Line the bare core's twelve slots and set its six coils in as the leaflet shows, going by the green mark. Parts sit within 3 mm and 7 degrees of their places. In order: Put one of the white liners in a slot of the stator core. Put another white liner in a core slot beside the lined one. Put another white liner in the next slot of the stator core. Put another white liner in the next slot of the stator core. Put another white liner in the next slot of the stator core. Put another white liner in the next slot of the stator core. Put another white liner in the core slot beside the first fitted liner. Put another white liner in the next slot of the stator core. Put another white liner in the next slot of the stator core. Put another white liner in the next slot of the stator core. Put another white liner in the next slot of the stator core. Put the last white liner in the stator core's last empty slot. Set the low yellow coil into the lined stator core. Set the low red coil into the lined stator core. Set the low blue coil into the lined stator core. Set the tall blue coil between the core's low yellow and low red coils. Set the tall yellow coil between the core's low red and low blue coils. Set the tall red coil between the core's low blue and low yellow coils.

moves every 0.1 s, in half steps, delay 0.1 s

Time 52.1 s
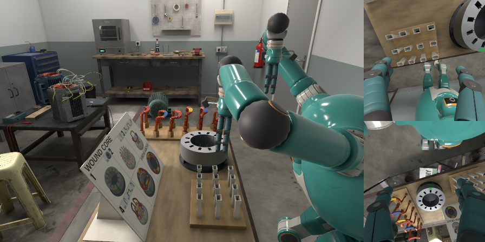C523 R589557479499600499469499405126t500425646i512574647m488574647e612526545 L537588424500600501531500595126t500575645i512426647m488426647e539544350

hold
R500494500e487504500 L500494500e496506502
R503480500e470504498 L500478500e488508505
R503464497500500503500e464494496 L501462498500500503500e488502508
R501450498e468482491 L503448500e489490509
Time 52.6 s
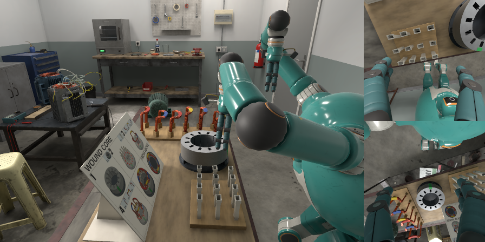C523 R589554479499600499469499405126t500425646i512574647m488574647e609526545 L537584424499600501531500595126t500575645i512426647m488426647e538545351

R504442498502500501500e473474488 L503440500e495480512
R503444500e483468489 L502444501500500500500e499474510
R503450500e492468491 L501452498e503470505
R500458500e498468493 L500456500e507470504
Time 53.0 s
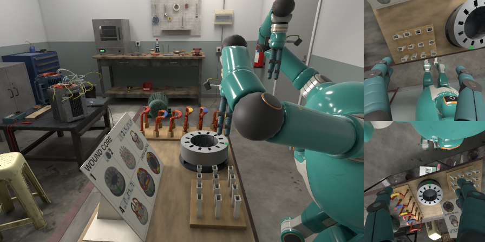C523 R590542478498600500468499405126t500425646i512574647m488574647e604521543 L537572424498600501531499595126t500575645i512426647m488426647e537541353

R500462500e504468495 L500460500e509472505
R499466502e514464499 L499468502e512474502
R493478502498500499500e519470503 L497484500498500499500e512484502
R493496502500500497500 L496502502498500496500e503504505
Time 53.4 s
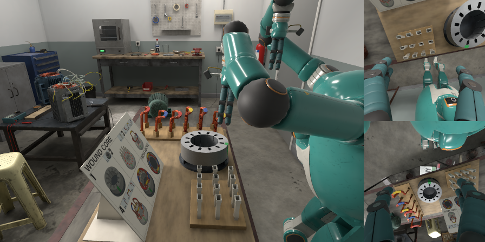C523 R590534479498600500469499405126t500425646i512574647m488574647e605514542 L537564424498600501531500595126t500575645i512426647m488426647e539535354

R493506502500500497500 L496508502e496514505
hold
hold
hold
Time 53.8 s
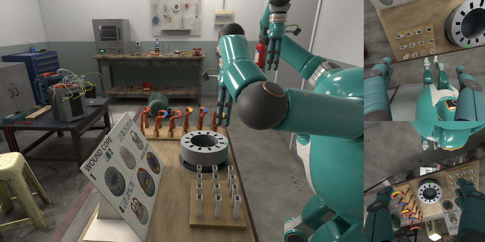C523 R588535479500600499468499405126t500425646i512574647m488574647e606513543 L536566424501600500531500595126t500575645i512426647m488426647e539536355

hold
B500499501
B501496503
B501493506
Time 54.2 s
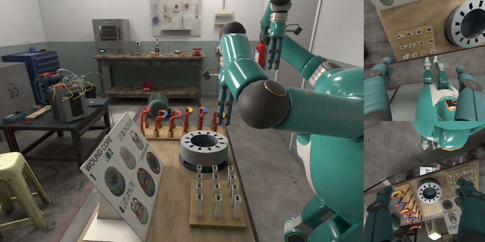C523 R589534479499600499469499405126t500425646i512574647m488574647e606513542 L537565424500600500531500595126t500575645i512426647m488426647e539536355

B502489508
B502486511
B503484513
B503482515
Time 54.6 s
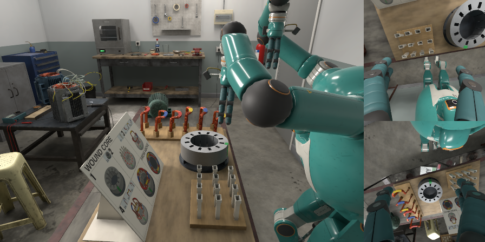C523 R588534482499600500471499404126t500425646i512574647m488574647e604513546 L538565426500600500529500596126t500575645i512426647m488426647e541536357

B504479517
L500500500 B505476519
B505474521
B505472522
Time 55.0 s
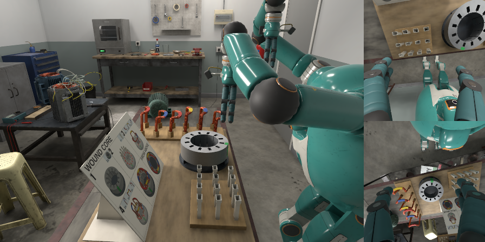C523 R587534489499600500476499403126t500425646i512574647m488574647e599513552 L539565429500600501524500597126t500575645i512426647m488426647e546536360

B506470524
B506468526
B506466528
B507464529
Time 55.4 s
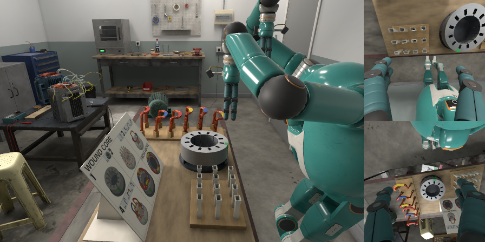C523 R584534497499600499484499401126t500425646i512574647m488574647e592512562 L541565435500600501516500599126t500575645i512426647m488426647e553536366

B507463529
B507462530
B508461531
B508461532
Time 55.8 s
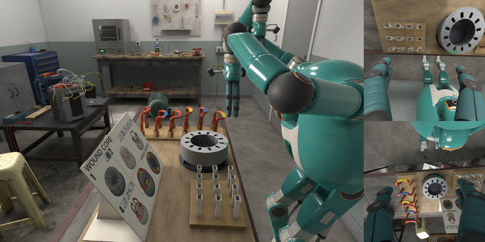C523 R580534508499600499492499400126t500425646i512574647m488574647e582512572 L543565442500600500507500600126t500575645i512426647m488426647e561536374

B508460532
B508460532
B508460532
B508460532
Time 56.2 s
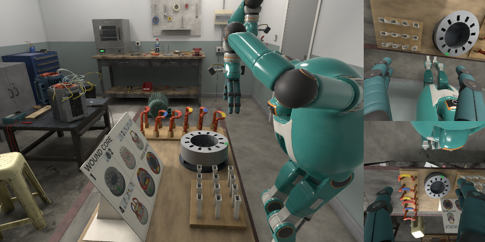C523 R574534519499600499502499400126t500425646i512574647m488574647e570512583 L543565449500600500498500600126t500575645i512426647m488426647e568536384

B508461532
B507462531
B507463530
B507463530
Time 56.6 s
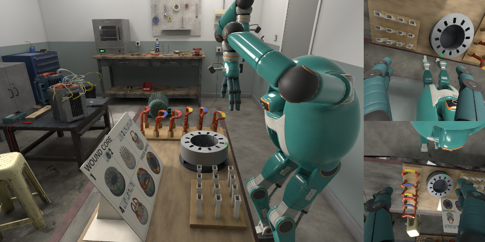C523 R568534528500600499511499401126t500425646i512574647m488574647e558512592 L544565456500600500488500599126t500575645i512426647m488426647e574536393

B507464529
B507466527
B506468525
B505470524
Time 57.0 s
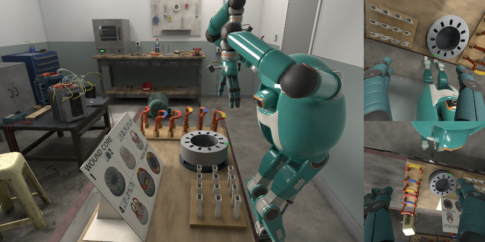C523 R561534537500600499520499402126t500425646i512574647m488574647e546512599 L543565463500600500480500598126t500575645i512426647m488426647e579536403

B505472523
B505474521
B505476519
B504479517
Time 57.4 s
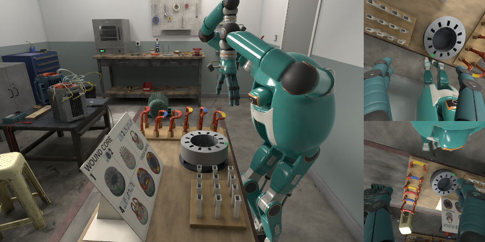C523 R556534543500600499526499404126t500425646i512574647m488574647e536512604 L543565468500600500474500596126t500575645i512426647m488426647e583536411

B503482515
B503485513
B502487510
B502490508
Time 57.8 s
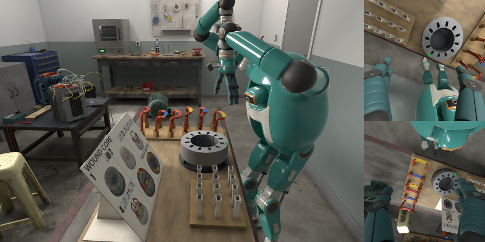C523 R553534546500600499530499405126t500425646i512574647m488574647e529512607 L543565471500600500470500595126t500575645i512426647m488426647e585536416

B501493505
B501496503
hold
hold
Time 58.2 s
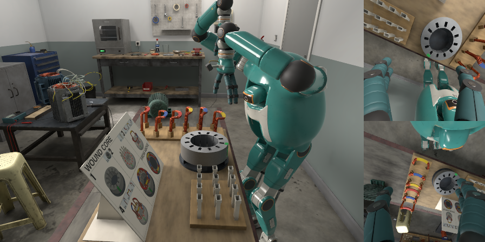C523 R551534548500600499532499405126t500425646i512574647m488574647e526512609 L542565472500600500468500595126t500575645i512426647m488426647e585536418

hold
hold
hold
R491508505500494500500t500506500i500494500m500494500e503500513 L501510493t500493500i500507500m500507500
R478518510500488500500t500512500i500488500m500488500e506502531 L503522484500496500500t500488500i500512500m500512500e520498485
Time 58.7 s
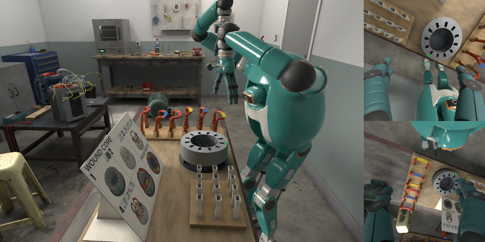C523 R551534548500600499532499405126t500425646i512574647m488574647e526512608 L542565472500600500468500595126t500575645i512426647m488426647e585536418

R461534519500478500500t500511500i500489500m500489500e512506551 L504540470500482500500t500489500i500511500m500511500e538490477
R444550526500470500500t500510499i500490499m500490499e514512564 L506556458500466500500t500491500i500511500m500511500e548494470
R437554531500464500500t500507500i500489500m500489500e517514567 L508564450500454500500t500493500i500511500m500511500e555500468
R433558533500462500500t500506500i500489500m500489500e509528557 L509574445500446500500t500494500i500511500m500511500
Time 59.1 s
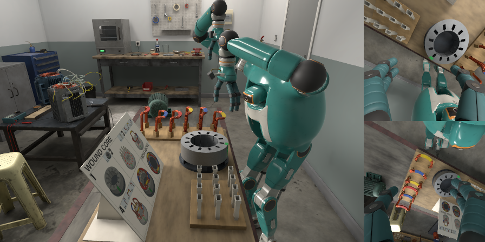C523 R543541551500600499546499411106t500438646i512561647m488561647e528514618 L543573466500600500456500590106t500563646i512439647m488439647e593535414

R431558533500460500500t500505500i500488500m500488500e510528550 L509574442500442500500t500494500i500511500m500511500
R431558533500460500500t500506500i500489500m500489500e507532545 L508574444500442500500t500494500i500511500m500511500
R431558533500460500500t500507500i500489500m500489500e503534537 L506572445500442500500t500493500i500511500m500511500
R431558533500460500500t500508500i500488500m500488500 L508568447499444502500t500492500i500511500m500511500
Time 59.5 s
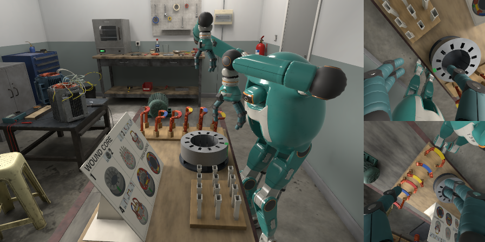C523 R528554558501600499569499428085t500445646i512547647m488547647e530520629 L545589454500600501423500564085t500555646i512452647m488452647e603539408

R432560532500460500500t500509500i500488500m500488500 L508568450498446499500t500491500i500512500m500512500
R432558532499460502500t500509500i500488500m500488500 L509566452498450499500t500491500i500512500m500512500e530528486
R432558532500462503500t500509500i500488500m500488500 L507560454500454500500t500491500i500512500m500512500
R431558533500462503500t500509500i500488500m500488500 L506558458499458502500t500491500i500513500m500513500
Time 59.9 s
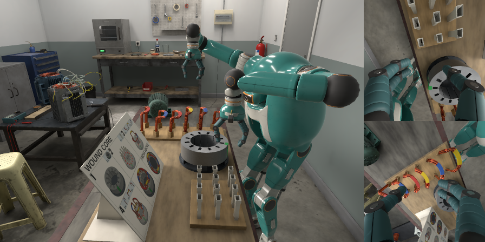C523 R513566565501600499587499451062t500455646i512534647m488534647e531528636 L546603443500600500404500529062t500545646i512466647m488466647e610544404

R432558532500460500500t500511500i500494500m500494500 L506550468499472502500t500489500i500506500m500506500
R433556533500462500500t500512500i500494500m500494500 L502542478500486500500t500488500i500506500m500506500
R440552528500466503500t500512500 L502532486500494500500t500487500i500504500m500504500
R448544524500470503500t500503499i500497499m500497499 L502526491500496500500t500497499i500502499m500502499
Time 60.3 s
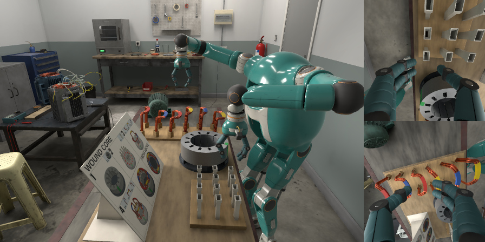C523 R498579572501600500597499477039t500467646i512524647m488524647e530535639 L547614436500600500400500507040t500533646i512476647m488476647e614548403

R465530517499478502500t500511496i500490497m500490497 L501518496t500492498i500508498m500508498
R478518510500488500500t500503500i500499500m500499500 L500512500t500495500i500501500m500501500
Rt500510498i500494499m500494499 L500506500t500493498i500504499m500504499
R497504500502498501500t500499501i500504501m500504501 Lt500487496i500508497m500508497
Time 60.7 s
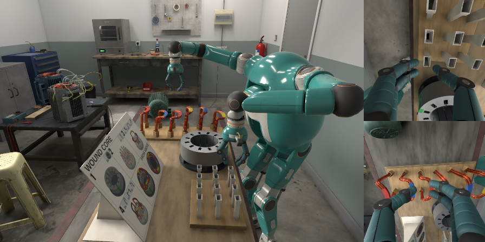C523 R490586577500600500600500493022t500477644i512517645m488517645e530538639 L547618435500600500400500505025t500524645i512482646m488482646e614549403

Rt500500501 L500502500t500499500i500498500m500498500
hold
Li500494502m500494502
hold
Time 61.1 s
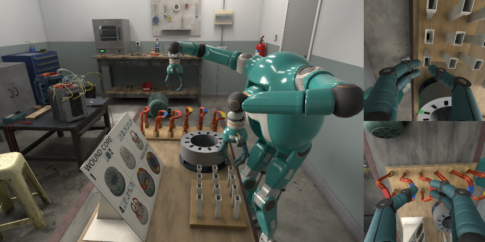C523 R490586577500600500600500494025t500478645i512520646m488520646e530539639 L547619435500600500400500505019t500519644i512483645m488483645e614550403

hold
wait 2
L495502493500502500500
L491504489
L494510492500502500500
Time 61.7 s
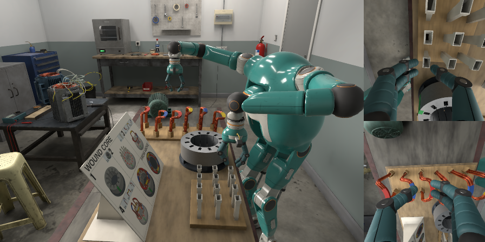C523 R490586577500600500600500494025t500478645i512520646m488520646e530539639 L547619434500600500400500506024t500521645i512480646m488480646e614550403

L497516497
L500522500
L500522500t500497500i500504500m500504500
L500516500t500496500
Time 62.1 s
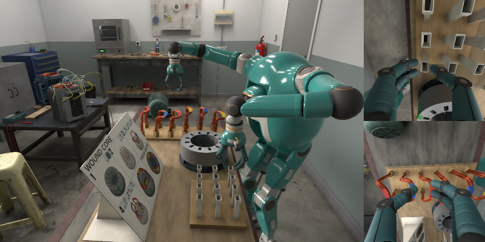C523 R490586577500600500600500494025t500478645i512520646m488520646e530539639 L546623433500600500400500507023t500521645i512480646m488480646e613551403

L500508500i500504500m500504500
Lt500496500i500505500m500505500
Lt500496500
Lt500501500i500505500m500505500
Lt500498499i500502499m500502499
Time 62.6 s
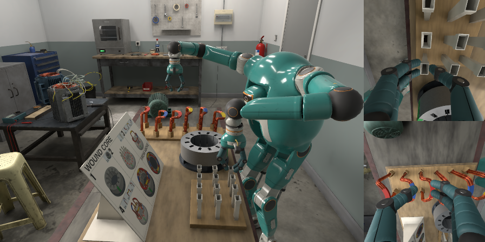C523 R490586577500600500600500494025t500478645i512520646m488520646e530539639 L546624433500600500400500507014t500517645i512485647m488485647e613552403

Lt500492497i500505498m500505498
L500490500t500486495i500507497m500507497
L500474500i500508497m500508497
L499450502t500487495i500509497m500509497
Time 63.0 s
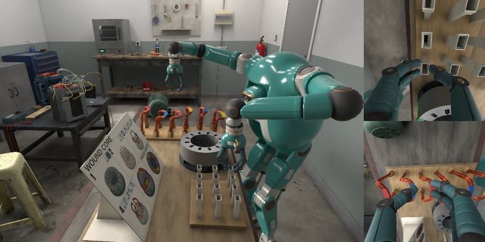C523 R490586577500600500600500494025t500478645i512520646m488520646e530539639 L546624433500600500400500507012t500516645i512486646m488486646e613552403

L497432503500504500500
L491420514500518500500
L481422529501536498500i500510496m500510496
R500500500 L468434551501556498500e449482517
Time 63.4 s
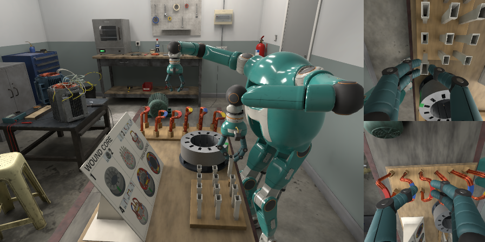C523 R490586577500600500600500494025t500478645i512520646m488520646e530539639 L545610434500600500401500512012t500515645i512486647m488486647e613547403

L458452566498568499500
L451470577498572499500
L448486581501574498500
L446494583500576500500
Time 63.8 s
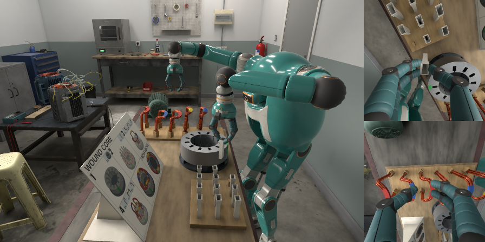C523 R490586577500600500600500494025t500478645i512520646m488520646e530539639 L537599448501600499417501556012t500515645i512486646m488486646e600545408

L446498583500576500500
L448500584500574500500
L448500584500574500500
L446500583500574500500
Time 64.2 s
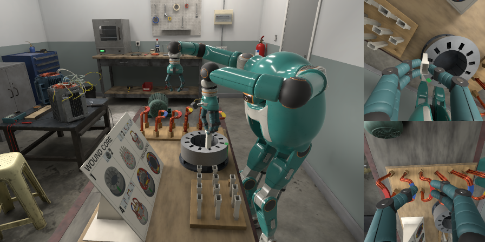C523 R490586577500600500600500494025t500478645i512520646m488520646e530539639 L526598466501600499459501591012t500515645i512486646m488486646e582548418

L446500583499574502500
L448502584499570502500
L449500583502562501500
L455502572502542501500
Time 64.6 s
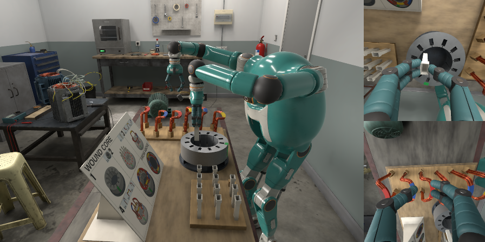C523 R490586577500600500600500494025t500478645i512520646m488520646e530539639 L514599484500600497512502599012t500515645i512486646m488486646e568549433

L464504559500520503500
L478508536
L489512517
L496510505500500500500
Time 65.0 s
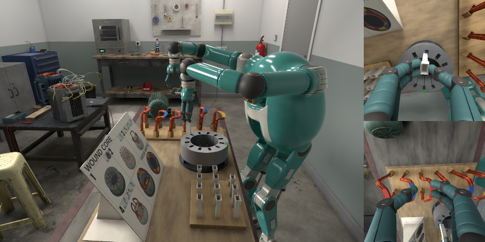C523 R490586577500600500600500494025t500478645i512520646m488520646e530538639 L507599496499600498532502595012t500515645i512486646m488486646e560550445

hold
L500502500
hold
hold
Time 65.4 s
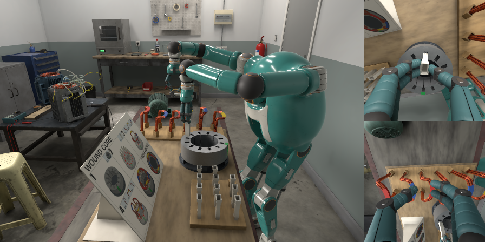C523 R490586577500600500600500494025t500478645i512520646m488520646e530539639 L506601497499600498532502595012t500515645i512486646m488486646e560550446

hold
L499504502
L497508503
L496512505
L497510503498500499500
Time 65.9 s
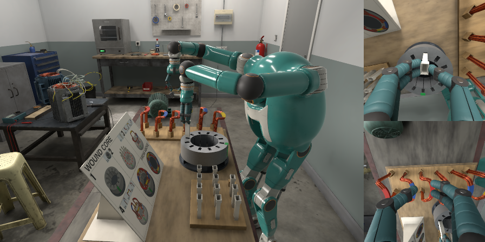C523 R490586577500600500600500494025t500478645i512520646m488520646e530539639 L506602497499600498532502595012t500515645i512486646m488486646e560551447

L499506502
L499502502
hold
hold
hold
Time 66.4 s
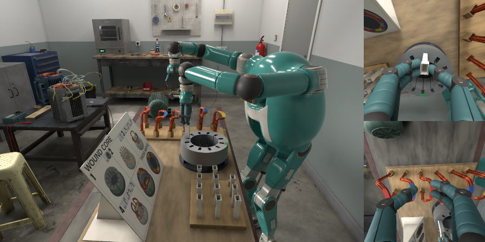C523 R490586577500600500600500494025t500478645i512520646m488520646e530539639 L505603498500600497532503595012t500515645i512486646m488486646e559551448

L503500500
L504498498502500501500
L503500497
L501502498
L500506500
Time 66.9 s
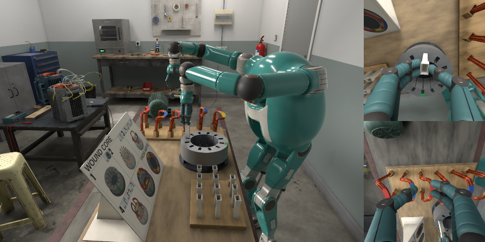C523 R490586577500600500600500494025t500478645i512520646m488520646e530539639 L506603498499600498532502595012t500515645i512486646m488486646e560551447

L499510502
L500510500
L500508500
L500506500
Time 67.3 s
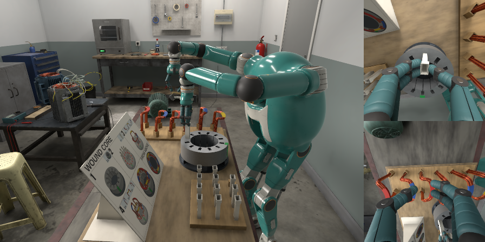C523 R490586577500600500600500494025t500478645i512520646m488520646e530539639 L506605498499600498532502595012t500515645i512486646m488486646e560552447

hold
hold
hold
L500510500
L500524500
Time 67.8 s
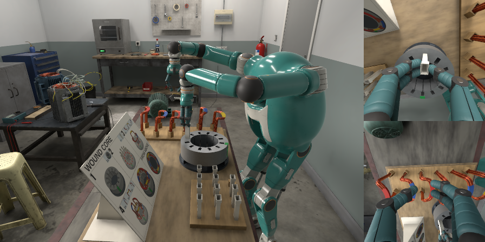C523 R490586577500600500600500494025t500478645i512520646m488520646e530539639 L506606498499600498532502595012t500515645i512486646m488486646e560553447

L500540500
L500552500
L500554500
L500550500t500491496i500507497m500507497
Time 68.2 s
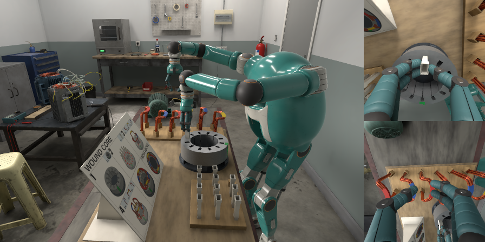C523 R490586577500600500600500494025t500478645i512520646m488520646e530539639 L506613498499600498532502595012t500515645i512486646m488486646e560557447

L500534500t500497499i500502499m500503499
L502522501t500501500i500499500m500499500
L500510500t500502500i500498500m500498500
Lt500503500i500497500m500497500
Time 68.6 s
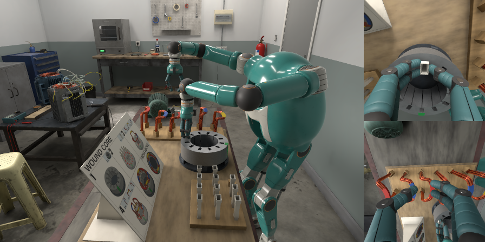C523 R490586577500600500600500494025t500478645i512520646m488520646e530539639 L506621498499600498532502595014t500516645i512485647m488485647e560561447

Lt500503500
hold
hold
Lt500502500
L500498500t500504500i500498500m500498500
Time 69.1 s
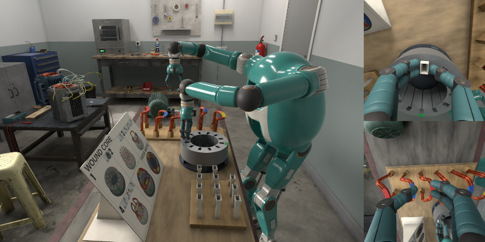C523 R490586577500600500600500494025t500478645i512520646m488520646e530539639 L506622498499600498532502595019t500519645i512482647m488482647e560561447

L500488500
L500474497i500498500m500498500
L508462478499490502500t500500501
L517456457500476500500i500499500m500499500
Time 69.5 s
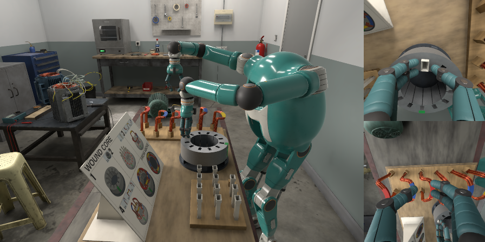C523 R490586577500600500600500494025t500478645i512520646m488520646e530539639 L506618497499600498531503595024t500522645i512481647m488481647e560560447

L526470438500454500500
L530490423501436498500
L533500420501426498500
L533500420500424500500
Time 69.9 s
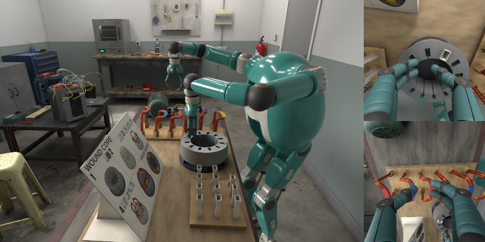C523 R490586577500600500600500494025t500478645i512520646m488520646e530539639 L512613483500600498494502600024t500522646i512480647m488480647e566557436

L533500420500422500500e549490442
L531500419500422500500
L531500419500424500500
L531500422502424501500
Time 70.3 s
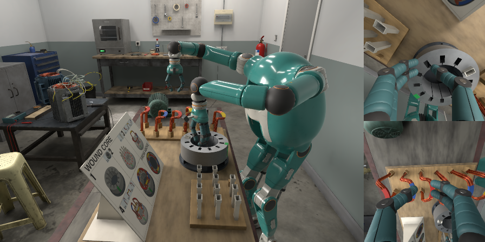C523 R490586577500600500600500494025t500478645i512520646m488520646e530539639 L518613466500600499441501580024t500521646i512480647m488480647e577556423

L533500420502424501500
L533500420500424500500
L533502420500426500500
L531504422500432500500
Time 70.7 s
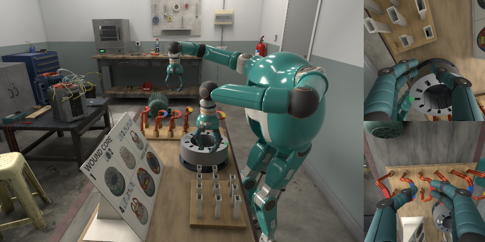C523 R490586577500600500600500494025t500478645i512520646m488520646e530539639 L525613449500600500407500536024t500521646i512480647m488480647e589554413

L528510429500452500500
L523518444500474500500
L513520469500490500500
L505518488
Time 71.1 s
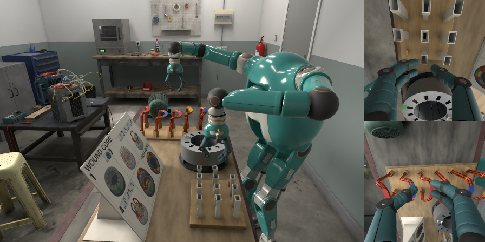C523 R490586577500600500600500494025t500478645i512520646m488520646e530539639 L531616435500600500400500506024t500521646i512480647m488480647e600554407

L498512499
hold
L500502500
hold
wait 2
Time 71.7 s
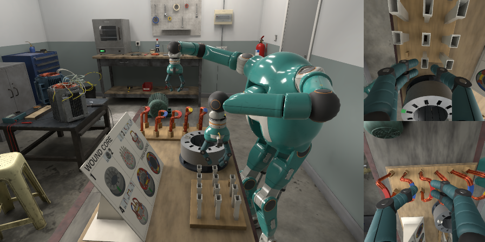C523 R490586577500600500600500494025t500478645i512520646m488520646e530539639 L531618434500600500400500506024t500521646i512480647m488480647e601555407

L500514500
L500526500
L500528500
L500522500t500495500i500504500m500504500
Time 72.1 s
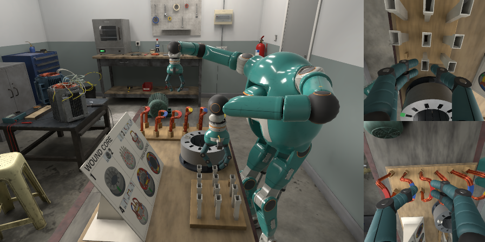C523 R490586577500600500600500494025t500478645i512520646m488520646e530539639 L531621434500600500400500506024t500521646i512480647m488480647e601556407

L501516498t500494500i500505500m500505500
L500510500t500494500i500505500m500505500
Lt500494500i500505500m500505500
Lt500499500i500505500m500505500
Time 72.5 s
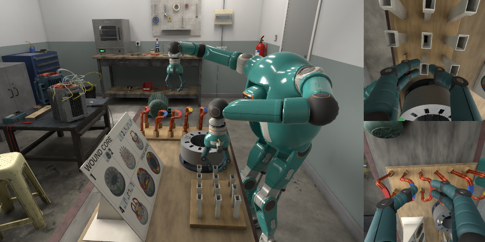C523 R490586577500600500600500494025t500478645i512520646m488520646e530539639 L531624434500600500400500506015t500516646i512484647m488484647e601558407

Lt500496498i500503499m500503499
Lt500491496i500506497m500506497
L500498500t500486494i500508496m500508496
L500486500t500486494i500509496m500509496
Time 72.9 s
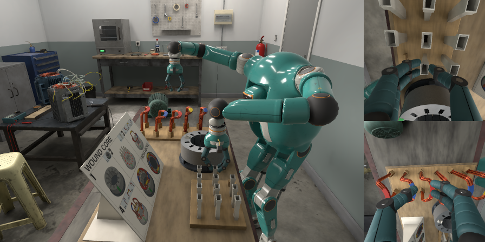C523 R490586577500600500600500494025t500478645i512520646m488520646e530539639 L531624434500600500400500506013t500515646i512485647m488485647e601558407

L500470500500502500500m500510496
L500446500i500510497
L499426504500506500500
L490416518500522500500
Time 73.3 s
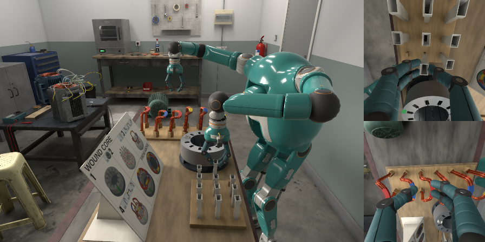C523 R490586577500600500600500494025t500478645i512520646m488520646e530539639 L531616434499600500400499507012t500514645i512485646m488486646e601555407

L482420534500542497500e469466516
L470436558500558497500e448474527
L460456579500566497500
L454476592500570500500
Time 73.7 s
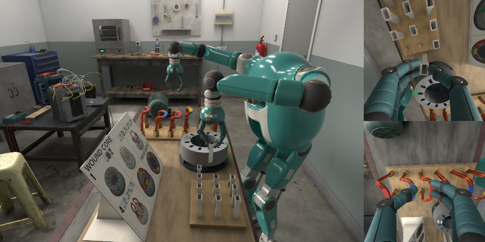C523 R490586577500600500600500494025t500478645i512520646m488520646e530539639 L526601444501600500408501540012t500514645i512485647m488486646e595549410

L450492597500572500500
L451498600500572500500
L449500601500572500500
L451502600498572499500
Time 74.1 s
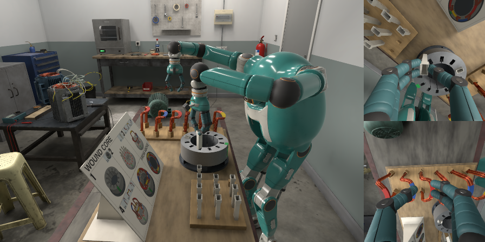C523 R490586577500600500600500494025t500478645i512520646m488520646e530539639 L516598465501600499441501581012t500514645i512485647m488486646e579549421

L453502596500566500500
L459504583500546500500
L467510564499524502500
L482516537
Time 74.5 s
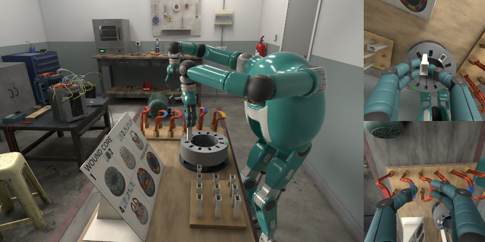C523 R490586577500600500600500494025t500478645i512520646m488520646e530539639 L507599484501600498479502598012t500514645i512485647m488486646e565550437

L494518513502502501500
L500514500
hold
L500502500
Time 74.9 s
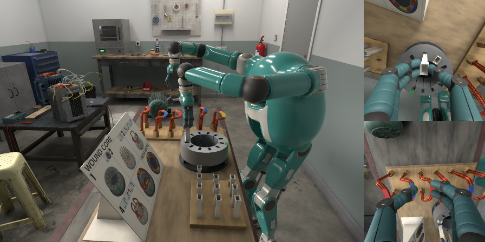C523 R490586577500600500600500494025t500478645i512520646m488520646e530539639 L505602487501600498481502598012t500514645i512485647m488486646e563551441

hold
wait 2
L500502500499500502500
L500502500497500503500
L498504499
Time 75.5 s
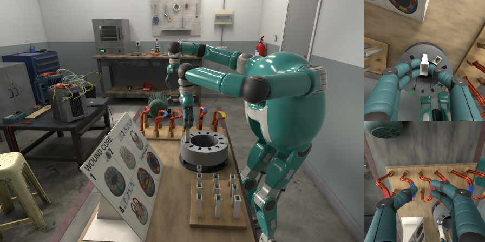C523 R490586577500600500600500494025t500478645i512520646m488520646e530539639 L505603487500600498481502598012t500514645i512485647m488486646e563552441

L498506499500500503500
L500508500
L500510500500500500500
L500510500
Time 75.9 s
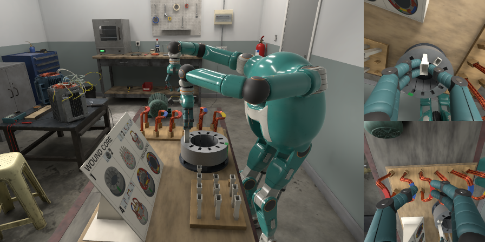C523 R490586577500600500600500494025t500478645i512520646m488520646e530539639 L505604487498600497481502598012t500514645i512485647m488486646e563552440

L500508500
L500504500
Li500511496
hold
hold
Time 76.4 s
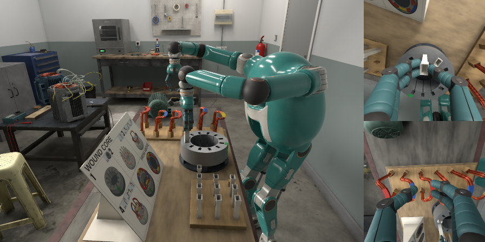C523 R490586577500600500600500494025t500478645i512520646m488520646e530539639 L505605487499600497481502598012t500514645i512485647m488486646e563553441

L502512501
L502524501
L500540500
L500552500
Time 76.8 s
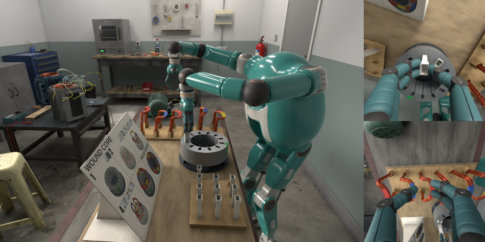C523 R490586577500600500600500494025t500478645i512520646m488520646e530539639 L505609487499600497481503598012t500515645i512485647m488486646e563554440

L500556500
L499548502t500491497i500508497m500507498
L500534500t500497499i500503499m500502499
L500520500t500501500i500499500m500499500
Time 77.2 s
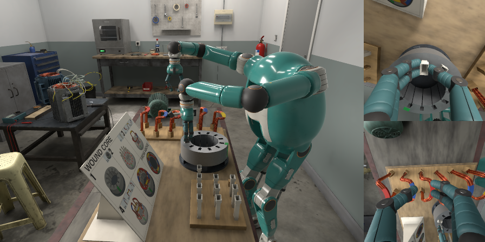C523 R490586577500600500600500494025t500478645i512520646m488520646e530539639 L505620487499600497481503598012t500515645i512485647m488485646e563560441

L500508500t500502500i500498500m500498500
L500504500t500503500i500497500m500497500
Lt500503500i500497500m500497500
Lt500503500
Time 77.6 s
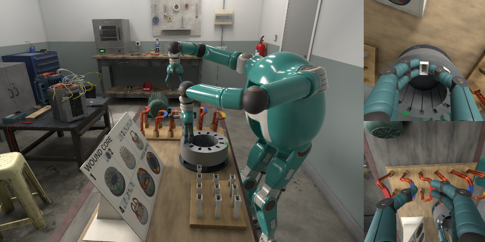C523 R490586577500600500600500494025t500478645i512520646m488520646e530539639 L505622487499600497481502598017t500517645i512483647m488483647e563561441

Lt500503500m500499500
Lt500503500
L499498502t500505501i500498500m500499500
L499488502t500505501
L500474497500498500500
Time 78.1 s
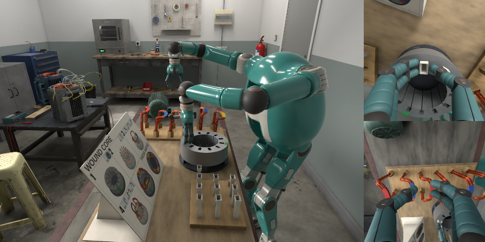C523 R490586577500600500600500494025t500478645i512520646m488520646e530539639 L505621487499600497481502598023t500521645i512480647m488481647e563561441

L505460475500488500500t500501500m500499500
L511456452500474500500t500499500
L517470430500452500500
L518490416501432498500
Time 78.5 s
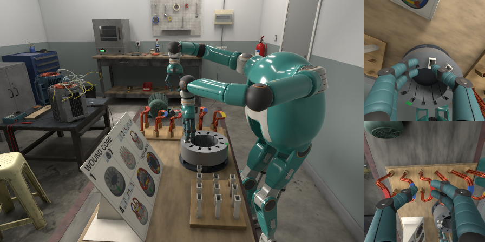C523 R490586577500600500600500494025t500478645i512520646m488520646e530539639 L506613480499600497467502595026t500522646i512479647m488480647e565558437

L520500407503424500500
L520500407503422500500
L520500407500422500500
L520502407500424500500
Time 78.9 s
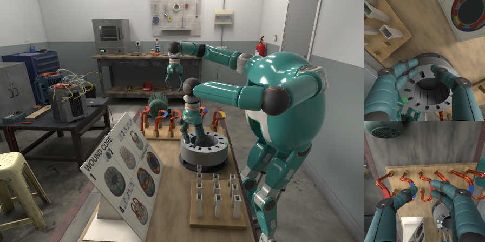C523 R490586577500600500600500494025t500478645i512520646m488520646e530539639 L511613461500600499422501562025t500522646i512479647m488480647e574557425

L520502407502426501500
L519504412502430501500
L517510423500448500500
L513518441500472500500
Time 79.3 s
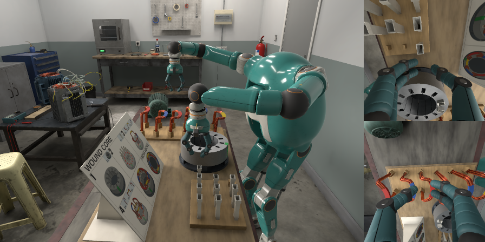C523 R490586577500600500600500494025t500478645i512520646m488520646e530539639 L515613441500600500401500514025t500522646i512479647m488480647e584557417

L507522467500488500500
L502518488
L500512500
L502506501
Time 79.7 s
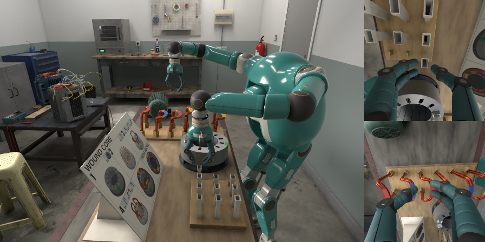C523 R490586577500600500600500494025t500478645i512520646m488520646e530539639 L516617435500600500400500506025t500522646i512479647m488480647e588558414

hold
L500500500
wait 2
L500514500
L500526500500502500500
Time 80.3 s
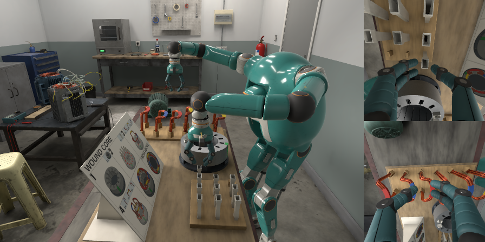C523 R490586577500600500600500494025t500478645i512520646m488520646e530539639 L516618435500600500400500506025t500522646i512479647m488480647e588558414

L500530500
L500524500t500495500i500505500m500505500
L500516500i500506500
L500508500t500494500i500506500m500505500
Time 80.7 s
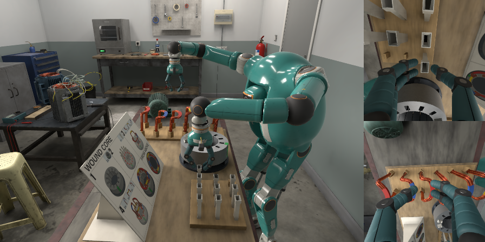C523 R490586577500600500600500494025t500478645i512520646m488520646e530539639 L516623435500600500400500507023t500521646i512480647m488480647e588561414

Lt500494500i500506500m500505500
Lt500497500i500506500m500505500
Lt500497499i500503499m500502499
Lt500492496i500506497m500505497
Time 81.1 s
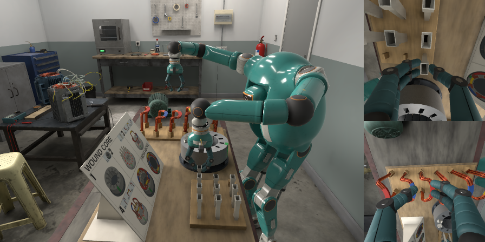C523 R490586577500600500600500494025t500478645i512520646m488520646e530539639 L516624435500600500400500507014t500516646i512485648m488485647e588561414

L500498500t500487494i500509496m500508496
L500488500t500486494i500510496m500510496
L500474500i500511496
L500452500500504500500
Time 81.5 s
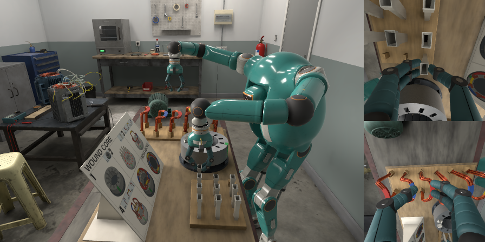C523 R490586577500600500600500494025t500478645i512520646m488520646e530539639 L516623435500600500400500507012t500515645i512486647m488485646e588561414

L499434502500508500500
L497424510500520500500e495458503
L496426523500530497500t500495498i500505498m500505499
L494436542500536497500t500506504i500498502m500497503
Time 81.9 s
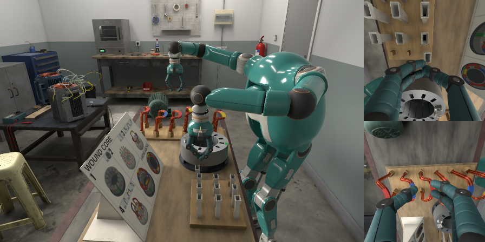C523 R490586577500600500600500494025t500478645i512520646m488520646e530539639 L516611436499600500401499514000t500504641i512495644m488494643e588555414

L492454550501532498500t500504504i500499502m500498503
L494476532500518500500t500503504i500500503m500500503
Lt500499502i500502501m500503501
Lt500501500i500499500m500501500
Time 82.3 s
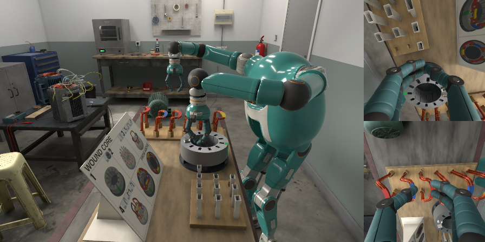C523 R490586577500600500600500494025t500478645i512520646m488520646e530539639 L515600444500600500406500535000t500508645i512493646m488492646e584550417

L500500500t500494498i500505498m500505498
L500504497500498500500t500496498i500502499m500502498
L501514493500492500500t500504500i500495500m500495500
L504534483500484500500t500514501i500487501m500487501
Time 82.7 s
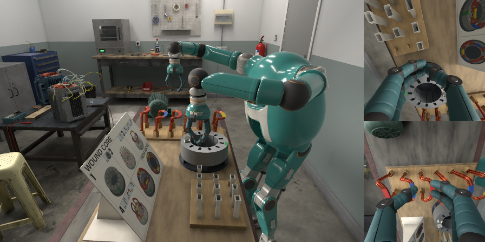C523 R490586577500600500600500494025t500478645i512520646m488520646e530538639 L515600444500600500406500534000t500505644i512495646m488495646e584550417

L506554471500476500500t500516501i500485501m500485501
L506560468500470500500
L504558470500470500500
L504546477500478503500
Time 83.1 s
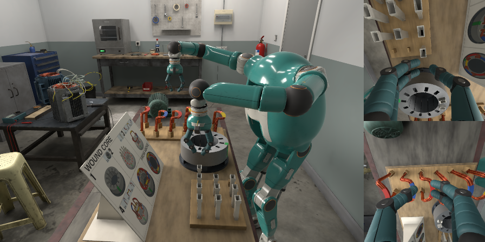C523 R490586577500600500600500494025t500478645i512520646m488520646e530539639 L516610439501600500402501518021t500520645i512482647m488482647e586554415

L503530484499486502500
L502514491500492500500
hold
L500502500
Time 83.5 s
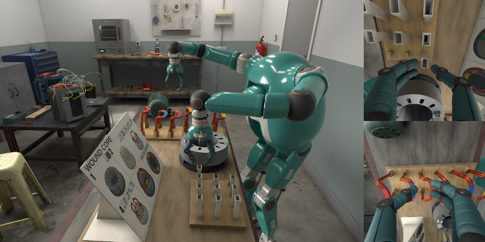C523 R490586577500600500600500494025t500478645i512520646m488520646e530538639 L516617435500600500400500506025t500522645i512480647m488479647e588557414

L500502500
hold
hold
hold
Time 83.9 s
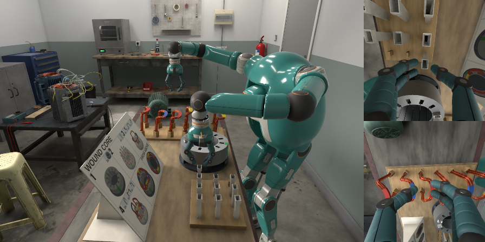C523 R490586577500600500600500494025t500478645i512520646m488520646e530538639 L516618435500600500400500506025t500522645i512480647m488479647e588558414

L500512503
L500526503
L502530501500502500500
L500524500t500496500i500505500m500504500
R500500500 L500516500t500495500i500506500m500505500
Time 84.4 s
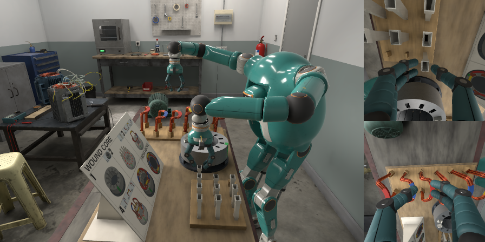C523 R490586577500600500600500494025t500478645i512520646m488520646e530539639 L516622436500600500400500506025t500522645i512480647m488479647e588560414

L500508500t500495500m500505500
Lt500495500i500506500m500505500
Lt500495500i500506500m500505500
Lt500501500i500501500m500502500
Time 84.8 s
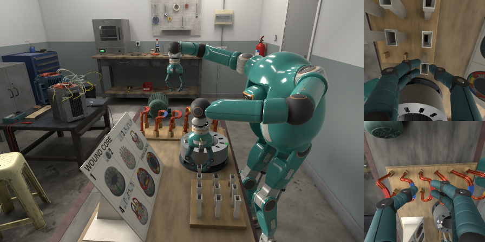C523 R490586577500600500600500494025t500478645i512520646m488520646e530539639 L516624436500600500400500507015t500517646i512485647m488484647e588561414

Lt500495498i500504498m500503499
Lt500490495i500508496m500507497
L500490500t500485494i500510496m500509496
L500474500
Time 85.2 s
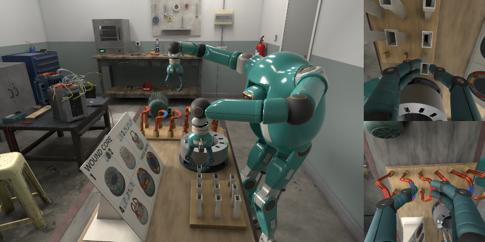C523 R490586577500600500600500494025t500478645i512520646m488520646e530539639 L516624436500600500400500507013t500516646i512487647m488486647e588561414

L500450500500504500500i500510496m500509496
L499434502500508500500
L497424510500520500500
L496426523498530499500
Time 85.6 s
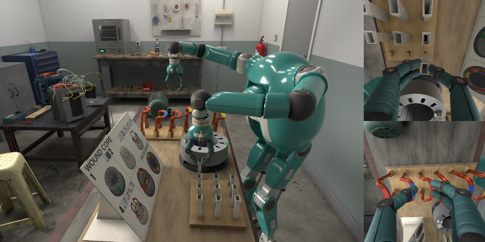C523 R490586577500600500600500494025t500478645i512520646m488520646e530539639 L516615436500600500400500510012t500515645i512487647m488486646e588556414

L494436539500536497500
L489450556501536498500
L488466568500536500500
L488480576500536500500
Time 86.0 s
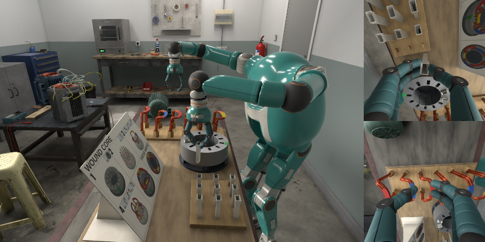C523 R490586577500600500600500494025t500478645i512520646m488520646e530539639 L515601444501600500406501533012t500515645i512487647m488486646e584551417

L489492579500536497500
L487498581500536497500
L486500579500536500500
L487500578500534500500
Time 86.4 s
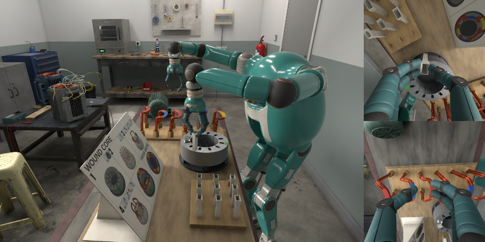C523 R490586577500600500600500494025t500478645i512520646m488520646e530539639 L513598460502600499418502557012t500515645i512487647m488486646e576550424

L488506571500530500500
L491514558500522500500
L495518535500512500500
L498516512
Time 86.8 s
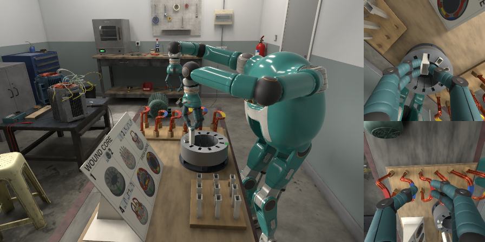C523 R490586577500600500600500494025t500478645i512520646m488520646e530539639 L510600475501600498433502574012t500515645i512487647m488486646e569551432

L500512500
hold
L500502500
hold
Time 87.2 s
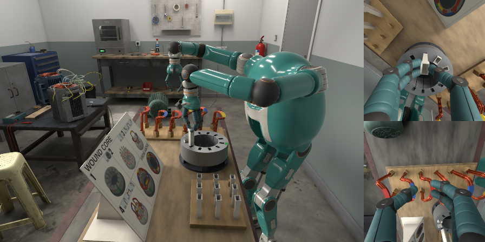C523 R490586577500600500600500494025t500478645i512520646m488520646e530539639 L510602477501600498434502575012t500515645i512487647m488486646e568552433

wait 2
L502502501500498500500
L502502501499494502500
L502504501
L501506498
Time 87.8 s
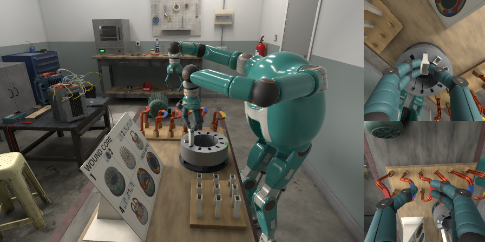C523 R490586577500600500600500494025t500478645i512520646m488520646e530539639 L510603477501600498432502573012t500515645i512487647m488486646e568552433

L501508498
L500510500
L500510500
L500510500
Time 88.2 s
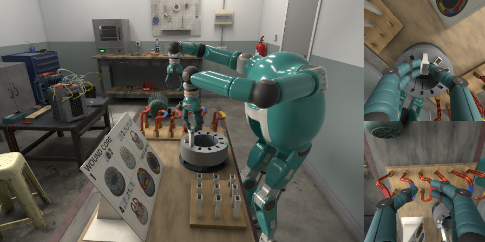C523 R490586577500600500600500494025t500478645i512520646m488520646e530539639 L510605477501600498432502573012t500515645i512487647m488486646e568553432

hold
hold
hold
L500510500
L500522500
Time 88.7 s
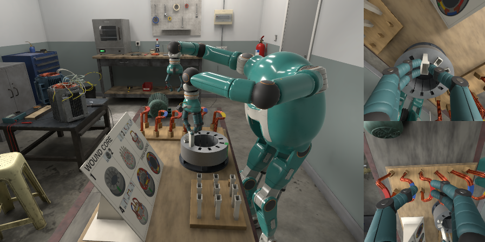C523 R490586577500600500600500494025t500478645i512520646m488520646e530539639 L510605477501600498432502573012t500515645i512487647m488486646e569554432

L500542500
L500552500
L500556500
L499548502t500490497i500508497m500507498
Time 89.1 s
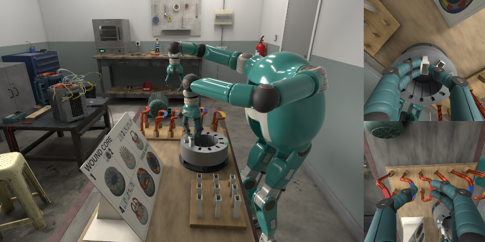C523 R490586577500600500600500494025t500478645i512520646m488520646e530539639 L510613477501600498432502573012t500515645i512487647m488486646e569558432

L500536500t500497499i500503499m500502499
L500520500t500501500i500499500m500499500
L500510500t500502500i500498500m500498500
Lt500503500i500497500m500497500
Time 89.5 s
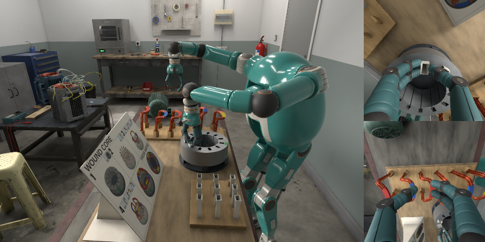C523 R490586577500600500600500494025t500478645i512520646m488520646e530539639 L510621477501600498432502573014t500517646i512486647m488485647e569562433

Li500497500m500497500
Lt500503500
Lm500499500
hold
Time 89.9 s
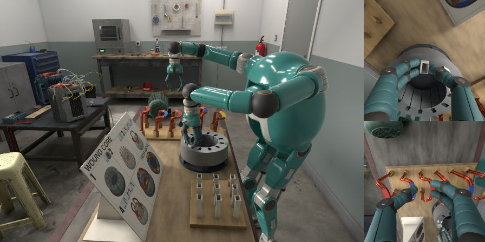C523 R490586577500600500600500494025t500478645i512520646m488520646e530539639 L510622477501600498432502573020t500519645i512482647m488482647e569562433

L500498500t500504500i500497500m500499500
L500488500t500504500m500498500
L503476497500498500500t500503500
L511462483500490500500t500499500
L522456464500482500500t500499500
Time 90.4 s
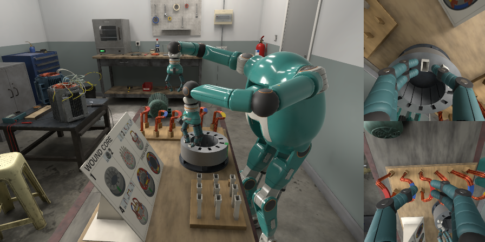C523 R490586577500600500600500494025t500478645i512520646m488520646e530539639 L510618476501600498431502572026t500523645i512480647m488480647e569561432

L537468437500474500500
L550488419503470500500
L557500410503468500500
L557500410500466500500e577484439
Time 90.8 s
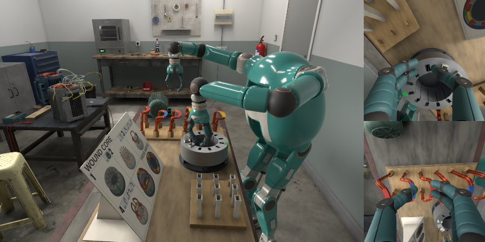C523 R490586577500600500600500494025t500478645i512520646m488520646e530539639 L519613462501600499418501557025t500522645i512479647m488480647e578557422

L556500411500466500500
L556500411500466500500
L554500410500468500500
L554500410501468498500
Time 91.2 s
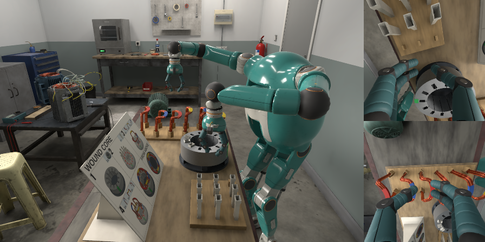C523 R490586577500600500600500494025t500478645i512520646m488520646e530538639 L531613443500600499406500535025t500522645i512479647m488480647e595554410

L555502413501468498500
L552504419500470500500
L542512434500474500500
L531518450500482500500
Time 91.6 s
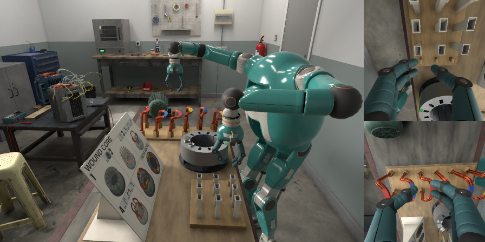C523 R490586577500600500600500494025t500478645i512520646m488520646e530538639 L542613425500600500401500513025t500522645i512479647m488480647e612551403

L516520472500490500500
L505518491
L501512498
L500506500
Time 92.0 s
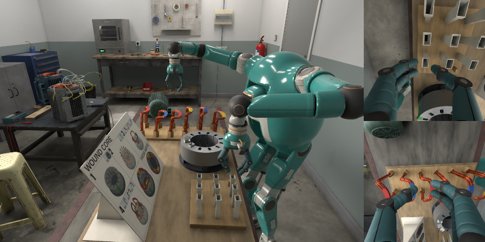C523 R490586577500600500600500494025t500478645i512520646m488520646e530538639 L545617420500600500400500506025t500522645i512479647m488480647e618551402

hold
hold
hold
L498514499
L497526497
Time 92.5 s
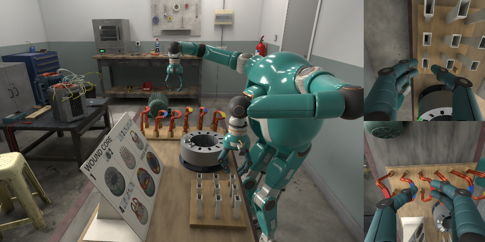C523 R490586577500600500600500494025t500478645i512520646m488520646e530538639 L545618420500600500400500506025t500522645i512479647m488480647e618551402

L498530499
L499524502t500496500i500506499m500504500
L500516500m500505500
L500508500t500496500i500506499m500505500
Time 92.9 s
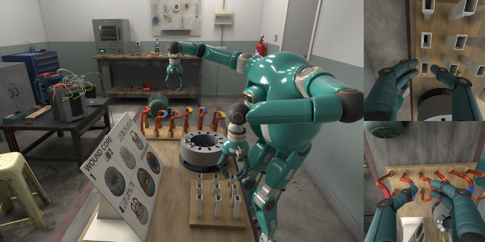C523 R490586577500600500600500494025t500478645i512520646m488520646e530538639 L545624420500600500400500506022t500520645i512482647m488481647e617553402

Lt500496500i500505500m500505500
Lt500496500i500505500m500505500
Lt500501500i500499500m500505500
Lt500497499i500502499m500503499
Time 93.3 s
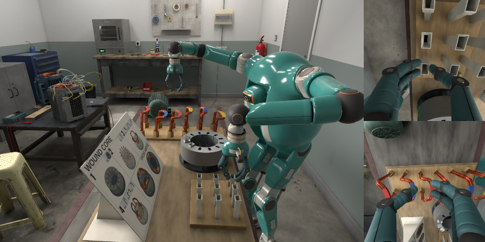C523 R490586577500600500600500494025t500478645i512520646m488520646e530538639 L545624420500600500400500506014t500517646i512486647m488486647e617554402

L500498500t500492496i500505497m500505497
L500488500t500486494i500509496m500508496
L500472500i500509497
L500448500500502500500
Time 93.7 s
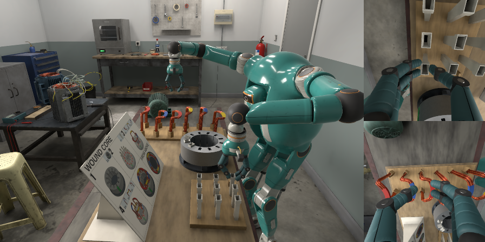C523 R490586577500600500600500494025t500478645i512520646m488520646e530539639 L545622420500600500400500506012t500516645i512487646m488487646e617553402

L496428505500504500500m500509497
L489418519500508500500t500489496e485468506
L481424539498510499500
L468438560500510497500
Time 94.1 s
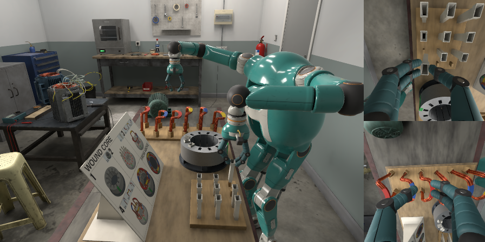C523 R490586577500600500600500494025t500478645i512520646m488520646e530538639 L544607422500600500401500510012t500516644i512487646m488487646e617548402

L460456576501512498500
L454472586500512500500
L451484592498512499500
L450494597500512497500
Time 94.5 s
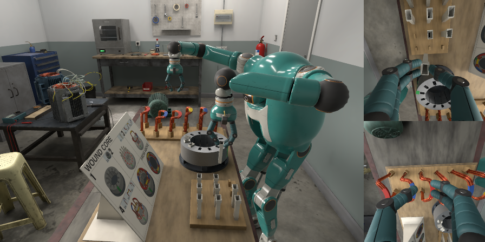C523 R490586577500600500600500494025t500478645i512520646m488520646e530538639 L535599439501600500402501519012t500516645i512487646m488487646e604547406

L449498598501512498500
L450500597500512500500
L453502594500512500500
L459508580500510500500e438500550
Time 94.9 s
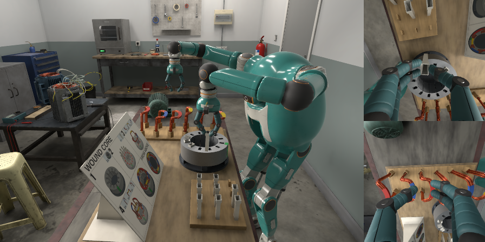C523 R490586577500600500600500494025t500478645i512520646m488520646e530538639 L524598460502600499404502528012t500516645i512487646m488487646e586550416

L469512562500508500500
L483516536
L495518512
L500514500
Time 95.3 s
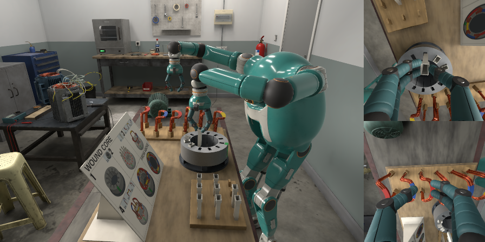C523 R490586577500600500600500494025t500478645i512520646m488520646e530539639 L519601471502600499405503532012t500516645i512487646m488487646e575550424

hold
L500502500
hold
hold
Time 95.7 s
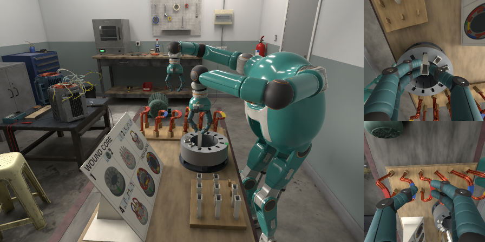C523 R490586577500600500600500494025t500478645i512520646m488520646e530539639 L519602471502600499405502532012t500516645i512487646m488487646e576551424

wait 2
L500502500500500497500
L500506500
L500508500498500499500
L501508498
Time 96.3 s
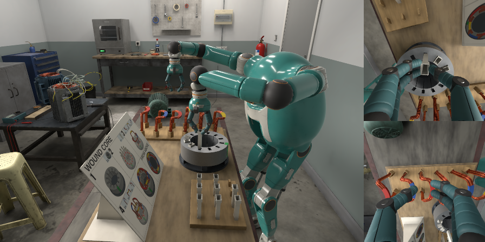C523 R490586577500600500600500494025t500478645i512520646m488520646e530539639 L519603471503600499405503532012t500516645i512487646m488487646e575552425

L500510500
L500510500
L500510500
hold
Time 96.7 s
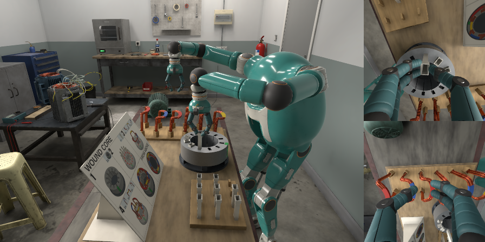C523 R490586577500600500600500494025t500478645i512520646m488520646e530539639 L519605471503600498405504532012t500516645i512487646m488487646e575553425

hold
hold
L500510500
L500524500
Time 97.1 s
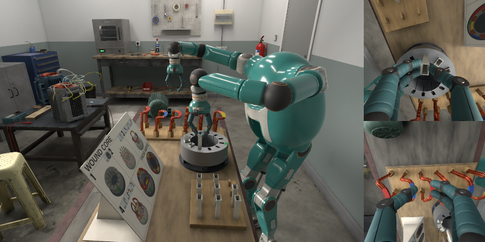C523 R490586577500600500600500494025t500478645i512520646m488520646e530539639 L519606471503600498405504532012t500516645i512487646m488487646e575553425

L500540500
L500552500
L500556500
L500548500t500492497i500507497m500507497
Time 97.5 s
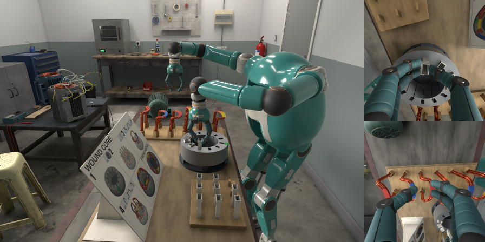C523 R490586577500600500600500494025t500478645i512520646m488520646e530539639 L519615471504600498405504532012t500516645i512487646m488487646e575557425

L502534501t500497499i500502499m500502499
L500520500t500501500i500499500m500499500
L500510500t500502500i500498500m500498500
L500504500t500503500i500497500m500497500
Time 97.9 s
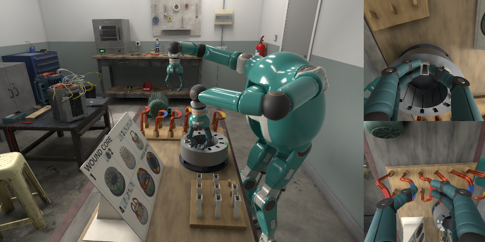C523 R490586577500600500600500494025t500478645i512520646m488520646e530539639 L519621471503600498405504532015t500517645i512485646m488485647e575561425

Lt500502500i500498500m500498500
hold
Lt500502500
hold
Lt500503500i500498500m500498500
L500490500t500503500
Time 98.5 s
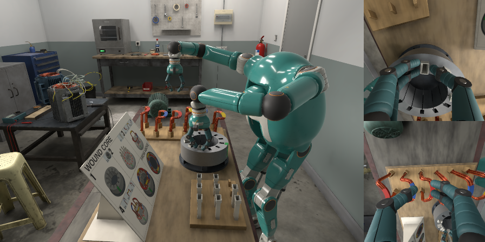C523 R490586577500600500600500494025t500478645i512520646m488520646e530539639 L519622471503600498405504532019t500519644i512483646m488483647e575561425

L500478497
L503460484500496500500t500500501i500498500m500498500
L508454465500492500500m500498500
L514468436502490501500
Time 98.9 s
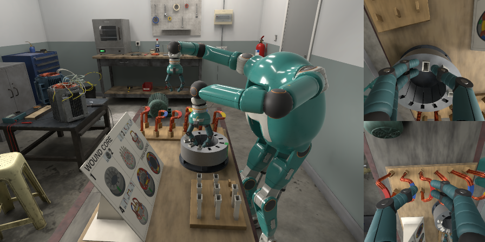C523 R490586577500600500600500494025t500478645i512520646m488520646e530539639 L520616468503600498405504530023t500522645i512481646m488481647e576559424

L519488415502488501500i500499500
L522498401502486501500
L522500401500486503500t500501500
L522500401499486502500
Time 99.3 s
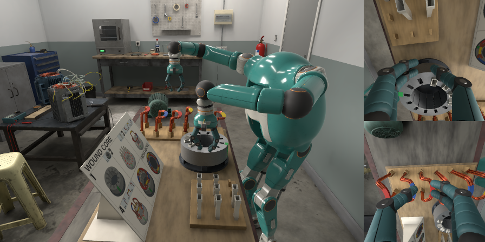C523 R490586577500600500600500494025t500478645i512520646m488520646e530539639 L524613450502600500402502521024t500521645i512480646m488480647e586556415

L523502404499486502500
L521502406502486501500
L519504412502486501500
L515512429499490502500
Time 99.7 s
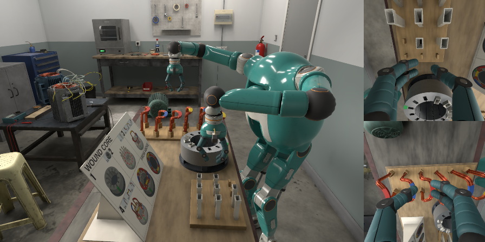C523 R490586577500600500600500494025t500478645i512520646m488520646e530539639 L528613430501600501401501511025t500522645i512480646m488480647e598554408

L511520449499492502500
L506520474
L503516490
L501510498
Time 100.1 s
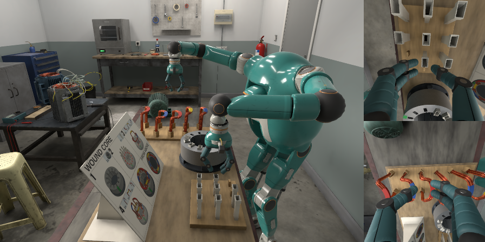C523 R490586577500600500600500494025t500478645i512520646m488520646e530539639 L530617420500600500400500506025t500522645i512480646m488480647e604555406

L499506502
hold
hold
hold
L500512500
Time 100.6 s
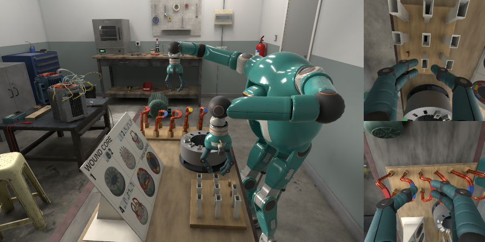C523 R490586577500600500600500494025t500478645i512520646m488520646e530539639 L530618420500600500400500506025t500522645i512480646m488480647e604555406

L499526502
L500530503
L499524502t500496500i500504500m500505500
L500516500t500495500i500505500
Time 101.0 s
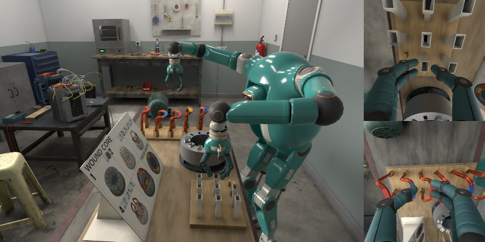C523 R490586577500600500600500494025t500478645i512520646m488520646e530539639 L530623421500600500400500506025t500522645i512480646m488480647e603557406

L500508500t500495500m500505500
Lt500495500i500505500m500506500
Lt500495500i500505500m500505500
Lt500501500i500502500m500501500
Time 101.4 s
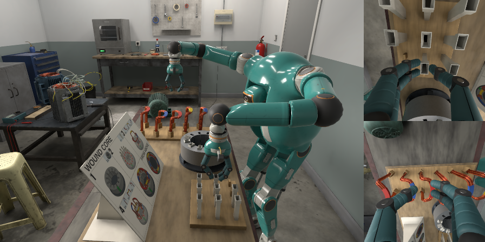C523 R490586577500600500600500494025t500478645i512520646m488520646e530539639 L530624421500600500400500506014t500517646i512485647m488485647e603558406

Lt500495498i500503499m500504498
L500498500t500490496i500506497m500507497
L500488500t500486494i500509496m500510496
L500470500
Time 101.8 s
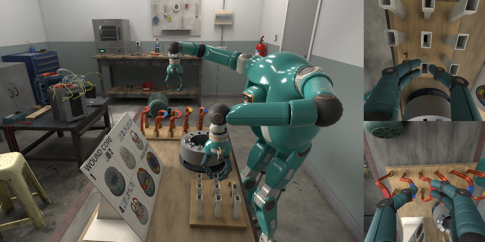C523 R490586577500600500600500494025t500478645i512520646m488520646e530539639 L530624421500600500400500506013t500516646i512486647m488486647e603558406

L499444502t500487495i500510497m500510496
L499424507500496500500m500511496
L499418526498492499500e493460505
L500422547500488497500
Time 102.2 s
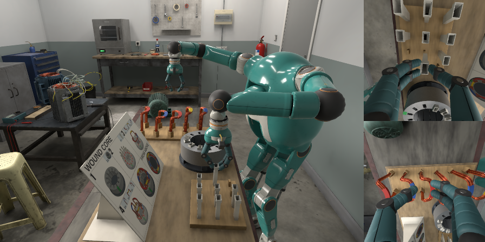C523 R490586577500600500600500494025t500478645i512520646m488520646e530539639 L530611422500600500400500504012t500515645i512486647m488486647e603554406

L498438574501486498500
L500460594501486498500
L499476604500486497500
L498486608500486497500
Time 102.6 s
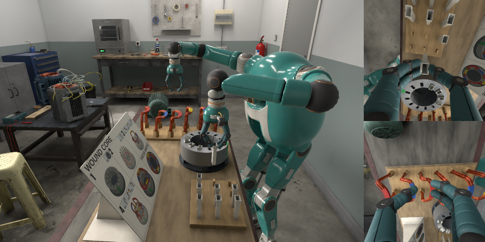C523 R490586577500600500600500494025t500478645i512520646m488520646e530538639 L530599439501600500400501494012t500515645i512486647m488486647e599548408

L499496611501486498500
L499500611501486498500
L500506597501488498500
L500512575501490498500
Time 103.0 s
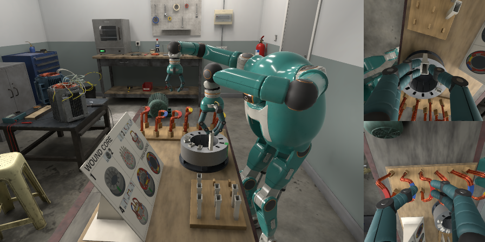C523 R490586577500600500600500494025t500478645i512520646m488520646e530538639 L530598462502600500401502484012t500515645i512486647m488486647e588549414

L501516543
L500518516
L500514500
L498508499
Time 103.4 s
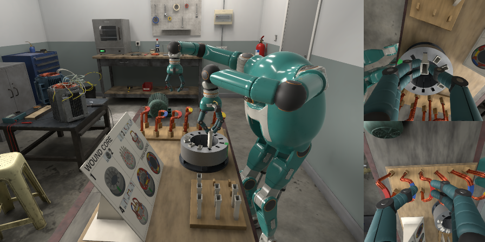C523 R490586577500600500600500494025t500478645i512520646m488520646e530538639 L530602470503600501402503481012t500515645i512486647m488486647e582551418

hold
hold
hold
L502502501
L502502501497500500500
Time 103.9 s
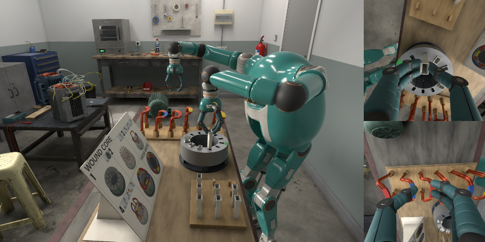C523 R490586577500600500600500494025t500478645i512520646m488520646e530538639 L530602470503600501402503481012t500515645i512486647m488486647e582551418

L500504500
L499506502
L500510500
L500510500
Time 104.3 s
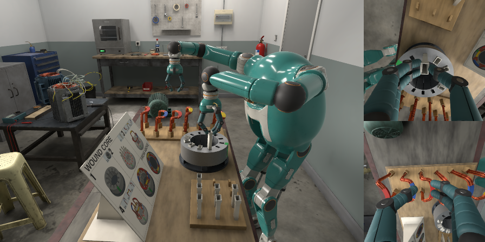C523 R490586577500600500600500494025t500478645i512520646m488520646e530538639 L530604470502600500402502481012t500515645i512486647m488486647e582552419

L500510500
L500508500
L500506500
hold
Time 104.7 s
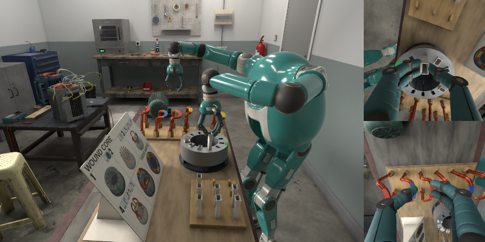C523 R490586577500600500600500494025t500478645i512520646m488520646e530538639 L530605470502600500402502481012t500515645i512486647m488486647e582553419

hold
hold
L500510500e501498498
L500524500
L500540500
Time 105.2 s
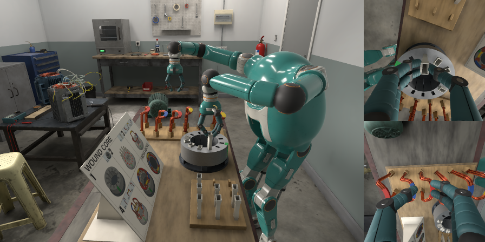C523 R490586577500600500600500494025t500478645i512520646m488520646e530538639 L530606470502600500402502481012t500515645i512486647m488486647e582553419

L500552500
L500556500i500510495m500510496
L500550500t500491496i500508496m500508497
L500534500t500497499i500503499m500503499
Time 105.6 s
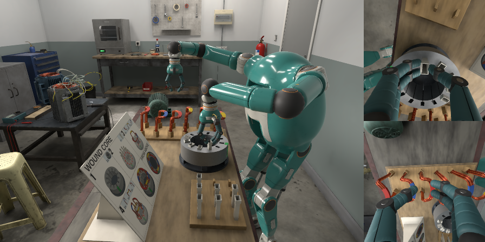C523 R490586577500600500600500494025t500478645i512520646m488520646e530538639 L530617470503600500402503481012t500515645i512486647m488486647e582558419

L500520500t500501500i500499501m500499500
L500510500500502500500t500502500i500498501m500498500
Lt500503500i500497500m500497500
Lt500504500i500497500m500497500
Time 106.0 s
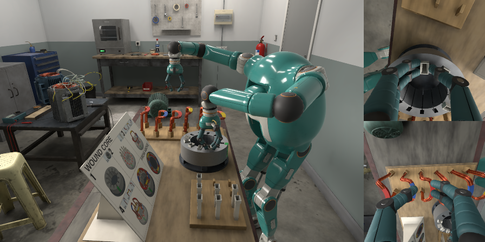C523 R490586577500600500600500494025t500478645i512520646m488520646e530538639 L530622470502600500402502481015t500517645i512484647m488485647e582560419

hold
Li500498500
Lt500503501
L500500500t500505501i500496500m500496500
L500488500t500506501i500497500
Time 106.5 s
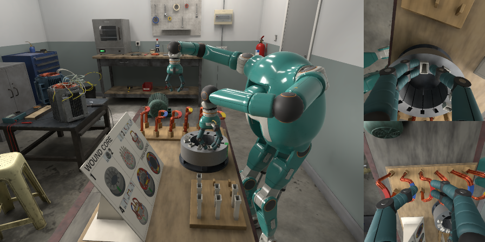C523 R490586577500600500600500494025t500478645i512520646m488520646e530538639 L530622470502600500402502482020t500519645i512482647m488482647e582560419

L498474496t500506501i500499500m500497500
L492460475500504500500t500501500m500500499
L484456447500510500500t500498500
L476470420502512501500
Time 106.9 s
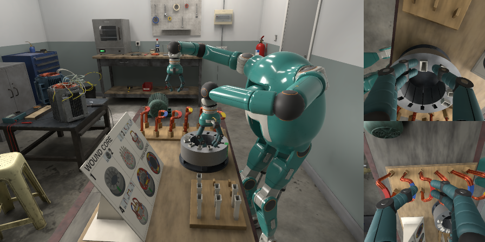C523 R490586577500600500600500494025t500478645i512520646m488520646e530538639 L529617468503600500402502483028t500524646i512479647m488479647e583558418

L470490399502514501500m500500501
L469500391500516503500m500500501
L468500392500516503500
L468500392499514502500
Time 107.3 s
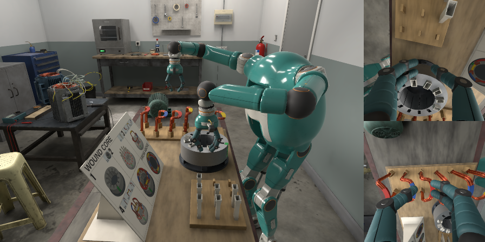C523 R490586577500600500600500494025t500478645i512520646m488520646e530538639 L523613448501600500400502493025t500522646i512480647m488479647e589555414

L468502398499514502500
L474510413499512502500
L480518434499510502500
L488520461499506502500
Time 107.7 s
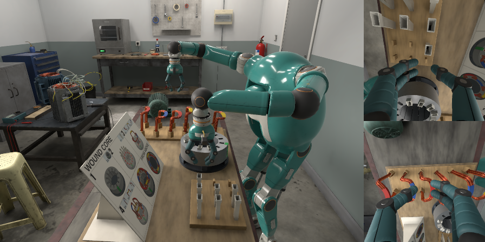C523 R490586577500600500600500494025t500478645i512520646m488520646e530538639 L517613429501600500400501502025t500522646i512480647m488480647e590555413

L494518485
L500512497
L500506500
L500502500
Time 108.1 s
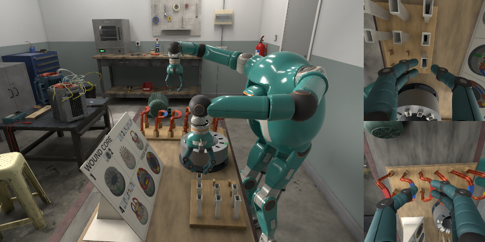C523 R490586577500600500600500494025t500478645i512520646m488520646e530538639 L515617422500600500400500506025t500522646i512480647m488480647e589557414

hold
hold
hold
L501514498
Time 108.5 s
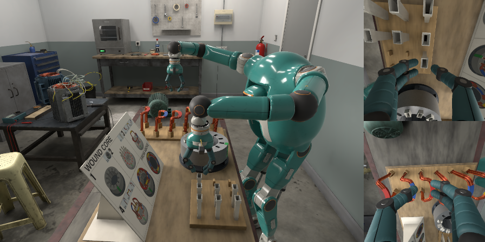C523 R490586577500600500600500494025t500478645i512520646m488520646e530538639 L515618422500600500400500506025t500522646i512480647m488480647e589557413

L501526498500502500500
L503530500
L500524500t500496500i500505500m500505500
L500516500t500495500i500506500m500506500
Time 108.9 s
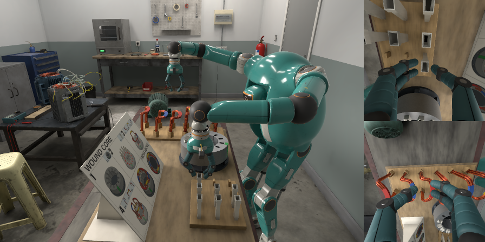C523 R490586577500600500600500494025t500478645i512520646m488520646e530538639 L515623422500600500400500506025t500522646i512480647m488480647e589559413

L500508500t500495500i500506500m500506500
Lt500495500i500506500m500506500
Lt500497500i500506500m500506500
Lt500497499i500503499m500503499
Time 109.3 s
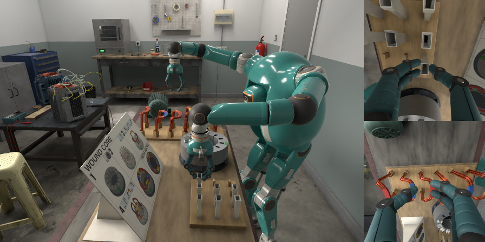C523 R490586577500600500600500494025t500478645i512520646m488520646e530538639 L515624421500600500400500506014t500517646i512486647m488486647e589560414

Lt500492496i500506497m500505497
L500500500t500487494i500509495m500508495
L500488500t500486494i500510496m500510496
L500472500i500510496
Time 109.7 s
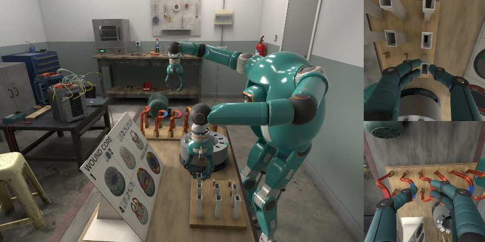C523 R490586577500600500600500494025t500478645i512520646m488520646e530538639 L515624422500600500400500507012t500516645i512487647m488487646e589560414

L499446502500496500500
L502426507500490500500
L509418521501480498500
L519424539501472498500
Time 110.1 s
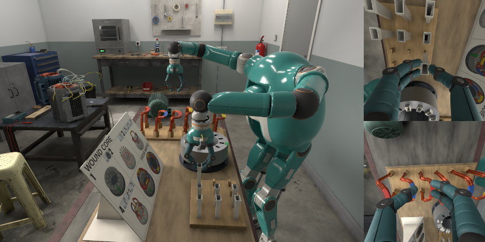C523 R490586577500600500600500494025t500478645i512520646m488520646e530538639 L516611423500600500400500501012t500516645i512487647m488487647e590555413

L528438563500466497500
L537456578500464497500e509472495
L541474589501464498500
L543486596501464498500
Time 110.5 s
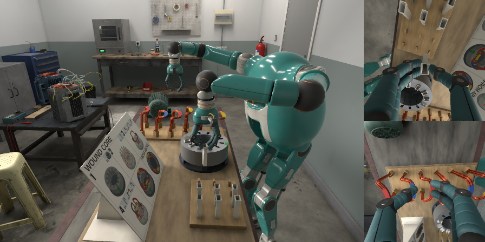C523 R490586577500600500600500494025t500478645i512520646m488520646e530538639 L522600437501600500403501477012t500516645i512487647m488487647e592549412

L544494600501464498500
L546498601501462498500
L546500601501462498500
L543500596503464497500
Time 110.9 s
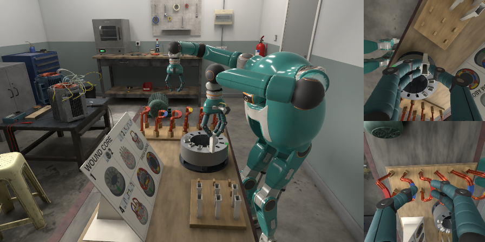C523 R490586577500600500600500494025t500478645i512520646m488520646e530539639 L532598458501600501413501451012t500516645i512487647m488487647e591547412

L537506580503468497500
L530512564501476498500
L516518537
L504518514501496498500
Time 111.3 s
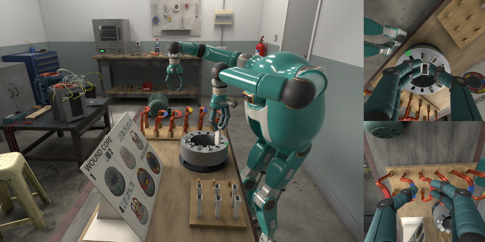C523 R490586577500600500600500494025t500478645i512520646m488520646e530539639 L539600474502600502424502435012t500516645i512487647m488487647e586548415

L502514501
hold
L500502500
L500502500
hold
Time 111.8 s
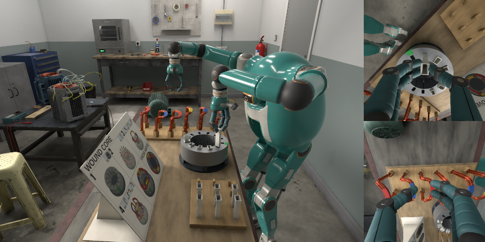C523 R490586577500600500600500494025t500478645i512520646m488520646e530539639 L540602475502600502425503434012t500516645i512487647m488487647e586549416

hold
hold
hold
L502502501502498501500
L502504501
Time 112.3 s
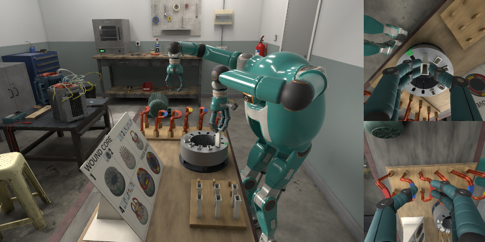C523 R490586577500600500600500494025t500478645i512520646m488520646e530539639 L540603475502600502425503434012t500516645i512487647m488487647e586550416

L500506500
L499508502
L499510502
L500510500
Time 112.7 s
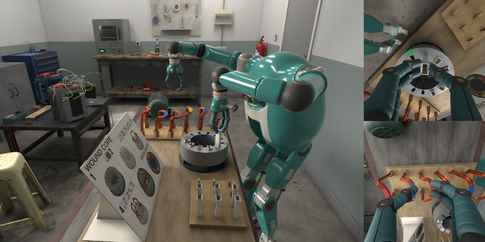C523 R490586577500600500600500494025t500478645i512520646m488520646e530539639 L540604475502600503425503434012t500516645i512487647m488487647e586550416

L500508500
hold
L500502500
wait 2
L500510500
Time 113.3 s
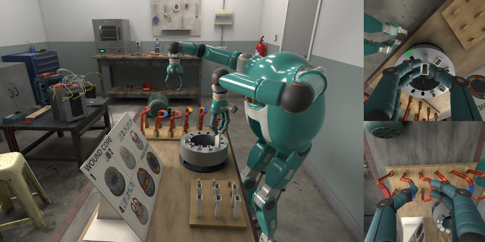C523 R490586577500600500600500494025t500478645i512520646m488520646e530539639 L540606475502600503425503434012t500516645i512487647m488487647e586551416

L500524500
L500542500
L500552500
L502554501e500520500
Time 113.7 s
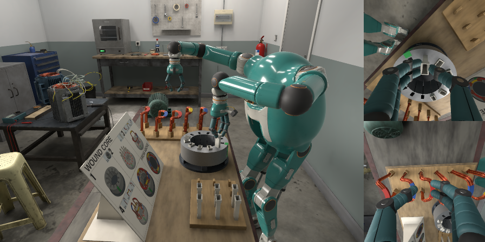C523 R490586577500600500600500494025t500478645i512520646m488520646e530539639 L540611475502600503425503434012t500516645i512487647m488487647e586554416

L502548501t500491496i500507497m500508497
L500534500t500497499i500503499m500503499
L500520500t500501500i500499500m500499500
L500510500t500502500i500498500m500498500
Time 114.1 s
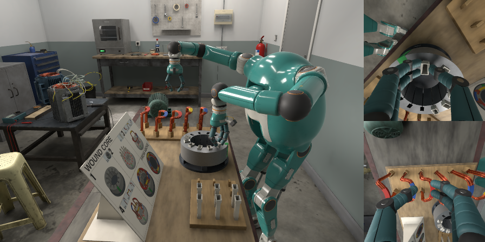C523 R490586577500600500600500494025t500478645i512520646m488520646e530539639 L540620475502600503425503434012t500516645i512487647m488487647e586558416

Lt500503500i500496500m500496500
hold
Lt500503500
hold
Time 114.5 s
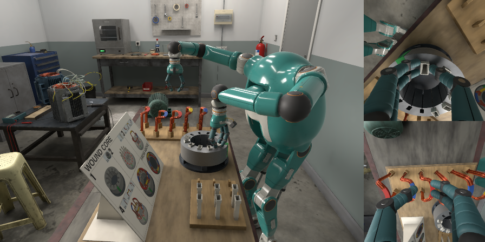C523 R490586577500600500600500494025t500478645i512520646m488520646e530539639 L540622475502600503425503434018t500518645i512483647m488483647e586559416

Lt500503501
Lt500503501
L500494500t500505501i500499500m500498500
L500484500t500505501
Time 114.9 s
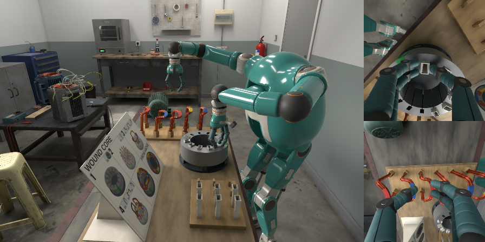C523 R490586577500600500600500494025t500478645i512520646m488520646e530539639 L540622475502600503425503434020t500520645i512482647m488482647e586559416

L500468487500506500500t500502500i500497500m500497500
L501454467500514500500t500499500
L503458440499524502500m500499500
L506480411499530502500
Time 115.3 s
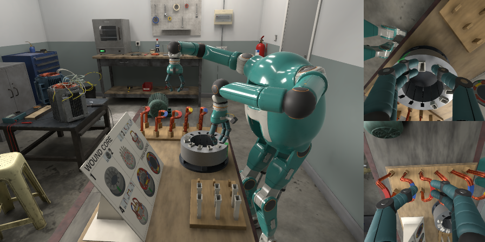C523 R490586577500600500600500494025t500478645i512520646m488520646e530539639 L540614471502600503421503439026t500522645i512480647m488479647e588555414

L508496394500534500500
L507500391500534500500
L506500393499534502500
L508500394499536502500
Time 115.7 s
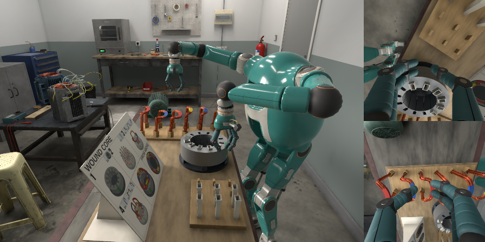C523 R490586577500600500600500494025t500478645i512520646m488520646e530539639 L541613448501600502408502460025t500522645i512479647m488479647e601552407

L509502393499536502500
L509500393499534502500
L508500394499534502500e535484493
L507502399499534502500
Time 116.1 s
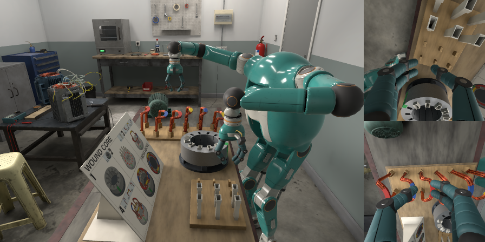C523 R490586577500600500600500494025t500478645i512520646m488520646e530539639 L543613425501600501401501485025t500522645i512479647m488479647e613549403

L506506409499530502500
L506516427499524502500
L503520453499516502500
L501520477
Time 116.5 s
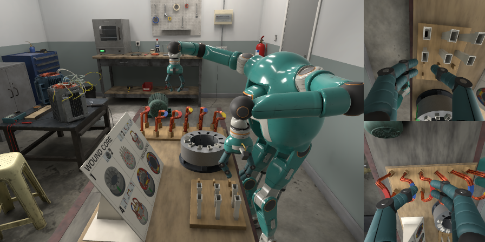C523 R490586577500600500600500494025t500478645i512520646m488520646e530538639 L544615408500600501400500505025t500522645i512479647m488479647e618548402

L499514494
L500508500
hold
hold
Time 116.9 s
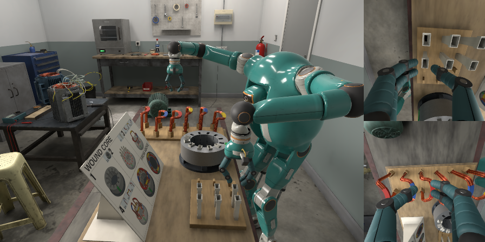C523 R490586577500600500600500494025t500478645i512520646m488520646e530538639 L544618406500600500400500506025t500522645i512479647m488479647e619549402

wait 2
L500514500
L500528500
L500530500
L500524500t500496500i500505500m500505500
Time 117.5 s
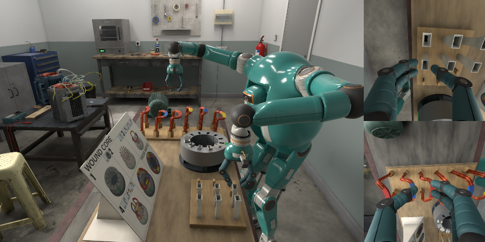C523 R490586577500600500600500494025t500478645i512520646m488520646e530538639 L544620406500600500400500506025t500522645i512479647m488479647e618550402

L500516500m500506500
L500508500t500495500i500506500
Lt500495500i500506500m500506500
Lt500496500i500506500m500506500
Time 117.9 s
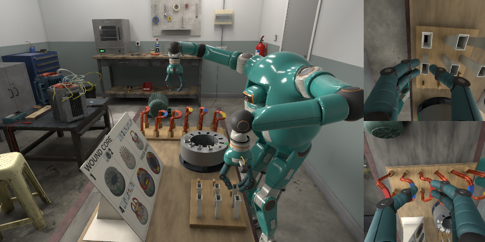C523 R490586577500600500600500494025t500478645i512520646m488520646e530538639 L544624406500600500400500506017t500518645i512484647m488484647e618552402

Lt500499500i500501500m500501500
Lt500495498i500504498m500504498
L500500500t500489495i500507496m500507496
L500488500t500486494i500510496m500510496
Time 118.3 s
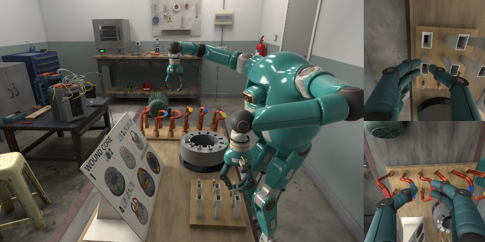C523 R490586577500600500600500494025t500478645i512520646m488520646e530538639 L544624406500600500400500506013t500517646i512486647m488486647e618552402

L500472500
L499446502500498500500i500510496m500510496
L498428506500496500500
L492420522500490497500
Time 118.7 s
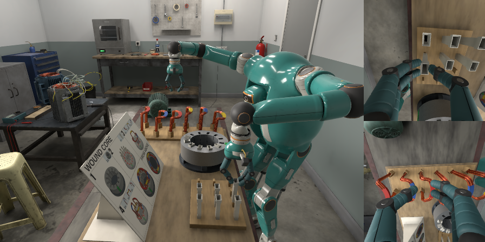C523 R490586577500600500600500494025t500478645i512520646m488520646e530538639 L544616406499600500400499505012t500515645i512486646m488486647e619550402

L487424541500484497500
L477438564501480498500
L473456582500480500500
L470474595500480500500e449494515
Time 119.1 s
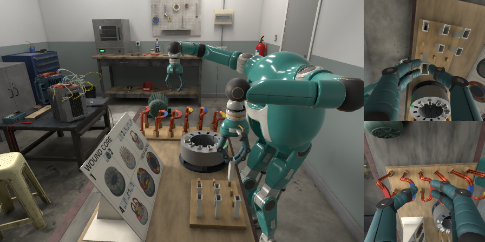C523 R490586577500600500600500494025t500478645i512520646m488520646e530538639 L541601417500600500400500493012t500516645i512486646m488487646e615545403

L468484601501478498500e441496518
L467494602501478498500
L465500604501478498500
L465498604500478500500
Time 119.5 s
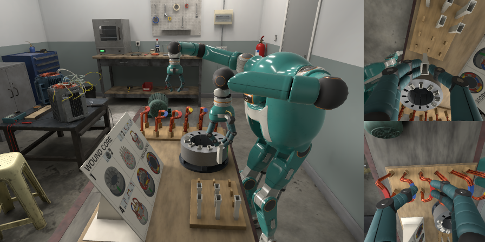C523 R490586577500600500600500494025t500478645i512520646m488520646e530539639 L535599435501600500402501479012t500516645i512486646m488487646e603545407

L467500605500478500500
L467502605501478498500
L467502602501478498500
L467500602500478500500
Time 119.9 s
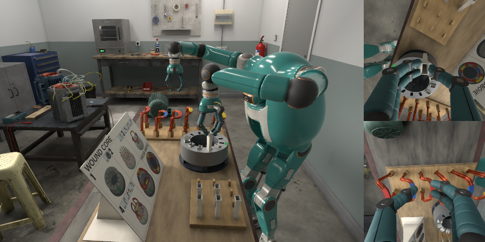C523 R490586577500600500600500494025t500478645i512520646m488520646e530539639 L527599461502600501408502462012t500516645i512486646m488487646e588547415

L467500605500478500500
L467500605502478501500
L467500605503478500500
L467500602501478498500
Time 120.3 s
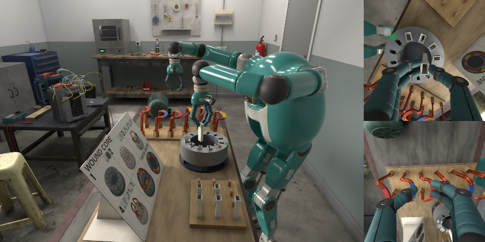C523 R490586577500600500600500494025t500478645i512520646m488520646e530539639 L520599483502600501415502447012t500516645i512486646m488487646e573548428

L468500601500478500500
L474504588502482501500
L479510569502488501500
L488516537
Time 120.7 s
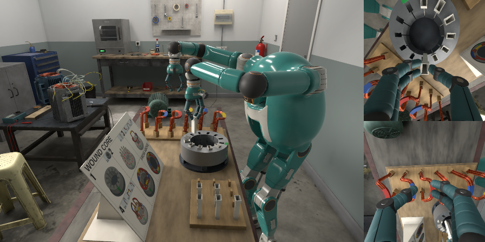C523 R490586577500600500600500494025t500478645i512520646m488520646e530539639 L514599503502600502423503436012t500516645i512486646m488487646e561548444

L495518512500498500500
L500514500
L500506500
hold
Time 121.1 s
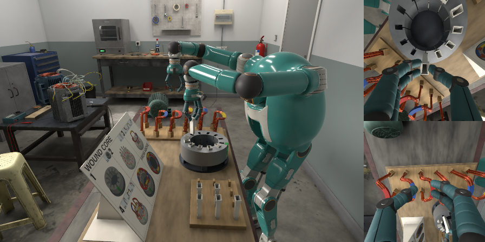C523 R490586577500600500600500494025t500478645i512520646m488520646e530539639 L512602506503600502425503434012t500516645i512486646m488487646e559550448

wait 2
L500502500500500503500
L500502500499502504500
L500504500
L500506500
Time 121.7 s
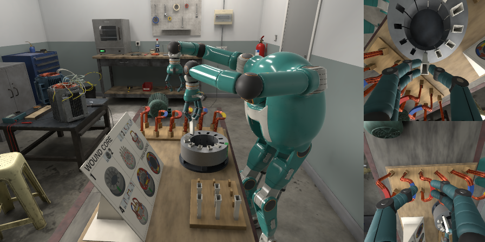C523 R490586577500600500600500494025t500478645i512520646m488520646e530539639 L512603506501600502424502435012t500516645i512486646m488487646e559550447

L500510500
L500510500
L500510500
L500508500
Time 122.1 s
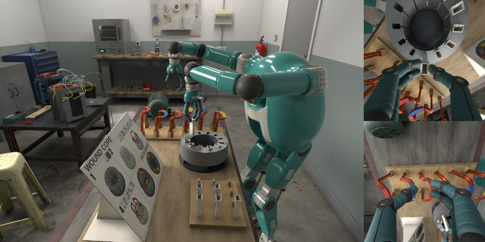C523 R490586577500600500600500494025t500478645i512520646m488520646e530539639 L512604506501600502424502435012t500516645i512486646m488487646e559551447

L500506500
hold
hold
hold
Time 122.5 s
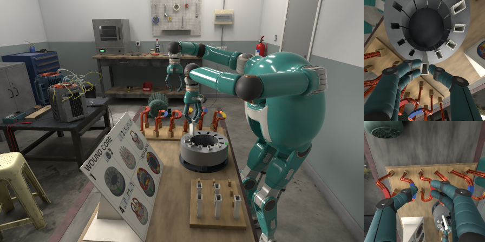C523 R490586577500600500600500494025t500478645i512520646m488520646e530539639 L512606506501600502424502435012t500516645i512486646m488487646e559552447

L500510500
L500522500
L500540500
L500552500
L502556501e502522501
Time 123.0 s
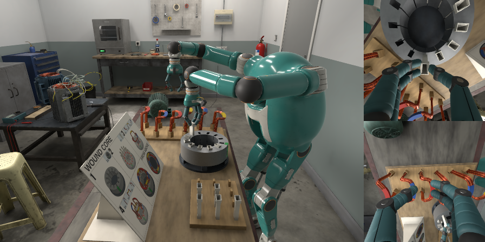C523 R490586577500600500600500494025t500478645i512520646m488520646e530539639 L512610506501600502424502435012t500516645i512486646m488487646e559554447

L500550500t500491496i500507497m500507497
L499534502t500497499i500502499m500503499
L500522500t500501500i500499500m500499500
L500508500t500502500i500498500m500498500
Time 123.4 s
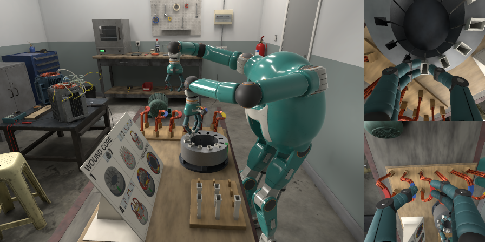C523 R490586577500600500600500494025t500478645i512520646m488520646e530538639 L512621506501600502424502435013t500516645i512486646m488486646e559559448

L500504500t500503500i500497500m500497500
hold
Lt500502500m500498500
hold
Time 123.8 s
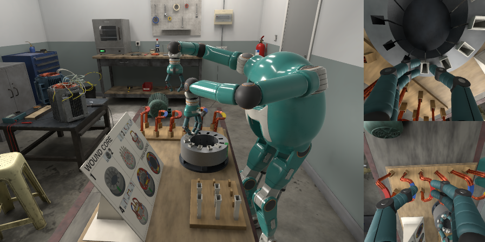C523 R490586577500600500600500494025t500478645i512520646m488520646e530538639 L512622507501600502424502435018t500519645i512483646m488484647e559559448

hold
L500488500t500503500i500498500m500498500
L501476496
L502460478500506500500t500501500i500498500m500497500
L508456457500512500500i500498500m500498500
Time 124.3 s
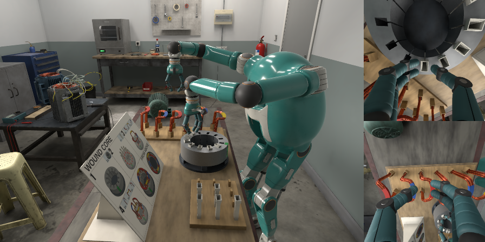C523 R490586577500600500600500494025t500478645i512520646m488520646e530538639 L512618506501600502424502435023t500522645i512481647m488481647e560558447

L513470428500518500500
L516490406500522500500
L518500398500522500500
L519498396500522500500
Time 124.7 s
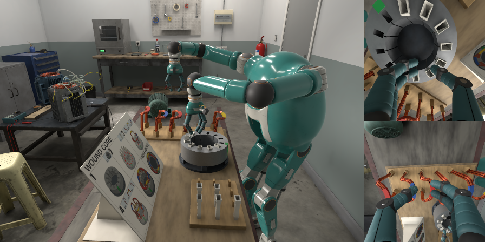C523 R490586577500600500600500494025t500478645i512520646m488520646e530538639 L515613492500600502417501445024t500521645i512480647m488480647e566555436

L519500396498524499500
L519500396498524499500
L516500396500522500500
L516500396500522500500
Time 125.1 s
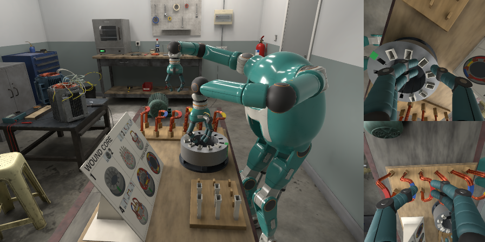C523 R490586577500600500600500494025t500478645i512520646m488520646e530538639 L519613467500600501408501462024t500521645i512480647m488480647e577554423

L519502396498522499500
L519500396498522499500
L518500398500524500500
L518500398499524502500
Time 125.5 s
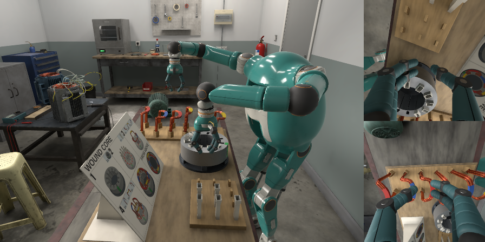C523 R490586577500600500600500494025t500478645i512520646m488520646e530538639 L523613444501600501403501477024t500521645i512480647m488480647e589553414

L519500396499522502500
L518500395500522500500
L517502399500522500500
L516504406499522502500
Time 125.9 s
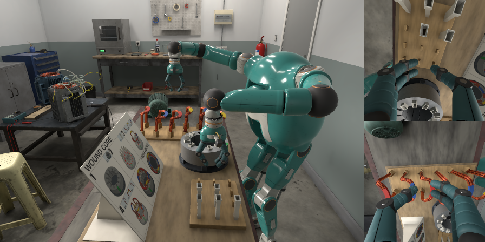C523 R490586577500600500600500494025t500478645i512520646m488520646e530538639 L527613422500600501400500494024t500521645i512480647m488480647e599552408

L514510423499518502500
L512518442498512499500
L506520468498508499500
L501518490
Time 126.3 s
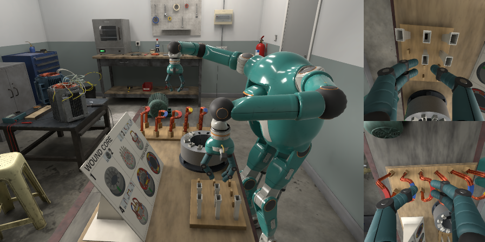C523 R490586577500600500600500494025t500478645i512520646m488520646e530538639 L530616407500600500400500506024t500521645i512480647m488480647e604552406

L498512499
hold
hold
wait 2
L500514500e500498500
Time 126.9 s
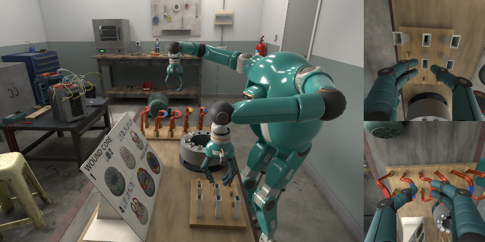C523 R490586577500600500600500494025t500478645i512520646m488520646e530538639 L529618407500600500400500507024t500521645i512480647m488480647e604553406

L499528502
L500530500
L500524500t500497500i500504500m500504500
L500516500t500496500i500505500m500505500
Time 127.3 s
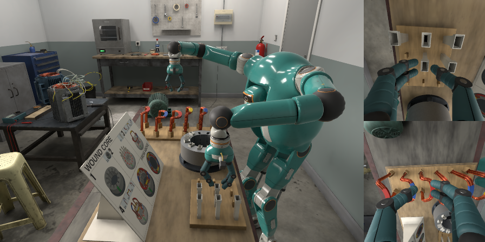C523 R490586577500600500600500494025t500478645i512520646m488520646e530539639 L529622407500600500400500507024t500521645i512480647m488480647e603554406

L500508500i500505500m500505500
L500502500t500496500i500505500m500505500
Lt500496501i500505500m500505500
Lt500501500i500505500m500505500
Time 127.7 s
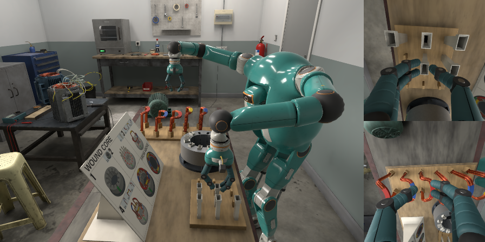C523 R490586577500600500600500494025t500478645i512520646m488520646e530539639 L529624407500600500400500507016t500517645i512485647m488485647e603555406

Lt500498499i500502499m500503499
L500498500t500492496i500505497m500505497
L500488500t500486494i500507496m500508496
L500472500i500508497
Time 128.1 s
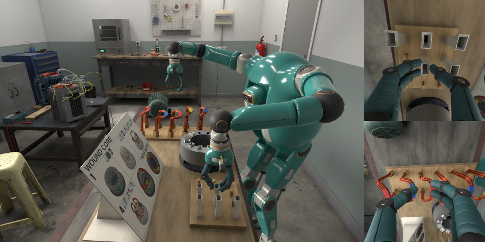C523 R490586577500600500600500494025t500478645i512520646m488520646e530539639 L529624407500600500400500507014t500518646i512487647m488487647e603555406

L499448502m500509497
L498428506500498500500i500509497
L498420522500496500500
L497424541500494500500
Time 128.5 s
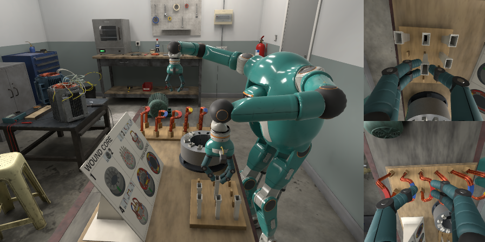C523 R490586577500600500600500494025t500478645i512520646m488520646e530539639 L529614407500600500400500506012t500516644i512486646m488487646e604551406

L495438566501494498500
L493454586501492498500
L493472599501492498500
L492486603500494500500
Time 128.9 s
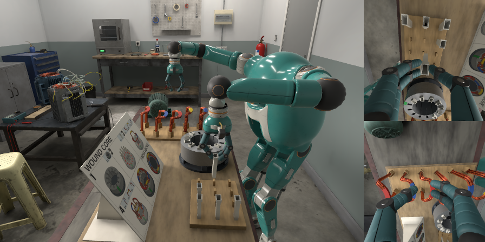C523 R490586577500600500600500494025t500478645i512520646m488520646e530539639 L528600420500600500400500501012t500516644i512487646m488487646e602546407

L491494607500494500500
L491498607501492498500e457496524
L493498609501492498500
L493500609501494498500
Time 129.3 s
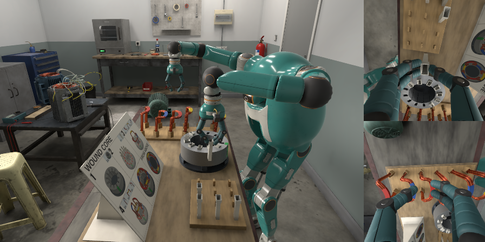C523 R490586577500600500600500494025t500478645i512520646m488520646e530539639 L527598443500600500400500496012t500516644i512487646m488487646e594545411

L493502609501494498500
L491500607501492498500
L491500610500492500500
L491500610500492500500
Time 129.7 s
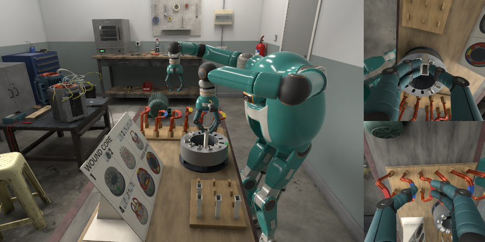C523 R490586577500600500600500494025t500478645i512520646m488520646e530538639 L525598466502600500400502491012t500516644i512487646m488487646e582546419

L491500610500494500500
L493500609501494498500
L491500607503492500500
L492500603502492501500
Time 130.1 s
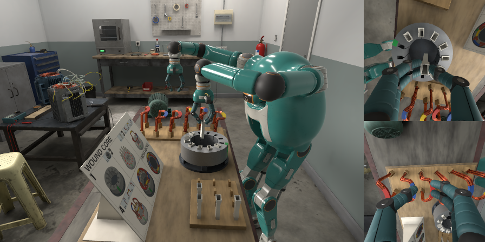C523 R490586577500600500600500494025t500478645i512520646m488520646e530538639 L523598490502600500401502486012t500516644i512487646m488487646e569546432

L494506589500494500500e460494563
L496512570
L498516540
L498514514502500501500
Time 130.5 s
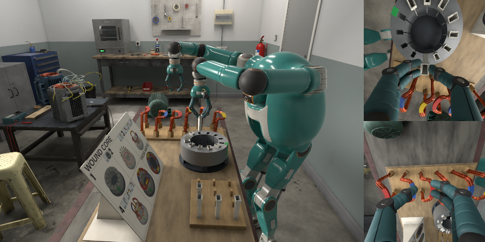C523 R490586577500600500600500494025t500478645i512520646m488520646e530539639 L522600509503600500402503481012t500516644i512487646m488487646e560546446

L500512500
L500508500
hold
hold
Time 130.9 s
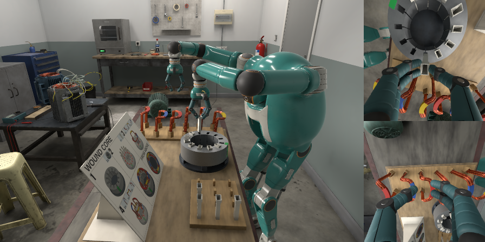C523 R490586577500600500600500494025t500478645i512520646m488520646e530539639 L522602511502600501402502481012t500516644i512487646m488487646e560547447

hold
L501500498501500498500
L500502497503500497500
L500506497
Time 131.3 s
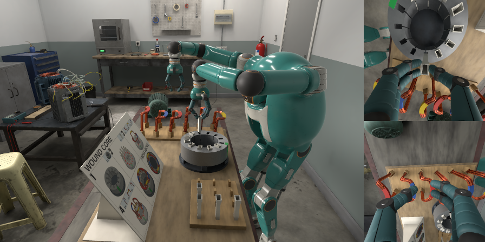C523 R490586577500600500600500494025t500478645i512520646m488520646e530539639 L522602511503600502402503481012t500516644i512487646m488487646e560548447

L501510498
L500512500
L500510500498500499500
L500510500
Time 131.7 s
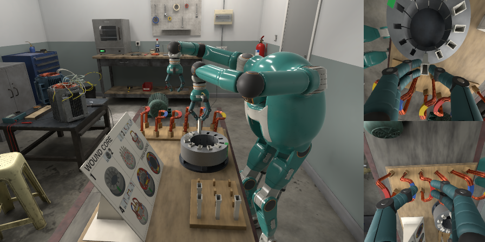C523 R490586577500600500600500494025t500478645i512520646m488520646e530539639 L522604511503600502402504481012t500516644i512487646m488487646e560549446

L500510500
hold
hold
hold
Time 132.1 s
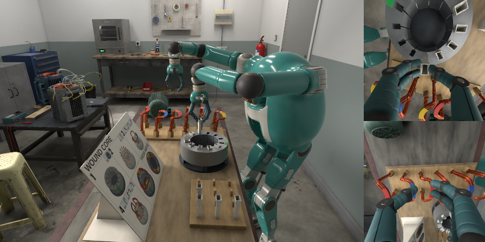C523 R490586577500600500600500494025t500478645i512520646m488520646e530539639 L522606511504600502402504481012t500516644i512487646m488487646e560550447

L500510500
L500522500
L502540501
L499552502
L500556500
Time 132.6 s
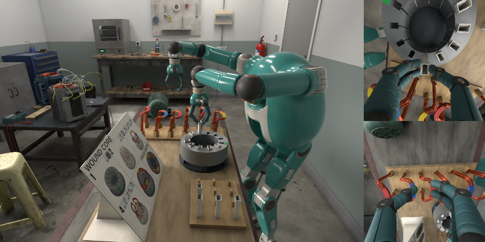C523 R490586577500600500600500494025t500478645i512520646m488520646e530539639 L522611511504600502402504481012t500516644i512487646m488487646e560552447

L500548500t500492497i500507497m500507497
L500534500t500497499i500502499m500503499
L500520500t500501500i500499500m500499500
L500510500t500502500i500498500m500498500
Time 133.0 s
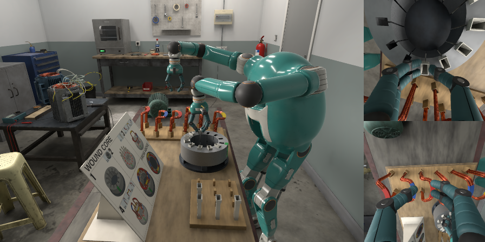C523 R490586577500600500600500494025t500478645i512520646m488520646e530539639 L522621511504600501402504481013t500516645i512486646m488486647e560558447

Lt500502500i500497500m500497500
L500502500t500502500i500498500
hold
Lt500502500
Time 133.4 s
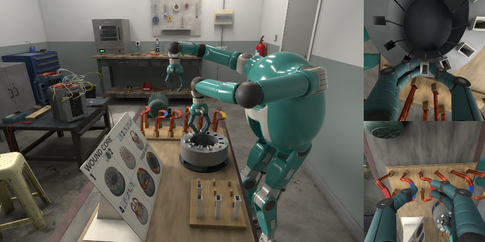C523 R490586577500600500600500494025t500478645i512520646m488520646e530539639 L522622511504600502402504481017t500518644i512483646m488483647e560558447

Lt500503501
L500500500t500504501i500499500m500499500
L500490500t500505501
L498476496i500499500m500499500
L498460477500502500500t500501500i500498500m500497500
L497456453500504500500t500499500i500498500
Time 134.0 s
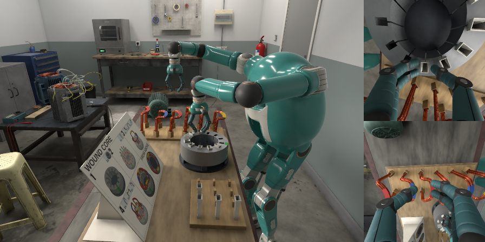C523 R490586577500600500600500494025t500478645i512520646m488520646e530539639 L522619511504600501402504481022t500522645i512482646m488482647e560557447

L495470425502506501500i500498500
L494490404500506500500
L493500393500508500500t500500501i500499500
L492500394499508502500
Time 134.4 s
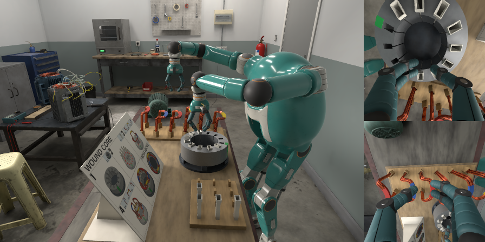C523 R490586577500600500600500494025t500478645i512520646m488520646e530539639 L521613496503600502401504485024t500521645i512480647m488480647e565554436

L492500394499508502500
L493500393499506502500
L493500393499506502500
L492500394499508502500
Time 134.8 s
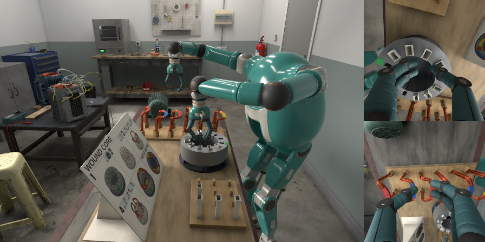C523 R490586577500600500600500494025t500478645i512520646m488520646e530539639 L519613473502600501400502490024t500521646i512480647m488480647e575553424

L490500393500508500500
L492500394500508500500
L493502393499506502500
L493500393499506502500
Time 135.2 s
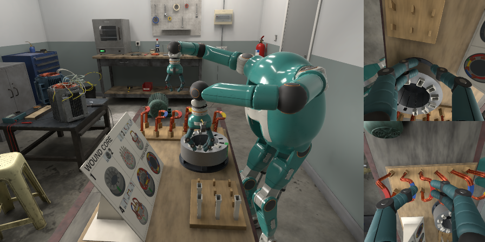C523 R490586577500600500600500494025t500478645i512520646m488520646e530539639 L517613450502600501400502496024t500521646i512480647m488480647e584552417

L493500393499508502500
L492500394499508502500
L492502397499506502500
L493504403499506502500
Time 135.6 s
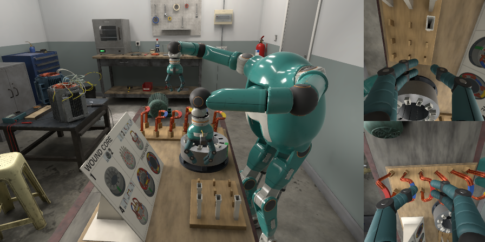C523 R490586577500600500600500494025t500478645i512520646m488520646e530539639 L516613427501600501400501502024t500521646i512480647m488480647e589552413

L496510418499506502500
L496516439499504502500
L497520466
L497518487
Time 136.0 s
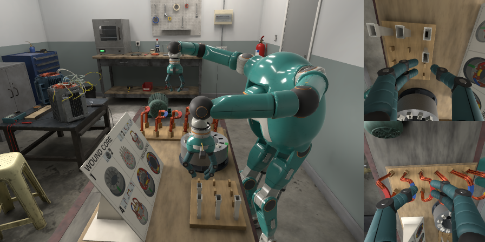C523 R490586577500600500600500494025t500478645i512520646m488520646e530539639 L515615409500600501400500505024t500521646i512480647m488480647e589554413

L500510497
L500504500
hold
hold
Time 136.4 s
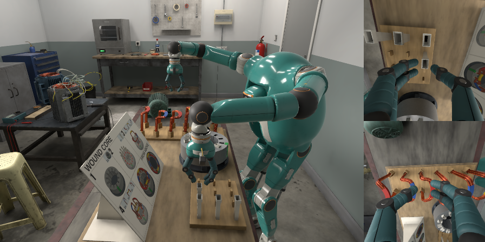C523 R490586577500600500600500494025t500478645i512520646m488520646e530539639 L514618407500600500400500506024t500521646i512480647m488480647e589555413

hold
L500514503500502500500
L500526503
L500530500
L498524499t500495500i500504500m500505500
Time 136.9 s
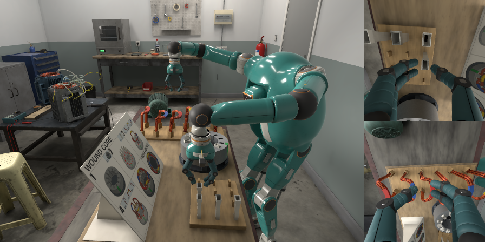C523 R490586577500600500600500494025t500478645i512520646m488520646e530539639 L514621408500600500400500506024t500521646i512480647m488480647e589556414

L500516500t500494500i500505500
L500508500t500494500i500505500m500505500
L500502500t500494500i500505500m500505500
Lt500499500i500505500m500506500
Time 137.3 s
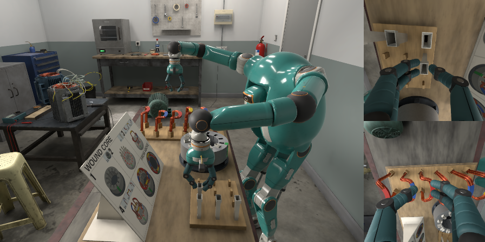C523 R490586577500600500600500494025t500478645i512520646m488520646e530539639 L514624408500600500400500506015t500516646i512484647m488484647e589558414

Lt500496498i500502499m500503499
Lt500491496i500506497m500506497
L500500500t500485493i500508496m500508496
L500488500m500509496
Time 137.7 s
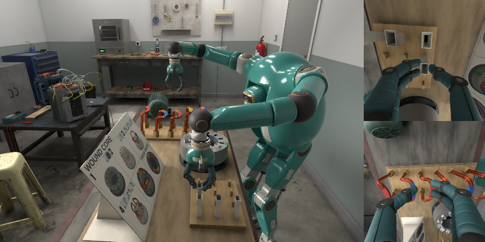C523 R490586577500600500600500494025t500478645i512520646m488520646e530539639 L514624408500600500400500506013t500516646i512485647m488486647e589558414

L500472500i500509497
L500448500500502500500t500487495m500510496
L501428506e503460500
L502418523500504500500
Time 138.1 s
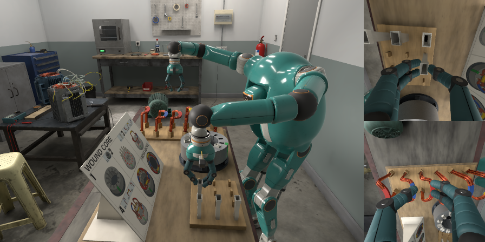C523 R490586577500600500600500494025t500478645i512520646m488520646e530539639 L514618408500600500400500507012t500514645i512485646m488485646e589556413

L507424542500506500500
L513440566501506498500
L513454584500506497500
L517474595500506497500
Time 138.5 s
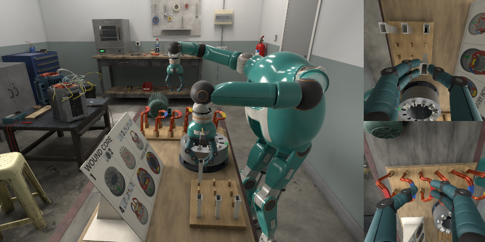C523 R490586577500600500600500494025t500478645i512520646m488520646e530539639 L516603417500600500401500510012t500514645i512485646m488485646e591547413

L518486603500508500500
L519494605501508498500
L518498606501508498500
L518500606501508498500
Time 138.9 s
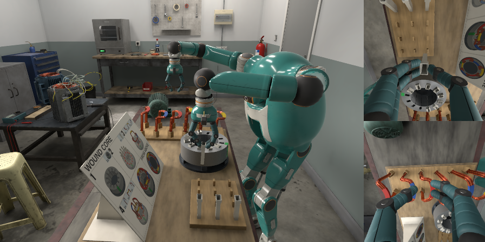C523 R490586577500600500600500494025t500478645i512520646m488520646e530538639 L519599435500600499401500515012t500514645i512485646m488485646e590545413

L520500608501508498500
L520500608501506498500e467494524
L518500609501506498500
L517500608501508498500
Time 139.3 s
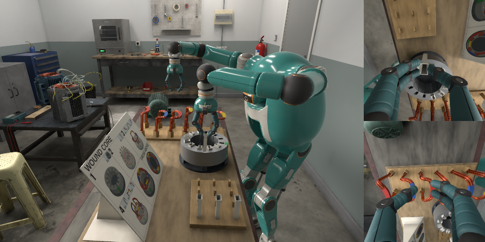C523 R490586577500600500600500494025t500478645i512520646m488520646e530539639 L524599461501600499402501521012t500514645i512485646m488485646e584545418

L518498606501508498500
L520498608500508500500
L520500608500508500500
L518500606501508498500
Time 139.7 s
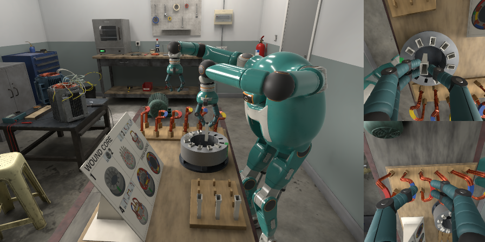C523 R490586577500600500600500494025t500478645i512520646m488520646e530539639 L528599484502600499404502527012t500514645i512485646m488485646e574545426

L517502601501506498500
L516506587502504501500
L512512567502504501500
L508516538
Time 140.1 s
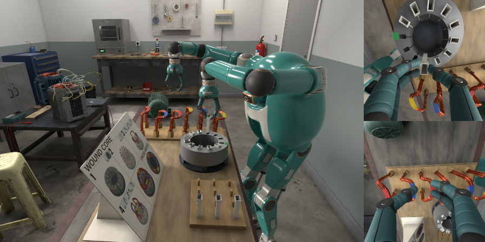C523 R490586577500600500600500494025t500478645i512520646m488520646e530539639 L532599505502600499405502531012t500514645i512485646m488485646e564545439

L501516514
L499512502
L500506500
L500502500
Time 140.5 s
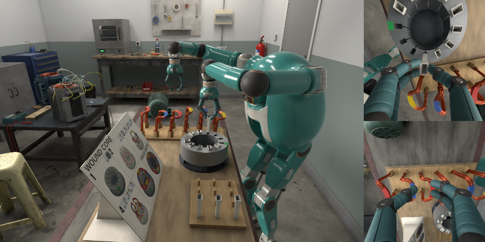C523 R490586577500600500600500494025t500478645i512520646m488520646e530539639 L533602510502600500405502532012t500514645i512485646m488485646e562547442

L500502500
hold
hold
hold
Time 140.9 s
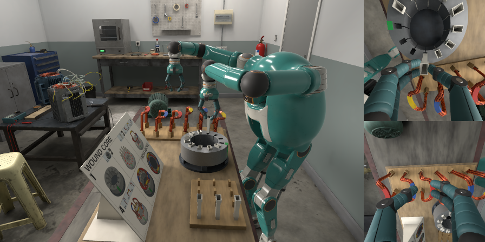C523 R490586577500600500600500494025t500478645i512520646m488520646e530539639 L533603510502600500405502532012t500514645i512485646m488485646e562547442

L498500499500502497500t500488495i500510496
L497502497498504496500
L497504500
L499506502
L500508500
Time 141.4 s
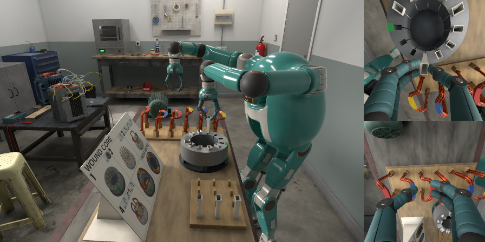C523 R490586577500600500600500494025t500478645i512520646m488520646e530539639 L532603510504600499406504534012t500514645i512485646m488485646e562547443

L500510500
L500510500
L500508500
hold
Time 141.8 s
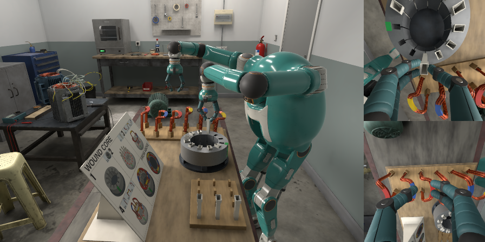C523 R490586577500600500600500494025t500478645i512520646m488520646e530539639 L532605510504600499406504534012t500514645i512485646m488485646e562549443

L500502500
hold
hold
L500510500
L500522500
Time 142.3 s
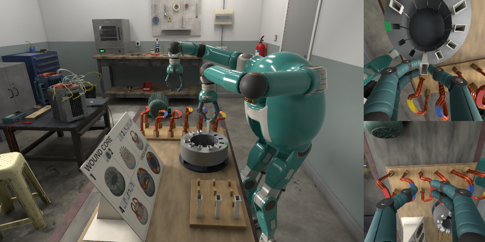C523 R490586577500600500600500494025t500478645i512520646m488520646e530539639 L532606510504600499406504534012t500514645i512485646m488485646e562549443

L500540500
L500552500
L502556501
L502550501t500491497i500508497m500508497
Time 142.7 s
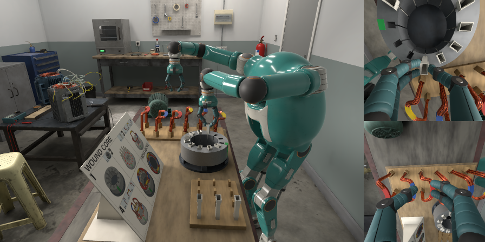C523 R490586577500600500600500494025t500478645i512520646m488520646e530539639 L532614510504600499406504534012t500514645i512485646m488485646e562553443

L500534500t500497499i500503499m500503499e500512503
L500520500t500501500i500499500m500499500
L500508500t500502500i500498500m500498500
Lt500503500i500496500m500496500
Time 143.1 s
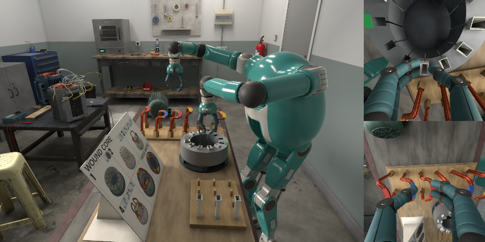C523 R490586577500600500600500494025t500478645i512520646m488520646e530538639 L532621510504600499406504534013t500515646i512485646m488485647e562557443

hold
Li500498500m500498500
Lt500503500i500501500
L498502499i500501500
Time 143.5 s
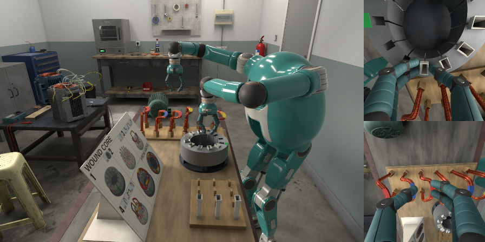C523 R490586577500600500600500494025t500478645i512520646m488520646e530538639 L532622510503600499406504534018t500517645i512481646m488481647e562557443

L498500499t500504500i500499500m500499500
L500490500t500504501
L500476497t500504501
L502460476500498500500m500499500
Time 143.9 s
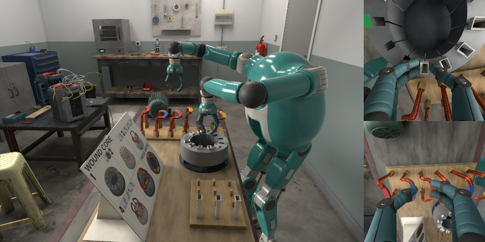C523 R490586577500600500600500494025t500478645i512520646m488520646e530539639 L532621510504600499406504534022t500520645i512481646m488481647e562557443

L505454450500496500500t500501500
L509470421500494500500
L510490401500492500500i500499500
L510500391500492500500
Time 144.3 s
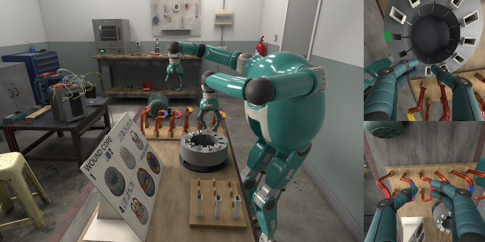C523 R490586577500600500600500494025t500478645i512520646m488520646e530538639 L533613500503600499405503531025t500522645i512480646m488480647e567552435

L510500391500492500500
L512500392500492500500
L510500391499494502500
L511500390499494502500
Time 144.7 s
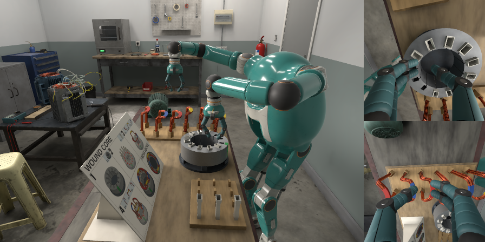C523 R490586577500600500600500494025t500478645i512520646m488520646e530538639 L535613477503600500403503525025t500522645i512479646m488480647e581551419

L510502391500492500500e571484455
L510502391500492500500
L510500391500492500500
L510500391499492502500
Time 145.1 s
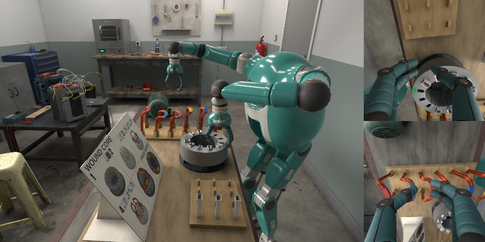C523 R490586577500600500600500494025t500478645i512520646m488520646e530538639 L538613453502600500402502520025t500522645i512479646m488480647e597548409

L510500391499494502500
L511500390499494502500
L512500392500492500500
L510500391500492500500
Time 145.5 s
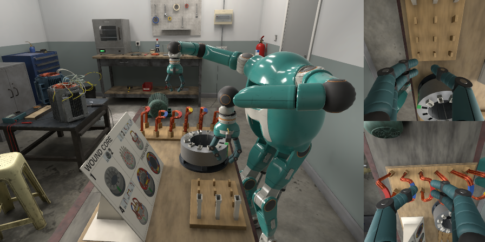C523 R490586577500600500600500494025t500478645i512520646m488520646e530538639 L540613430501600500401501515025t500522645i512479646m488480647e609547405

L510500391499492502500
L510500394499492502500
L511504400499494502500
L508510416499496502500e507500498
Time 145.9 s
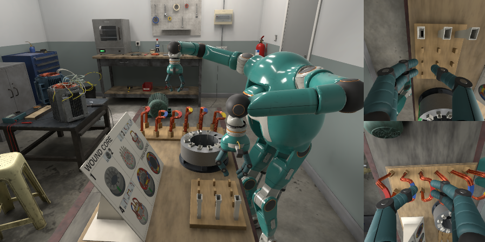C523 R490586577500600500600500494025t500478645i512520646m488520646e530538639 L542613407501600500400501509025t500522645i512479646m488480647e616546403

L507516435500496500500e500498500
L502518463e497504500
L500518487
L501514498
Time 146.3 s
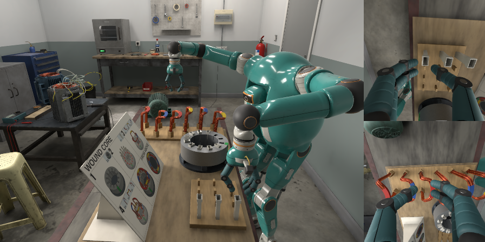C523 R490586577500600500600500494025t500478645i512520646m488520646e530539639 L543616392500600501400500506025t500522645i512479646m488480647e617547403

hold
hold
hold
hold
L498514499
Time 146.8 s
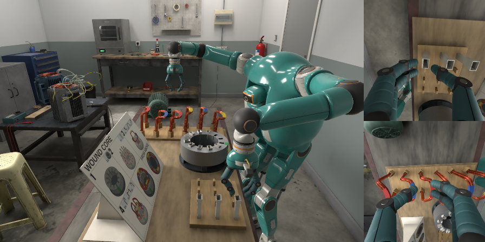C523 R490586577500600500600500494025t500478645i512520646m488520646e530539639 L544618392500600500400500507025t500522645i512479646m488480647e616547402

L497528500
L499530502
L500524500t500496500i500504500m500505500
L500516500t500495500i500505500
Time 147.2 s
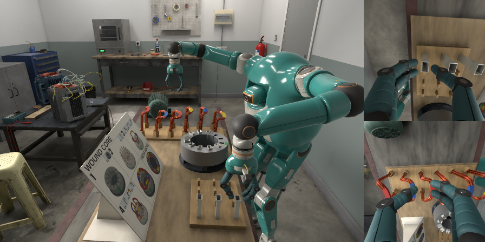C523 R490586577500600500600500494025t500478645i512520646m488520646e530539639 L543623392500600500400500507025t500522645i512479646m488480647e616549402

L500508500t500495500m500505500
Lt500495500i500505500m500505500
Lt500495500i500505500m500505500
Lt500500499i500505500m500501500
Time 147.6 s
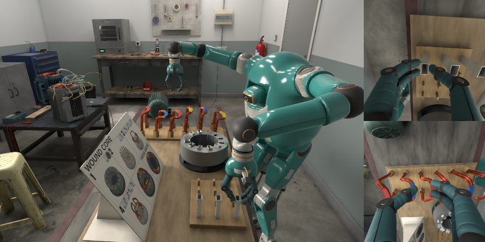C523 R490586577500600500600500494025t500478645i512520646m488520646e530539639 L543624392500600500400500506015t500517646i512485647m488485647e615550402

Lt500496498i500502499m500503498
L500500500t500491496i500505497m500506497
L500490500t500486494i500507496m500510496
L500474500i500509497
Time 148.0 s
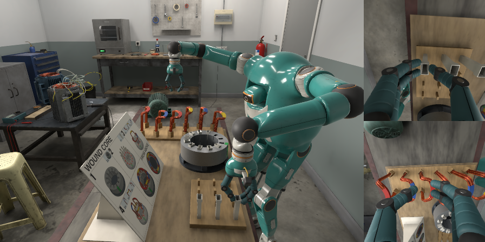C523 R490586577500600500600500494025t500478645i512520646m488520646e530539639 L543624392500600500400500507013t500516645i512486646m488486646e615550402

L500448500499502502500t500488495i500509497
L499430504500504500500
L499422520500510500500
L499424538500516500500
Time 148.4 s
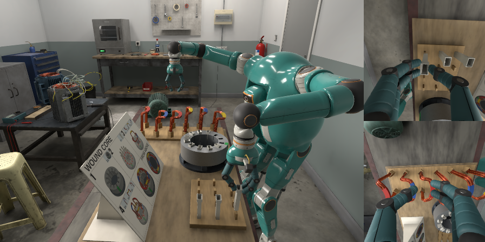C523 R490586577500600500600500494025t500478645i512520646m488520646e530539639 L543612393500600500400500509012t500515645i512486646m488486646e617546402

L498436561500518500500
L497454581501518498500
L497472594501518498500
L498484600501520498500
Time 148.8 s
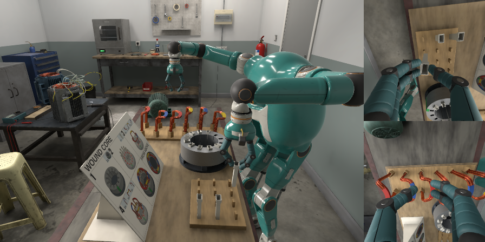C523 R490586577500600500600500494025t500478645i512520646m488520646e530539639 L543600407500600500402500522012t500515645i512486646m488486646e618542403

L499494604501520498500e479492506
L500498607501520498500
L497498607500520500500
L497502607500520500500
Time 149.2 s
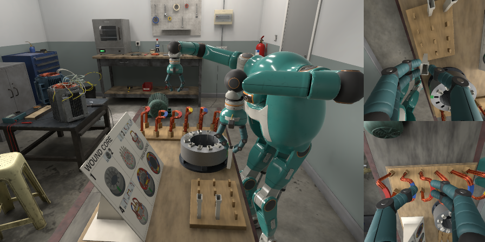C523 R490586577500600500600500494025t500478645i512520646m488520646e530538639 L543599430501600500407501536012t500515645i512486646m488486646e614540404

L498500605501520498500
L500500607501520498500
L497500607501520498500
L497500607501520498500e433500530
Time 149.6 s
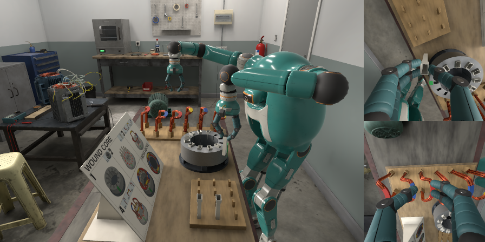C523 R490586577500600500600500494025t500478645i512520646m488520646e530538639 L543599453501600499413501550012t500515645i512486646m488486646e603542407

L497498607500520500500
L500500607500520500500
L498498605500520500500
L498500605501520498500
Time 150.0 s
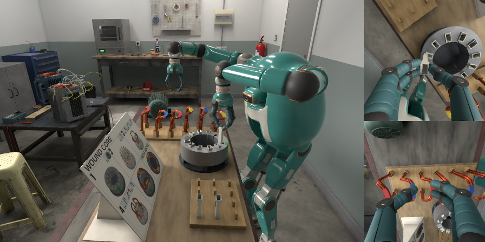C523 R490586577500600500600500494025t500478645i512520646m488520646e530539639 L542599476501600498422502562012t500515645i512486646m488486646e588542415

L498500605501520498500
L499502601500518500500
L499506585502516501500
L499512564502512501500
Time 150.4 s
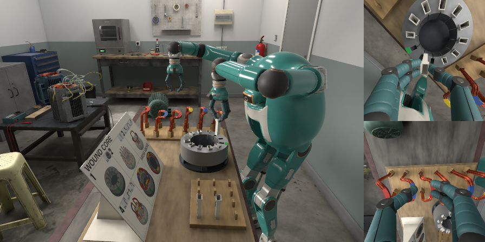C523 R490586577500600500600500494025t500478645i512520646m488520646e530539639 L542599498502600498431503573012t500515645i512486646m488486646e572543429

L499516536
L500518513
L499514502
hold
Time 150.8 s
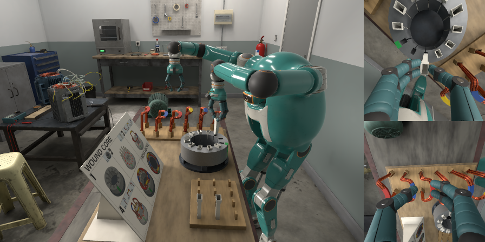C523 R490586577500600500600500494025t500478645i512520646m488520646e530539639 L542602504501600498434502575012t500515645i512486646m488486646e567545435

L500502500
hold
hold
hold
L498500499498502499500
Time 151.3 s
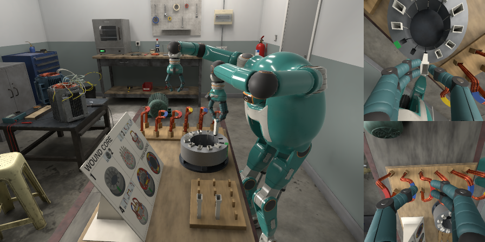C523 R490586577500600500600500494025t500478645i512520646m488520646e530539639 L542603504501600498434502575012t500515645i512486646m488486646e567546435

L498502499497504497500
L499504502497502497500
L499506502
L500508500
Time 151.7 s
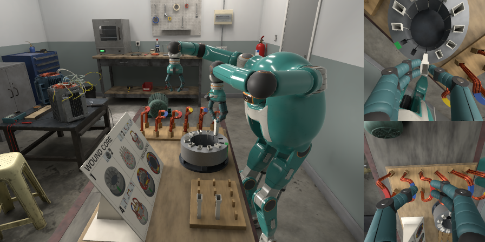C523 R490586577500600500600500494025t500478645i512520646m488520646e530539639 L541603504502600497435504576012t500515645i512486646m488486646e566546436

L500510500e500498500
L500510500
L500508500
L500506500
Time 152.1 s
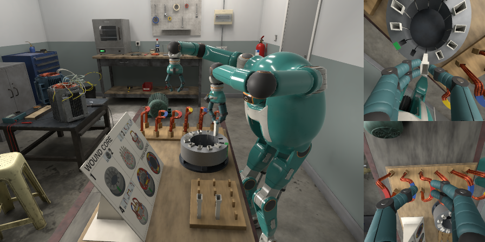C523 R490586577500600500600500494025t500478645i512520646m488520646e530539639 L541605504502600497435504576012t500515645i512486646m488486646e566546436

hold
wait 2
Lt500489496i500510496m500510496
L500504500
L500514500
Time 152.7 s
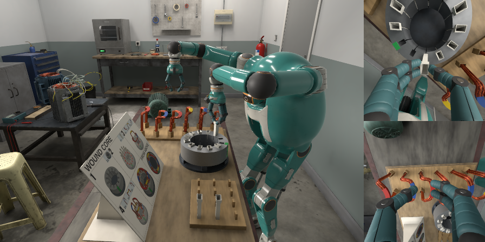C523 R490586577500600500600500494025t500478645i512520646m488520646e530539639 L541606504502600497435504576012t500515645i512486646m488486646e566547436

L502528501
L502544501
L500554500
L500554500
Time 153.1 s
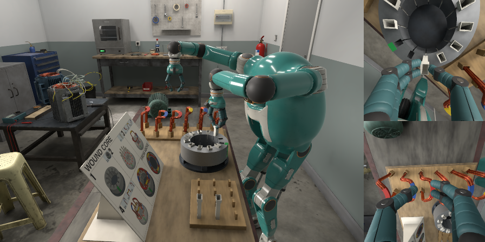C523 R490586577500600500600500494025t500478645i512520646m488520646e530539639 L541612504503600497435504576012t500515645i512486646m488486646e566550436

L500544500t500493498i500506498m500506498
L500530500t500499500i500501500m500501500
L500516500t500501500i500499500m500499500
L500508500t500502500i500497500m500497500
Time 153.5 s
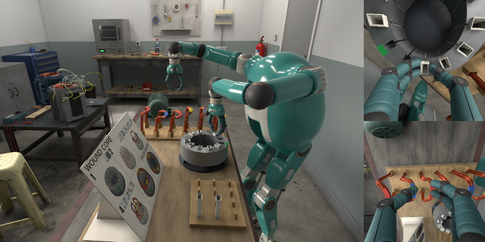C523 R490586577500600500600500494025t500478645i512520646m488520646e530539639 L541621504503600497435504576014t500516645i512485646m488486647e565556436

Lt500502500
hold
Lt500503500
hold
hold
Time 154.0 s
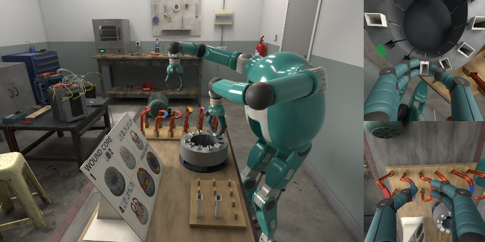C523 R490586577500600500600500494025t500478645i512520646m488520646e530539639 L541622504502600497435504576017t500517644i512483646m488483647e566556436

L500488500t500505501i500498500m500498500
L499472494t500505501
L496458473500494500500t500502501i500498500m500497500
L494456445500486500500i500498500
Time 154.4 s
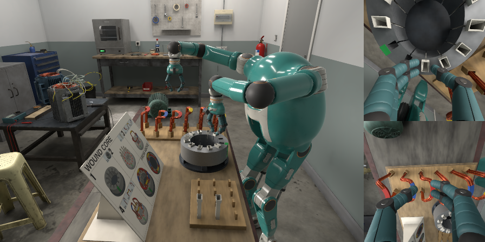C523 R490586577500600500600500494025t500478645i512520646m488520646e530539639 L541618503502600497435504576023t500522645i512482646m488482647e566555436

L491472414500480500500
L489492394500478500500m500499500
L487500388503476500500
L487500388502476501500
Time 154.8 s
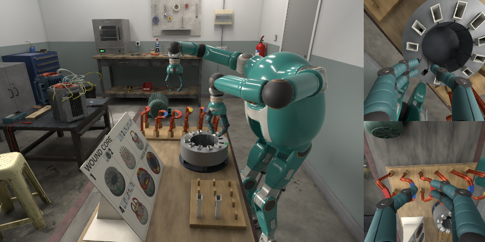C523 R490586577500600500600500494025t500478645i512520646m488520646e530539639 L539613484503600498424503565024t500521646i512480646m488480647e575551424

L488500386500478500500e567486451
L487500388499478502500
L487500388499476502500
L488504386500476500500
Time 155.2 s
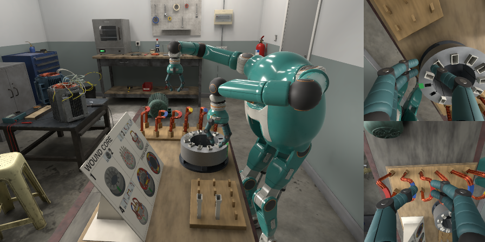C523 R490586577500600500600500494025t500478645i512520646m488520646e530538639 L536613463502600499415502553024t500521646i512480646m488480647e590548413

L487500388500478500500
L487500388499478502500
L487500388500476503500
L487500388500476503500
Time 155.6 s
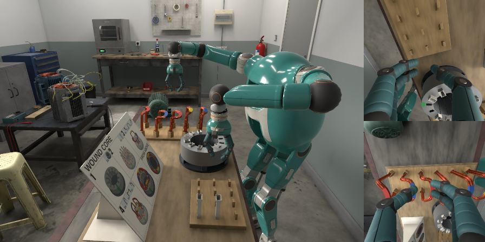C523 R490586577500600500600500494025t500478645i512520646m488520646e530538639 L533613436502600500407502536024t500521646i512480646m488480647e600548408

L487500388499478502500
L487500388499478502500
L487500390499478502500e500498500
L488502396499478502500
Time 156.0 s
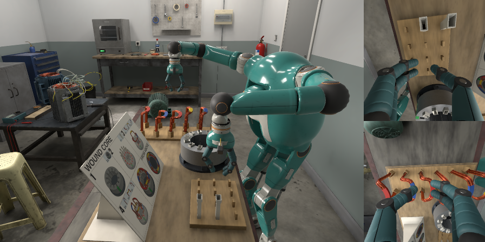C523 R490586577500600500600500494025t500478645i512520646m488520646e530538639 L531613414501600500402501521024t500521646i512480646m488480647e605548406

L489508410499482502500
L492518431499486502500
L495520459497492500500
L497518485
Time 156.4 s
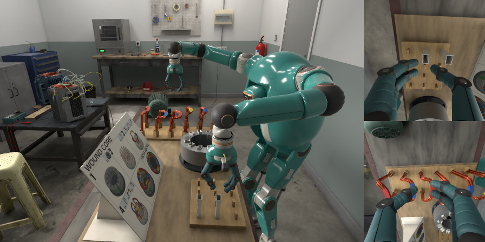C523 R490586577500600500600500494025t500478645i512520646m488520646e530538639 L529616394500600501400500507024t500521646i512480646m488480647e602550407

L500512497
L500506500
L500502500
hold
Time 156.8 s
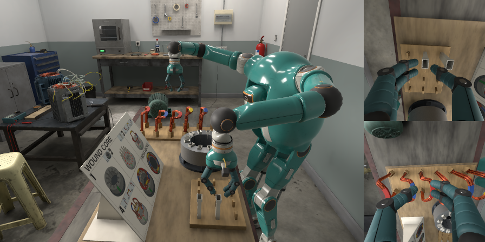C523 R490586577500600500600500494025t500478645i512520646m488520646e530538639 L528618393500600500400500507024t500521646i512480646m488480647e601551407

hold
L500514500
L500526500
L500530500
L499524502t500496500i500503500m500504500
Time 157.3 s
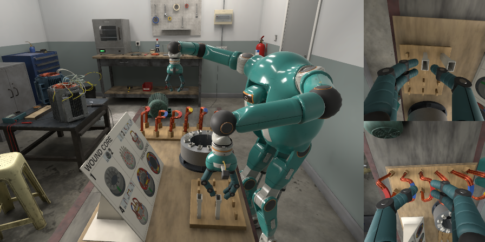C523 R490586577500600500600500494025t500478645i512520646m488520646e530538639 L528621393500600500400500507024t500521646i512480646m488480647e601553407

L500516503t500495500i500504500m500505500
L500508500t500495500i500504500m500505500
Lt500495500i500504500m500505500
Lt500495500i500504500m500505500
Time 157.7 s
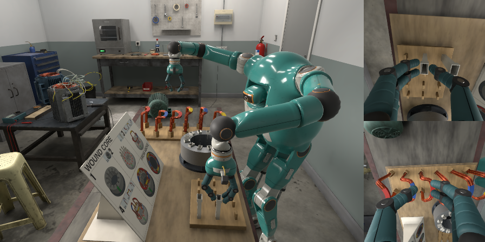C523 R490586577500600500600500494025t500478645i512520646m488520646e530538639 L528624393500600500400500507016t500517646i512483646m488484647e601554407

Lt500499500i500499500m500501500
Lt500495498i500503499m500504499
L500498500t500490495i500507497m500507496
L500488500t500487494i500510497m500510496
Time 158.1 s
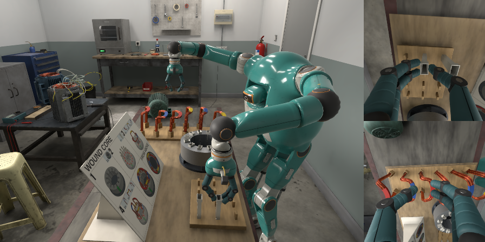C523 R490586577500600500600500494025t500478645i512520646m488520646e530538639 L528624393500600500400500507014t500516646i512484647m488485647e601554407

L500472500m500510496
L500448503500504500500t500488495i500510496m500511496
L501430506500510500500
L503422521500518500500
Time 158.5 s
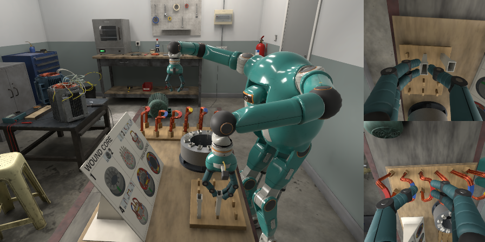C523 R490586577500600500600500494025t500478645i512520646m488520646e530538639 L528618393500600500400500508012t500514645i512484646m488486646e602552407

L508424540501528498500
L511438564501532498500
L513454581501534498500
L515472594501534498500
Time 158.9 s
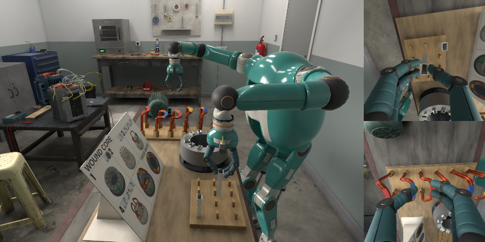C523 R490586577500600500600500494025t500478645i512520646m488520646e530538639 L530603402500600500403500526012t500514645i512485646m488486646e605545406

L517484601500536500500
L519494605500536500500e499488502
L518498606501536498500e492490504
L518500606501536498500e485496506
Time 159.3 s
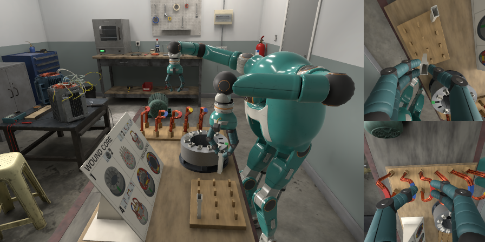C523 R490586577500600500600500494025t500478645i512520646m488520646e530538639 L533599420500600499412501547012t500514645i512485646m488486646e606542406

L518500606501538498500e477500509
L518498606501538498500e468498513
L518502606501536498500
L518502606501536498500
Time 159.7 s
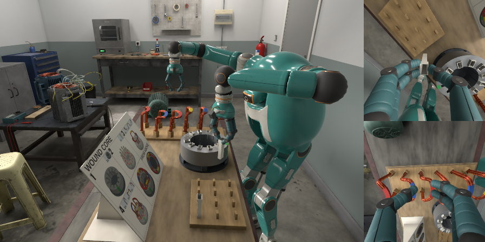C523 R490586577500600500600500494025t500478645i512520646m488520646e530538639 L538598446500600498431501572012t500514645i512485646m488486646e602541408

L518496606500536500500
L518500606500536500500
L518500606501538498500
L518500606501538498500
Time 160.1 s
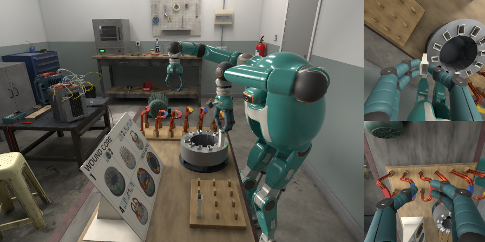C523 R490586577500600500600500494025t500478645i512520646m488520646e530539639 L542599469500600498452502588012t500514645i512485646m488486646e591542413

L517500601500534500500e438498550
L516506587500528500500e447498547
L512512567501520498500
L506518536501512498500
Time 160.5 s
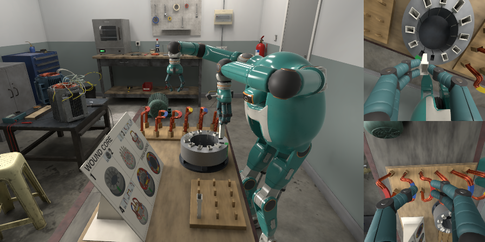C523 R490586577500600500600500494025t500478645i512520646m488520646e530538639 L546599490500600497476503597012t500514645i512485646m488486646e577542424

L503520513
L502514501502500501500
hold
hold
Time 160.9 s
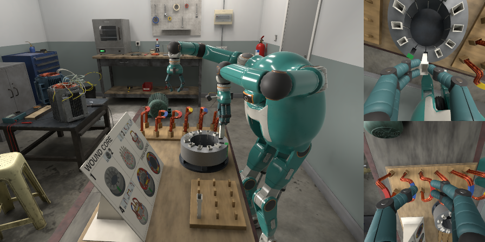C523 R490586577500600500600500494025t500478645i512520646m488520646e530538639 L546603495500600498481502598012t500514645i512485646m488486646e574545427

hold
hold
L497502500500504500500
L496504502499506502500
L496506502
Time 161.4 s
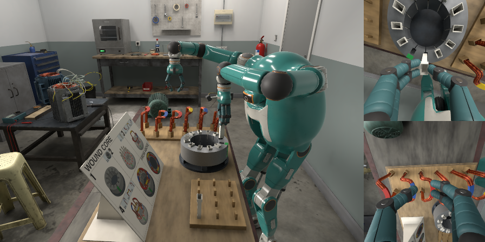C523 R490586577500600500600500494025t500478645i512520646m488520646e530538639 L546603495500600498482502598012t500514645i512485646m488486646e574545426

L499506502500502500500
L500508500
L500508500
L500510500
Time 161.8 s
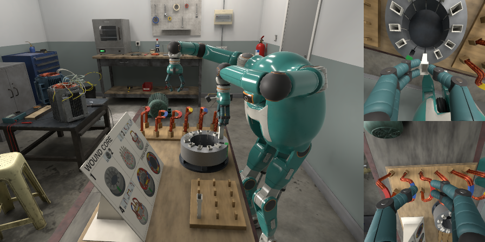C523 R490586577500600500600500494025t500478645i512520646m488520646e530538639 L546604495499600498484502599012t500514645i512485646m488486646e574546427

L500510500
hold
hold
hold
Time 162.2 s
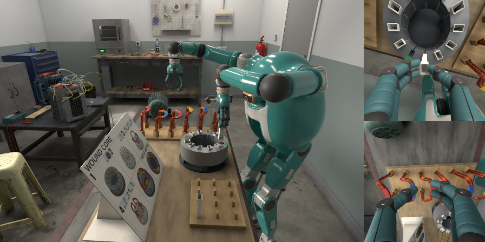C523 R490586577500600500600500494025t500478645i512520646m488520646e530538639 L546606495499600498484502599012t500514645i512485646m488486646e574547427

L500510500
L500524500
L500540500
L500552500
L500554500
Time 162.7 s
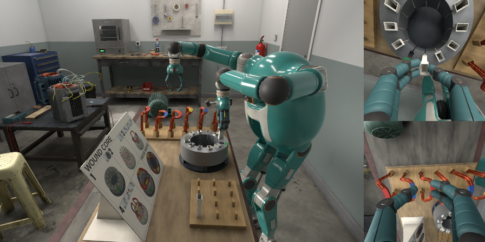C523 R490586577500600500600500494025t500478645i512520646m488520646e530538639 L546611495500600497484502599012t500514645i512485646m488486646e573549427

L500548500t500491497i500508498m500508497
L499534502t500497499i500503499m500503499
L500520500t500501500i500499500m500499500
L500508500t500502500i500498500m500498500
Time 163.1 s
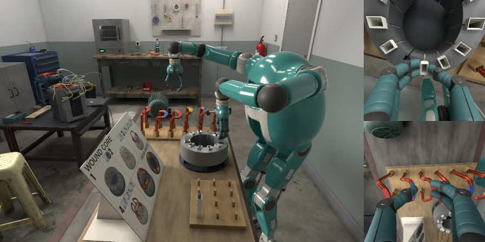C523 R490586577500600500600500494025t500478645i512520646m488520646e530538639 L546621495500600498484502599012t500515645i512484646m488486646e573556427

L500504500t500503500i500497500m500497500
hold
Li500498500m500498500
Li500501500
Lt500503500i500501500
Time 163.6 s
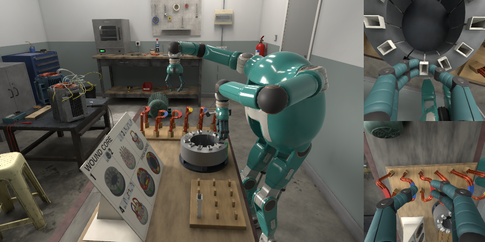C523 R490586577500600500600500494025t500478645i512520646m488520646e530538639 L546622495499600498484502599018t500517645i512481646m488482647e573556427

L500500500t500505500i500499500m500498500
L500488500t500505500i500499500
L500474497500498500500
L492458475500488500500i500499500
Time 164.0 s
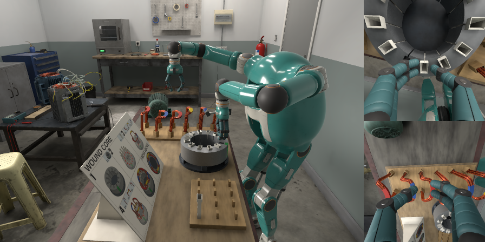C523 R490586577500600500600500494025t500478645i512520646m488520646e530538639 L546620495500600498484502599023t500521645i512481646m488480647e573556427

L484456450500476500500
L475470424500466500500i500499500
L470490405500462500500e551482454
L468500398500462500500
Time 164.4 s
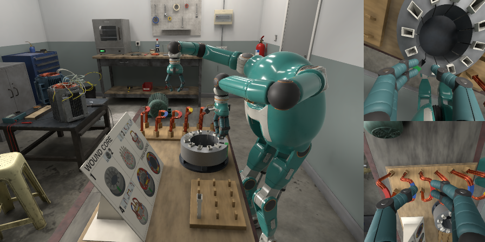C523 R490586577500600500600500494025t500478645i512520646m488520646e530538639 L542613483500600498465502594024t500522645i512480646m488480647e579551421

L467500396500462500500
L468500398500462500500t500500501
L468500398500462500500
L468502398500462500500
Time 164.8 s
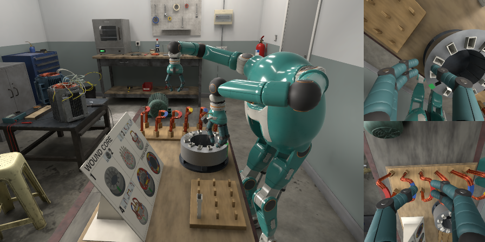C523 R490586577500600500600500494025t500478645i512520646m488520646e530539639 L535613461501600499440501580025t500522645i512480646m488480647e590549413

L467500396499462502500
L468500398499460502500
L468500398500460500500
L468500398500462500500
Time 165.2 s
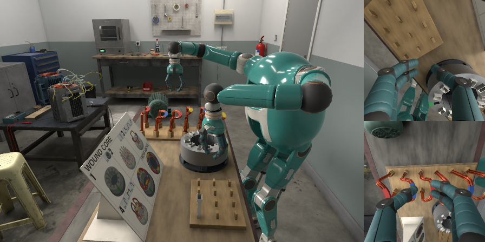C523 R490586577500600500600500494025t500478645i512520646m488520646e530539639 L528613438501600499420501559025t500522646i512480646m488480647e596549410

L467500399499462502500
L467502399499462502500e491498505
L468502398499462502500
L468500398499462502500
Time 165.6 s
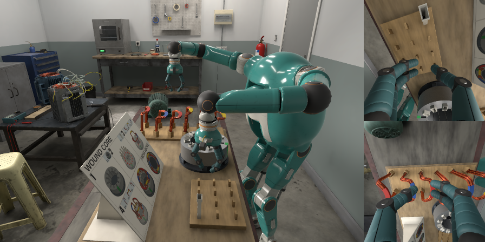C523 R490586577500600500600500494025t500478645i512520646m488520646e530539639 L521613416501600500406501534025t500522646i512480646m488480647e595550410

L469502403499464502500
L473510417499468502500
L477518437499476502500
L487520466497486500500
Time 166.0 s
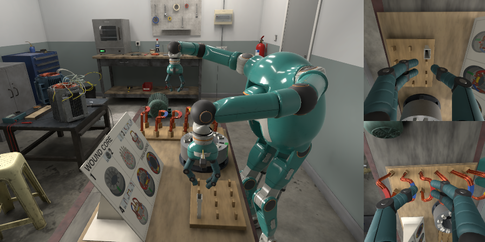C523 R490586577500600500600500494025t500478645i512520646m488520646e530539639 L515614397500600501400500509025t500522646i512480646m488480647e588552414

L496518486
L500512497
L500506500
hold
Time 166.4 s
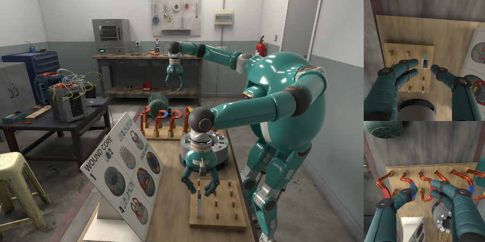C523 R490586577500600500600500494025t500478645i512520646m488520646e530539639 L514618394500600500400500506025t500522646i512480646m488480647e585554416

hold
hold
L499514502
L499528502500502500500
L499530502
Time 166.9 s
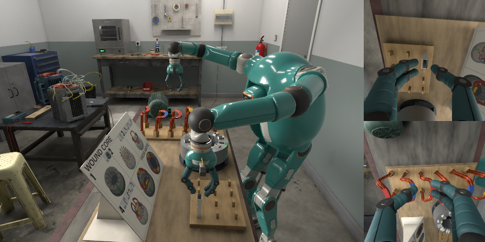C523 R490586577500600500600500494025t500478645i512520646m488520646e530539639 L513619394500600500400500506025t500522646i512480646m488480647e585555416

L500524500t500495500i500504500m500504500
L500516500t500494500i500505500m500505500
L500508500t500494500m500505500
Lt500494500i500505500m500505500
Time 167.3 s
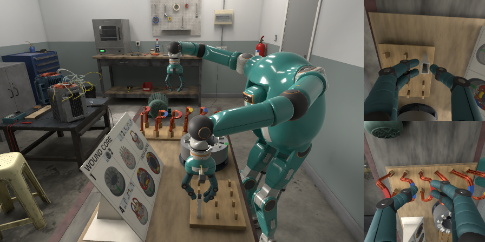C523 R490586577500600500600500494025t500478645i512520646m488520646e530539639 L513624394500600500400500507019t500518646i512483647m488482647e584558417

Lt500499500i500505500m500505500
Lt500496498i500502499m500502499
Lt500491496i500505498m500505498
L498500499t500486493i500507496m500508496
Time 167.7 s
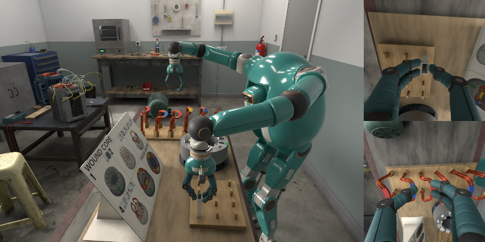C523 R490586577500600500600500494025t500478645i512520646m488520646e530539639 L513624394500600500400500507014t500517646i512486647m488486647e584558417

L498488499t500486494i500509496m500510496
L500470500i500510496
L500444503502502501500
L502426507502504501500
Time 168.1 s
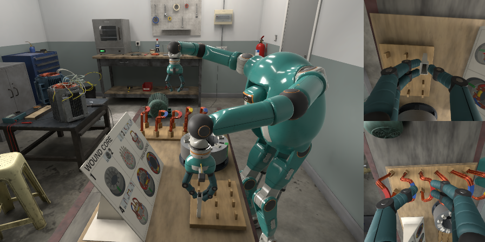C523 R490586577500600500600500494025t500478645i512520646m488520646e530539639 L513621394500600500400500507012t500514645i512485646m488485647e584556417

L506418524500516500500m500510496
L515424541498528499500
L524440565500544497500
L530456583501556498500
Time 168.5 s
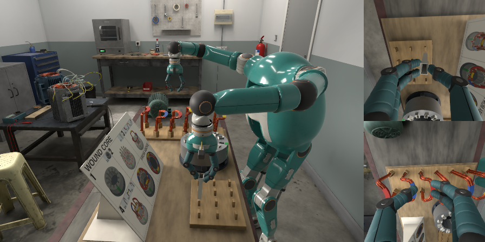C523 R490586577500600500600500494025t500478645i512520646m488520646e530539639 L515605399500600499402500518012t500514645i512485646m488485646e588548414

L533474595501562498500
L536486600501566498500
L538496605501566498500
L538500605501566498500
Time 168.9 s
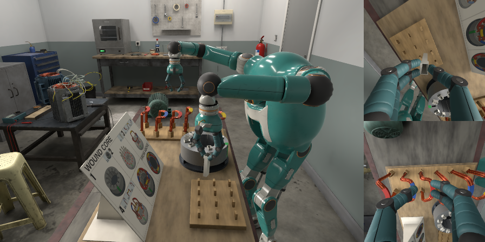C523 R490586577500600500600500494025t500478645i512520646m488520646e530539639 L522599418500600499419501559012t500514645i512485646m488485646e596544410

L536500606501568498500
L536500606501568498500e497492503
L536500606501566498500
L538500605501566498500
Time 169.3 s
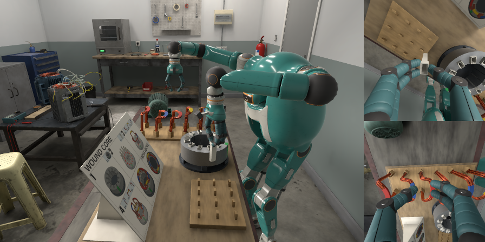C523 R490586577500600500600500494025t500478645i512520646m488520646e530539639 L530598441500600498457502590012t500514645i512485646m488485646e597543410

L538502605500568500500
L536498606500566500500
L536498606501560498500
L536502600501552498500
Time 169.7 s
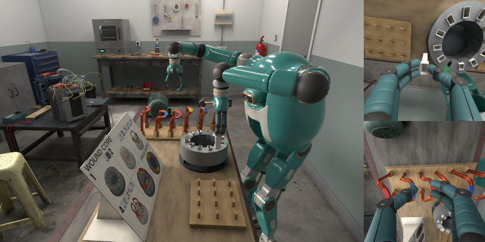C523 R490586577500600500600500494025t500478645i512520646m488520646e530539639 L538598464498600497505503600012t500514645i512485646m488485646e592543412

L530506585500534500500
L524512567500516500500e465500526
L513518537
L505518512
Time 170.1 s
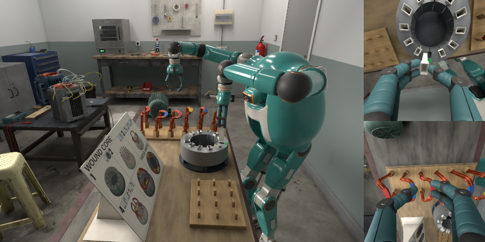C523 R490586577500600500600500494025t500478645i512520646m488520646e530538639 L545600482498600497532503595012t500514645i512485646m488485646e583544419

L502514501503500500500
L500506500
L498502499
hold
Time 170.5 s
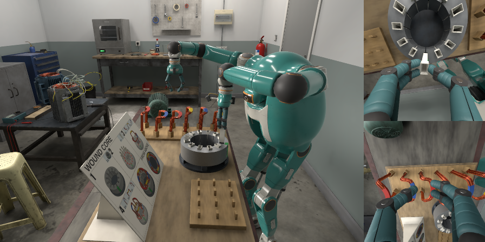C523 R490586577500600500600500494025t500478645i512520646m488520646e530538639 L545603484498600498532502595012t500514645i512485646m488485646e582545419

hold
L500500500
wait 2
L502502501497500500500
L503504503
L502504504497500500500
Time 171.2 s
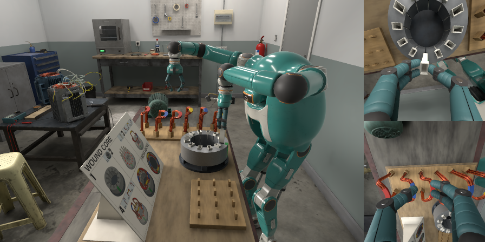C523 R490586577500600500600500494025t500478645i512520646m488520646e530538639 L545603484498600498532503595012t500514645i512485646m488485646e582545419

L500506500
L500508500
L500510500
L500510500t500488496m500511496
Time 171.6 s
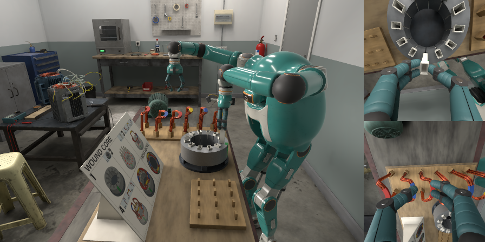C523 R490586577500600500600500494025t500478645i512520646m488520646e530538639 L546604484498600496532504595012t500514645i512485646m488485646e581545420

L500508500
L500506500
hold
hold
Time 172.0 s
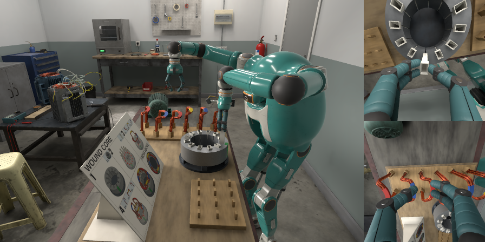C523 R490586577500600500600500494025t500478645i512520646m488520646e530538639 L546606484498600496532504595012t500514645i512485646m488486646e581546420

hold
L500510500
L500522500
L500540500
L500552500
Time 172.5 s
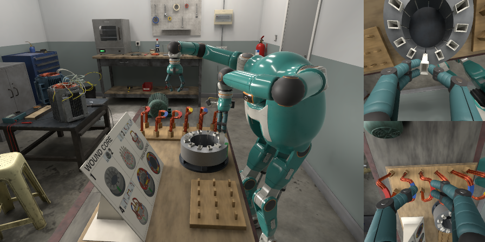C523 R490586577500600500600500494025t500478645i512520646m488520646e530538639 L546608484498600496532504595012t500514646i512485646m488486646e581548420

L500554500
L500548500t500491496i500508497m500508497
L500534500t500497499i500503499m500503499
L500520500t500501500i500499500m500499500
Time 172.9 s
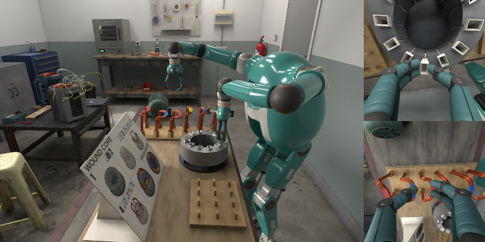C523 R490586577500600500600500494025t500478645i512520646m488520646e530538639 L545618484498600496532504595012t500514646i512485646m488485646e581554420

L500510500t500502500i500498500m500498500
Lt500503500i500496500m500497500
Lt500503500m500497500
Lt500503500
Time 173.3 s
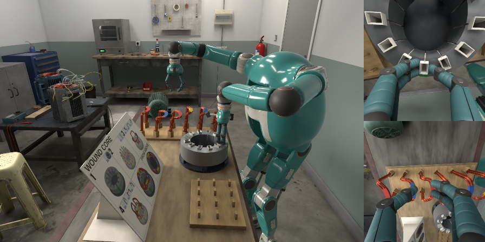C523 R490586577500600500600500494025t500478645i512520646m488520646e530538639 L545622484498600496532504595016t500516645i512483646m488483647e581556420

Lt500504501i500501500m500499500
Lt500504501i500501500
hold
Lt500504501
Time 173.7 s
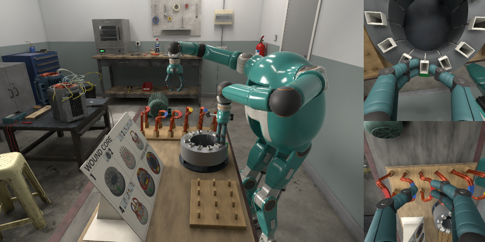C523 R490586577500600500600500494025t500478645i512520646m488520646e530538639 L545622484498600496532504595019t500517645i512482646m488481647e581556420

Lt500504501
L502500501t500507501i500498500m500498500
L502488501t500508501
L500472500i500497500
L497444500500502500500t500501500
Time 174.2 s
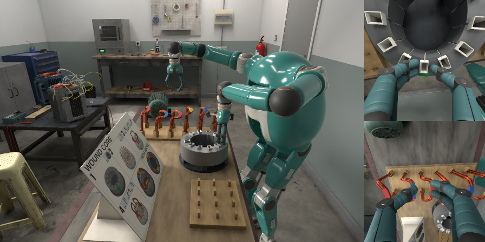C523 R490586577500600500600500494025t500478645i512520646m488520646e530538639 L546621484498600496532504595025t500523646i512481646m488480647e580555420

L499424504500506500500t500498500
L505418525500522500500t500497500e486448517
L512428551498538499500
L517456579497552500500
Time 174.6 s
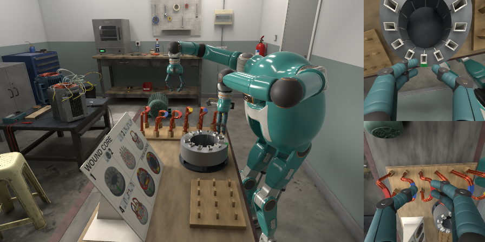C523 R490586577500600500600500494025t500478645i512520646m488520646e530538639 L546607486497600497539504592027t500524646i512479646m488479647e580547421

L520484600499560502500
L523496610499562502500
L523498610499562502500
L523498610499562502500
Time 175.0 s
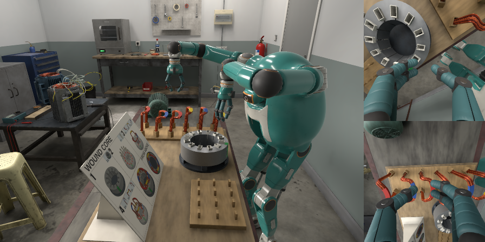C523 R490586577500600500600500494025t500478645i512520646m488520646e530538639 L550601506495600496573506568026t500522646i512479646m488479647e567544435

L524500609500562500500
L524498609500562500500
L523498610502560501500
L522502607502554501500
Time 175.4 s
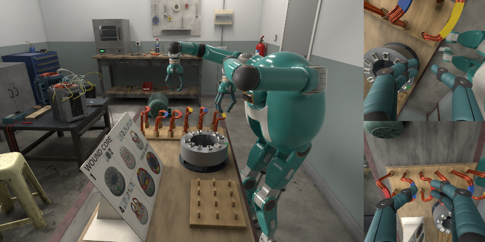C523 R490586577500600500600500494025t500478645i512520646m488520646e530538639 L555600530493600498596507528026t500522646i512479646m488479647e556544456

L522508602500548503500
L517526577500530503500
L511540549502512501500
L505536522
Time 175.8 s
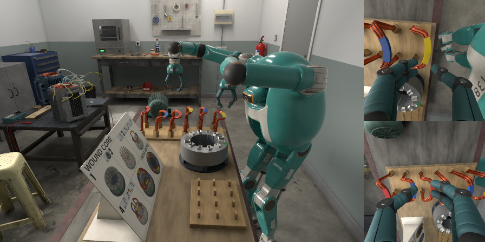C523 R490586577500600500600500494025t500478645i512520646m488520646e530538639 L559603551491600499599509495026t500522646i512479646m488479647e552545477

L501524506
L500512500
L500506500
hold
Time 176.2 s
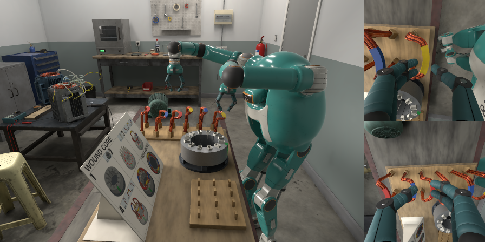C523 R490586577500600500600500494025t500478645i512520646m488520646e530538639 L560609553491600500599509494026t500522646i512479646m488479647e552549480

hold
hold
L503522503
L503542505
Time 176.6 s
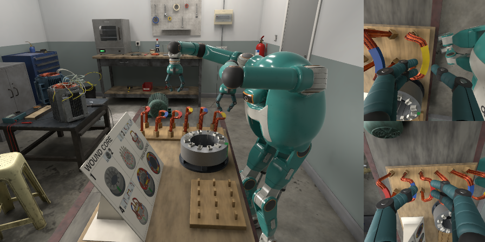C523 R490586577500600500600500494025t500478645i512520646m488520646e530538639 L560609553491600501599509494026t500522646i512479646m488479647e552549479

L503544505
L499536502t500495500i500503501m500505500
L497522500t500494500i500504501
L500512500t500494500i500505500m500505500
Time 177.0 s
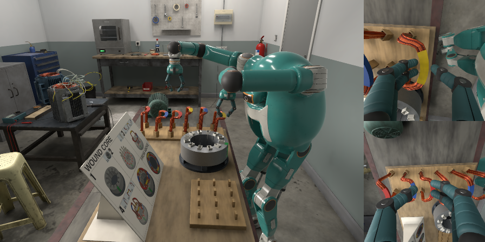C523 R490586577500600500600500494025t500478645i512520646m488520646e530538639 L560618554491600500599509494023t500520646i512480647m488481647e552554481

Lt500494500i500506500m500506500
L500502500t500494500i500506500m500502500
Lt500495498i500504499m500504499
Lt500485493i500512495m500512495
Lt500475486i500519491m500520491
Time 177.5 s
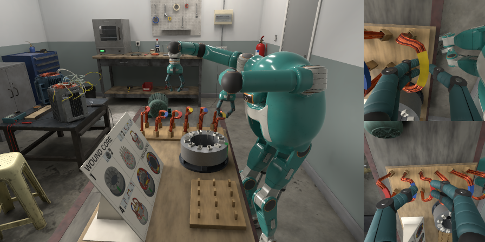C523 R490586577500600500600500494025t500478645i512520646m488520646e530538639 L560619554491600501599509494014t500516647i512484648m488484647e552554481

Lt500472484i500522489m500522489
L500498500i500522489m500523489
L500486500
L500468500
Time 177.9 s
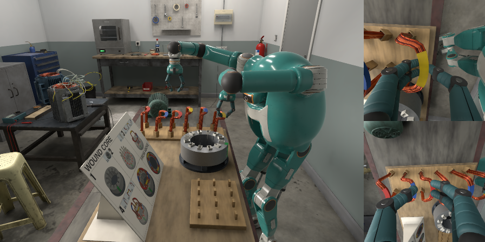C523 R490586577500600500600500494025t500478645i512520646m488520646e530538639 L560619554491600500599509494011t500514645i512485647m488485646e552555481

L500440500
L501416498500498500500
L501402493500484500500
L500402484500466500500
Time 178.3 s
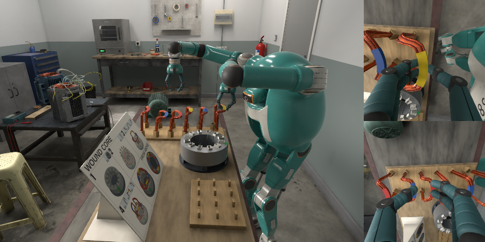C523 R490586577500600500600500494025t500478645i512520646m488520646e530538639 L560605554491600500600509496011t500513644i512484647m488485647e552548480

L496416468499444502500e509440476
L496434452499428502500t500476487i500523490m500524489e511446465
L494458438499422502500t500486493m500516493e511464449
L492480428499420502500t500487493i500511496m500511495e512478439
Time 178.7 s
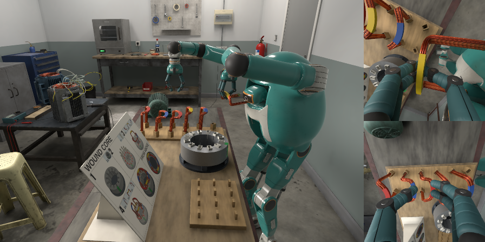C523 R490586577500600500600500494025t500478645i512520646m488520646e530538639 L560589546491600497592509538000t500500639i512496642m488497642e554536475

L485494425497420500500m500511495e514486436
L479498425498420499500t500512506i500496505m500492504e517490436
L470500430498420499500t500509505i500494503m500494503e519494440
L460502435497420500500t500498500i500503499m500503499e518496447
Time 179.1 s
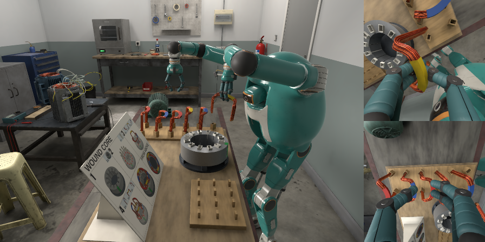C523 R490586577500600500600500494025t500478645i512520646m488520646e530539639 L556588530495600492555510583000t500504642i512495645m488494645e557533462

L449498442497420500500t500482490i500513493m500515493e517494457
L443500447497420500500t500474484i500518490m500520490e514496465
L438498453497420500500t500479486e511498475
L434498458497422500500t500483490i500516492m500517491e508498484
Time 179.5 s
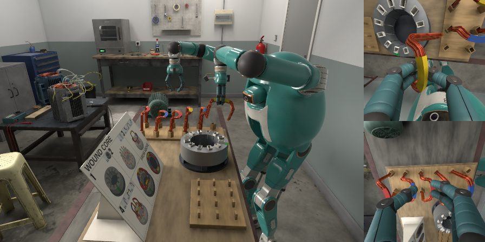C523 R490586577500600500600500494025t500478645i512520646m488520646e530539639 L545588518501599489498511599000t500500640i512496644m488496644e560532452

L431498461497422500500t500485491e506498490
L431500464497420500500i500514493m500515492e502500494
L431500464499420502500t500484490i500515492m500515492e500502497
L430498462499422502500
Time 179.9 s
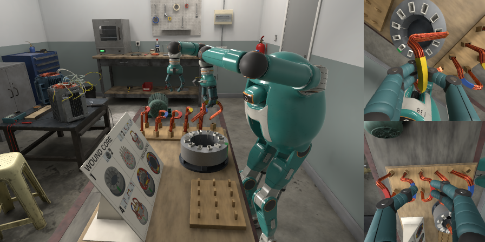C523 R490586577500600500600500494025t500478645i512520646m488520646e530539639 L530588509508599490443512581000t500500641i512497644m488497644e561532449

L431498461497422500500
L431500461497422500500
L427500460499424502500
L422500459500432500500
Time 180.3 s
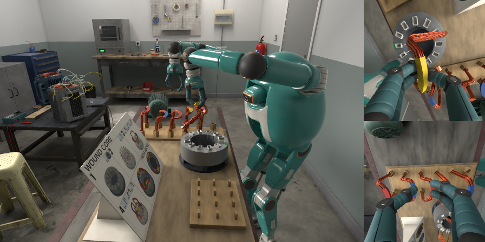C523 R490586577500600500600500494025t500478645i512520646m488520646e530539639 L515588501512599495408513536000t500500641i512497644m488497644e561533450

L428500461500454500500
L440500466499476502500
L461504478499492502500
L481506489
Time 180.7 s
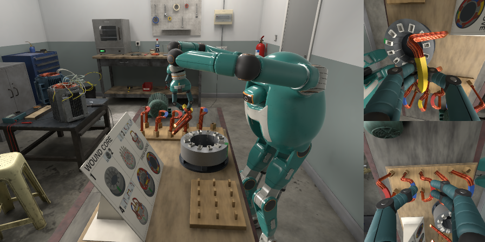C523 R490586577500600500600500494025t500478645i512520646m488520646e530539639 L501588493514599500401514507000t500500641i512497644m488497644e558535455

L493506496
hold
hold
hold
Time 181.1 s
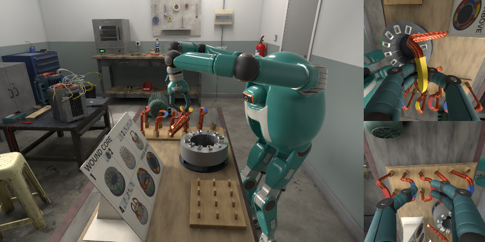C523 R490586577500600500600500494025t500478645i512520646m488520646e530539639 L500590492513599499401513507000t500500641i512497644m488497644e557537457

L500498500
hold
hold
R502500488501502498500t500502499i500499500m500499500
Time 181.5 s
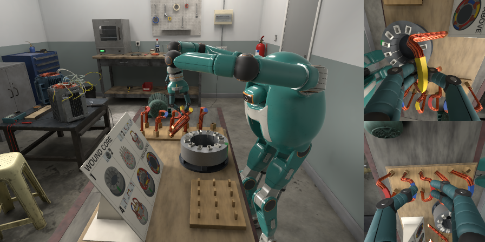C523 R490586577500600500600500494025t500478645i512520646m488520646e530539639 L500590492513599499401513507000t500500641i512497644m488497644e557537457

R502500473504506498500t500509497i500494498m500494498
R501500452511522493500t500502500i500499500m500499500
R500500435518540484500t500509497i500494498m500494498 L500498500
R499500429522552474500t500498501i500501501m500501501e454490393
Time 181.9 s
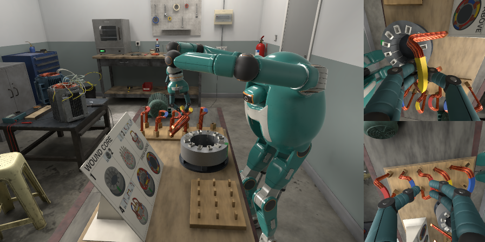C523 R490586569504600505598497483018t500482644i512517645m488517645e526539633 L500590492513599499401513507000t500500641i512497644m488497644e557537457

R499502429523560470500t500504499i500497500m500497500e464472387
R500500432520564467500t500496502i500502501m500502501e476468391
R500500435514564465500t500502500i500498500m500498500e481490401
R499500436508564462500t500497502i500502501m500502501e484516413
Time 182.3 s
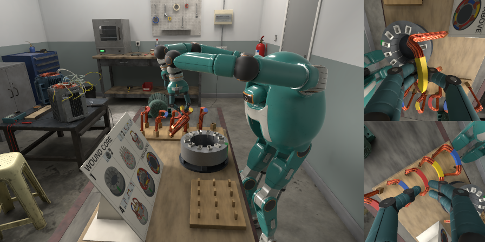C523 R491586554532594512578481441015t500484644i512516646m488516646e518535609 L500590492513599499401513507000t500500641i512497644m488497644e557536457

R497502438504562461500
R499504439498562462500t500497501
R500502438492564462500
R502504439485564464500
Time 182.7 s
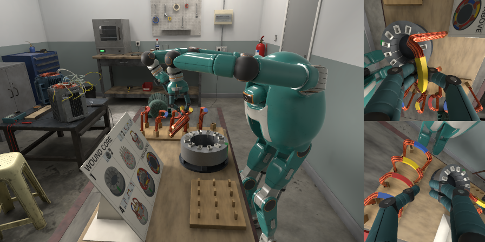C523 R491586540559580491535465413019t500482646i512518646m488517646e515541593 L499590492513599499401513507000t500500641i512497644m488497644e557537457

R503508440481564466500
R503512443476564469500
R505518441472564471500e505564585
R506530443468562476500e514588592
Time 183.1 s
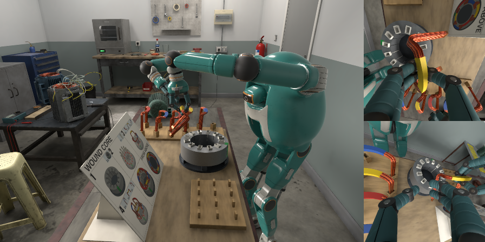C523 R492588526563560451483449415019t500481646i512518647m488518647e514551598 L499590492513599499401513507000t500500641i512497644m488497644e557536457

R508542447469558482500e523604585
R505546463476540491500e523588553
R502550478487520497500
R502542488
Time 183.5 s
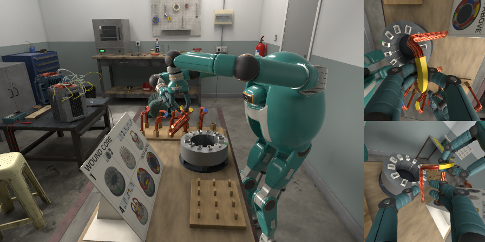C523 R492596516548541423450440437019t500481646i512518647m488518647e518569613 L500590492513599499401513507000t500500641i512497644m488497644e557536457

R501526496
R500512500
hold
hold
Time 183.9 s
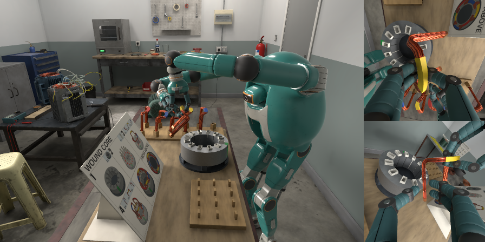C523 R492601515547540421449439439019t500481646i512518647m488518647e519574613 L500590492513599499401513507000t500500641i512497644m488497644e557536457

hold
hold
R506508490501500498500
R512516479
R515518473
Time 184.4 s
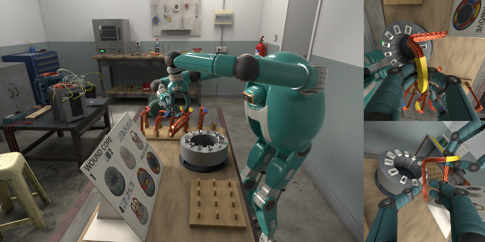C523 R493602514547541421449439439019t500481646i512518647m488518647e519574613 L500590492513599499401513507000t500500641i512497644m488497644e557536457

R513512475
R512510479
R510508488
R506504492
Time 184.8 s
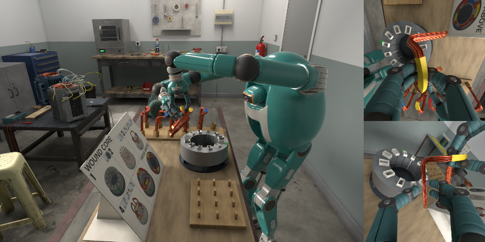C523 R496605509547541422449440438019t500481646i512518647m488518647e519576610 L500590492513599499401513507000t500500641i512497644m488497644e557537457

hold
hold
Rt500504500i500496500m500496500
Rt500505500i500495500m500495500
R500500500t500505500i500495500m500495500
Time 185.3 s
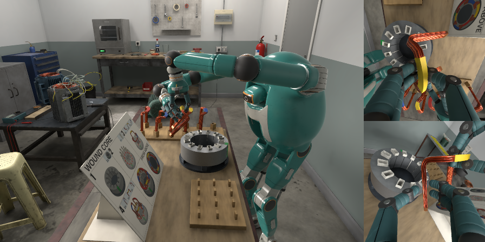C523 R496606508547541422449440438018t500482646i512517647m488517647e519577609 L500590492513599499401513507000t500500641i512497644m488497644e557536457

Rt500505500i500495500m500495500
Rt500505500i500495500m500495500
Rt500505500i500495500m500495500
Rt500501500i500499500m500499500
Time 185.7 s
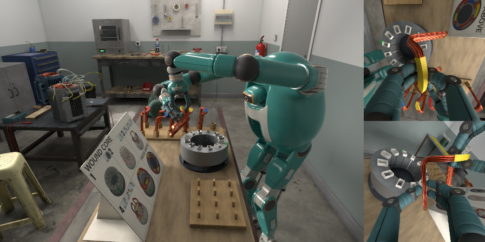C523 R496606508547541422449440438007t500488646i512512647m488512647e519577609 L500590492513599499401513507000t500500641i512497644m488497644e557537457

Rt500511495i500492496m500492496
Rt500521488i500484492m500484492
Rt500527483i500478489m500479489
Rt500526484
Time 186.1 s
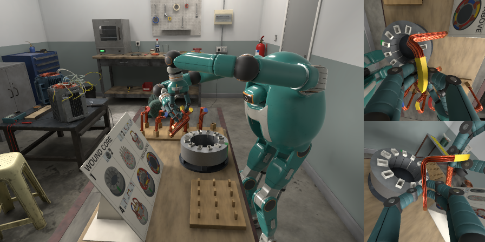C523 R496606508547541422449440438003t500489645i512510646m488510646e519577609 L500590492513599499401513507000t500500641i512497644m488497644e557537457

Rm500479490
hold
R501502498
hold
hold
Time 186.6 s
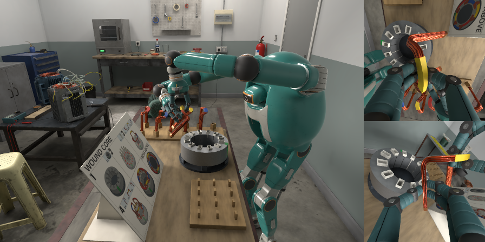C523 R496606507547540421449440439002t500490645i512510646m488510646e519577609 L500590492513599499401513507000t500500641i512497644m488497644e557537457

hold
L500500500t500492495i500508496m500508496
Lt500500499i500501500m500501500
Lt500501500i500499500m500499500
Lt500502500i500498500m500497500
Lt500503500i500497499m500497499
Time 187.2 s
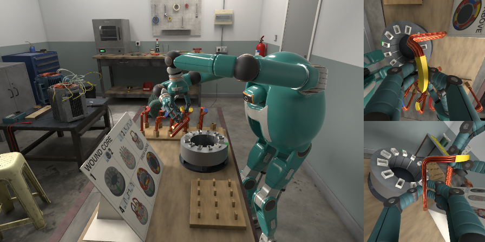C523 R496606507547541422449440438002t500490645i512510646m488510646e519577609 L500590492513599499401513507000t500502641i512495645m488495645e557537457

Lt500510501i500492500m500492500
Lt500521503i500482501m500482501
Lt500522504i500479502m500478502
Rt500525486i500477488 Lt500517503i500480501m500479501
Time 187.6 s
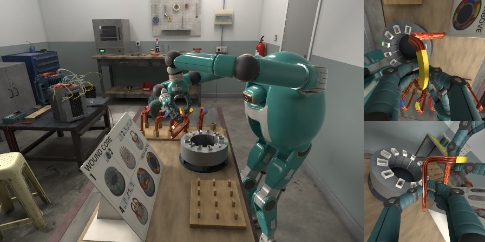C523 R496606507547541422449440438002t500491644i512511647m488509646e519577609 L500590492513599499401513507008t500511642i512486645m488487645e557537457

Li500486500m500491501
Rt500522487i500473485m500478488 Li500497500m500499500
Lt500502500i500503500
L500494500m500502500
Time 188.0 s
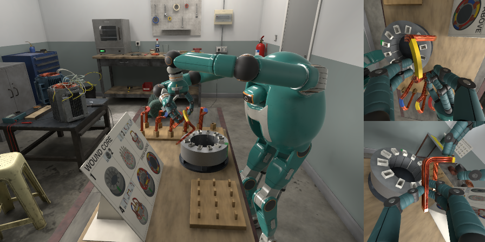C523 R496606507547541422449440438002t500492643i512513648m488511647e519577609 L499590492513599499401513507042t500528645i512467646m488470646e557537457

Rt500521489m500477488 L499482502500500503500
L499474502499500517500
L503474500495500537500
L507474501493502552500
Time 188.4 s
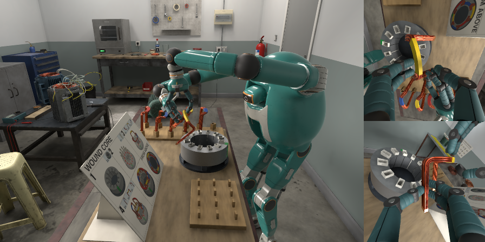C523 R496606507547541422449440438002t500492643i512513648m488511647e519577609 L499587492508600499401508507040t500529645i512472646m488472646e559534455

L516476503492502559500
R502498501 L522480505493502562500
L529488506495504566500
L535494508493504570500
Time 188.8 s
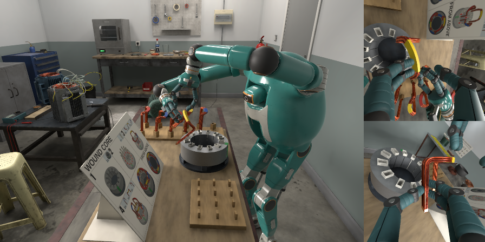C523 R497606507547541422449440438002t500492643i512513648m488511647e519577609 L501582492467594493406467509040t500529645i512472646m488472646e568527440

Rt500520490i500472484m500476487 L536498510496504561500t500495500i500504500m500504500
L529498512499504541500
L518498507500502521500i500504500m500504500e509500489
L507500501499500510500t500498500
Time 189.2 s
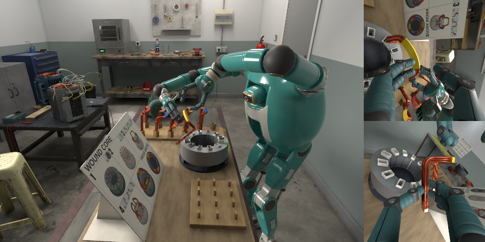C523 R497606507547541422449440438002t500492643i512512648m488511647e519577609 L507580494431571492428432513034t500526645i512474646m488474646e576527431

L503500500t500492498i500506499m500506499
Lt500498500i500501500m500501500
Lt500501501
Lt500504501
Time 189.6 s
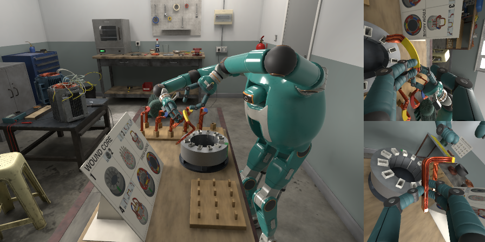C523 R497606507547541422449440438002t500492643i512512648m488511647e519577609 L508580494427568492431428513024t500520644i512478646m488478646e576526430

hold
hold
Rt500520491i500471483
L503504497506496499500t500498499
L505512488518490497500t500494499i500503500m500503500
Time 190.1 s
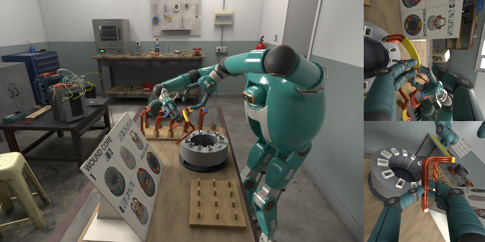C523 R497606507547541422449440438002t500492644i512512648m488511647e519577609 L508580494427568492431429513030t500524645i512477646m488477646e576526430

L508520478535482498500t500499500i500501500m500500501
L513528469551472501500t500496499i500503499m500503499
L513528469551472504500t500503501i500499501m500500501e542542449
L510520479535482505500
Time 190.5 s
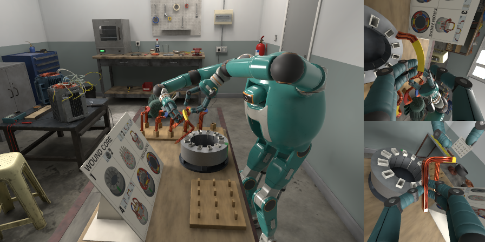C523 R496606508547541422449440438002t500491644i512512648m488510647e519577609 L509584490429570499431429486025t500521645i512479646m488478646e581533423

L506510490517492504500t500503501i500499501m500499501
L503506497507496501500
L501504498502498501500
hold
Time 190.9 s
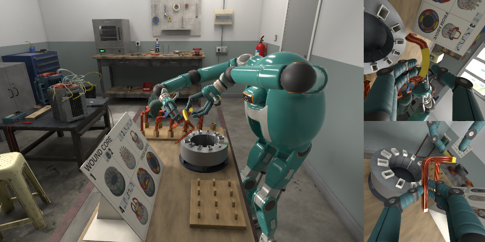C523 R497606508547541422449440438002t500491644i512512648m488510647e519577609 L511587487427568505435432468028t500523646i512478647m488478647e586537418

L501500498500500500500
L500498500
R500498500t500520490i500471482
hold
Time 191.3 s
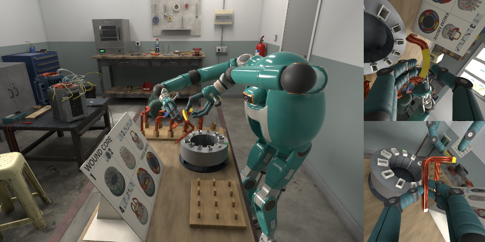C523 R497606508547541422449440438002t500491644i512512648m488510647e519577609 L511587487426568505435431468028t500523646i512478647m488478647e586537418

hold
L493502502497504500500
L485504503493510499500
L482510503493508499500
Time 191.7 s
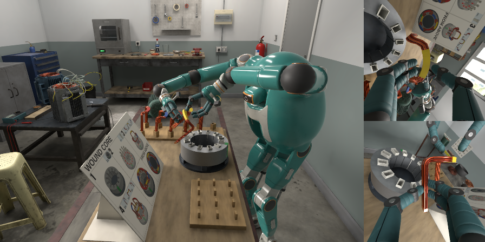C523 R496606507547541422449440438002t500491644i512512648m488510647e519577609 L510587487426568505435431469028t500523646i512478647m488478647e585537418

L483514502
L486516501
L486512501t500496500i500505500m500505500
Rt500519491i500471482 L492508501t500495500i500506500m500506500
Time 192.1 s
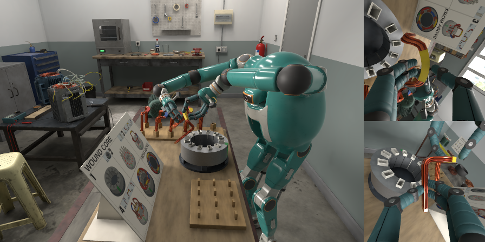C523 R496606507547541422449440438002t500491644i512512648m488510647e519577609 L506590488427568505433430473028t500523646i512478647m488478647e583539419

L494504501t500495500m500506500
Lt500495500i500506500m500506500
L500502500t500495500i500506500m500506500
Lt500499500i500506500m500503500
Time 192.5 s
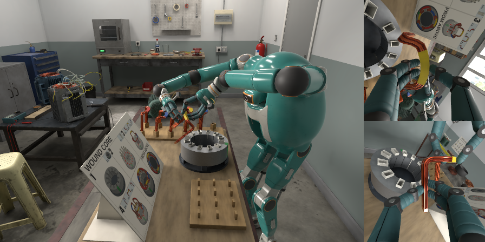C523 R496606507547541422449440438002t500491644i512512648m488510647e519577609 L505591488427568505433430473017t500518646i512484647m488484647e582540420

Lt500494498i500504498m500505498
Lt500483492i500511494m500513494
Lt500473486i500518491m500520490
Lt500471484i500521490m500522489
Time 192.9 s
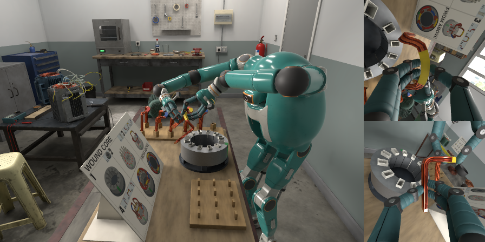C523 R496606507547541422449440438002t500491644i512512648m488510647e519577609 L505591488427568505433430473013t500517646i512486647m488486647e582540420

Lt500472485
Rt500514494i500478489m500482491
R500498500498500499500t500505498i500492496m500494497 Lt500473486
Rt500499500i500501500m500501500
Rt500498500i500502500m500502500
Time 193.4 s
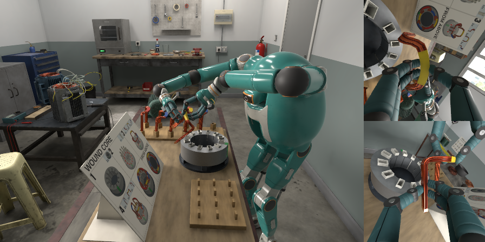C523 R496606507547541422449440438004t500490645i512512648m488511647e519577609 L505591488427568505433430473012t500515645i512487646m488487647e582540420

Rt500497500i500503500m500503500
Rt500497500i500504500m500504500
Rt500490500i500509499m500509500
Ri500507499
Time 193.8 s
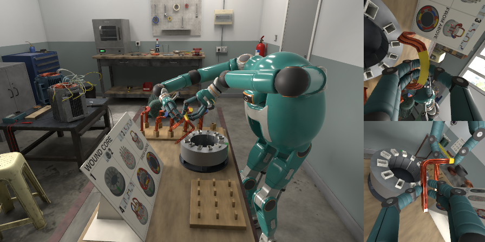C523 R496606507547540422449440438012t500486645i512516648m488514647e519577609 L505592488427568505433431473011t500515645i512487646m488486647e582540420

Ri500504499
hold
hold
hold
R500500503
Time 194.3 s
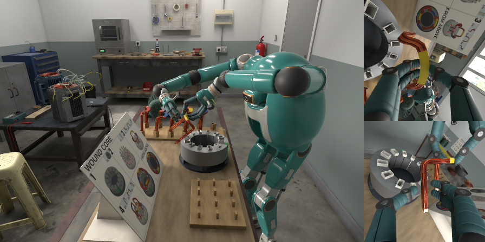C523 R496606507547540422449440438026t500478645i512521647m488521647e519577609 L505591488427568505433430473011t500515645i512487646m488486647e582540420

R498498506
R495496509
R486490520
R480482533
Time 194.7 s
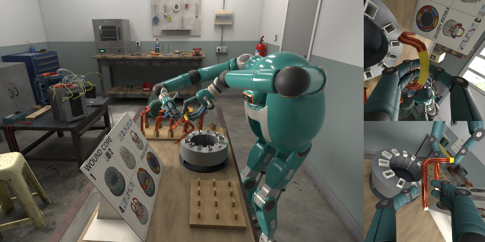C523 R496605509547541422449440438026t500478645i512521647m488521647e519577610 L505591488427568505433430473011t500515645i512487646m488486647e582540420

R470474548e499476520 L500494500500500497500
R468470554 L499490502499502494500
R479466537 L497486503499504492500
R493466515502496501500 L496486502497504487500
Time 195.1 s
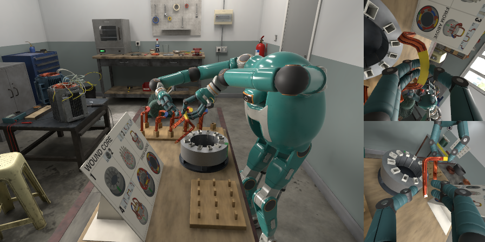C523 R490600518547541422449440438026t500478645i512521647m488521647e519573614 L505590488428570506432432474011t500515645i512487646m488486647e582539420

R499454517510478506500 L496482502495506481500e493468515
R496446533522460511500 L496482502496508476500e492464519
R496452546530446520500 L493482505496510473500
R498468553531438526500 L492486504495510472500
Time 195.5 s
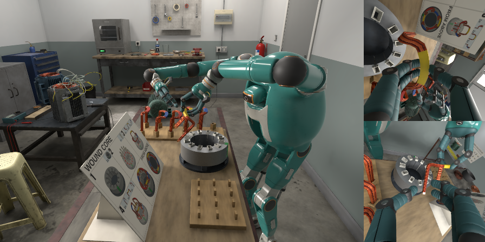C523 R489590525558551437466445424026t500478645i512521647m488521647e516565608 L504587489440580507421443479011t500515645i512486646m488486647e581533423

R499480551528440526500 L493488505495508475500
R500486547522444526500 L493488505496508476500
R503492547518446528500e501442467 L493490505495508475500
R502496554516440534500e506436499 L493492505493510471500
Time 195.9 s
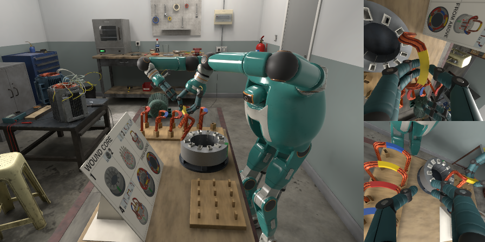C523 R489586536565572474511457410026t500478645i512521647m488521647e514553592 L503585490458590507410459487011t500515645i512486646m488486647e577530428

R503496562511434540500e505434528 L492494506493510468500
R504498564505432541500e510434553 L491496505494510466500
R504498566499432541500e516436571 L491498505496510468500
R506500568492432540500e521452588 L492504506494510469500
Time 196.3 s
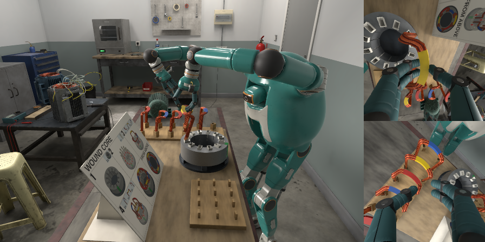C523 R489586548549587504556472422026t500478645i512521647m488521647e515538597 L501585490477597505403478494011t500515645i512486646m488486647e570530437

R506496568485432540500 L492502506493510471500
R508500569479432537500 L492508506495510472500
R506500568476436532500 L493506505495508478500
R506498568477446525500 L495508503495506481500
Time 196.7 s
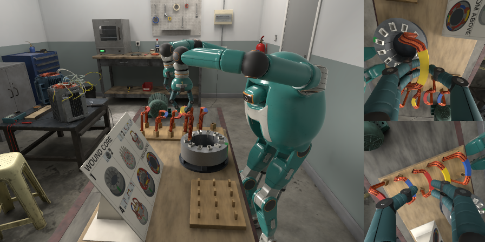C523 R489586565512599510595492469026t500478645i512521647m488521647e521531619 L500587492502600502400502503011t500515645i512486646m488486647e562532448

R506498562482458516500 L496508502496504483500
R501498545491476508500 L497508503497504487500
R499500526496492502500 L499506502
R499500510
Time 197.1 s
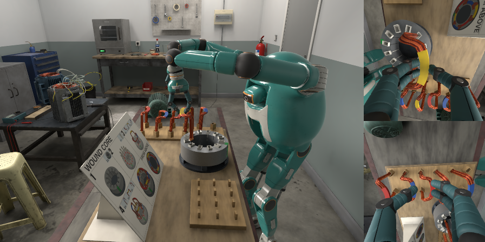C523 R490586576500600501600500494026t500478645i512521647m488521647e531531637 L499589493513599500401513507011t500515645i512486647m488486647e558534456

L501500498498500499500
Lt500475487i500522490m500523489
hold
L500498500
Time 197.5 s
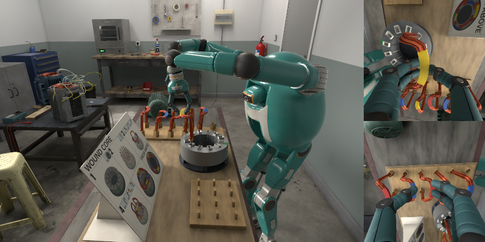C523 R490586577500600500600500494026t500478645i512521647m488521647e532532639 L500589492513599499401513507011t500515645i512486647m488486647e558535457

L503504497502498501500
L505510497
L504514498502498501500
L502518501
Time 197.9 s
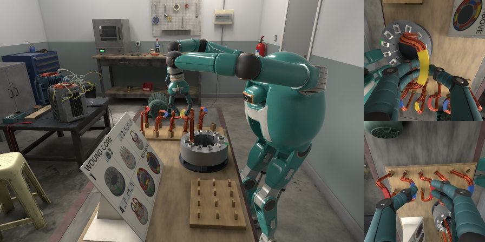C523 R490586577500600500600500494026t500478645i512521647m488521647e532532639 L500591492512599500401512506011t500515645i512486647m488486647e558535455

L500522500
L500526500
L500532500
L500540500
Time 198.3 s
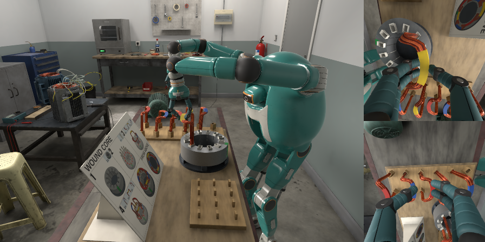C523 R490586577500600500600500494026t500478645i512521647m488521647e532532639 L500596492512599500401512505011t500515645i512486647m488486647e558538454

L502550501
L500556503
L500558500
L500552500
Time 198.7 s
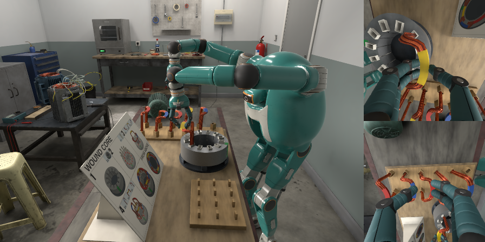C523 R490586577500600500600500494026t500478645i512521647m488521647e532532639 L500608492512599500401512505011t500515645i512486647m488486647e557543454

L500544500
L502534501
L500522500
L500512500
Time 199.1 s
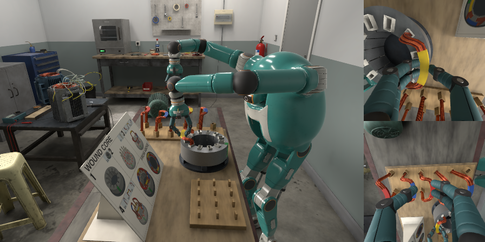C523 R490586577500600500600500494026t500478645i512521647m488521647e532532639 L500617492512599500401512505011t500515645i512486647m488486647e557549454

hold
hold
R505508491 Lt500477489i500521490m500522489
R507516480 Lt500489496i500510496m500510496
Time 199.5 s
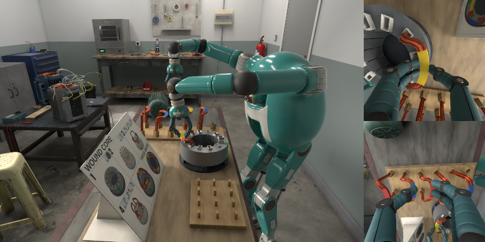C523 R490586577500600500600500494026t500478645i512521647m488521647e532531639 L500618492512599500401512505011t500515645i512486647m488486647e557549454

R512530461500500497500 L500488500t500501500i500499500m500499500
R518544444 L500472500t500502500i500498500m500498500
R523554436500500497500 L500444497500504500500t500503500i500497500m500498500
R523560436500500497500 L505424491500510503500t500503500i500497500m500497500
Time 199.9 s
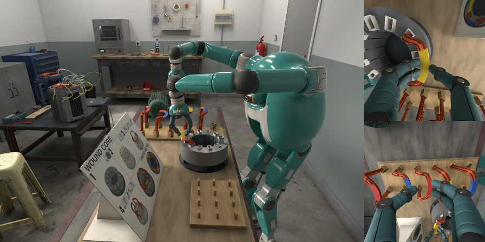C523 R493594567502600500600498494026t500478645i512521647m488521647e528534634 L500614492512599500401512506015t500517645i512484647m488484647e557548454

R517562452500502497500 L518428466500518503500t500504500i500495500m500494500
R510556472500502497500 L534444437500526503500
R505540488 L545466415500530503500t500502500m500497499
R501522496e498504499 L549480408500530503500
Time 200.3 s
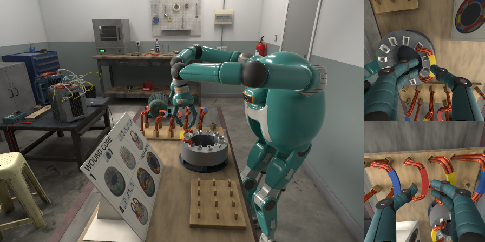C523 R496606558504600501600496493026t500478645i512521647m488521647e523540627 L505600483509600499403509521024t500521645i512480647m488479647e561540446

R500510500e500496500 L552488403502530501500
L552488403502530501500e567484423
R500502500 L551488402502530501500
L550486403500530503500
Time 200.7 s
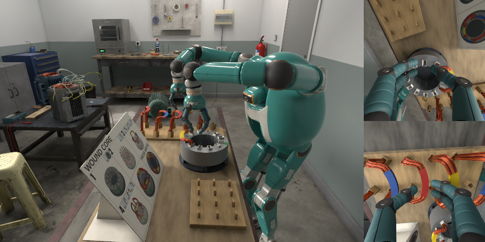C523 R496608558504600500600496493026t500478645i512521647m488521647e522540626 L516597462506600498410507542025t500521645i512479647m488479646e575537428

L552490403502530501500t500501500
L552488403502530501500
L551488402502530501500
L550486403503530503500
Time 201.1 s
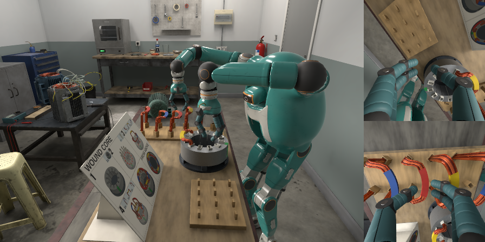C523 R496608558504600500600496493026t500478645i512521647m488521647e522540626 L527595441504600497421504561026t500522645i512479647m488479646e591535414

L551488405503530503500
L551488405502530501500e577492473
L550488406502530501500e572492479
L547488409502528501500e563494484
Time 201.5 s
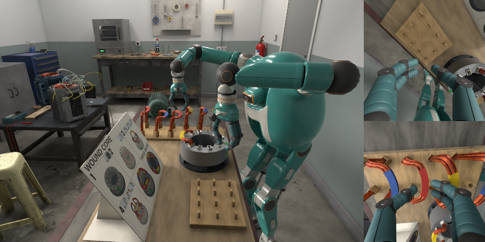C523 R496608558504600500600496493026t500478645i512521647m488521647e522540626 L538592420501600498437502577026t500522645i512479647m488479646e608534407

L540492421502524501500e550494490
L531494438502520501500e539498494
L522498458502512501500
L513504475
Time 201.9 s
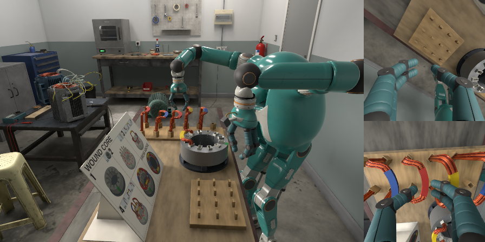C523 R496608558504600500600496493026t500478645i512521647m488521647e522540626 L546591405500600500450500587026t500522645i512479647m488479646e620533404

L503502490500502500500
hold
L500500500
hold
R500502500
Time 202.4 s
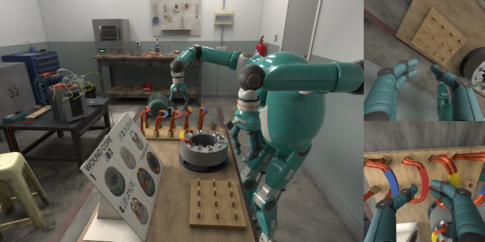C523 R496608558504600500600496493026t500478645i512521647m488521647e522540626 L547591403500600500452500587026t500522645i512479647m488479646e622534404

R503518500
R504534498
R503540497
R501534498t500503501i500495500m500494500
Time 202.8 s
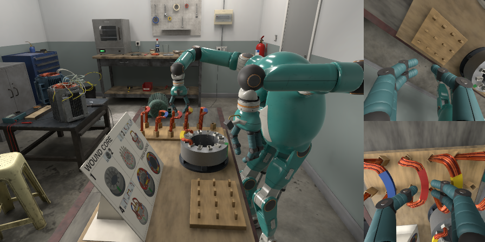C523 R496613558504600500600496493026t500478645i512521647m488521647e522542626 L547591403500600500451500587026t500522645i512479647m488479646e622534404

R502524501t500504501i500494500
R500510500t500504500m500493499
R500504500t500506500i500494500m500493500
R500502500t500506500i500494500m500499500
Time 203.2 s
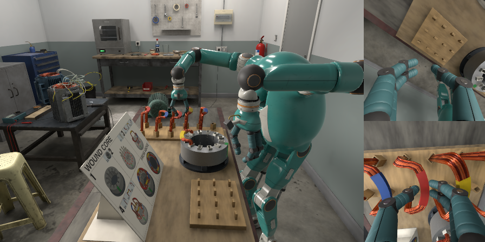C523 R496617558504600500600496493017t500481646i512516647m488516647e521544626 L547591403500600500451500587026t500522645i512479647m488479646e622534404

Rt500505500i500494500
Rt500505498i500495498m500494498
Rt500515493i500486494m500484494
Rt500524486i500479489m500476489
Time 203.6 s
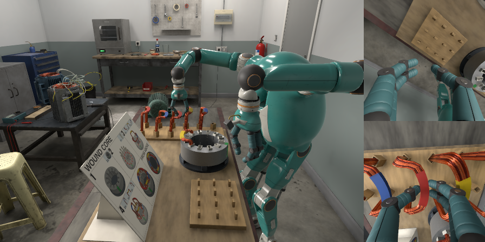C523 R497617558504600500600496493013t500484646i512514648m488515647e521544626 L547591403500600500451500587026t500522645i512479647m488479646e622534404

R500498500t500527485i500478489m500476489
R500488500t500527485i500477489m500476489
R500472500
R501444498
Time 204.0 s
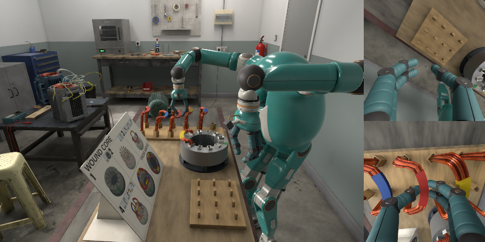C523 R496616558504600500600496493010t500485645i512513647m488513647e521544626 L547591403500600500451500587026t500522645i512479647m488479646e622534404

R501420498
R499406494500510500500
R498404490502520501500e506456492
R498404475500526503500e501456477
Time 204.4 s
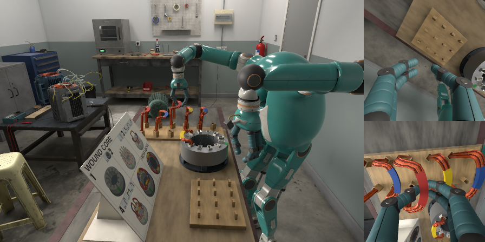C523 R497602557504600500599496491010t500485645i512512646m488512647e523538626 L547591403500600500451500587026t500522645i512479647m488479646e622534404

R496412455500528503500e494462461
R497440429502526501500e483474436
R496466408502526501500e478482417
R504486396500528503500e479490410
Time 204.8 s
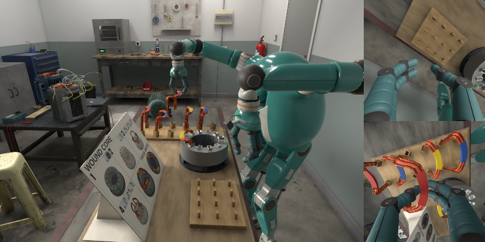C523 R496584546503600500595497469010t500485645i512512646m488512647e521531618 L547591403500600500451500587026t500522645i512479647m488479646e622534404

R513496394500528503500e485494409
R526500397500528503500e491496411
R537498400500528503500e498492415
R548500405500528503500e503492419
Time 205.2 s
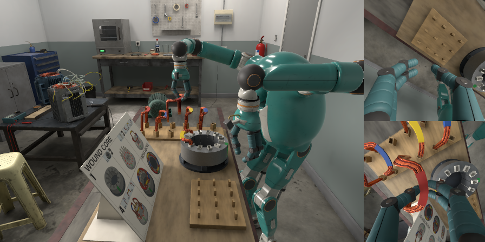C523 R500583523502600499587498450010t500485645i512512646m488512647e518529598 L547591403500600500451500587026t500522645i512479647m488479646e622534404

R556500408500528503500e507490420
R559498411500528503500e513490419
R562498411500528503500e518490416
R563498412500528503500e524490416
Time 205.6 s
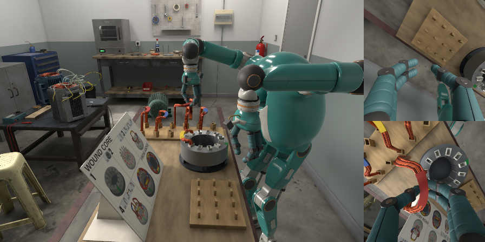C523 R512583503501600500574499433010t500485645i512512646m488512647e519528580 L547591403500600500451500587026t500522645i512479647m488479646e622534404

R562502414502528501500e529492415
R562500411502528501500e536494413
R563498412502528501500e542498412
R561498415500528503500e548498415
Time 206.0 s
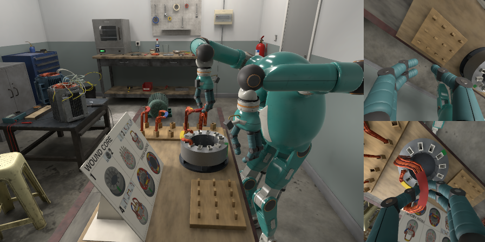C523 R525584484500600501559501419010t500485645i512512646m488512647e525526561 L547591403500600500451500587026t500522645i512479647m488479646e622534404

R557500420499526502500e550502422
R544516438500518500500e541512438
R529530459500510500500e526518457
R514528480
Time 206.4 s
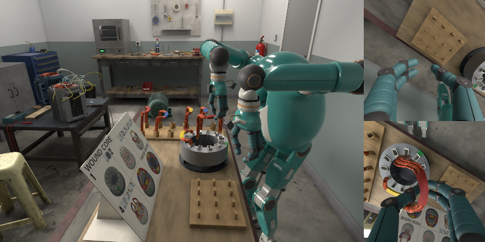C523 R536586469500600501545501411010t500485645i512512646m488512647e535527545 L547591402500600500451500587026t500522645i512479647m488479646e622534404

R505520494
R500508500
hold
R500500500
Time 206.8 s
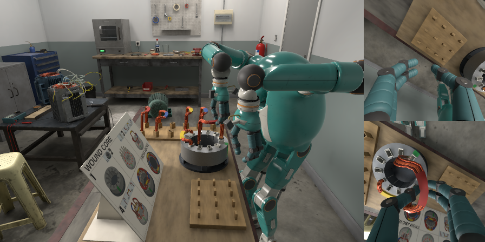C523 R537590467500600500544501410010t500485645i512512646m488512647e536530542 L547591403500600500451500587026t500522645i512479647m488479646e622534404

hold
R500498500502500501500
hold
hold
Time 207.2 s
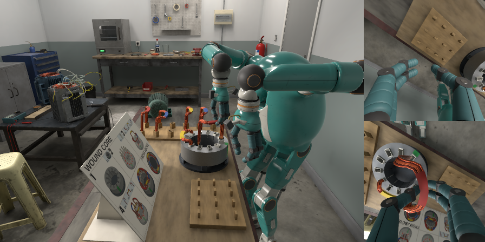C523 R537591467499600501544501410010t500485645i512512646m488512647e536530542 L547591403500600500451500587026t500522645i512479647m488479646e622534404

R504502498497498500500
R507508498496494499500
R506512499
R502516501
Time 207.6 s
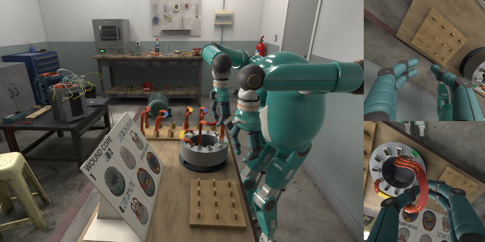C523 R538592467500600499546499411010t500485645i512512646m488512647e536531542 L547591403500600500451500587026t500522645i512479647m488479646e622534404

R500522500
R500526500
R500532500
R500540500
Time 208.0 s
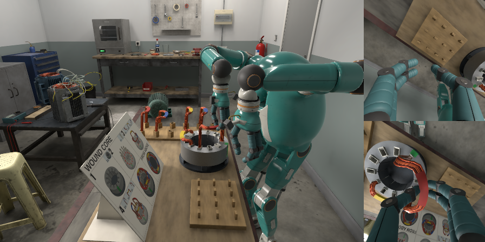C523 R538597467500600499546499411010t500485645i512512646m488512647e535533542 L547591403500600500451500587026t500522645i512479647m488479646e622534404

R502548501
R500554503e496522502
R500554503e497520500
R500550500
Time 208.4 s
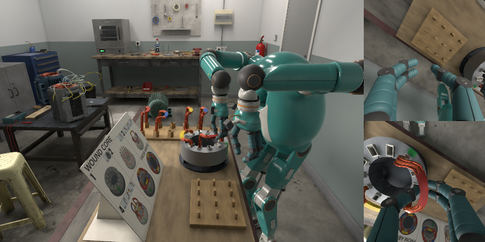C523 R538608467500600499546499411010t500485645i512512646m488512647e534539542 L547591403500600500451500587026t500522645i512479647m488479646e622534404

R500544500
R500534500
R502522501
R502512501
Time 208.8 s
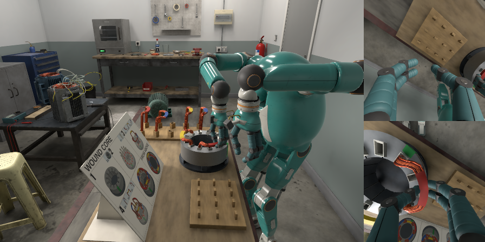C523 R538617467500600499546499411010t500485645i512512646m488512647e534544541 L547591403500600500451500587026t500522645i512479647m488479646e622534404

R500504500
R500502503500500500500
R500502503
hold
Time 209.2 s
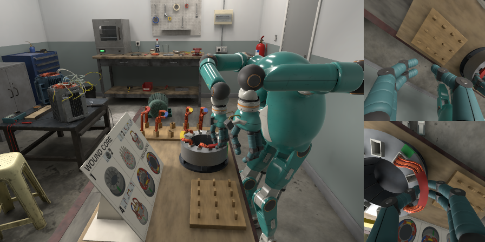C523 R538618467500600498546498411010t500485645i512512646m488512647e533545541 L547591402500600500451500587026t500522645i512479647m488479646e622534404

R500504503t500521490i500483493m500483493
Rt500508497i500494498m500494498
R500502503t500499500i500501500m500501500
Rt500498500i500502500m500502500
Rt500497500i500503500m500503500
Rt500496500i500503500m500503500
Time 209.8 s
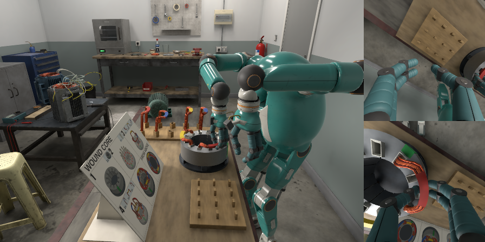C523 R538618467500600498546499411015t500483646i512515647m488515647e533545541 L547591403500600500451500587026t500522645i512479647m488479646e622534404

Rt500496500i500505500m500505500
Rt500498500i500503500
hold
Rm500501500
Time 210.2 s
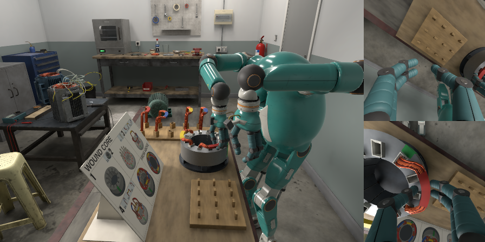C523 R538619467500600499546499411023t500479646i512519647m488520647e533545541 L547591403500600500451500587026t500522645i512479647m488479646e622534404

R498498499t500499500i500502500m500501500
R498488499
R500472500
R499444502500496500500
R495426509500492500500e498454512
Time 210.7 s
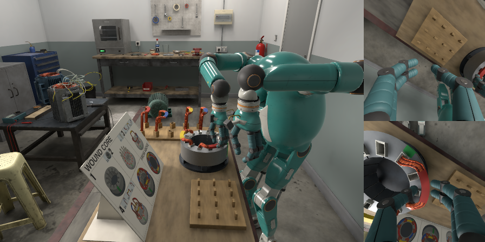C523 R538614467500600498547499412025t500478646i512521647m488520647e533543542 L547591403500600500451500587026t500522645i512479647m488479646e622534404

R477434533502484501500
R457454563502476501500
R446478583503472500500
R440492591503472500500e456488583
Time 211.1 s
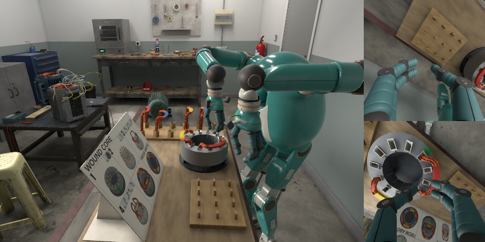C523 R531602476499600499558500419025t500478646i512521647m488521647e529535549 L547591402500600500451500587026t500522645i512479647m488479646e622534404

R440498591504472501500e462490586
R441498592504472501500e467494587
R440500593504472501500e472498586
R439498592502472501500e478496589
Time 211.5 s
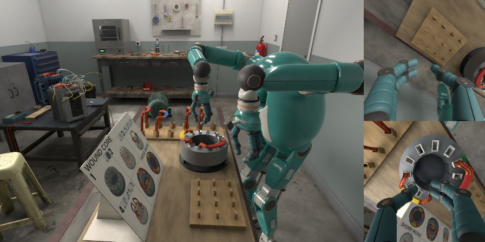C523 R519601496498600501574502433025t500478646i512521647m488521647e521533568 L547591403500600500451500587026t500522645i512479647m488479646e622534404

R440498591502472501500
R441500592503472503500
R440498591503472503500
R440500591503472503500e500500581
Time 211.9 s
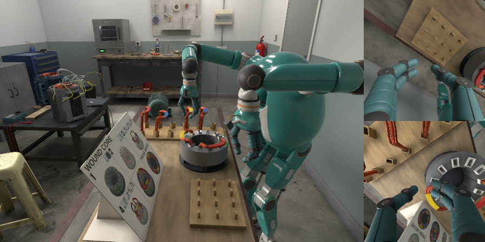C523 R505601516496600501586504450025t500478646i512521647m488521647e517533587 L547591403500600500451500587026t500522645i512479647m488479646e622534404

R440500593503470503500e504498579
R440498593502470501500e507502579
R441500592502472501500e509504573
R440496591500472503500e513502568
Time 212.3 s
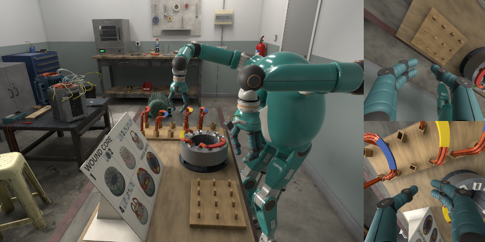C523 R492601536495600501595506470025t500478646i512521647m488521647e517534605 L547591403500600500451500587026t500522645i512479647m488479646e622534404

R441500589502472504500e516504563
R444508583502474504500e515508554
R457522563500480503500
R473538542502486501500
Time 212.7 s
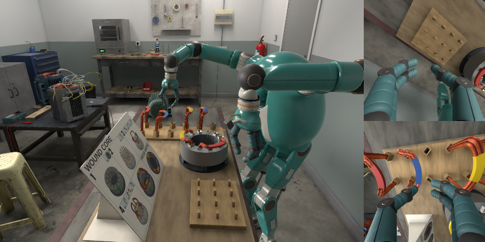C523 R480601555492600501599508489025t500478646i512521647m488521647e520535618 L547591403500600500451500587026t500522645i512479647m488479646e622533404

R486534520
R495522506500498500500
R500512500
R500506500
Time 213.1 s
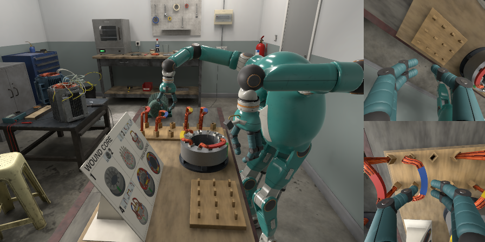C523 R478608558492600501599509494025t500478646i512521647m488521647e521538622 L547591403500600500451500587026t500522645i512479647m488479646e622534404

hold
hold
R500500500
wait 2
R499518502
R497536503
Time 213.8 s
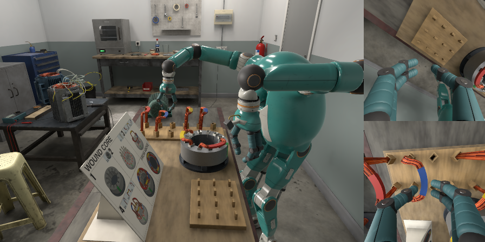C523 R478608559492600501599508494025t500478646i512521647m488521647e521539622 L547591403500600500451500587026t500522645i512479647m488479646e622534404

R496542502
R497534500t500505500i500495500m500495500
R498522499i500494500m500494500
R500512500t500505500m500494500
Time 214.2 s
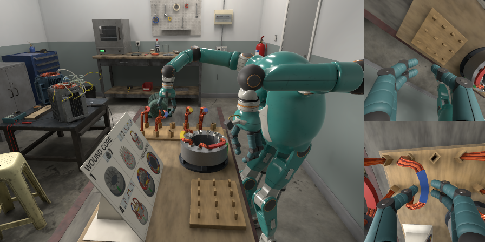C523 R477616559492600501599508493024t500479646i512520647m488520647e520542621 L547591403500600500451500587026t500522645i512479647m488479646e622534404

Rt500505500i500494500m500494500
R500502500t500505500i500494500m500494500
Rt500500499i500497499m500499499
R500502500t500511495i500492496m500490496
Rt500521490i500484493m500483492
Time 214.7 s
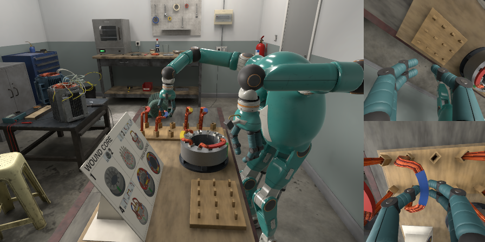C523 R477617559491600501599509493013t500484646i512514648m488514648e520543621 L547591403500600500451500587026t500522645i512479647m488479646e622534404

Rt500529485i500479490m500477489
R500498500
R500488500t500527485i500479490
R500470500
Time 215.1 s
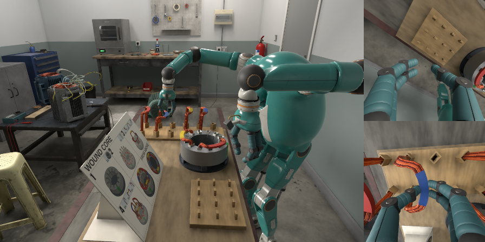C523 R477618559492600501599508494010t500486645i512513646m488513647e520543621 L547591403500600500451500587026t500522645i512479647m488479646e622534404

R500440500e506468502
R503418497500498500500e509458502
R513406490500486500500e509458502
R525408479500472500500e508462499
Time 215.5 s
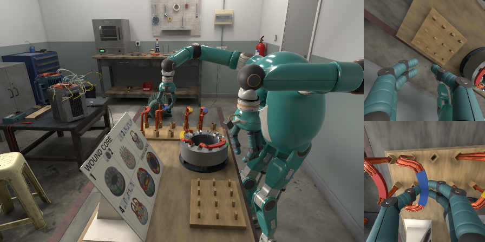C523 R477604559492600501600508495010t500486645i512513646m488513647e521538621 L547591403500600500451500587026t500522645i512479647m488479646e622534404

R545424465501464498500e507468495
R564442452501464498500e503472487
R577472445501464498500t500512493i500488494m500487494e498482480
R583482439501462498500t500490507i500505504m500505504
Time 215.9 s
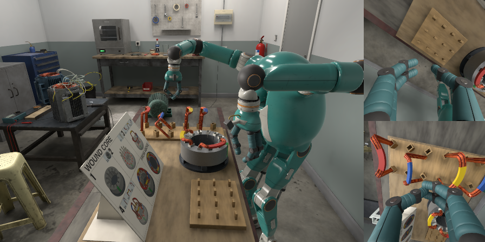C523 R488590550492600499598508521000t500500639i512503642m488503642e522531620 L547591403500600500451500587026t500522645i512479647m488479646e622534404

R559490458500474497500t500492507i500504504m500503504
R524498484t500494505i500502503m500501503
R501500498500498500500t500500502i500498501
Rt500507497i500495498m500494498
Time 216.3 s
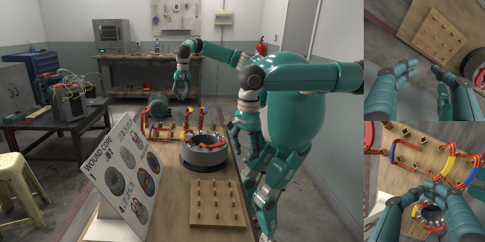C523 R498588543493600498593507535000t500493645i512507646m488506646e521529617 L547591402500600500451500587026t500522645i512479647m488479646e622534404

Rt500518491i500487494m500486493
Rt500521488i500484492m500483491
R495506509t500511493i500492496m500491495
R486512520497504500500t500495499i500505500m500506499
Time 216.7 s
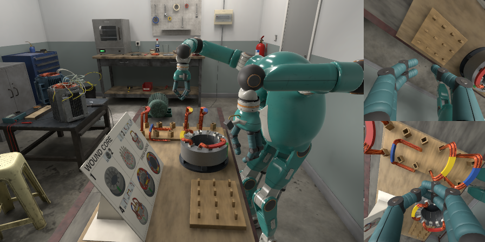C523 R498588543493600498593507536000t500498643i512502645m488502645e521529616 L547591403500600500451500587026t500522645i512479647m488479646e622534404

R472522539486512501500t500484502i500515502m500515501
R461532556473520504500t500483502i500515502m500516502
R454540571465528507500t500487502
R450544575458534509500
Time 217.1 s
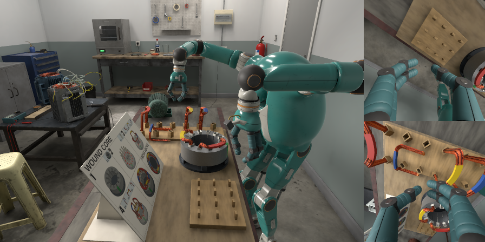C523 R491594552490599486596513524014t500483645i512515646m488515646e524532627 L547591403500600500451500587026t500522645i512479647m488479646e622534404

R449546577457536514500t500499501m500502500
R448548571459536518500
R450552557462536520500e554508561
R450556541466532521500e535512537
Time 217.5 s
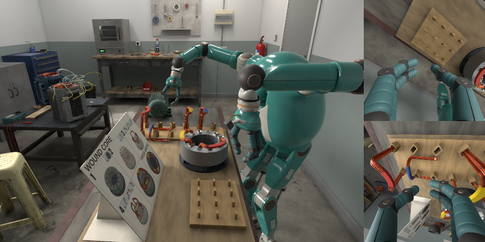C523 R479604568473589462596526492020t500481646i512518647m488518647e537538648 L547591403500600500451500587026t500522645i512479647m488479646e622534404

R453558518473526519500
R459562499479522516500
R463556482485514511500
R468552476
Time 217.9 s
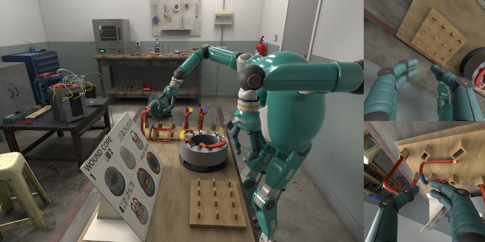C523 R469616571454576454589535470020t500481646i512518647m488518646e540542652 L547591403500600500451500587026t500522645i512479647m488479646e622534404

R469548474
R472544477
R480530483
R488518493
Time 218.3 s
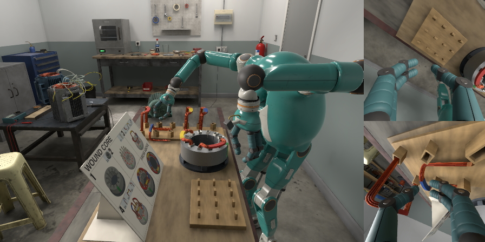C523 R463626565453575453588535468020t500481646i512518647m488518646e534550646 L547591403500600500451500587026t500522645i512479647m488479646e622534404

R493508496
R497504497
hold
hold
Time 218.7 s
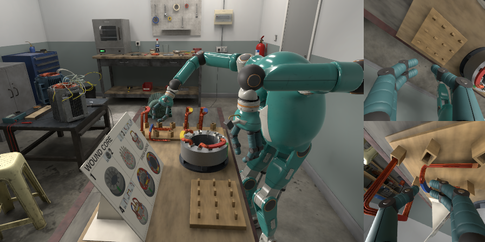C523 R462627565453575453588535468020t500481646i512518647m488518646e532552645 L547591403500600500451500587026t500522645i512479647m488479646e622534404

hold
R493508499499500502500
R484514500496500502500
R482520493
R485522487
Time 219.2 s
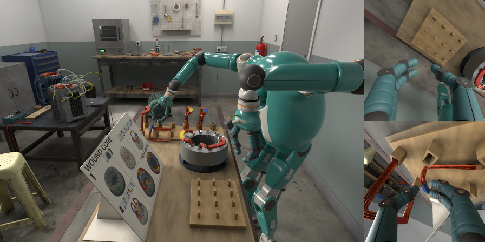C523 R460629564453574452588536468020t500481646i512518647m488518646e532553644 L547591403500600500451500587026t500522645i512479647m488479646e622534404

R486524486
R486522486
R487518487
R491514489
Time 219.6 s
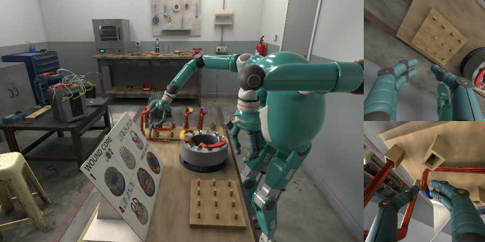C523 R457634562453574452588536468020t500481646i512518647m488518646e529557640 L547591403500600500451500587026t500522645i512479647m488479646e622534404

R495508496
hold
R499500502
Rt500505500i500496500m500496500
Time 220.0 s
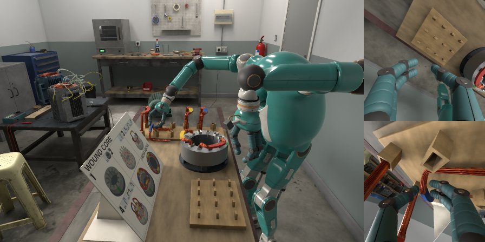C523 R456636560453574452588536468020t500481646i512518647m488518646e528558639 L547591403500600500451500587026t500522645i512479647m488479646e622534404

Rt500506500i500495500m500495500
R498500499t500506500i500495500
Rt500506500i500495500m500495500
Rt500506500i500495500m500495500
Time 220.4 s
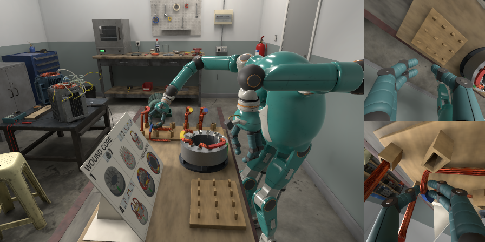C523 R456636560452574452588536468011t500486646i512514647m488515647e528558638 L547591403500600500451500587026t500522645i512479647m488479646e622534404

Rt500502499i500499499m500499499
Rt500511494i500491496m500492496
Rt500521488i500483492m500484492
Rt500527483i500478489m500479490
Rt500526485i500479490
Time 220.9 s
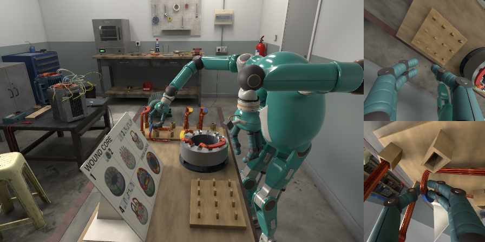C523 R456636560453574452588535468006t500489645i512512646m488512646e528558638 L547591403500600500451500587026t500522645i512479647m488479646e622534404

hold
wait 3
R499500502
hold
hold
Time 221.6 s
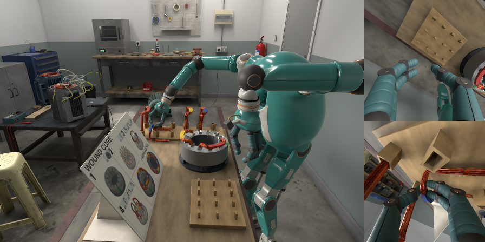C523 R456636560453574452588535468005t500490645i512512646m488512645e528558638 L547591403500600500451500587026t500522645i512479647m488479646e622534404

R497500503
hold
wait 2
R500496503500500503500
R503490503502500504500
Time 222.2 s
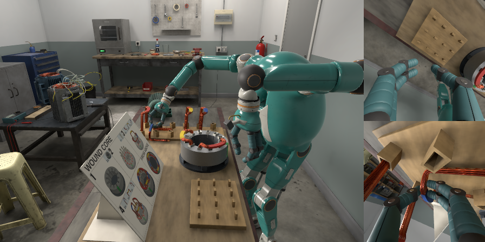C523 R456636560453574452588535468005t500490645i512512646m488512645e528558638 L547591403500600500451500587026t500522645i512479647m488479646e622534404

R506486502501500506500
R509482502501500506500
R514478502499500507500
R521476497501498508500
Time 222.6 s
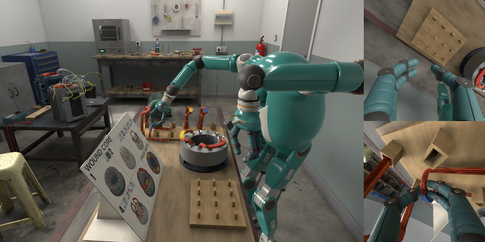C523 R457634560451573452587538469004t500490645i512512646m488512645e529558640 L547591403500600500451500587026t500522645i512479647m488479646e622534404

R528474495502496510500
R533468491504492511500 L500498500t500501500i500499499m500499500
R530462492505490509500 L500488500
R526458491505488509500 L499470502i500499500
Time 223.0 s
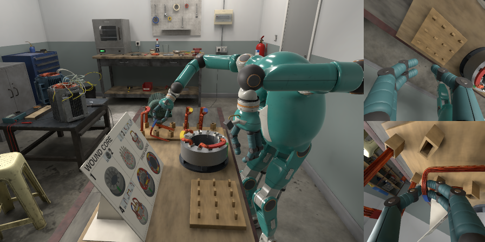C523 R462628560448570452585544472003t500492644i512512646m488512646e532556644 L547591403500600500451500587026t500522645i512479647m488479646e622534404

R522454492508484512500t500522487i500478489m500478489 L494446513503506500500
R522450492510478513500 L488430529507514501500
R521444491513474513500t500520489m500476488 L478434555513530506500
R522442490513472513500 L469450578519542508500
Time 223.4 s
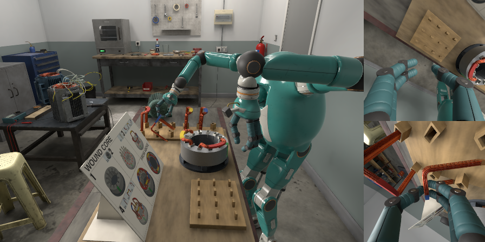C523 R467618558448569450584553485002t500494643i512512646m488514647e534551647 L545581406499600503456497590028t500523645i512478647m488478646e620531405

R523444485514472514500 L464470593524550509500
R524444484516470516500 L459486599525554511500
R525442479517468514500 L458498600527554512500e455508510
R528440476517466514500 L458502603527554515500e454508511
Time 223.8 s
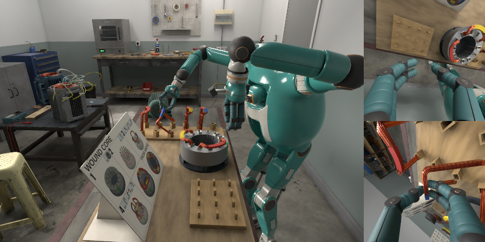C523 R472608555450569447579561506002t500493643i512512646m488514647e536543648 L539573422496599516485483597028t500523645i512478647m488478646e613531406

R533440467517466517500e499466492 L458500603528552516500e452512514
R539444460519466518500 L458502603530552517500
R542440449519466518500 L457500602530550520500
R546444439520466517500t500519489i500477488m500475487 L457504602530550520500
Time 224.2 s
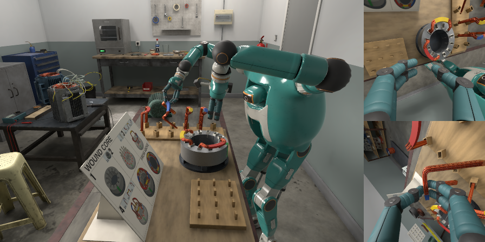C523 R479594548456571445564568536002t500493643i512512646m488514647e536536646 L529573448497592540531463588028t500523645i512478647m488478646e602534409

R547446435520468517500 L458502603530550523500
R545454436517470517500 L457502602532548524500
R542466444513472516500 L457502602534546525500e436538535
R538476451511474515500 L458502603535544524500e436538543
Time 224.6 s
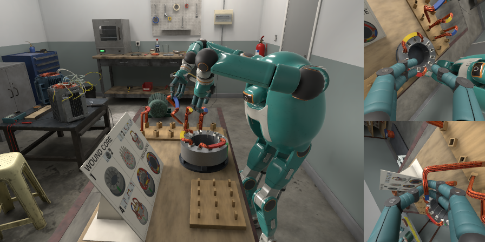C523 R489583535460574446544568559002t500493643i512512646m488513647e532532639 L519573470502580559566454560028t500523645i512478647m488478646e589542415

R535484459513474513500 L459504602532538524500
R532486459511476515500 L460506597529532522500
R529488462510478513500e487484463 L465510583520522514500
R527490468509480511500 L473512566511512509500
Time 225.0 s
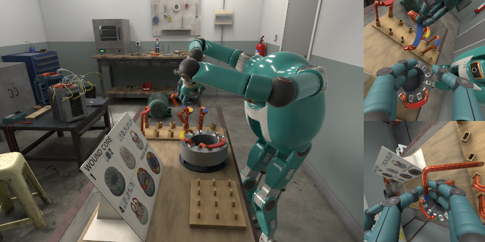C523 R497579525462574445524565572002t500493643i512512646m488513646e528529631 L511573492509566575586457526028t500523645i512478647m488478646e575550425

R521492475506486508500 L484512541
R513496485505490507500 L495514519502500501500
R506496492 L498510506
hold
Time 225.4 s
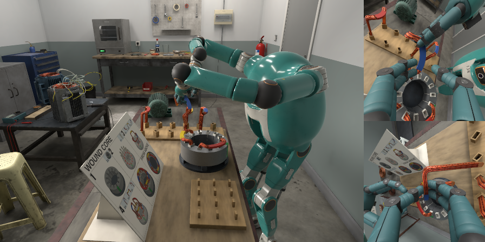C523 R501578519463575445512562577002t500493643i512512646m488512646e526527626 L507576502511562577589460519028t500523645i512478647m488478646e569553431

hold
Rt500519490i500478489 L500500500
hold
hold
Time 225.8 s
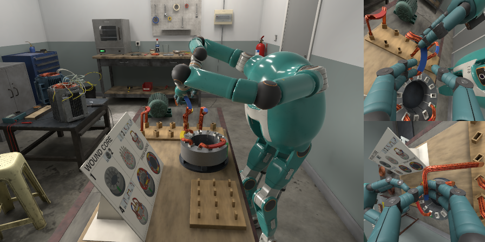C523 R502578519463575445511562578002t500492644i512512646m488512646e526527626 L507577502511562578589460520028t500523645i512478647m488478646e569554431

hold
hold
R501498498
hold
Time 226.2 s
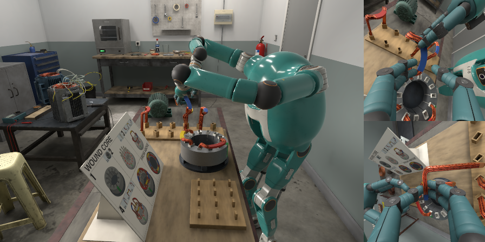C523 R501578519463575445511562578002t500492644i512511646m488512646e526527626 L507577502511562578589460520028t500523645i512478647m488478646e569554432

hold
hold
L503510513499502504500
L504518527499502510500
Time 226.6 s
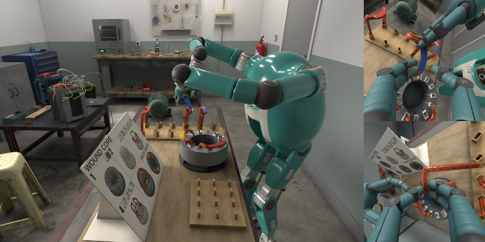C523 R502578519463575445511562578002t500492644i512511646m488512646e525527625 L507577503511562578589460520028t500523645i512478647m488478646e569554431

L504524532498502512500
L503522531498502512500
L504522529
L504520527t500497500i500504500m500504500
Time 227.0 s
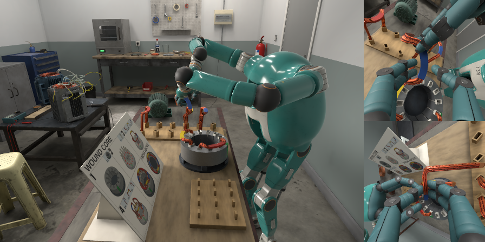C523 R502578519463575445511562578002t500492644i512511646m488512646e525527625 L507582509507564577593467518028t500523645i512478647m488478646e569556432

L503514518t500496500i500505500
L501508508i500505500m500505500
Lt500496500i500505500m500505500
Lt500496500i500505500m500505500
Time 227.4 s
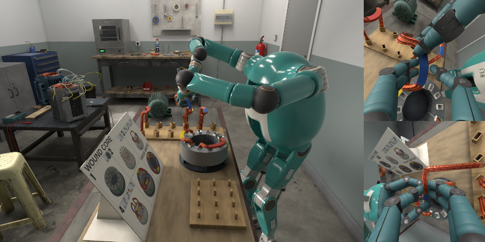C523 R502578519463575445511562578002t500492644i512511646m488512646e525527625 L508584512507564577593467518020t500519645i512482647m488482646e569558432

Lt500496500i500505500m500505500
L502500501t500501500i500500499m500505500
Lt500491497i500508497m500507498
Lt500481491i500516493m500514493
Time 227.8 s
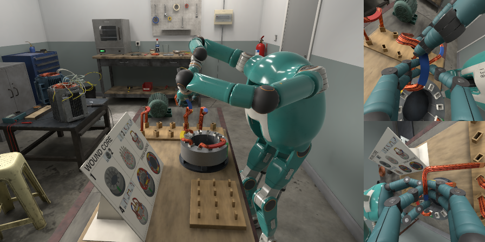C523 R502578519463575445511562578002t500492644i512511646m488512646e525527625 L508584512507564577593467518016t500518645i512484647m488486647e569558432

Lt500473486i500522490m500520490
hold
Lt500480490i500517493m500516493
Lt500493498i500506498m500505498
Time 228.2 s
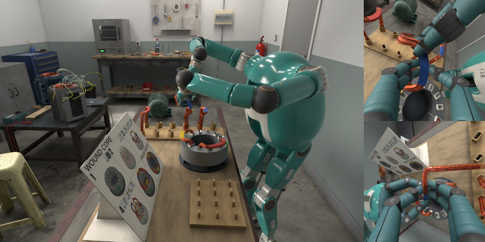C523 R502578519463575445511562578002t500492644i512511646m488512646e525527625 L508584513507564577593467518012t500515644i512486646m488486646e569558432

Lt500501500i500499500m500499500
Lt500503500i500498500m500498500
Li500498500
hold
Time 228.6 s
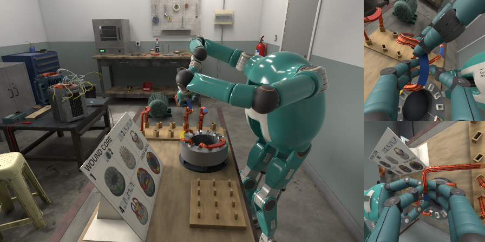C523 R502578519463575445511562578002t500492644i512511646m488512646e525527625 L508584513507564577593467518017t500518645i512483647m488484647e569558432

Rt500519490m500476487
Lt500499500
L500498500
L498498499
L500498497t500499501i500504500m500504500
Lt500497501i500505500m500505500
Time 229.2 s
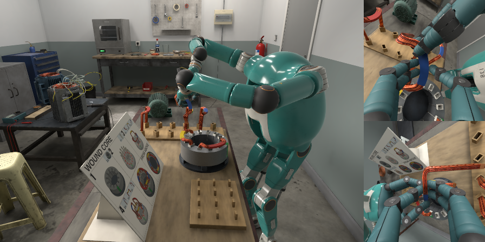C523 R502578519463575445511562578002t500492644i512511646m488511646e525527625 L508584512507564577593467518017t500518644i512483647m488484646e569558433

Li500505500m500500501
L500498500t500496498i500504498m500503498
Lt500486493i500512495m500512495
Lt500476487i500519490m500520490
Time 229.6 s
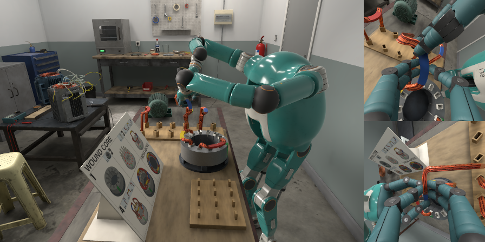C523 R502578519463575445511562578002t500492644i512511646m488511646e525527625 L508584512507564577593467518015t500517646i512484647m488484647e569558432

L500500500t500475486i500521490m500521490
R502500501 Lt500475487i500522490m500521490
Li500521491m500521491
hold
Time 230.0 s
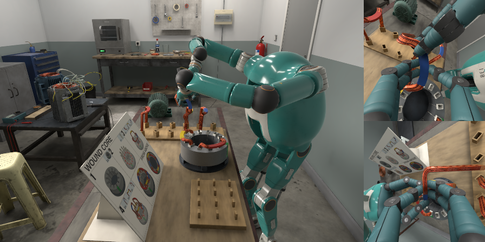C523 R502578519463575445511562577002t500491644i512511646m488511646e526527625 L507584512507564577593467518012t500515644i512486646m488486646e569558433

hold
hold
Lt500487495i500511496m500511496
Lt500499500i500501500m500501500
Lt500501500i500499500m500499500
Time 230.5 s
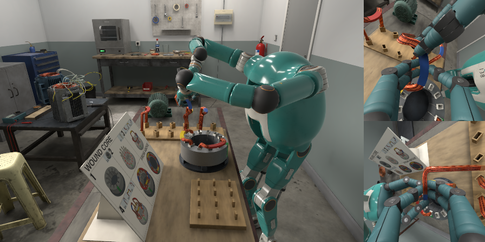C523 R502578519463575445511562578002t500491644i512511646m488511646e526527625 L507584512507564577593467518012t500515644i512485646m488486646e569558433

Lt500502500i500498500m500498500
Lt500501499
hold
R500498500
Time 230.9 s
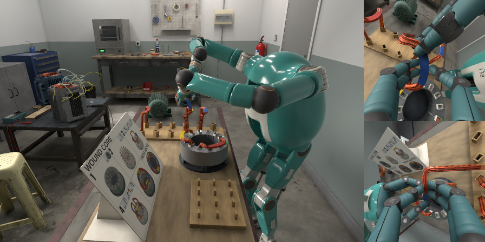C523 R502578519463575445511562578002t500491644i512511646m488511646e525527625 L507584512507564577593467518017t500518644i512483647m488484647e569558432

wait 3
Lt500498501i500505500m500505500
hold
Li500502500m500505500
Lt500492497i500507497m500506497
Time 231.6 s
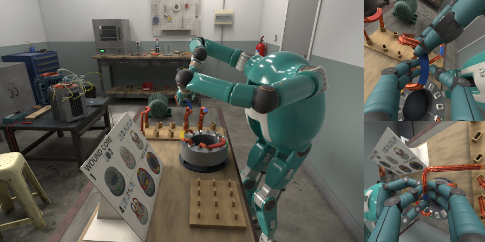C523 R502578519463575445511562578002t500491644i512511646m488511646e525527625 L507584512507564577593467518015t500518645i512485647m488486647e569558432

Lt500482491i500515493m500514493
Lt500474486i500522490m500520490
hold
Lm500521490
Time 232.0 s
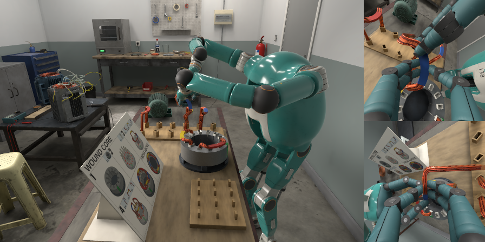C523 R502578519463575445511562578002t500491644i512511646m488511646e525527625 L507584512507564577593467518012t500515644i512486646m488487646e569558433

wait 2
R500500500t500510496i500488495m500488494
Rt500499500i500499500m500499500
Rt500499500i500501500m500501500
Rt500498500i500503500m500503500
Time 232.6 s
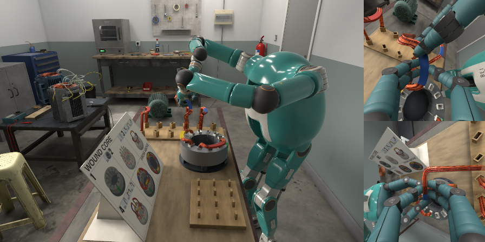C523 R502578519463575445511562578005t500490645i512512647m488512646e525527625 L507584512507564577593467519012t500515644i512486646m488487646e569558432

Rt500497499i500503499m500503499
Rt500490500i500507499m500508500
Ri500508499m500509500
Rt500492501i500508500m500506501
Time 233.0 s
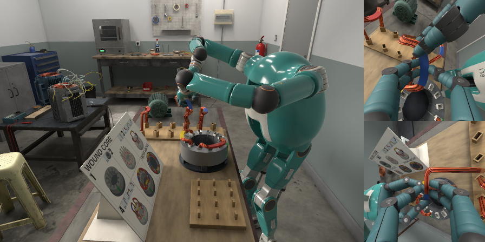C523 R502578519463575445511562578017t500484645i512518646m488518646e525527625 L507584512507564577593467519012t500515644i512485647m488487646e569558432

Ri500503501m500502501 Li500523490
R502500501i500499500m500499500
Ri500498500m500499500
Ri500498500
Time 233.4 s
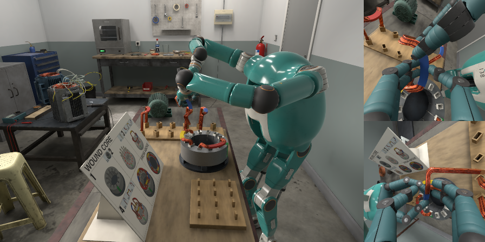C523 R502578519463575445511562578026t500479645i512522646m488521647e525527625 L507584512507564577593467518012t500515644i512486647m488487646e569558433

R502498501
R502494504
R507486511
R513476519
R518464525 L503496500499500502500
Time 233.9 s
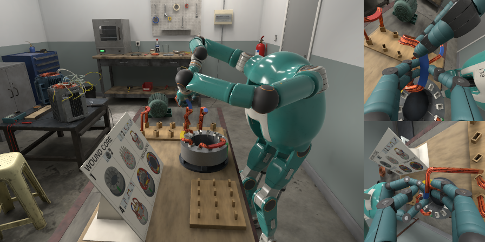C523 R502577520463575445511562578025t500479645i512521646m488521647e526526627 L507584512507564577593467518012t500515644i512486647m488487646e569558433

R523454532 L506496499496498502500
R519460534 L510494501493494499500
R506480531501502498500 L517492501488492498500
R490496536504512493500 L521492500483488499500
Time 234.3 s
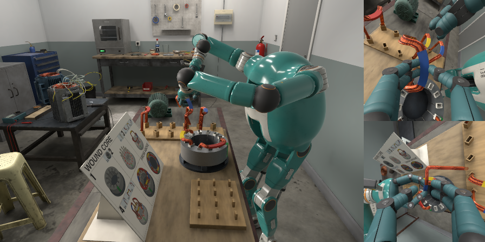C523 R506568526463575445511562577025t500478645i512521646m488521647e531523633 L509584512506566575592468521012t500515644i512486647m488487646e569556432

R482500553506530484500 L527492499480486499500e515454482
R478498567508546475500 L533490499476484498500e517448483
R475496573510556469500 L537488500473480498500e515446489
R474496575510562466500 L538490501470480498500e514444496
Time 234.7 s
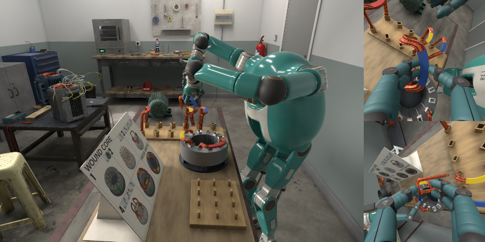C523 R504568535462579453527559576025t500478645i512521646m488521647e535522638 L513583512501575566590470533012t500515644i512486647m488487646e572548428

R471498575511564465500 L540492502467478499500i500523488m500520491
R470500577511564465500 L543494502466478497500
R473504576511564465500 L543498502467478496500
R471506575511564465500 L541498503466476497500
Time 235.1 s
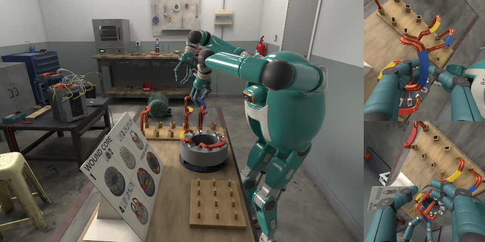C523 R497568554469592478576538553025t500478645i512521646m488521647e537520639 L523582512492590544581480555011t500515644i512486647m488487646e574536429

R471516572512564463500e495498491 L541500503466476497500
R475534568511560465500e491504489 L541502503467478496500
R478550557511554468500e486512488 L540504502469480497500
R483558543509540476500 L536506504470480498500
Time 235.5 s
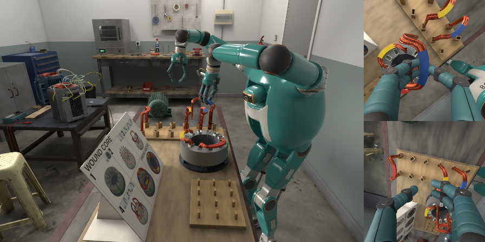C523 R492572570489599495599512513025t500478645i512521646m488521647e536521638 L531583512489598519570494571011t500515644i512486647m488486646e573525435

R491558524505520488500 L530508502473482498500
R497550510 L527510502476484498500e488472539
R500534503500500500500 L526514501480488499500e489478538
R502518501 L520516501486490498500e491488526
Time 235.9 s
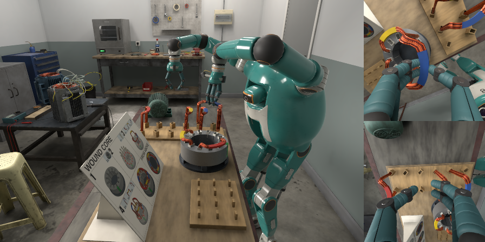C523 R490584576500600500600500494025t500478645i512521646m488521647e533525637 L538585512490599498560508580011t500515643i512486647m488486647e570518443

L513516500490494499500e492496519
L507514501493496499500e491502514
Le496500507
hold
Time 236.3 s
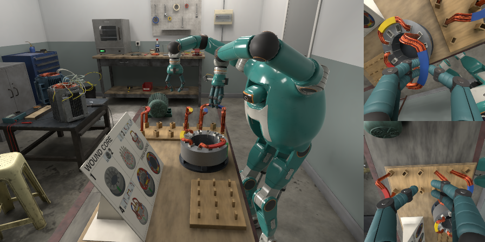C523 R490586577500600500600500494025t500478645i512521646m488521647e533525638 L541589512491599489555514582011t500515643i512486647m488486647e568517448

hold
hold
L497502503
L495504506499500502500
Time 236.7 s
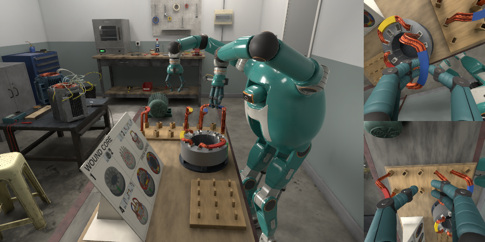C523 R490586577500600500600500494025t500478645i512521646m488521647e533525638 L541589512491599489555514582011t500515643i512486647m488486647e568517448

L495504506496498502500
L495504506496498502500t500477489m500522490
L497510503
L499518502499500502500
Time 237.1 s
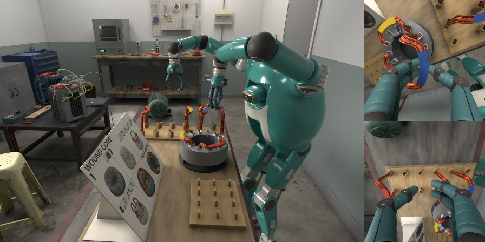C523 R490586577500600500600500494025t500478645i512521646m488521647e533525638 L540590513490599487554516582011t500515643i512486647m488486647e567518450

L500522500
L500524500
L500530500
L500538500
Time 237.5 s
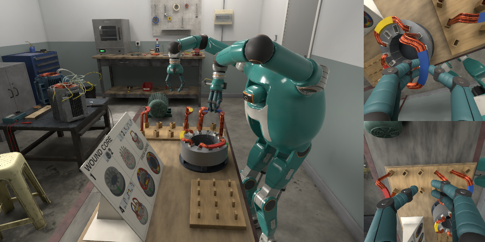C523 R490586577500600500600500494025t500478645i512521646m488521647e533525638 L540595513490599487554517582011t500515644i512486647m488486647e565520451

L500548500
L500554500e488524505
L502556501e486526507
L502554501e488528505
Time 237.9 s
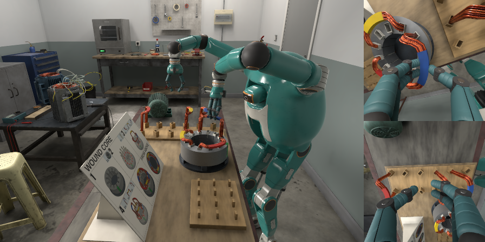C523 R490586577500600500600500494025t500478645i512521646m488521647e533525638 L540605513490599487554517582011t500515644i512486647m488486647e563526451

L500546500e489526507
L500536500e493518505
L500526500
L500512500
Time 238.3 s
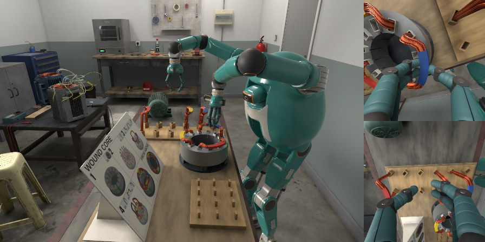C523 R490586577500600500600500494025t500478645i512521646m488521647e533525638 L540616513490599486554517582011t500515644i512486647m488486647e560531453

L500504500
hold
hold
R509502495 L500500500500500500500t500483493i500518492m500517493
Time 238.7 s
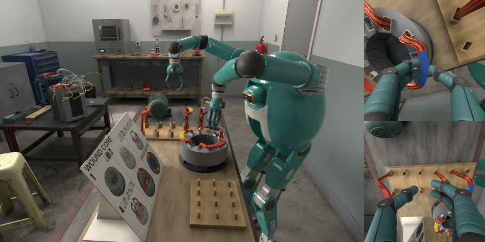C523 R490586577500600500600500494025t500478645i512521646m488521647e533525638 L540618513490599487554517582011t500515644i512486647m488486647e560533453

R523508488 L500498500t500494498i500506498m500506498
R546514479500502503500 L500486500t500501500i500499500m500499500
R564520470501502506500 L500470500t500502500i500498500m500498500
R579522462 L501444498500496500500t500503499i500497499m500497499
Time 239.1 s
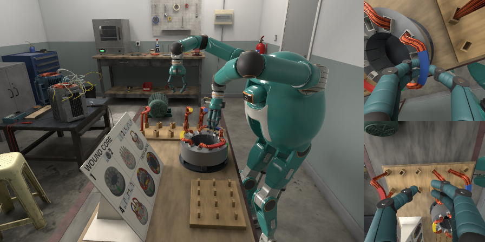C523 R495588574499600500600501494025t500478645i512521646m488521647e534525638 L540617513490599487554517582014t500516644i512485647m488485647e560532453

R589526459500500503500 L501428490501492498500t500503500i500495500m500495500
R593528458499500504500 L502432460501484498500t500503501i500495500m500494500
R591528456499500504500e486494476 L505448429503476497500t500502501i500496500m500496500
R588526457500500503500e481490466 L506468406504470498500t500502501e555480421
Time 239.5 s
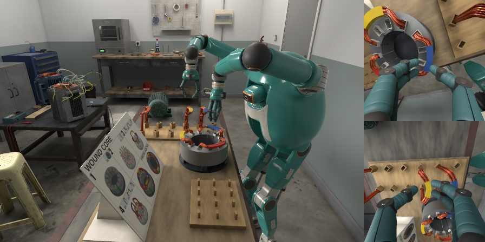C523 R513593566495600500600505494025t500478645i512521646m488521647e533525638 L540604509491599487549516586021t500519644i512481647m488481647e565525448

R583524460500500503500e478492458 L506482396504470498500e564488418
R569522467500500503500e478496458 L506486393504470498500
R553520474500500503500e479498459 L506490393503470497500t500501501
R534518484e485502472 L507492391503470497500
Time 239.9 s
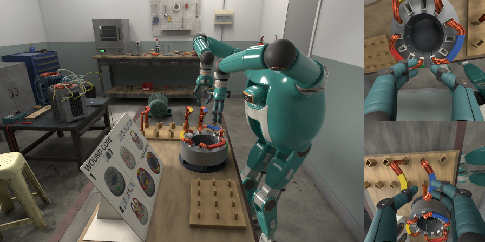C523 R530599557492600501599508494025t500478645i512521646m488521647e529523629 L541598488495599489529512595025t500521645i512479647m488479647e578522431

R516514493e492504488 L507490391504470498500
L506488393503470500500
R500502500 L506488393503470500500
R500502500 L506492393504472498500
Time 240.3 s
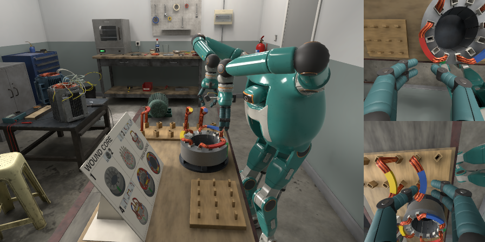C523 R535602555491600501599509494025t500478645i512521646m488521647e527524625 L543596465498600491507509599026t500522646i512479647m488479647e594523417

L505490392504472498500
R500500500 L506490393503470500500e564504473
L506488393504470501500e558502481
L506488393504470501500e553504484
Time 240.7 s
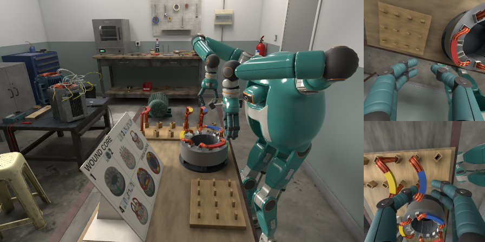C523 R535602555492600501599508494025t500478645i512521646m488521647e527524625 L544594442501600495486505599026t500522646i512479647m488479647e609526409

L507490391502470501500e542506488
L506490396502472501500
L507490401503474503500
L505492416502476501500
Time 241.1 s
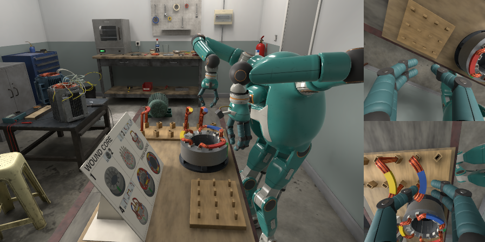C523 R535602555491600501599509494025t500478645i512521646m488521647e527524625 L546592419500600498464502593026t500522646i512479647m488479647e619527406

L505494431502482501500
L503500456500490500500
L502504473500494500500
hold
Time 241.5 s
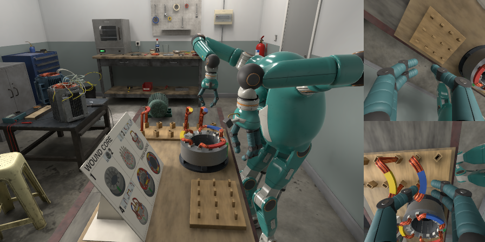C523 R535602555491600501599509494025t500478645i512521646m488521647e527524625 L547591404500600500452499588026t500522646i512479647m488479647e622528405

L500500497
hold
hold
R497516500
R494534501
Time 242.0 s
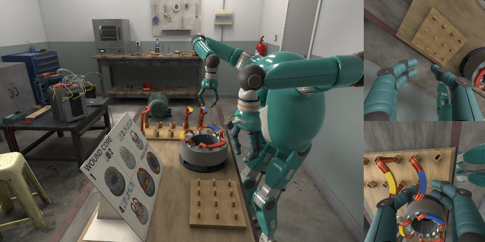C523 R535602555491600501599509494025t500478645i512521646m488521647e527524625 L547591403500600500451499587026t500522646i512479647m488479647e621529405

R494540501
R497534500t500504500i500496500m500496500
R500522500t500505500m500495500
R500510500i500495500m500495500
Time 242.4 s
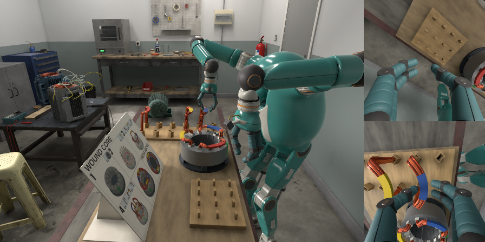C523 R534609555492600501599508494024t500479645i512520646m488521647e525528624 L547591403500600500451500587026t500522646i512479647m488479647e621529405

R500504500t500505500i500495500m500495500
Rt500505500i500495500m500495500
Rt500505500i500495500m500495500
Rt500505498i500496498m500496498
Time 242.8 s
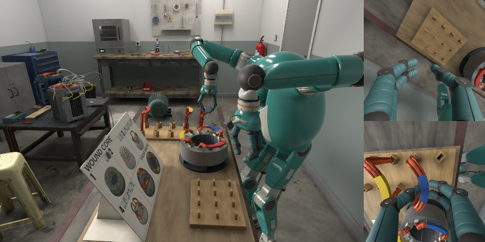C523 R534611555491600501599509494014t500484646i512515647m488516647e524529624 L547591403500600500451500587026t500522646i512479647m488479647e621529405

Rt500515493i500488495m500488495
Rt500525486i500481491m500480490
Rt500526485i500479491m500479490
R500488500t500526485i500479490m500478490
R500470500
R498444499
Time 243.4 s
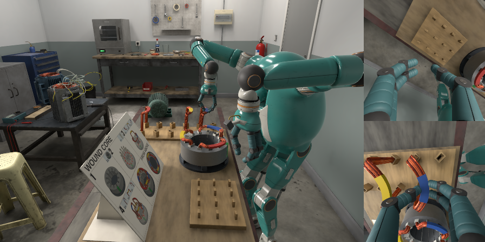C523 R534610555492600501599508494010t500487645i512514646m488514646e524529624 L547591403500600500451500587026t500522646i512479647m488479647e621529405

R498420499500502500500e524454515
R498406490500512500500
R495404478500526500500
R489416457501548498500
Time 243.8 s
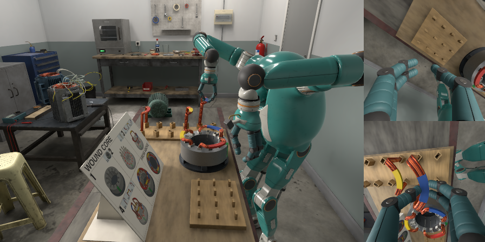C523 R534592554492600501599508488010t500487645i512514646m488514646e529521626 L547591403499600500451500587026t500522646i512479647m488479647e622528405

R483426436500566497500
R480446418498574499500e492462415
R478462408498576499500e492466407
R477478403498578499500e491478401
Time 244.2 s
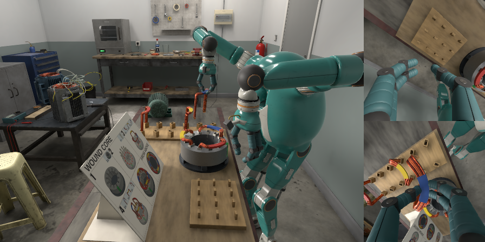C523 R531579542495600503586506449010t500487645i512514646m488514646e528513614 L547591403500600500451500587026t500522646i512479647m488479647e621529405

R477488400497578500500e495484400
R476498401497578500500e500490401
R476498401497578500500e506494403
R477500400497576500500e509500406
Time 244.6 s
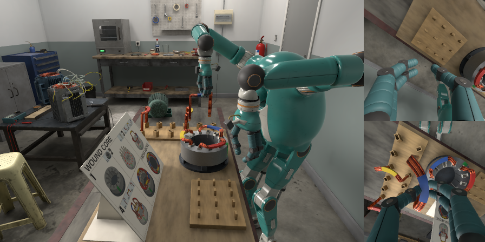C523 R526576520498600504544504410010t500487645i512514646m488514646e527509593 L547591403500600500451500587026t500522646i512479647m488479647e622528405

R477500400496578502500e513504407
R477500400497578503500e521506403
R477500400497576503500e526512404
R477498400497570503500e531520401
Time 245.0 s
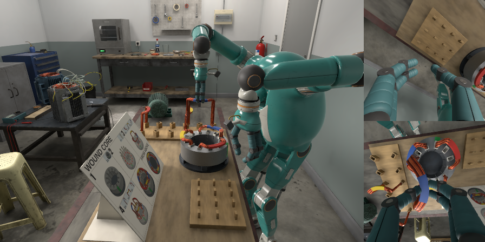C523 R520577496500600502481502402010t500487645i512514646m488514646e529510572 L547591403499600500451500587026t500522646i512479647m488479647e621529405

R476504404497562503500e532532402
R480498415497540503500e536532413
R483504433499520502500e532540425
R489506460e522528455
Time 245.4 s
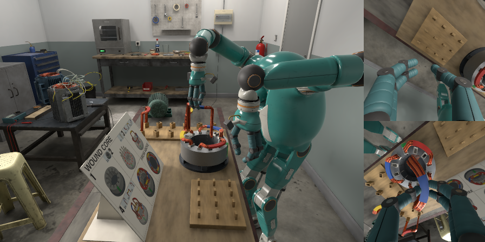C523 R516577477500600501446501416010t500487645i512514646m488514646e536516550 L547591403500600500451500587026t500522646i512479647m488479647e621528405

R494506482
R497506495
hold
hold
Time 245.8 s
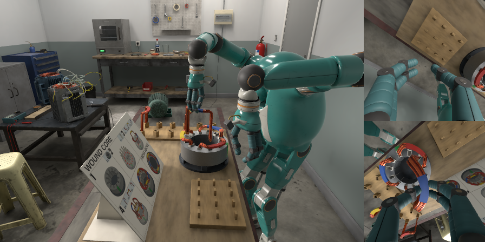C523 R515579473499600501444500417010t500487645i512514646m488514646e539521544 L547591403500600500451500587026t500522646i512479647m488479647e621529405

hold
R500498500
hold
hold
R500502500500498500500
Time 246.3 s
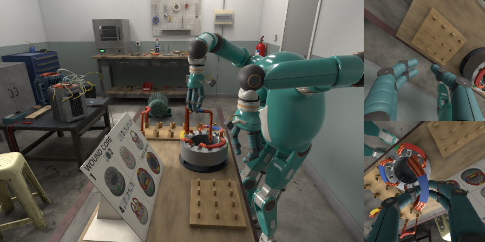C523 R515579473499600500444500417010t500487645i512514646m488514646e539521544 L547591403500600500451500587026t500522646i512479647m488479647e621529405

R500506500
R499512502
R499516502
R502522501 L500500500
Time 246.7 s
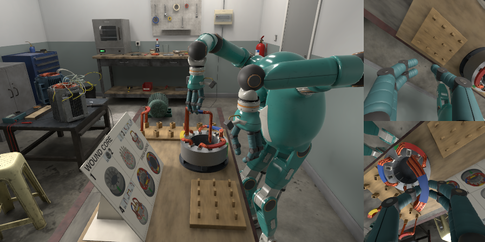C523 R515581473499600500445500416010t500487645i512514646m488514646e539521544 L547591403500600500451500587026t500522646i512479647m488479647e621529405

R502524501
R500524500
R500526500
R502530501
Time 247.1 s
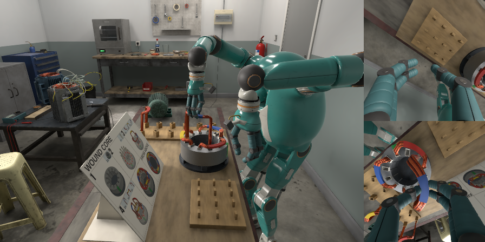C523 R515586473499600500445500416010t500487645i512514646m488514646e537523544 L547591403500600500451500587026t500522646i512479647m488479647e621529405

R502536501
R499546502
R500556500e494524498
R500558500e494526498
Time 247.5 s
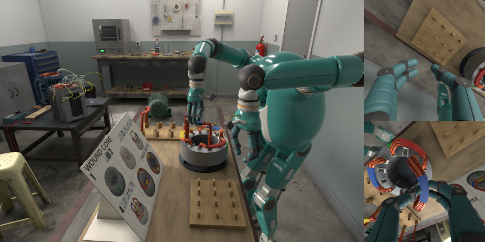C523 R514594473499600500445500416010t500487645i512514646m488514646e535527544 L547591403500600500451500587026t500522646i512479647m488479647e621529405

R503556500e496524499
R502552501e494524498
R500540500e498518499
R500526500e500512500
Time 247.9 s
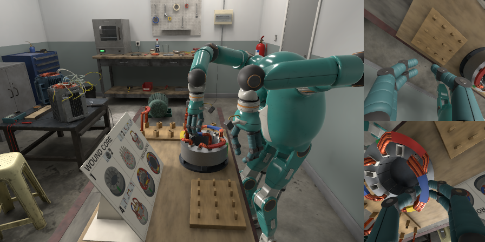C523 R515607473499600500445500416010t500487645i512514646m488514646e534533543 L547591403500600500451500587026t500522646i512479647m488479647e621529405

R500512500
R502506501
R500500500
hold
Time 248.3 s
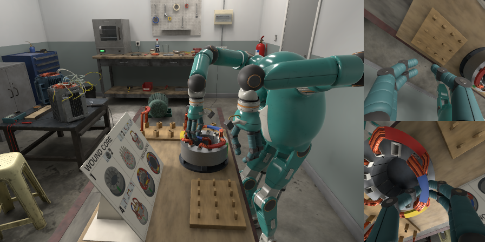C523 R514611473499600500445500416010t500487645i512514646m488514646e534535543 L547591403500600500451500587026t500522646i512479647m488479647e621529405

hold
R502500501t500520490i500484493m500483493
Rt500507497i500494498m500494498
Rt500499500i500501500m500501500
R500500500t500498500i500502500m500502500
Rt500497500i500503500m500503500
Ri500503500m500503500
Rt500498500
Rt500498500m500502500
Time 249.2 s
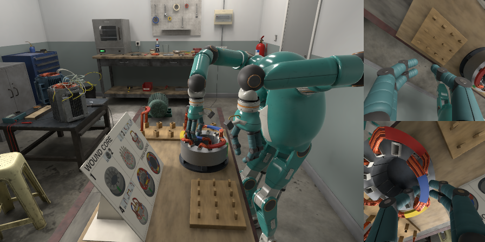C523 R515611473499600500445500416018t500482645i512517646m488517647e534535543 L547591403500600500451500587026t500522646i512479647m488479647e621529405

R500498500t500496500i500503500m500503500
R500488500
R500474503498500499500
R500456516498504499500
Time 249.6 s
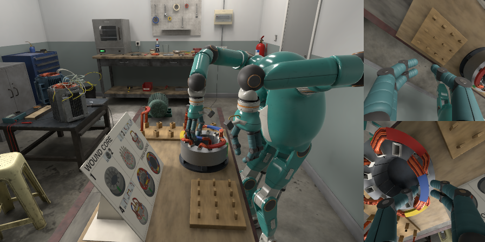C523 R515609473499600500445500416024t500479645i512520646m488520647e534535543 L547591403500600500451500587026t500522646i512479647m488479647e621529405

R499448533499510502500
R500462560499520502500e480440561
R499482582499530502500e476440579
R499494595499534502500e477446587
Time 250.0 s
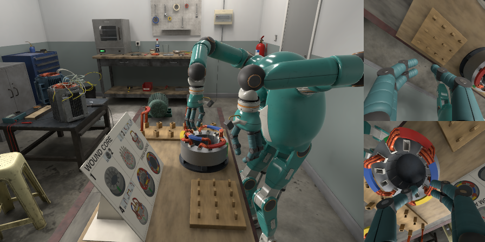C523 R514601482498600499437498423025t500478645i512521646m488521647e531525552 L547591403500600500451499587026t500522646i512479647m488479647e621528405

R500496597499536502500e482452587
R500500597500536500500e488460583
R499498595500536500500e493464580
R500498594499536502500e501462577
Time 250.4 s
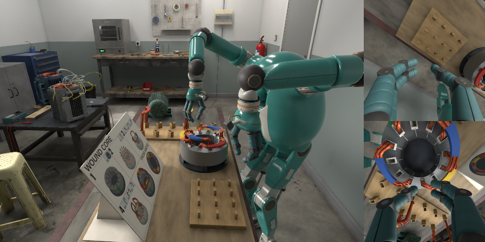C523 R514601503497600498418496442025t500478645i512521646m488521647e527515570 L547591403500600500451499587026t500522646i512479647m488479647e621529405

R501498595499536502500e504466576
R501498595499536502500e507470576
R499500595502536501500e510474576 Le497496503
R498496592500534503500e515476575
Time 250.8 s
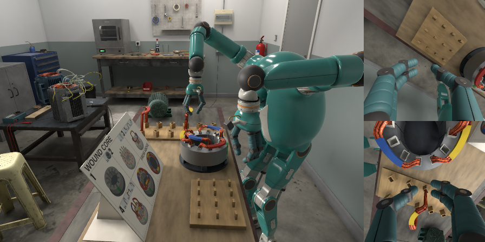C523 R514600523494600498406494466025t500478645i512521646m488521647e528507587 L547591403500600500451499587026t500522646i512479647m488479647e621528405

R500502594502534501500e515484575
R501498592500536500500e515494585
R499498588500534503500e513504587
R498500577500528503500e511512577
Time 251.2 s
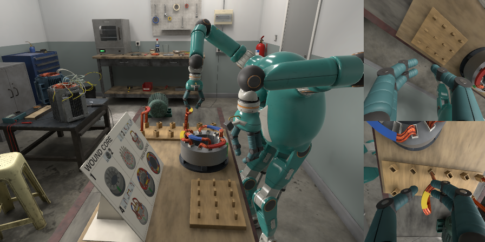C523 R514600543493600499401493492025t500478645i512521646m488521647e531504605 L547591402500600500451500587026t500522646i512479647m488479647e621529405

R500504562502522501500e506522565
R499504538502514501500e502520541
R500510518e500510516
hold
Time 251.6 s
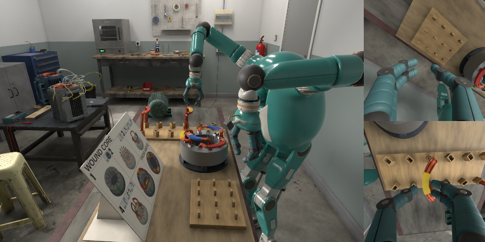C523 R514601555492600500401492506025t500478645i512521646m488521647e533507619 L547591403500600500451500587026t500522646i512479647m488479647e621528405

R499500502
R499500502500502500500
hold
R500502500
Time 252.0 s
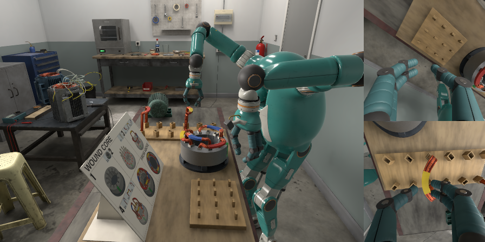C523 R513601555491600500401491507025t500478645i512521646m488521647e533507619 L547591403500600500451500587026t500522646i512479647m488479647e621529405

hold
hold
hold
R496516502
R493534502
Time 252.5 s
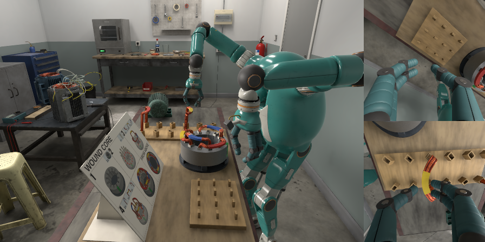C523 R513602555491600500401491507025t500478645i512521646m488521647e533508619 L547591403500600500451500587026t500522646i512479647m488479647e621529405

R493540502
R496534499t500504500i500497500m500496500
R498522499i500496500m500495500e488518498
R500512500t500504500i500496500m500495500
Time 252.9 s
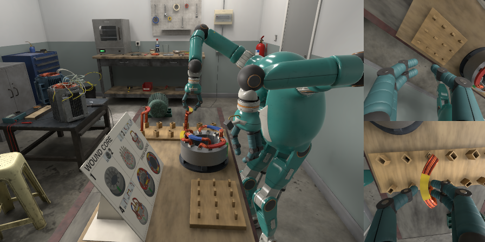C523 R512608556491600501401491507025t500478645i512521646m488521647e530511617 L547591403500600500451500587026t500522646i512479647m488479647e621529405

R499504502t500504500i500496500m500495500
Rt500504500i500496500m500495500
Rt500499500i500496500m500499500
Rt500501500i500499500m500499500
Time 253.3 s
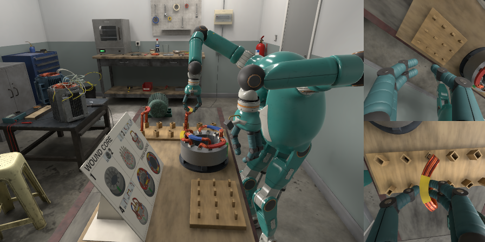C523 R512610556491600500401491507015t500483646i512516647m488515647e529512618 L547591403500600500451500587026t500522646i512479647m488479647e621528405

R500502500t500512495i500493497m500491496
Rt500523490i500486494m500483493
Rt500528485i500480491m500478490
hold
R500492500i500479491m500478490
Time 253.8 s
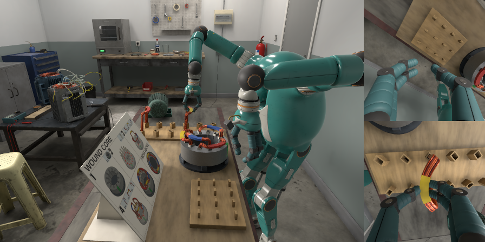C523 R512611556491600500401491507012t500485645i512514646m488514646e529513618 L547591403500600500451500587026t500522646i512479647m488479647e621528405

R500480500
R500458500
R501432498
R502410494
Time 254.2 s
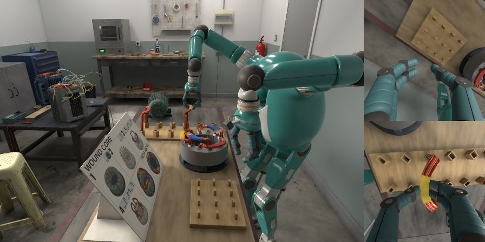C523 R512605556491600500401491507012t500485645i512514646m488514646e530511619 L546591403500600500451500587026t500522646i512479647m488479647e621528405

R506402487e530460504
R514408470t500525487i500478490m500476489e524458486
R524420450
R534436432
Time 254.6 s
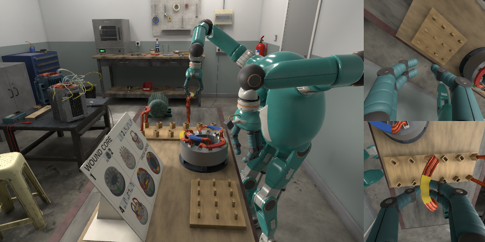C523 R514585551491600500401491507011t500486644i512515647m488515647e536504621 L547591403500600500451500587026t500522646i512479647m488479647e621528406

R540454418502500501500
R546472411e502470413
R547484406e503474409
R550492403500500500500e504482404
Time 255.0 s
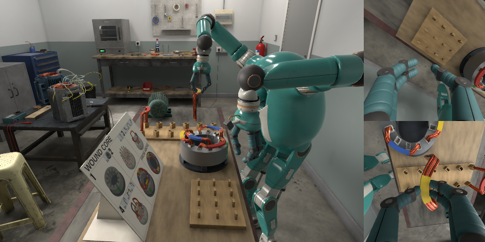C523 R523577534491600501401491507011t500486644i512515647m488515647e537497607 L547591403500600500451500587026t500522646i512479647m488479647e621528405

R550496403e508486400
R550502403e511494400
R548498402e518496400
R550502403500500500500
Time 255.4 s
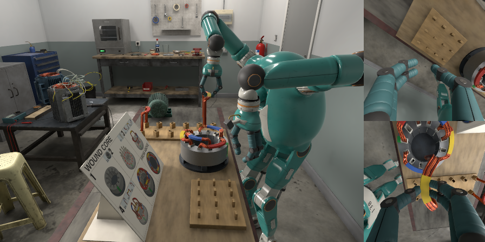C523 R534577512491600501401491506011t500486644i512515647m488515647e538494585 L547591403500600500451500587026t500522646i512479647m488479647e622528405

R547498406
R544502417
R536500431t500524488i500478489m500476488e525508435
R524502452
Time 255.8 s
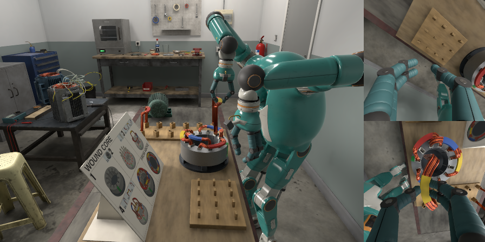C523 R544577493492600502401492506011t500486644i512515647m488515647e543496565 L547591402500600500451500587026t500522646i512479647m488479647e621528405

R513506472
R506506490
hold
R500500500
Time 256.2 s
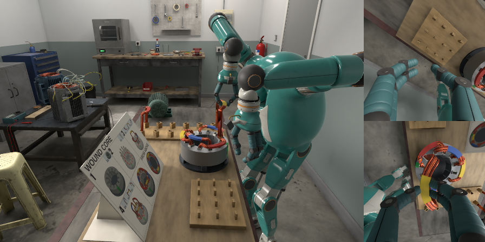C523 R547578488492600501401492507011t500486644i512515646m488515647e545498558 L547591403500600500451500587026t500522646i512479647m488479647e621529405

hold
hold
hold
R500502500501502506500
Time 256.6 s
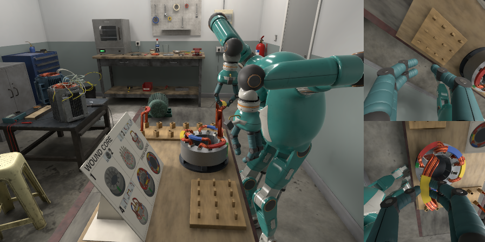C523 R547579488492600501401492507011t500486644i512515646m488515647e545498558 L547591403500600500451500587026t500522646i512479647m488479647e621529405

R500506500502502507500
R503512500
R500518500
R500524500
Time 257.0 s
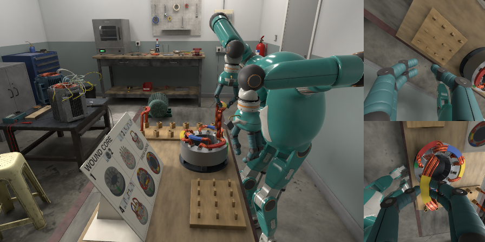C523 R547581488489599502401489507011t500486644i512515646m488515647e546497557 L547591403500600500451500587026t500522646i512479647m488479647e621529405

R500526500
R502526501
R502526501
R500528500e502506488
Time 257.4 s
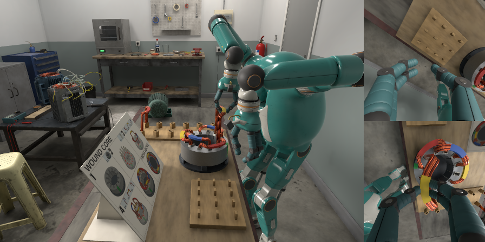C523 R547587488489599502401489507011t500486644i512515646m488515647e545500556 L547591403500600500451500587026t500522646i512479647m488479647e621529405

R500534500
R500546500
R502558501
R500558500
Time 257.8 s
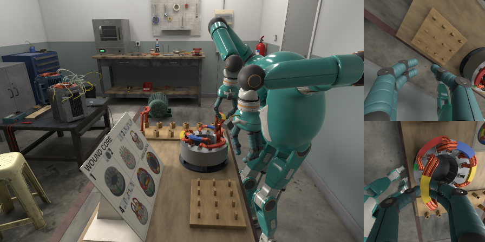C523 R547596488489599502401489507011t500486644i512515646m488515647e544503553 L547591403500600500451500587026t500522646i512479647m488479647e621528406

R499558502
R502552501e498520480
R502540501e503514484
R500526500
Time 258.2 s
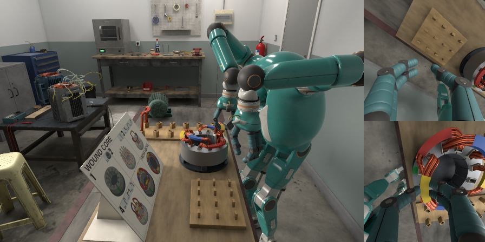C523 R547608488489599502401489507011t500486644i512515646m488515647e543508549 L547591403500600500451500587026t500522646i512479647m488479647e621528405

R500514500
R500506500
Rt500523489i500478489m500475488
hold
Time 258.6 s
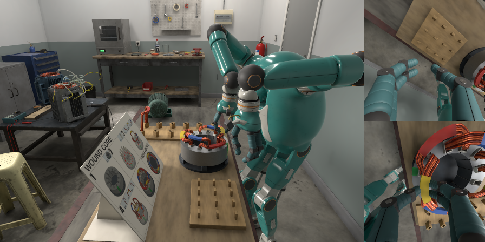C523 R547611488489599502401489507011t500486644i512514646m488514647e543510547 L547591403500600500451500587026t500522646i512479647m488479647e621528405

hold
R500500500t500512495i500488495m500487495
Rt500501500i500500501m500501500
Rt500499500i500502500m500502500
Rt500498500i500503500m500503500
Rt500497499i500502499m500502499
hold
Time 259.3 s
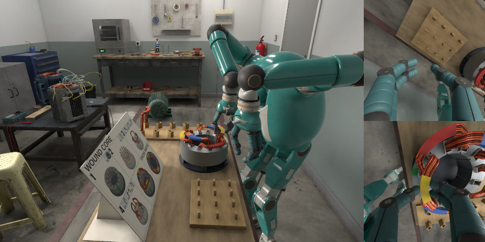C523 R547611488489599502401489507017t500483645i512517647m488517647e543510547 L547591403500600500451500587026t500522646i512479647m488479647e621528405

Ri500501500m500501500
Rt500499500i500501500m500502500
R500492500t500497501i500503500m500503500
R500480500
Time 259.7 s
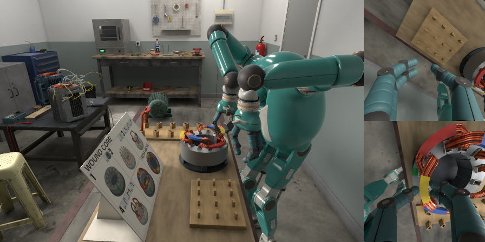C523 R547611488489599502401488507020t500481644i512518646m488519647e543510547 L547591403500600500451500587026t500522646i512479647m488479647e621528406

R492464506
R477448518
R456450534
R434472551e471484562
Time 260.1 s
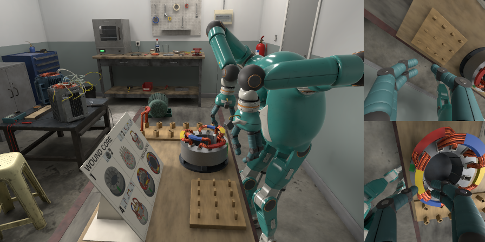C523 R544603490488599502401488507025t500479645i512521646m488521647e542507551 L547591403500600500451499587026t500522646i512479647m488479647e621528405

R416494563e462496570
R411500566500500497500e461504572
R412498565
R414500566
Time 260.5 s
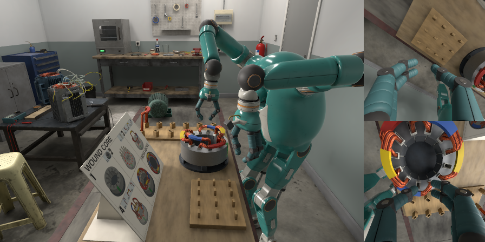C523 R526600504490599501401490507025t500479645i512521646m488521647e535505566 L547591403500600500451500587026t500522646i512479647m488479647e621529405

R414500566500500500500
R412498565
R412498565e481514560
R412500565500500500500e485514552
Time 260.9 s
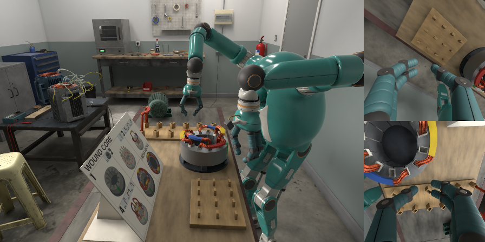C523 R507600518490599501401490507025t500479645i512521646m488521647e528508581 L547591403500600500451500587026t500522646i512479647m488479647e621529405

R412500565e486518551
R414502566e484524547
R412496565500500500500e488522542
R414502566e487526534
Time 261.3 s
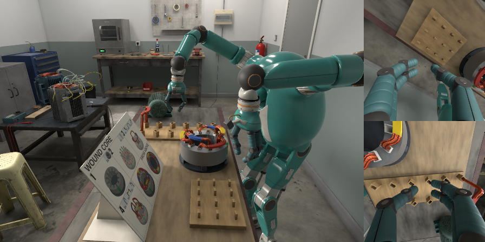C523 R488600532490600501401490507025t500479645i512521646m488521647e525512592 L547591403500600500451499587026t500522646i512479647m488479647e622528405

R411496563
R412500565500500500500
R413502563
R415498562
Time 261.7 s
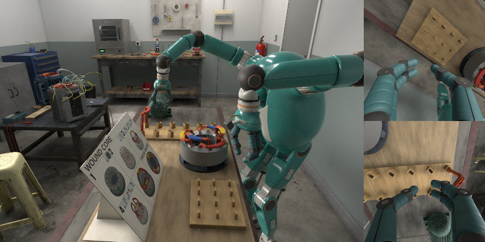C523 R469600546491600501401491507025t500479645i512521646m488521647e522519599 L547591403500600500451500587026t500522646i512479647m488479647e621528405

R424500556
R437502547499500502500e490524494
R455506532
R475506518
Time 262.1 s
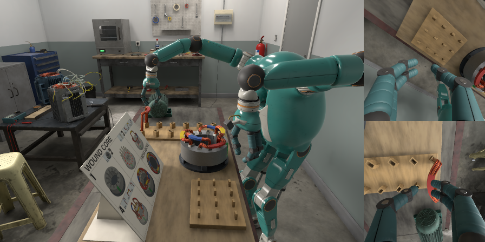C523 R454600558491600500401491507025t500479645i512521646m488521647e519526600 L547591403500600500451500587026t500522646i512479647m488479647e621528405

R489508507500500500500
R496504502
R499502502
hold
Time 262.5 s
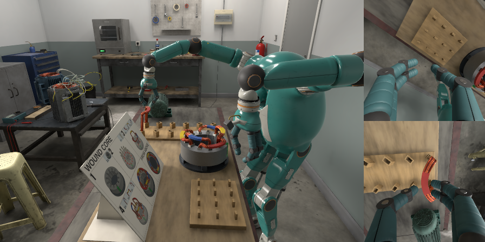C523 R452601559491600500401491507025t500479645i512521646m488521647e518528599 L547591403500600500451500587026t500522646i512479647m488479647e621528405

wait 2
R497518503
R495536506500498500500
R496542505
R497532500t500503500i500497500m500496500
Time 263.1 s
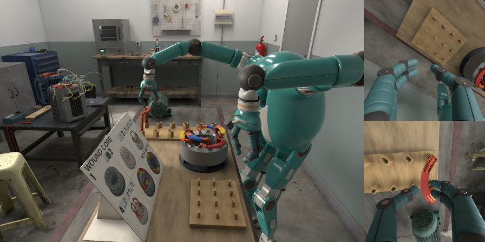C523 R451605560491600500401491507025t500479645i512521646m488521647e518530599 L547591403500600500451500587026t500522646i512479647m488479647e621528405

R498522499t500504500i500496500m500495500
R500512500i500496500m500495500
Rt500504500i500496500m500495500
Rt500504500i500496500m500495500
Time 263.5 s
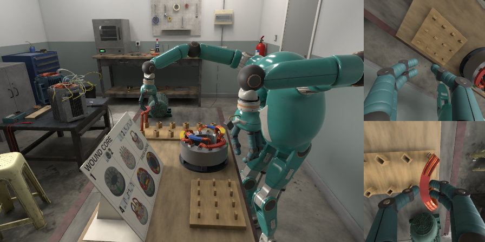C523 R451610560491600500401491506019t500482645i512518646m488518647e517533599 L547591403500600500451500587026t500522646i512479647m488479647e621528405

Rt500499500i500496500m500499500
Rt500501500i500499500m500499499
Rt500511495i500493497m500491496
Rt500522490i500486494m500484493
Rt500528485i500480491m500478490
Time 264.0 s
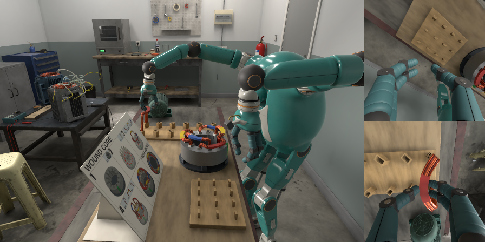C523 R451610560491600500401491506015t500483645i512515646m488515646e517533599 L547591403500600500451500587026t500522646i512479647m488479647e621528405

hold
Ri500480491
R500498500t500525487
R500496500
R500486500
R500470500
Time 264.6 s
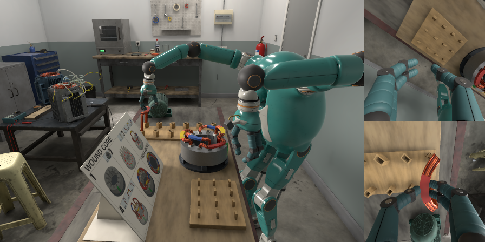C523 R451610560491600500401491506012t500485644i512515646m488514646e517533599 L547591403500600500451500587026t500522646i512479647m488479647e621528405

R500444500
R501420498500498500500e511460496
R503404497500488500500
R505400494500474500500
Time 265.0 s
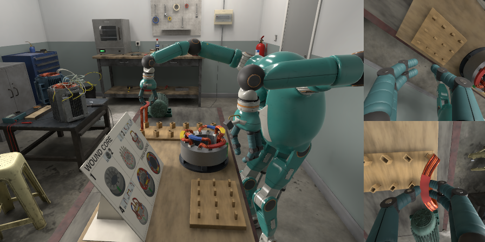C523 R451600560491600500401491506012t500486644i512515646m488515646e518528599 L547591403500600500451500587026t500522646i512479647m488479647e621528405

R523412482500454500500
R541430467500436500500
R564458449500426500500e517464517
R577482439500424500500e516470516
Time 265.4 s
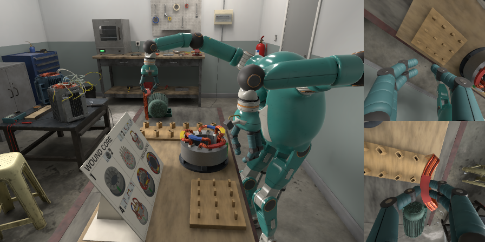C523 R456582556492600498404491474012t500486644i512515646m488515646e521520601 L547591403500600500451500587026t500522646i512479647m488479647e621528405

R584494434500422500500e511480512
R584492434498422499500e508486506
R584492434498422499500e507486498
R584494434498422499500
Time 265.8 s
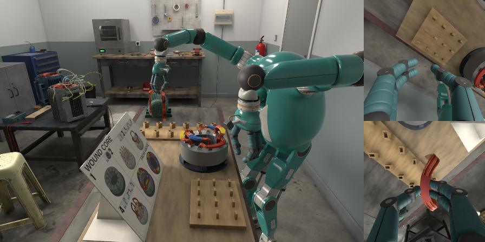C523 R473579543494600494434491426012t500486644i512515646m488515646e524515604 L547591403500600500451500587026t500522646i512479647m488479647e621528405

R582490433500422500500
R582494436501424498500
R582494436498424499500i500479490m500477490e499496470
R581492435498424499500e501494467
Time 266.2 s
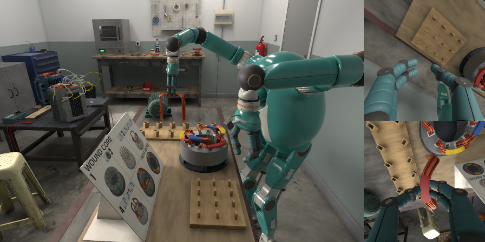C523 R491578528498600492485492401012t500486644i512515646m488515646e524514600 L547591403500600500451500587026t500522646i512479647m488479647e621528405

R581492435498430499500e501496459
R579494436498440499500e500498456
R567494444498460499500e503496459
R553498458500482500500e503498466
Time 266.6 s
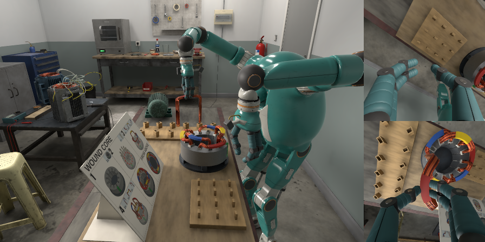C523 R508577514502600492536492407011t500486644i512515646m488515647e524513591 L547591403500600500451500587026t500522646i512479647m488479647e621528405

R533502476500494500500e503498481
R516508487e502498491
R504504495
R501500498
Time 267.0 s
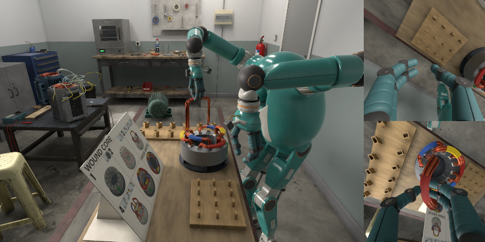C523 R516578508503600493544492411011t500486644i512515646m488515647e525513586 L547591403500600500451500587026t500522646i512479647m488479647e621528405

hold
hold
hold
R502502504497500500500
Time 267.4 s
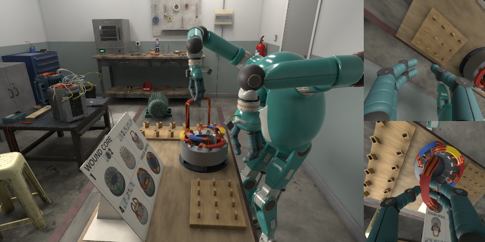C523 R516578508503600493544492411011t500486644i512515646m488515647e525512586 L547591403500600500451500587026t500522646i512479647m488479647e621529405

R504506508496500502500
R502514507
R500518503
R500524500t500523488i500478490m500477489
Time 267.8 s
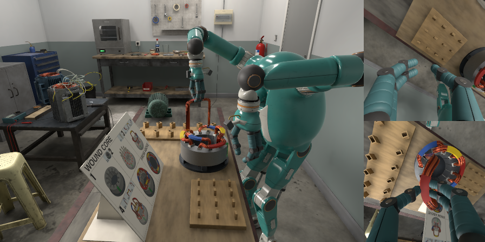C523 R517580509502600491544491411011t500486644i512515646m488515647e524513588 L547591403500600500451500587026t500522646i512479647m488479647e621529405

R500524500
R500526500
R502526501
R502530501
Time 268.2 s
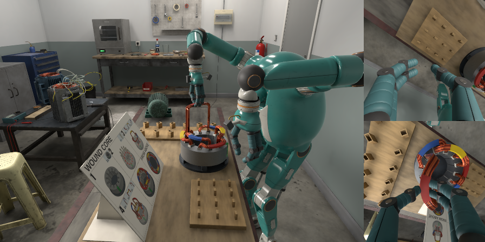C523 R516586509502600491544491411011t500486644i512515646m488515647e523516587 L547591403500600500451500587026t500522646i512479647m488479647e621529405

R500534500
R500544500e494514498
R500554500497500500500e494516495
R502560501
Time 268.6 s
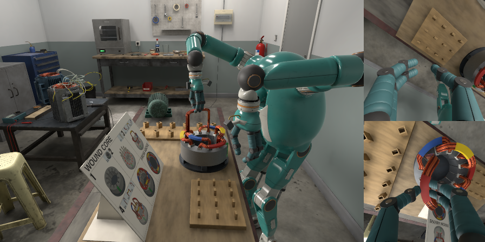C523 R516594509502600491544491411011t500486644i512515646m488515647e522519587 L547591403500600500451500587026t500522646i512479647m488479647e621529405

R502560501
R500552500
R500540500
R500526500
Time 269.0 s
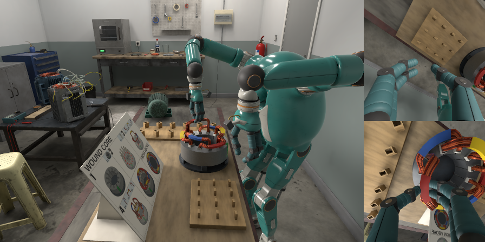C523 R516607509502600490544490411011t500486644i512515646m488515647e520525585 L547591403500600500451500587026t500522646i512479647m488479647e621528405

R502516501
hold
R500500500
R500498500
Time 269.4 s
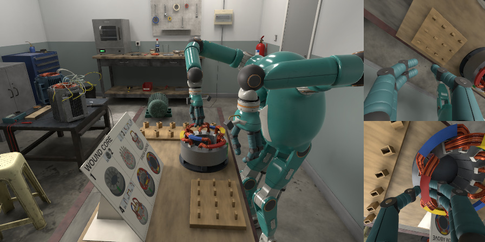C523 R516611509502600490544490411011t500486644i512515646m488515647e519527585 L547591403500600500451500587026t500522646i512479647m488479647e621528405

hold
R500500500t500518492i500483492m500482492
Rt500506498i500494498m500494498
R500498500t500499500i500501500m500501500
Rt500498500i500502500m500502500
Rt500497500i500503500m500503500
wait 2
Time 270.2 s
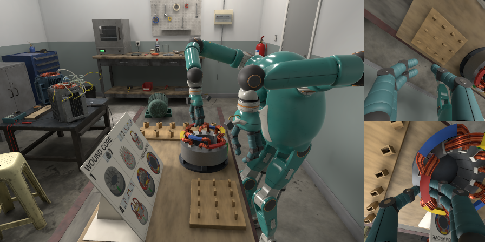C523 R516611509502599490544490411018t500483645i512518647m488518647e519527585 L547591403500600500451500587026t500522646i512479647m488479647e621528405

Rm500502500
R500498500t500496501i500504500m500504500
R500488500t500487501i500512500m500512500
R500474500t500485501i500514500m500513500
R498450506503500500500m500511499e509470508
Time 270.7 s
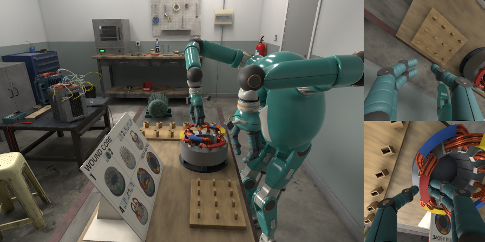C523 R516610509502599490544490411027t500478645i512522647m488522647e519527585 L547591403500600500451500587026t500522646i512479647m488479647e621528405

R494432516e513460519
R483436543504500501500
R471454572506500502500m500501500
R464474593507500501500
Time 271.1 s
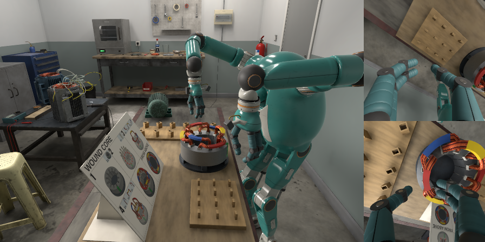C523 R515598513502600492544492411049t500467646i512533647m488533646e521520590 L547591402499600500451499587026t500522646i512479647m488479647e622528405

R462480596507500501500e511488577
R463486594507500501500e514492574
R465486588506500502500e514496567
R470490577506500502500e514500558
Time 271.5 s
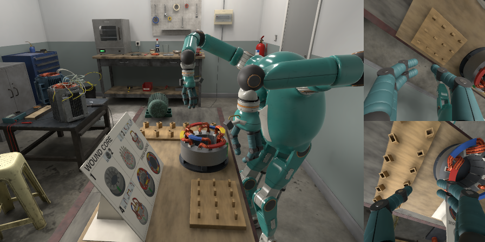C523 R507593533501600497544497410049t500466646i512533647m488533647e523518606 L547591403500600500451500587026t500522646i512479647m488479647e621528405

R477494562e511502540
R484498541503500500500e508500525
R489502525
hold
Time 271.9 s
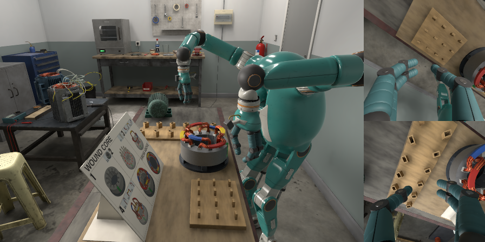C523 R502592547500600499544499410049t500466646i512533647m488533647e526518617 L547591403500600500451500587026t500522646i512479647m488479647e621528405

R497500503
hold
R500500500
hold
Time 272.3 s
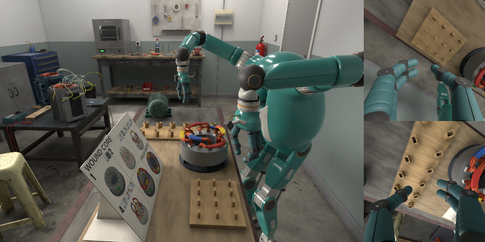C523 R501592548500600500544500410049t500466646i512533647m488533647e526518618 L547591403500600500451500587026t500522646i512479647m488479647e621529405

hold
hold
hold
hold
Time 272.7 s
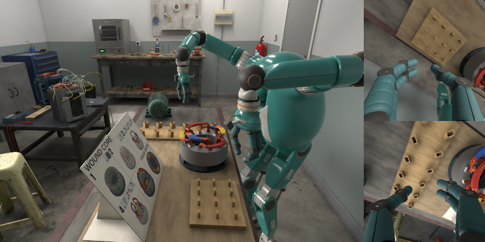C523 R501592548500600500544500410049t500466646i512533647m488533647e526518618 L547591403500600500451500587026t500522646i512479647m488479647e621529405

hold
hold
hold
hold
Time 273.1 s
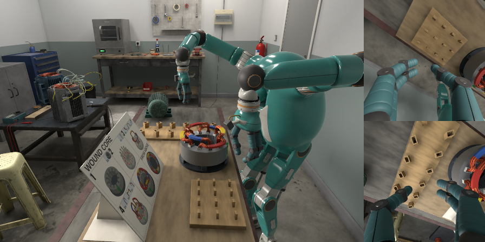C523 R501592548500600500544500410049t500466646i512533647m488533647e526518618 L547591403500600500451500587026t500522646i512479647m488479647e621529405

done
